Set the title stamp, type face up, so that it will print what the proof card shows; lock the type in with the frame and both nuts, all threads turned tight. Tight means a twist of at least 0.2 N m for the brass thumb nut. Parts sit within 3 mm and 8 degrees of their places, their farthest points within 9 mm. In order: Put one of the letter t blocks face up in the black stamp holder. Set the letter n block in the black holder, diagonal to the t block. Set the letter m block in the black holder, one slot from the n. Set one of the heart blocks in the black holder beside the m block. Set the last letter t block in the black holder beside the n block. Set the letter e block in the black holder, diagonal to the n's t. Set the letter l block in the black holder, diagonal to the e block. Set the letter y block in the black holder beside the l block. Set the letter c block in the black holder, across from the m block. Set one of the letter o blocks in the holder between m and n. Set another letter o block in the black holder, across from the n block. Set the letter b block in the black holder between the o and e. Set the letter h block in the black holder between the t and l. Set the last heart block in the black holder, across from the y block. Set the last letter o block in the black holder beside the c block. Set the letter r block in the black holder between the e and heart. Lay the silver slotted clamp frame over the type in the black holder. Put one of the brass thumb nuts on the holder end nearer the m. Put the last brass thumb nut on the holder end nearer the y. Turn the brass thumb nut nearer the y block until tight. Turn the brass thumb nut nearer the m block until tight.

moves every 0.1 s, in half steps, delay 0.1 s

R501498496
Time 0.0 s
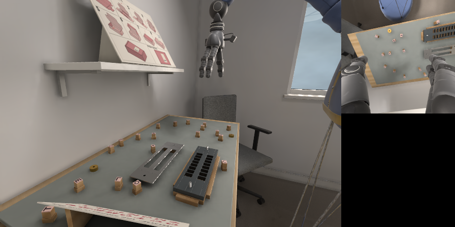C514 R551499439500600499438499422152t500408677i515590678m485590678e634354489

B499503501
B497511505
B494521509
B490531514
B487541518
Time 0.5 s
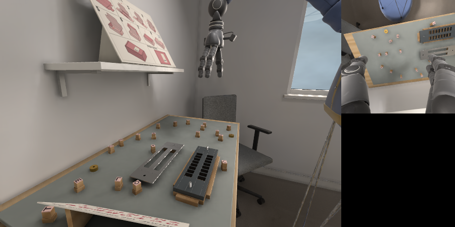C514 R547499431500600499440499420152t500408677i515590678m485590678e630354483

B485548522
B483555525
R502498502 B481559527
B480562527
B480563528
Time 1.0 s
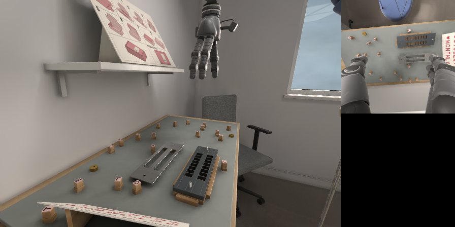C514 R531499390500600499447499415152t500408677i515590678m485590678e611354452

B480563528
B481560527
B483555525
B485549522
B487541519
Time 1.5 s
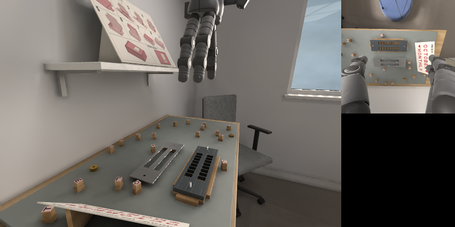C514 R518499343500600499456499410152t500408677i515590678m485590678e591354413

B490532515
B493522510
B497512505
hold
hold
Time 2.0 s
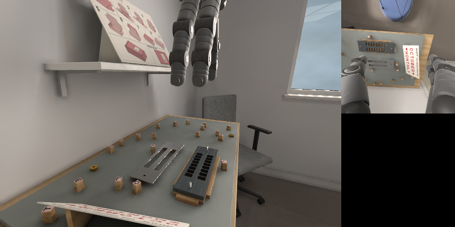C514 R514499324500600500459500409152t500408677i515590678m485590678e583354394

hold
hold
hold
hold
hold
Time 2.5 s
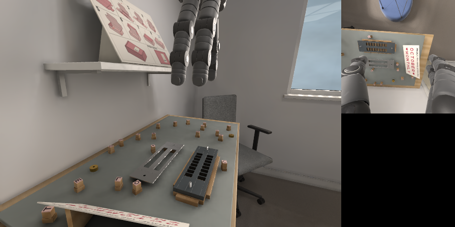C514 R514499325500600499459499409152t500408677i515590678m485590678e583354393

hold
hold
hold
E490499
E466498
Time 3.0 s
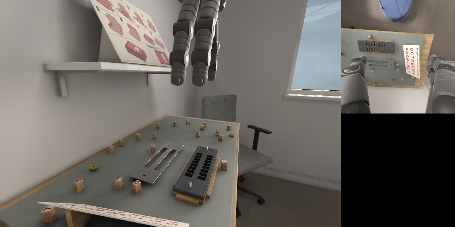C514 R514499325500600499459499409152t500408677i515590678m485590678e583354394

E432496
E400494
E379492
E373491
E385492
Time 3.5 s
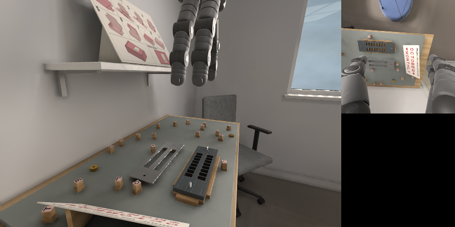C514 R514499325500600499459499409152t500408677i515590678m485590678e583354394

E413494
hold
hold
hold
hold
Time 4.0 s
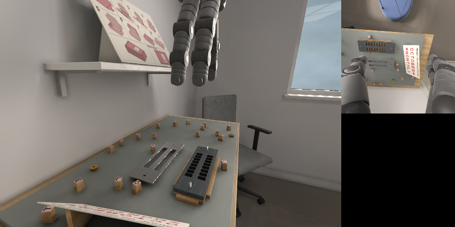C514 R514499325500600499459499409152t500408677i515590678m485590678e583354394

hold
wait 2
Rt500495496i500500498m500512494
Rt500502500i500489503m500519490
Rt500525509i500480506m500519490
Rt500525509i500480506m500518489
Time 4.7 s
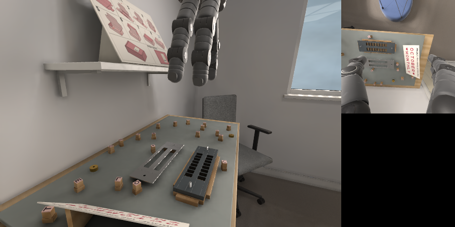C514 R514499325500600499459499409152t500408676i515584679m485604672e583354394

Rt500526507i500480504m500517488
Rt500526505i500479503m500515489
Rt500526503i500479502
Rt500521501i500479500
Rt500512500i500484500
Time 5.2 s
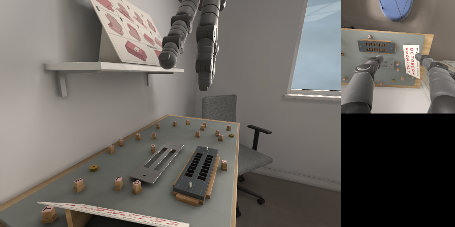C514 R514499325500600499459499409114t500452687i515552686m485625656e583354394

Rt500509499i500488498
Rt500508499i500491498
Rt500507498i500493498
Rt500506498i500493497
Rt500506497i500494497
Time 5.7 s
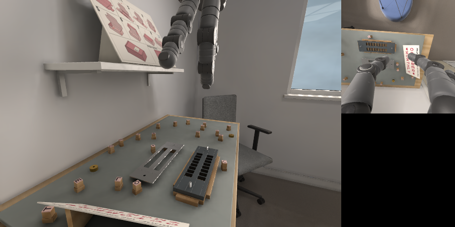C514 R514499325500600499459499409091t500466685i515534683m485625656e583354394

R503496494t500507497i500494497
Rt500508496i500494497
Rt500509496
R501498496t500509495
Rt500507496
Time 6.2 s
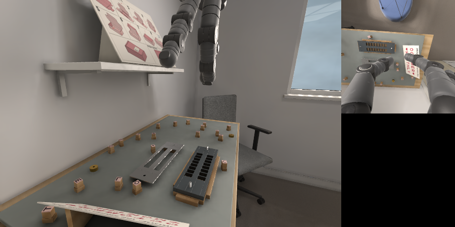C514 R514498325500600499459499409074t500479680i515525679m485625656e583353393

hold
R498500496
R493504496
R480512495
R463520496
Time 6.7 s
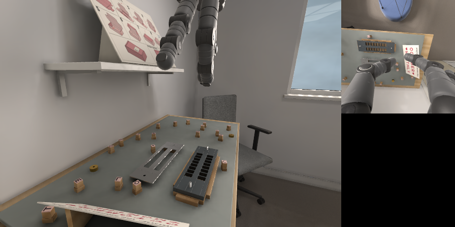C514 R513499325500600499459499409069t500484677i515525678m485625656e582354393

R445532495497498500500
R429542494e445540482
R418552495e438546473
R408556491499498501500e431556472
R401560493496498502500e430566473
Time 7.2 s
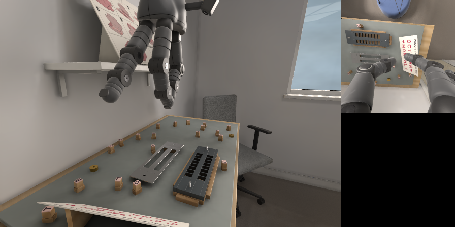C514 R495511324501600497460498408069t500484677i515525678m485625656e569363388

R399562494496498502500e431568472
R399562494497498503500e432572467
R399562494497498503500e435574464
R398562493497498503500
R398562493497498503500
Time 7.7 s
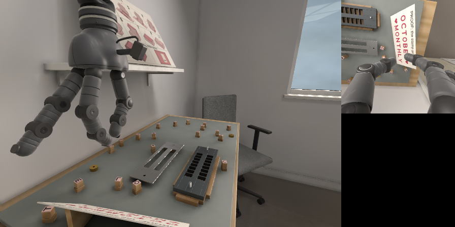C514 R467528323502600494462495408069t500484677i515525678m485625656e551381379

R401564493497498503500
R405566494497498503500e441604470
R413566494497496503500e444624487
R428570493e450636498
R445570495e460626496
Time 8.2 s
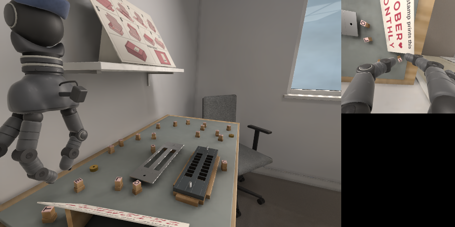C514 R441547321502600491465492407069t500484677i515525678m485625656e535407371

R460562496500500503500e470608494
R476552497e480592501
R489540498500500503500e486576503
R497526497e490554499
R500514497
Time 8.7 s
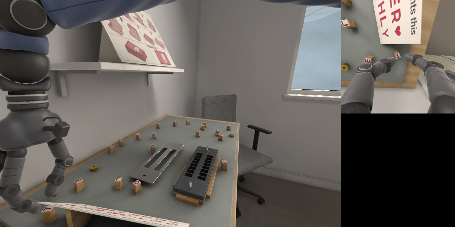C514 R433562321502599490465491407069t500484677i515525678m485625656e528433371

R501506499
hold
hold
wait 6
R503496500
hold
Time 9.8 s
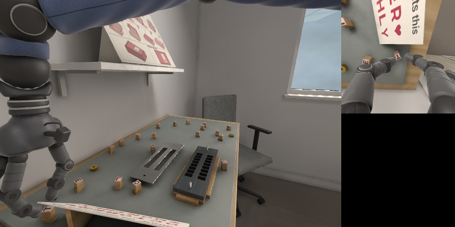C514 R433563321501600490465491407069t500484677i515525678m485625656e528436371

hold
hold
R503502500
R506504503500498500500
R507508504
R507510504
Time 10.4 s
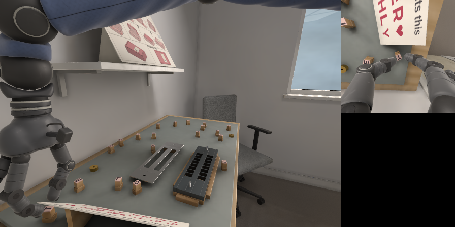C514 R433564322501600490466491407069t500484677i515525678m485625656e528436372

R506514503
R503516500
R501516501
R501512501
R501506501
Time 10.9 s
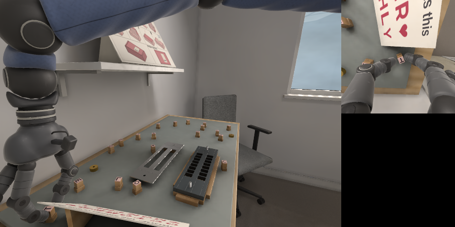C514 R434569323501600490466491406069t500484677i515525678m485625656e528439373

R501502501
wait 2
R501498499
hold
Rt500511497i500498500
hold
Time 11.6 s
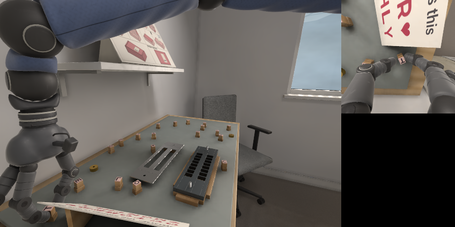C514 R434570324501600490466491406069t500484677i515525678m485625656e528440373

hold
hold
Rt500504498i500497499
Rt500505497i500496498
Ri500494497
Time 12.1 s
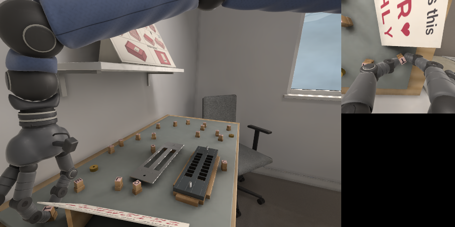C514 R434570324501600490466491406059t500494674i515524679m485625656e528440373

Rt500503498i500493497
Rt500502499i500492497
Rt500501501i500491498
hold
hold
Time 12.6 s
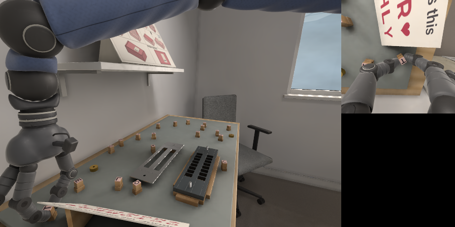C514 R434570324501600490466491406058t500494674i515523677m485625656e528440373

hold
R501486499
R503474500500502500500
R509456502502504504500
R519442506505506510500
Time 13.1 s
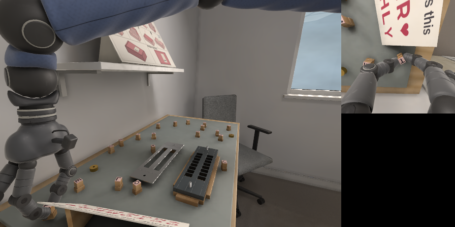C514 R434567324501600490465491407059t500492675i515522678m485625656e528438374

R532430513506508517500e528436558
R549432521508510521500
R566442528510512528500
R582456538511516532500
R595474547508516532500e555460594
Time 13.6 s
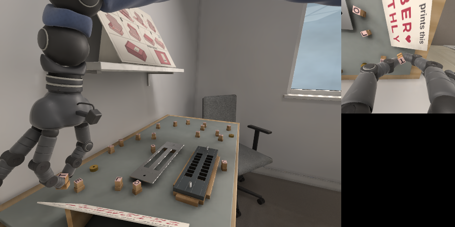C514 R443551329483598498459491409059t500492675i515522678m485625656e537421393

R604492552508516529500e553472587
R610504552504516525500e551486583
R608506554499518518500e550494576
R608508556496518507500e551502577
R607510558493518499500e556506578
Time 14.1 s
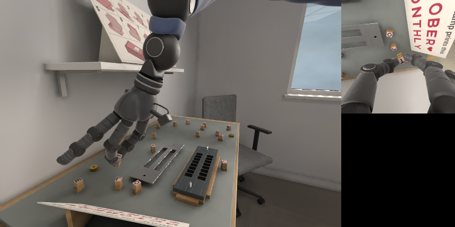C514 R471549344458590507448482417059t500492675i515522678m485625656e553413417

R604510558488518489500e563508582
R604508558484518479500e570510583
R601506558482516472500e576512583
R597508557480516468500e577514579
R590510553483516468500
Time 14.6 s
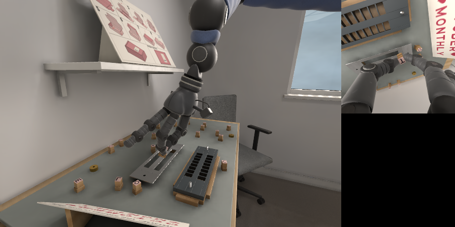C514 R499552360468595503433480429059t500492675i515522678m485625656e571414439

R581510548485514469500
R568514538488512472500
R554514530491510478500
R538514521495506485500
R525514512497504492500e515512514
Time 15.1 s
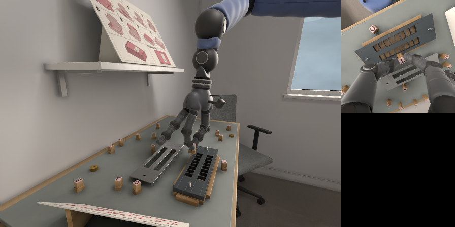C514 R521555372491599492421488440059t500492675i515522678m485625656e587419454

R513510504
R506506500
R501502499501500499500
hold
hold
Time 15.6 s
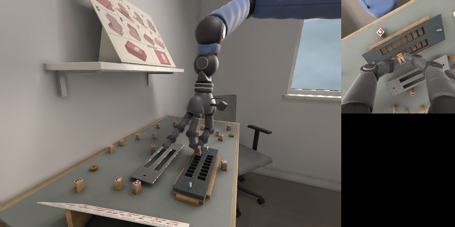C514 R524558375495599491419491442059t500492675i515522678m485625656e588420456

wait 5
R498498496
hold
hold
R503496497
hold
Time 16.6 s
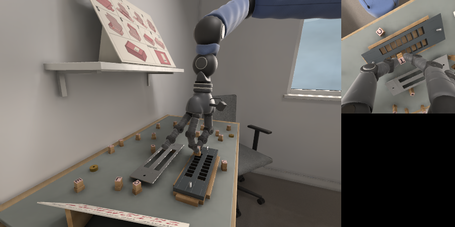C514 R524558374495599491419491442059t500492675i515522678m485625656e588420455

hold
hold
R500498497
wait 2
R501496499504502498500
R501494499508504500500
R498498496511504500500
R500504497511504500500
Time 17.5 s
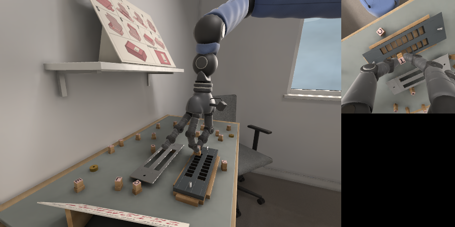C514 R524558374495600494418493443059t500492675i515522678m485625656e586419454

R500510497507502498500
R501512499504502498500
R503512500
R503510497
R501506496
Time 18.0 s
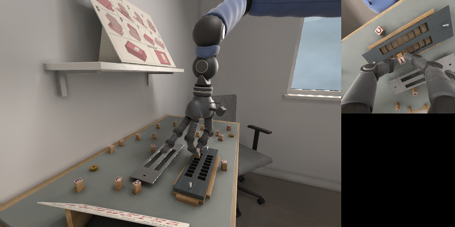C514 R524561375497600500417497444059t500492675i515522678m485625656e581420450

R500504497
R501506499
R501506499e499502499
R501506499e499502499
R501506496e499508501
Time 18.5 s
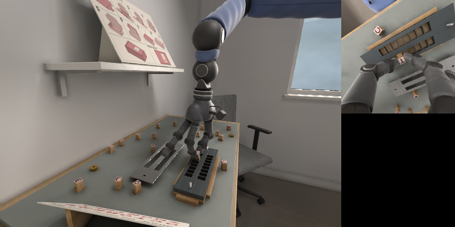C514 R524564375497600500417497444059t500492675i515522678m485625656e580421450

Re500508503
hold
hold
Rt500493501i500503500
Rt500487502i500504500
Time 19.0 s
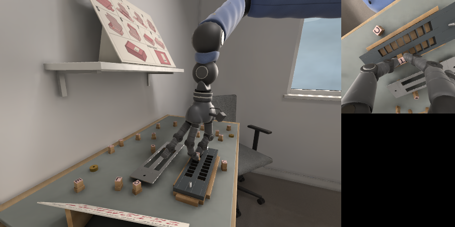C514 R524565375497600500417497444059t500492675i515522678m485625656e580421450

Rt500485502i500506500
Rt500493501i500503500
R501498499t500502500i500500501
Rt500505499i500498500
Rt500504499
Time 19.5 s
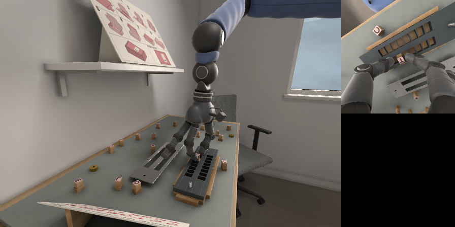C514 R524565375496600500417497444074t500480677i515526678m485625656e580421450

hold
Rt500501500
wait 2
R500488497
R499480499500498500500
R495472506500496503500
R488468516500494506500
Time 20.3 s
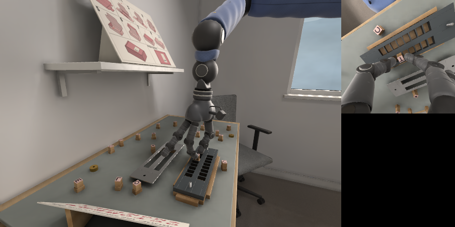C514 R523563375496600500417497444069t500484677i515525678m485625656e580420450

R477468531499490510500
R467472548498488514500
R455478567498482520500
R444488582500476524500e580546563
R437496592501474528500
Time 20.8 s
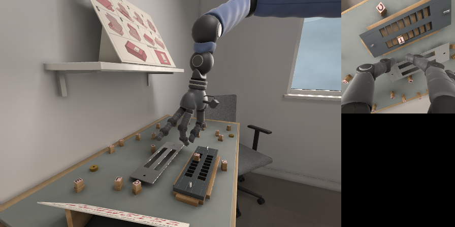C514 R515556386485599497425487435069t500484677i515525678m485625656e593418458

R435502600503474530500
R432502600504474531500
R435504597506474532500e577540541
R437508589507476531500e562546533
R441510579507478528500e555570532
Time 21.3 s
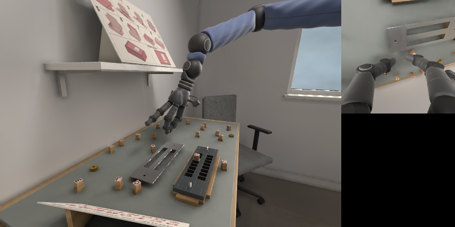C514 R497556413462592493449472419069t500484677i515525678m485626656e613430471

R450514566505484524500e546568526
R462518552505488521500
R472518531505490515500
R481516515503494508500
R489510503502498507500
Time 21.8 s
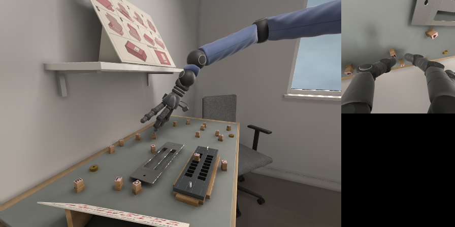C514 R484561430446584490467469411069t500484677i515525678m485626656e622443477

R496506499
R501502499
R501498499500500500500
R501498496
hold
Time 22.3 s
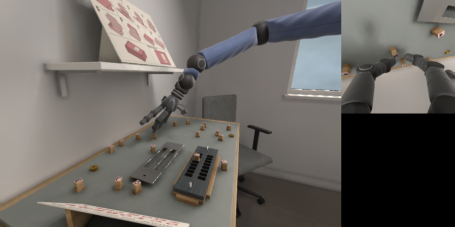C514 R483563432444582490469468410069t500484677i515525678m485626656e623445477

hold
hold
R500500503
R499504507500498500500
R498510509
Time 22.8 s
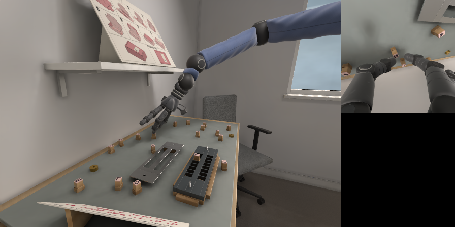C514 R482564432444582490469468410069t500484677i515525678m485626656e622445477

R498512509
R496514504
R496514499
R497514497e487506496
R497510500e491504498
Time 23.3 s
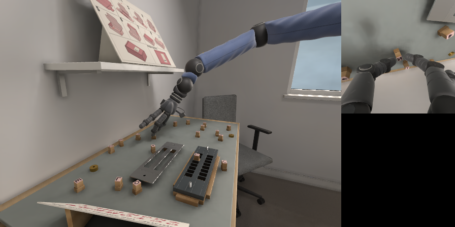C514 R481568434445583489470468410069t500484677i515525678m485626656e621447477

R497504503
R499502504
hold
hold
hold
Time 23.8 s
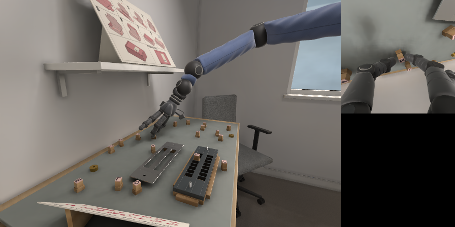C514 R481570435444582490470468410069t500484677i515525678m485626656e620448476

hold
Rt500511497i500498500
hold
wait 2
Rt500504498i500497500
Rt500505497i500496500
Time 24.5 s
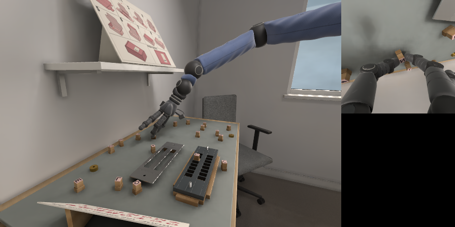C514 R481570435444582490470468410059t500493674i515524678m485626656e620448476

Ri500494500
Ri500493499
Rt500502499i500491497
Rt500501501i500490496
hold
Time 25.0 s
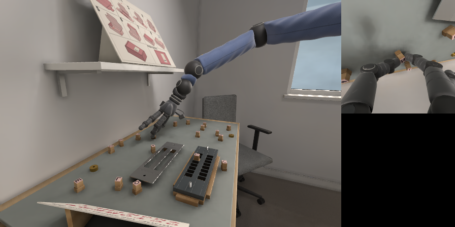C514 R481570435444582490470468410058t500495673i515524679m485626656e620448476

hold
R506486497
R511474494
R518462487501504499500
R529454475501508499500
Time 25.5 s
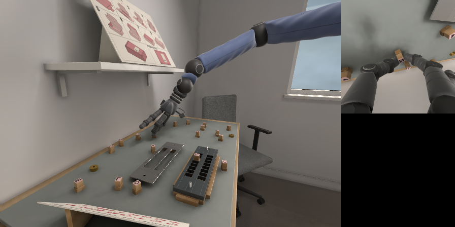C514 R482567435444582490470468410059t500492675i515521678m485626656e622447477

R541450459501510499500e523478505
R551452444500514497500e523478505
R561460428500516497500e514482502
R566470414500518497500e501482499
R568484402501520499500e480486492
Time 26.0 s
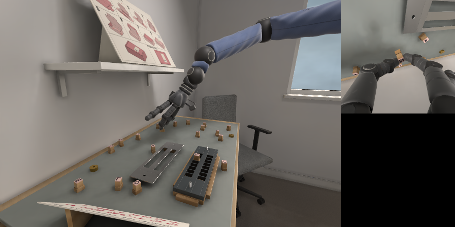C514 R493556423444583496459469414059t500492675i515521678m485626656e627441478

R568494397501520499500e463488487
R568498394501520499500e448484482
R569498392500520500500e430482473
R569500395500520500500e408482461
R568500397501518499500e390472448
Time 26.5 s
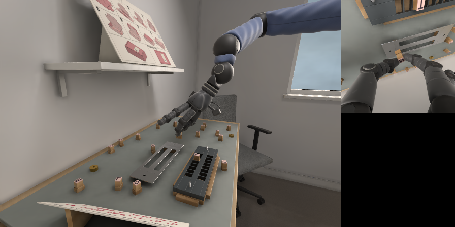C514 R512554396444583507444469423059t500492675i515521678m485625656e615436473

R564502404501518499500e374478433
R557504411501516499500e377504430
R547508426501512499500e388512430
R537512442503510500500
R525512458501508501500e416488431
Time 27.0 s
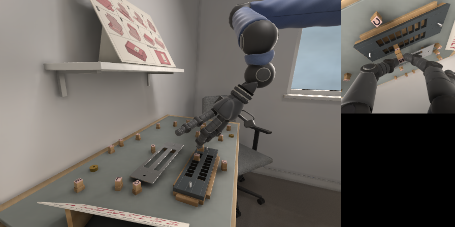C514 R528555373446583515433468432059t500492675i515521678m485626656e584433456

R519514471501506499500e443484447
R509508484
R505506491
hold
R503500497
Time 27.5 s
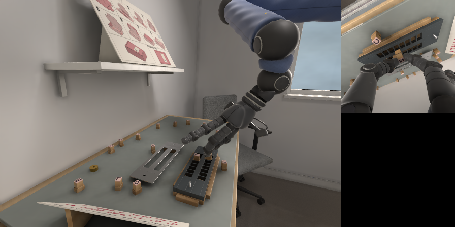C514 R532558366446583517431469435059t500492675i515521678m485626656e569430443

hold
hold
hold
hold
hold
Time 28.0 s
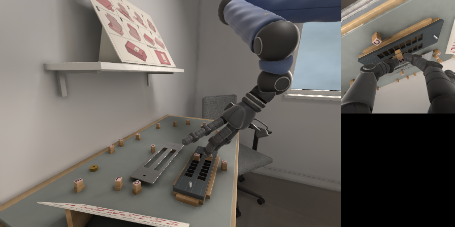C514 R532558366447583517431469435059t500492675i515521678m485626656e569430443

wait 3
R497500497501502499500
R493504496500504497500
R493510496498504496500
R500514497
R501512499
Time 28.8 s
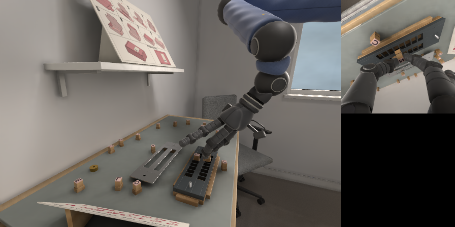C514 R531560366449584518429470437059t500492675i515521678m485626656e568431443

R501508499
R501506496
R501506496
R501506496
R503506497
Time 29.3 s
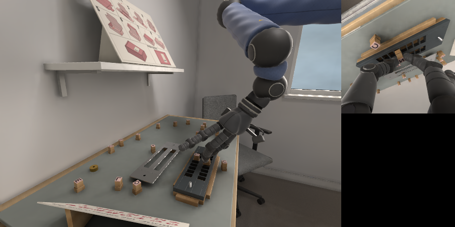C514 R531563366449584518428470437059t500492675i515521678m485626656e568434443

R503504497
hold
hold
hold
Rt500490501i500504500
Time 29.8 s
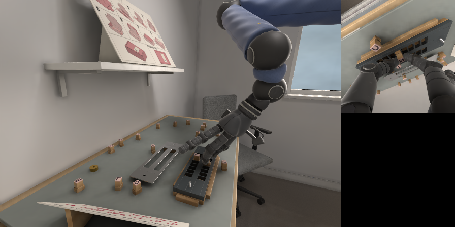C514 R531564366449584518428470437059t500492675i515521678m485626656e568435443

Rt500485502i500505500
Rt500485501i500507500
Rt500495501i500503500
Rt500503500i500499500
Rt500510500
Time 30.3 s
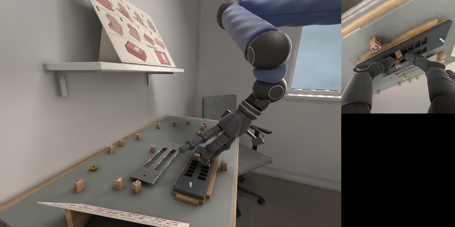C514 R531564366449584518428470437076t500478677i515527678m485626656e568435443

Rt500506499
hold
Rt500499500
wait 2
R500490497t500499500
R501480499501498499500
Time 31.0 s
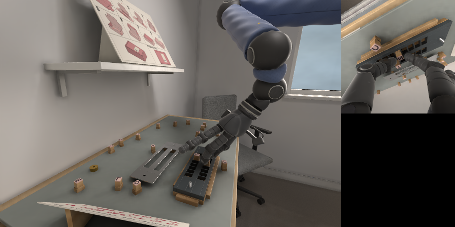C514 R531564366449584518428470437068t500485677i515525678m485626656e568435443

R506472505504494496500e529476524
R511468515505488491500e553474543
R517468532505480486500e591478570
R525470550508470480500
R529476562509462476500
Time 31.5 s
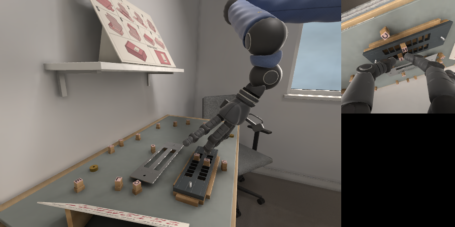C514 R533557372454587516435479427069t500484676i515525678m485626656e577429450

R531484567509456473500
R533492571507454471500e635506572
R533496574506450470500e626504559
R534498575506446470500e612506546
R536500576505444472500e601508538
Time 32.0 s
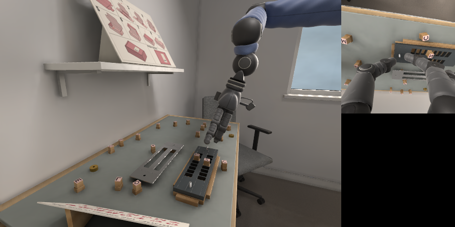C514 R542555392473596506469498405069t500484676i515525678m485626656e611428470

R537502581502442472500e588506529
R539504582502440472500e572504523
R539508582497440473500e557506515
R538512576498444476500e541508511
R532518562496452480500e521510506
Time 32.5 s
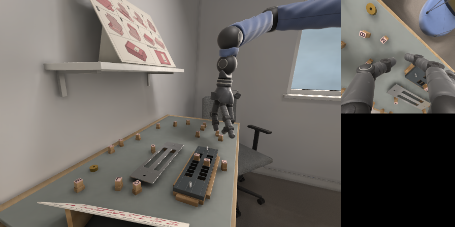C514 R553557415497600497524498403069t500484677i515525678m485626656e633429477

R523518546498462485500e507508504
R517518529498474490500e501508501
R511516515500484494500
R506510505
R503506500501498499500
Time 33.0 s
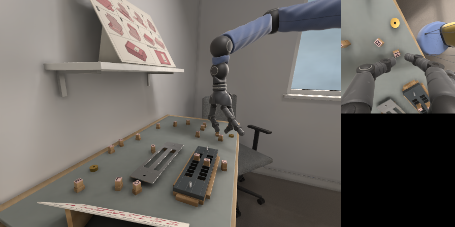C514 R559562424508600495549491413069t500484677i515525678m485626656e637430478

hold
hold
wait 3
R503498500
R503500503
R503504506
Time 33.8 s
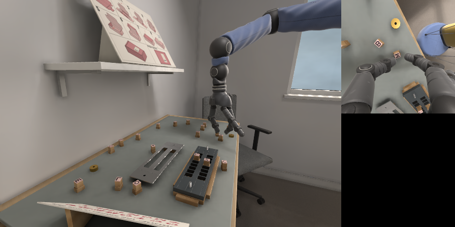C514 R559563425508600495549492413069t500484677i515525678m485626656e636431478

R502504507
R502506504
R500510503499500501500
R501514501
R501514499500500500500
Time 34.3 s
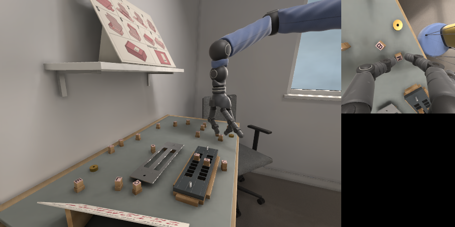C514 R559566427508600494549491413069t500484677i515525678m485626656e637432479

R500514497
R499510499
R499506499
R497502500
hold
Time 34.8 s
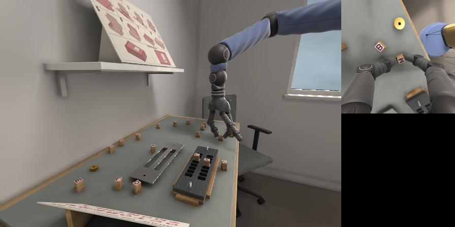C514 R559570427508599494549491413069t500484677i515525678m485626656e636435479

hold
hold
Rt500508498i500498500
hold
hold
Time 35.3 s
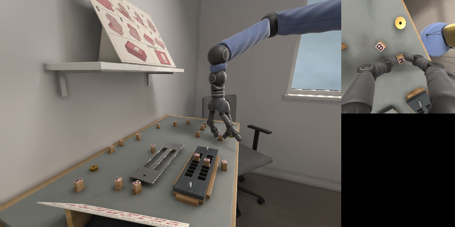C514 R559570427508600494549491413065t500488676i515524678m485626656e636435479

Rt500504499i500498500
Rt500505498i500496500
Rt500507498i500495500
Rt500507498i500493500
Ri500491499
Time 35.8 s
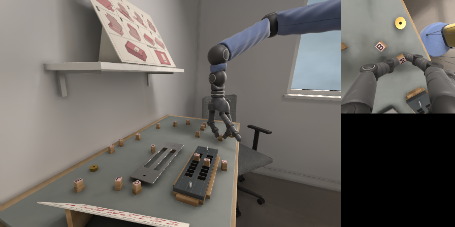C514 R559570428508600494549491413060t500493675i515525679m485626656e636435479

Rt500504498i500489497
hold
hold
R501486496
R498472493e506488500
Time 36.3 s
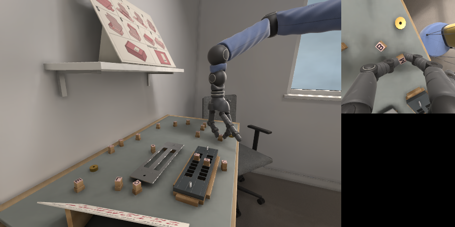C514 R559570427508599494549491413060t500492675i515524679m485626656e636435479

R494460483e494480495
R487454469500498500500e486476492
R477450451500496500500e468474487
R468452435500496500500e451474482
R457460417501494499500e427474476
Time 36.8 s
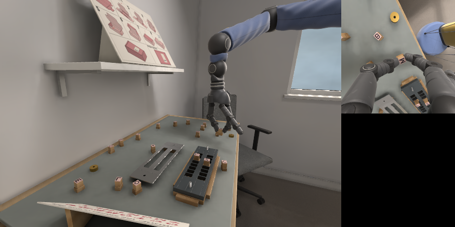C514 R555559420508600494550491414060t500492675i515524679m485626656e632429477

R451472400500494497500e405480467
R448484392499494499500e396486459
R446494390500494500500e395494455
R448500395499494501500e400500452
R452504401499494501500e409502451
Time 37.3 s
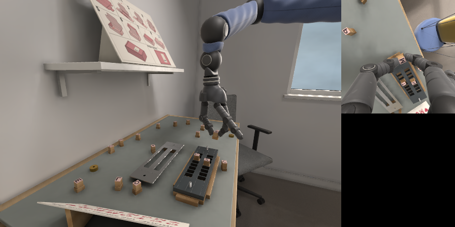C514 R540554392509599496555491417060t500492675i515524679m485626656e605423466

R460506417
R469510433499498501500
R478510453499498501500
R487510469
R494508483
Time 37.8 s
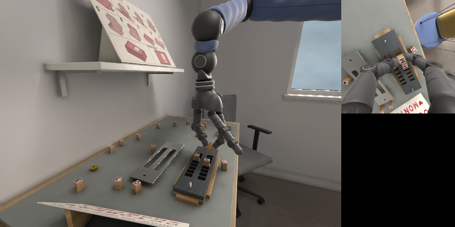C514 R531557374509599495557491419060t500492675i515524679m485626656e585424455

R498506493
hold
hold
hold
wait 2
R501502499499492499500
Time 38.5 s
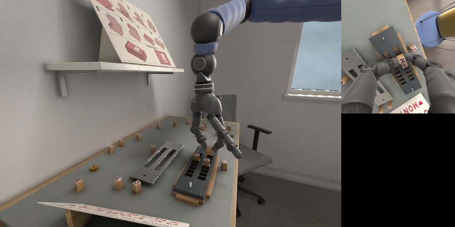C514 R530558373509599495558491419060t500492675i515524679m485626656e583425454

R503506500497486497500
R501510499497488497500
R501512499
R501512499e497506500
R501510499
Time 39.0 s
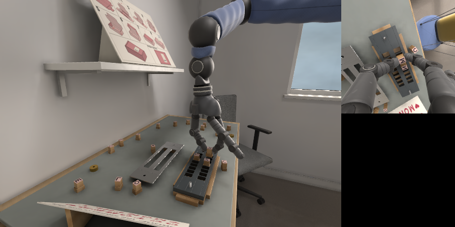C514 R531561374511599494563488424060t500492675i515524679m485626656e583427454

R500506497
R501506496
R500504497
R500506497
R500506497
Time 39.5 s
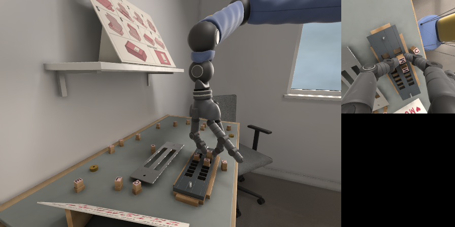C514 R531564374511599494563488424060t500492675i515524679m485626656e582428454

R501504499
R501502499
hold
hold
hold
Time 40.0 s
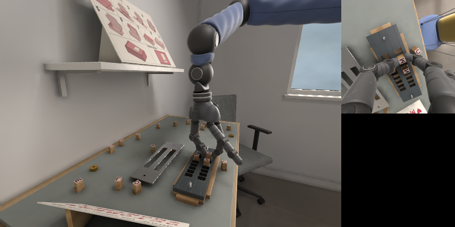C514 R531565374511599494563488424060t500492675i515524679m485626656e581429454

Rt500488502i500502497
Rt500483503i500504498
Rt500482503i500506498
Rt500494501i500503500
Rt500504500i500499501
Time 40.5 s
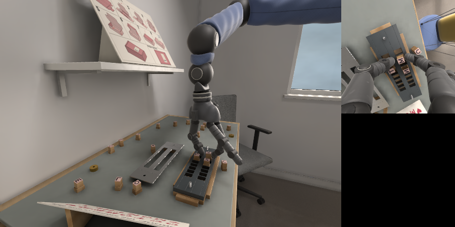C514 R531565374511599494563488424076t500478677i515527677m485626656e581429454

Rt500513498i500497501
Rt500517497
Rt500506499
Rt500498500
Rt500491501i500499500
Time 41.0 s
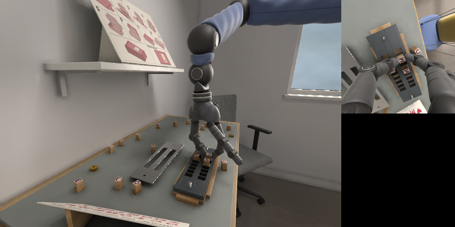C514 R531565374511599494563488424063t500491676i515525678m485626656e581429454

hold
Rt500497501
Rt500507499
hold
hold
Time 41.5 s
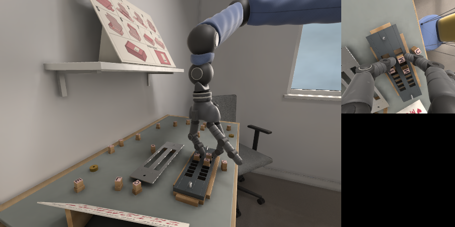C514 R531565374511599494563488424069t500484677i515525678m485626656e581429454

hold
hold
Rt500501500
Rt500502500
Ri500499500
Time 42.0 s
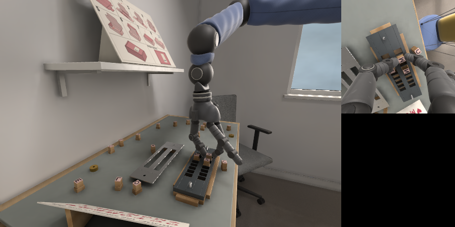C514 R531565374511599494563488424063t500490676i515525678m485626656e581429454

Ri500498501
hold
Ri500497500
Rt500500499i500497499
Rt500499499i500497498
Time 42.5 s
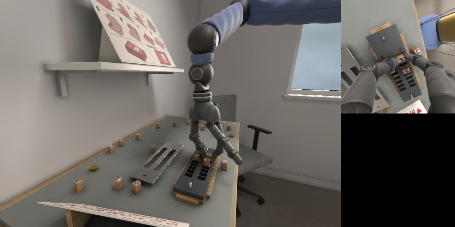C514 R531565374511599494563488424062t500491676i515525679m485626656e581429454

Rt500494500i500497497
Rt500492500i500499497
Rt500492501i500500498
Rt500499500i500502500
Rt500503500i500503502
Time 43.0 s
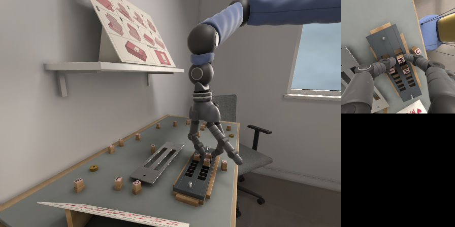C514 R531565374511599494563488424070t500482676i515523676m485626656e581429454

Rt500504500i500503503
Ri500500502
Rt500500501
hold
Rt500499500i500499499
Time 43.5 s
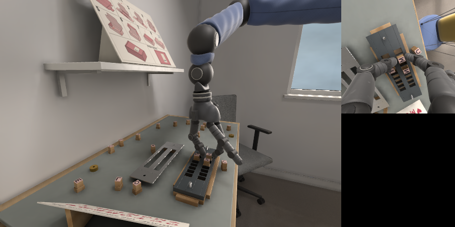C514 R531565374511599494563488424068t500485676i515525679m485626656e581429454

hold
hold
hold
R501488496
R503480497
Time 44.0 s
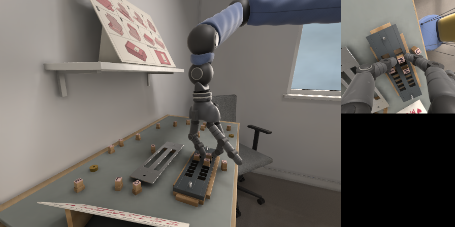C514 R531565374511599494563488424068t500485676i515524678m485626656e581429454

R499472504501504501500
R494468516502508504500
R486466533503514508500
R478468550505522510500
R469474569503532514500e558492534
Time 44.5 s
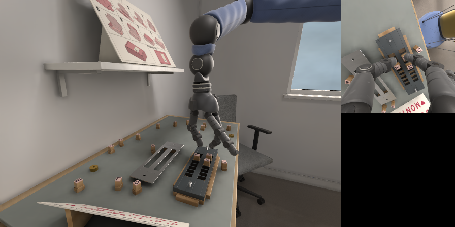C514 R528557379506600495557492418068t500485676i515524678m485626656e587426456

R462482585504538517500e568500541
R459490595502542521500e574512544
R456496601502546524500
R453498604501548525500
R453498604498550528500
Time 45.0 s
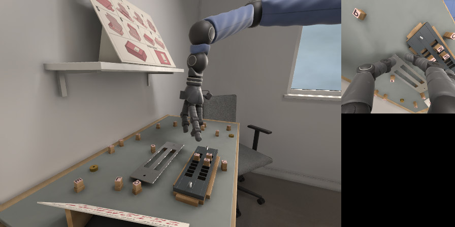C514 R517555405487599498522501403068t500485676i515524678m485626656e604426467

R453498604497550530500e584538542
R456500604496548531500e581538536
R455500602493548531500e576542532
R455502602490548532500e572548528
R455502602489544533500e572550525
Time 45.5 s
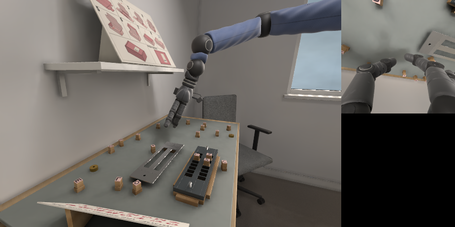C514 R503555434462593504477495403068t500485676i515524678m485626656e624435476

R455504600487542532500e560550520
R457508591487538532500e553548516
R459512579487532529500e536546511
R466516564490524523500
R472518548491520519500
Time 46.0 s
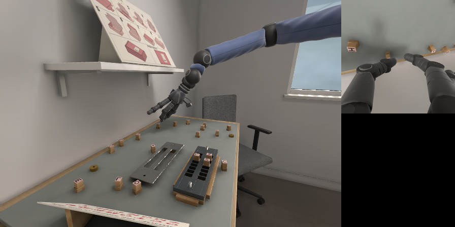C514 R491558460443581510448474419068t500485676i515524678m485626656e638446481

R479516532495514514500
R487516518496508510500
R492512506499504507500
R496506499
hold
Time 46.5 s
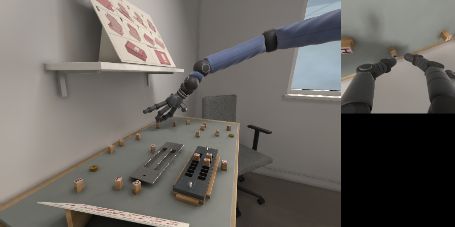C514 R487563468437576513444466425068t500485676i515524678m485626656e640453481

hold
hold
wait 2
R501500501
R502504507
R502504510500498500500
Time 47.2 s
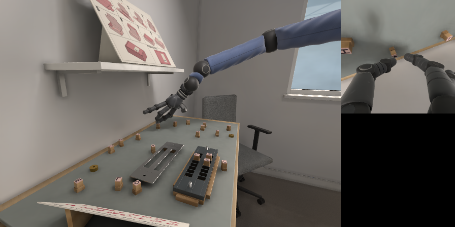C514 R487563468436576513444466425068t500485676i515524678m485626656e640454481

R502504510
R500506508499498499500
R499508507
R496510504
R494514500e486506498
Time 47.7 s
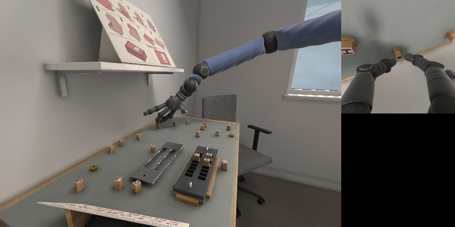C514 R486566471437577511445465424068t500485676i515524678m485626656e640455482

R496514502e487508499
R499510501e493510499
R501506501e496510502
R500500503e496504499
hold
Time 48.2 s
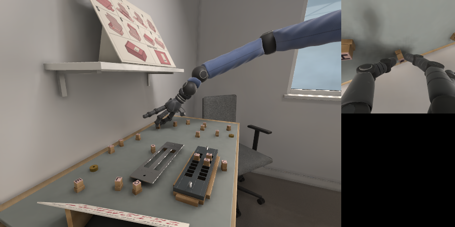C514 R485570472437577511445465424068t500485676i515524678m485626656e638456481

hold
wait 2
Rt500510497i500498500
hold
hold
Rt500504499
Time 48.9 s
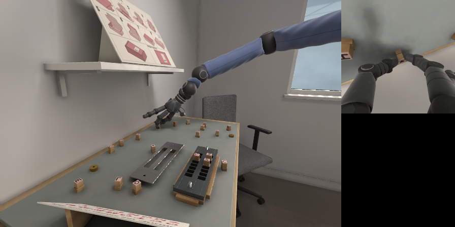C514 R485570472437577511445465424061t500491674i515523678m485626656e638456481

Rt500504499i500497500
Rt500505498i500496500
Ri500494500
Rt500503499i500493499
Rt500502500i500491498
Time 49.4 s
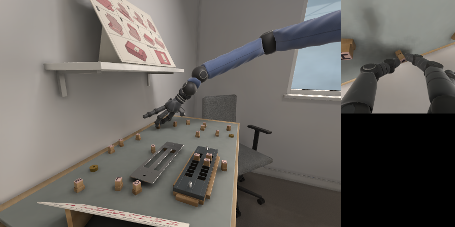C514 R485570472437577511445465424058t500495673i515524679m485626656e638456481

Rt500501500i500490496
hold
hold
R507488495
R512476492
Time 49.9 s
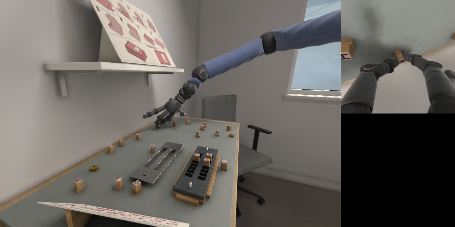C514 R485570472437577511445465424059t500493675i515521678m485626656e638456481

R522462482
R531456472500502503500
R546454456499504501500e540488507
R558458442500506500500e541484505
R566466428500506500500e545490504
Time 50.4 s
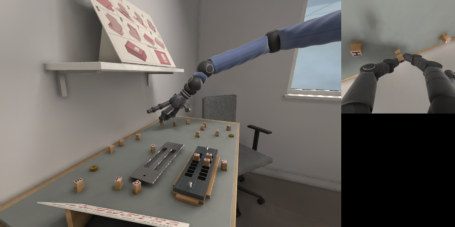C514 R493561467436576512444464425059t500492675i515521678m485626656e646453482

R574480416500506500500e547500502
R580492408500506500500e541508503
R580498405500506500500e530508503
R580506405499506501500e526506502
R577508408499506501500
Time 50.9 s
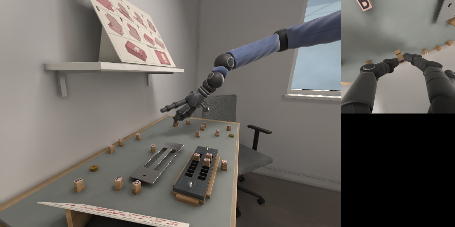C514 R513557445436575516440464429059t500492675i515521678m485626656e657452483

R571512414500506500500
R562520424500506500500
R548524439
R538526453500504500500e493514499
R526526469
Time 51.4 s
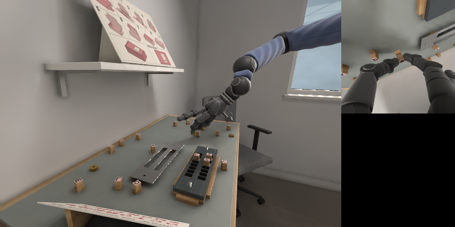C514 R531562424436575519436463432059t500492675i515521678m485626656e658456484

R515522478
R507516490
R501506496
hold
R503498497
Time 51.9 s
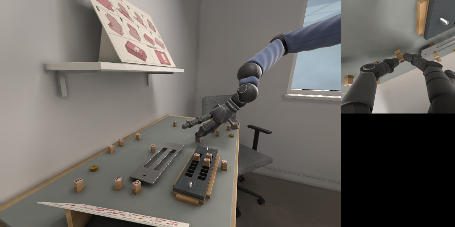C514 R534567419437575520435463433059t500492675i515521678m485626656e656459483

hold
hold
R500498497
R500502497
R500504497
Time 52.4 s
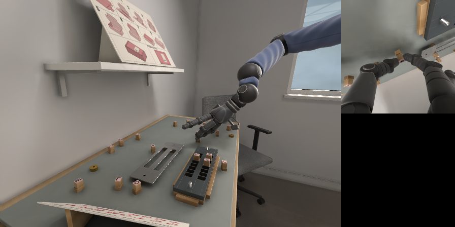C514 R534568419437575520435463433059t500492675i515521678m485626656e656459483

R500506497
R501506496
R501502496
R500500497
hold
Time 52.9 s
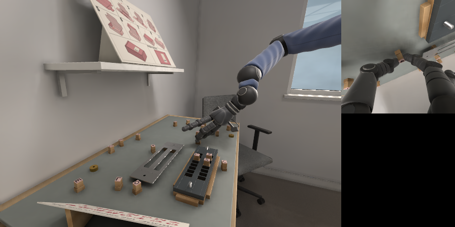C514 R534570419437575520435463433059t500492675i515521678m485626656e656460483

R503500497
R503500497
R500496497
hold
hold
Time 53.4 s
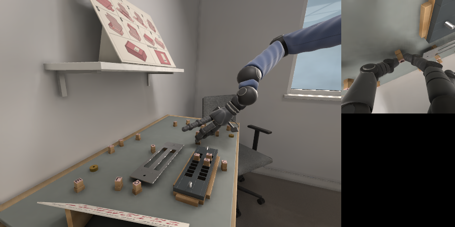C514 R534570419437575520435463433059t500492675i515521678m485626656e656461483

hold
hold
hold
Rt500492502i500502500
Rt500485503i500504500
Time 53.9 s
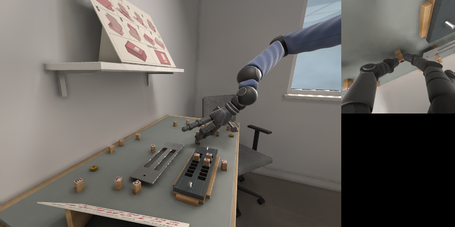C514 R534570419437575520435463433059t500492675i515521678m485626656e656461483

Rt500483503i500506500
Rt500492501i500503500
Rt500502499i500501500
Rt500507499i500499500
hold
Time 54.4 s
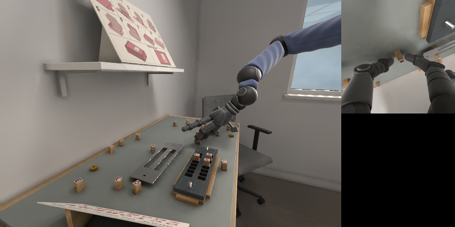C514 R534570419437575520435463433074t500479677i515526678m485626656e656461483

Ri500499500
hold
hold
R501490496
R501480496
R498472496504492493500
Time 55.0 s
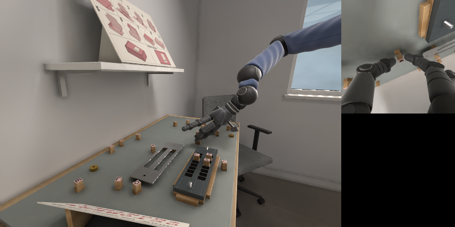C514 R534569419437575520435463433069t500483677i515525678m485626656e656460483

R496468496508484486500
R494464497513472474500
R493460499517460467500
R490458499520448458500e439432490
R490464499522438452500e427426485
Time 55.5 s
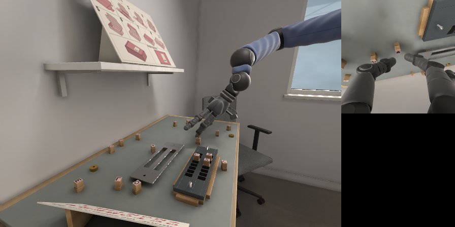C514 R533561419448584513450483415069t500483677i515525678m485626656e650451483

R487474499519430453500e423440480
R489484498514428453500e424452479
R491494495509426454500e417460475
R491504495507424457500e410472471
R493514493501428460500e414482472
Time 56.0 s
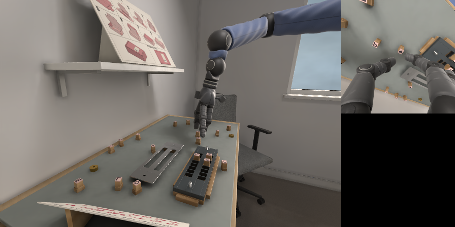C514 R531557418482598502513505401069t500483677i515525678m485626656e630435478

R494520495497436468500e421488471
R495520493496446475500
R497514494495458482500
R500510494495472487500
R501506496498484493500
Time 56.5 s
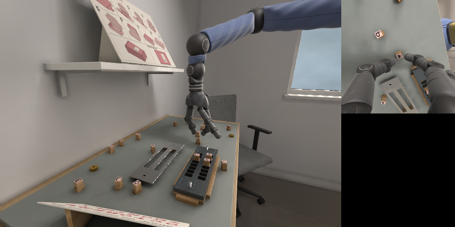C514 R530562417507600496560492421069t500483677i515525678m485626656e611432471

hold
R500498497
R500498497500500500500
hold
hold
hold
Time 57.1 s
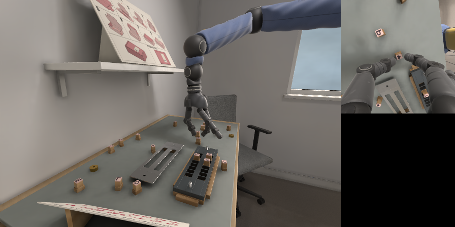C514 R530563417509599495564491424069t500483677i515525678m485626656e608432470

R501500499
R503504500500502500500
R503510500503504500500
R503512500
R501514499
R501514499
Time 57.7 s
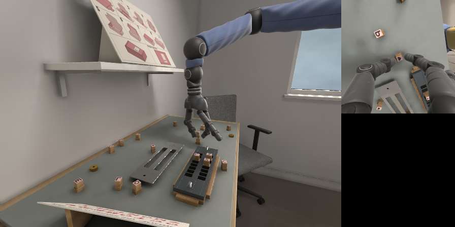C514 R531566417509599496563491423069t500483677i515525678m485626656e607434470

R500514497
R499512499
R497506500
R497500500
R499498499
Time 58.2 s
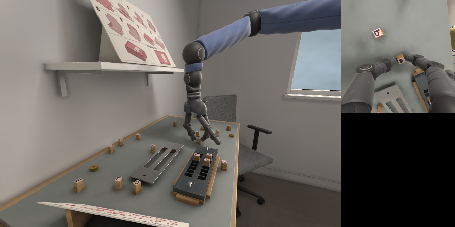C514 R530570418509599496563491423069t500483677i515525678m485626656e606436469

hold
hold
Rt500509497i500498500
hold
Rt500507498
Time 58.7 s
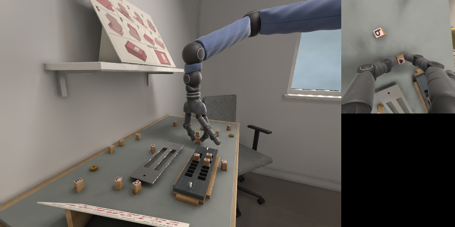C514 R530570418509600496563491423065t500488676i515524678m485626656e606436469

Rt500504499i500498500
Rt500505499i500496500
Rt500506499i500494500
Rt500506498i500492499
Rt500505498i500490498
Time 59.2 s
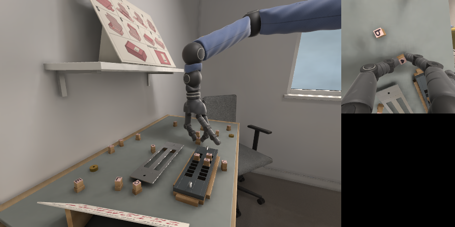C514 R530570418509600496563491423060t500493675i515525679m485626656e606436469

Rt500503498i500488496
hold
hold
hold
R501486496500502500500e504490501
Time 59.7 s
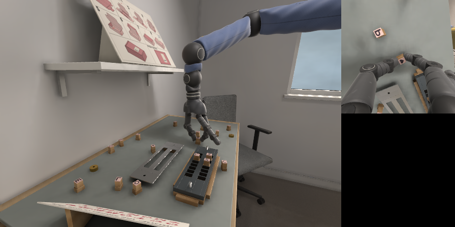C514 R530570418509600496563491423060t500492675i515523679m485626656e606436469

R501476493
R502462486
R503454473
R504448455500502500500
R506450437500504500500
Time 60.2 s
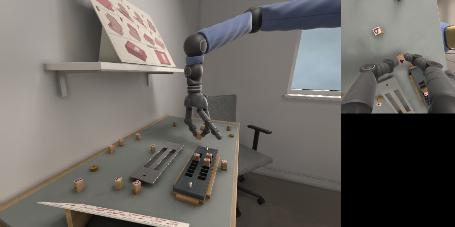C514 R530562414509600496562491422060t500491675i515523679m485626656e607432469

R507460419e474482484
R506470405499502499500e461486478
R507484401499504499500e454498476
R508498406e452504475
R507506422500502500500e457506476
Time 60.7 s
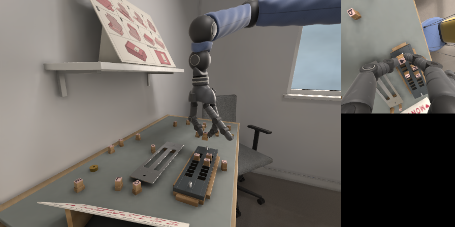C514 R531554391509600496559491420060t500491675i515523679m485626656e598427464

R507510436499502499500
R504510455497502500500
R503510470
R501506484
R501504493
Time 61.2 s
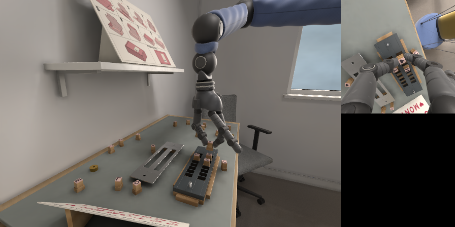C514 R532557378509599495558491419060t500491675i515523679m485626656e589429459

R501502496
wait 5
R501498499
hold
hold
hold
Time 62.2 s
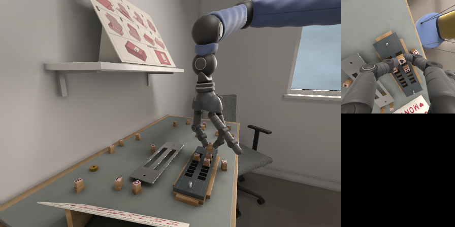C514 R532558378509599495558490419060t500491675i515523679m485626656e588430459

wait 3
R504502498501500501500
R507508501
R504512501
R501514499500500503500
R501512499
R501510499
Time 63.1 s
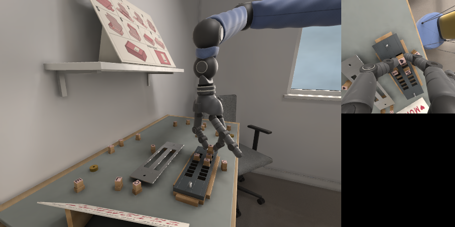C514 R533561378508600495558492419060t500491675i515523679m485626656e589432459

R500506497
R500504497
R500504497
R501506496
R501506496
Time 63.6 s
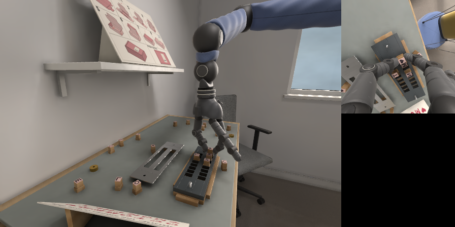C514 R533563378507600495558492419060t500491675i515523679m485626656e588434459

R501504499
hold
hold
R501498496
hold
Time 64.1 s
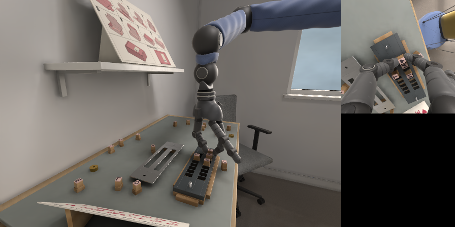C514 R533565379507600495558492419060t500491675i515523679m485626656e588435460

hold
hold
Rt500487502i500503499
Rt500482503i500505498
Rt500482503i500507498
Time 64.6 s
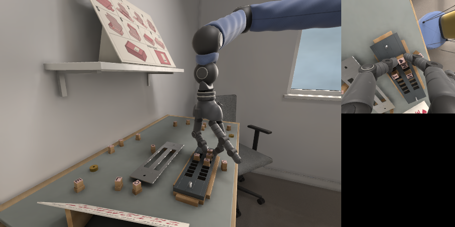C514 R533565378507600495558492419067t500485676i515523678m485626656e588435459

Rt500495501i500503500
Rt500506499i500499501
Rt500512498i500497501
Rt500508499i500497501
hold
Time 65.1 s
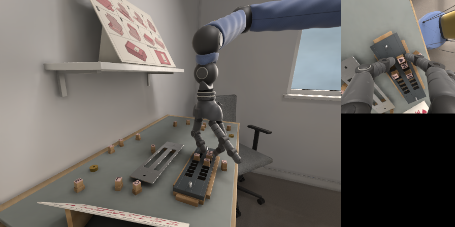C514 R533565378507600495558492419071t500483677i515526678m485626656e588435459

hold
hold
R501488499
R501478499e506484500
R493472502501506501500
R482468511503512506500
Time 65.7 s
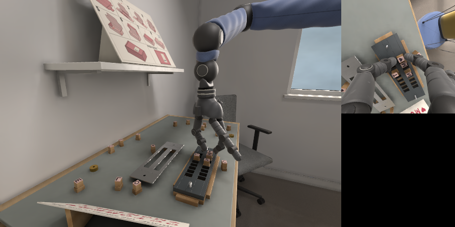C514 R533562379507600495558492419068t500484677i515525678m485626656e589433459

R467466524503520511500
R452468535502528518500
R436476549502538524500e542500525
R420484560501546528500e542508525
R411492567497552533500e546524529
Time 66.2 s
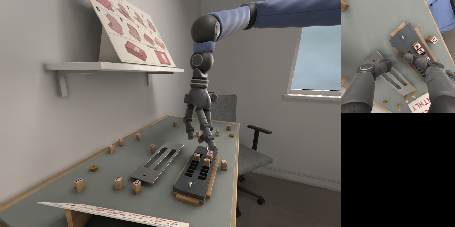C514 R519555389491600497535501406068t500484677i515525678m485626656e595430463

R407498569496556537500
R405500570493556540500
R407502569489556541500e551556533
R407502569485554543500e551556530
R408506567483550545500e546562526
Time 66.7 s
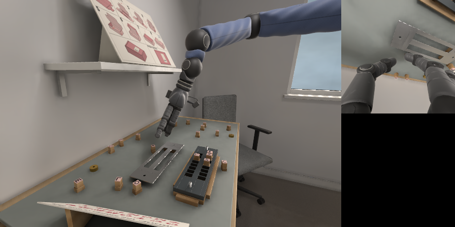C514 R493555408459591503483496402068t500484677i515525678m485626656e606439470

R413510562482544543500e539568522
R422514556483538539500e530568517
R434518545484530532500e522564512
R446520535486524527500e519560506
R463520523490516520500e513548507
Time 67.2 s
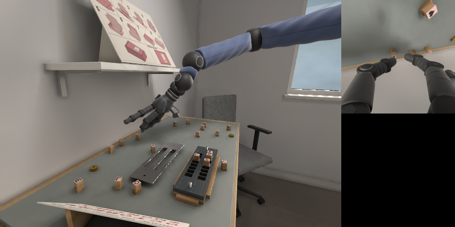C514 R471559424435575510454471416068t500484677i515525678m485626656e613454474

R478518512495510514500e506532503
R487512502496506510500
R494508497
R500502497
hold
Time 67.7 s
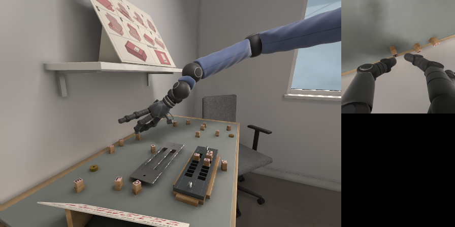C514 R466563428429570511451463421068t500484677i515525678m485626656e614461474

hold
hold
hold
R500500500
R500502503
R500504506
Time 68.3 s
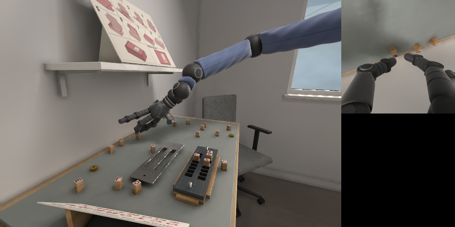C514 R466564428429569511451463421068t500484677i515525678m485626656e614461474

R500504508501498501500
R499506507
R497508506
R494512503
R493516502
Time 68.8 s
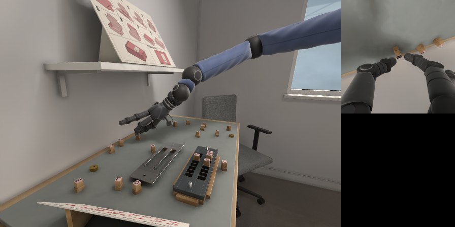C514 R465566430428569511452463420068t500484677i515525678m485626656e614463475

R494514500
R496510502
R499506501
R501502501
R501498501
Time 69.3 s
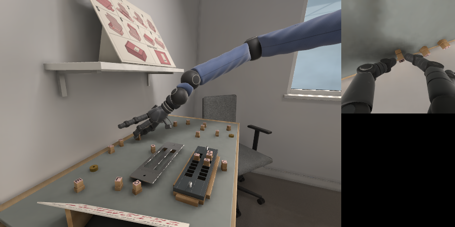C514 R464570431428569511452463420068t500484677i515525678m485626656e613465474

hold
hold
hold
Rt500510497i500498500
hold
Rt500508497
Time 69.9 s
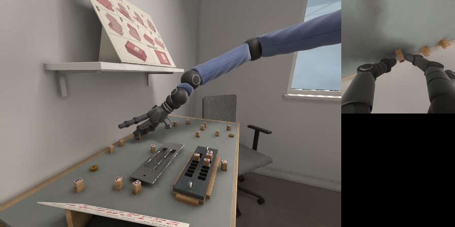C514 R464570432428569511452463420066t500486676i515524678m485626656e614465474

Rt500504498
Rt500504497i500498499
Rt500505497i500496499
Rt500505498i500495498
Rt500504499i500493498
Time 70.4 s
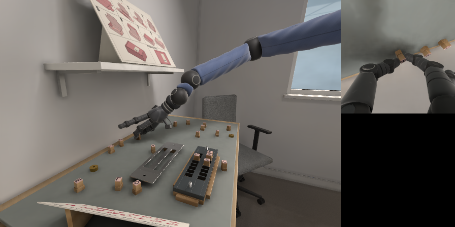C514 R464570432428569511452463420058t500495673i515524678m485626656e614465474

Rt500502501i500492498
Rt500501501i500490497
hold
hold
R506486497499496499500
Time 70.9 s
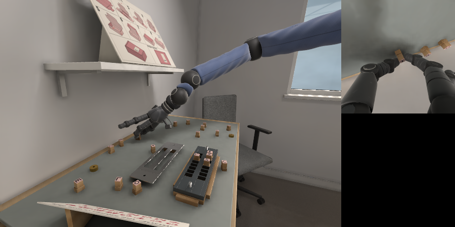C514 R464570432428569511452463420058t500493675i515522678m485626656e614465474

R513476495500492497500
R525464493501486493500e519468509
R538456491501478490500
R556450489501468484500
R572454487501458482500
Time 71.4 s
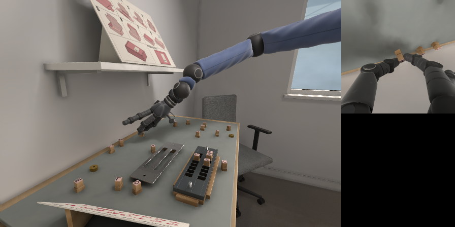C514 R469564431431572504459465416059t500493675i515522678m485626656e619459476

R587464485499446483500e567466518
R598476485497438486500e571472517
R608488483494434489500e573482515
R610498481493432493500e563490512
R610504481491432498500
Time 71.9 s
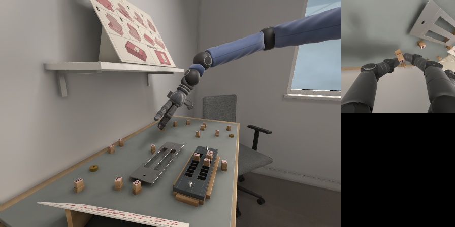C514 R493556426447580472501468405059t500493675i515522678m485626656e637451481

R607508482487436502500
R600516480486442506500
R590520482486448509500
R572524484488456510500e516512504
R555526488488466510500e506510503
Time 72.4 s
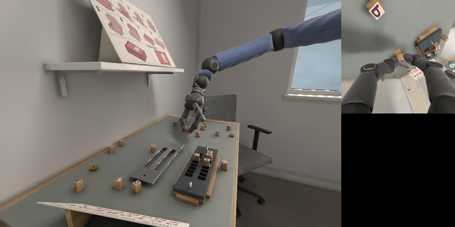C514 R521560421468574441552461424059t500493675i515522678m485626656e651452483

R535524491490478507500
R521522495496486504500
R510516495499492501500
R504508496499496501500
hold
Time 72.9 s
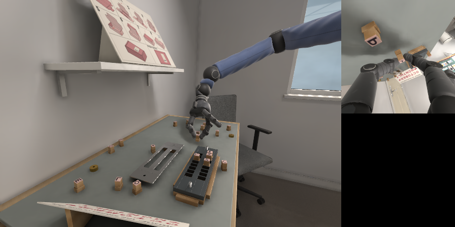C514 R530566419476568430568461438059t500493675i515522678m485626656e652454483

R501500499
hold
hold
hold
R500500497
R500504497
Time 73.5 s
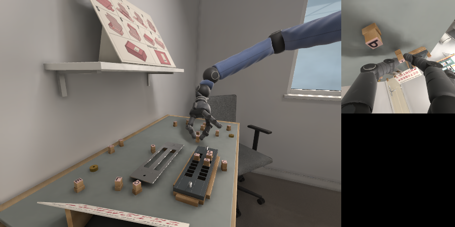C514 R530567419476567430569461439059t500493675i515522678m485626656e651455483

R503508497
R503508497
hold
hold
R501498499
R501500499
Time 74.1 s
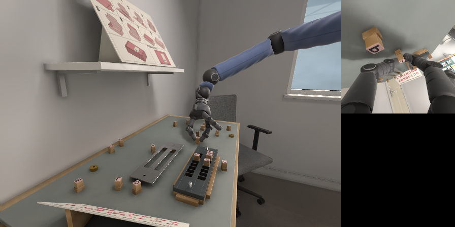C514 R530569419476567430569461439059t500493675i515522678m485626656e651456483

R500502497
R500502497
hold
hold
hold
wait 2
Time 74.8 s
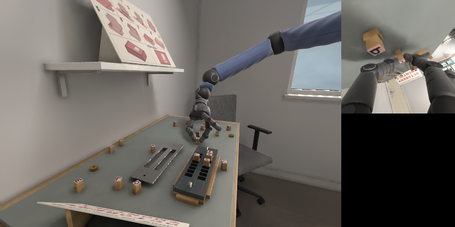C514 R530570419476567430569461439058t500493675i515522678m485626656e650456483

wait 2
R503496497t500495500i500502500
Rt500492500i500504500
Rt500490500i500506500
Rt500494500i500503500
Rt500499501i500500501
Ri500498500
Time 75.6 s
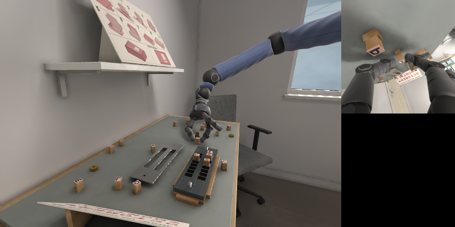C514 R530570419476567430569461439070t500483675i515527678m485626656e651456483

hold
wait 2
R500490497
R500482497501502499500
R503474497502506491500
R503470497505514483500t500499500
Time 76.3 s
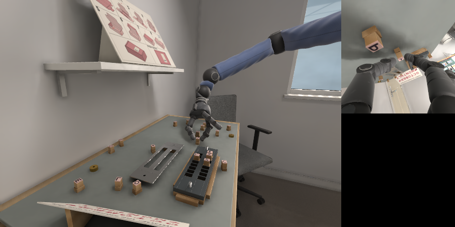C514 R530568419476568431567460438068t500485676i515525678m485626656e651455483

R503466497507524471500
R503464497508534461500
R503466497512546454500
R504470496515554448500e470470494
R504478496519562450500e463466493
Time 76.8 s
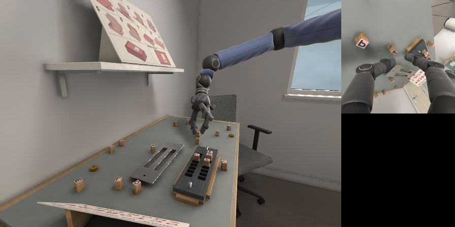C514 R531560419481580443528449419069t500484676i515525678m485626656e651450483

R503486494522566452500
R503494494524568457500
R504500496525568461500
R504508493527564468500e436480487
R504516493526560475500e431482483
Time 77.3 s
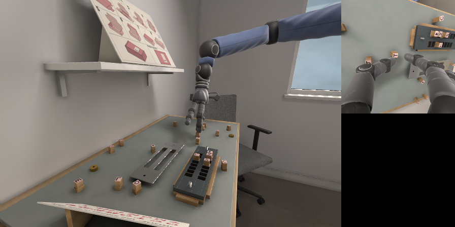C514 R532559419490595471456469416069t500484676i515525678m485626656e639443481

R504516493522550482500
R503512494518540487500
R504508496514526491500
R501504496508514497500
hold
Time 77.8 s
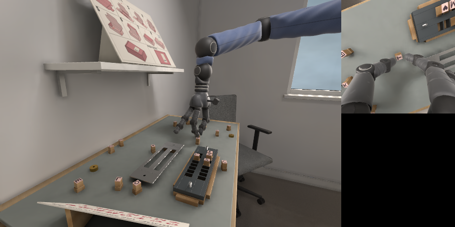C514 R532563419496599490424490435069t500484676i515525678m485626656e625440477

R503498497501500499500
hold
R500498497500500500500
hold
hold
hold
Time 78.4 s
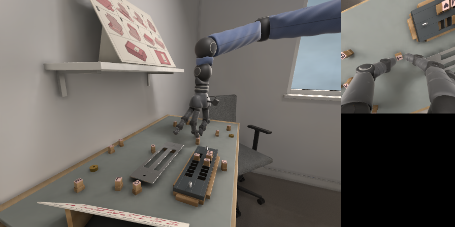C514 R532564419496599491424491436069t500484676i515525678m485626656e624440477

R501500496
R500504497500502500500
R500508497
R500510497501502501500
R501512499
R501514499500502500500
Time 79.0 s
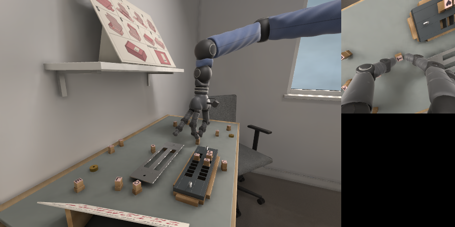C514 R532566419496600491423491437069t500484676i515525678m485626656e624442477

R501514499
R501512499
R503506500
R504502501
hold
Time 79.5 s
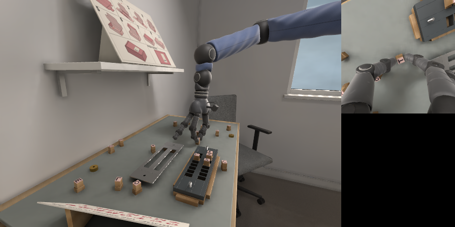C514 R533570419496599491422491438069t500484676i515525678m485626656e623444477

hold
hold
Rt500509498i500498500
hold
hold
Rt500504499i500498500
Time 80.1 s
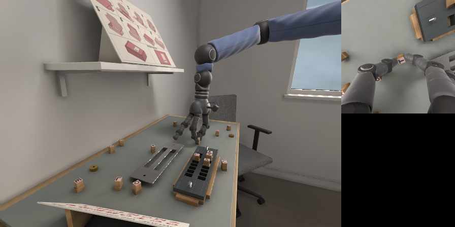C514 R533570420496599491422491438063t500490675i515524678m485626656e624444477

Rt500504499i500496500
Rt500505498i500494499
Rt500505498i500492498
Ri500490497
Rt500504499i500489497
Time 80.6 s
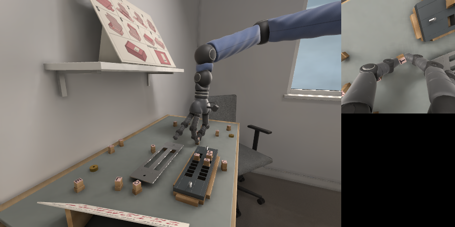C514 R533570420496599491422491438060t500492675i515524679m485626656e624444477

hold
hold
hold
R500486497500496500500e497490497
R500474494500490500500
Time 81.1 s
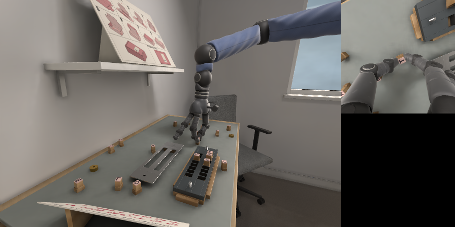C514 R533570420496599491422491438061t500491676i515523679m485626656e624444477

R498460485500480500500
R497454470501470499500
R491448451501456499500
R489452430501442499500e450466478
R485460410500430500500e431462466
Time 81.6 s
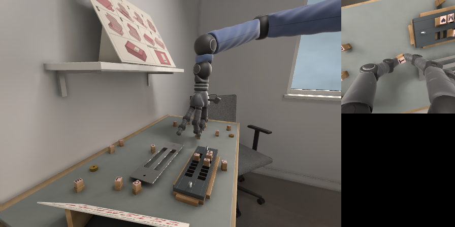C514 R532560414498600491439491421061t500491676i515523679m485626656e620437475

R483470392499422499500
R482482380500418497500
R485494377501418499500e391480441
R487500382500422500500e398480436
R490502390499430499500
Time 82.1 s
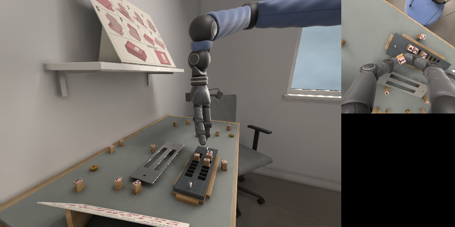C514 R527554385505600492507492401061t500491676i515523679m485626656e595428462

R492506408499444499500
R493508428499456499500
R498510449499470501500
R499510466499482501500
R501508482500490500500
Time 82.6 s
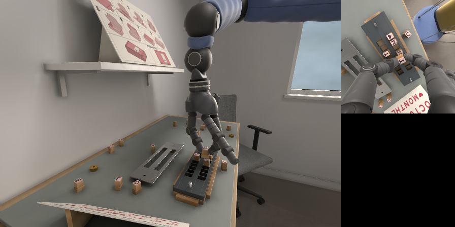C514 R525556363509600495554492416061t500491676i515523679m485626656e575427448

R500506492500496500500
hold
hold
hold
hold
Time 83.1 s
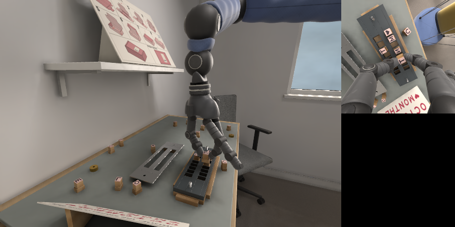C514 R525558361509600496558491419061t500491676i515523679m485626656e572428446

hold
R503502497499498501500e504500504
R506508497499498504500
R504512498499500504500
R503514497
R501512499
R500510497
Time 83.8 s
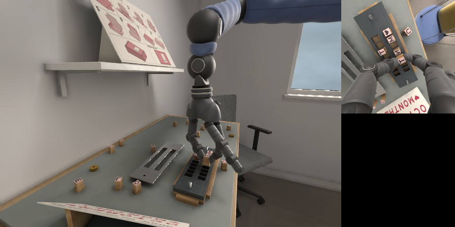C514 R525561361507600494558492419061t500491676i515523679m485626656e573429447

R500506497
R500504497
R501504499
R503506497
R503506497
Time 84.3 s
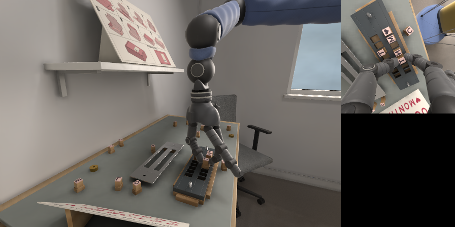C514 R525563361507600494558492419061t500491676i515523679m485626656e573431447

R500504497
R500502497
hold
hold
hold
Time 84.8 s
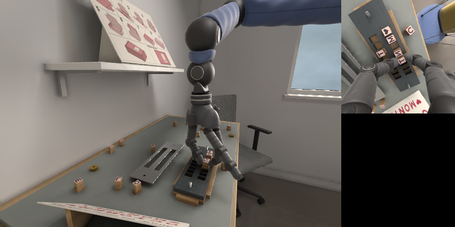C514 R525565361507600494558492419061t500491676i515523679m485626656e572432447

Rt500493500i500499500
Rt500489500i500499500
Rt500488500i500501500
Rt500495500i500501500
Rt500503500
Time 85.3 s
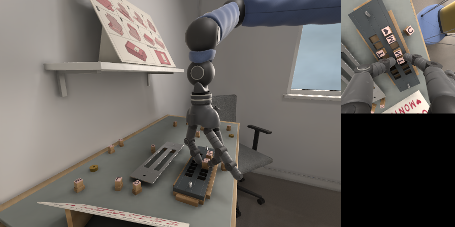C514 R525565361507600494558492419072t500480676i515523679m485626656e572432447

hold
Rt500504501i500501500
hold
hold
hold
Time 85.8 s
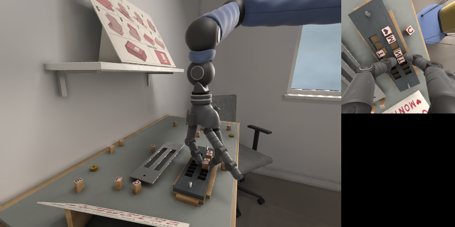C514 R525565361507600494558492419068t500485677i515524679m485626656e572432447

R503488497t500499500
R504476496501498501500
R506466484501492501500
R512460470500484500500
R521454451501476499500e482466475
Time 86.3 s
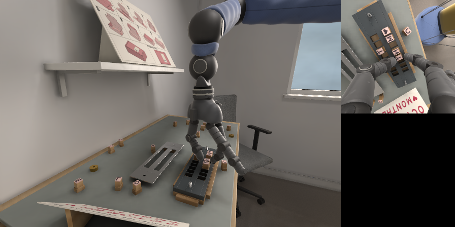C514 R526560359506600495562492422069t500484677i515524679m485626656e573430447

R530452435501468499500e471458460
R534456419501458499500e460460446
R533462408501450499500e451466435
R518472410501446499500e446472429
R497478421501446499500
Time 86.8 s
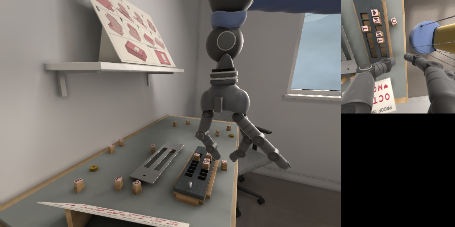C514 R534549339508600499586493450069t500484677i515524679m485626656e563419434

R468486438501446499500
R437494456501448499500
R408500475501454499500e465492443
R391506492501460499500e470492447
R381508502500466500500e473502456
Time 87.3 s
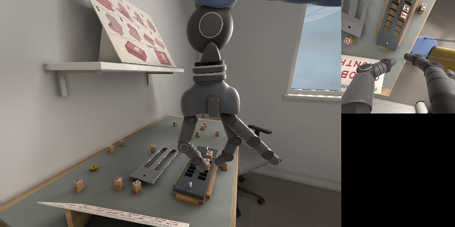C514 R518547327508600504600492495069t500484677i515524679m485626656e550414414

R379510511499470501500e474506457
R376512516500472503500
R375512521500476503500
R376512522501478501500
R378514523501478501500e468516438
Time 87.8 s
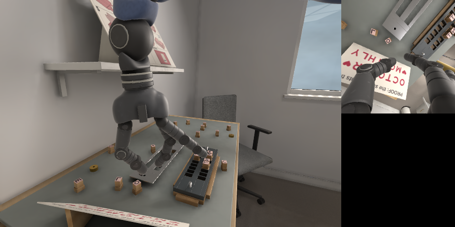C514 R484551331508599506597491522069t500484677i515524679m485626656e543415401

R378514521502478504500
R379516522502480504500
R388518522502482504500
R396522518500482503500
R413522515500482503500
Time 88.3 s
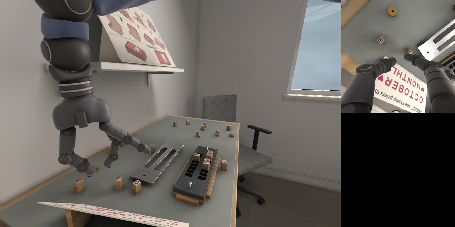C514 R452556337507599507591490541069t500484677i515524679m485626656e534421383

R431524510502486504500e474560452
R454520506503490503500e482556467
R473520505501492501500e488540475
R486512503
R496508499
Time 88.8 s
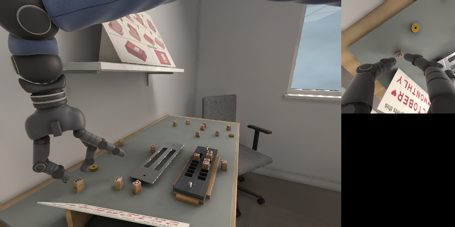C514 R437562340506599508585491551069t500484677i515524679m485626656e528432371

R500504500
hold
hold
hold
hold
R503502500501498501500
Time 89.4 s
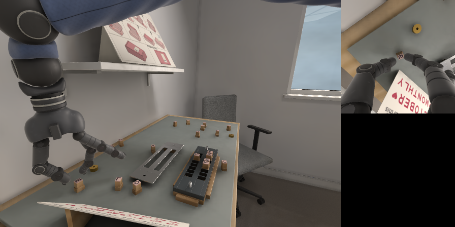C514 R437563340505599508585491551069t500484677i515524679m485626656e528433370

R503508503
R504512504
R504512504e496530504
R503514503e496534504
R503516500e496536502
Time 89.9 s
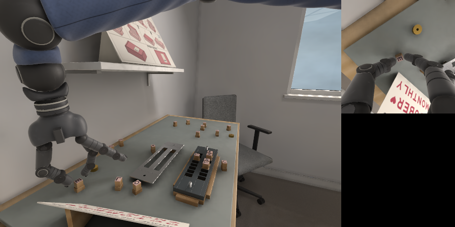C514 R437566341505599509585491552069t500484677i515524679m485626656e528435372

R501514496
R500510494500500500500
R498506493
R500504494
hold
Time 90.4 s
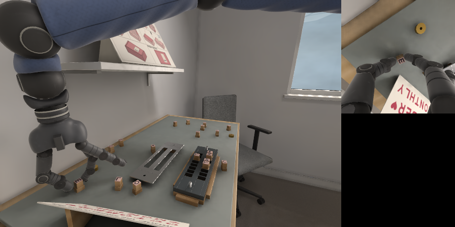C514 R437570341505599509585491552069t500484677i515524679m485626656e527440372

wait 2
Rt500509498i500499500
hold
Rt500507498
Rt500505498i500498499
Rt500505498i500496498
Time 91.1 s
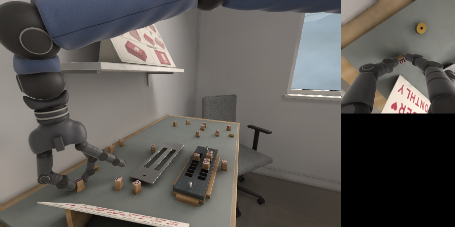C514 R437570341505599509585491552062t500491675i515524679m485626656e527440372

Rt500506497i500494497
Rt500506497i500493497
Ri500491497
Rt500504499i500489497
hold
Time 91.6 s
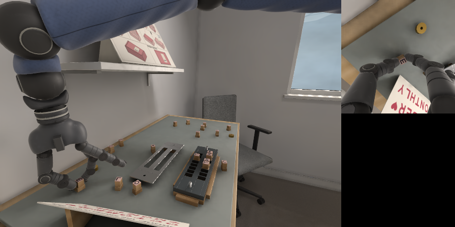C514 R437570341505599509585491552060t500493674i515525678m485626656e527440372

hold
hold
R504488496500502500500
R511478494500504500500
R525468490500508500500
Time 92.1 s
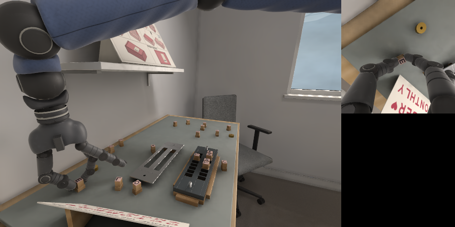C514 R437569340505599509585491551060t500491675i515523678m485626656e527440372

R542462487500512500500
R562456483500516500500
R581454477499520499500
R599458475499522499500
R614466474499524499500e527470563
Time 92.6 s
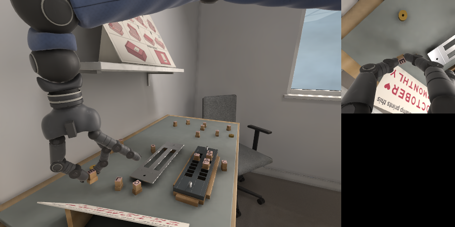C514 R450559337505600508591492540060t500491675i515523678m485626656e532431384

R622478474500524497500e529454548
R626486472500524497500e526466543
R626494472500524497500e525490550
R626498475500526497500
R626498478498528496500
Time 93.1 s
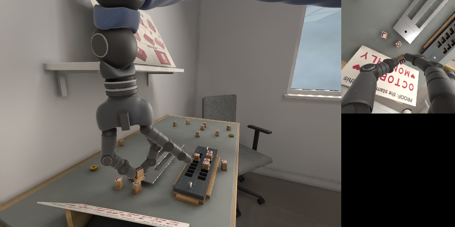C514 R482554330506600507598493519060t500491675i515523678m485626656e540422400

R628498482498530496500
R621498489500534497500e525508550
R613498498500540497500e527478536
R594500516500546497500e533478544
R568498535500552497500e539502563
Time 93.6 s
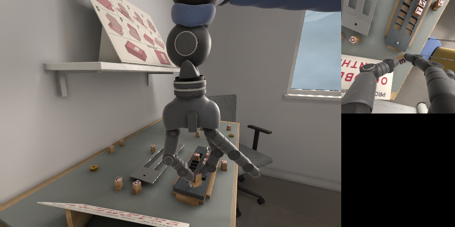C514 R515554327508600504599492489060t500491675i515523678m485626656e547421413

R535500557497556497500e548518577
R503500573497556497500
R481500583500554497500
R467502586501552499500
R462506577501544499500
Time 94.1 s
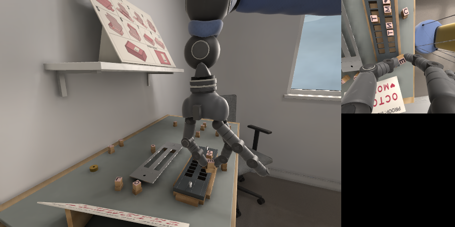C514 R522554344510600498581491442060t500491675i515523678m485626656e560423432

R467508562500534500500
R479510543501524501500
R488510527501516501500e512508514
R496508513501510501500
R500506503
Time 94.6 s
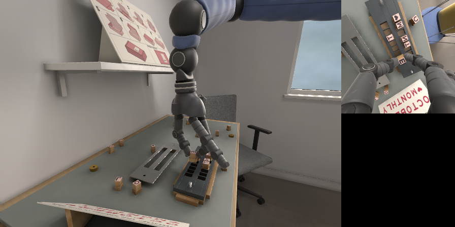C514 R514557359509599495560490421060t500491675i515523678m485626656e568427441

hold
hold
hold
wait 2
R501504499503502503500
R504510498503502506500
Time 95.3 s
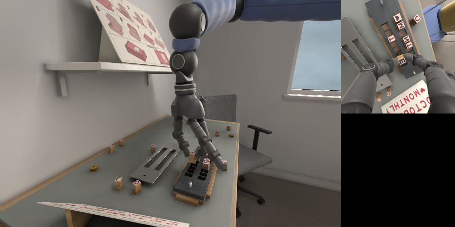C514 R514558360509599495559491420060t500491675i515523678m485626656e568428442

R504512498502502504500
R504512498
R501512499501500501500
R500510497
R500506497
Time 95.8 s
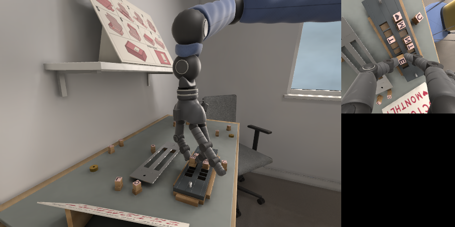C514 R515562361506600497558494419060t500491675i515523678m485626656e568430442

R500506497
R501506499
R503504497
R501504496
R500504497
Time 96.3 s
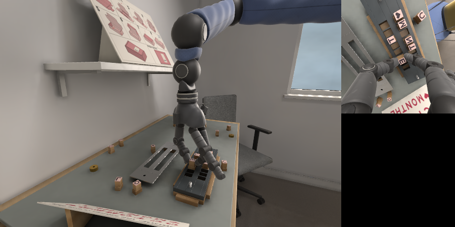C514 R515564361506600497558494419060t500491675i515523678m485626656e567432442

R500502497
hold
hold
hold
Rt500490501i500499500
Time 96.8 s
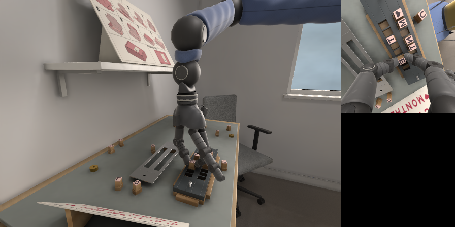C514 R514565361506600497558494419060t500491675i515523678m485626656e567432442

Rt500485502i500499500
Rt500485501i500501500
Rt500494500i500501500
Rt500505500
Rt500508500
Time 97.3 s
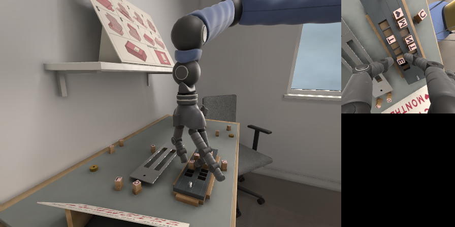C514 R514565361506600497558494419075t500477677i515523678m485626656e567432442

Ri500501500
hold
hold
Rt500506499
hold
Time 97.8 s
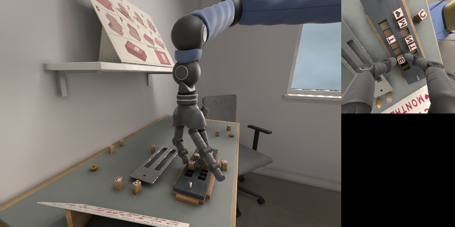C514 R514565361506600497558494419068t500485677i515524678m485626656e567432442

hold
hold
Rt500502499
Rt500503499i500500501
hold
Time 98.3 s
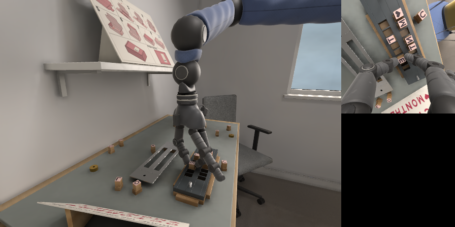C514 R514565361506600497558494419063t500490676i515525678m485626656e567432442

hold
Ri500498500
Rt500499500i500496499
hold
hold
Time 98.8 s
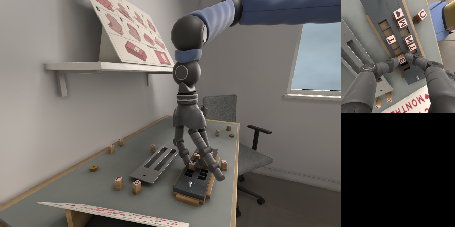C514 R514565361506600497558494419062t500490675i515525679m485626656e567432442

Rt500491501i500500499
Rt500487501
Ri500501499
Rt500499500i500501500
Rt500505500
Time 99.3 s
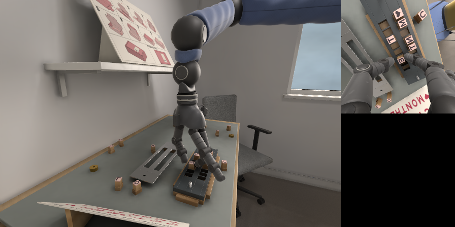C514 R514565361506600497558494419075t500478677i515524678m485626656e567432442

hold
hold
hold
hold
R503488497
R501480496500502500500
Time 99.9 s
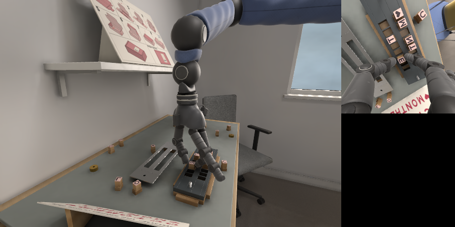C514 R514565361506600497558494419069t500484677i515525678m485626656e567432442

R491472495499508501500
R481470491500514503500
R464468486500524506500
R447470481498534509500e494494492
R425478478495548512500
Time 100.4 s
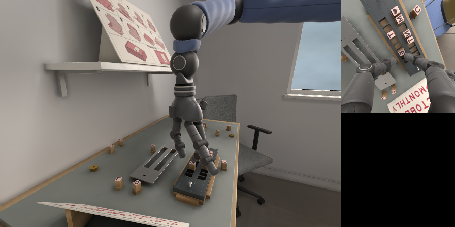C514 R510558359503600496549495413069t500484677i515525678m485626656e567430442

R411486472495558514500
R400496467494566516500
R397502465491568516500
R401508466488564516500e474542481
R411514470488558516500e475538480
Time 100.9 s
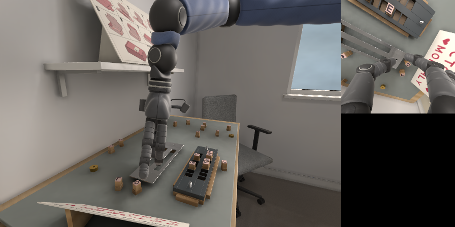C514 R485556352489599492497492400069t500484677i515525678m485626656e561435436

R425516475491550516500e478542483
R445520480492538512500
R463518485495526509500
R477518490496516507500
R488512495497508506500
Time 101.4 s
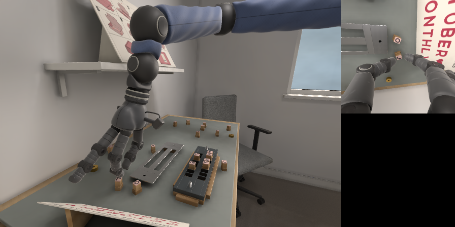C514 R467561346476597492458482411069t500484677i515525678m485626656e555444431

R497508497499504501500
hold
R501500496
hold
hold
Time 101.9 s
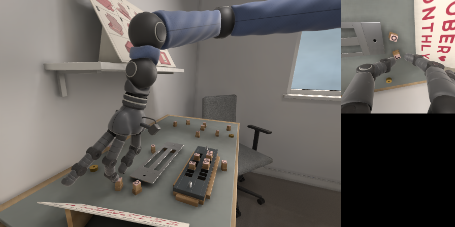C514 R465563346474596491454480413069t500484677i515525678m485626656e555447431

hold
R503502500501502501500
R501506501
R500510503
R500512503500502500500
R500514500
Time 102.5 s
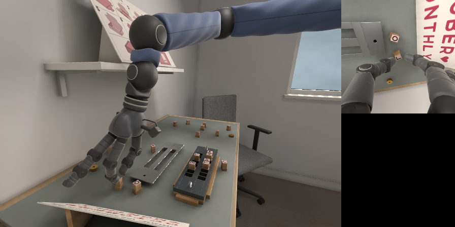C514 R465565346473596492454480414069t500484677i515525678m485626656e555448431

R499514499
R499514499
R500512500
R501508501
R501502501
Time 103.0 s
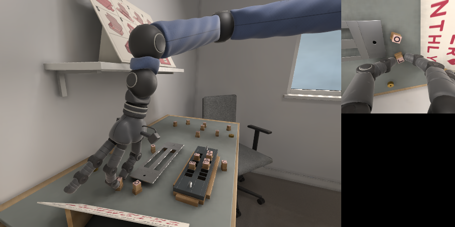C514 R464569347474596492453480414069t500484677i515525678m485626656e554451431

hold
hold
R501498499t500509498i500498500
hold
hold
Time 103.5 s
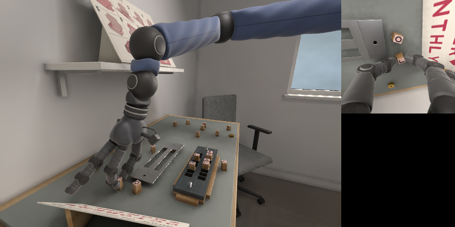C514 R464570348473596492453480414064t500488676i515524678m485626656e555452431

Rt500504499i500498500
Rt500505498i500496500
Rt500506498i500494500
Rt500506497i500492499
Ri500490498
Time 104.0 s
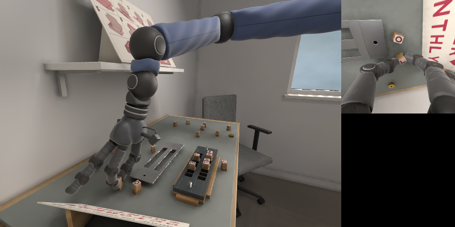C514 R464570348473596492453480414060t500493675i515525679m485626656e555452431

Rt500503498i500488496
hold
hold
R503488497503494500500e497488494
R504478496506486500500e497478494
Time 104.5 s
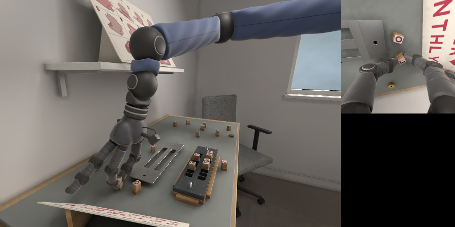C514 R465570348474596492453480414061t500491675i515523679m485626656e555452431

R508468494508472497500e494466489
R511462494514456494500
R521460492518440492500
R529452489521428489500
R539458490524418486500e483428460
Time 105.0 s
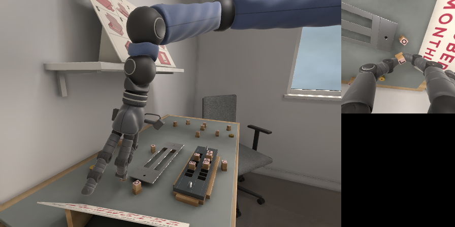C514 R468561347480598494491492401061t500491675i515523678m485626656e553441428

R545466487525410485500
R550474487523408483500
R555484485522406482500
R556490486520406481500e481446444
R558496488520406481500e481448441
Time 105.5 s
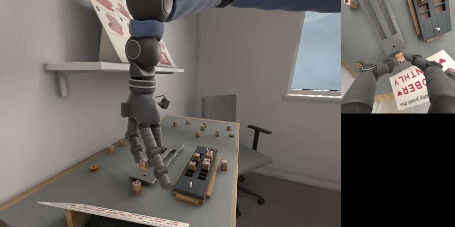C514 R481554344494600505570508429061t500491675i515523678m485626656e549423417

R558498488518406481500e484456444
R558500491516406480500e487460450
R556500492515406478500e486462447
R555500494513406477500e489462449
R554500498510406477500e494466456
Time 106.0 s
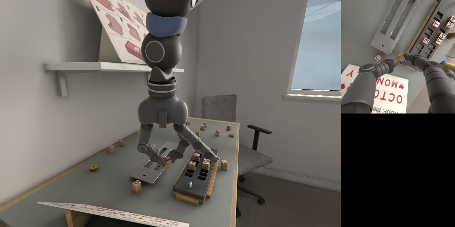C514 R497554342501598518599497511060t500491675i515522678m485626656e546409402

R551500501509406476500e497466462
R551500504507406474500e498468463
R550498505505406474500e503468470
R550498508505406474500e506468479
R549496512503406473500e508470483
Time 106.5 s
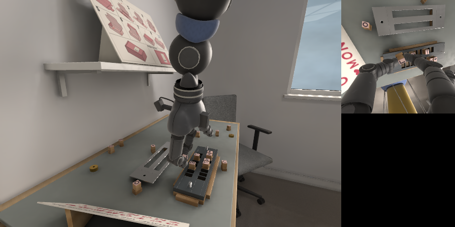C514 R511555344502596527551476583060t500491675i515522678m485626656e546398392

R547498514502408472500e509474490
R546500515499410472500e513476498
R543504515497418473500e510502525
R537506513498428476500e505524545
R529510510496444480500
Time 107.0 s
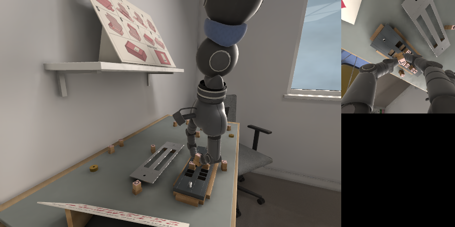C514 R523555348502596528467474591060t500491675i515522678m485626656e549392391

R519510506498458485500
R510508501500474492500
R506506497500488497500
hold
hold
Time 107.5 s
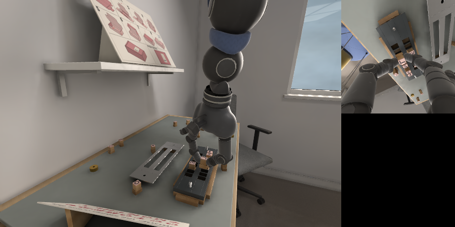C514 R526558350503596527440479578060t500491675i515522678m485626656e549395395

R501498499500500500500
hold
hold
R500504497500494497500
R500510497501488496500
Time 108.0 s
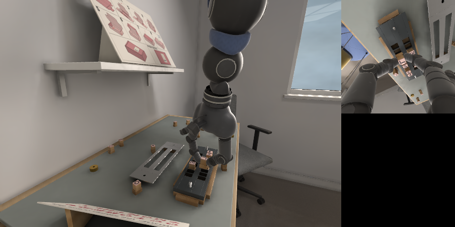C514 R526558350503596527440480577060t500491675i515522678m485626656e549395395

R500512497e490522505
R498512496501496499500e492532517
R500512497e494536524
R501512499e494534524
R501508496
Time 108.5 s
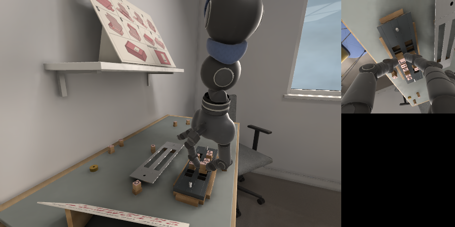C514 R526562350503596528435481574060t500491675i515522678m485626656e547401397

R501506496
R501504496
R503506497
hold
R501500499
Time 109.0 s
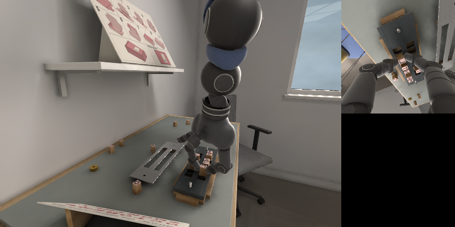C514 R526565350503596528435481574060t500491675i515522678m485626656e545404398

hold
hold
Rt500490501i500499500
Rt500485502i500499500
Rt500485501i500501500
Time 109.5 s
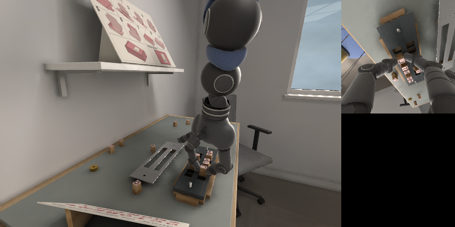C514 R526565350503596528435481574065t500486675i515522678m485626656e545404398

Rt500494500i500501500
Rt500504500
Rt500507500i500501500
Rt500506500i500502500
hold
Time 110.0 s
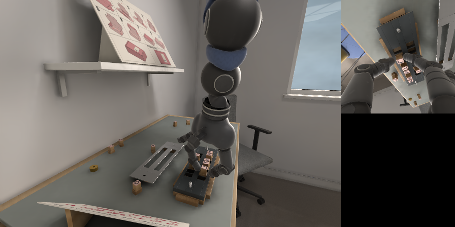C514 R526565350503596528435481574070t500482676i515523678m485626656e545404398

hold
Rt500507499
hold
Rt500505500
hold
Rt500501500
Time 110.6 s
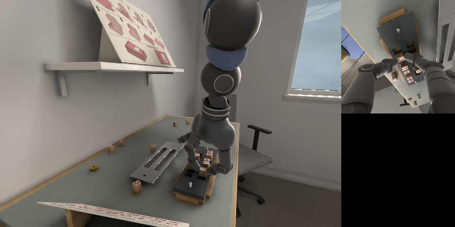C514 R526565350503596528435481574063t500489675i515525679m485626656e545404398

Rt500502500i500500499
hold
Rt500503499
Rt500502499
Ri500498500
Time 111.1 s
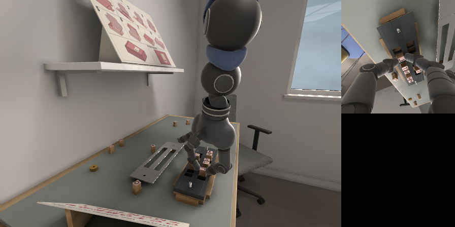C514 R526565350503596528435481574062t500491676i515525678m485626656e545404398

Rt500500499
Rt500498499i500497500
Rt500492501i500496500
Rt500487502
Rt500488502
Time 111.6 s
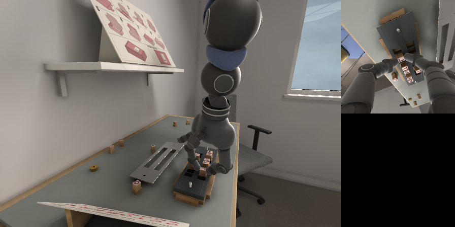C514 R526565350503596528435481574064t500488675i515524678m485626656e545404398

Rt500498501i500501500
Rt500505500i500503500
Rt500507499i500505499
Ri500503500
Rt500501500i500501500
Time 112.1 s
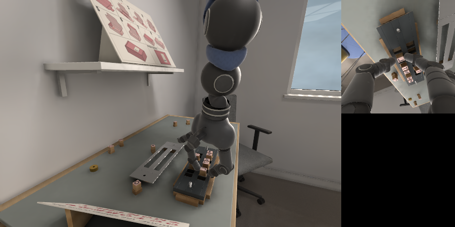C514 R526565350503596528435481574069t500483677i515525678m485626656e545404398

Ri500499500
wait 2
R500488497i500499500
R501480499499502501500
R503472506502512504500
R506470517502526507500
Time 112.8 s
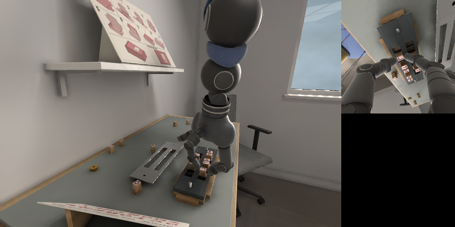C514 R526563350503596528436481574069t500484677i515525678m485626656e546403399

R511470526503542511500
R517472538503556514500
R523478549505570518500e530496550
R529486557506584520500e532502554
R534494561508592521500e534512564
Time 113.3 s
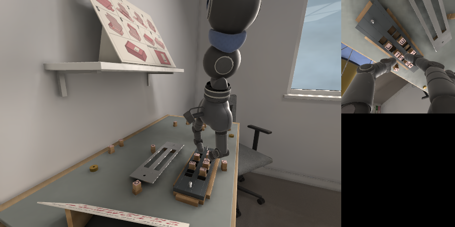C514 R530556359505596529476473593069t500484677i515525678m485626656e553399408

R534500564508594521500e538518571
R532502562505594521500e544520573
R531500564505596521500e551520577
R528498567506596520500e557522580
R525500567505596518500e564524581
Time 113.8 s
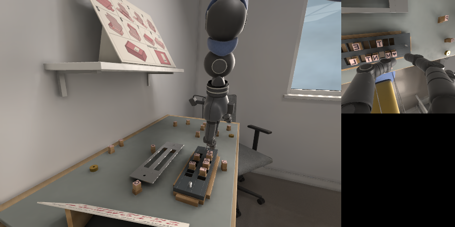C514 R539556377511596526562473574069t500484677i515525678m485626656e565403428

R521500568505596518500e571524582
R517498573504596517500e580526582
R513498577505598515500e585526581
R510498580503598514500e589528577
R506498582503596514500e594528573
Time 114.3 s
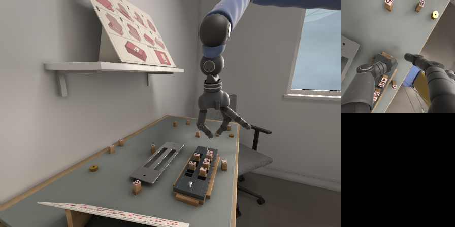C514 R544556397516597517599485493069t500484677i515525678m485626656e586408450

R501496585503596514500e596528567
R497496589503596514500e597532563
R494498592502596513500e594536557
R491498592502596513500e588538549
R488498595502596510500e585536543
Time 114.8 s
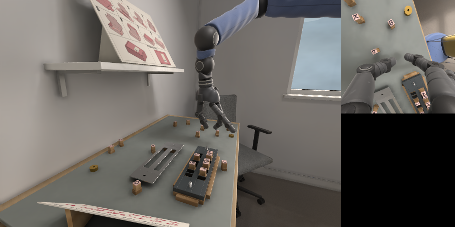C514 R544556422514599504555495417069t500484677i515525678m485626656e612416467

R484498597502596510500e574540535
R480498598502596510500e569538531
R480498598500596508500e559536524
R477498601500598508500e552536521
R476500603500598508500e542536517
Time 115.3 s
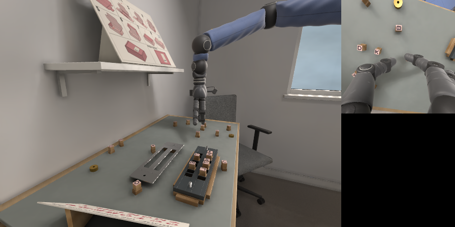C514 R539557449505600495467496406069t500484677i515525678m485626656e632425476

R476500600500596506500e533534514
R477504593500590506500e520532510
R479508587500584506500e510528507
R483512571499574504500
R487514553500560503500
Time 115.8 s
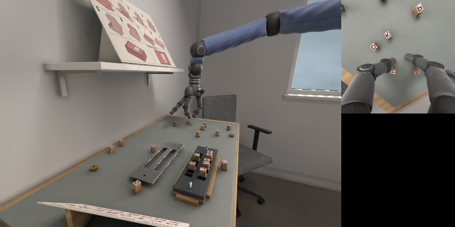C514 R533559477495600493406493466069t500484677i515525678m485626656e639433480

R492516536501544501500
R494514521501530501500
R498510509501516501500
R500506500501508501500
hold
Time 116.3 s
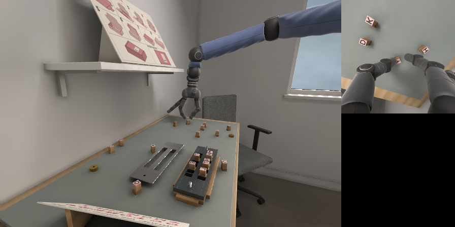C514 R530563487491600495400492504069t500484677i515525678m485626656e640439480

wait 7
R501496496
hold
hold
hold
R500488497
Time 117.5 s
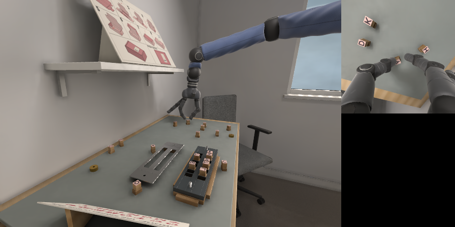C514 R530564487491600496401491505069t500484677i515525678m485626656e640439480

R500478497
R501474499
R503474500
R503478503e499490499
R503484506
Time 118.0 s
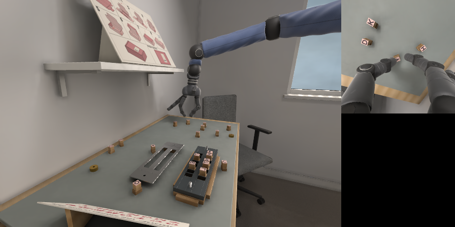C514 R530559487491599496401491505069t500484677i515525678m485626656e641438480

R505498507500498500500
R507512507
R506518505
R504518504501500501500
R503512500
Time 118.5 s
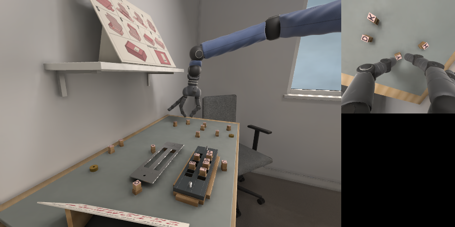C514 R531561490491599496400491504069t500484677i515525678m485626656e641437480

R501506499
R500500497
hold
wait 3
R501500496
R501504496
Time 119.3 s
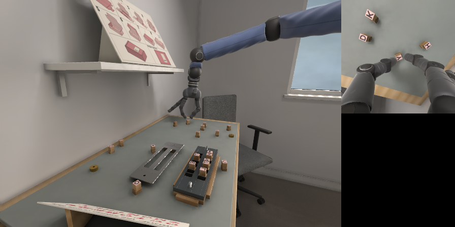C514 R531563490490599496401491504069t500484677i515525678m485626656e641439481

R503508497501502499500
R501510499
R501512499
R503514497
R503512497
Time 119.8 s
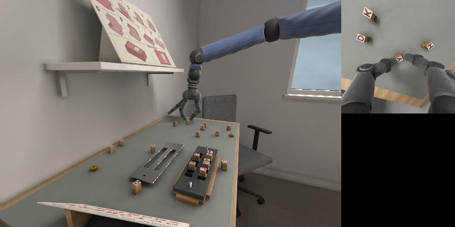C514 R531567490491600497400491505069t500484677i515525678m485626656e640440481

R504510498
R504506498
R506502500
R504498498
hold
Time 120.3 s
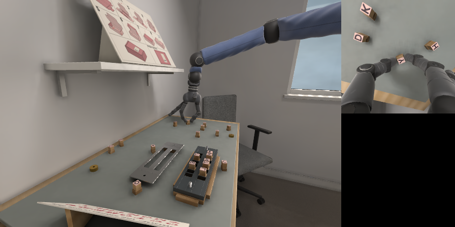C514 R532570490491600497400491505069t500484677i515525678m485626656e640442481

hold
Rt500508498i500498500
hold
hold
Rt500504498i500498500
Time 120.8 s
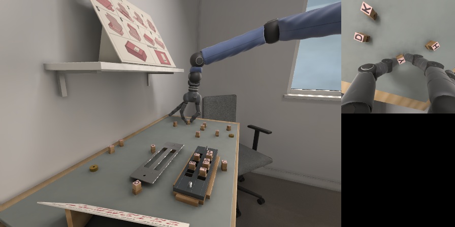C514 R532570490491600497401491505063t500489676i515524678m485626656e641442481

Rt500505498i500496500
Rt500507497i500495500
Rt500507497i500493499
Rt500506498i500491498
Rt500504499i500488496
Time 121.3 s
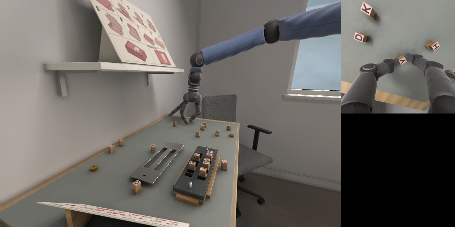C514 R532570490491600497401491505060t500493674i515525679m485626656e641442481

hold
hold
R501484496500498500500
R501472493500494500500e494488497
R502460483500488500500e500478497
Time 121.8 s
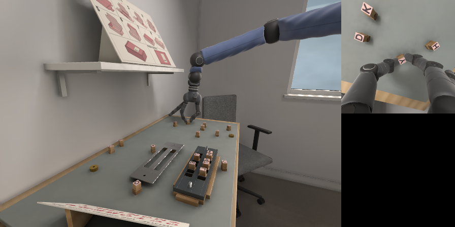C514 R532569490491600496400491504060t500492675i515524679m485626656e641441481

R502452469500482500500
R504448449500474500500
R504450430500464500500
R505458409499458499500
R504470392500454497500e481480494
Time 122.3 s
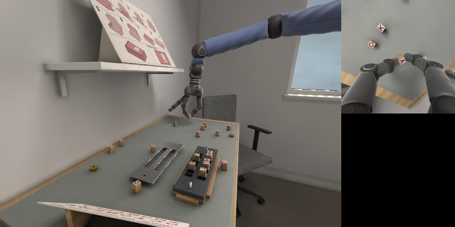C514 R533557480491599495402490483060t500492675i515524679m485626656e643435480

R502484382500450497500e474478493
R502494377499448499500e469488493
R502498374499448499500e460490490
R499498371499446499500e451486488
R496498371497444500500e440488483
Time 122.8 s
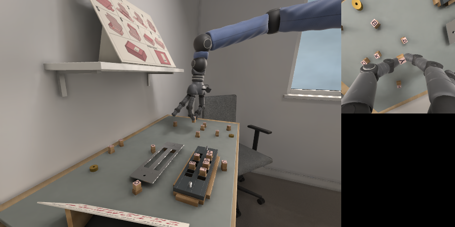C514 R533554449495600492420492441060t500492675i515524679m485626656e637430478

R492496373497442500500e434486480
R489496373499442499500e423486475
R486498370499442499500e411488467
R483498370499442499500e408486461
R481496371497442500500e405488456
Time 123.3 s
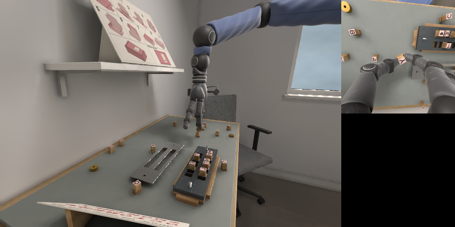C514 R531554414501600491462492408060t500492675i515524679m485626656e616424471

R478496371497442500500e400488449
R476498369499442499500e394488441
R474498372500444500500e394486429
R474496375499446501500e401488425
R477498381497450500500e409494427
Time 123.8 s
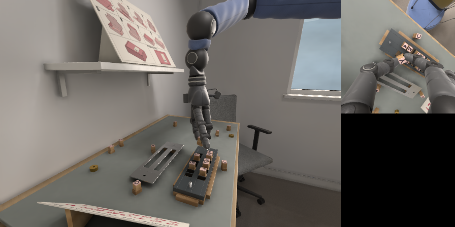C514 R524554379506600493516492402060t500492675i515524679m485626656e587419455

R481502390497456500500e418500430
R485508407500464500500e431504439
R488510427500472500500e446508450
R492510447499480501500e465508467
R496510466499486501500
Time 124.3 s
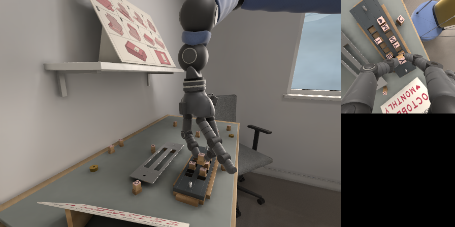C514 R519555352509599495552491415060t500492675i515524679m485626656e565418435

R499508483
R501506490500498500500
hold
hold
hold
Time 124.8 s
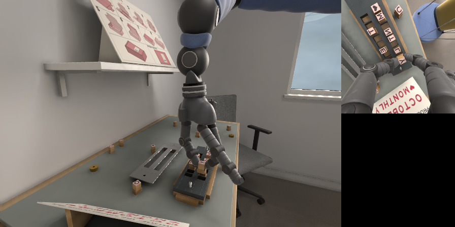C514 R519558347509599495558491419060t500492675i515524679m485626656e561419432

R501498499
hold
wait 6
R503504497497498500500
R504510498497496500500
R504512501
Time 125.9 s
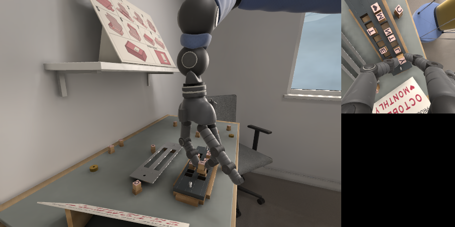C514 R519558347509599494558490419060t500492675i515524679m485626656e562420432

R501512499499498501500
R501512496
R501510499500500500500
R501506499
R500506497
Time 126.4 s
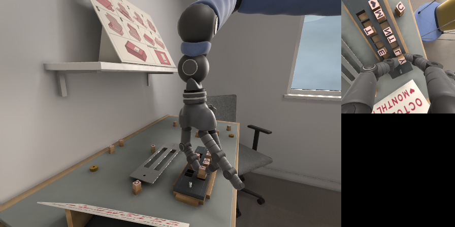C514 R519562348509599493560489421060t500492675i515524679m485626656e562423433

R500506497
R501506499
R503506497
R501504496
R500502497
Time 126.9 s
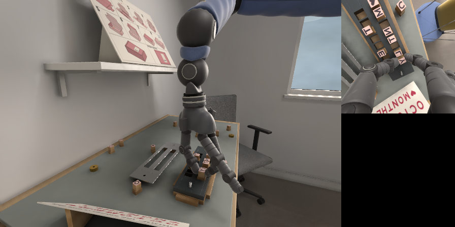C514 R519565348509599493560489420060t500492675i515523679m485626656e561424433

hold
hold
hold
Rt500490501i500502499
Rt500485502i500503499
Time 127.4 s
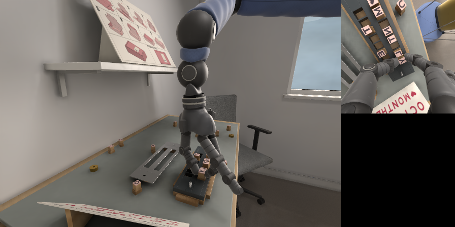C514 R519565348509599493560489420060t500492675i515523679m485626656e561425433

Rt500485501i500504498
Rt500494501i500502500
Rt500503500i500500501
Rt500506500i500499501
Rt500508499
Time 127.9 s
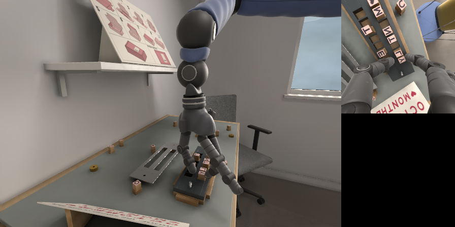C514 R519565348509599493560489420074t500480677i515526678m485626656e561425433

Rt500504500i500499500
Rt500501500i500499500
hold
hold
hold
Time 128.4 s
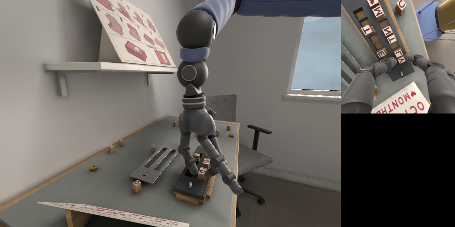C514 R519565348509599493560489420069t500484677i515525678m485626656e561425433

hold
R503488497
R503480497500496500500
R507472501500484500500e507476498
R513470504500470497500e505468494
R520468508500454497500e507464493
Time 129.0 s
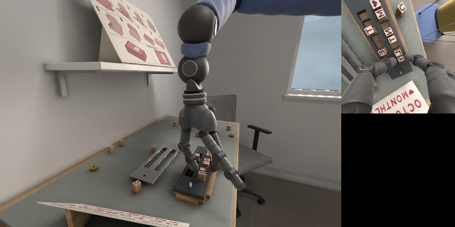C514 R520562348509599494564489424069t500484677i515525678m485626656e562422433

R527472512500438497500e507462490
R535480518500422494500e504460487
R541488524498408493500e504462487
R545496525495402493500e505466488
R548502525494402495500e507472493
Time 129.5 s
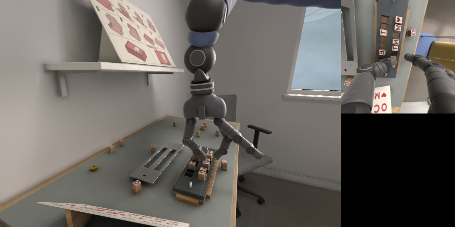C514 R528556353514599500596486477069t500484677i515525678m485626656e563410430

R548506528494402495500e507476495
R548512528493404493500e509490505
R543516524493414493500e512526528
R538516521494426495500e513534533
R528518517494442497500e508520518
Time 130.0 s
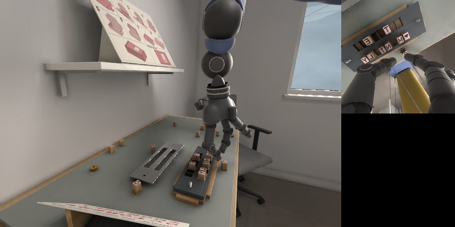C514 R540559361515599507577483561069t500484677i515525678m485626656e566407431

R520516510496458496500e503510511
R511510502497476497500e503520514
R506506497499488499500e504526517
hold
R501500499
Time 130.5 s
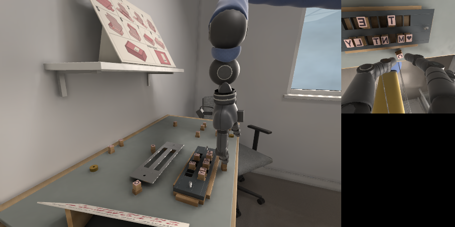C514 R545563364515599508551485585069t500484677i515525678m485626656e567412435

hold
hold
hold
R500502500
R501506501
R501508501500502500500
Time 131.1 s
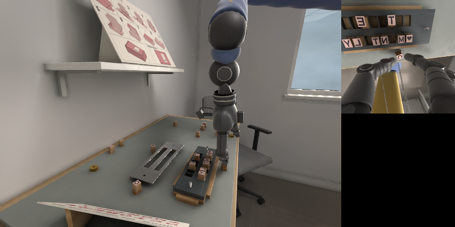C514 R545564364515599509551485585069t500484677i515525678m485626656e567413435

R500510500
R500514500501502501500
R501516499
R504514496
R503512494
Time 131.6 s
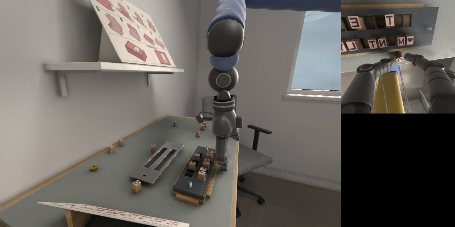C514 R545568365515599509552485584069t500484677i515525678m485626656e566416436

R501508493
R501502493
R500498494
hold
hold
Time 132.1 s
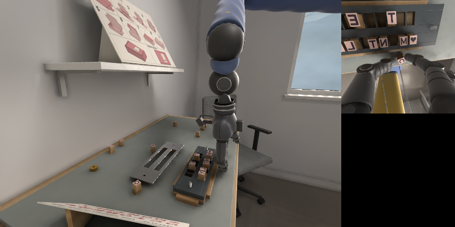C514 R545570364515599509552485584069t500484677i515525678m485626656e565418435

hold
Rt500508498i500498500
hold
hold
Rt500504498i500498500
Rt500505498i500496500
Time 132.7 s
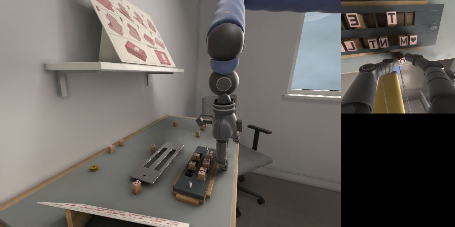C514 R545570364515599509552485584062t500491675i515524678m485626656e565418435

Rt500507497i500494499
Rt500507497i500492499
Ri500490498
Rt500504499i500488497
hold
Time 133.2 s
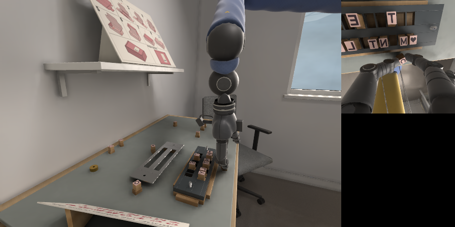C514 R545570364515599509552485584060t500493674i515524679m485626656e565418435

hold
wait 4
R501500499
hold
hold
R500492497500506500500
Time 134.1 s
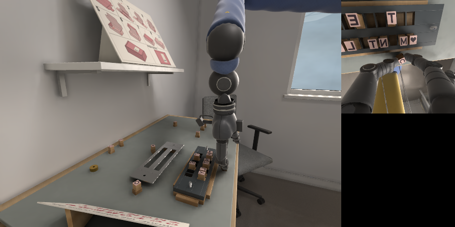C514 R545570364515599509552485584060t500492675i515523679m485626656e565418435

R497482497501516501500
R493470499503532503500
R490464502502546504500
R482458505503562506500e534486528
R475456510503576506500e538488530
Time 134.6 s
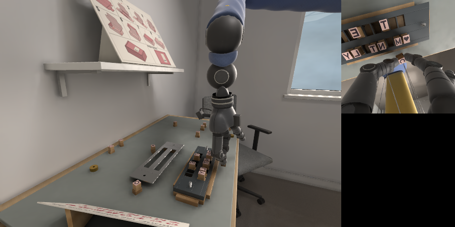C514 R543564364515599507570485570060t500492675i515523679m485626656e568416438

R469458513502586504500e543498536
R465466517502588504500e544508543
R465476520500586503500e543516545
R464486521497582503500e543526545
R463492523497580503500e540530542
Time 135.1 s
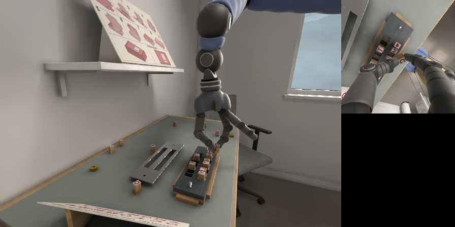C514 R535555369513599497599487500060t500492675i515523679m485626656e579415447

R463498523496578502500e538532538
R467506521494572500500e535534535
R473510521494566500500
R478510518496554502500
R484512512496542502500
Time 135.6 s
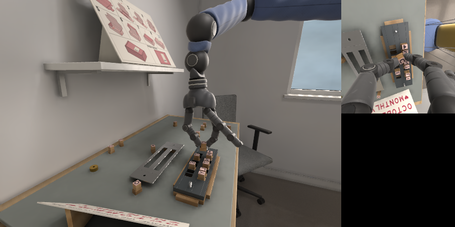C514 R525556375506599486575486436060t500492675i515523679m485626656e589423457

R490508505497526500500
R497506500499514501500
hold
hold
hold
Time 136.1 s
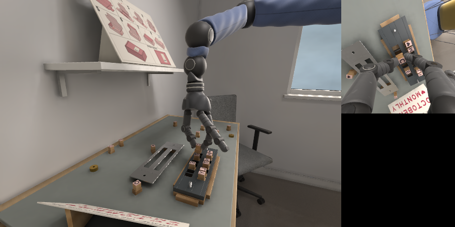C514 R522559378502598482559484421060t500492675i515523679m485626656e592429461

hold
hold
R501500499500498497500
R501502501497496494500
R501508501497496497500
R500512500499498499500
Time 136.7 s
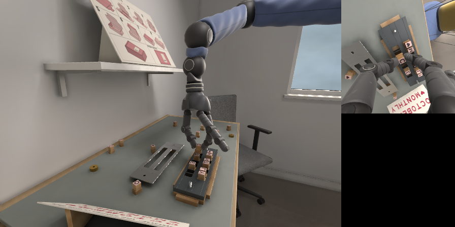C514 R522559378504598482560483422060t500492675i515523679m485626656e592429460

R501512499
R500510497
R501508496
R501504496
R501504499
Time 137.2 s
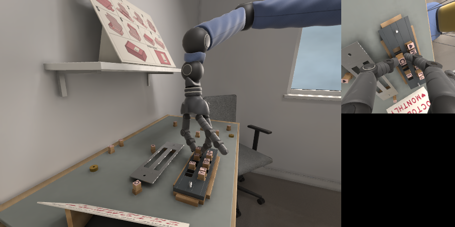C514 R522563378505598481560482422060t500492675i515523679m485626656e591431461

R501504499
R503504497
R500504497e497498497
R500502497e497498497
Re500502500
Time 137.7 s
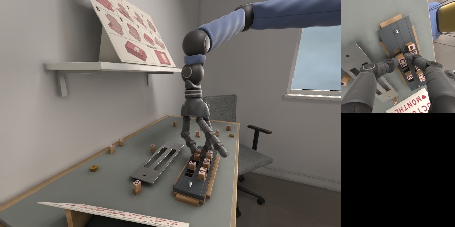C514 R522564378505598481560482422060t500492675i515523679m485626656e590432460

hold
hold
Rt500493501i500502498
Rt500487501i500504497
Rt500485501i500506497
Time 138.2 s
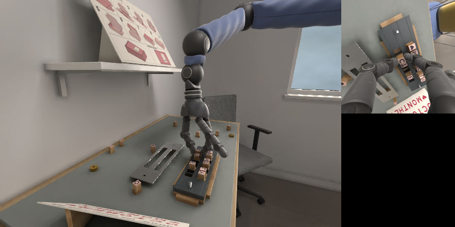C514 R522565378505598481560482423064t500488676i515523678m485626656e590432460

Rt500492501i500503500
Rt500502500i500500501
Rt500506500i500498502
Rt500506500
Ri500498501
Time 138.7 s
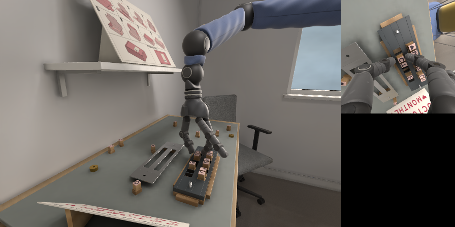C514 R522565378505598481560482423071t500482677i515526678m485626656e590432460

hold
hold
hold
R503488497
R504480498500498500500
R510472507501496501500
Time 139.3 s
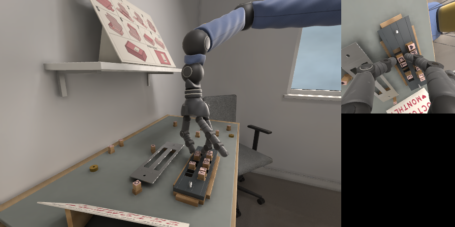C514 R522563378505598481561482423068t500484677i515525678m485626656e591431460

R516468518501492501500
R528468534501488501500
R542472549504482501500
R555478567504476501500e563480529
R561486581507470501500e572480531
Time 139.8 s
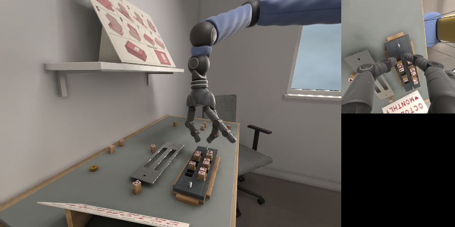C514 R530556388505598483570484430068t500484677i515525678m485626656e600426464

R569494591507466501500e581486533
R573500595507464501500e586494533
R575500596507464501500e589496530
R578500596508462500500e590500529
R575500596508462500500e589502525
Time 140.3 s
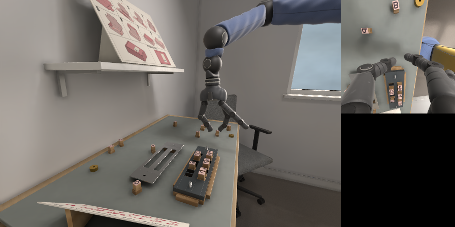C514 R549556414507599491589489456068t500484677i515525678m485626656e623423473

R573500598508462500500e591506522
R576502597508464500500e598512520
R575502596508464500500e600518519
R572506590507466498500e593522515
R564510581507470498500e584536512
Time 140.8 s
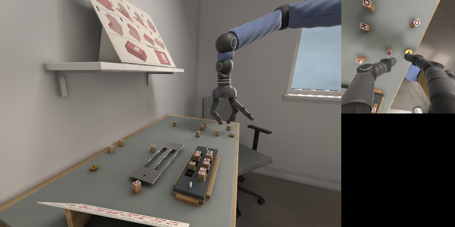C514 R569557441508600499599492488068t500484677i515525678m485626656e650425479

R552514567507476498500e576552512
R542516555506480497500
R530518538504486498500
R518516522503492500500
R510512507503496500500
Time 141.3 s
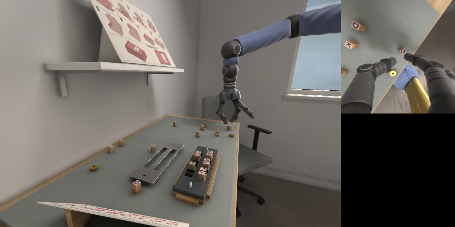C514 R581562457508600504599491507068t500484677i515525678m485626656e669434482

R504506501503498500500
R501502499
hold
hold
hold
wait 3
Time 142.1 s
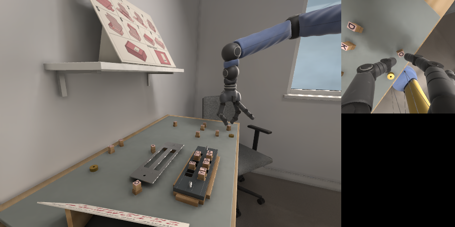C514 R582563458508600505599491508068t500484677i515525678m485626656e670436482

R500496497
hold
hold
R501496496
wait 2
R501496501
R503498506
R505500507
R505504507
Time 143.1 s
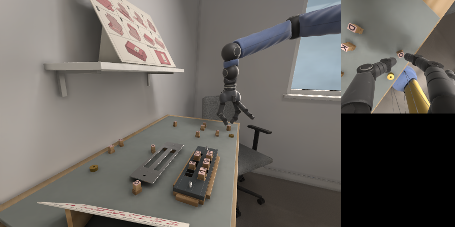C514 R582563459508600505599491508068t500484677i515525678m485626656e670436482

R505506507
R503508506
R501512501
R500514497
R498514496e500520503
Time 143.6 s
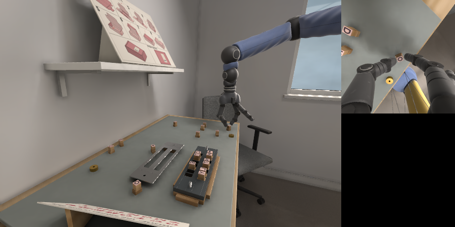C514 R583567461509600505599491508068t500484677i515525678m485626656e671437482

R498512496e500524503
R498506496e499516501
R497500494
hold
hold
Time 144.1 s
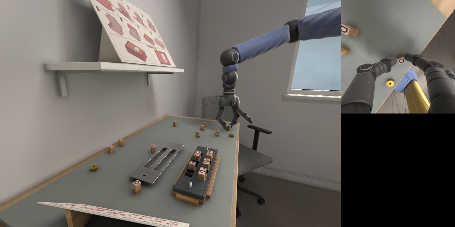C514 R582569460509600505599491508068t500484677i515525678m485626656e669440483

hold
Rt500508498i500498500
hold
hold
Rt500504498
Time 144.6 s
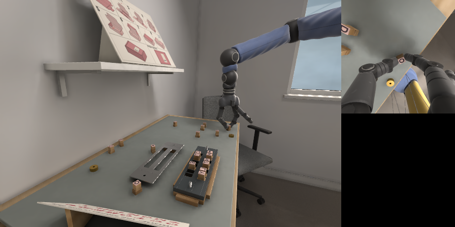C514 R582569460508600505599491508062t500490676i515524679m485626656e669440483

Rt500505497i500496499
Rt500506496i500495498
Rt500506496i500493497
Rt500505498i500491497
Rt500504500i500489496
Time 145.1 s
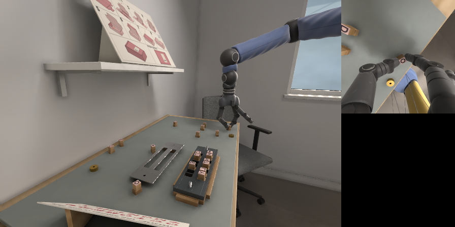C514 R582569460508600505599491508060t500493673i515525678m485626656e669440483

hold
hold
hold
R501488496500496500500
R500476494500492500500
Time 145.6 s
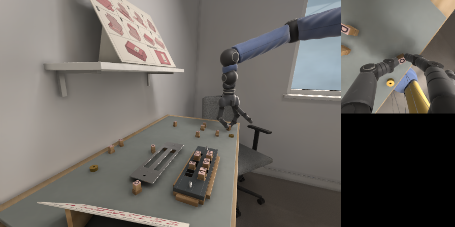C514 R582569460508600505599491509060t500492675i515523678m485626656e669440483

R495462485500486500500
R490452472501478499500
R483450457501468499500
R474452440500458500500e463472496
R464460421500450500500e443464494
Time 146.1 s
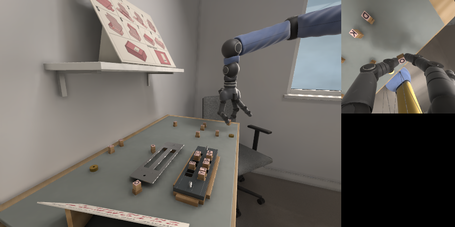C514 R579559453507599507595491530060t500492675i515523678m485626656e668437482

R458470407500444500500e426466492
R453484397499438499500e412472489
R452492393499434499500e402478486
R452498393499434499500e402478483
R450498394499434501500e400482476
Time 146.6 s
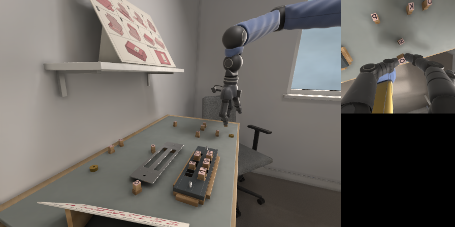C514 R566554427503599511564490576060t500492675i515523678m485626656e645427479

R452498396499432501500e401488472
R452498396497432500500e404488469
R450498397499434499500e404490466
R450498397497434500500e406494460
R451498400499436501500e413492458
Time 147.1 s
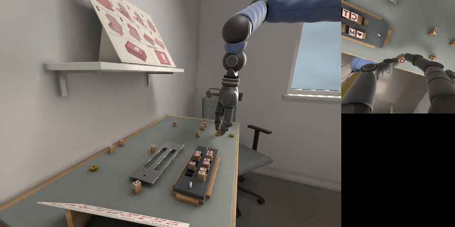C514 R552554399497599510506490599060t500492675i515523678m485626656e614421470

R449498404499440501500
R452500410497446500500
R457502417497452500500
R463506431499460501500e442504463
R471510446500468500500
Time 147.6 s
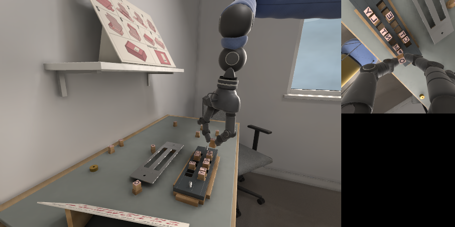C514 R539555375493600506455491589060t500492675i515523678m485626656e589420456

R481512461500478500500
R489510476499486501500
R495506487499492501500
R500506494
hold
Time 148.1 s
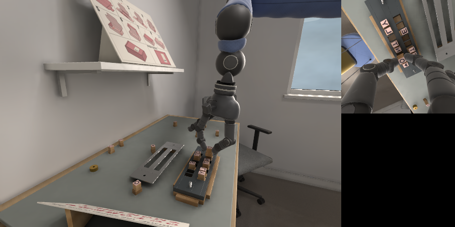C514 R535558368492600505441491580060t500492675i515523678m485626656e580421450

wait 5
R500498497
hold
hold
hold
R497500497498502493500
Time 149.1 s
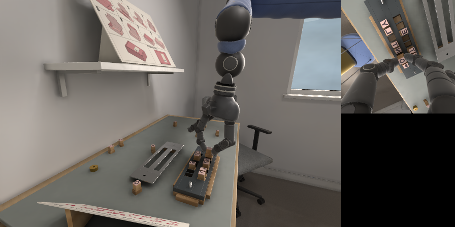C514 R535559368492600505442491581060t500492675i515523678m485626656e579421450

R491504498498502487500
R494508497497502489500
R497510497
R500510497500500497500
R503510497
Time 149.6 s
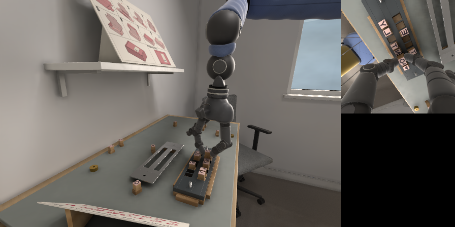C514 R534561368499600503442497582060t500492675i515523678m485626656e578423449

R503508497
R500504497
R500504497
R503504497
R503504497
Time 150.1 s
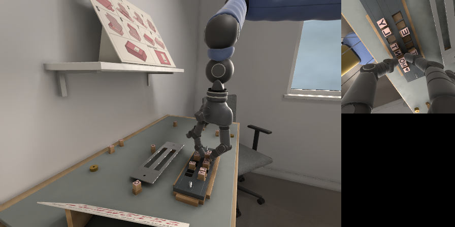C514 R534563367499600503442497581060t500492675i515523677m485626656e577425449

R501504499
hold
hold
R501498496
hold
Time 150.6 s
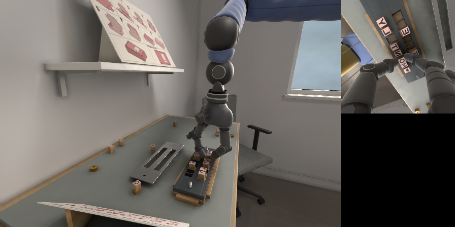C514 R534564368499600503442497581060t500492676i515523677m485626656e577426449

hold
hold
Rt500490501i500499500
Rt500485502i500499500
Rt500485501i500501500
Rt500494500i500501500
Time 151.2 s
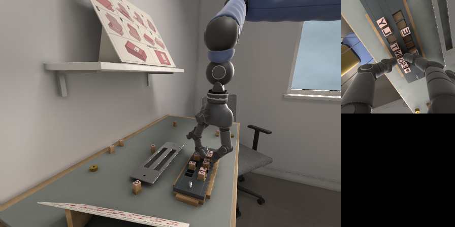C514 R534564367499600503442497581068t500484677i515522677m485626656e576426449

Rt500504500
Rt500507500
Rt500506500
hold
hold
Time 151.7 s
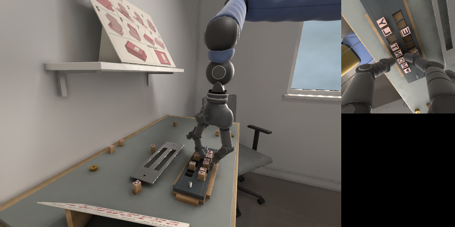C514 R534564367499600503442497581069t500483677i515523677m485626656e576426449

Rt500501500
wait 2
Rt500506499i500501501
hold
Rt500504499i500502501
Rt500503499i500502501
Rt500503499i500503501
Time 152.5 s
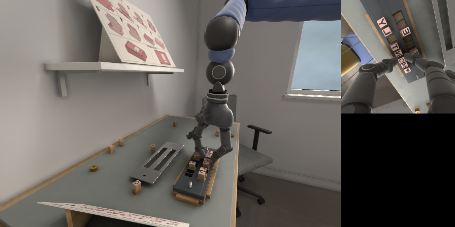C514 R534564367499600503442497581063t500489676i515524678m485626656e576426449

Rt500504498
Ri500503500
Ri500504500
Rt500502499
Rt500501500i500503500
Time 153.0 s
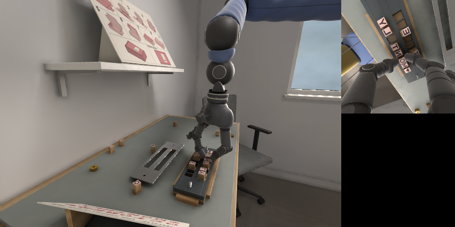C514 R534564367499600503442497581062t500491675i515525678m485626656e576426449

Rt500498501i500502501
Rt500497502i500501501
Rt500496502i500501502
Rt500489502i500501502
Rt500488501i500501502
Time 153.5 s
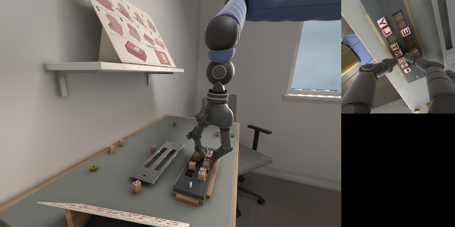C514 R534564367499600503442497581064t500488677i515524678m485626656e577426449

Rt500496499i500502501
Rt500503499i500503500
Rt500505499i500504499
Ri500505498
Rt500502500i500506499
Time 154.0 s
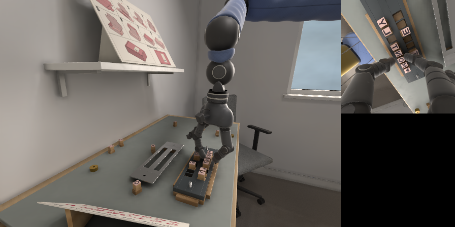C514 R534564367499600503442497581070t500483677i515524678m485626656e577426449

hold
Rt500501500i500504502
Ri500502503
Ri500499503
Ri500497503
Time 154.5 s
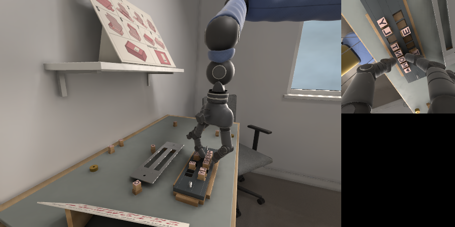C514 R534564367499600503442497581069t500485677i515526677m485626656e576426449

hold
Ri500500501
Ri500502499
Ri500506498
R500494497i500508498
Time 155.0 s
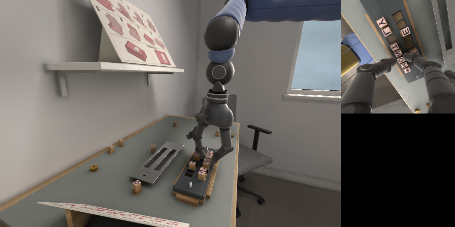C514 R534564367499600503442497581067t500485677i515522680m485626656e577426449

R500486497i500508498
R496478496501506501500i500507498
R487472491501514501500i500502500
R471470481501526501500i500497501e484480479
R455470472503538500500t500499500i500495502
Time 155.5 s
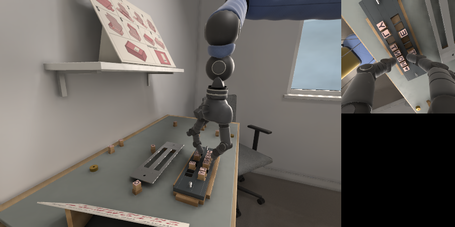C514 R532561367499600504446496584071t500485677i515531676m485626656e576424448

R438474461504554501500i500495501
R423484454506570503500
R412492448507580504500
R404498444507588504500e426514421
R401502445504590504500e431496412
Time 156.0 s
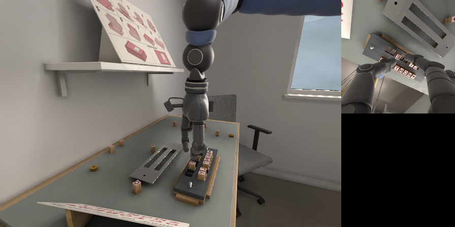C514 R514556357501600508499492600069t500484677i515525678m485626656e562422434

R400504446504590504500e437500415
R405504450505586507500e443514420
R412510454503580506500e450510424
R422512464503570506500e459518438
R437516471503558506500e469534457
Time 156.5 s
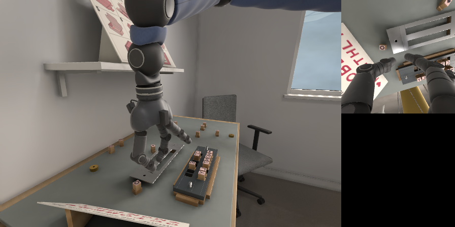C514 R488558343506599509573489568069t500484677i515525678m485626656e545423410

R455520478502544504500e478540474
R471518484500530503500e485532484
R484512491500518503500
R494508495500508503500
R500504497
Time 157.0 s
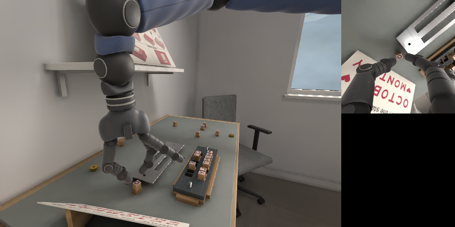C514 R476563339508599507593490536069t500484677i515525678m485626656e539430402

hold
hold
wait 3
R503500497
R503504497
R503508497
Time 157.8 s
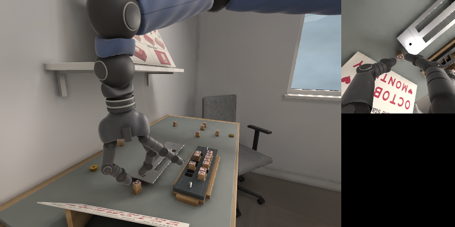C514 R476564338507600507593491535069t500484677i515525678m485626656e539431403

R503510497
R503514497
R501516496
R501516496
R500512497
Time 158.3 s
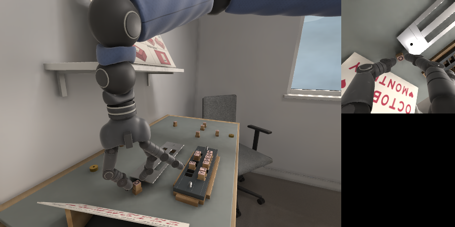C514 R476567338507600507593491535069t500484677i515525678m485626656e539434402

R501508499
R500502497
hold
hold
R501498499
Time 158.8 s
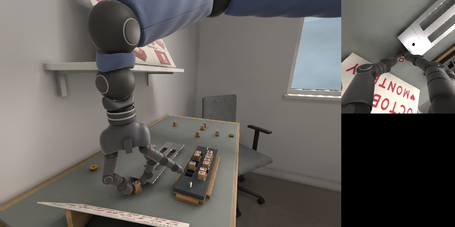C514 R476570338507600507593491535069t500484677i515525678m485626656e538435402

hold
hold
hold
Rt500509498i500498500
hold
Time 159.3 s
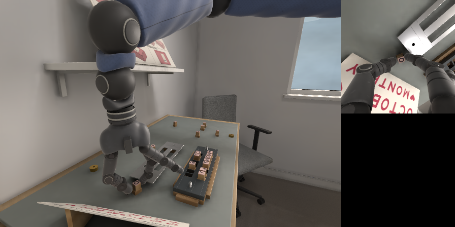C514 R476570338507600507593491535069t500484677i515525678m485626656e538435402

Rt500507498i500498500
Rt500504499i500498500
Rt500504498i500496500
Rt500505497i500493499
Rt500505497i500491498
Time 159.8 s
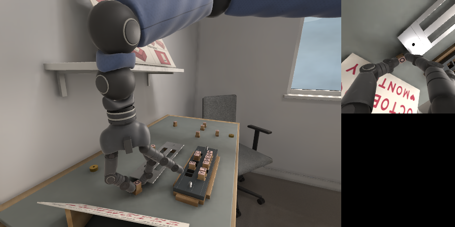C514 R476570338507600507593491535061t500492675i515525679m485626656e538435402

Ri500490497
Rt500504499i500488496
hold
hold
R501488499500504500500
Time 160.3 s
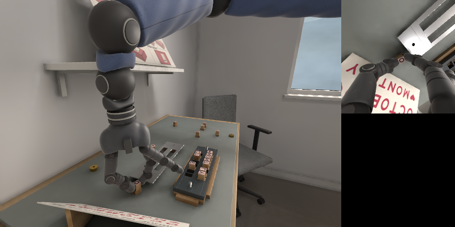C514 R476570338507600507593491535061t500491675i515523678m485626656e538435402

R503476500500508500500
R510464504501516501500
R519456509500526500500e514480521
R533450520500538500500e524458530
R545450534500550500500e534456545
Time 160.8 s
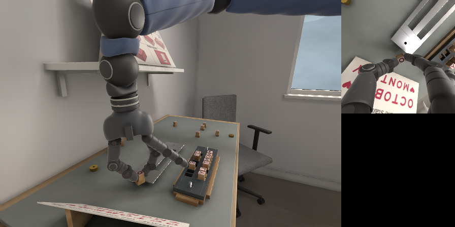C514 R479562340508600506598491520061t500491675i515522678m485626656e540432406

R563460544500562500500e547482573
R576470553499570499500e556496587
R586484563500572497500e564484587
R589492563500572497500e569488585
R587498556500568500500
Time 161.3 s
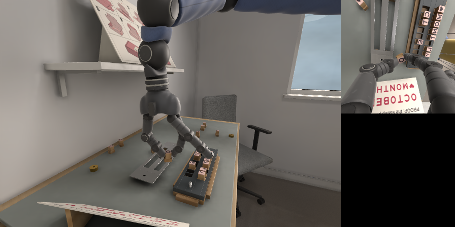C514 R498554355509600501591492460061t500491675i515522678m485626656e555423425

R580504552500560500500
R565510544500548497500
R551510533500536497500
R536510520501524499500
R523510510501516499500
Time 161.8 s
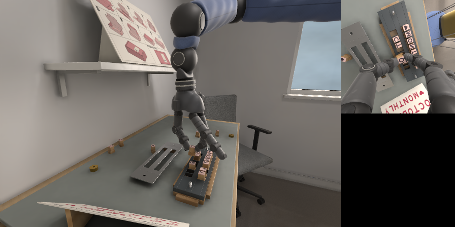C514 R516556367509600496563491423061t500491675i515522678m485626656e572428445

R512508505500510500500
R504506501500504500500
R501502499
hold
hold
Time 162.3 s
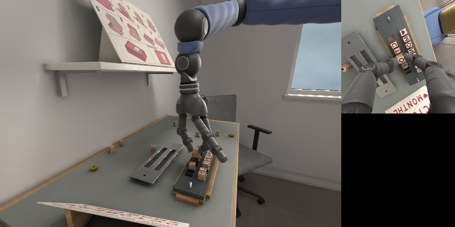C514 R518558369509600496558491419061t500491675i515522678m485626656e575430448

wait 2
R501502496
R501506496500498500500e500506503
R501510496e500506503
R503512497e500508503
R503512497e499510501
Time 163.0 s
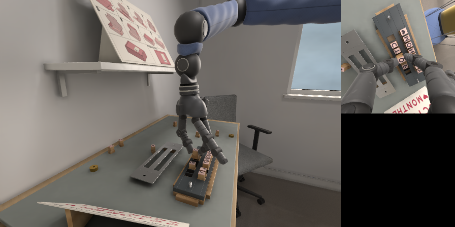C514 R518560368509600495559491420061t500491675i515522678m485626656e574431448

R500510497499500501500e502512504
R500508497
R501506499
R501504499
R500504497
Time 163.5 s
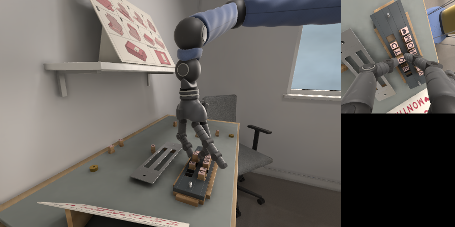C514 R518563368508600495559491420061t500491675i515522678m485626656e574432448

R501504496
R501504496
hold
R501498499
hold
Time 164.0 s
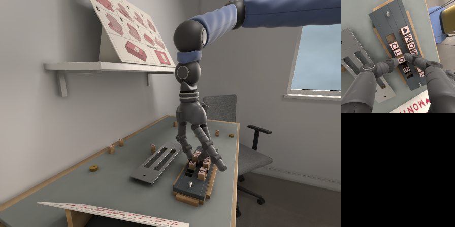C514 R518565368508600495559491420061t500491675i515522678m485626656e574434448

hold
Rt500493501i500503500
Rt500487501i500505500
Rt500485501i500506500
Rt500493501i500503500
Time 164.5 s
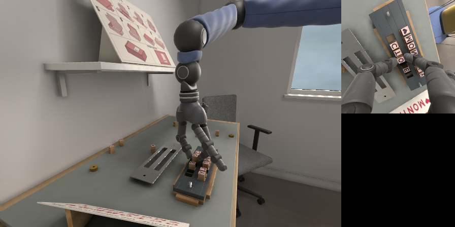C514 R518565368508600495559491420067t500485676i515524678m485626656e574434448

Rt500503500i500501500
Rt500507500i500499501
Ri500498501
Ri500497501
Rt500502500i500497501
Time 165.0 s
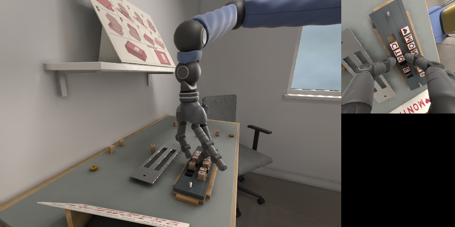C514 R518564368508600495559491420070t500483677i515525678m485626656e574434448

Ri500499500
Ri500501499
hold
R500496497
R501488496t500499500
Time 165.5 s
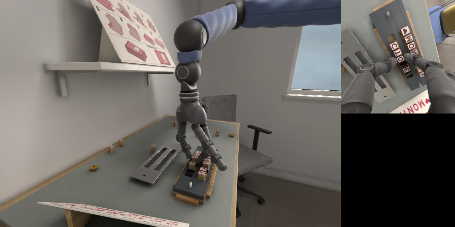C514 R518565368508600495559491420067t500485677i515524678m485626656e574434448

R503480497501498499500
R509474505501492499500
R515470516500486500500
R524468533500474500500
R532470548500460500500e542470525
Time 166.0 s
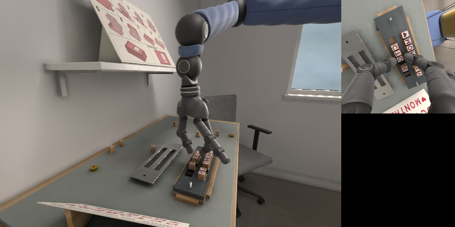C514 R520560370509600496563491423068t500484677i515524678m485626656e576430450

R542478566500448500500e552468529
R550486579501438499500
R559494590501428499500
R562500595501422499500e577486544
R562500595501420499500e581486542
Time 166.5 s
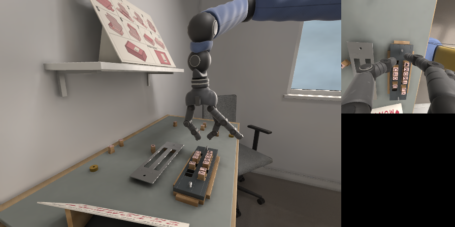C514 R531555390509600500593491465068t500484677i515524678m485626656e592422459

R562500592501422499500e585490540
R565500592501424499500e591496540
R563502591501424499500e598500541
R559504590503428500500e601506538
R556508584503434500500e601512536
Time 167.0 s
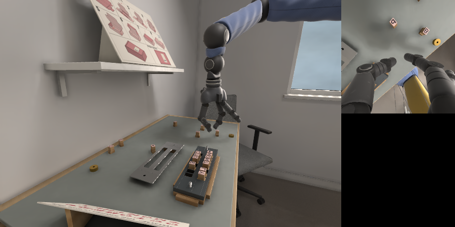C514 R549556417507600507592491537068t500484677i515524678m485626656e617420470

R548512572501444499500e590524532
R539516558501456499500e581548531
R527518539503468500500e558550523
R517516523503478500500
R509512511501488499500
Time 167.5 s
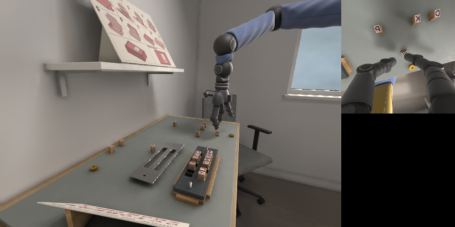C514 R560561435502600509565491575068t500484677i515524678m485626656e640428478

R504506501
R503502497501498501500
hold
R501498499500500500500
hold
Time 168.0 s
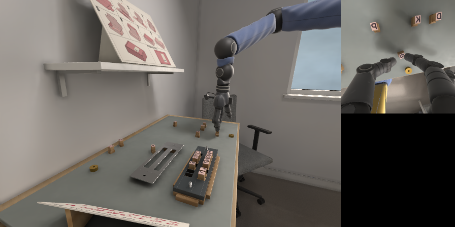C514 R562563437502599510560491579068t500484677i515524678m485626656e642429479

hold
R500498500
R501500501
R502502504
R502504507
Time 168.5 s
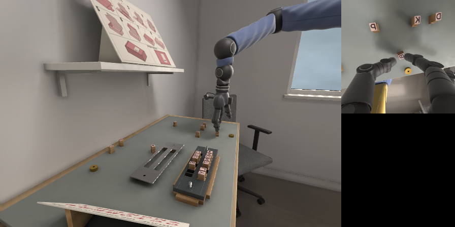C514 R562563438502599510560491579068t500484677i515524678m485626656e642430479

R500506506500502500500
R500510503
R501512499
R503514497e506526505
R501514496e507532507
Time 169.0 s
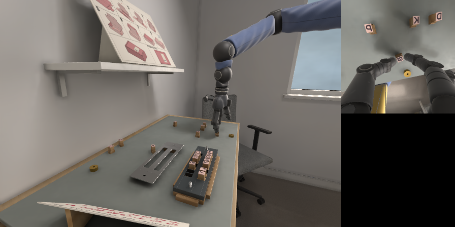C514 R562566439503599510561491579068t500484677i515524678m485626656e642431480

R501512496e506530505
R500506494e504518504
R500502492
hold
hold
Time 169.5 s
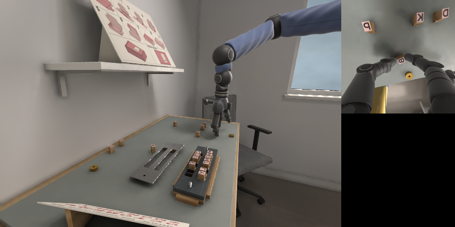C514 R561570439502599510561491579068t500484677i515524678m485626656e642436480

hold
Rt500508498i500498500
hold
hold
Rt500505498
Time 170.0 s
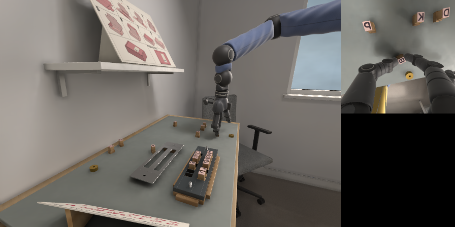C514 R561570439502599510561491579062t500490675i515524678m485626656e642436480

Rt500506498i500497500
Rt500508497i500496499
Rt500508497i500494498
Rt500506497i500491497
Rt500503498i500488496
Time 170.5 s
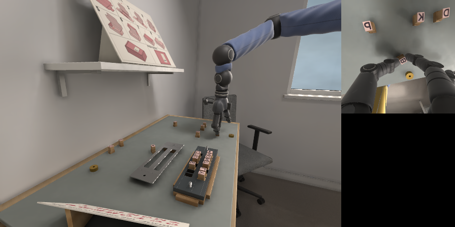C514 R561570439502599510561491579059t500494674i515526679m485626656e642436480

hold
hold
R500484497501504501500
R497472494501508501500
R491460483500516500500
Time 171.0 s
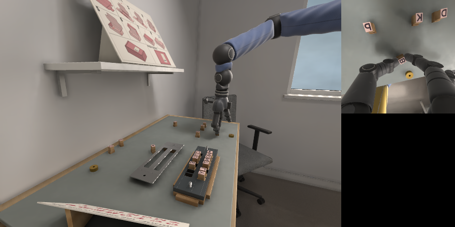C514 R561568439502599510563491577060t500492675i515523678m485626656e642436480

R482454470500526500500
R471450452500538500500
R462452438500548500500e434470480
R451460420500558500500
R441472405500566500500
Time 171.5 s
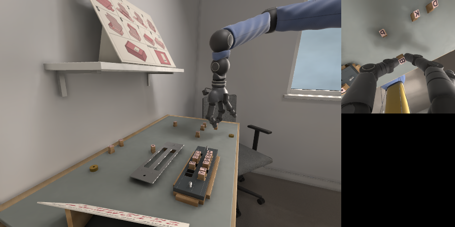C514 R554556427505599509585491552060t500492675i515523678m485626656e632430477

R436486398500572500500e389494461
R435494394500574500500e392498458
R436496392499574501500e398496452
R436496392499574501500e403478446
R439496395499574501500e410490447
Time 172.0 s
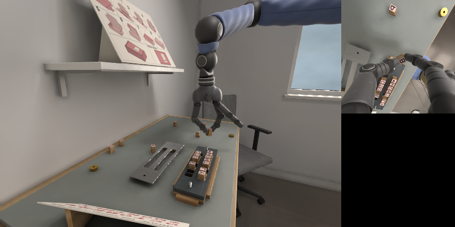C514 R536554399509599504599491487060t500492675i515523678m485626656e602426466

R441498396499572501500e420512454
R444502405499566501500e430522458
R450504413499558501500
R459506424499548501500
R468508440500540503500
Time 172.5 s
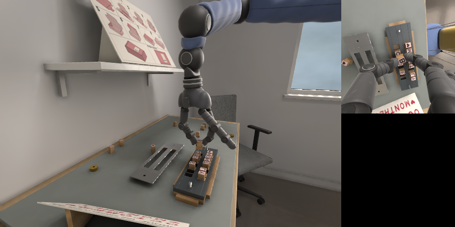C514 R521555373510599498573491433060t500492675i515523678m485626656e579427451

R477510457500528503500
R486512471499518501500
R492508485
R498506493499504501500
hold
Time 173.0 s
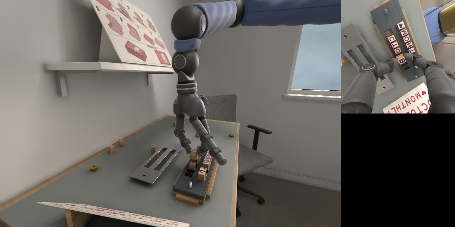C514 R516558364509600496559491420060t500492675i515523678m485626656e572432446

R503500497
hold
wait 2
R503502497499498499500
R504508498497496497500
R503512500497496497500
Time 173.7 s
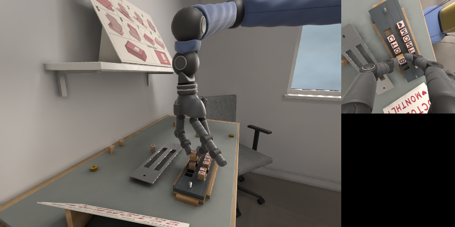C514 R516559364509599495559491420060t500492675i515523678m485626656e572433447

R501512499
R500512497
R500510497e499508501
R501508496e500502503
R503506497
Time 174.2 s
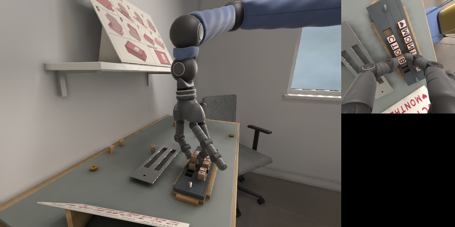C514 R516562365510599494560489421060t500492675i515523678m485626656e571436447

R501506499
R501506499
R500504497
hold
Rt500501500i500499501
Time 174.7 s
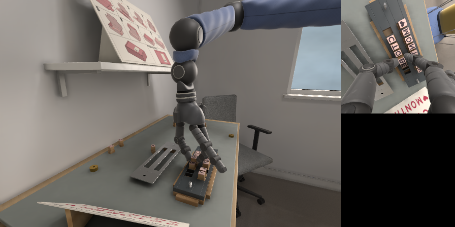C514 R516564365510599494560489421060t500492675i515523678m485626656e571436447

hold
Rt500493501i500501500
Rt500489501
Rt500485501i500501498
R501498499t500495501i500501499
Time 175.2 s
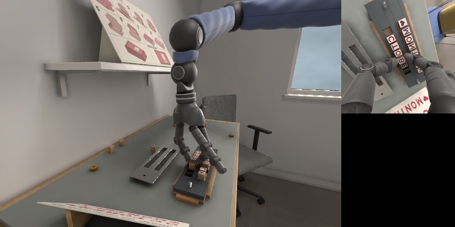C514 R516565364510599494560489421067t500486676i515524678m485626656e571436447

Rt500502500
Rt500506500i500500501
hold
hold
hold
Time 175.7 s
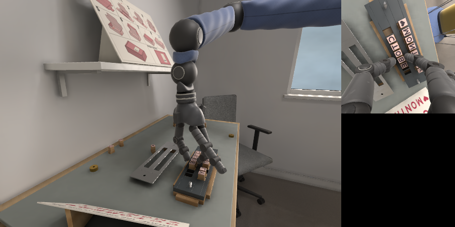C514 R516565365510599494560489421069t500484676i515525678m485626656e571437447

hold
R503490497
R501480499
R500472508501506501500
R502470521501512501500
R502468542503522503500
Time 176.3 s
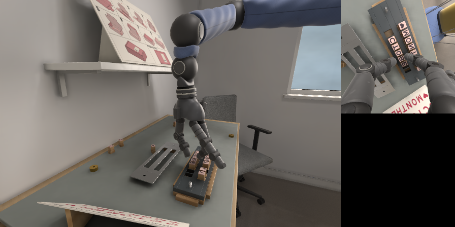C514 R516561366509599494558490419069t500484676i515525678m485626656e572435447

R498468564504530504500
R496476586506540505500e561492546
R496486602506548508500e571496549
R495492615506556511500
R497496622508560512500
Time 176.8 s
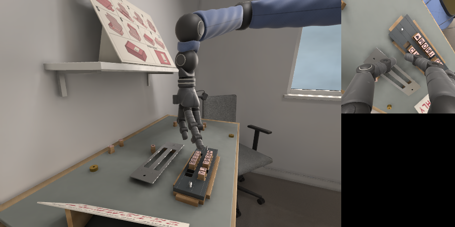C514 R515555389502600496526495403069t500484676i515525678m485626656e587432458

R497498625508562512500e583516549
R495498623506564514500e580516543
R496498622505564518500e582520541
R496500622504564520500e587522539
R498500620504564520500e581524534
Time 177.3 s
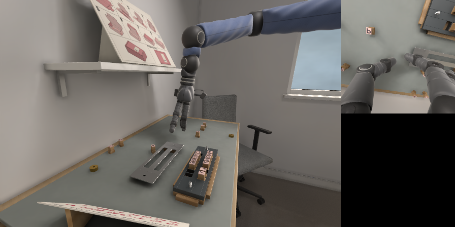C514 R514555424488599503467499406069t500484676i515525678m485626656e610435471

R496500619502564521500e576526529
R496500616501562523500e572526525
R496502613499558521500e569530523
R494506606499552521500e557530517
R495510596499546521500e547530514
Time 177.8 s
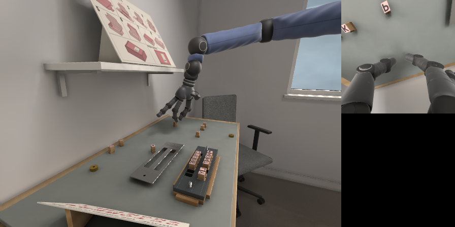C514 R512557457475596513421488440069t500484676i515525678m485626656e630441479

R495514577499538518500e537526510
R495516561499530513500
R496516540499522510500
R494514524500514508500
R498512509502508504500
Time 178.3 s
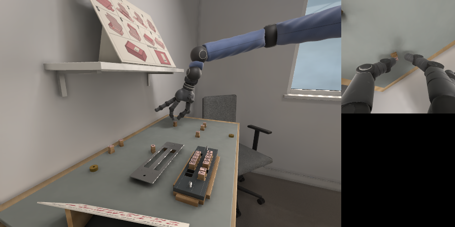C514 R511561476469593520409476466069t500484676i515525678m485626656e639447481

R499506501
hold
R500498497
hold
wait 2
R503496500
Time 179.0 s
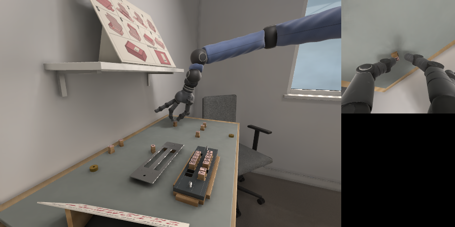C514 R511563477468592521408476468069t500484676i515525678m485626656e639449481

R503496506
R503498508500500503500
R503502508
R503506508500500500500
R502510507
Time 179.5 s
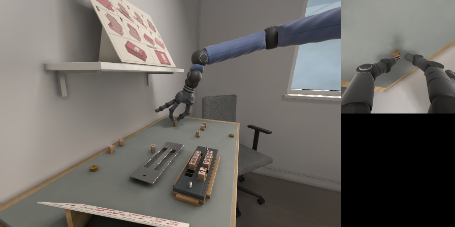C514 R511564479467592521409475468069t500484676i515525678m485626656e640449481

R499514504
R499514501
R500512500
R503510500
R504506501
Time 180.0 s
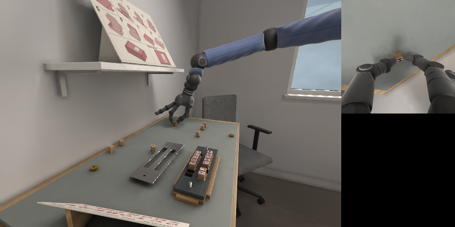C514 R511569481467592521409475468069t500484676i515525678m485626656e640451481

R504500501
R503498500
hold
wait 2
Rt500508498i500498500
hold
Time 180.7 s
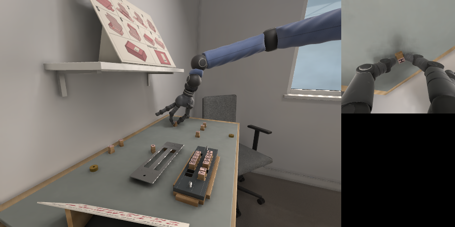C514 R511570482467592521409475468068t500484676i515525678m485626656e640452482

hold
Rt500504499i500498499
Rt500505499i500496499
Rt500506498i500495498
Rt500507498i500493498
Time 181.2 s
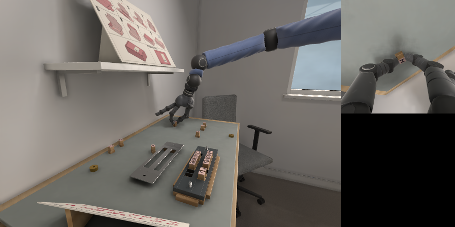C514 R511570482467592521409475468061t500492675i515524678m485626656e640452482

Ri500491498
Rt500504498i500489497
hold
hold
R501486496501494499500e494494500
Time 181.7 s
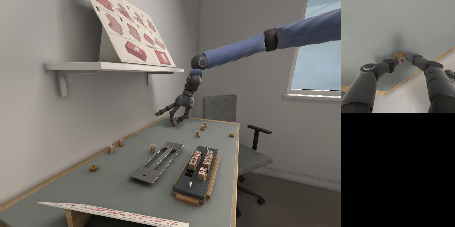C514 R511570482467592521409475468060t500492675i515524678m485626656e640452482

R502474491504488496500e493486499
R504460484508476491500e491478498
R505452474512462484500e483472495
R504446460515448478500e470460491
R503448446516434471500
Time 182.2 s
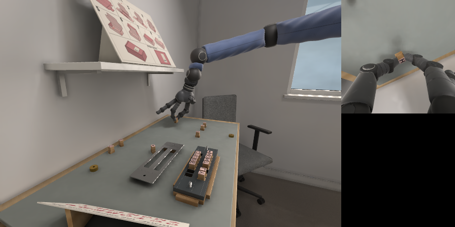C514 R512561478471593520417486446060t500492675i515523678m485626656e639447481

R502456433519424468500
R501468419520416464500
R501480414518414462500e414456470
R501490411518414462500e409460465
R500494408515414463500e408464461
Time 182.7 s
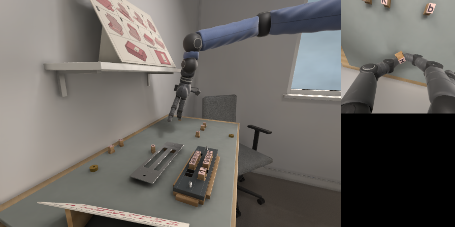C514 R512553458485597520477516404060t500492675i515523678m485626656e624435476

R502498407514414461500e405468456
R503498408513412463500e406470451
R506502408511412461500e409472449
R505500409510414463500e406478443
R508502409508414461500e408480440
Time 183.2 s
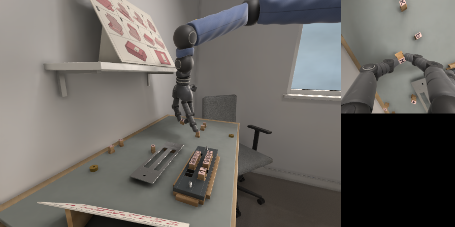C514 R514553434500597526561521423060t500492675i515523678m485626656e599425464

R509500410507414463500e414480437
R511500412506412462500e420484437
R513500412504412463500e425482434
R516502412503414462500
R518502413501414460500
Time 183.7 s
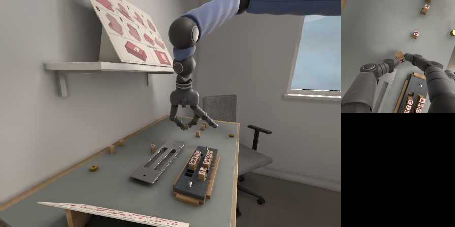C514 R516554410507593535600494496060t500492675i515523678m485626656e577418446

R518500413500414462500
R519500414497414462500e445488436
R519498417497414462500
R519496417496414461500
R521496416493414461500
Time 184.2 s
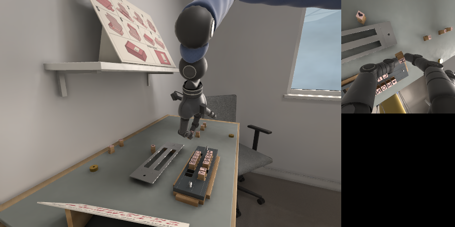C514 R521555388509591541563463568060t500492675i515523678m485626656e560414428

R521496416491414462500e464488442
R521496416491414462500e466478436
R516496417491418462500e466444407
R517500423490424464500e473428394
R513502433490436469500e481454426
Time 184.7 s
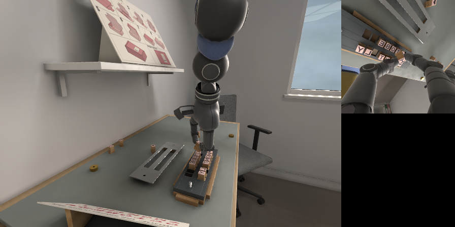C514 R526555365507591541480461590060t500492675i515523678m485626656e549406407

R511506447489446474500e487490464
R508510464491460481500e491504483
R505510477492474488500
R504508484495486493500
R501504490500494497500
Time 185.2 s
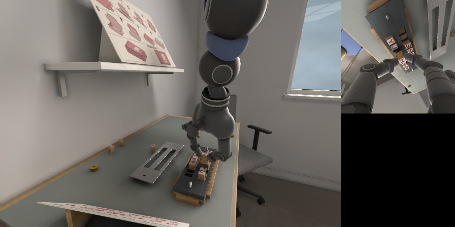C514 R528557354509592538440475576060t500492675i515523678m485626656e545400394

hold
R501500496500500500500
hold
hold
hold
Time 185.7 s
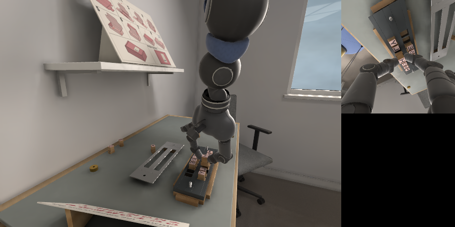C514 R528558354509592538439475575060t500492675i515523678m485626656e545401393

hold
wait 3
R500502497500496500500
R500506497500494500500
R500510497501496501500
R501512496
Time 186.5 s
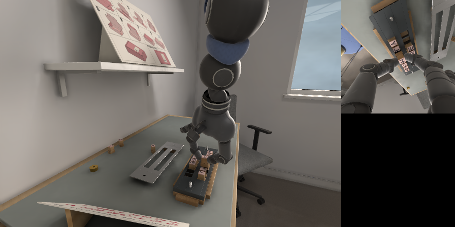C514 R528559354508592538437475574060t500492675i515523678m485626656e544402393

R503512497
R501510499
R501508499
R500506497
R500504497
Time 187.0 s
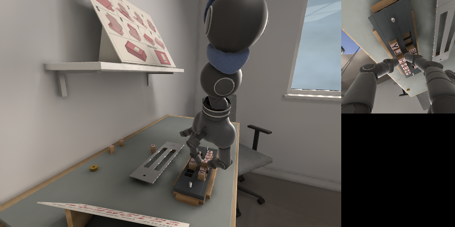C514 R528563354507592538437474573060t500492675i515523678m485626656e543405392

R500504497
R503504497
R503504497
hold
hold
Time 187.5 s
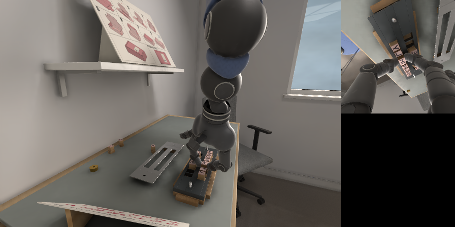C514 R528565354507592538437474573060t500492675i515523678m485626656e542406392

R500498497
hold
hold
hold
Rt500488502i500502499
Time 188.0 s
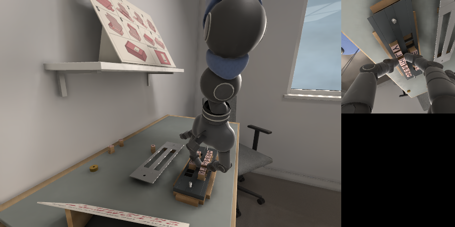C514 R528565354507592538437474573060t500492675i515523678m485626656e542406392

Rt500482503i500503499
Rt500482503i500505499
Rt500495501i500502500
Rt500505499i500500501
Rt500509499i500498502
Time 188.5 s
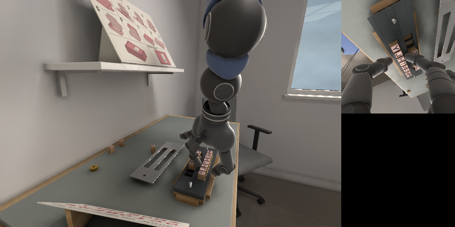C514 R528565354507592538437474573078t500475678i515526677m485626656e542406392

Ri500497502
Ri500497502
Rt500502500i500498501
Ri500500499
Ri500501498
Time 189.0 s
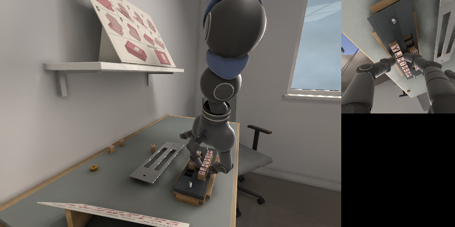C514 R528565354507592538437474573068t500484677i515523680m485626656e542406392

hold
Ri500502499
R501490499
R501480499500502503500i500501500
R496474502499512507500
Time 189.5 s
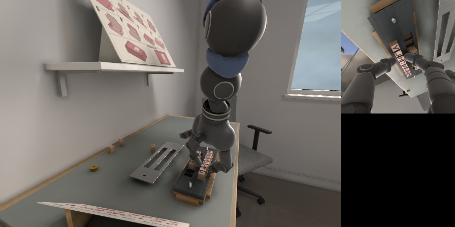C514 R528564354507592538437474573068t500484677i515524678m485626656e542406392

R490472505501526514500
R484470512499540521500
R478472515498552528500
R470480521496568534500e525498550
R466488525494580538500
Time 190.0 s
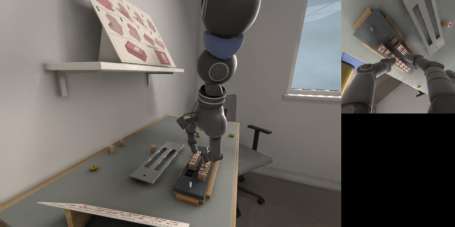C514 R524557357503593535472467590068t500484677i515525678m485626656e547402399

R463494528492584539500
R463498528487584537500
R460498531486586536500e536526574
R462496530483588533500e540528575
R463496531480588531500e546534583
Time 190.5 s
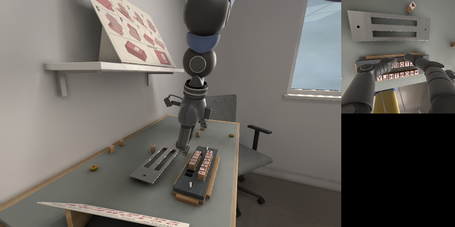C514 R513556366496596526556481581068t500484677i515525678m485626656e555406417

R463496534477586528500e553538587
R463496534474586528500e560542591
R466498537471586525500e565548589
R468496538468586523500e570552589
R466496540465586520500e576554586
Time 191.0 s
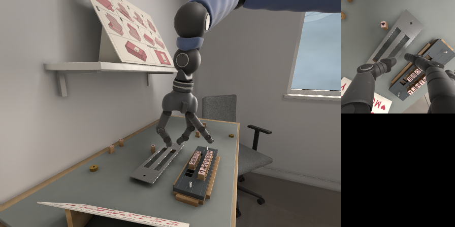C514 R502556375487599509598512513068t500484677i515525678m485626656e570416439

R468496541462584517500
R469498542460582514500
R469500542457582515500
R471502544454582512500e592572571
R473508541451580509500e586576560
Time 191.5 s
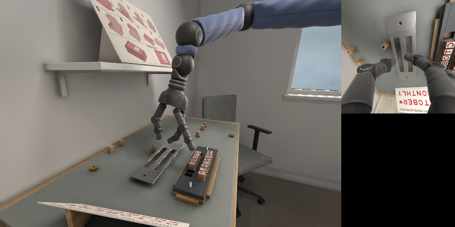C514 R493556388473596489573513433068t500484677i515525678m485626656e591432461

R473512538451576506500e586578555
R476518532452568505500e577578544
R480520525458558505500
R485520516465546503500
R489518509473534503500
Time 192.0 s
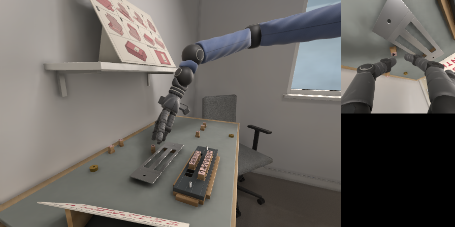C514 R486560397457586473518479404068t500484677i515525678m485626656e611450473

R494514500483520501500
R497506494492510500500
R500502497
hold
hold
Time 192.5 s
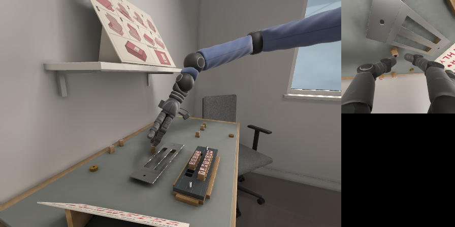C514 R484563399453583470504468405068t500484677i515525678m485626656e615457475

hold
hold
R500500500
R499504501501502501500
R499508504501504501500
R499510504
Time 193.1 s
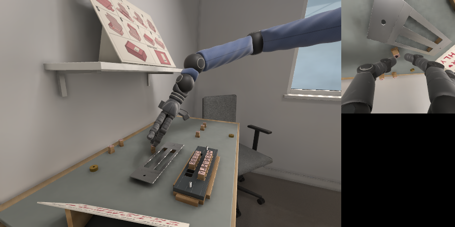C514 R484564399452583471504468405068t500484677i515525678m485626656e616458475

R496514502
R494516497
R496514496e496506499
R497510497e494504497
R497506500
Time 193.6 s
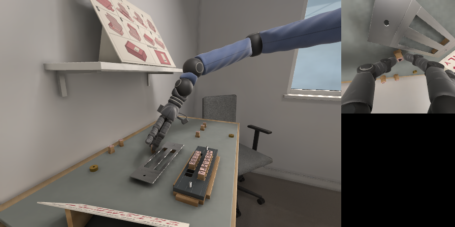C514 R483569400452583471503468405068t500484677i515525678m485626656e614460475

R497502500
hold
hold
R501498499
hold
hold
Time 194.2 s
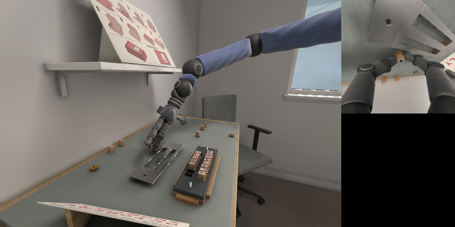C514 R482570400451583471503469405068t500484677i515525678m485626656e614460474

hold
Rt500508497i500498500
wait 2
Rt500504499i500498500
Rt500506499i500496500
Rt500507499i500495500
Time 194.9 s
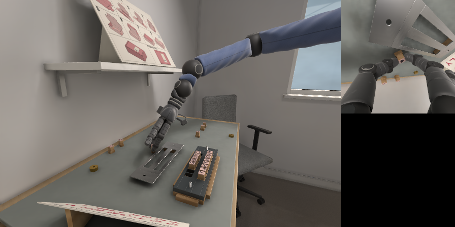C514 R482570400451583471503469405062t500491675i515524678m485626656e614460474

Rt500507498i500493499
Rt500505498i500490498
Rt500503498i500487496
hold
hold
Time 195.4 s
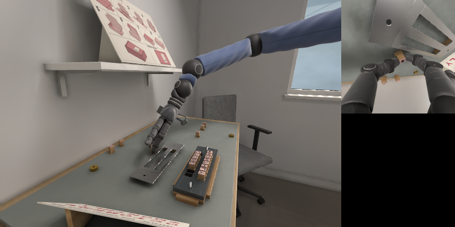C514 R482570401451583471503469405060t500493675i515524679m485626656e614460474

R504486498
R508474497500496500500
R515462489501490499500
R525456479503486497500
R532450462503480497500
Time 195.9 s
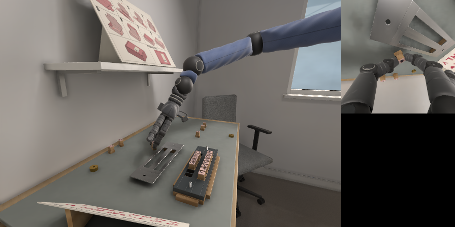C514 R484565400453583470506469405060t500491676i515523679m485626656e615458475

R537450448503472497500e499468499
R545460427501466496500e488470495
R549470412501462496500e478478491
R551482400500460497500e473486491
R551496395499460499500e467496489
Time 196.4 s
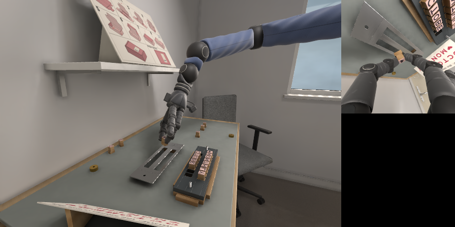C514 R495554384464584460530470409060t500491676i515523679m485626656e614450474

R548502398497462500500e464504483
R544506408497466500500e465508484
R538504423496472502500e473508486
R529506439496478502500
R522514455497486500500
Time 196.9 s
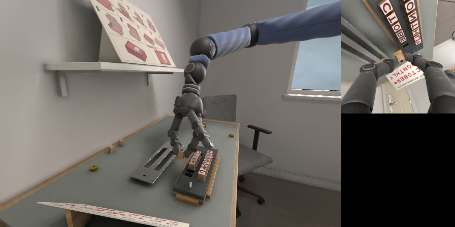C514 R507555359478583450558470424060t500491676i515523679m485626656e605449470

R512510473497492500500
R506508484497494500500
R504506493
hold
hold
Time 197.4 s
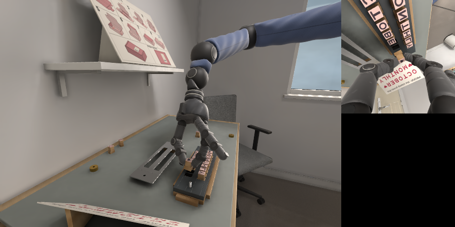C514 R511558352482582446564468430060t500491676i515523679m485626656e601452469

hold
hold
R500498497
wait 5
R501502501498496496500
R500506503495490493500
R501510501495492493500
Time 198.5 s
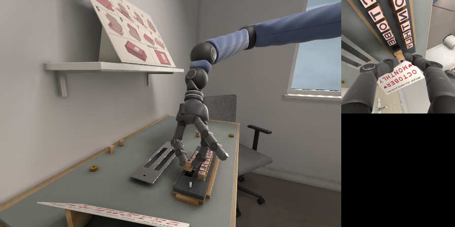C514 R511559352484582445565467431060t500491676i515523679m485626656e601453469

R501514501497496497500
R501512499499498499500
R501510499
R500506497
R500506497
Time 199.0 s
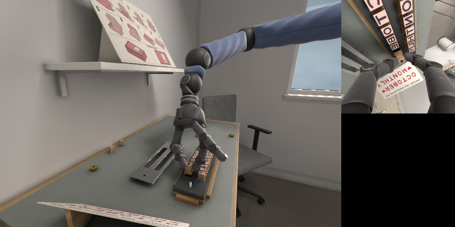C514 R511562353489581442566463435060t500491676i515523679m485626656e600455468

R501506499
R501506499
hold
R500500497
hold
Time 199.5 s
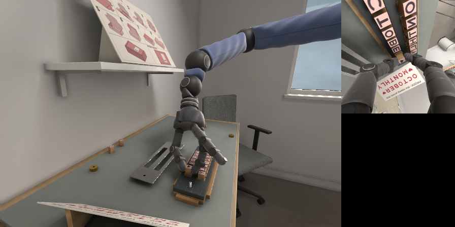C514 R511564353489581442566463435060t500491676i515523679m485626656e599456468

hold
Rt500493501i500503499
Rt500487501i500504498
Rt500485501i500506498
Rt500493501i500503500
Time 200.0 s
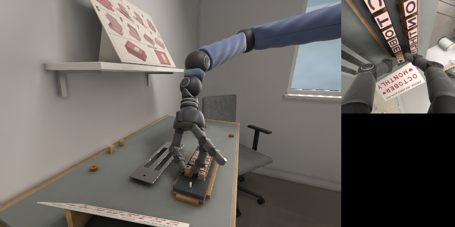C514 R510564353489581442566463435067t500485676i515524677m485626656e599456468

Rt500502500i500499501
Rt500506500
Rt500505500
Rt500503500
hold
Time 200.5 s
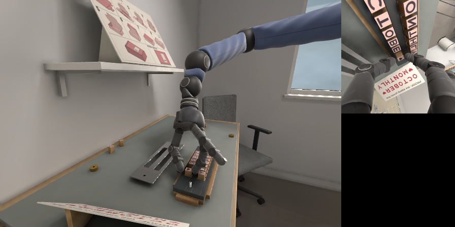C514 R510564353489581442566463435071t500483677i515525678m485626656e599456468

hold
R503490497
R501480499500502500500
R494474503504508498500e503484503
R483470509507514498500e499474499
R468468517510524495500
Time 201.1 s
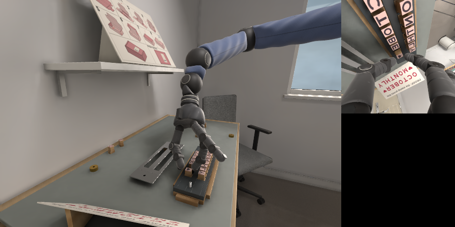C514 R510561353488582444564463433069t500484677i515525678m485626656e600454468

R453470527513534495500
R435478538517548496500
R421484547520560499500e472478483
R414492552520570505500e468482481
R409496555519578512500e461496478
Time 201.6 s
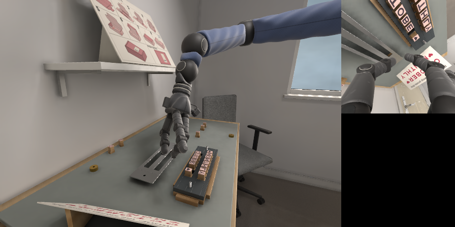C514 R495556363473588462533471410069t500484677i515525678m485626656e595447465

R409496555515580519500e459506476
R409502555511578526500e455516472
R410504553508576532500e449524467
R410504550506572538500e448534463
R417510546503562541500e453550468
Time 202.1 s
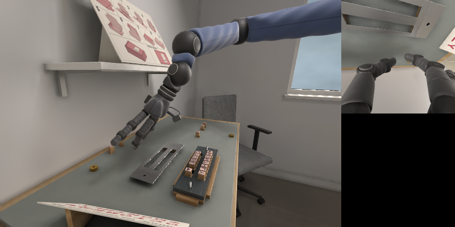C514 R469556380444583502468480407069t500484677i515525678m485626656e583449458

R425516540500554541500e458560472
R439520534502542537500e466562474
R452522526501532531500e475556477
R465520517500522524500e484542488
R479518511501514517500e490528488
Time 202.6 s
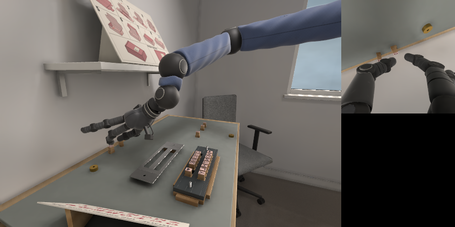C514 R449560392428562531438464430069t500484677i515525678m485626656e573462450

R492514503502506510500
R496506499
R499500499500502503500
hold
hold
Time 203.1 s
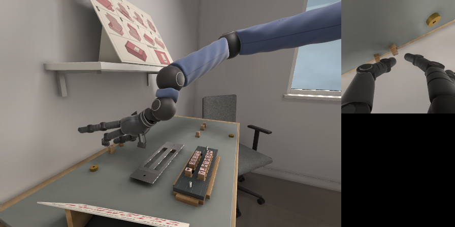C514 R446563394426556537437459434069t500484677i515525678m485626656e571466448

hold
hold
R499504501
R497508506500498500500
R498510509
R496510510503498500500
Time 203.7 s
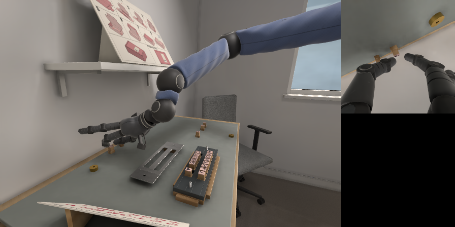C514 R445565395425556536437459434069t500484677i515525678m485626656e572466449

R495514506
R493514505
R494514503
R497510503
R500506503
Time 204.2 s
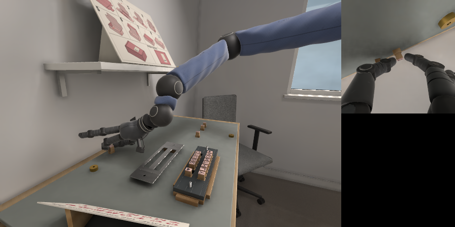C514 R444569398425555537437460433069t500484677i515525678m485626656e571467448

R502502504
hold
hold
hold
Rt500508497i500498500
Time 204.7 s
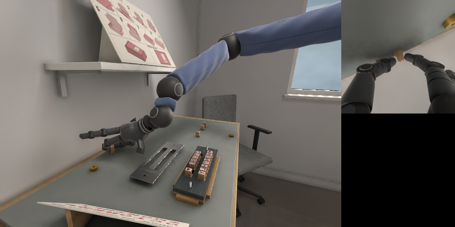C514 R444570399425555536438460433069t500484677i515525678m485626656e572467449

hold
Rt500507498
Rt500504499i500498500
Rt500505499i500496500
Rt500506499i500494500
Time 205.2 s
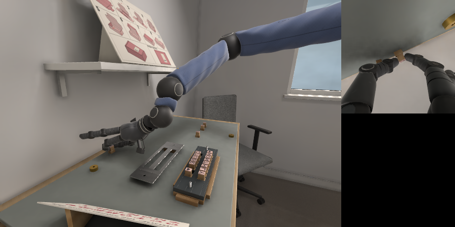C514 R444570399425555536438460433062t500491675i515525678m485626656e572467449

Rt500506499i500492499
Ri500490498
Rt500504499i500488497
hold
hold
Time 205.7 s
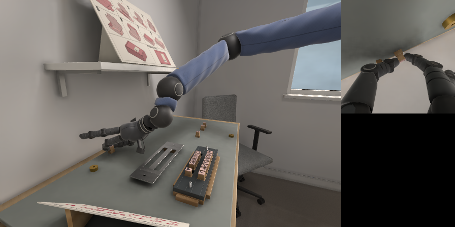C514 R444570399425555536438460433060t500492676i515524679m485626656e572467449

R507490495e500494503
R512480492500498500500e504484504
R524466492499496499500
R539456493499494499500
R559454498499492499500
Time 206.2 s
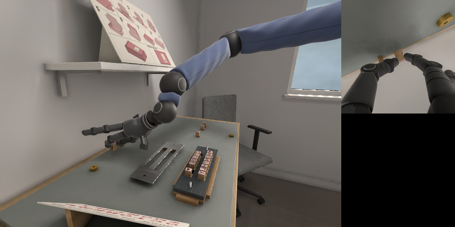C514 R447565398425556534439459432060t500492676i515523679m485626656e574464450

R575456504499490499500e561464548
R590464512499486499500e580456558
R601474520499484499500e599462567
R609486527499484499500e619476566
R613496531499482499500e632486567
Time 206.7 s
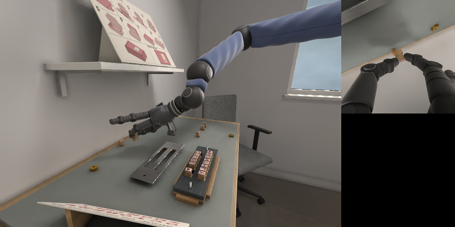C514 R470557401422557525447459426060t500492676i515523679m485626656e593455464

R613500531500482500500e638496562
R615502532499482501500e651508558
R613502534499482501500e661516550
R613504534499482501500e667522540
R609504532500482503500
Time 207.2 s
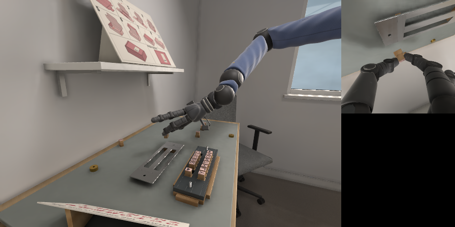C514 R501557410419557512459459418060t500492676i515523679m485626656e630454479

R605506531499482504500e665526519
R596512529499484504500e649522507
R586518525500486503500
R567524519500490503500
R551526512500492503500e583530492
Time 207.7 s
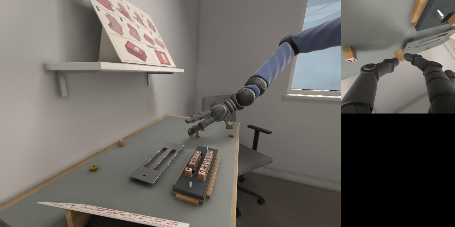C514 R527561418417555500472458414060t500492676i515523679m485626656e670459483

R533524509500494503500e559532492
R520522505499496501500e535522494
R507514501e514514497
R501508499e507510498
Re507508498
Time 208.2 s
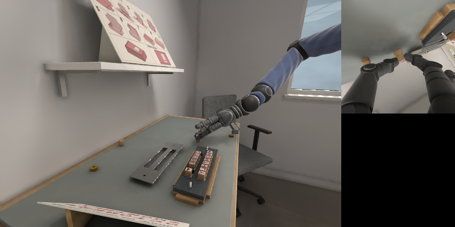C514 R533567420416554496476457413060t500492676i515523679m485626656e683465482

hold
hold
R501498499
hold
hold
R501500496
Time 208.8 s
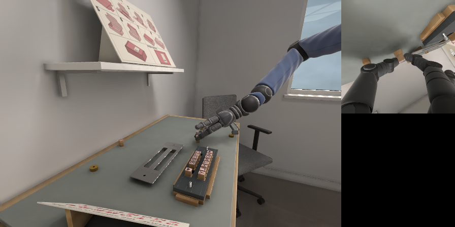C514 R533568420416554496476457413060t500492676i515523679m485626656e683466482

R501504496
R500506497e504510498
R501506499e506514497
R501506499e507510498
hold
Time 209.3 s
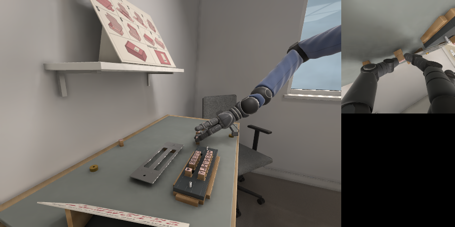C514 R533570420416554496476457413060t500492676i515523679m485626656e683468482

hold
R501500496
hold
R501500499
R501496499
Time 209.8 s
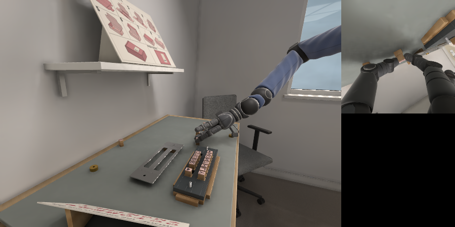C514 R533570420416554496476457413060t500492676i515523679m485626656e683469482

hold
hold
R500498497
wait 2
Rt500493500i500503498
Rt500489500i500506498
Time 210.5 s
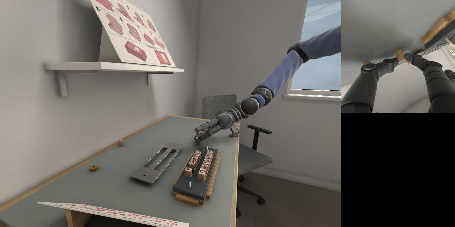C514 R533570420416554496476457413060t500492676i515523679m485626656e683469482

Rt500488500i500508498
Rt500495500i500503499
Rt500501500i500498500
Rt500504500i500496501
hold
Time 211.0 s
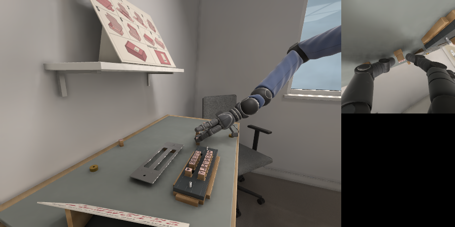C514 R533570420416554496476457413072t500482676i515527677m485626656e683469482

Ri500498501
hold
hold
R501488496
R501478496501498496500
R498468493501498484500
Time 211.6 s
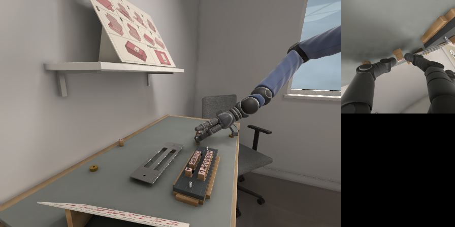C514 R533569420416554496476457413069t500484676i515525678m485626656e683469482

R497462494500498473500
R496458496500498465500
R496460496500498462500
R494466497500500459500
R493476499499498450500
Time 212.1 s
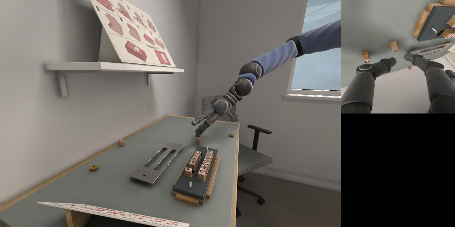C514 R533560419433574494468464412069t500484676i515525678m485626656e677460483

R492484500499498445500
R492490500500498441500e352456492
R493502499500498441500e349462484
R493510499499498445500
R493512496499498450500e363460469
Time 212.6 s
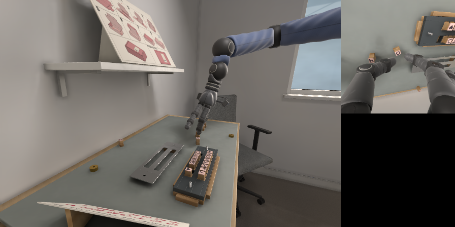C514 R532560419475596491457481412069t500484676i515525678m485626656e645448482

R496514496500500462500e393470472
R497510497500500476500e430484479
R501506499501500487500
R501500499
hold
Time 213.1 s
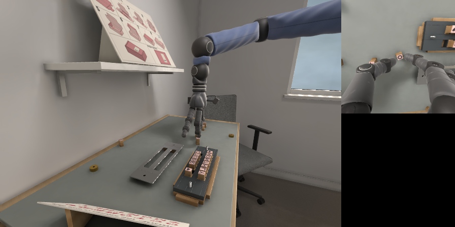C514 R532563419499600490454491412069t500484676i515525678m485626656e622441476

hold
hold
hold
hold
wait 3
R503498497
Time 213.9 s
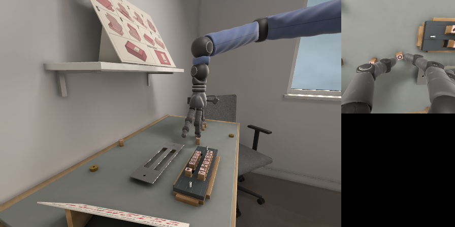C514 R531563419499600491454491412069t500484676i515525678m485626656e621441476

hold
hold
hold
R501500496499500499500
R501504496
R501508496500502500500
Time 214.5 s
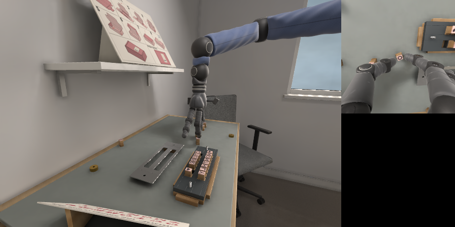C514 R532564419500599490454491412069t500484676i515525678m485626656e621442476

R503512497
R503514497500502500500
R501514499
R501512499
R500512500
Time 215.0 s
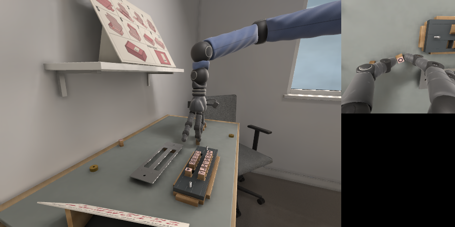C514 R532568419500599490452491413069t500484676i515525678m485626656e620444476

R500508500
R501502501
hold
hold
hold
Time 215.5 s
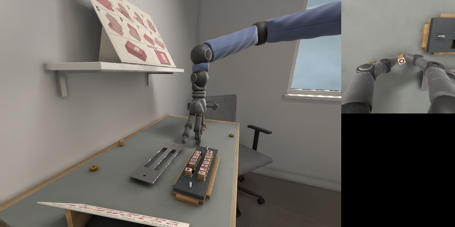C514 R532570419500599490452491413069t500484676i515525678m485626656e621445476

Rt500508498i500498500
hold
hold
Rt500504499i500498500
Rt500505499i500496499
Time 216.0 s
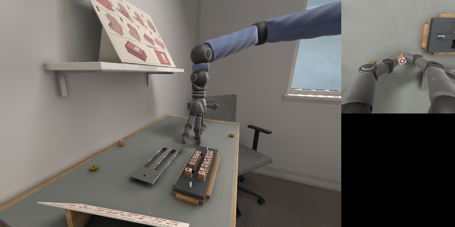C514 R532570419500599490452491413062t500491675i515524679m485626656e621445476

Rt500506498i500494498
Rt500506498i500492498
Ri500491497
Rt500504499i500489496
hold
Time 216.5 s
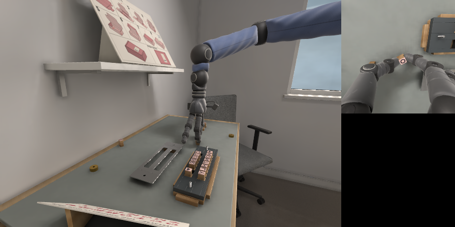C514 R532570419500599490452491412060t500493675i515524679m485626656e621445476

hold
R500488497500496500500
R500478494500492500500
R498464487500482500500
R495456476500470500500e486472492
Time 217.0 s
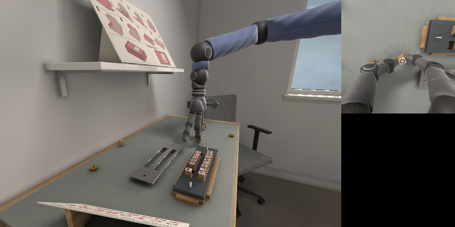C514 R532567419500599490456491410060t500492676i515523678m485626656e621444476

R488450459500456500500e464466483
R486450441501444499500e450466478
R481458423501434499500e435464470
R482472410501428499500e423470462
R481482406500430500500e418478457
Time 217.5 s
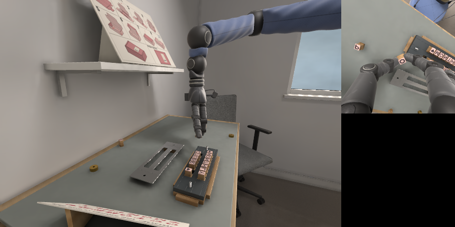C514 R528556404505599491505491401060t500492676i515523678m485626656e610435471

R484496409499436499500e420486457
R488506421499446499500
R490510440500458500500
R494510459500472500500
R497510473500484500500
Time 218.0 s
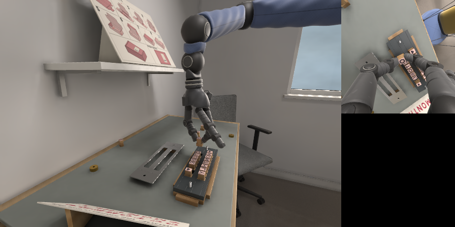C514 R524556384509599495553491416060t500492676i515523678m485626656e589431459

R499508486499492501500
R501504493499496501500
hold
R500498497
R500498497
hold
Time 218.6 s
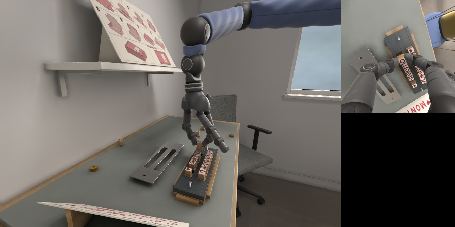C514 R524558382509599495559491419060t500492676i515523678m485626656e586432457

hold
R504496498502500504500
R506498500502500510500
R504500501502502513500
R506504500502502513500
R503508497
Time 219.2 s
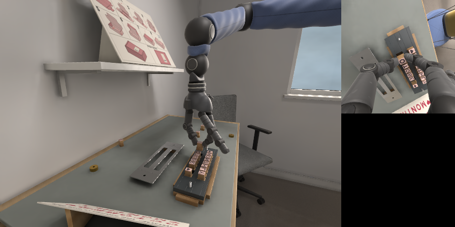C514 R524559382503600496558495419060t500492676i515523678m485626656e589433460

R501512499502500504500
R500512497
R503510497
R501508499
R501506499
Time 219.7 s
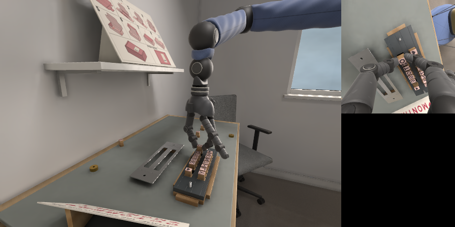C514 R524562382499600497558498419060t500492676i515523678m485626656e590435461

R500504497e499498499
R500504497
R501502496
R503504497
hold
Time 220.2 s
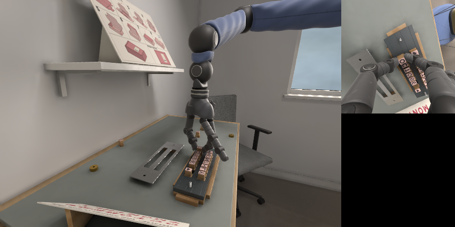C514 R524564382499600497558498419060t500492676i515523678m485626656e589435460

hold
Rt500501498i500499501
Rt500502496
Rt500496498
Rt500494499i500499500
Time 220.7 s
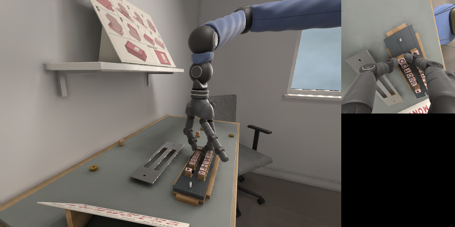C514 R524564383499600497558498419061t500491675i515523678m485626656e589435460

Rt500492502i500499499
Rt500494503i500500498
Rt500500502i500501498
Rt500504500i500502498
Ri500501500
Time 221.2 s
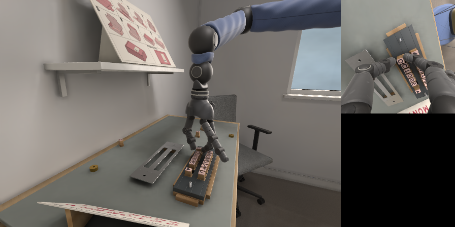C514 R524564383499600497558498419069t500482676i515522677m485626656e589435460

Rt500501500i500501501
Ri500501502
Ri500502503
Ri500502503
Ri500503503
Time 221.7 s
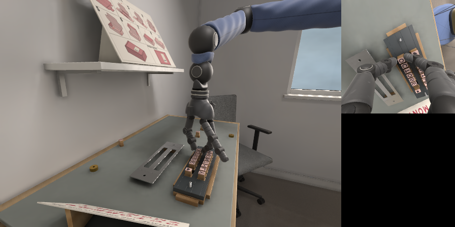C514 R524564383499600497558498419066t500486676i515523678m485626656e589435460

hold
Ri500504500
R501496496i500505499
R501494496i500506497
R501486499
R501480499i500503498
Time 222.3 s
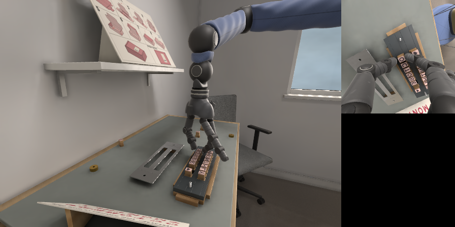C514 R524564382499600497558498419068t500486676i515527677m485626656e589435460

R503476497i500499500
R501474496t500499500i500497501
R500474497i500496502
R500476497
R500480497
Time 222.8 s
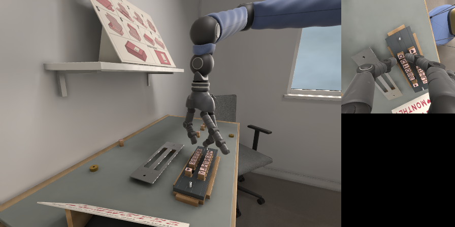C514 R524558382499600497558498419068t500485676i515526678m485626656e591432460

R500486497t500499500
R503492497
hold
hold
R500498497
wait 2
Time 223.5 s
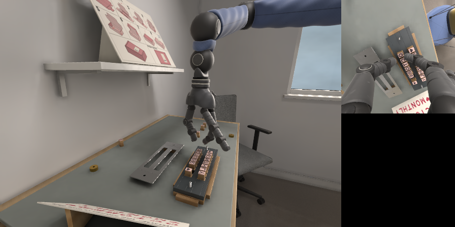C514 R524555382499600497558498419069t500484676i515524678m485626656e591430461

Rt500496500i500512500m500493506
Rm500484513
Rm500487510
Rm500486510
Rm500482511
Rm500481510
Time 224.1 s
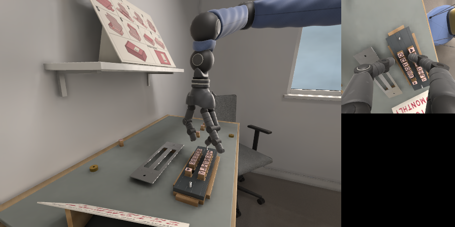C514 R524555382499600497558498419069t500480676i515536678m485607671e591430461

Rm500481509
Rm500480508
Rm500480507
Rm500484505
hold
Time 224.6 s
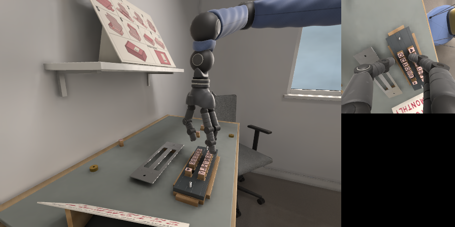C514 R524555382499600497558498419055t500480676i515536678m485578685e591430461

hold
R496498502499506501500m500497500
R488498508496514504500
R477500514491526510500m500497500
R465502520486538515500m500495500
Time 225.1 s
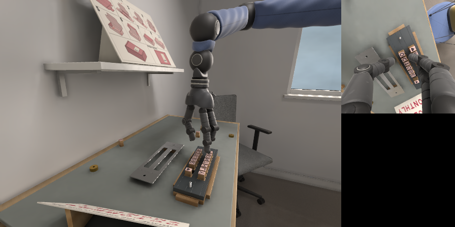C514 R523555383497600496554498416049t500480676i515536678m485566688e593431462

R456504527478552518500m500494500e567544543
R445504531473564521500m500494500e583550549
R438506535464574521500m500493500e588564546
R435510535458578519500m500493500e587574542
R431506534453578516500m500493500
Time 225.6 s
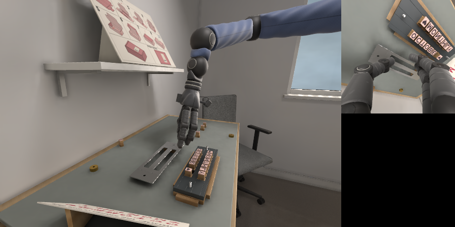C514 R509557391476595481507482402045t500480676i515536678m485558688e610443472

R431508534450578513500m500494499
R432508532445576509500m500494499
R432506530441574508500m500495499e559570516
R429504530436570504500m500494499
R428502528435568500500m500494498
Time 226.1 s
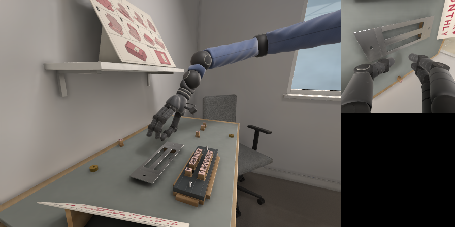C514 R490560400449579466448441439040t500480676i515536678m485548687e626462478

R426502530430564496500m500494498
R423502530429560494500m500494498
R423506527429554492500m500494498e497568489
R424508520432546491500m500494498
R433510511440536491500m500494497
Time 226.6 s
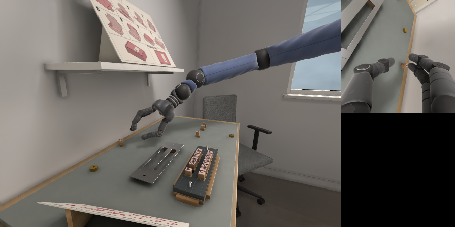C514 R469561409431559457429432520035t500480676i515536678m485538684e629479477

R444512505450528492500m500494497
R457510496462522494500m500494497
R471508493473514497500m500494497
R483504492484508499500m500496498
R491500492494504500500
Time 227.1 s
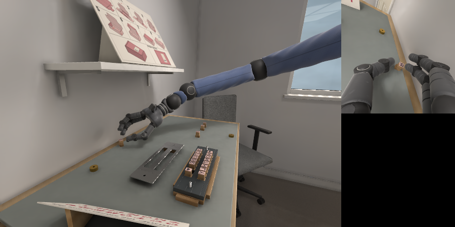C514 R455564411424545453435455561030t500480676i515536678m485529679e624493473

hold
hold
R501498499500500500500
hold
hold
hold
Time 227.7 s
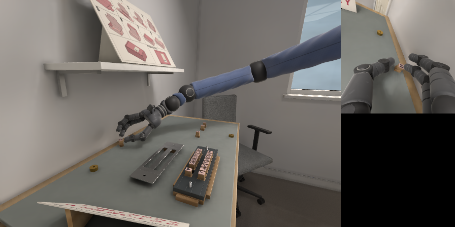C514 R453565411424544452436457563029t500480676i515536678m485527678e623495472

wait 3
R499500501
R495502506
R493504507
R493504507e490502496
R492508503e488504495
R490510496500502500500e487506493
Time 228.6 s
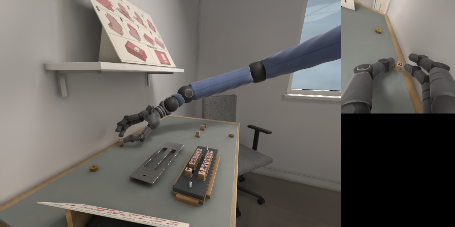C514 R452566413424544452436457563029t500480676i515536678m485527678e622495471

R491512489
R491510489
R493508490
R495504493
R500500494
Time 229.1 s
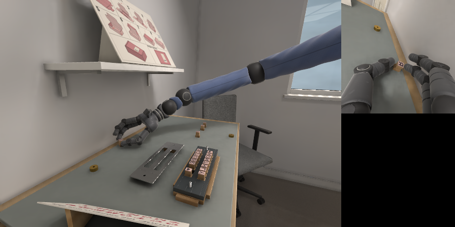C514 R449570411424544453436457564029t500480676i515536678m485527678e619497470

hold
hold
hold
Rt500512498m500494500
hold
hold
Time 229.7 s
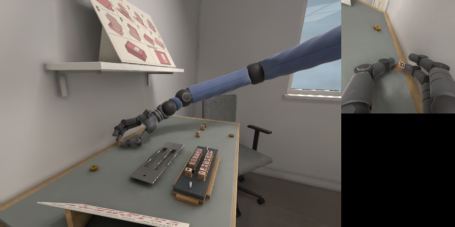C514 R449570411423544453436457564026t500482676i515536678m485526678e618497470

Rt500505500m500497500
Rt500506499m500495499
Rt500507499m500492498
Rt500508497m500489496
Rm500487495
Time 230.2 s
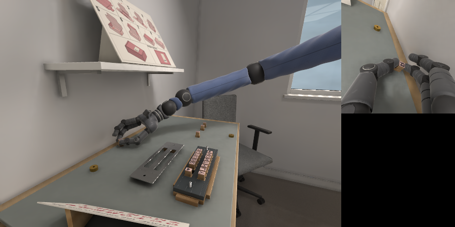C514 R449570411423544453436457564016t500492676i515536678m485524679e618497470

Rt500506496m500484494
Rt500505496m500483494
hold
hold
R507488501500498500500
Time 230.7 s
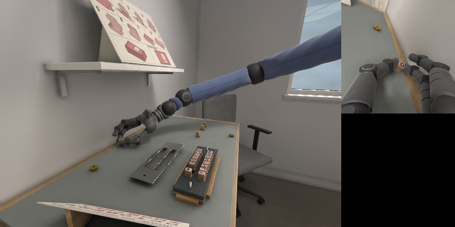C514 R449570411423544453436457564016t500491675i515536678m485521678e618497470

R516480504
R530472509500496500500
R549468509501492499500
R568466511501490499500
R585468511501486499500e561466526
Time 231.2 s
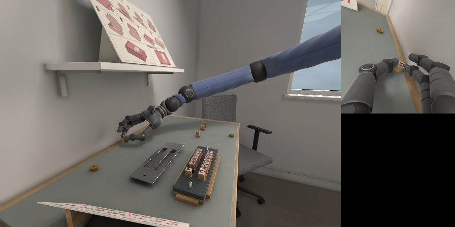C514 R455565413425544451434457562016t500490675i515536678m485521678e624494473

R602474510503482497500e570462527
R614480507501480499500e579468524
R619488504501480499500e582470521
R620494502501478499500e580472517
R622496501499478499500e578476512
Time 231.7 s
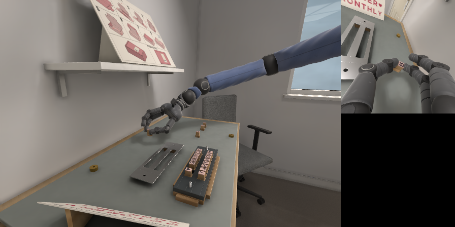C514 R483560416433546441426457551016t500490675i515536678m485521678e645484480

R620496502497478500500e578474510
R620498502497478500500
R616500501499478499500
R606504500497480500500
R593512502497482500500
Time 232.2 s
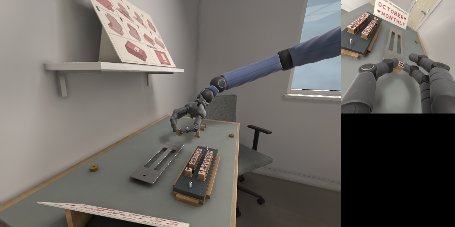C514 R516559416445546430417457536016t500490675i515536678m485521678e668477482

R576520500497486500500
R557524498497488500500
R537524499
R521522498500494500500
R511514497
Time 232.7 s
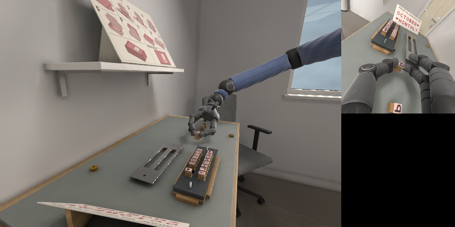C514 R534565417453544424414457528016t500490675i515536678m485521678e678476482

R504508498500498500500
hold
R500498497
hold
hold
hold
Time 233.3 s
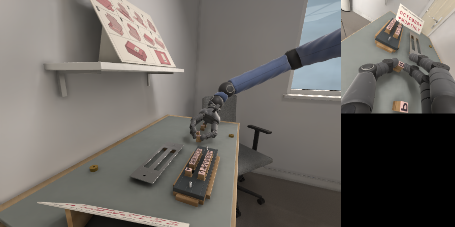C514 R535567417454544423414457527016t500490675i515536678m485521678e678477482

hold
R500500497
R500504497e494498500
R501506499
R501506499
R503506497
R503502497
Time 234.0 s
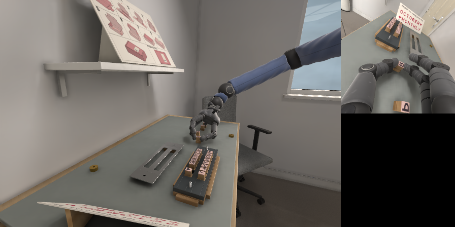C514 R535569417454544423414457527016t500490675i515536678m485521678e676476482

R501500499
R500500497
R500500497
R501500499
R501500499
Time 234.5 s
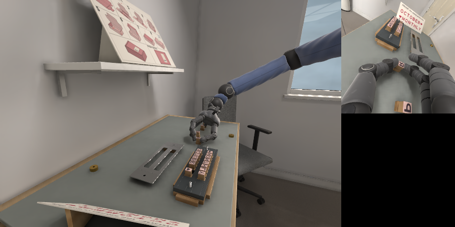C514 R535570417454544423414457527016t500490675i515536678m485521678e676477482

R501496499
R500496497
hold
hold
hold
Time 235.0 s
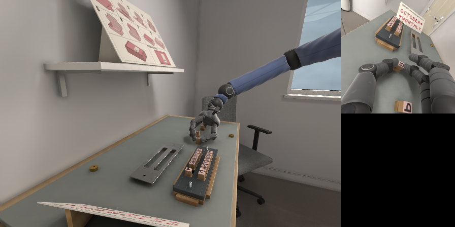C514 R535570417454544423414457527016t500490675i515536678m485521678e676477482

hold
Rt500499500m500502500
Rt500488500m500507500
Rt500490498m500510500
Rt500490498
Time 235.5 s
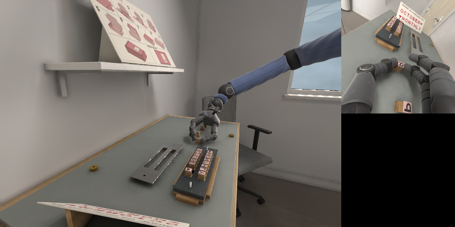C514 R535570417454544423414457527024t500484675i515536678m485525678e676477482

Rt500496501m500501500
Rt500500503m500497500
hold
hold
hold
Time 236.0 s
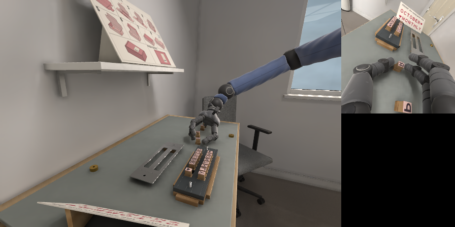C514 R535570417454544423414457527030t500480676i515536678m485527678e676477482

hold
R503494497
R503490497
R501482499
R501478499
R503472503
R506468508
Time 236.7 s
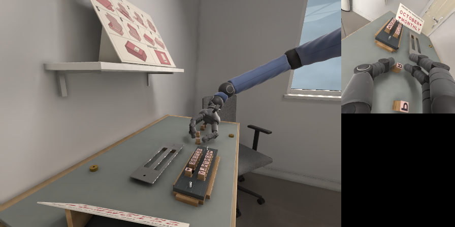C514 R535567417454544423414457527029t500480676i515536678m485527678e677476482

R508468512
R508470512
R506476508
R504484504
R501490501
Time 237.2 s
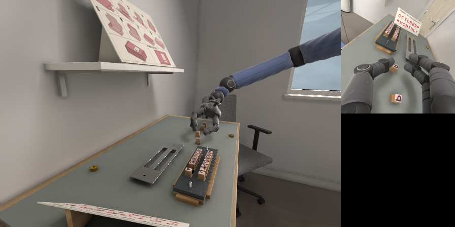C514 R537560421454544423414457527029t500480676i515536678m485527678e681473482

hold
hold
hold
Rt500504500i500488500m500515501
Rm500519503
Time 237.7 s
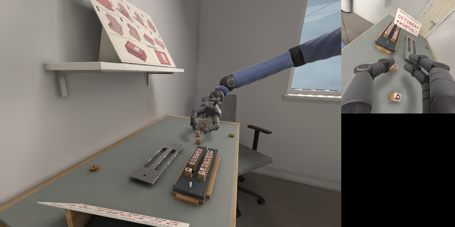C514 R537559421454544423414457527029t500480676i515536678m485527678e681473482

Rm500519502
Rm500520501
Rm500520500
Rm500520499
Rm500520497
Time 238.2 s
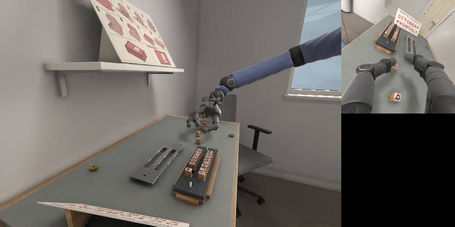C514 R537559421454544423414457527036t500484676i515524678m485559681e681473482

Rm500520496
Rm500520495
Rm500520494
Rm500519493
Rm500517493
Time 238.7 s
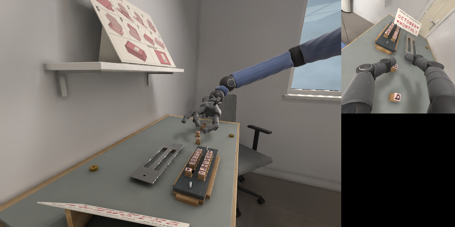C514 R537559421454544423414457527051t500484676i515524678m485589674e681473482

Rm500513494
Rm500510496
Rm500508497
Rm500506497
Rm500507497
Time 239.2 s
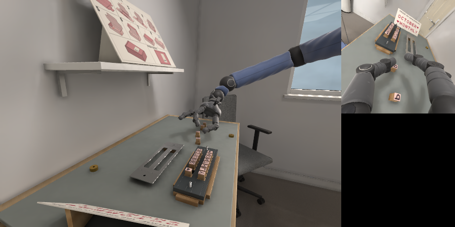C514 R537559421454544423414457527061t500484676i515524678m485609667e681473482

Rm500506497
Rm500506497
Rm500506496
Rm500506496
Rm500506496
Rm500505496
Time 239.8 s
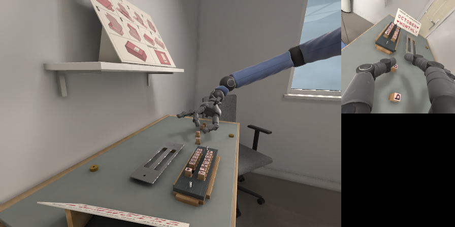C514 R537559421454544423414457527066t500484676i515524678m485619661e681473482

Rm500505496
R500496497506496505500
R500496497513492509500
R498494496522484515500
R496494496532476521500
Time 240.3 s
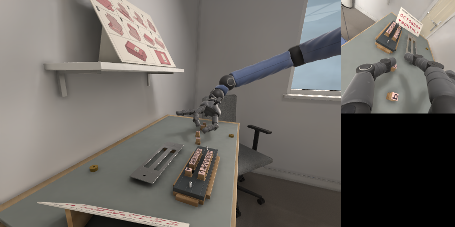C514 R537559421455546424415451520069t500484676i515524678m485627655e681472482

R490492496542466528500
R490494496552458532500e456472506
R490496496557448533500
R488496495559440533500
R488496492558434529500
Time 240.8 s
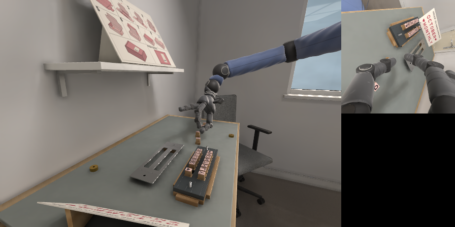C514 R535559421467567433436432464069t500484676i515524678m485627655e671467483

R488496492559430524500
R488498492557424520500e397460497
R488498489556420516500e388454492
R488500486551418509500e376450484
R491502486548418504500e375452480
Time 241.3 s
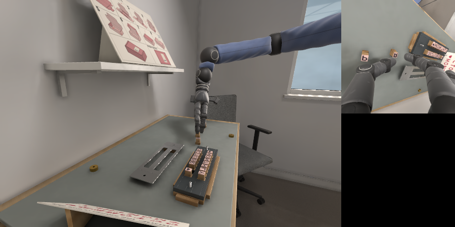C514 R532560420488590459497459409069t500484676i515524678m485627655e648457483

R492504485544424500500e376454470
R495506485537430496500e383456465
R497508486529442492500e395450463
R497504489522456493500e411438461
R500504492515470495500e436450469
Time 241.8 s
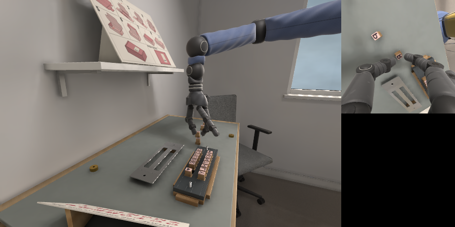C514 R530563418506599489555488418069t500484676i515524678m485627655e618444475

R503500494508484497500e462466479
R503500497504494498500
R501498499
hold
hold
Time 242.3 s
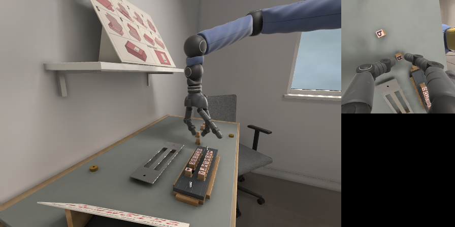C514 R530563417509600496564491424069t500484676i515524678m485627655e609435471

hold
hold
hold
R501500496500498500500
R500504494
R500508494501498499500
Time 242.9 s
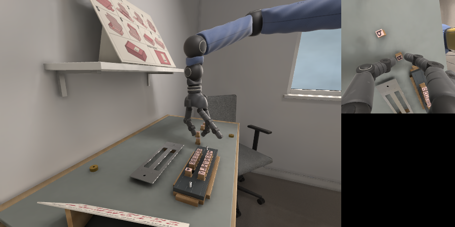C514 R530564417509600496564491424069t500484676i515524678m485627655e609435471

R501510496
R500514497500498500500
R500516497
R501514499
R500510497
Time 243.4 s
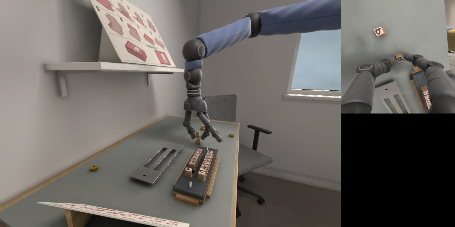C514 R530568417509599496565491425069t500484676i515524678m485627655e607437470

R497506497
R496502499
hold
hold
hold
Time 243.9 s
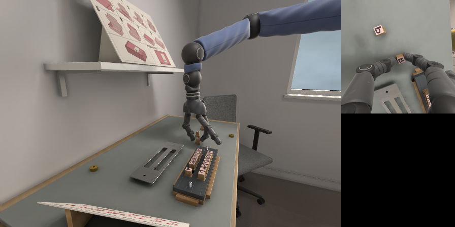C514 R529570417509599496565491425069t500484676i515524678m485627655e606439470

Rt500509498i500498500
hold
hold
Rt500504499
Rt500505498i500496499
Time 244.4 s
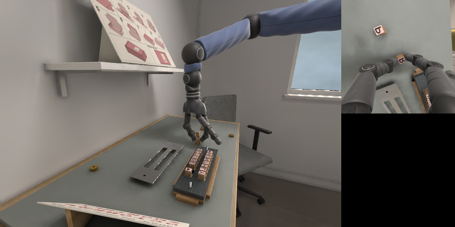C514 R529570417509599496565491425062t500491675i515524679m485627655e606439470

Rt500506498i500495498
Rt500506498i500493498
Ri500491497
Rt500503499i500489497
hold
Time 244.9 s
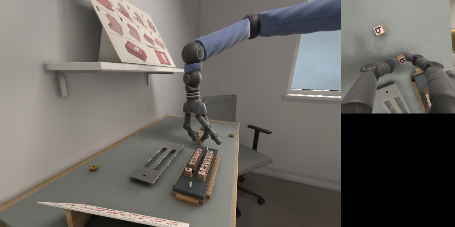C514 R529570417509599496565491425060t500493675i515525678m485627655e606439470

hold
R500488497
R500476494
R498462487500502500500
R496454475e491478492
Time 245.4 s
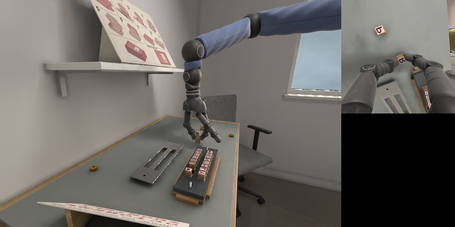C514 R529567417509600496565491425061t500492675i515523678m485627655e606438470

R491450456e478476485
R483450441500502500500e471474481
R478460423500504500500e455476472
R476470408500504497500e436460457
R472482398500504500500e426464448
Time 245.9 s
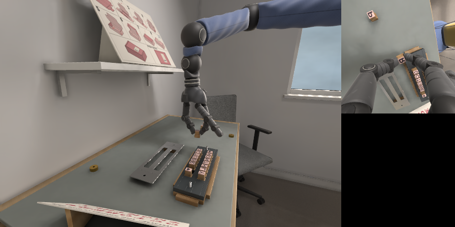C514 R525555401509599496563491423061t500492675i515523678m485627655e600430466

R470492391500504500500e424486449
R473496391500506500500e426504451
R473498394e429508451
R475502401499504501500
R475504409
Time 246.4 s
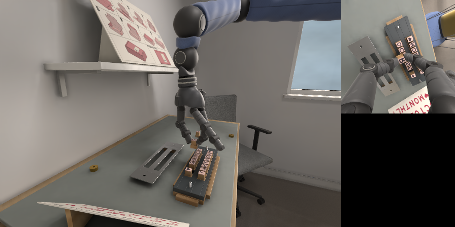C514 R517554373509599496560491421061t500492675i515523678m485627655e579425450

R481506426499502499500
R486508441499502499500
R491510459499502501500
R495510473e485508486
R497508486
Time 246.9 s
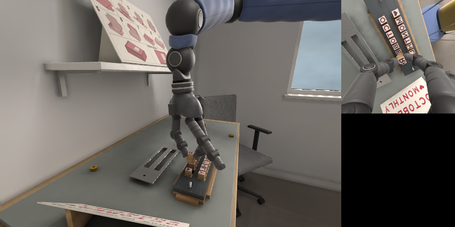C514 R512557357509599495558491419061t500492675i515523678m485627655e566429440

R498506493
hold
hold
hold
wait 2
R504502496502500504500
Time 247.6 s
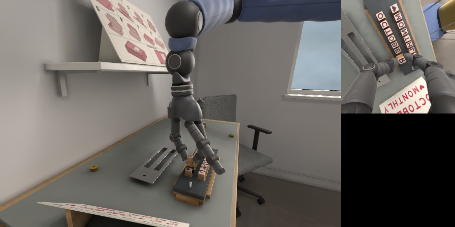C514 R512558356509599495558491419061t500492675i515523678m485627655e565430439

R505506494503500506500
R504510496503500506500
R503512497
R503512497
R501510499
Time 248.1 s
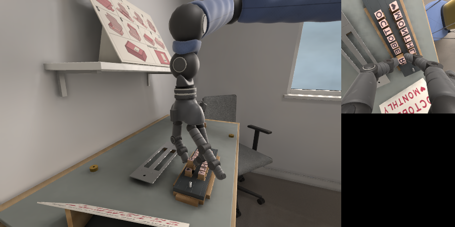C514 R512561356506600497559494419061t500492675i515523678m485627655e565431439

R500508497
R500504497
R501502499
R501502499
R500504497
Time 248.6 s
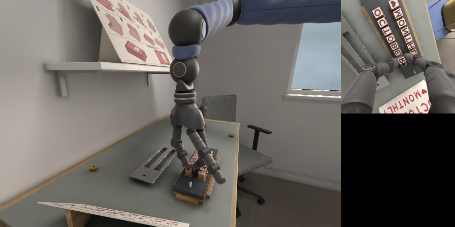C514 R512563356506600497559494419061t500492675i515523678m485627655e564433439

R500504497
hold
hold
hold
Rt500490501i500503499
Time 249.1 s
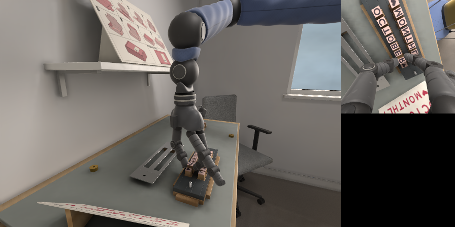C514 R512565356506600497559494419061t500492675i515523678m485627655e564434439

Rt500485501i500504499
Rt500485501i500506499
Rt500495501i500503501
Rt500504500i500501502
Rt500508500i500499503
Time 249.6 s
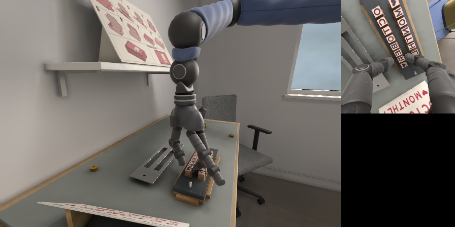C514 R512564356506600497559494419077t500477677i515526677m485627655e564434439

Ri500498502
Rt500504500i500498502
Ri500499500
Ri500501499
Ri500503497
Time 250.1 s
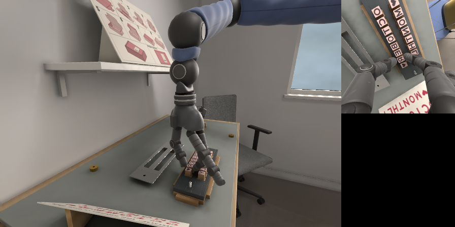C514 R512564356506600496559494419067t500485677i515523680m485627655e564434439

Ri500506498
Ri500502499
Ri500500501
Ri500498502
R503494497i500498502
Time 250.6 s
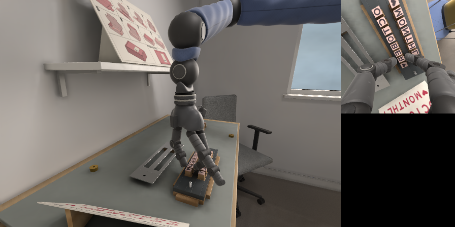C514 R512564356506600496559494419068t500485677i515525677m485627655e564434439

R503486497i500498502
R497480500501496501500i500499501
R490474507501492501500t500499500i500500499
R481472518500484503500
R469472531500476503500i500501499e513474507
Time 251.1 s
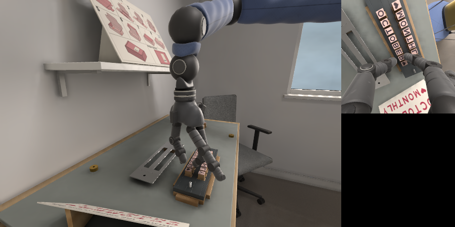C514 R511561357505600497561495421067t500485677i515523679m485627655e565431439

R461478543502468504500e512474505
R451484553502462504500e509480502
R450494554502462504500
R451500550503466506500
R461504540503472506500
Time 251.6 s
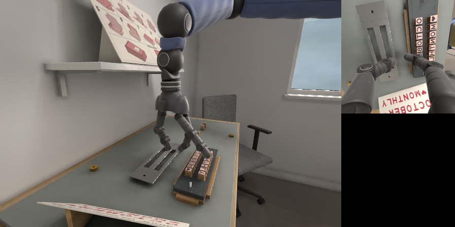C514 R500557369502600498582497443069t500484677i515524678m485627655e567425440

R473504529503478503500
R484502518503486503500
R490502507501494501500
R497502503501498501500
R500500500
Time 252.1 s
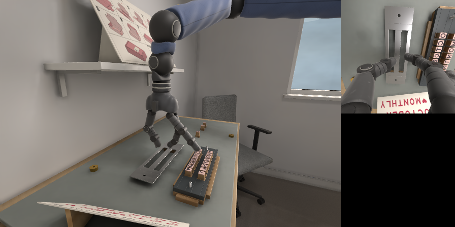C514 R493558377500600500591500458069t500484677i515524678m485627655e567425440

hold
hold
Rt500499500i500501500
Rt500489504i500510503m500495505
Rt500468508i500531506m500484513
Rt500445505i500546503m500472519
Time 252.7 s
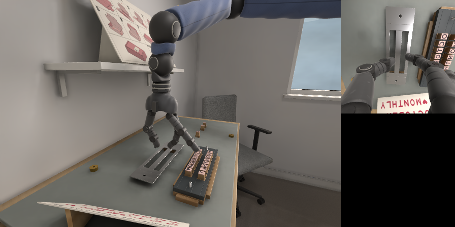C514 R492558377500600501591501459077t500478679i515530680m485624658e567425440

Rt500441497i500554496m500470517
Rt500456492m500479511
Rt500476493i500521495
hold
hold
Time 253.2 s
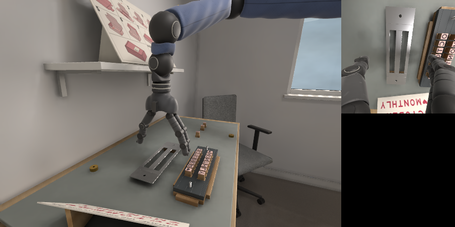C514 R492558377500600501591501459152t500410677i515589679m485591678e567425440

Rt500503500i500496500m500495500
R501498499t500512500i500488500m500488500
R501502499m500489500
R500506500499498499500t500510499i500490499m500490499
R500506500t500507499i500490499m500490499
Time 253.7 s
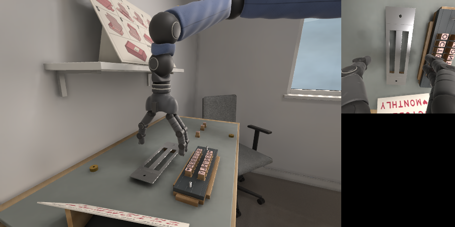C514 R492559378500600500591500459137t500420677i515579679m485579679e567425440

R501506501t500506500i500489500m500489500
R503506500t500506500i500489500m500488500
R501506499t500507500i500488500m500488500
R500506497t500507500i500490500m500495500
R500508497t500508500i500495500m500495500e497506500
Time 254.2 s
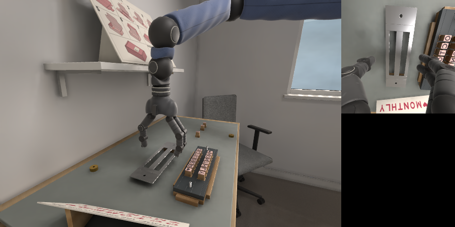C514 R492562378500600500591500459109t500430677i515561678m485561678e567427441

R501508499t500508500i500498500e499508501
R503506497t500499500i500498500e499508501
R503506497t500508500i500490500m500490500e499508501
R500508497t500504500i500499500m500499500e497510500
R500512497t500505500i500498500m500498500e496512499
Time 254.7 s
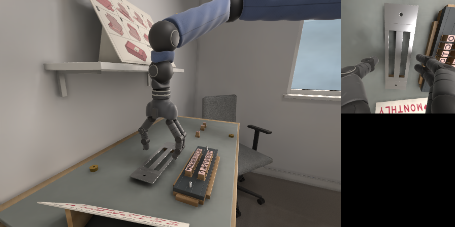C514 R493564378500600500591500459092t500439677i515553678m485554678e567428440

R500512497i500504500m500504500
R500514497i500503500
R503516497
R503516497
R501514499
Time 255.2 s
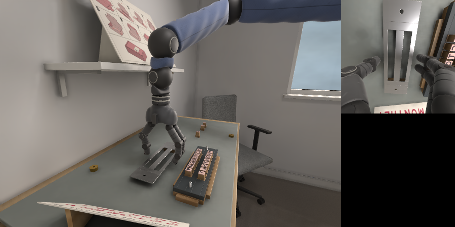C514 R492569378500600500591500459093t500441677i515557678m485557678e565430440

R500512497
R501508496
hold
hold
hold
Rt500508500i500492500m500492500
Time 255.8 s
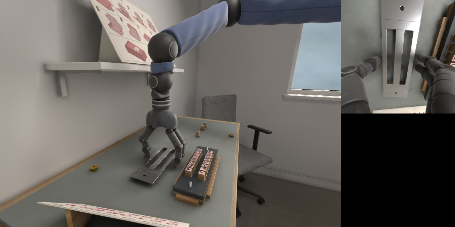C514 R492572378500600500591500459093t500441677i515557678m485557678e565433440

Rt500503500i500498500m500498500
Rt500511499i500491500m500491500
Rt500504500i500495500m500495500
Rt500504500i500495500m500495500
Rt500505500i500496500m500497500
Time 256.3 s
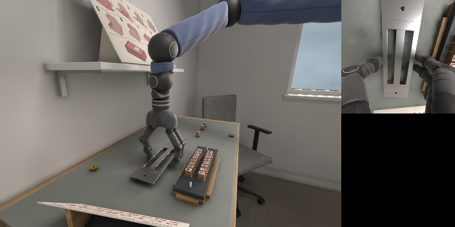C514 R492572378500600500591500459078t500449677i515550678m485550678e565433440

Rt500512498i500492499m500492499
Rt500517497i500488498m500488498
Rt500514498i500489499m500490499
Rm500489499
Rt500510499i500491499m500492499
Rt500508499i500493499m500493499
Rt500507500i500494500m500494500
R501492499t500506500i500495500m500495500
R503482497i500494500
R507468495t500509499i500493500m500494500
R514458491m500493500
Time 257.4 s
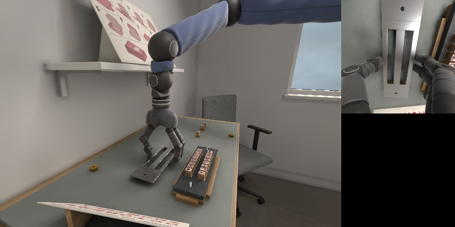C514 R493570378500600500591500459076t500451677i515549678m485549678e565432440

R526450486i500492499
R539444481e522466512
R553450475500502500500i500493499e525468515
R565464468e523480516
R574482464e520494516
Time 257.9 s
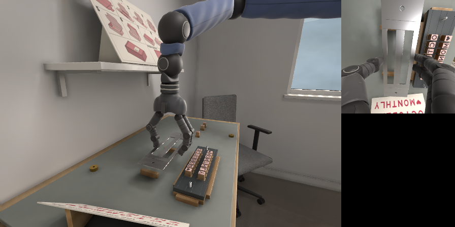C514 R501558375499600500591501459076t500451677i515549678m485549678e571424443

R574498464e515502514
R568512468e507510510
R560518471e503516508
R547520475e500518506
R532518483
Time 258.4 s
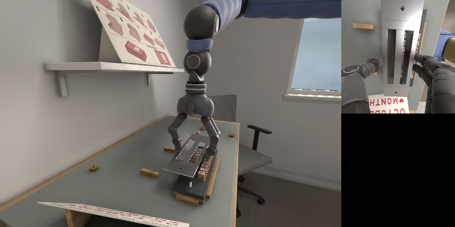C514 R519559366499600500591501459076t500451677i515549678m485549678e574424446

R521514489
R511510494
R504504496
hold
hold
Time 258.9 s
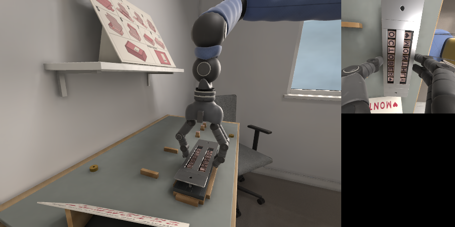C514 R524563364500600500591500459076t500451677i515549678m485549678e573426446

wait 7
R500498497
R500500497499498501500
R500502497
R501504499
R501504499
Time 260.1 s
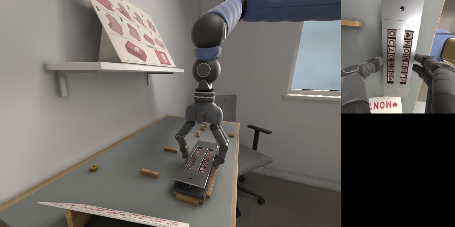C514 R524563364499600499591500459076t500451677i515549678m485549678e573427447

R500506497
R501506496
R503508497
R503508497
R501508499
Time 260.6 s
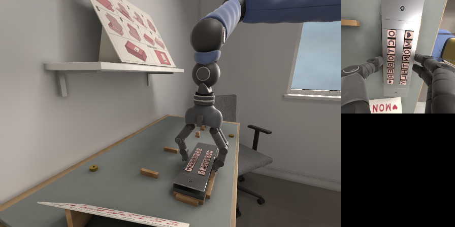C514 R524566364500600499591500459076t500451677i515549678m485549678e573429447

R500506497
R500506497
R500504497
R501504499
R501504499
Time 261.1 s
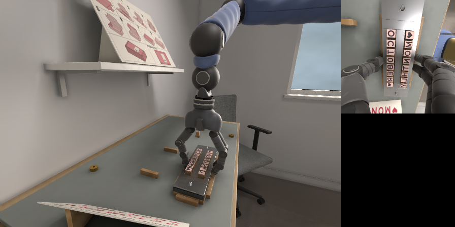C514 R524568364500600499591500459076t500451677i515549678m485549678e572431446

R500504497t500508499m500494499
hold
R501496499
Rt500507499
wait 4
R501498496t500504500i500496500m500497500
Rt500501500i500499500m500499500
Rt500499500i500501500m500501500
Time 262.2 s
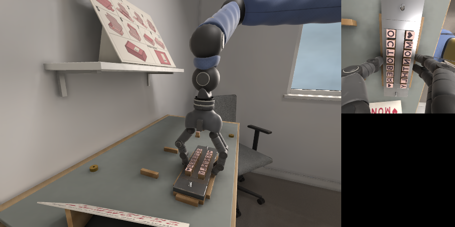C514 R524569364499600499591500459078t500450677i515550678m485550678e572431447

Rt500498500i500503500m500503500
Rt500496500i500504500m500504500
Rt500492500i500507500m500507500
Rt500491500i500507500m500507500
Rt500494500
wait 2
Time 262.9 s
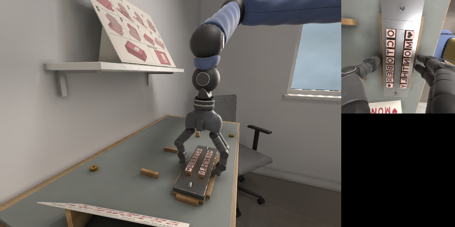C514 R524569364499600499591500459096t500440677i515558678m485558678e572431447

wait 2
R501488499t500509500i500493500m500492500
R501476499t500513499i500488500m500488500
R507464501t500512498i500488498m500488498
R513458509t500510492i500488491m500488490
R522458523t500510487i500487484m500488484
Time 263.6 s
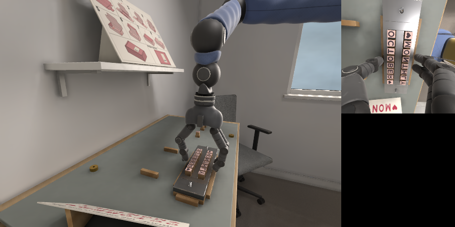C514 R525565364499600499591500459074t500451676i515548678m485548678e574429447

R534462537501502499500t500511485i500488485m500489485
R546472553t500510490i500490491m500490492e566482544
R554484569i500497497m500496497e580488552
R563496582500502500500t500504498i500496499m500496499e597502563
R572506590t500503499m500497499e610514566
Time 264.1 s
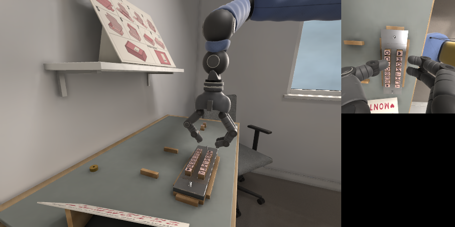C514 R535557377499600500591500458041t500468659i515531661m485531661e589423457

R573512595501504499500t500496505i500495499m500495499e616518563
R572512593t500499502i500499500m500499500e617524556
R572512593501502499500t500502499e621528552
R573514592501502499500e628524547
R572514590e628526539
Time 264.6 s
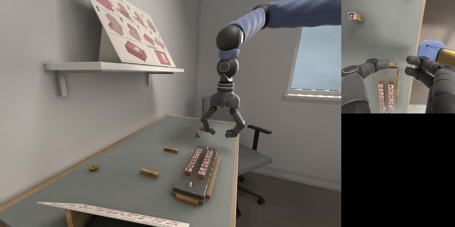C514 R554560403500600499590500456037t500468660i515528660m485528660e621428474

R569514591503502500500e624530530
R564516584503504500500e623536526
R558520573e614558521
R545520560e591556513
R537522548e565536506
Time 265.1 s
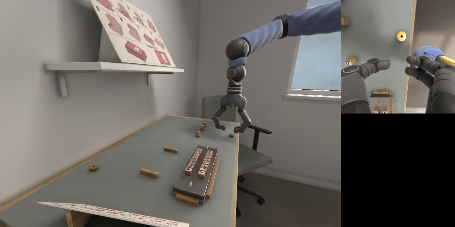C514 R572565427499600500589500454035t500470659i515528660m485528660e655438482

R524522530
R515518516501502499500
R507512507
R501506501
hold
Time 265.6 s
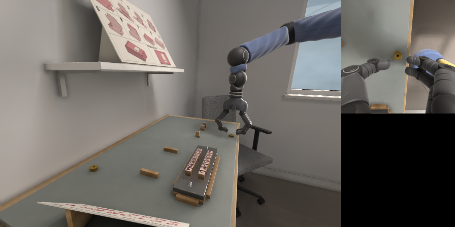C514 R578571436500600500589500454035t500470659i515528660m485528660e665443483

hold
hold
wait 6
R501502501
R502506507
R503506508
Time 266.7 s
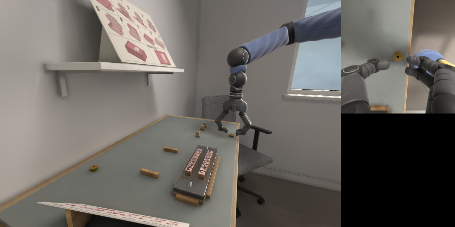C514 R578572436500600500589500454035t500470659i515528660m485528660e665444483

R505506510
R503510508
R502510504e516518504
R501510501500498503500e516520501
R501510499e511522500
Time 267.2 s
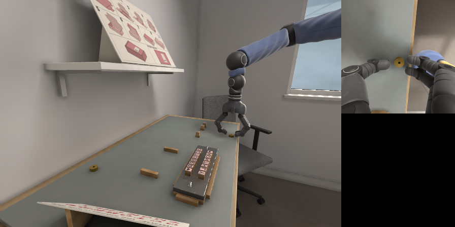C514 R579575439500600500589500454035t500470659i515528660m485528660e666446483

R500506497500500500500
R500504497
R500502497
hold
hold
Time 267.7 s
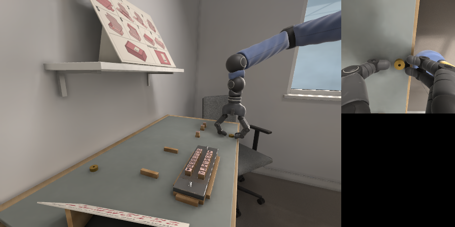C514 R579577439500600500589500454035t500470659i515528660m485528660e667449483

Rt500505500i500495500m500495500
hold
R500500497
Rt500503500i500495500m500495500
hold
Rt500503500i500495500m500495500
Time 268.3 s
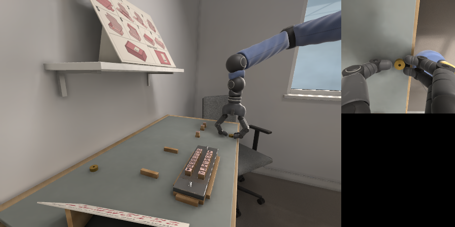C514 R579577439500600500589500454026t500475659i515523660m485523660e667449483

Rt500503500i500495500m500495500
Rt500504500i500495500m500495500
Rt500504500i500495500m500495500
Rt500499500i500500501m500500501
R503500497t500501499i500499499m500499499
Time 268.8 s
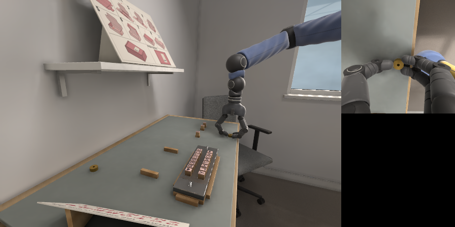C514 R579577439500600500589500454017t500477659i515517660m485517660e667449483

Rt500503498i500499499
hold
Rt500504499i500498500m500498500
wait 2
R500490497
R500478494
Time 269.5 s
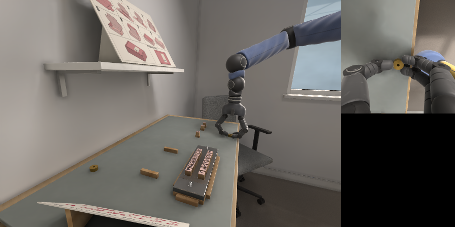C514 R579577439500600500589500454016t500478658i515517660m485516660e667449483

R492464488
R485454478
R473450464500498500500
R460452452i500497498m500497498
R446460437501498499500e419470496
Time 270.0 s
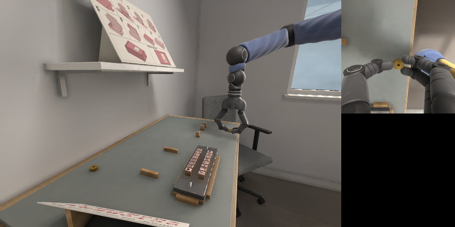C514 R575568435499600500589500455016t500478658i515517660m485517660e664445483

R436470425e395468490
R430482416500498500500e388474483
R430490414500496500500e384484478
R430492414e386490474
R429494415e390492469
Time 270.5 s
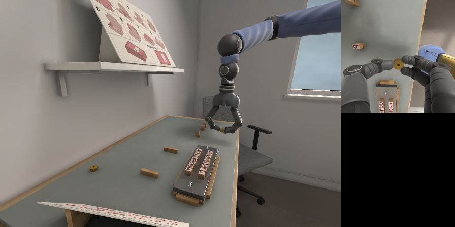C514 R558562415500600501590500456016t500478658i515517660m485517660e634438479

R433498419499498501500e398496466
R439500428e409500466
R449502440500498500500
R461506453
R475508466
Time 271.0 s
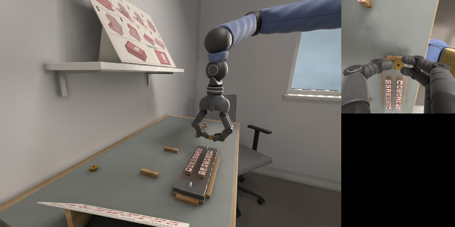C514 R540563395501600501591500458016t500478658i515517660m485517660e605436469

R485508478
R492504488
R497502494
hold
R500498497
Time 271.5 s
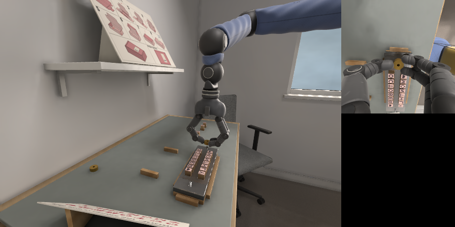C514 R536565390500600500591500458016t500478658i515517660m485517660e598437466

R501498496
hold
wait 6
R501500499
R501504499
R501506499
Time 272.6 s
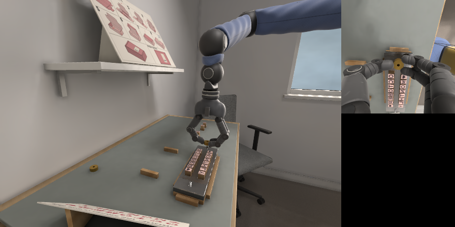C514 R536565390500600500591500458016t500478658i515517660m485517660e598438466

R500504497
R501502496
R503502497
R503504497
R500504497
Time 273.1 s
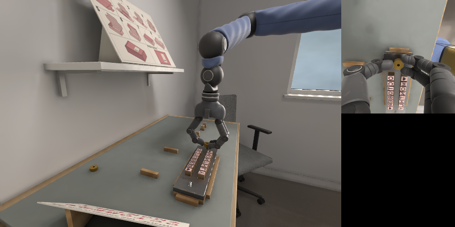C514 R536567390500600500591500458016t500478658i515517660m485517660e598439466

R500504497
R501504499
R501504499
Rt500502500
hold
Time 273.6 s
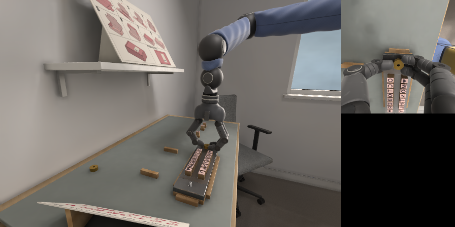C514 R536569390500600500591500458016t500478658i515517660m485517660e598440466

hold
Rt500502499i500498499
Rt500501500i500499500m500499500
Rt500499500i500501500m500501500
Rt500498500i500502500m500502500
Rt500496500i500504500m500504500
Rt500496500i500504500m500504500
Rt500498500i500504500m500504500
R501498496i500503500
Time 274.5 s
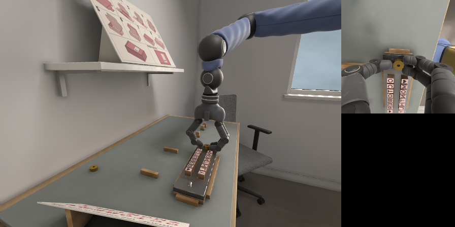C514 R536569390500600500591500458025t500474659i515521660m485521660e598440466

Rt500501500
Rm500501500
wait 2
R500486497501496501500t500496500i500505500m500505500
R497474494503494503500e504482501
R484464491504488504500e494474495
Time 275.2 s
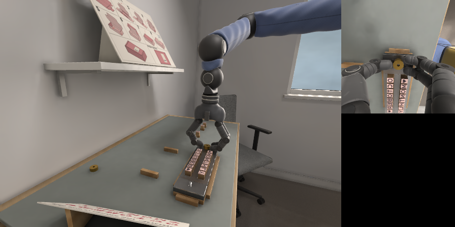C514 R536569390500600501591500459028t500474659i515524660m485524660e598440466

R470460486506480505500e482474487
R447460481512470508500e462468473
R428462477515462511500e444466457
R407470471519454512500
R391482468525446512500
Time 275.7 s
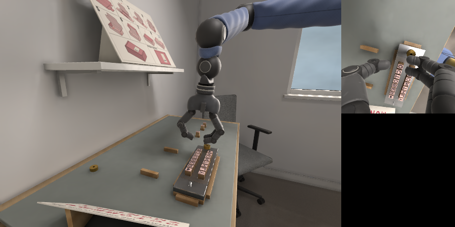C514 R524559387492599507598509481035t500471659i515528660m485528660e589431459

R381494467530442512500
R375498464533440511500e406486416
R374500463536440511500e407486406
R377502463539442508500e411490402
R377502463541442508500e414496393
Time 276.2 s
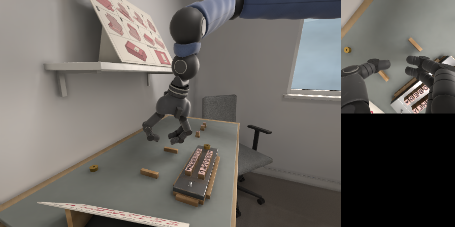C514 R491557379475594525592515537035t500471659i515528660m485528660e564425437

R377502463544444505500
R375502461545446504500
R377504463544450502500
R385508468543456501500
R398514472541462500500e446520393
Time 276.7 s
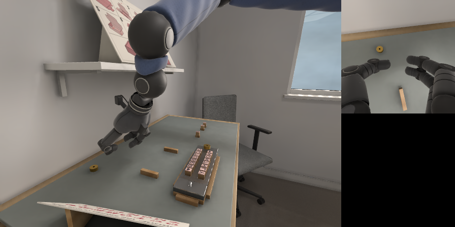C514 R457558369456580541560492579035t500471659i515528660m485528660e543425407

R414518478535468500500e457536417
R431518483530476500500e473556456
R454520493520484502500e482554478
R472520498513490501500e489538485
R486514501507494501500e493534496
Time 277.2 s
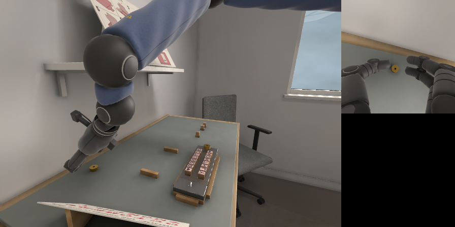C514 R435563365445567550538467586035t500471659i515528660m485528660e533434388

R496508499504496501500e498532509
R500502500501498501500
R501500499
hold
hold
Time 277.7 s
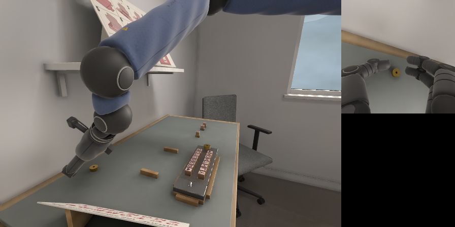C514 R432565365443565550535464586035t500471659i515528660m485528660e532438388

hold
hold
hold
R503498500
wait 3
Rt500511505i500492503m500492503
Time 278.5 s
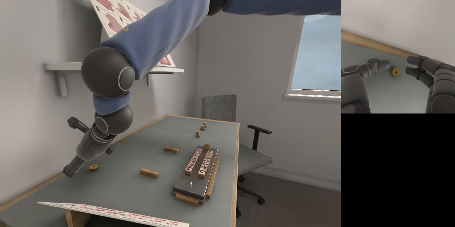C514 R433565365443565550535464586035t500471659i515528660m485528660e532438389

Rt500508507
Rt500509506i500492503m500492503
Rt500514501i500492502m500492502
Rt500516499i500492503m500492503
Rt500514498i500492502m500492502
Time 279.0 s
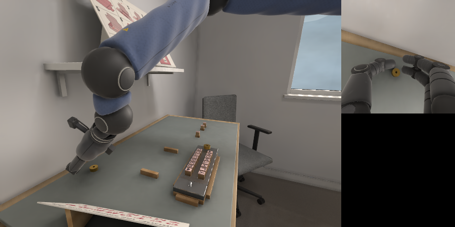C514 R433565365443565550535464586010t500486666i515518665m485518665e532438389

Rt500507500i500492502m500492502
Rt500503501i500492502m500492502
Rt500500502i500492502m500492502
Rt500500502i500495502m500495502
Ri500499503m500499503
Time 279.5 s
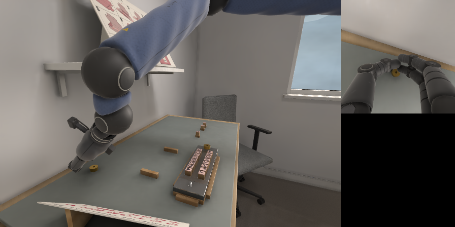C514 R433565365443565550535464586000t500494667i515508669m485508669e532438389

Rt500501501i500502504m500502504
Rt500500501i500503504m500503504
R501498499t500498503i500503504m500503504
R500500500t500496505i500504504m500504504
R500502503501502499500t500494505i500504503m500504503
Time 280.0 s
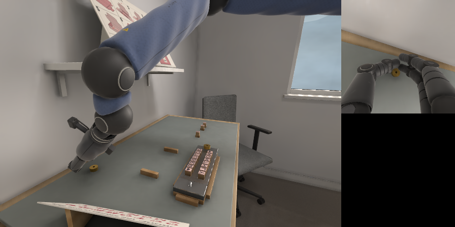C514 R432566365443565550535464586000t500493671i515511675m485511675e532438389

R500504506t500494505
R500506508500500500500
R500508511
R500510508e502522513
R500510506e502530515
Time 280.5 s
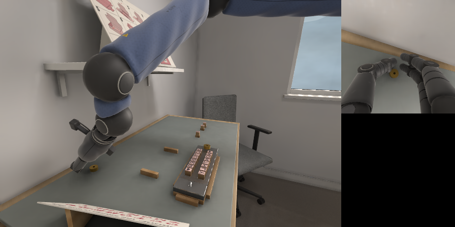C514 R432568368444565551535463586006t500486677i515514677m485514678e532440390

R500510503e505536521
R503508500e502532515
R507510495e503522508
R508506491499498499500
R512504487497496497500
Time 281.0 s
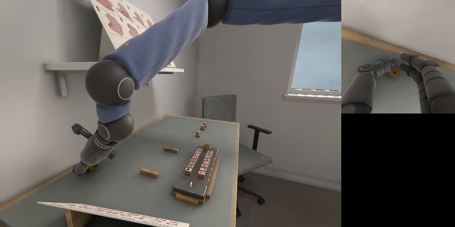C514 R433571369444566551535463586006t500486677i515514678m485514678e533446394

R518500487497494497500
R525498482497494494500
R532498477495492493500m500499501
R537498472494490492500t500499500
R543498471494488489500m500498501
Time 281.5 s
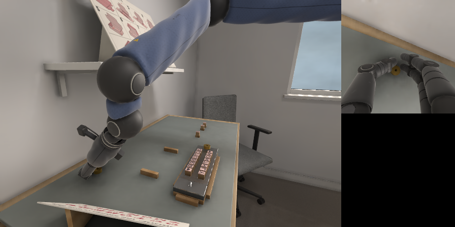C514 R439572364444570545528465589006t500486677i515514678m485515679e535444397

R548498468492488488500t500498500m500498500
R551498468492486488500m500497498
R551498468492486488500t500497501m500497497
R554498471492486488500m500498497
R554498471494486486500t500497502m500501499
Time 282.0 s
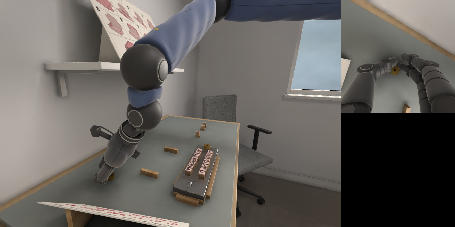C514 R452572356447578533513469594005t500486676i515514678m485512677e539440405

R555500472494486486500m500503501
R554500474494488486500
R551500477495490487500
R549500480495496487500m500500501
R545500481497498489500t500496502
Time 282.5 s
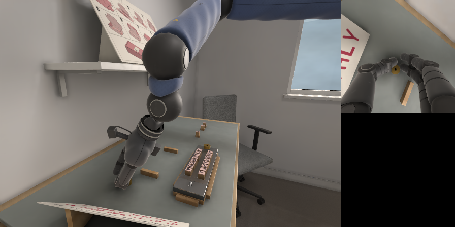C514 R466571349452585523500473596006t500487677i515514678m485515678e543436411

R538502483498500490500m500498501
R531502485497500492500t500495502m500498500
R524502489498500493500t500495501m500497499
R518502492500500494500t500494501m500497498e498496496
R512502492t500494500m500497497e497500494
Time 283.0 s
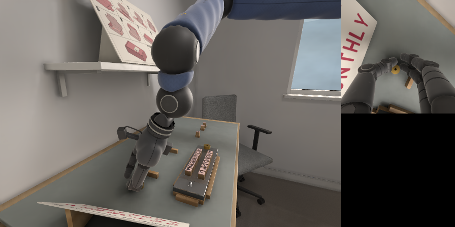C514 R474571346458588521498476597006t500486677i515514678m485514679e543435413

R508502494500500497500
Rt500496501m500500499
Rt500497502m500502501
Rt500499503
Rt500500503
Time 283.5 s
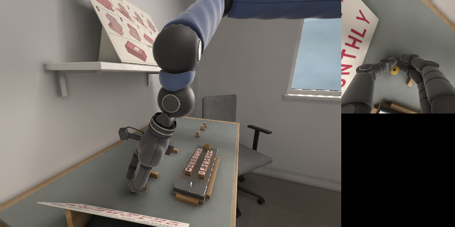C514 R475572346459589520497476597006t500485676i515514678m485513677e543435412

R501502499500500497500t500487502i500518499m500518500
R503502500500494489500t500479493i500520483m500521483
R504502498498488479500t500479485
R506502497496478469500t500484484i500507487m500508487
R506498497493468461500t500497489i500502496m500502496
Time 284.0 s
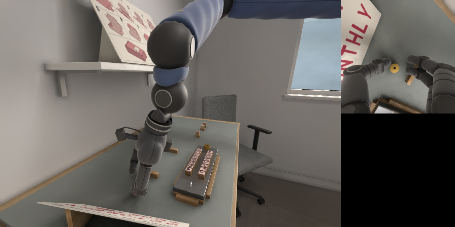C514 R477572345468593517488479597041t500468667i515531662m485532662e544434413

R508496497490456458500i500496499m500496499
R511496497488448459500t500503498
R511498497492448468500t500495504i500497499m500497499
R508498497493454478500t500502500i500499500m500498500
R507498495495466487500
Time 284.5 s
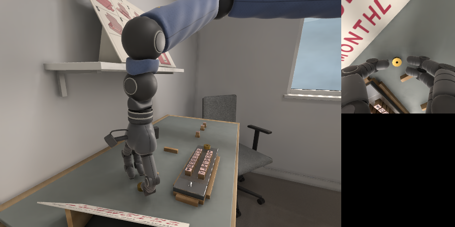C514 R480572344497600502444497582040t500466661i515528660m485529660e545433414

R504498498498476496500
R504498498500486500500
hold
hold
hold
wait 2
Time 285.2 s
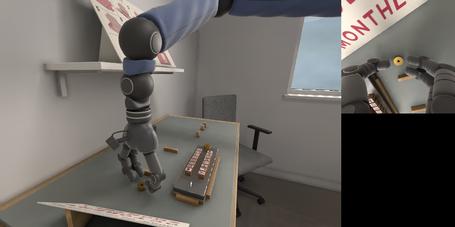C514 R480572344500600500431500573036t500470659i515528660m485528660e545432414

R501500496
R501504496
R501506496
R501508496
R501510496
R503512497
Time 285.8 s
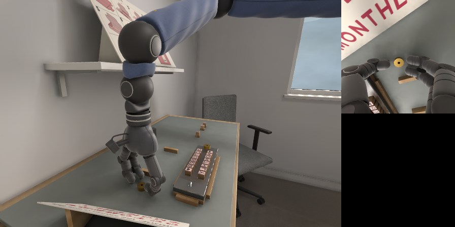C514 R480574344500600500431500573036t500470659i515528660m485528660e544433413

R501512499
R501508499
R500506497
hold
R503502497
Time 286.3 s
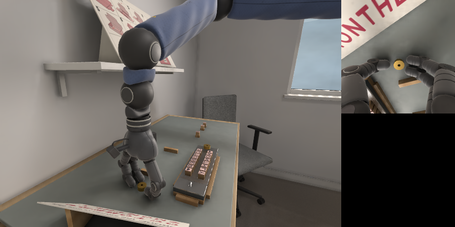C514 R480577344500600500431500573036t500470659i515528660m485528660e544435413

hold
R501500499500498500500
hold
hold
Rt500503500i500496500m500496500
Rt500504500i500495500m500495500
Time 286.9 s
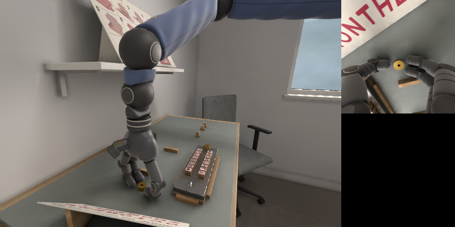C514 R480577344500600500431500572035t500470659i515528660m485528660e544435413

Rt500504500m500495500
Rt500504500i500495500m500495500
Ri500495500m500495500
Rt500503500i500495500m500495500
Rt500504500i500495500m500495500
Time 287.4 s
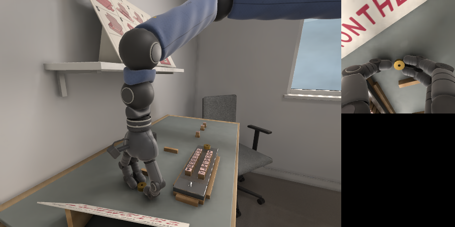C514 R481577344500600500431500572023t500475659i515521660m485520660e544435413

Rt500504500i500495500m500495500
Rt500504500i500495500m500495500
Rt500499500i500495500m500501500
Rt500501499i500500499m500499499
Rt500503498i500499498m500498498
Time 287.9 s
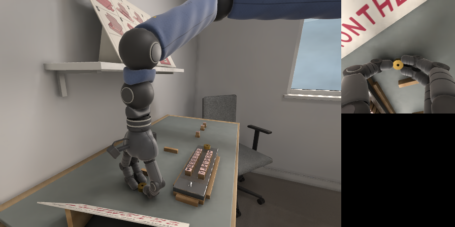C514 R480577344500600500431500572017t500476659i515515660m485517660e544435413

Ri500500499
Rt500504499i500498499m500497499
Ri500498500
hold
hold
R501492496500508500500
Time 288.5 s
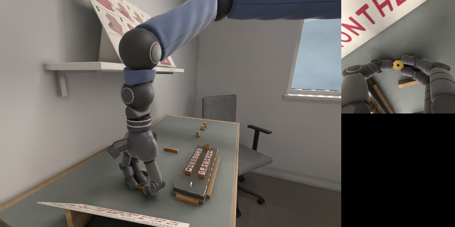C514 R480578344500600500431500572016t500478658i515516660m485516660e544435413

R501482496500518500500
R506472497500530500500
R508466497501544501500e506494508
R513460495501560501500
R518456492500574500500
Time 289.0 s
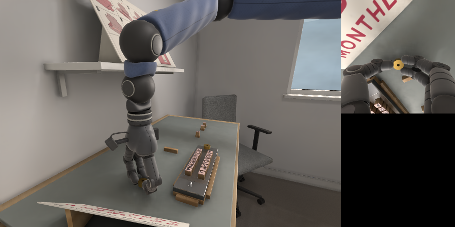C514 R481573344500600500449500586016t500478658i515516660m485517660e545434415

R522460491500582500500
R528468490500586500500
R532478492500588500500
R538482491500590500500e512518522
R541486491500590500500
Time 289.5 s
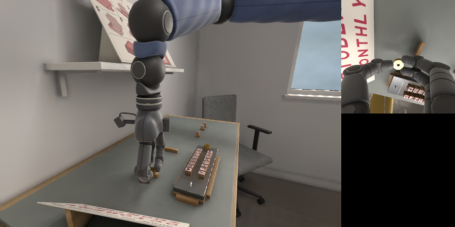C514 R488564342500600500523500597016t500478658i515516660m485517660e549436422

R541492488500588500500
R542496490501590499500i500497498
R542496490500590500500
R544498491500588500500e512524519
R545500492500586500500e511520515
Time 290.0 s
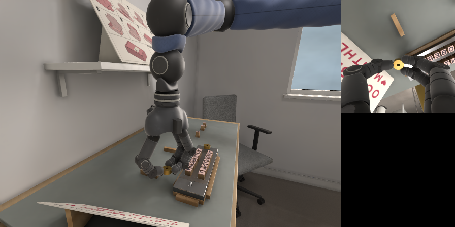C514 R499562340500600500588500547016t500478658i515516660m485516660e552443428

R542500493500582500500e507506510
R539502490500576500500e501468496
R534506490500566500500e500452492
R528508493500552500500e500454489
R520506496499536499500e500464489
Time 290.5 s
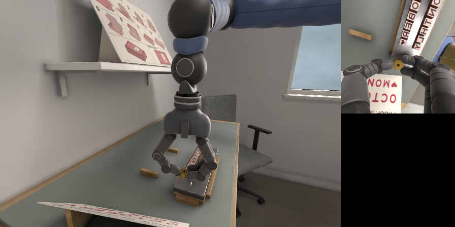C514 R509563339499600500597501476016t500478658i515516660m485516660e554439428

R510504498499520499500e500484494
R504504498499508499500
hold
hold
hold
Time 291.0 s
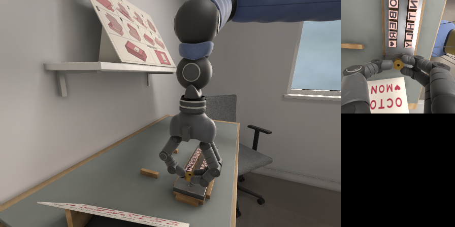C514 R512565339500600500591500459016t500478658i515516660m485516660e554434427

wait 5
R501498496
R503502494
R504506496
R504506496
R503504497
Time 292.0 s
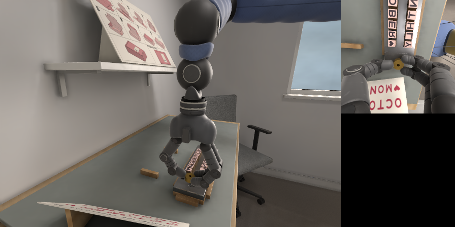C514 R512566338500600500591500459016t500478658i515516660m485516660e553435427

R500502497
R500502497
R503504497
R503504497
R500506497
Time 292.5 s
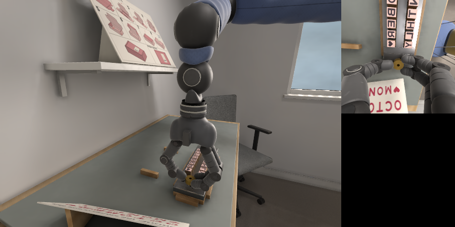C514 R513567338500600500591500459016t500478658i515516660m485516660e553436427

R500504497
R500504497
hold
hold
hold
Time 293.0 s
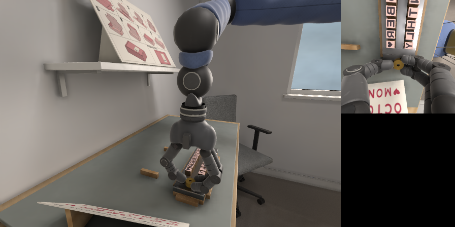C514 R513569338500600500591500459016t500478658i515517660m485516660e553437427

Rt500502500
Rt500501500i500499500m500499500
Rt500499500i500501500m500501500
Rt500498500i500502500m500502500
Rt500496500i500504500m500504500
Rt500496500i500504500m500504500
Rt500498500
Rt500501500i500503500m500504500
hold
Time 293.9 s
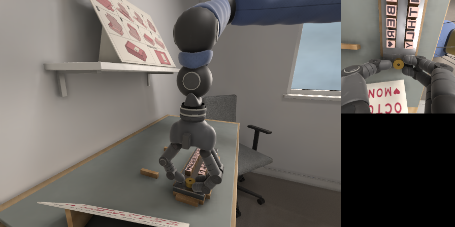C514 R512569338500600500591500459025t500473659i515521660m485521660e553437427

Rm500502500
hold
hold
R501494499t500497500i500504500m500504500
R503488497
R503484497501488501500m500503500
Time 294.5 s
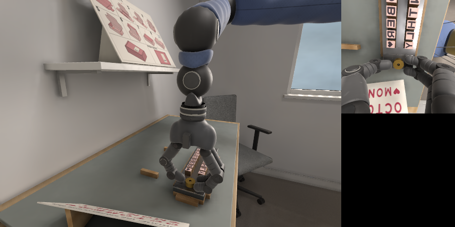C514 R513569338500600500591500459029t500474659i515525660m485525660e553437427

R500482497501474501500
R500480497501456499500
R501478496501440499500e501470493
R501482496500424500500e501468490
R501486496500410500500e501468490
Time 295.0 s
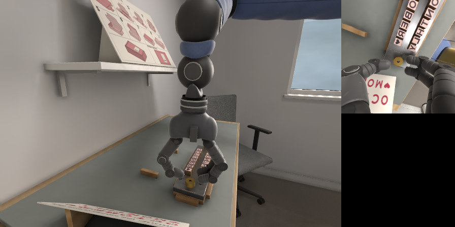C514 R512564338500600501600500497033t500472659i515527660m485527660e553431426

R503488497501404499500e501472493
R501488499501402499500e503472494
R501488499499402499500e504472493
R501490499499402499500e502468489
R501488496500402500500
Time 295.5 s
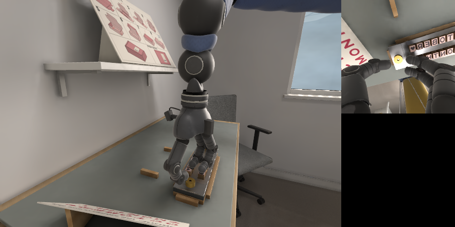C514 R513561338500600500564500577033t500472659i515527660m485527660e553422423

R503488497501402499500
R503488497501402499500
R501490499500402500500e504468487
R503490500500402500500e505466486
R504488498501404499500e502468483
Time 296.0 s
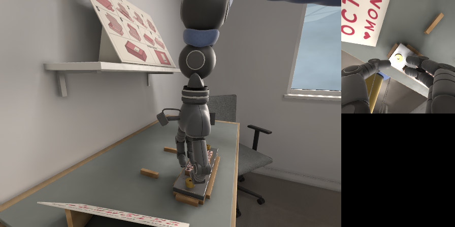C514 R513559338499600501477499597033t500472659i515527660m485527660e553413418

R501488499501416499500e502474489
R500490497499430499500e504480493
R501492499499448499500
R501494499500464500500
R501496499500482500500
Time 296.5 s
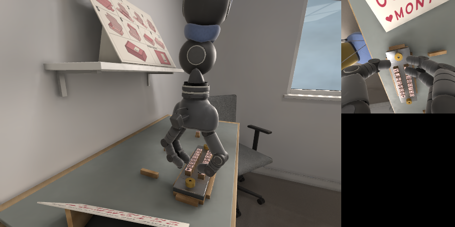C514 R513557338500600500422500562033t500472659i515527660m485527660e554405414

hold
hold
Rt500499500
Rt500492507i500508507m500507507
Rt500474517i500527517m500527517
Rt500453519i500549518m500549518
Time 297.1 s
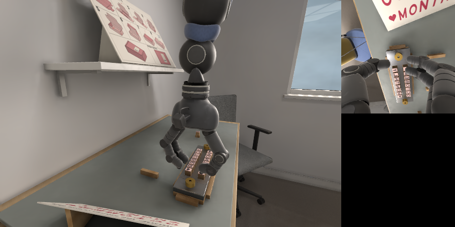C514 R513557338500600500419500558042t500467663i515532665m485532665e554404414

Rt500452511i500552509m500553509
Rt500467502i500535501
Rt500481497i500517498m500516498
Rm500505499
hold
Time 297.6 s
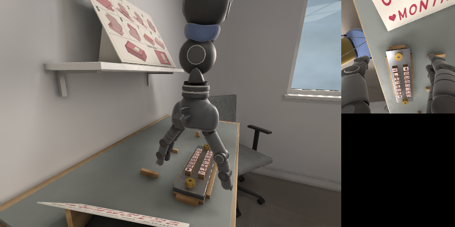C514 R513557338500600500419500558152t500411678i515590678m485590678e554404414

Rt500502499i500500498m500501498
Rt500502500i500492502m500492502
Rt500525508i500480506m500480506
Rt500525508i500480506m500480506
Rt500526507i500480505m500480505
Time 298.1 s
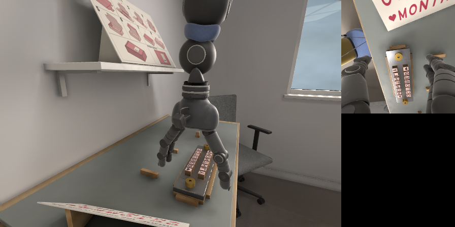C514 R513557338500600500419500558134t500422681i515578682m485578682e554404414

Rt500519503i500479503m500479503
Rt500514501i500479502m500479502
Rt500510500i500479501m500479501
Rt500509499i500480499m500480499
Rt500509499i500485499m500485499
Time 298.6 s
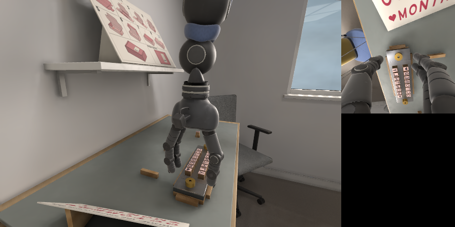C514 R513557338500600500419500558076t500449686i515547686m485547686e554404414

Rt500511498i500489498m500489498
Rt500511497i500492497m500492497
Rt500510497i500493498m500494498
Rt500521493i500484495m500484495
R501502496501498499500t500512494i500492495m500492495
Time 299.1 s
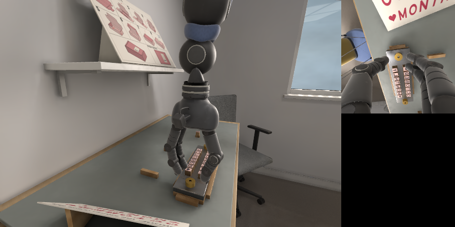C514 R513557338500600500419500558042t500465682i515530682m485530682e554404414

R501504496m500495496
R498508496i500501499
R500510497501498501500
R501514496
R503516497
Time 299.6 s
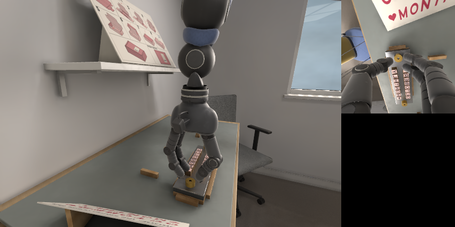C514 R513559338500600501418499557024t500476677i515523678m485522678e553406413

R503516497
R500516497
R500514497500500500500
R501512499
R501508499
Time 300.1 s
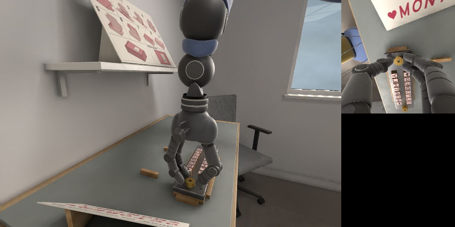C514 R513564338500600501418500557024t500476677i515523678m485522678e551409413

R500504497
R501502496
hold
hold
R500500497500502500500t500504500i500495500m500496500
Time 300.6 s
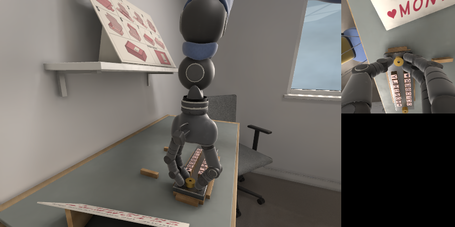C514 R513565338500600501418500557024t500476676i515523678m485522678e551410413

R500498497500508500500
R501496496500524500500t500504500i500495500m500495500
R501496496500542500500t500499500i500495500m500495500
R500496497501566501500t500501500i500499500m500499500e501518514
R500496497501586501500t500504499i500498499m500498499
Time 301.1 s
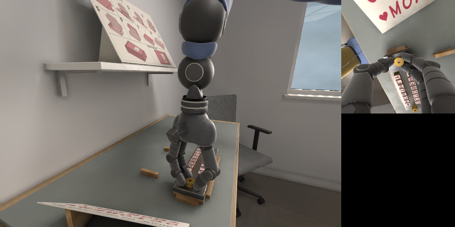C514 R513565338500600500434500575018t500478677i515517679m485518678e551412414

R501498496500596500500t500508497i500497498m500496498
R500498497499598501500t500510496i500494497m500493497e504532520
R500498497501596501500t500508497
R500498497501596501500t500508497i500494498
R501496499501596501500
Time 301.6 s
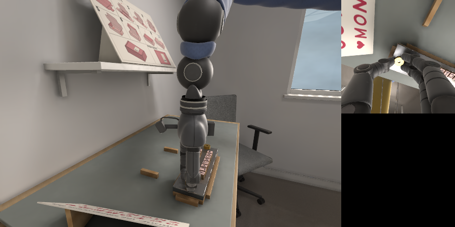C514 R512565337500600501517499599015t500480676i515517678m485517677e551419419

R501498499501598501500e502528515
R501498499501598501500
R501496499501596501500
R500498497500596503500
R501498499500596503500e503530514
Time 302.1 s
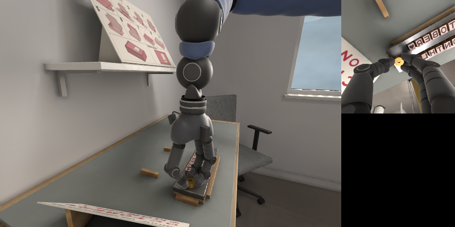C514 R512565338500600501589499547015t500480676i515517678m485517677e552427423

R501496499500596500500
R500498497500598500500e502528510
R501496496501598501500
R503496497501596501500
R501498496500596503500e505526513
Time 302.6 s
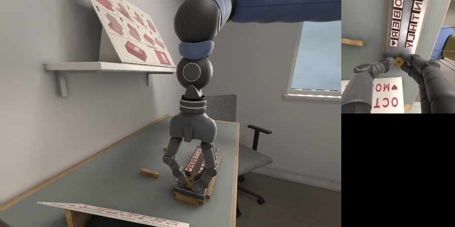C514 R512565338500600501591500458015t500480676i515517678m485517677e553434427

R500496497500598503500
R501496496500598500500
R501498496500596500500e502528507
R500496497501596501500
R501496496500596503500e505522510
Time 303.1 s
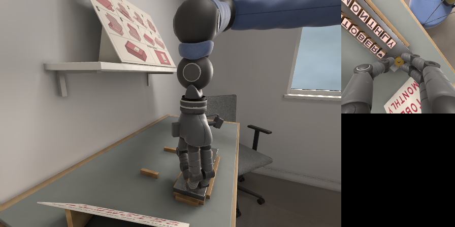C514 R513565338500600501523501403015t500480676i515517678m485517677e554441429

R501498496500598503500
R501496496501598501500
R501496496500598500500e503522506
R501496496499596501500
R501496496500596503500
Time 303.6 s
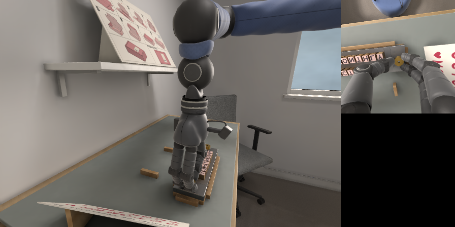C514 R513565338501600501436501423015t500480676i515517678m485517677e554447431

R500496497501596501500e503522506
R500496494501592501500e500504503
R500496494501586501500e497476497
R500496497500556500500
Re503490503
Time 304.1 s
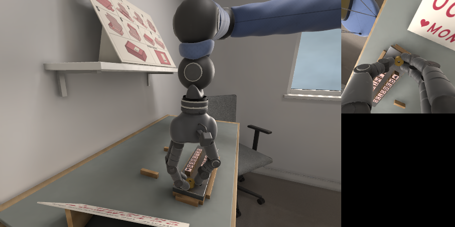C514 R513565338500600501400500496015t500480676i515516678m485517677e554448431

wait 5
R500496497
hold
hold
R500494497501496501500t500505498i500497499m500497499e500488500
R500494497501488501500t500501500i500499500m500499500e500468497
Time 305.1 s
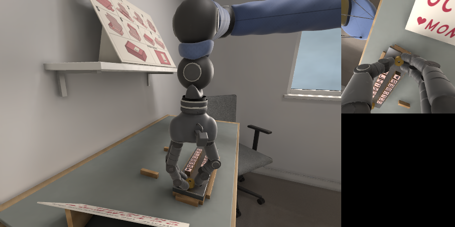C514 R513565338501600501400501499015t500480676i515517678m485517677e554447430

R500494497500464500500t500499500i500501500m500501500e498452490
R501492499499438499500t500498500i500503500m500503500
R501492499499424499500
R503496500500418500500e501480496
R500496500501410499500i500503500m500502500
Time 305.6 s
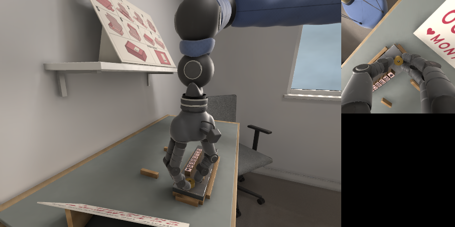C514 R513564338500600500409500458020t500477676i515519678m485519677e554438429

R500496497501406499500m500502500e498476493
R501498499500406500500
R501498499499406499500m500501501e501476493
R500498497500404497500
R500496497501402499500t500499500
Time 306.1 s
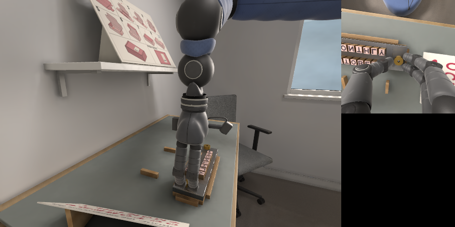C514 R513564338500600500473500404022t500477676i515522678m485522678e553431426

R500498497500406500500e501496501
R500498497500410500500
R500498497500412500500
R500496497501408499500
R500496497501404499500e497476486
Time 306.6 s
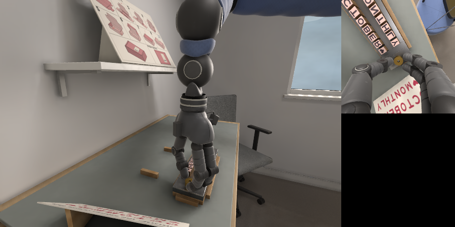C514 R512564338500600500557500418023t500476676i515522678m485522678e553427424

R501498496500402497500
R501498496499402499500e500476489
R501498499500402500500
R501498496500402500500e498472485
R501498496500402500500
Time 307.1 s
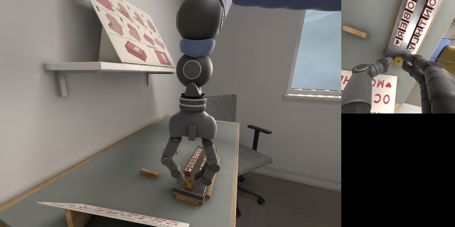C514 R512564338500600501600500496023t500476676i515522678m485522678e552419420

R501496496501400499500
R503498497500402497500e498472482
R501496499499402499500
R503498497499402499500
R503496497500402500500e499474477
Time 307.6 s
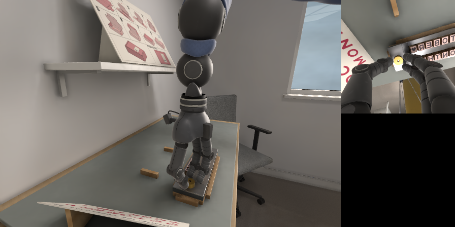C514 R512564338500600501563499577023t500476676i515522678m485522678e551411414

R501498499501402499500
R500496497500402500500
R503498497499402499500e499474477
R504500498500402497500
R501500499501402499500
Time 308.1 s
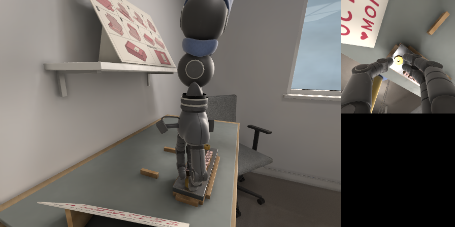C514 R513564337500600501476499597024t500476676i515522678m485522678e551403407

R501504499500406500500e496480475
R501502499499438499500
hold
hold
hold
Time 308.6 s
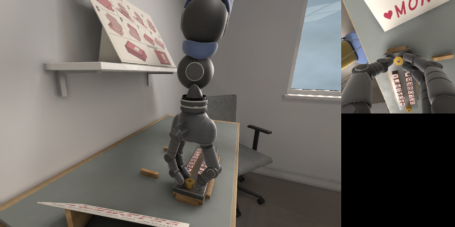C514 R513565338500600500422500563024t500476676i515522678m485522678e550398402

hold
hold
R501498496
R501500496
hold
hold
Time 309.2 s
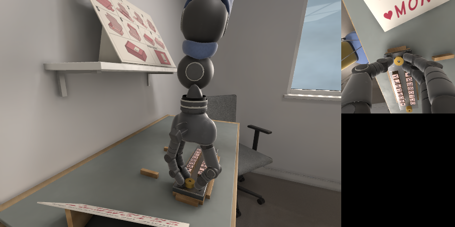C514 R513565337500600500422500563024t500476676i515522678m485522678e550398402

hold
R503496497501502501500t500505500i500495500m500494500
R503498497501506501500
R501498496500522500500t500505500i500495500m500494500e499522518
R500498497500542500500t500501500i500499500m500499500e502550548
R500498497500568500500t500503499i500497499m500496498
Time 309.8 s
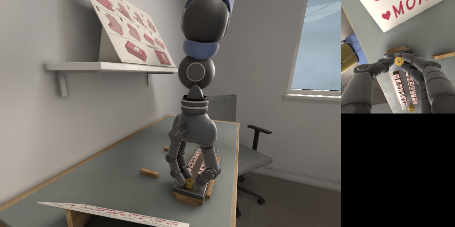C514 R513565337500600501428500569017t500480677i515519679m485518679e550400403

R500500497501590501500t500506497i500495498m500493497
R500498497501598501500t500509496i500493497m500492497
R498498496501600501500m500494498
R499498499500600503500e502534524
R499498499500600503500
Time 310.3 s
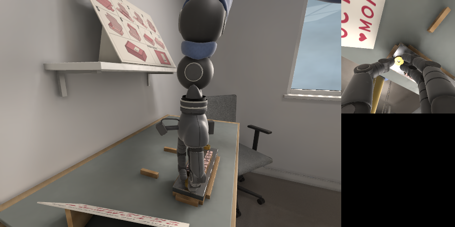C514 R513565337501600501499499600014t500480676i515518678m485516678e551411413

R500496497501600501500
R500498500501598501500e502530521
R500498500501596501500
R501496499501596501500
R501496499501596501500e504530520
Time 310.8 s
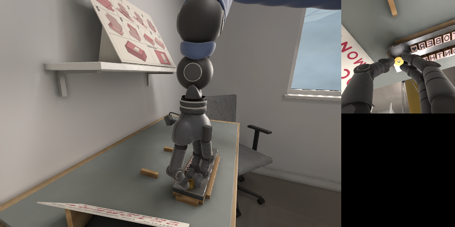C514 R512565337500600500580500561014t500480676i515518678m485516678e551419419

R503498500500594500500
R503498500500596500500e504528517
R503496500501596501500
R503496497501594501500
R503498497501594501500e502530513
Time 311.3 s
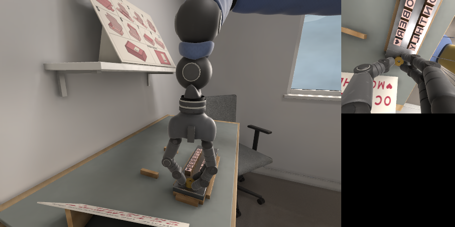C514 R512565338500600500597500475014t500480676i515518678m485516678e552427423

R501496499501592501500e502506504
R503496497501590501500e502502504
R503496497500590500500
R503498497499592501500e505524513
R501498496500596503500
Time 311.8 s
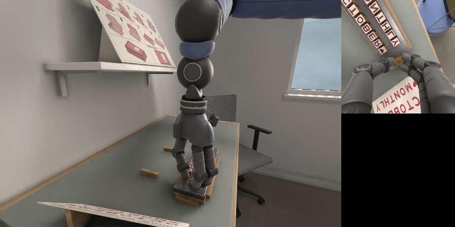C514 R512565338500600501543500410014t500480676i515518678m485516678e553431425

R501496496501596501500
R501496496500596500500
R501496496500596500500e505524513
R501498496501596501500
R503496494500596503500
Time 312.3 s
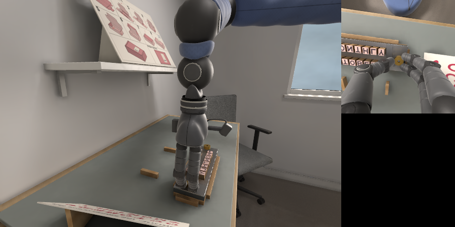C514 R513565338501600500456501410014t500480676i515518678m485515678e553438428

R500496494500594503500e503526508
R500496494499596501500
R500496494500596500500e503522508
R500498494500584500500
R500496494501548501500
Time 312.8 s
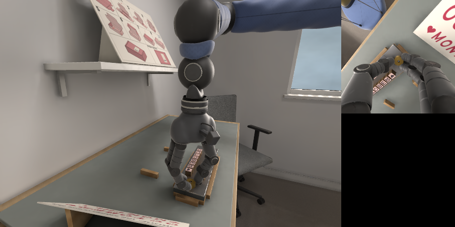C514 R513565338501600500402501479014t500479676i515517677m485515678e554444430

hold
hold
R501498499500500500500
hold
hold
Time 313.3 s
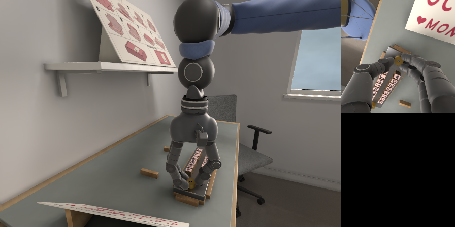C514 R513565338501600501400501500014t500479676i515517677m485515678e554445430

hold
hold
R500496494500494500500t500505498i500498499m500498499e498490496
R498496493500486500500t500499500i500499500m500499500e498470496
R498494496500462500500t500498500i500501500m500501500e497458489
R498492496500438500500t500498500i500503500m500503500e498460490
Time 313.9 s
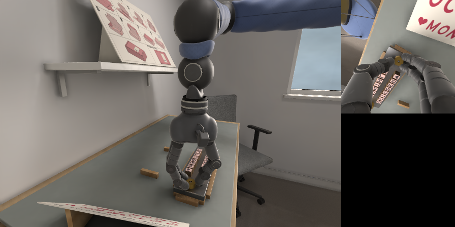C514 R513565338501600501400501495015t500479676i515518677m485515678e554442429

R500492497500424500500t500499500e501472496
R501494499500416500500e503482500
R500496500499410499500e503478497
R500496500500406497500
R501496499501406499500t500501500i500501500m500504500
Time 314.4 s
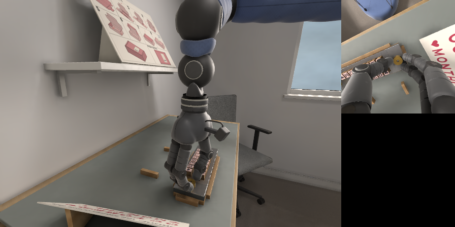C514 R513564338500600501428500431021t500476677i515520677m485518678e553433427

R501498499500408500500e500476492
R500498497499410499500t500501500i500501500
R500496497499412499500t500499500e501500501
R500498497500410500500t500499500
R500498497500406500500i500501500
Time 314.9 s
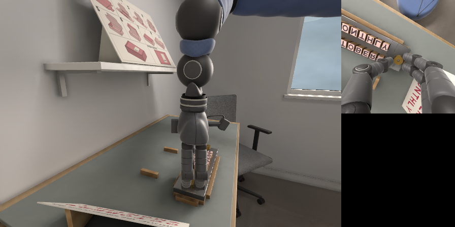C514 R512564338500600500506500400022t500477676i515521678m485522678e553428425

R500498497501402499500e495478485
R500496497501402499500
R500498497500402500500e500474489
R501498496499402499500
R501496499501402499500
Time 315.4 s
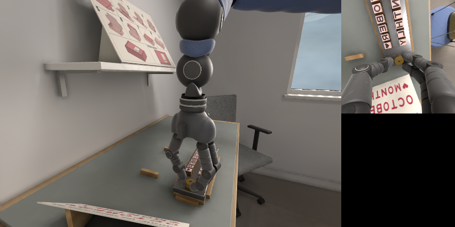C514 R512564338500600500582500443023t500476677i515522678m485522678e552422421

R501498496500402500500e498474485
R501498496500402500500
R501496496501402499500e498472482
R503498497500402497500
R500498497499400499500e499472483
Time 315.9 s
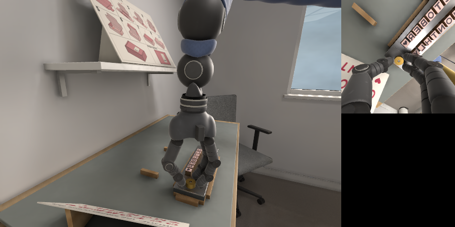C514 R512564337500600501595500532024t500476677i515522678m485522678e551415416

R501498499499402499500
R503496497500402500500
R503498497500402500500e498474476
R501496496500402500500
R503496497501402499500
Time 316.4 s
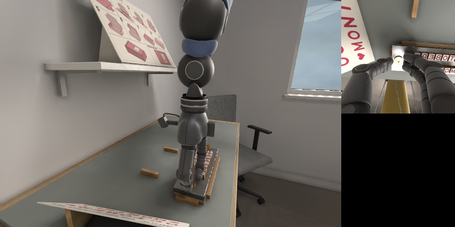C514 R512564337500600501531499595024t500476677i515522678m485522678e551406410

R504498498500402497500e497476473
R501500499499402499500
R501502499499402499500
R501502499500406500500e496480472
R501502499500438500500
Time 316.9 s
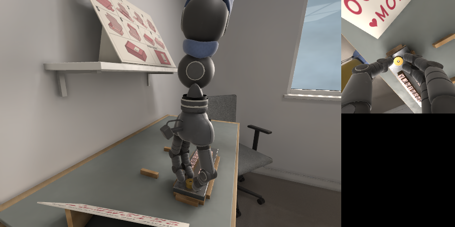C514 R513564337500600500442500582024t500476677i515522678m485522678e550399403

R503500497500476500500
hold
hold
R500498497500504500500t500503500i500498500m500497500e499512510
R500498497500508500500t500505500i500496500m500496500e500526524
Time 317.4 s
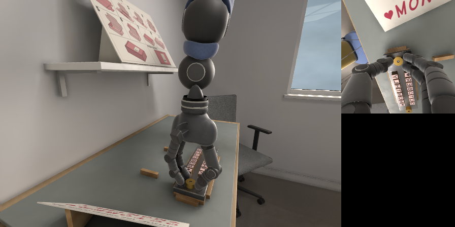C514 R513565337500600500422500562024t500476677i515522678m485522678e550397400

R500498497500524500500t500501500m500496500e502538540
R500498497500542500500t500499499i500496500m500496500
R500498497501568501500i500496500m500496500
R500498494501590501500i500496500m500496500
R498498496501598501500i500496500m500501500
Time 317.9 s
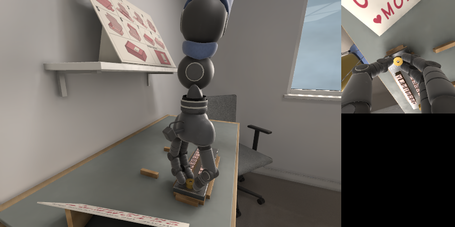C514 R513565337500600500446500584019t500476676i515517678m485517678e550404407

R500498497501600501500t500501500i500501500m500498499
R501498496501600501500t500504499i500499499m500495498e501532525
R501498496500600500500t500507498i500496498m500492497
R500498497499598501500t500507497m500492497e504534525
R500498497500600503500t500506498i500495498m500492497
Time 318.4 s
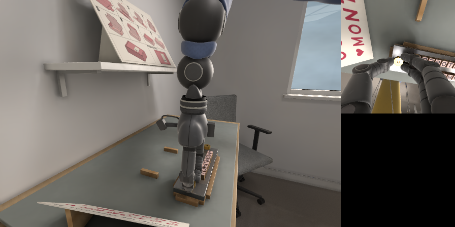C514 R512565337501600501536499593015t500478676i515515677m485517678e551413414

R500498497501600501500m500491497
R500498497501598501500e501530517
R500498497501596501500
R498498496501596501500i500496499
R498498496500596503500e504530517
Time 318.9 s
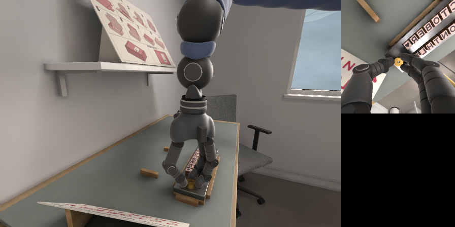C514 R512565338500600501596500527014t500479675i515514677m485517678e551420420

R498498496500594503500
R500498497500594500500
R498498496500594500500i500495498e504528517
R500498497500592503500
R498498496500590503500e503512508
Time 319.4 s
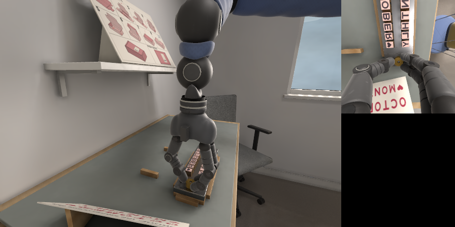C514 R513565338501600500581499441014t500480675i515515677m485517678e552428424

R500498497501590501500e500504503
R500498497501592501500
R500498497501596501500e502526510
R500498497499596501500
R500498497500596503500e505524513
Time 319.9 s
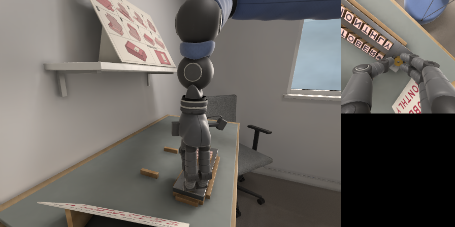C514 R513565338500600501507501400014t500479675i515514677m485516678e553432426

R501498499501596501500
R501498496501594501500
R503498497500594500500e505524513
R503498497499596501500
R503498497500596503500
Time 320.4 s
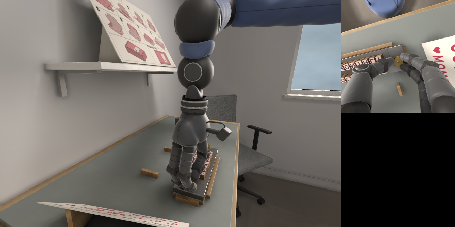C514 R513565338500600500426501432014t500479675i515514677m485516678e553439428

R503498497501596501500e502524507
R503498497500580500500
R503498497500544500500
hold
hold
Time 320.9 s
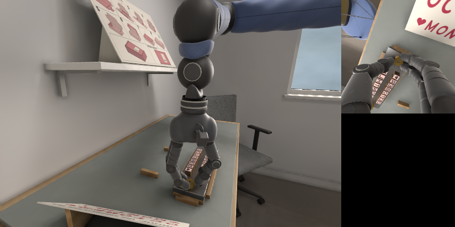C514 R513565338500600500400500499014t500479675i515514677m485516678e554444430

R503498497501494501500i500497500m500494498e498486496
R503496497501486501500t500502499i500499499m500497499e497466489
R501494499501462499500t500499500i500500499m500501500e495456485
R501494499500436497500t500498500i500502500m500502500e498464490
R501492499499424499500t500498500m500502500
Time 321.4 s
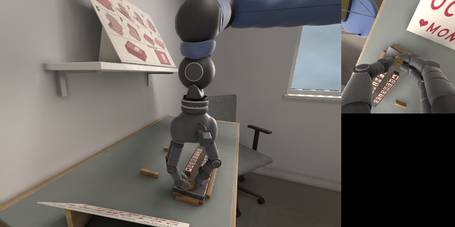C514 R513565338500600501401500487015t500479675i515515677m485517678e553438428

R501494499500416500500i500501500e501476496
R500496500500408500500t500501500
R500498497501406499500t500502500e497478489
R501498499501406499500t500501501i500504501m500503500
R500496497499406499500i500505501
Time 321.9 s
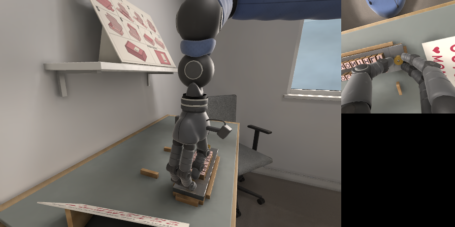C514 R513564338500600501441501419017t500478675i515516677m485519678e553431425

R500498497499410499500t500499501m500503500
R500498500501412499500t500499500
R500498497501410499500t500499500
R498496496500406500500t500499500i500501500
R500498497500402500500e500480492
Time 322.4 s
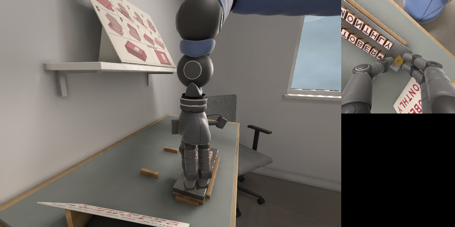C514 R512564338500600501523501403022t500477676i515521678m485522678e552426423

R501498496501402499500
R501496496501402499500e496472483
R500498497499402499500
R500498497499402499500e499474486
R501498499500402500500
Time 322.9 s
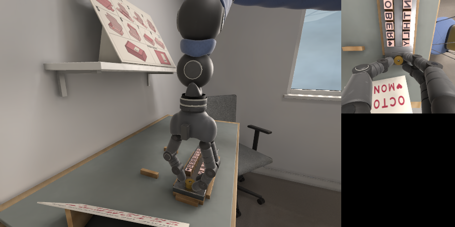C514 R512564338500600501592500460023t500477676i515522678m485522678e552419419

R501496496500402500500
R501498496501402499500e496472478
R501496496501400499500
R503498497500400497500e498472479
R503498497499402499500
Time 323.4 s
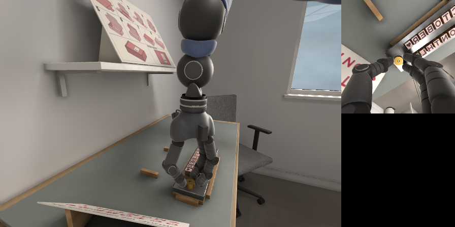C514 R512564337500600501587499550023t500477676i515522678m485522678e551411413

R501498499499402499500e499474480
R501496499500402500500
R501496496500402500500
R503498497501402499500e497474473
R501498499500400497500
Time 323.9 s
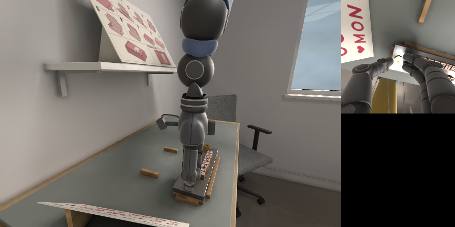C514 R512564337500600501512499599023t500477676i515522678m485522678e551403407

R503498497500402497500e497474470
R501500499499402499500
R503504500500406500500
R503504500500440500500e498488482
R501498499500478500500
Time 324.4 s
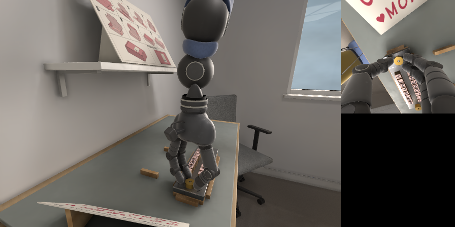C514 R513565337500600501428500569023t500477676i515522678m485522678e550395399

hold
hold
R501500496500502500500t500503500i500497500m500496500e498516514
R501500496500508500500t500505500i500496500m500495500e498528528
R500498497500524500500i500496500m500495500e500540541
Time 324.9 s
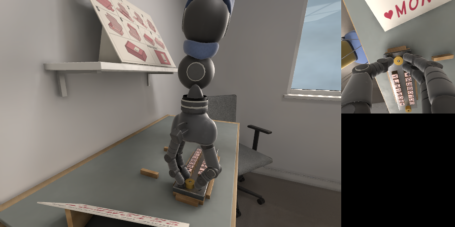C514 R513565337500600501422500562022t500477676i515521678m485522678e550395398

R500496497500542500500t500499500i500496500m500494500e502556557
R500498497501566501500i500495500m500494500e501566558
R500500497501586501500t500503499i500499500m500498499
R500500494501594501500t500508498i500499499m500498498
R500498494501598501500t500512496i500497498m500496497
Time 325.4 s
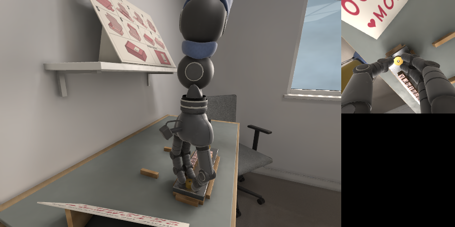C514 R513565338500600501460500592016t500477677i515516678m485516679e551408411

R500498497500600503500i500495498m500494497e502532524
R500498500500600503500t500509497m500492497
R501498499501600501500
R501498499500598500500m500493498e502532518
R500498497501596501500
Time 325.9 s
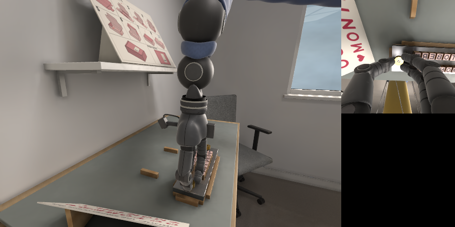C514 R512565337500600501550500586014t500480676i515517678m485516678e551416417

R501498499501596501500
R501498499501596501500
R501500499500594500500e502530515
R501498499500594500500
R501498499501596501500
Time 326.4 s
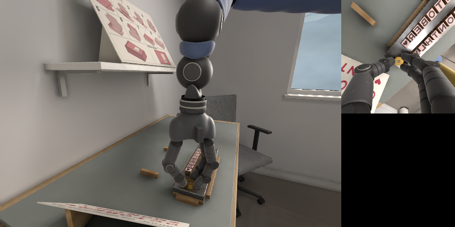C514 R512565338500600500599500514014t500480676i515517678m485516678e552424422

R503500497501596501500e504530517
R503498497501596501500
R503498497501592501500e502508507
R503500497501590501500e500504503
R503498497500590500500
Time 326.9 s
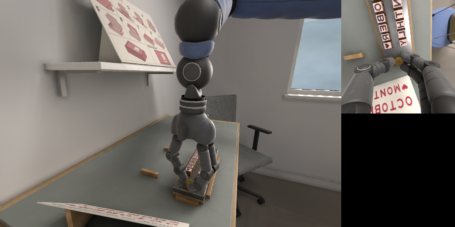C514 R512565338500600501573500431014t500480676i515516677m485516678e552430425

R503498497499592501500e505526513
R503498497500594503500
R503498497501596501500
R503500494500596500500e502532510
R501498496499596501500
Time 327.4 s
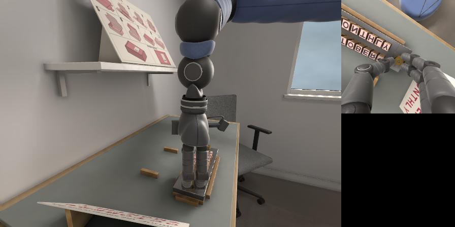C514 R513565338500600501494501400013t500480677i515516677m485516678e553435427

R501498496500596503500e503526508
R503498494501594501500
R501498493500594500500e502524507
R500498494499596501500
R501498496500596503500
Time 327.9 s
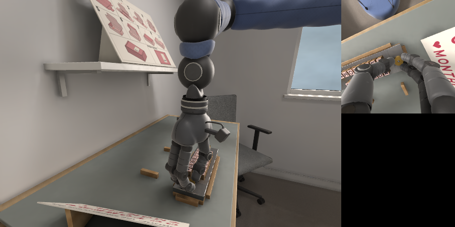C514 R513565338500600501418501443013t500480677i515516677m485516678e554442429

R500498494500586503500e503522506
R500498494500552500500
R501498496500518500500
hold
hold
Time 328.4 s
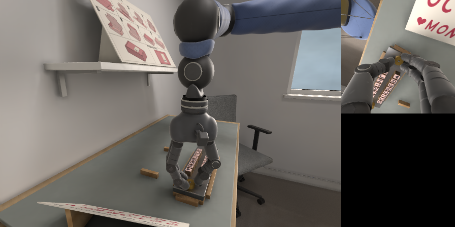C514 R513565338500600501400500499013t500481677i515516677m485516678e554446430

R500498497500494500500t500506498i500497499m500495498e501490501
R500498497500486500500t500502500i500499500m500499500e498468493
R500496497500462500500t500499500i500501500m500501500e498452490
R500494497500438500500t500498500i500502500m500502500
R500492497500426500500t500497500i500504500m500504500
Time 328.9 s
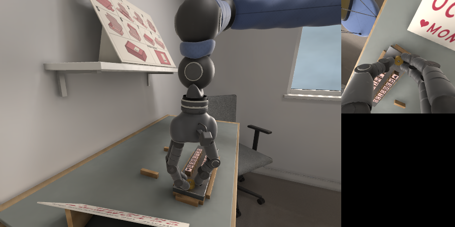C514 R513565338500600501401500485015t500479677i515517678m485517678e553439428

R501496499500416497500t500498499e501480499
R500496500500408497500m500504500
R500496500500406500500i500502500e501476496
R500498497500406500500
R500498497501406499500e497474489
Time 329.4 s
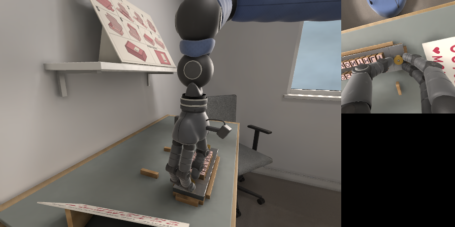C514 R513564338500600501442501418022t500476676i515521678m485522678e553432426

R500498497501410499500i500501500
R500496497499412499500e503498503
R501498499499410499500
R500498500500406500500
R500498497501402499500e495476485
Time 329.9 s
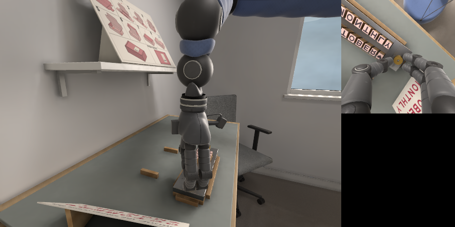C514 R512564338500600500524500403023t500476676i515522678m485522678e553428425

R500496494501402499500
R501496496500402500500e500476489
R501498496499402499500
R501498499501402499500e496474483
R500498497501402499500
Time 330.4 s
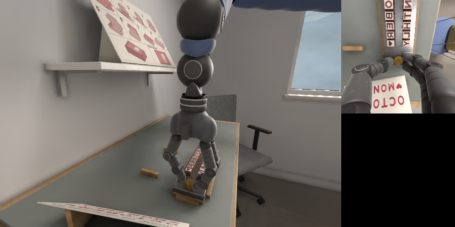C514 R512564338500600500592500461023t500476676i515522678m485522678e552421421

R500496497500402500500e499472483
R501498496499402499500
R503498497499402499500e499474483
R501496496499402499500
R503498497501402499500
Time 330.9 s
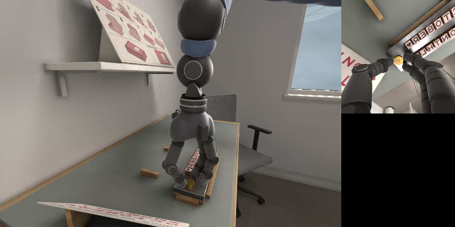C514 R512564337500600500586500550023t500476676i515522678m485522678e551413415

R503498497500402500500e498472476
R501498499500400500500
R501496499499402499500
R503498497500402497500e498476476
R503498497501402499500
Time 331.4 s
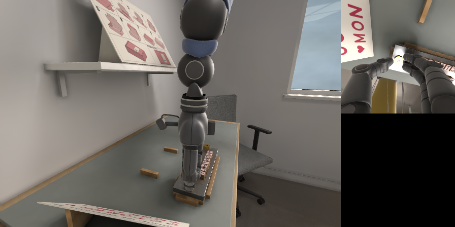C514 R512564337500600500511500599023t500476676i515522678m485522678e551405409

R503498497500402500500
R501502499499402499500e498476476
R503502500499406499500
R501500499500438500500
hold
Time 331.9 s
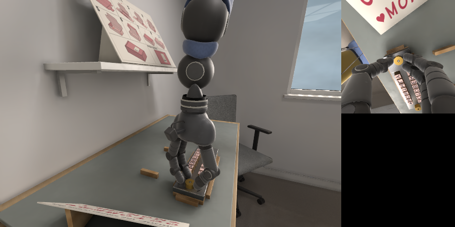C514 R513564337500600500428500569023t500476676i515522678m485522678e550397401

hold
R501498499500500500500
hold
Rt500502501i500498501m500496500
R501498496500502500500t500504501i500496501m500495500
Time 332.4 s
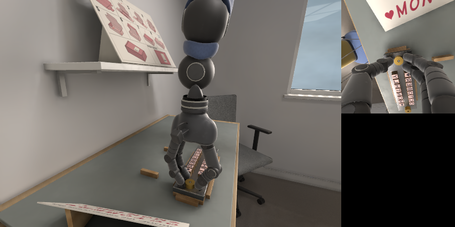C514 R513565337500600500421500561023t500476676i515522678m485522678e550396400

R500498497500506500500t500505500i500495500m500495500
R500498497500522500500t500506500i500494500m500495500e500532530
R500498497501540501500t500501500i500494500m500494500e500548547
R500500497501566501500t500502499i500499499m500498499
R500500497500588500500t500506497i500497498m500497498
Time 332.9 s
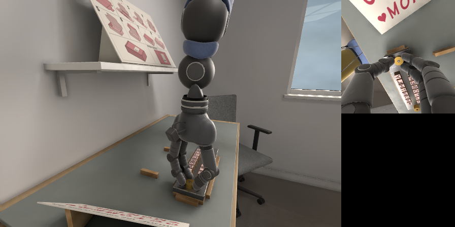C514 R513564337500600500437500577015t500479678i515517679m485517679e550401406

R500500497500598500500t500510496i500495497m500495497
R500498497501602501500t500511496i500494498m500494498e501534525
R500498497501600501500
R500498497501600501500i500494498e501532523
R499498499501600501500
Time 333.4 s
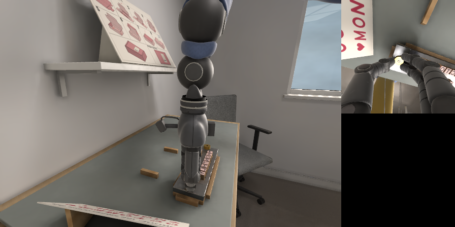C514 R512565337500600500523500597013t500481677i515517678m485516678e551411413

R500498500501600501500
R501498499501600501500e502532521
R501498499501598501500
R501500499501596501500e502530518
R501498499501596501500
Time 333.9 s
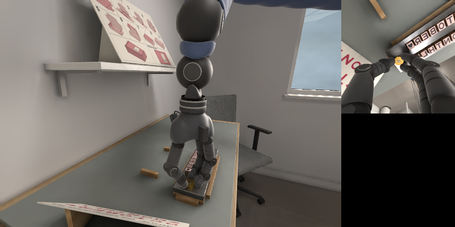C514 R512565337500600501592500539013t500481677i515516678m485516678e551419419

R501498499501596501500e502530518
R501500499499596501500
R501498499499596501500e505526515
R503498497501594501500
R503498497501590501500
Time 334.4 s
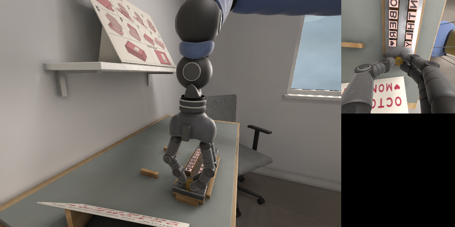C514 R512565338500600500587500452013t500481677i515516678m485516678e552426423

R503498497500590500500e503518511
R503500497500592500500e500508503
R504500496501594501500
R504498496501594501500
R503498497500594500500t500507497i500495498m500496498e505526515
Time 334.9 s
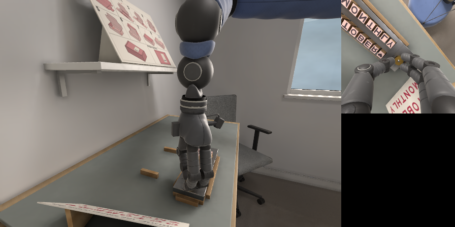C514 R512565338500600501520501402013t500481677i515516678m485516678e553430425

R501498496499596501500
R503500494500596503500t500505498i500497499m500497499
R503498494501596501500e502528510
R501498496500594500500
R501500496499596501500e505526510
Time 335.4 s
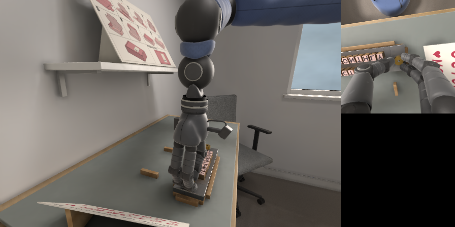C514 R513565338500600501435501424013t500480676i515516678m485516678e553437428

R501500496500596503500
R500498494501596501500
R500498494500584500500e503522508
R501500496499548501500
hold
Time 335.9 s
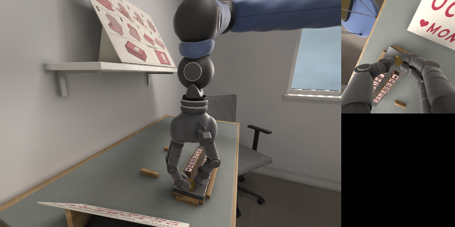C514 R513565338501600501400501496012t500481676i515515677m485516678e554443429

hold
R500500497500494500500t500504499i500499500e498490496
R500498497500486500500t500502500m500498500e498470493
R500496497500458500500t500499500i500501500m500501500e497458486
R500494497500430500500t500498500i500502500m500502500
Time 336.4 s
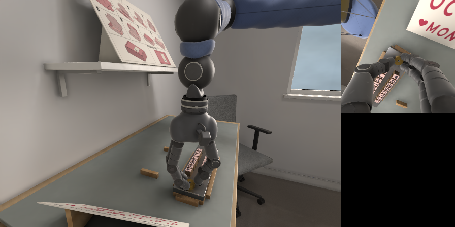C514 R513565338500600500401500490013t500481676i515515678m485516678e554440429

R500494500500416500500t500497500i500503500m500504500e501470493
R500496500501408499500t500497500i500504500m500504500
R500496500501404499500i500504500m500504500
R500496497500402497500e500476494
R501496499499402499500i500503500
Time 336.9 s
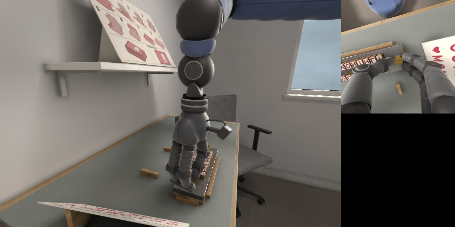C514 R513564338500600501441501420021t500477677i515520678m485521678e553432426

R500496497500406500500e501492499
R501498499501412499500
R500498497501412499500
R499498499500408500500
R500498497499404499500e500478492
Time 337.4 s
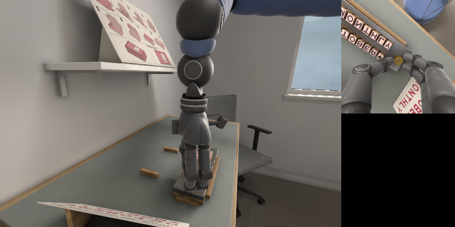C514 R513564338500600501524501403023t500477677i515522678m485522678e552427424

R500498497500402497500
R498498496501402499500e495472482
R501498496500402500500
R501496496499402499500e499474486
R501498499500402500500
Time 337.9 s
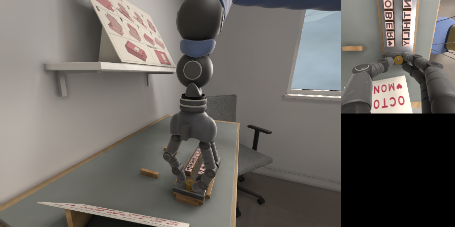C514 R512564338500600501592500460023t500477676i515522678m485522678e552420420

R500498497500402500500e498474482
R501500496501404499500
R501502496501404499500e495476479
R503504497499424499500
R501500499499462499500
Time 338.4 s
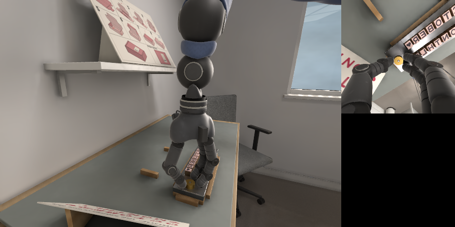C514 R512565337500600501588499547023t500477677i515522678m485522678e551412414

hold
hold
hold
R501498496501504501500t500505500i500496500m500495500
R501498496501508501500
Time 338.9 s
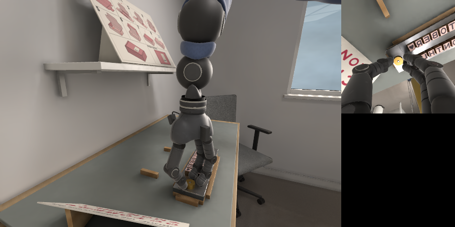C514 R512565338500600500583499555023t500477676i515522678m485522678e551411413

R500498497500522500500t500505500i500496500m500495500
R501500499500542500500t500499500i500496501m500494500
R501500499500566500500i500496501m500499500e501522514
R501500499501584501500t500509496i500496498m500494497
R501500499501592501500t500520492i500491495m500489495
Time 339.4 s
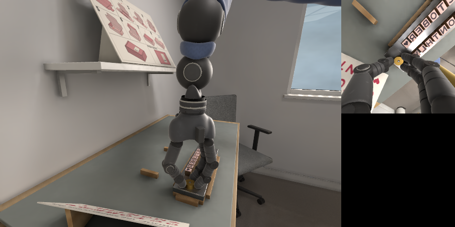C514 R512565338500600501598499518016t500478677i515516679m485517679e551414415

R501498499500594503500t500526489i500487493m500482492e504532522
R503498497499586501500t500524490m500483493
R504500496500578500500t500520492i500489496
R503504497500574500500t500512495i500490496m500486495e500528511
R501504496500574500500t500513494i500489496m500486494
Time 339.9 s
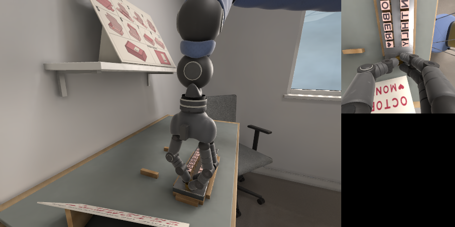C514 R512564338500600501581500442001t500490673i515513676m485514677e552421421

R501504496500574500500
R501504496500574500500
R501504496500574500500e502526513
R500498497500500500500
R500498497
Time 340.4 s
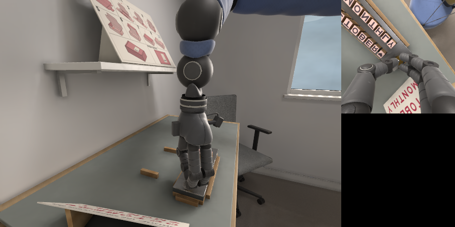C514 R513564338500600501532501405001t500490673i515512676m485514677e552426423

hold
hold
hold
R503500497500502500500
R503502497500514500500
R503504497500528500500
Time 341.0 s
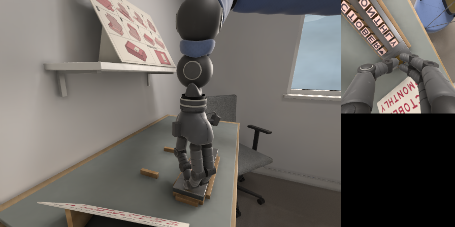C514 R512564338500600501543501410001t500490673i515513677m485514677e552425423

R503506497500540500500
R503508497500548500500
R503508497499552501500
R500508497499550501500e503520511
R500508497500532500500t500513494i500491495m500483493
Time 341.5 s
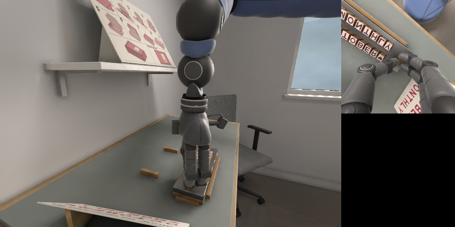C514 R513564338500600501509501400000t500490673i515510676m485516677e553429425

R498508496
hold
hold
R498508496499518501500
R498508496499534501500
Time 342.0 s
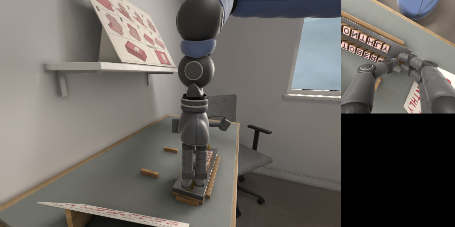C514 R513564338500600502496502400000t500491673i515509675m485517678e552430425

R498508496499538501500
R497508497500536500500
R497508497500524500500
hold
hold
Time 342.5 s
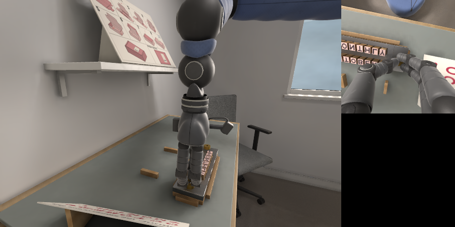C514 R513564338501600502469502405000t500491673i515505674m485517677e553432426

R497504497i500497498
R497502497t500507497i500502500m500488496
R497500497t500495502i500510503m500498499
Rt500487503i500516504m500505500
Rt500485504i500518505m500506501
Rt500485504i500521506m500506501
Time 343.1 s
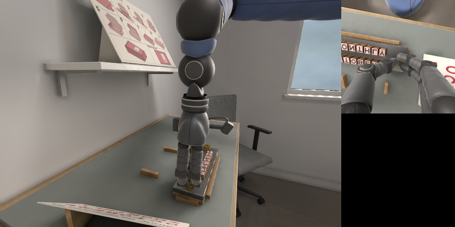C514 R513564338501600501468501405002t500488673i515506673m485517677e553433426

R496500496t500493501i500523506m500506501
R496494496499498501500t500499500i500525507
R496486496499492501500i500528507
R499478499499480501500m500499500e509474502
R506472508500466500500i500499500e513470507
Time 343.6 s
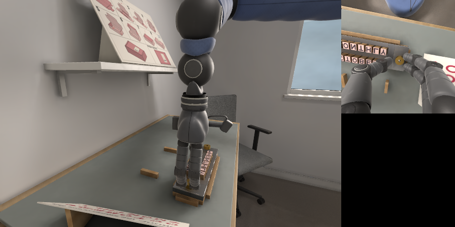C514 R513563339501600501470501405029t500475677i515528679m485525678e553432427

R512470519500448500500i500490498e522470518
R515472528500434500500i500489498
R517478535500424500500
R517486538501416499500e528472523
R516494539501410499500e528474523
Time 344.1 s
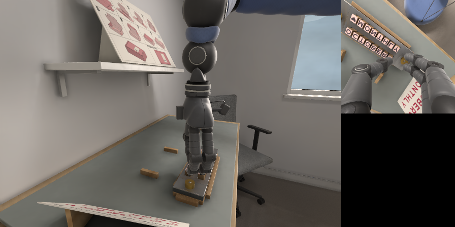C514 R516556345500600500522501402026t500475677i515524678m485523678e559423431

R518496536500410497500e529478524
R518496536499410499500e532484527
R518496536500410500500e531482526
R518498536500410500500e528482520
R517498535501410499500e528482520
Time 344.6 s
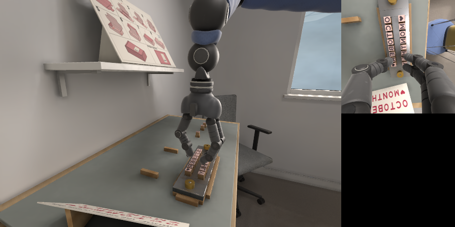C514 R520556356500600500588500452026t500475677i515524678m485523678e567416437

R517498535501410499500e528484520
R517498535500410500500e531484520
R518498533500412500500e531484520
R520498535500412500500e529486519
R518496536500410500500e531484520
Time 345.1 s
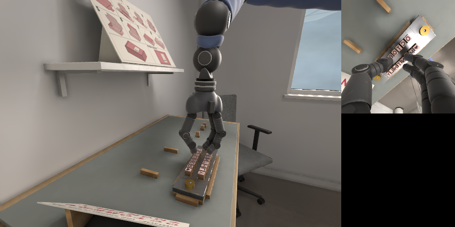C514 R525556366500600500594500533026t500475677i515524678m485523678e575410442

R518498536501410499500e531486520
R520498535501410499500e531488520
R520498535500412500500e532488519
R518498536500414500500e532486519
R518498536500416500500e532490519
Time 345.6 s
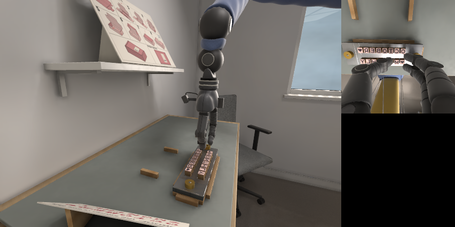C514 R530556377499600500537500593026t500475677i515524678m485523678e583405446

R521502536500416500500e533494520
R520506535500420500500e538528538
R515506531501428499500e542572561
R512508525501442499500e539586561
R509510519500456500500e531564543
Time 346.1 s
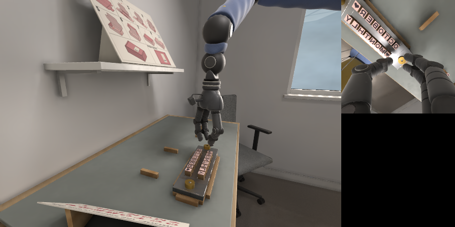C514 R535557386500600499464500593026t500475677i515524678m485523678e593410455

R506508508501472501500
R503504500501486501500
hold
hold
hold
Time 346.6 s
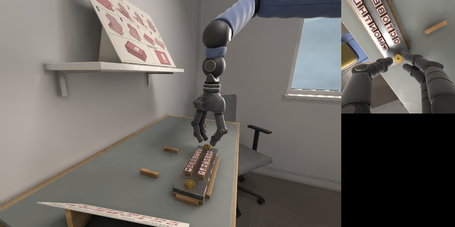C514 R536559390499600499443500582026t500475677i515524678m485523678e597418461

hold
hold
hold
R501500496501498499500t500501500
R501504496i500499500m500499500
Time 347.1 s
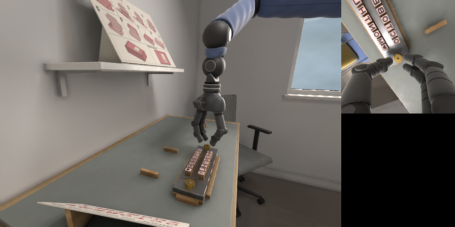C514 R536559390499600499443500582026t500475677i515524678m485523678e597418461

R501508496501498499500
R501510499
R501510499
R503510497
R501512496
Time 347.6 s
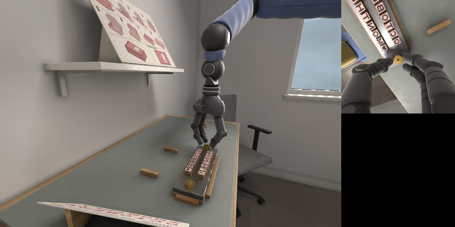C514 R536562390500600500442500581024t500476677i515523678m485523678e595419460

R500510497
R500508497
R501506499
hold
hold
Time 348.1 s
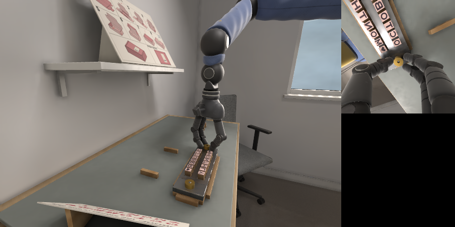C514 R536565389500600500442500581024t500476677i515523678m485523678e594421460

R501498499501502499500t500505500i500495500m500495500
R501498499501506499500
R500498497500522500500t500501500i500495500m500495500
R500496497501544501500t500499500i500495500m500495500
R500496497501568501500i500499500m500495500e504510504
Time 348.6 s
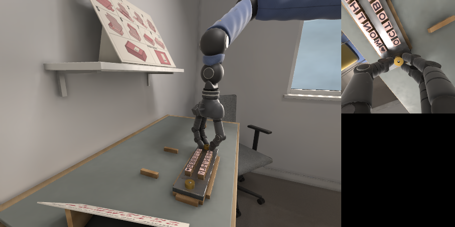C514 R536565389501600500448501585018t500478677i515519678m485518678e594422460

R500498497501586501500i500501500m500495500
R500498497501594501500t500504499i500498499m500499499
R500498497501598501500t500507497i500494498m500497498e506522511
R498498496501598501500t500511496i500492497m500495497
R497498497500596500500m500495498e506516508
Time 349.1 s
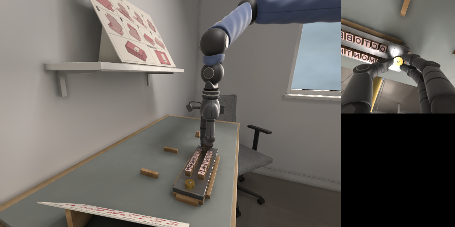C514 R536565390501600500524500597016t500477677i515517678m485515678e595426462

R499496499500596500500m500495498
R500496500501596501500i500493498
R500496500501596501500e509516508
R500496500501598501500
R500496500501598501500
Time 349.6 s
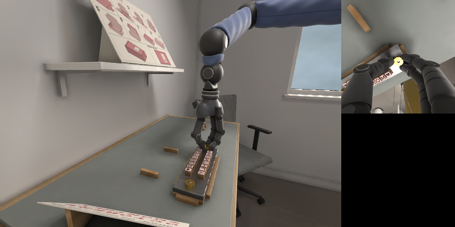C514 R536565389501600500591499541014t500479676i515516678m485514677e596430463

R500496500501596501500e507516507
R501496501501596501500
R501496501501598501500e509514508
R503496500500596500500
R503496500500596500500
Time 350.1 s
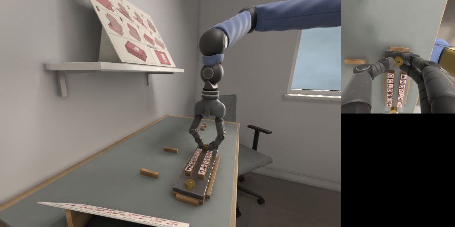C514 R535565390500600500588500452014t500479676i515517678m485515677e597434465

R503496500500598500500e506514503
R504496498503598500500
R503496497503596500500
R503496497501596501500e509516508
R503496497501596501500
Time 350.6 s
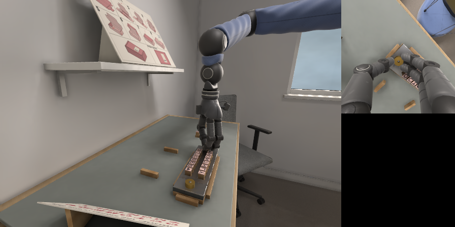C514 R536565390501600500516500401014t500479676i515517678m485515677e598438466

R503496497501598501500e507514507
R501496496500598500500
R501496496500596500500e509512508
R501496496501596501500
R501496496501596501500e504512501
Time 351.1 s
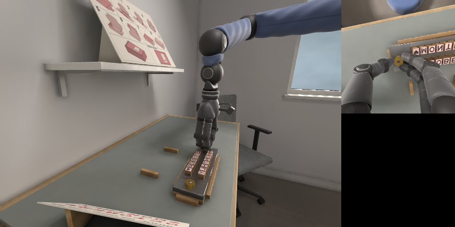C514 R536565390501600500432500427014t500479676i515517678m485514677e600441467

R501496496501596501500
R501496496501598501500
R501496496500598500500e506512505
R501496496500588500500
R501496496501552501500
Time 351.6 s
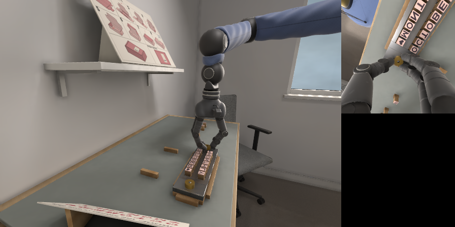C514 R536565390501600500400501510014t500479676i515516678m485514677e600444468

Ri500492497
R500496497500502500500
R500496497
Rt500506498i500494498m500497499
R501496496500494500500t500502500i500498500m500499500e500488497
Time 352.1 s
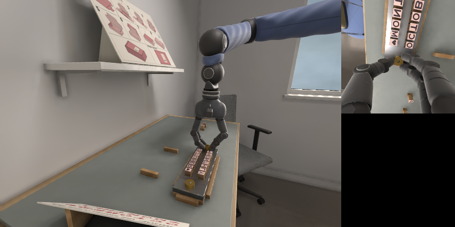C514 R536565390500600500405500533014t500479676i515516678m485514677e600445468

R501494496500484500500t500499500i500501500m500501500e497470494
R501492496500460500500t500498500i500502500m500502500e497464494
R501492499500436500500t500497500i500503500m500503500e498474493
R501492499501424499500e500486497
R501494499500416497500t500499500e503492503
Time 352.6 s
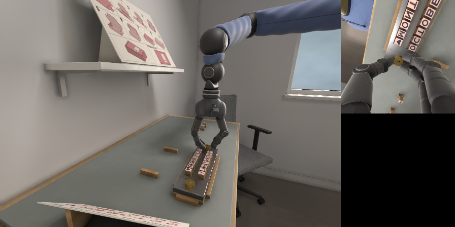C514 R536564390500600500400500504019t500476677i515519679m485517678e599438466

R500496500499410499500t500501500
R501498499500406500500i500502500m500503500e501488499
R501498499500406500500i500502499m500504500
R500496497500406500500
R501498499500406500500e500490497
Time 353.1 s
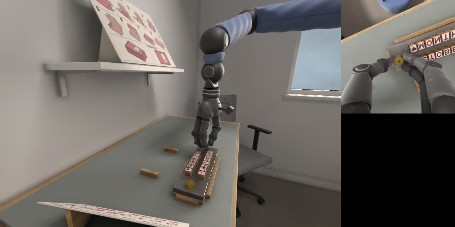C514 R536564390500600500431500428022t500476677i515522678m485520678e598435466

R499498499500406500500
R497496497500408500500e501504501
R500498497500410497500
R501498499499410499500
R500496497500408500500
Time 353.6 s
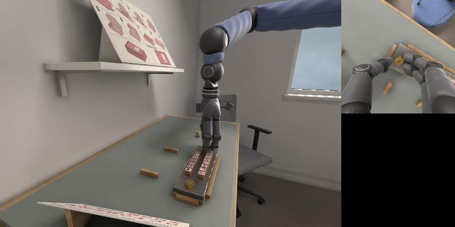C514 R536564390501600500511500401023t500476677i515522678m485522678e598433465

R501496496500406500500e497484494
R501496496500404500500
R500496497500406500500
R500498497500406500500e498488496
R500498497500406500500
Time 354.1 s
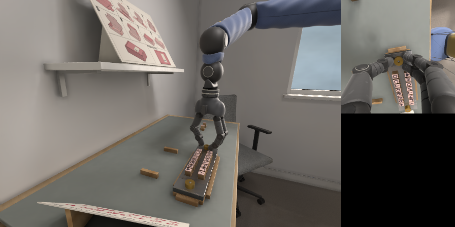C514 R536564390501600500584500445023t500476677i515522678m485522678e597430464

R500496494500406500500
R501496496500406500500e498488496
R503498497500406500500
R501498496499406499500
R503498497499406499500e497488494
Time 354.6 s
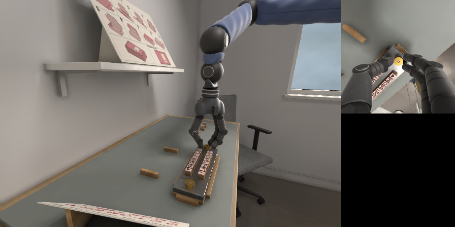C514 R535564390500600500595500531023t500476677i515522678m485522678e596426462

R503498497500406500500
R501496496500406500500
R503496497500406500500e498490496
R501496499500406500500
R503498497500406500500e498484493
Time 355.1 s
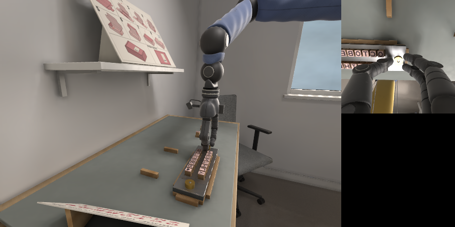C514 R536564390500600500536500593023t500476677i515522678m485522678e594422460

R503500497499406499500
R503502497499406499500
R501502499500418500500e497494497
R501502499500452500500
hold
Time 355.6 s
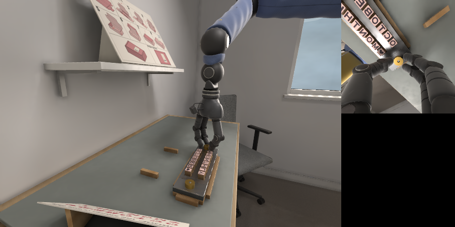C514 R536565390500600500453500588024t500476677i515522678m485522678e593418458

hold
hold
R500498497501502501500t500506499i500496500m500496500e503512506
R501498496501508501500e508524512
R503496497500524500500t500500499i500496500m500496500e513538518
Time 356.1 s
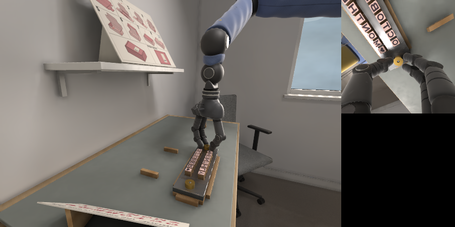C514 R536565390500600500448500585022t500477677i515522678m485521678e593419459

R499496499500542500500t500499500i500496500m500496500
R499498499500566500500i500501500m500496500
R500498497501586501500m500496500
R500498497503594500500t500503499i500499500m500499500e503520508
R498498496500596500500t500506498i500495499m500498499
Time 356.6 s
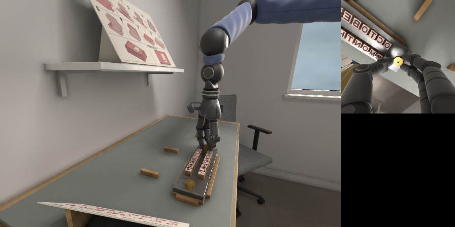C514 R536565390500600500494500600019t500476677i515519678m485516678e595425462

R500498497501596501500t500509497i500492498m500494497e507518510
R500498500501596501500m500493497
R499498499501596501500t500509497m500493497e504512504
R500496500500596500500
R500496500500596500500i500495498m500494498
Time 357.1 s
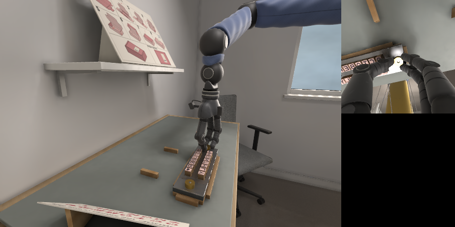C514 R536565389500600500575500567015t500479676i515516677m485515677e596429463

R500498500501596501500e507520510
R501496499501596501500
R501496499501594501500e504514504
R501498499501594499500
R501496499500596500500e503504500
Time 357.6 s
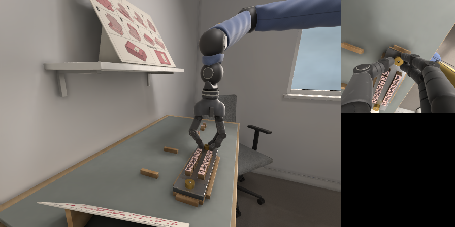C514 R535565390500600500599500483015t500479676i515516677m485516678e597434465

R501496499501594501500e503494500
R503496500501592501500
R503496500500594500500
R503496500500594500500e507514507
R503496497500596500500
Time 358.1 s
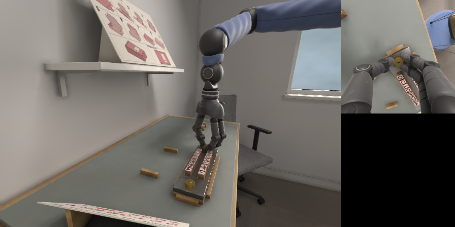C514 R535565390500600500549500413015t500479676i515516677m485516678e598435466

R503498497501596501500
R503496497501596501500e507514507
R503496497500596500500
R503498497500594500500e504514501
R501496496500594500500
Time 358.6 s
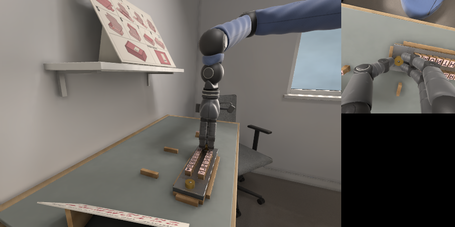C514 R536565390500600500461500408015t500479676i515517678m485516678e599439467

R501496496501596501500
R501496496501596501500e501512501
R501496496500596500500
R501496496500596500500
R501496496501596501500e504514504
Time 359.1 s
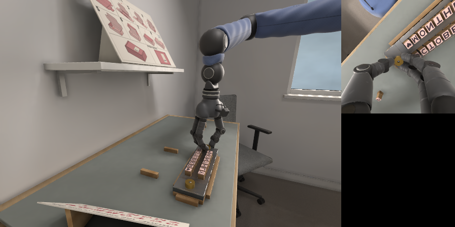C514 R536565390501600500404501473015t500479676i515517677m485516678e600442467

R500496494501590501500
R500496494500556500500
hold
hold
hold
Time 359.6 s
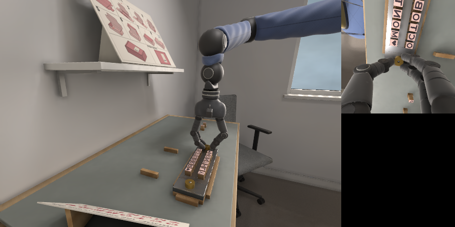C514 R536565390501600500406501533015t500479676i515517677m485516678e600444468

R501496496500494500500t500503499i500497499m500497499e501488499
R501496496500486500500t500499500i500499500m500499500e497470494
R501494496500462500500t500498500i500501500m500502500e497462494
R501492499500436500500t500497500i500503500m500503500
R501492499500424500500e504484501
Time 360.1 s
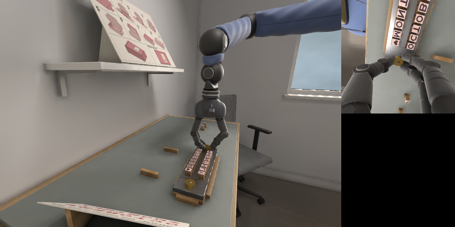C514 R536565390501600500402501520017t500477676i515518678m485517678e599439466

R503494500500416500500t500499500e504488501
R501494499500410500500t500501500
R500496497499406499500i500502500m500503500e501490499
R499498499499406499500
R500498500500406500500e501492499
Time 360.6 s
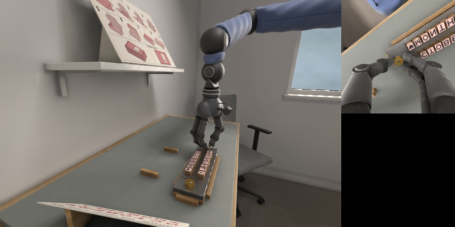C514 R536564390500600500418500443021t500476676i515520678m485519678e598435466

R501496499500408500500
R500496497500408500500i500501500m500501500e503502500
R500498497500408500500t500499500
R500498497500406500500
R500496497501406499500
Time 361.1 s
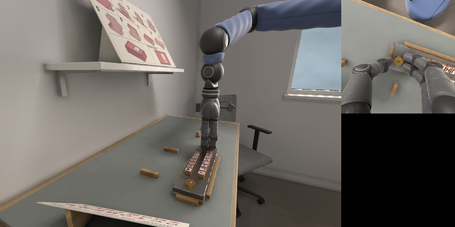C514 R536564390500600500491500400023t500477676i515522678m485522678e598433465

R500498497501406499500e494486495
R500498497500406500500
R500496497500406500500
R501496496500406500500e500490500
R500496497499406499500
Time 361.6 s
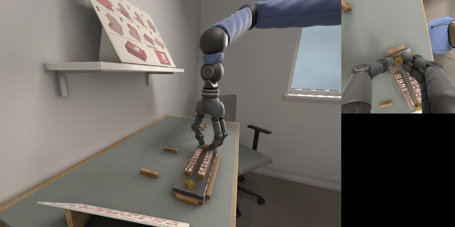C514 R536564390500600500572500430024t500476676i515522678m485522678e597430464

R500498497499406499500e497486494
R501500496500406500500
R501496496500406500500
R501496496500406500500e498486496
R503496497500406500500
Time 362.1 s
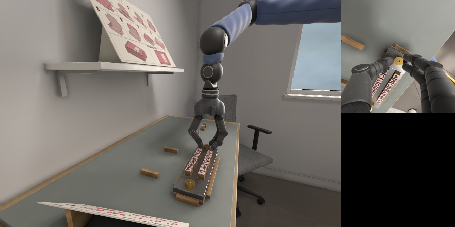C514 R535564390501600500599499512024t500476676i515522678m485522678e596426462

R503496497500406500500e498484493
R501498496499404499500
R501498496499404499500
R503498497500406500500e498488496
R503496497500406500500
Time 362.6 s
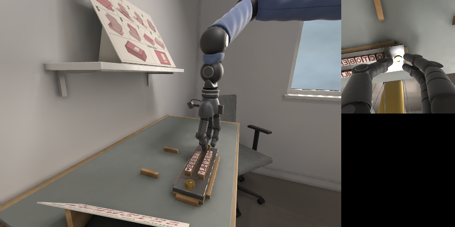C514 R536564389501600500553500585024t500476676i515522678m485522678e594422460

R503496497500406500500
R503498497500406500500e498490496
R501502499500406500500e494486492
R501504499499414499500
R503502497499450499500
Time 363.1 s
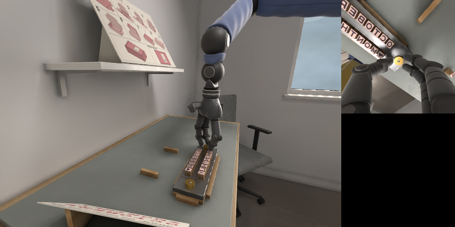C514 R536564390500600500467500594024t500476676i515522678m485522678e593417458

R501498499500484500500
hold
hold
R501498496500504500500t500504500i500496500m500495500
R501498496500508500500e509526514
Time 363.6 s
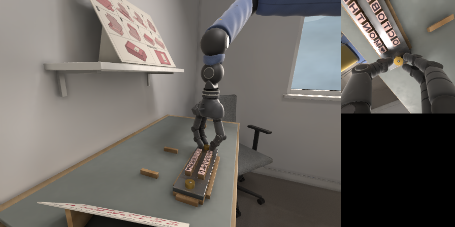C514 R536565390501600500446500584024t500476676i515522678m485522678e592416457

R500498497500522500500t500504500i500496500m500495500e514540521
R501498499501542501500t500499500i500495500m500495500e507520510
R500498497501566501500t500502499i500499499m500499499e501504501
R498496496501586501500t500506498i500498499m500498499
R498496496500594500500t500510497i500497498m500496498
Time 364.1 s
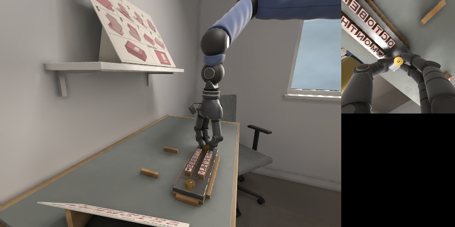C514 R536565390500600500475500597017t500478677i515518678m485516678e594420459

R501498499500596500500i500496499m500494498e507520510
R500498500501596501500i500495499m500493498
R500498500501596501500
R501498499500596500500e507520510
R501498499500596500500t500509497i500497499
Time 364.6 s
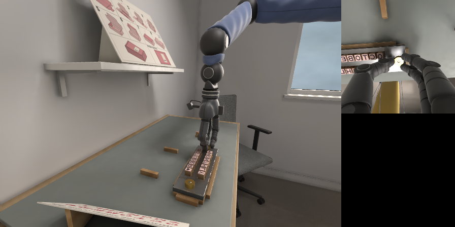C514 R535565389500600500560500580015t500480676i515517678m485517678e595425462

R501498499503596500500
R501498499503596500500e503516506
R501498499501596501500
R503498500500596500500e509516508
R503498500500596500500
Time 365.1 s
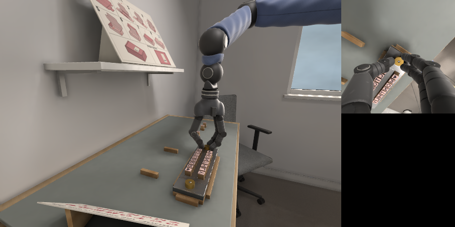C514 R535565390500600500600500502015t500480676i515517678m485517678e596429463

R503498497501594501500
R503498497501594501500e504516504
R503498497500596500500
R503498497500596500500
R503498497500596500500e504516504
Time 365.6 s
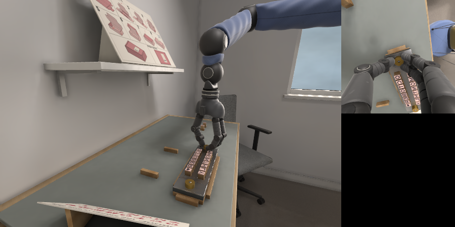C514 R535565390500600500563500422015t500480676i515517678m485517678e598433465

R503498497500596500500
R503498497500596500500
R503498497501594501500e506514505
R501498496501596501500
R501498496500596500500
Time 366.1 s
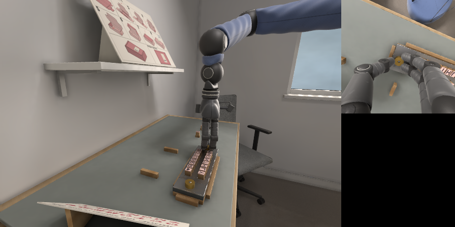C514 R536565390500600500478500402015t500480676i515517678m485517678e599437466

R501498496500596500500e506516505
R501498496500596500500
R501498496501596501500
R501498496501594501500e504514504
R500498494500594500500
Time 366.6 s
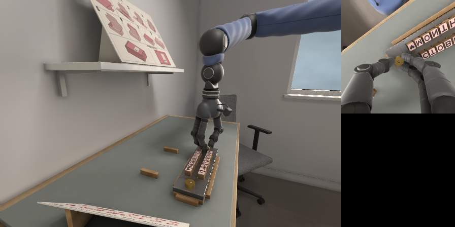C514 R536565390500600500410501457015t500480676i515517678m485517678e600441467

R500498494500596500500
R500498497501588501500e507512507
R500498497501552501500
hold
R500498497500502500500
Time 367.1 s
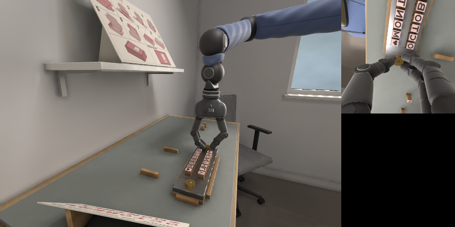C514 R536565390501600500405500531015t500480676i515517678m485517678e599443467

hold
Rt500506498i500497499m500496498
R500496497500494500500t500502500i500499500m500499500
R500496497500482500500t500499500i500501500m500501500
R501494499500452500500t500498500i500503500m500502500
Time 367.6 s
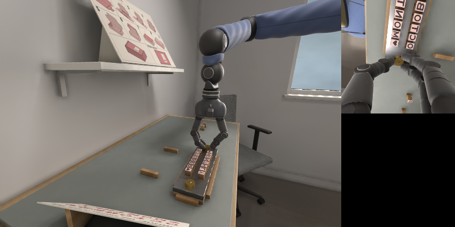C514 R536565390501600500404501529016t500479677i515517678m485517678e599443467

R501492499500420500500t500497500i500503500m500503500e506488503
R501492499500406500500e503484500
R501494499500406500500t500499500i500502500m500503500e504490501
R501496499500406500500
R501498499500406500500e503490500
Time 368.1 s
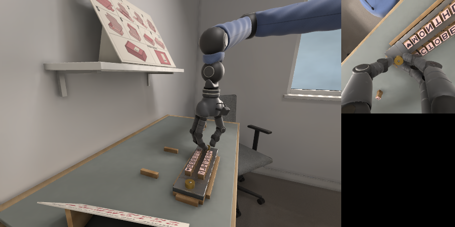C514 R536564390500600500411500455022t500476677i515521678m485521678e600440467

R499498499501406499500i500501500
R499496499501406499500
R500498497499406499500e503490500
R500498497499406499500
R500496497500406500500
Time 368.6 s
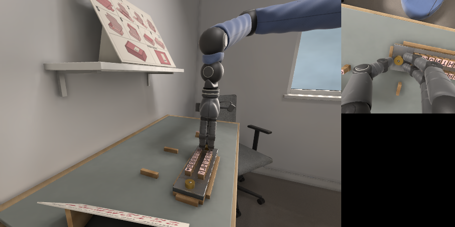C514 R536564390501600500479500402023t500476677i515522678m485522678e599437466

R500496497500406500500e500488497
R500498497500406500500
R501498496500406500500
R500496497500406500500e498488496
R500496497500404500500
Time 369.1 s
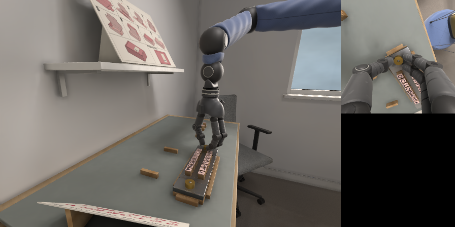C514 R536564390500600500563500422023t500476677i515522678m485522678e598434465

R501498496501406499500e497488497
R501498496501406499500
R500496497499406499500e500488497
R500498497499406499500
R501498496500406500500e498486496
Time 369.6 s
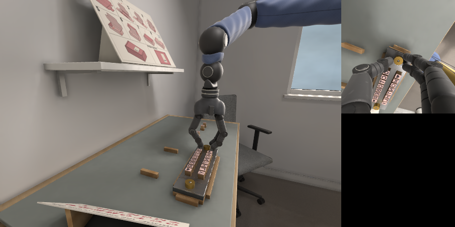C514 R535564390501600500600499500023t500476677i515522678m485522678e596429463

R503498497500406500500
R503496497500406500500
R501496496500406500500e500486497
R501498496499406499500
R503498497499406499500e500488497
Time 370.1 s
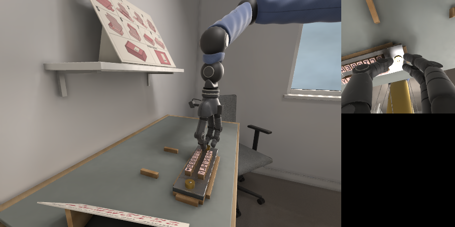C514 R535564390500600500563499578023t500476677i515522678m485522678e595425462

R503496497500404500500
R503496497500406500500e498488496
R503500497500406500500
R501502499499406499500e498490496
R503504497499410499500
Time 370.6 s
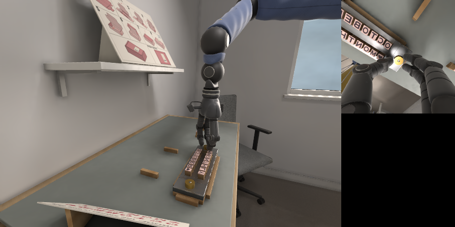C514 R536564389500600500478500598023t500476677i515522678m485522678e594421460

R501500499500442500500
R501498499500478500500
hold
hold
R500496497501504501500t500504500i500497500m500496500
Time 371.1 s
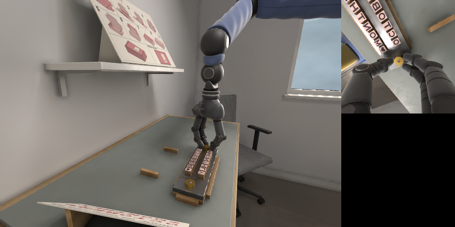C514 R536565390501600500446501584023t500476677i515522678m485522678e594420459

R500496497501508501500t500506500i500495500m500495500e507520510
R501498496500522500500m500495500e514542521
R500498497500542500500t500500499i500495500m500495500
R499498499500568500500t500503498i500499499m500498499
R498498496501586501500t500507497i500497498m500497498
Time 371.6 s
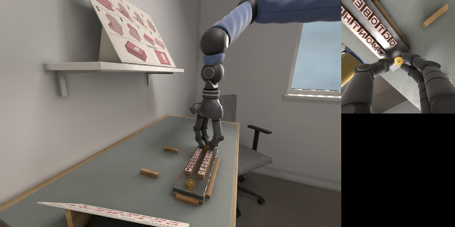C514 R536565390501600500468500595017t500478677i515518678m485517679e595425462

R501498496501594501500t500512496i500496498m500496498e506514505
R500498497501596501500m500494498
R499496499501596501500i500494498
R500498500500594500500t500509497
R500498500500596500500e507518510
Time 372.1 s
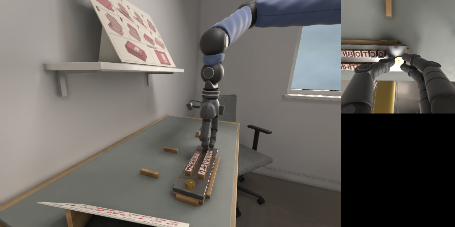C514 R535565389500600500553500585014t500481676i515518678m485517678e596429463

R500498500501596501500
R501498499503596500500e505514507
R503498500501596499500
R503498500500594500500e507516504
R503498500501594501500
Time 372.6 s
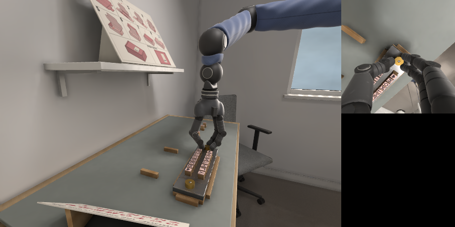C514 R535565390501600500599499511014t500481677i515518677m485516678e597433465

R504498498501594501500e504504504
R504498498500592500500e503496503
R504498498500592500500
R504498498501594499500e504512504
R504498498501596499500
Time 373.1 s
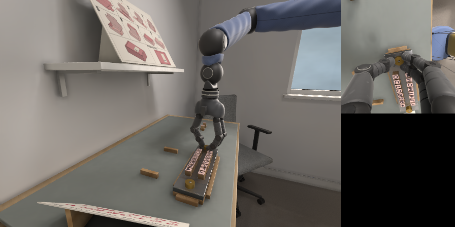C514 R535565390500600500572500430014t500481676i515518677m485516678e598434465

R503496497501596501500
R503498497501596501500e506514505
R504498496500596500500
R503496494500596500500
R501498496501596501500e504514504
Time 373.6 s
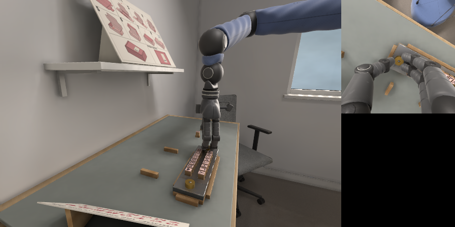C514 R536565390501600500489500401014t500481677i515518677m485516678e599438466

R501498496501594501500
R501496496500594500500
R501498496500596500500e507516507
R500498494501596501500
R500496494501596501500e504514504
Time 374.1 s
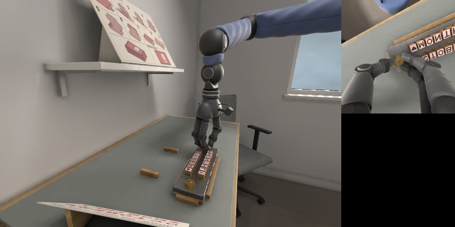C514 R536565390501600500415501447014t500481677i515517677m485516678e600441467

R500498494500596503500
R500498494500596503500e507514504
R500496494500590500500
R498496496500556500500
hold
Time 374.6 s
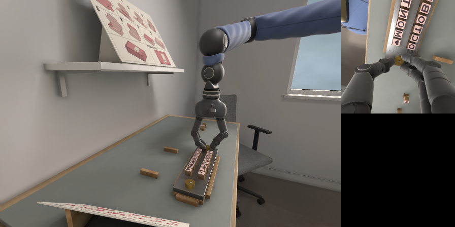C514 R536565390501600500404501528014t500481677i515517677m485516678e600444468

hold
hold
R500498497500494500500t500505498i500497499m500498499e501490499
R500496497500486500500t500499500i500499500m500499500e498474496
R500494497500462500500t500498500i500501500m500502500e497464494
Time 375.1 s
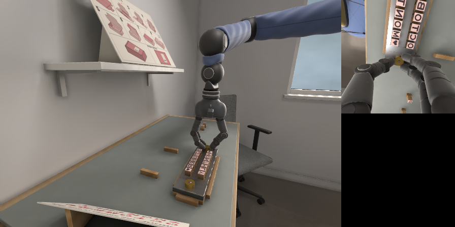C514 R536565390501600500404501529014t500480677i515518677m485516678e600444467

R500494497500438500500t500497500i500503500m500503500
R501492499500424500500i500503500m500504500e504484501
R501494499499416499500i500502500e504488501
R501496499499410499500t500499500m500503500
R501498499500406500500i500501500e503490500
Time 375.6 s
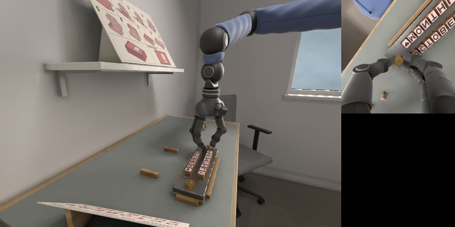C514 R536564390501600500406501465021t500477677i515521678m485520678e599437466

R500496500500406500500
R500496497500406500500
R501498499500406500500e500490497
R501498499500406500500i500501500
R500496497500406500500e504502501
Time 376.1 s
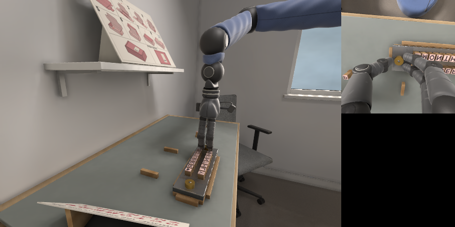C514 R536564390500600500468500405023t500476677i515522678m485522678e598434465

R500498497501408499500
R499496499501410499500
R498496496499408499500
R501498496499406499500e500492500
R500498497500406500500
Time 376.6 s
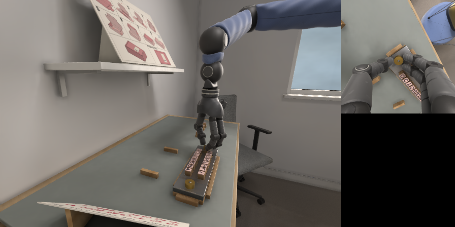C514 R536564390501600500552500415023t500476677i515522678m485522678e598433465

R500496497500406500500e498486496
R501498496500406500500
R501496496500406500500e498486496
R500496497500406500500
R500498497500406500500
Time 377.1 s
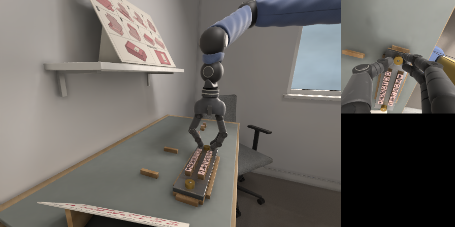C514 R535564390500600500599500487023t500476677i515522678m485522678e596428463

R501498496499406499500e498488496
R501496496499404499500
R501496496500406500500
R504498496500406500500e498488496
R503498497500406500500
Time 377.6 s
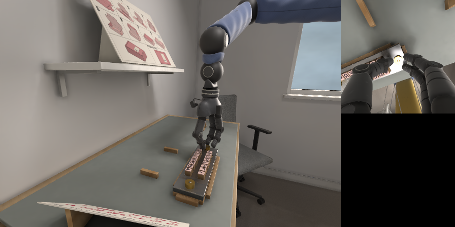C514 R536564390501600500572499569023t500476677i515522678m485522678e595425462

R501496496500406500500e498486496
R503498497499406499500
R501498499499406499500e500486494
R503500500500406500500
R503500497500404500500
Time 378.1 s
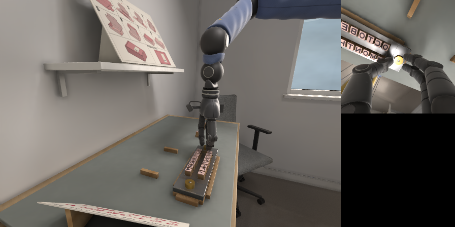C514 R536564390501600500492500600023t500476677i515522678m485522678e594420459

R503502497500414500500e495488493
R501502499500450500500
R500498497500484500500
hold
hold
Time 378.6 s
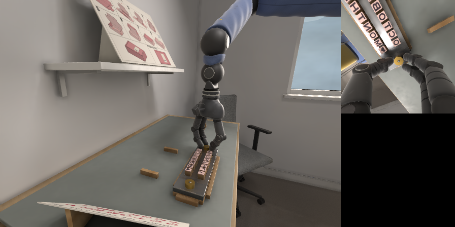C514 R536565389500600500445500584023t500476677i515522678m485522678e593417458

R503498497500502500500t500505500i500496500m500496500e506514508
R503498497500508500500e511528515
R500498497500524500500t500505500i500496500m500496500e512540519
R500498497500542500500t500500499i500499500m500496500
R499498499501566501500i500501500m500499500
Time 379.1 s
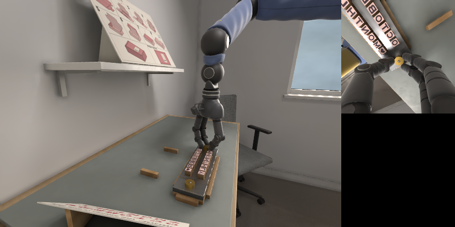C514 R536565389501600500456500590017t500479677i515519678m485518678e594421460

R500498497501586501500t500505498i500498499m500499499
R500498497501594501500t500509498i500495499m500497499
R499498499501596501500t500512497i500493498m500495498e505518507
R499498499500596500500m500495498
R500498500500596500500
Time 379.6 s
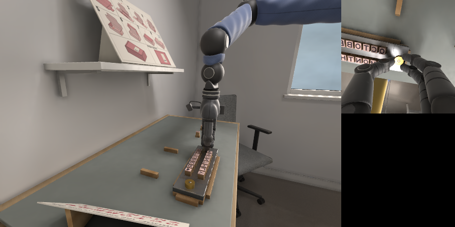C514 R536565389500600500536500593015t500480677i515518678m485516677e595427462

R499498501503594500500e503514506
R501498501503594500500
R501498501501596501500
R501498501501596501500e507516507
R501498501500596500500
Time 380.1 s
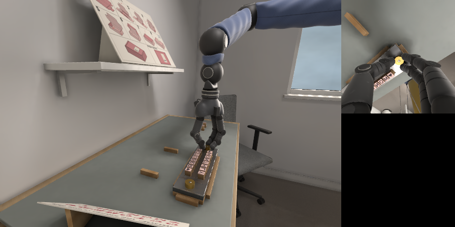C514 R535565389500600500595500530014t500481677i515518678m485516677e597431464

R503498500500596500500
R503500500503596500500e503516506
R504500498503596500500
R504498498500594500500e504500501
R504498498500592500500
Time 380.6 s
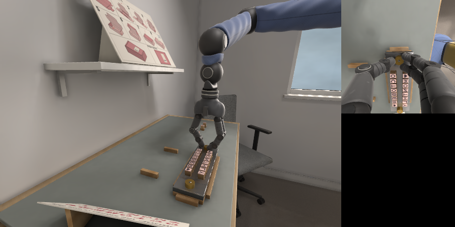C514 R535565390500600500582500443013t500481677i515518678m485516677e598435465

R506498497500592500500e503508503
R506500497500594500500t500507497i500496498m500498499
R504500496500596500500e504516504
R504500496500596500500t500504498i500498499m500500501
R504500496500594500500
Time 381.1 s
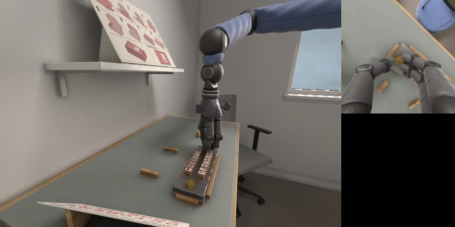C514 R536565390500600500508500400013t500481676i515518677m485516677e599436466

R503500494500596500500e503516503
R503500494500596500500
R503500494500596500500
R503500494500594500500t500506498i500499500e503514503
R503500494501596501500
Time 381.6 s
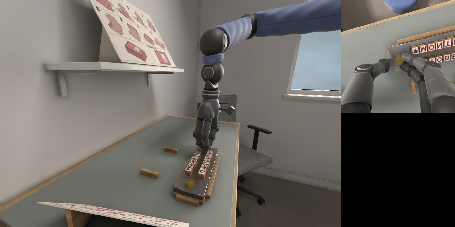C514 R536565390500600500427500432014t500481676i515518677m485516678e600440467

R500498494501596501500m500499499
R500500494500596500500e504516504
R500500494500594500500
R500498494500588500500
R500500494500556500500
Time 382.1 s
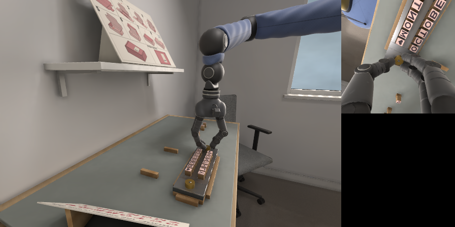C514 R536565390501600500401501514014t500481676i515518677m485516677e600443467

R498498496501520501500
R498498496
hold
R500498497500500500500
hold
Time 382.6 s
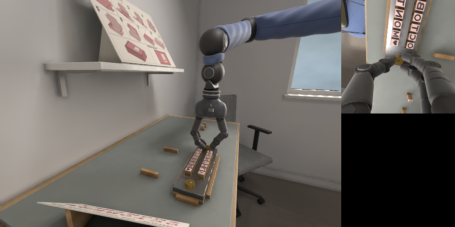C514 R536565390501600501405501531013t500481676i515518677m485516677e600444467

hold
hold
R500498497500494500500t500505499m500499500e501494499
R498498496500484500500t500502499i500499500e500478500
R498496496499456501500t500499500i500501500m500501500e500466497
R498494496499430501500t500498500i500502500m500502500
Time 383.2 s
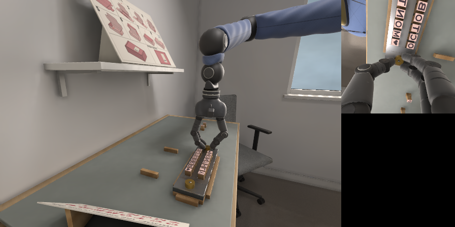C514 R536565390501600500404501527014t500481677i515518677m485516677e599442467

R501494499500416500500t500497500i500503500m500504500e501484496
R500494500500410500500i500502500
R500496500500408500500e503488500
R501496499500408500500i500501500m500502500
R500498497501406499500t500499500m500502501e497488497
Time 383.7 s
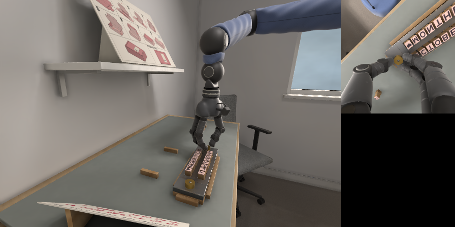C514 R536564390500600500412500452020t500477677i515520677m485520677e599436466

R501498499500406497500i500501501
R500496497499406499500e503490500
R500496497500408500500i500501500m500501500
R500498497500408500500e503506503
R500498497500410500500
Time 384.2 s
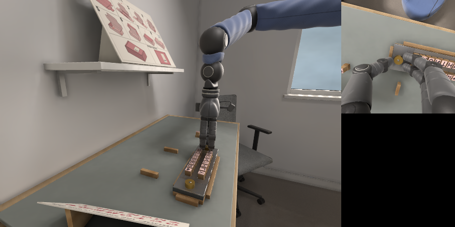C514 R536564390500600500481500402023t500476677i515522678m485522678e598432465

R501498499500410500500
R500496497500408500500e500488497
R500498497500406500500
R500496497500406500500
R500496497500406500500e497486494
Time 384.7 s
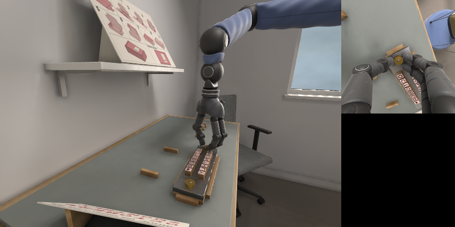C514 R536564390500600500563500422023t500476677i515522678m485522678e597431464

R500498497501406499500
R500500494500406500500
R501502496499408499500e500496500
R503502497500412500500
R501502496500442500500
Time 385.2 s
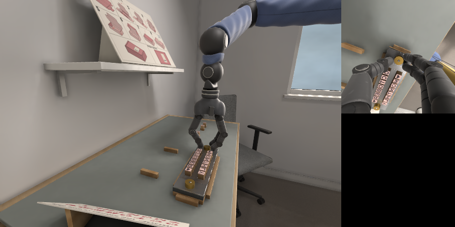C514 R535564390501600500600499499023t500476677i515522678m485522678e596428463

R500500497500478500500
R501496499500496500500
hold
Rt500503500i500497500m500497500
R500498497500502500500t500505500i500496500m500496500
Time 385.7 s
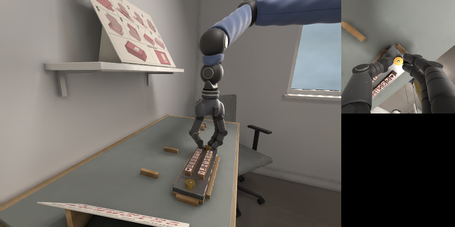C514 R536565390501600500597499526023t500477677i515522678m485522678e596427463

R500498497500506500500t500505500i500496500m500496500e501500501
R500498497500522500500t500499500i500496500m500495500e501504501
R501500499501540501500i500496500m500495500
R501500499501564501500t500505498i500498499m500498499
R501498499500582500500t500515495i500494497m500493497e506514505
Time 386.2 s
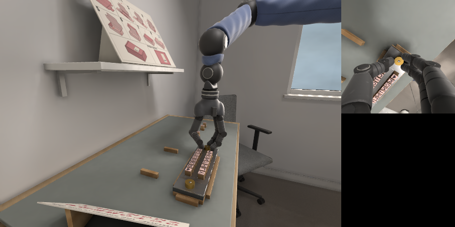C514 R535565390500600500600500510017t500478677i515517678m485518678e596428463

R501500499500592500500t500523491i500488495m500487494
R503498497501592501500t500524489i500486494m500484493
R503498497500586500500t500522490i500485494m500483493e506516505
R503500497500578500500
R503502497500574500500t500511496i500489496m500487495
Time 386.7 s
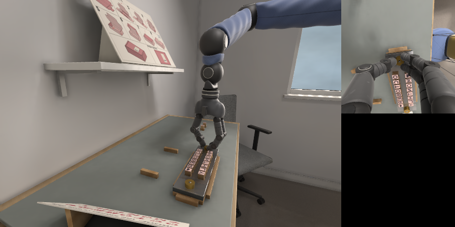C514 R535565390500600500575500434002t500490672i515514676m485516677e597431464

R501504496500574500500t500511495i500489496m500487495
R500504497500574500500e501516501
R500504497500574500500t500513494i500488495m500486495
R500504497500574500500
R500504497500574500500e506516508
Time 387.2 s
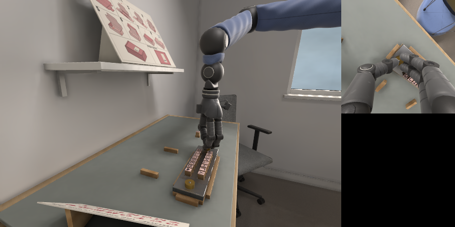C514 R536564390500600500515500401001t500490673i515513676m485515677e598434465

R500504497500576500500
R500504497500574500500
R500498497500470500500e504498501
R499498499
hold
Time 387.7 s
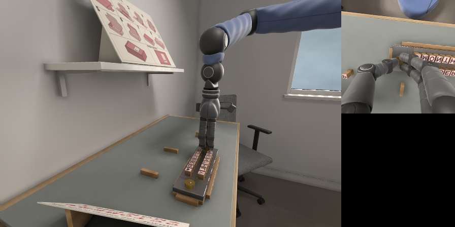C514 R536564390501600501471501404001t500490673i515512676m485515677e598436466

hold
hold
R500502497500514500500
R500504497500530500500
R500506497499540501500
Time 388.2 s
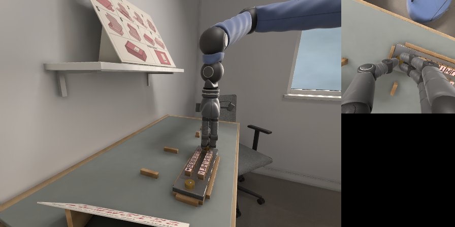C514 R536564390501600501481501402001t500490673i515513677m485514677e598435465

R500508497500548503500
R497508497501550501500e502514504
R497508497500548500500e500510500
R496508499500532500500
hold
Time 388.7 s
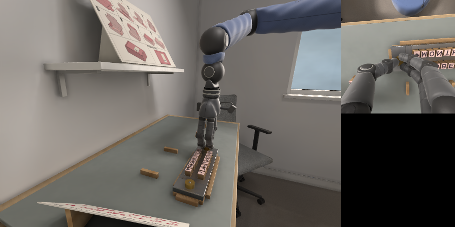C514 R537564390501600501444501417000t500491673i515510676m485516678e598437466

hold
R496504499m500484493
R496502499t500507497i500496497m500489495
R496500499t500495501i500505500m500498498
Rt500487504i500512502m500505501
Rt500485504i500513502m500506501
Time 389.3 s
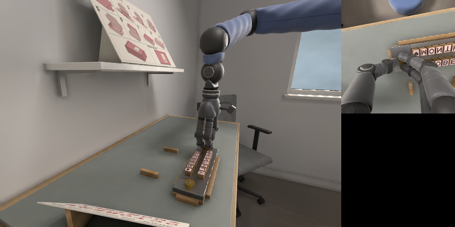C514 R536564390502600501440502420001t500490673i515510676m485516677e598437465

Rt500485504i500511502
R503500500t500486503m500504500
R503490497t500486501i500511500m500511500
R501476496t500483500i500517500m500518500
R501458496t500483499i500520500m500521500
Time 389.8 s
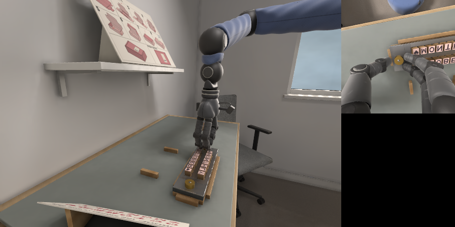C514 R536564390501600501439501421033t500470677i515525678m485525678e598437466

R503442497
R508426494i500508500e521456503
R517414491
R525410488
R535418483e531450502
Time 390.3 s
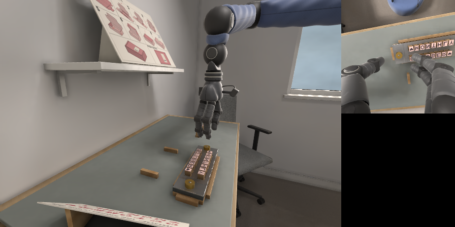C514 R538547389500600501439501421070t500453676i515545678m485545678e603427466

R539432481e531434496
R540448480e528422488
R535464480e522430485
R528478485e517462494
R518488489e514488502
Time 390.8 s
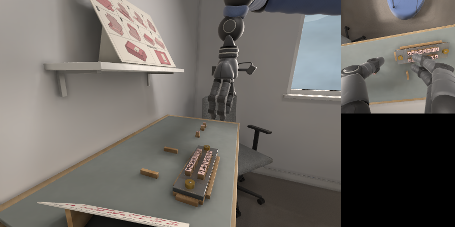C514 R547531385500600501439501421070t500453676i515545678m485545678e610408464

R511494494e509502505
Re506504505
hold
hold
hold
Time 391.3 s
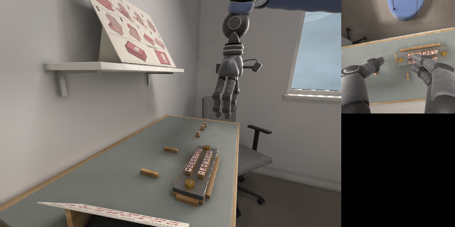C514 R550530384501600500439501421070t500453676i515545678m485545678e611406463

hold
hold
hold
hold
hold
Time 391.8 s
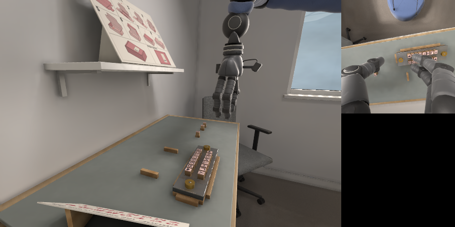C514 R550530384501600500439501421070t500453676i515545678m485545678e611406463

hold
hold
hold
hold
hold
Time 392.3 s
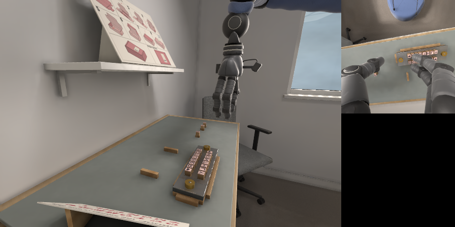C514 R550530384501600500439501421070t500453676i515545678m485545678e611406463

done
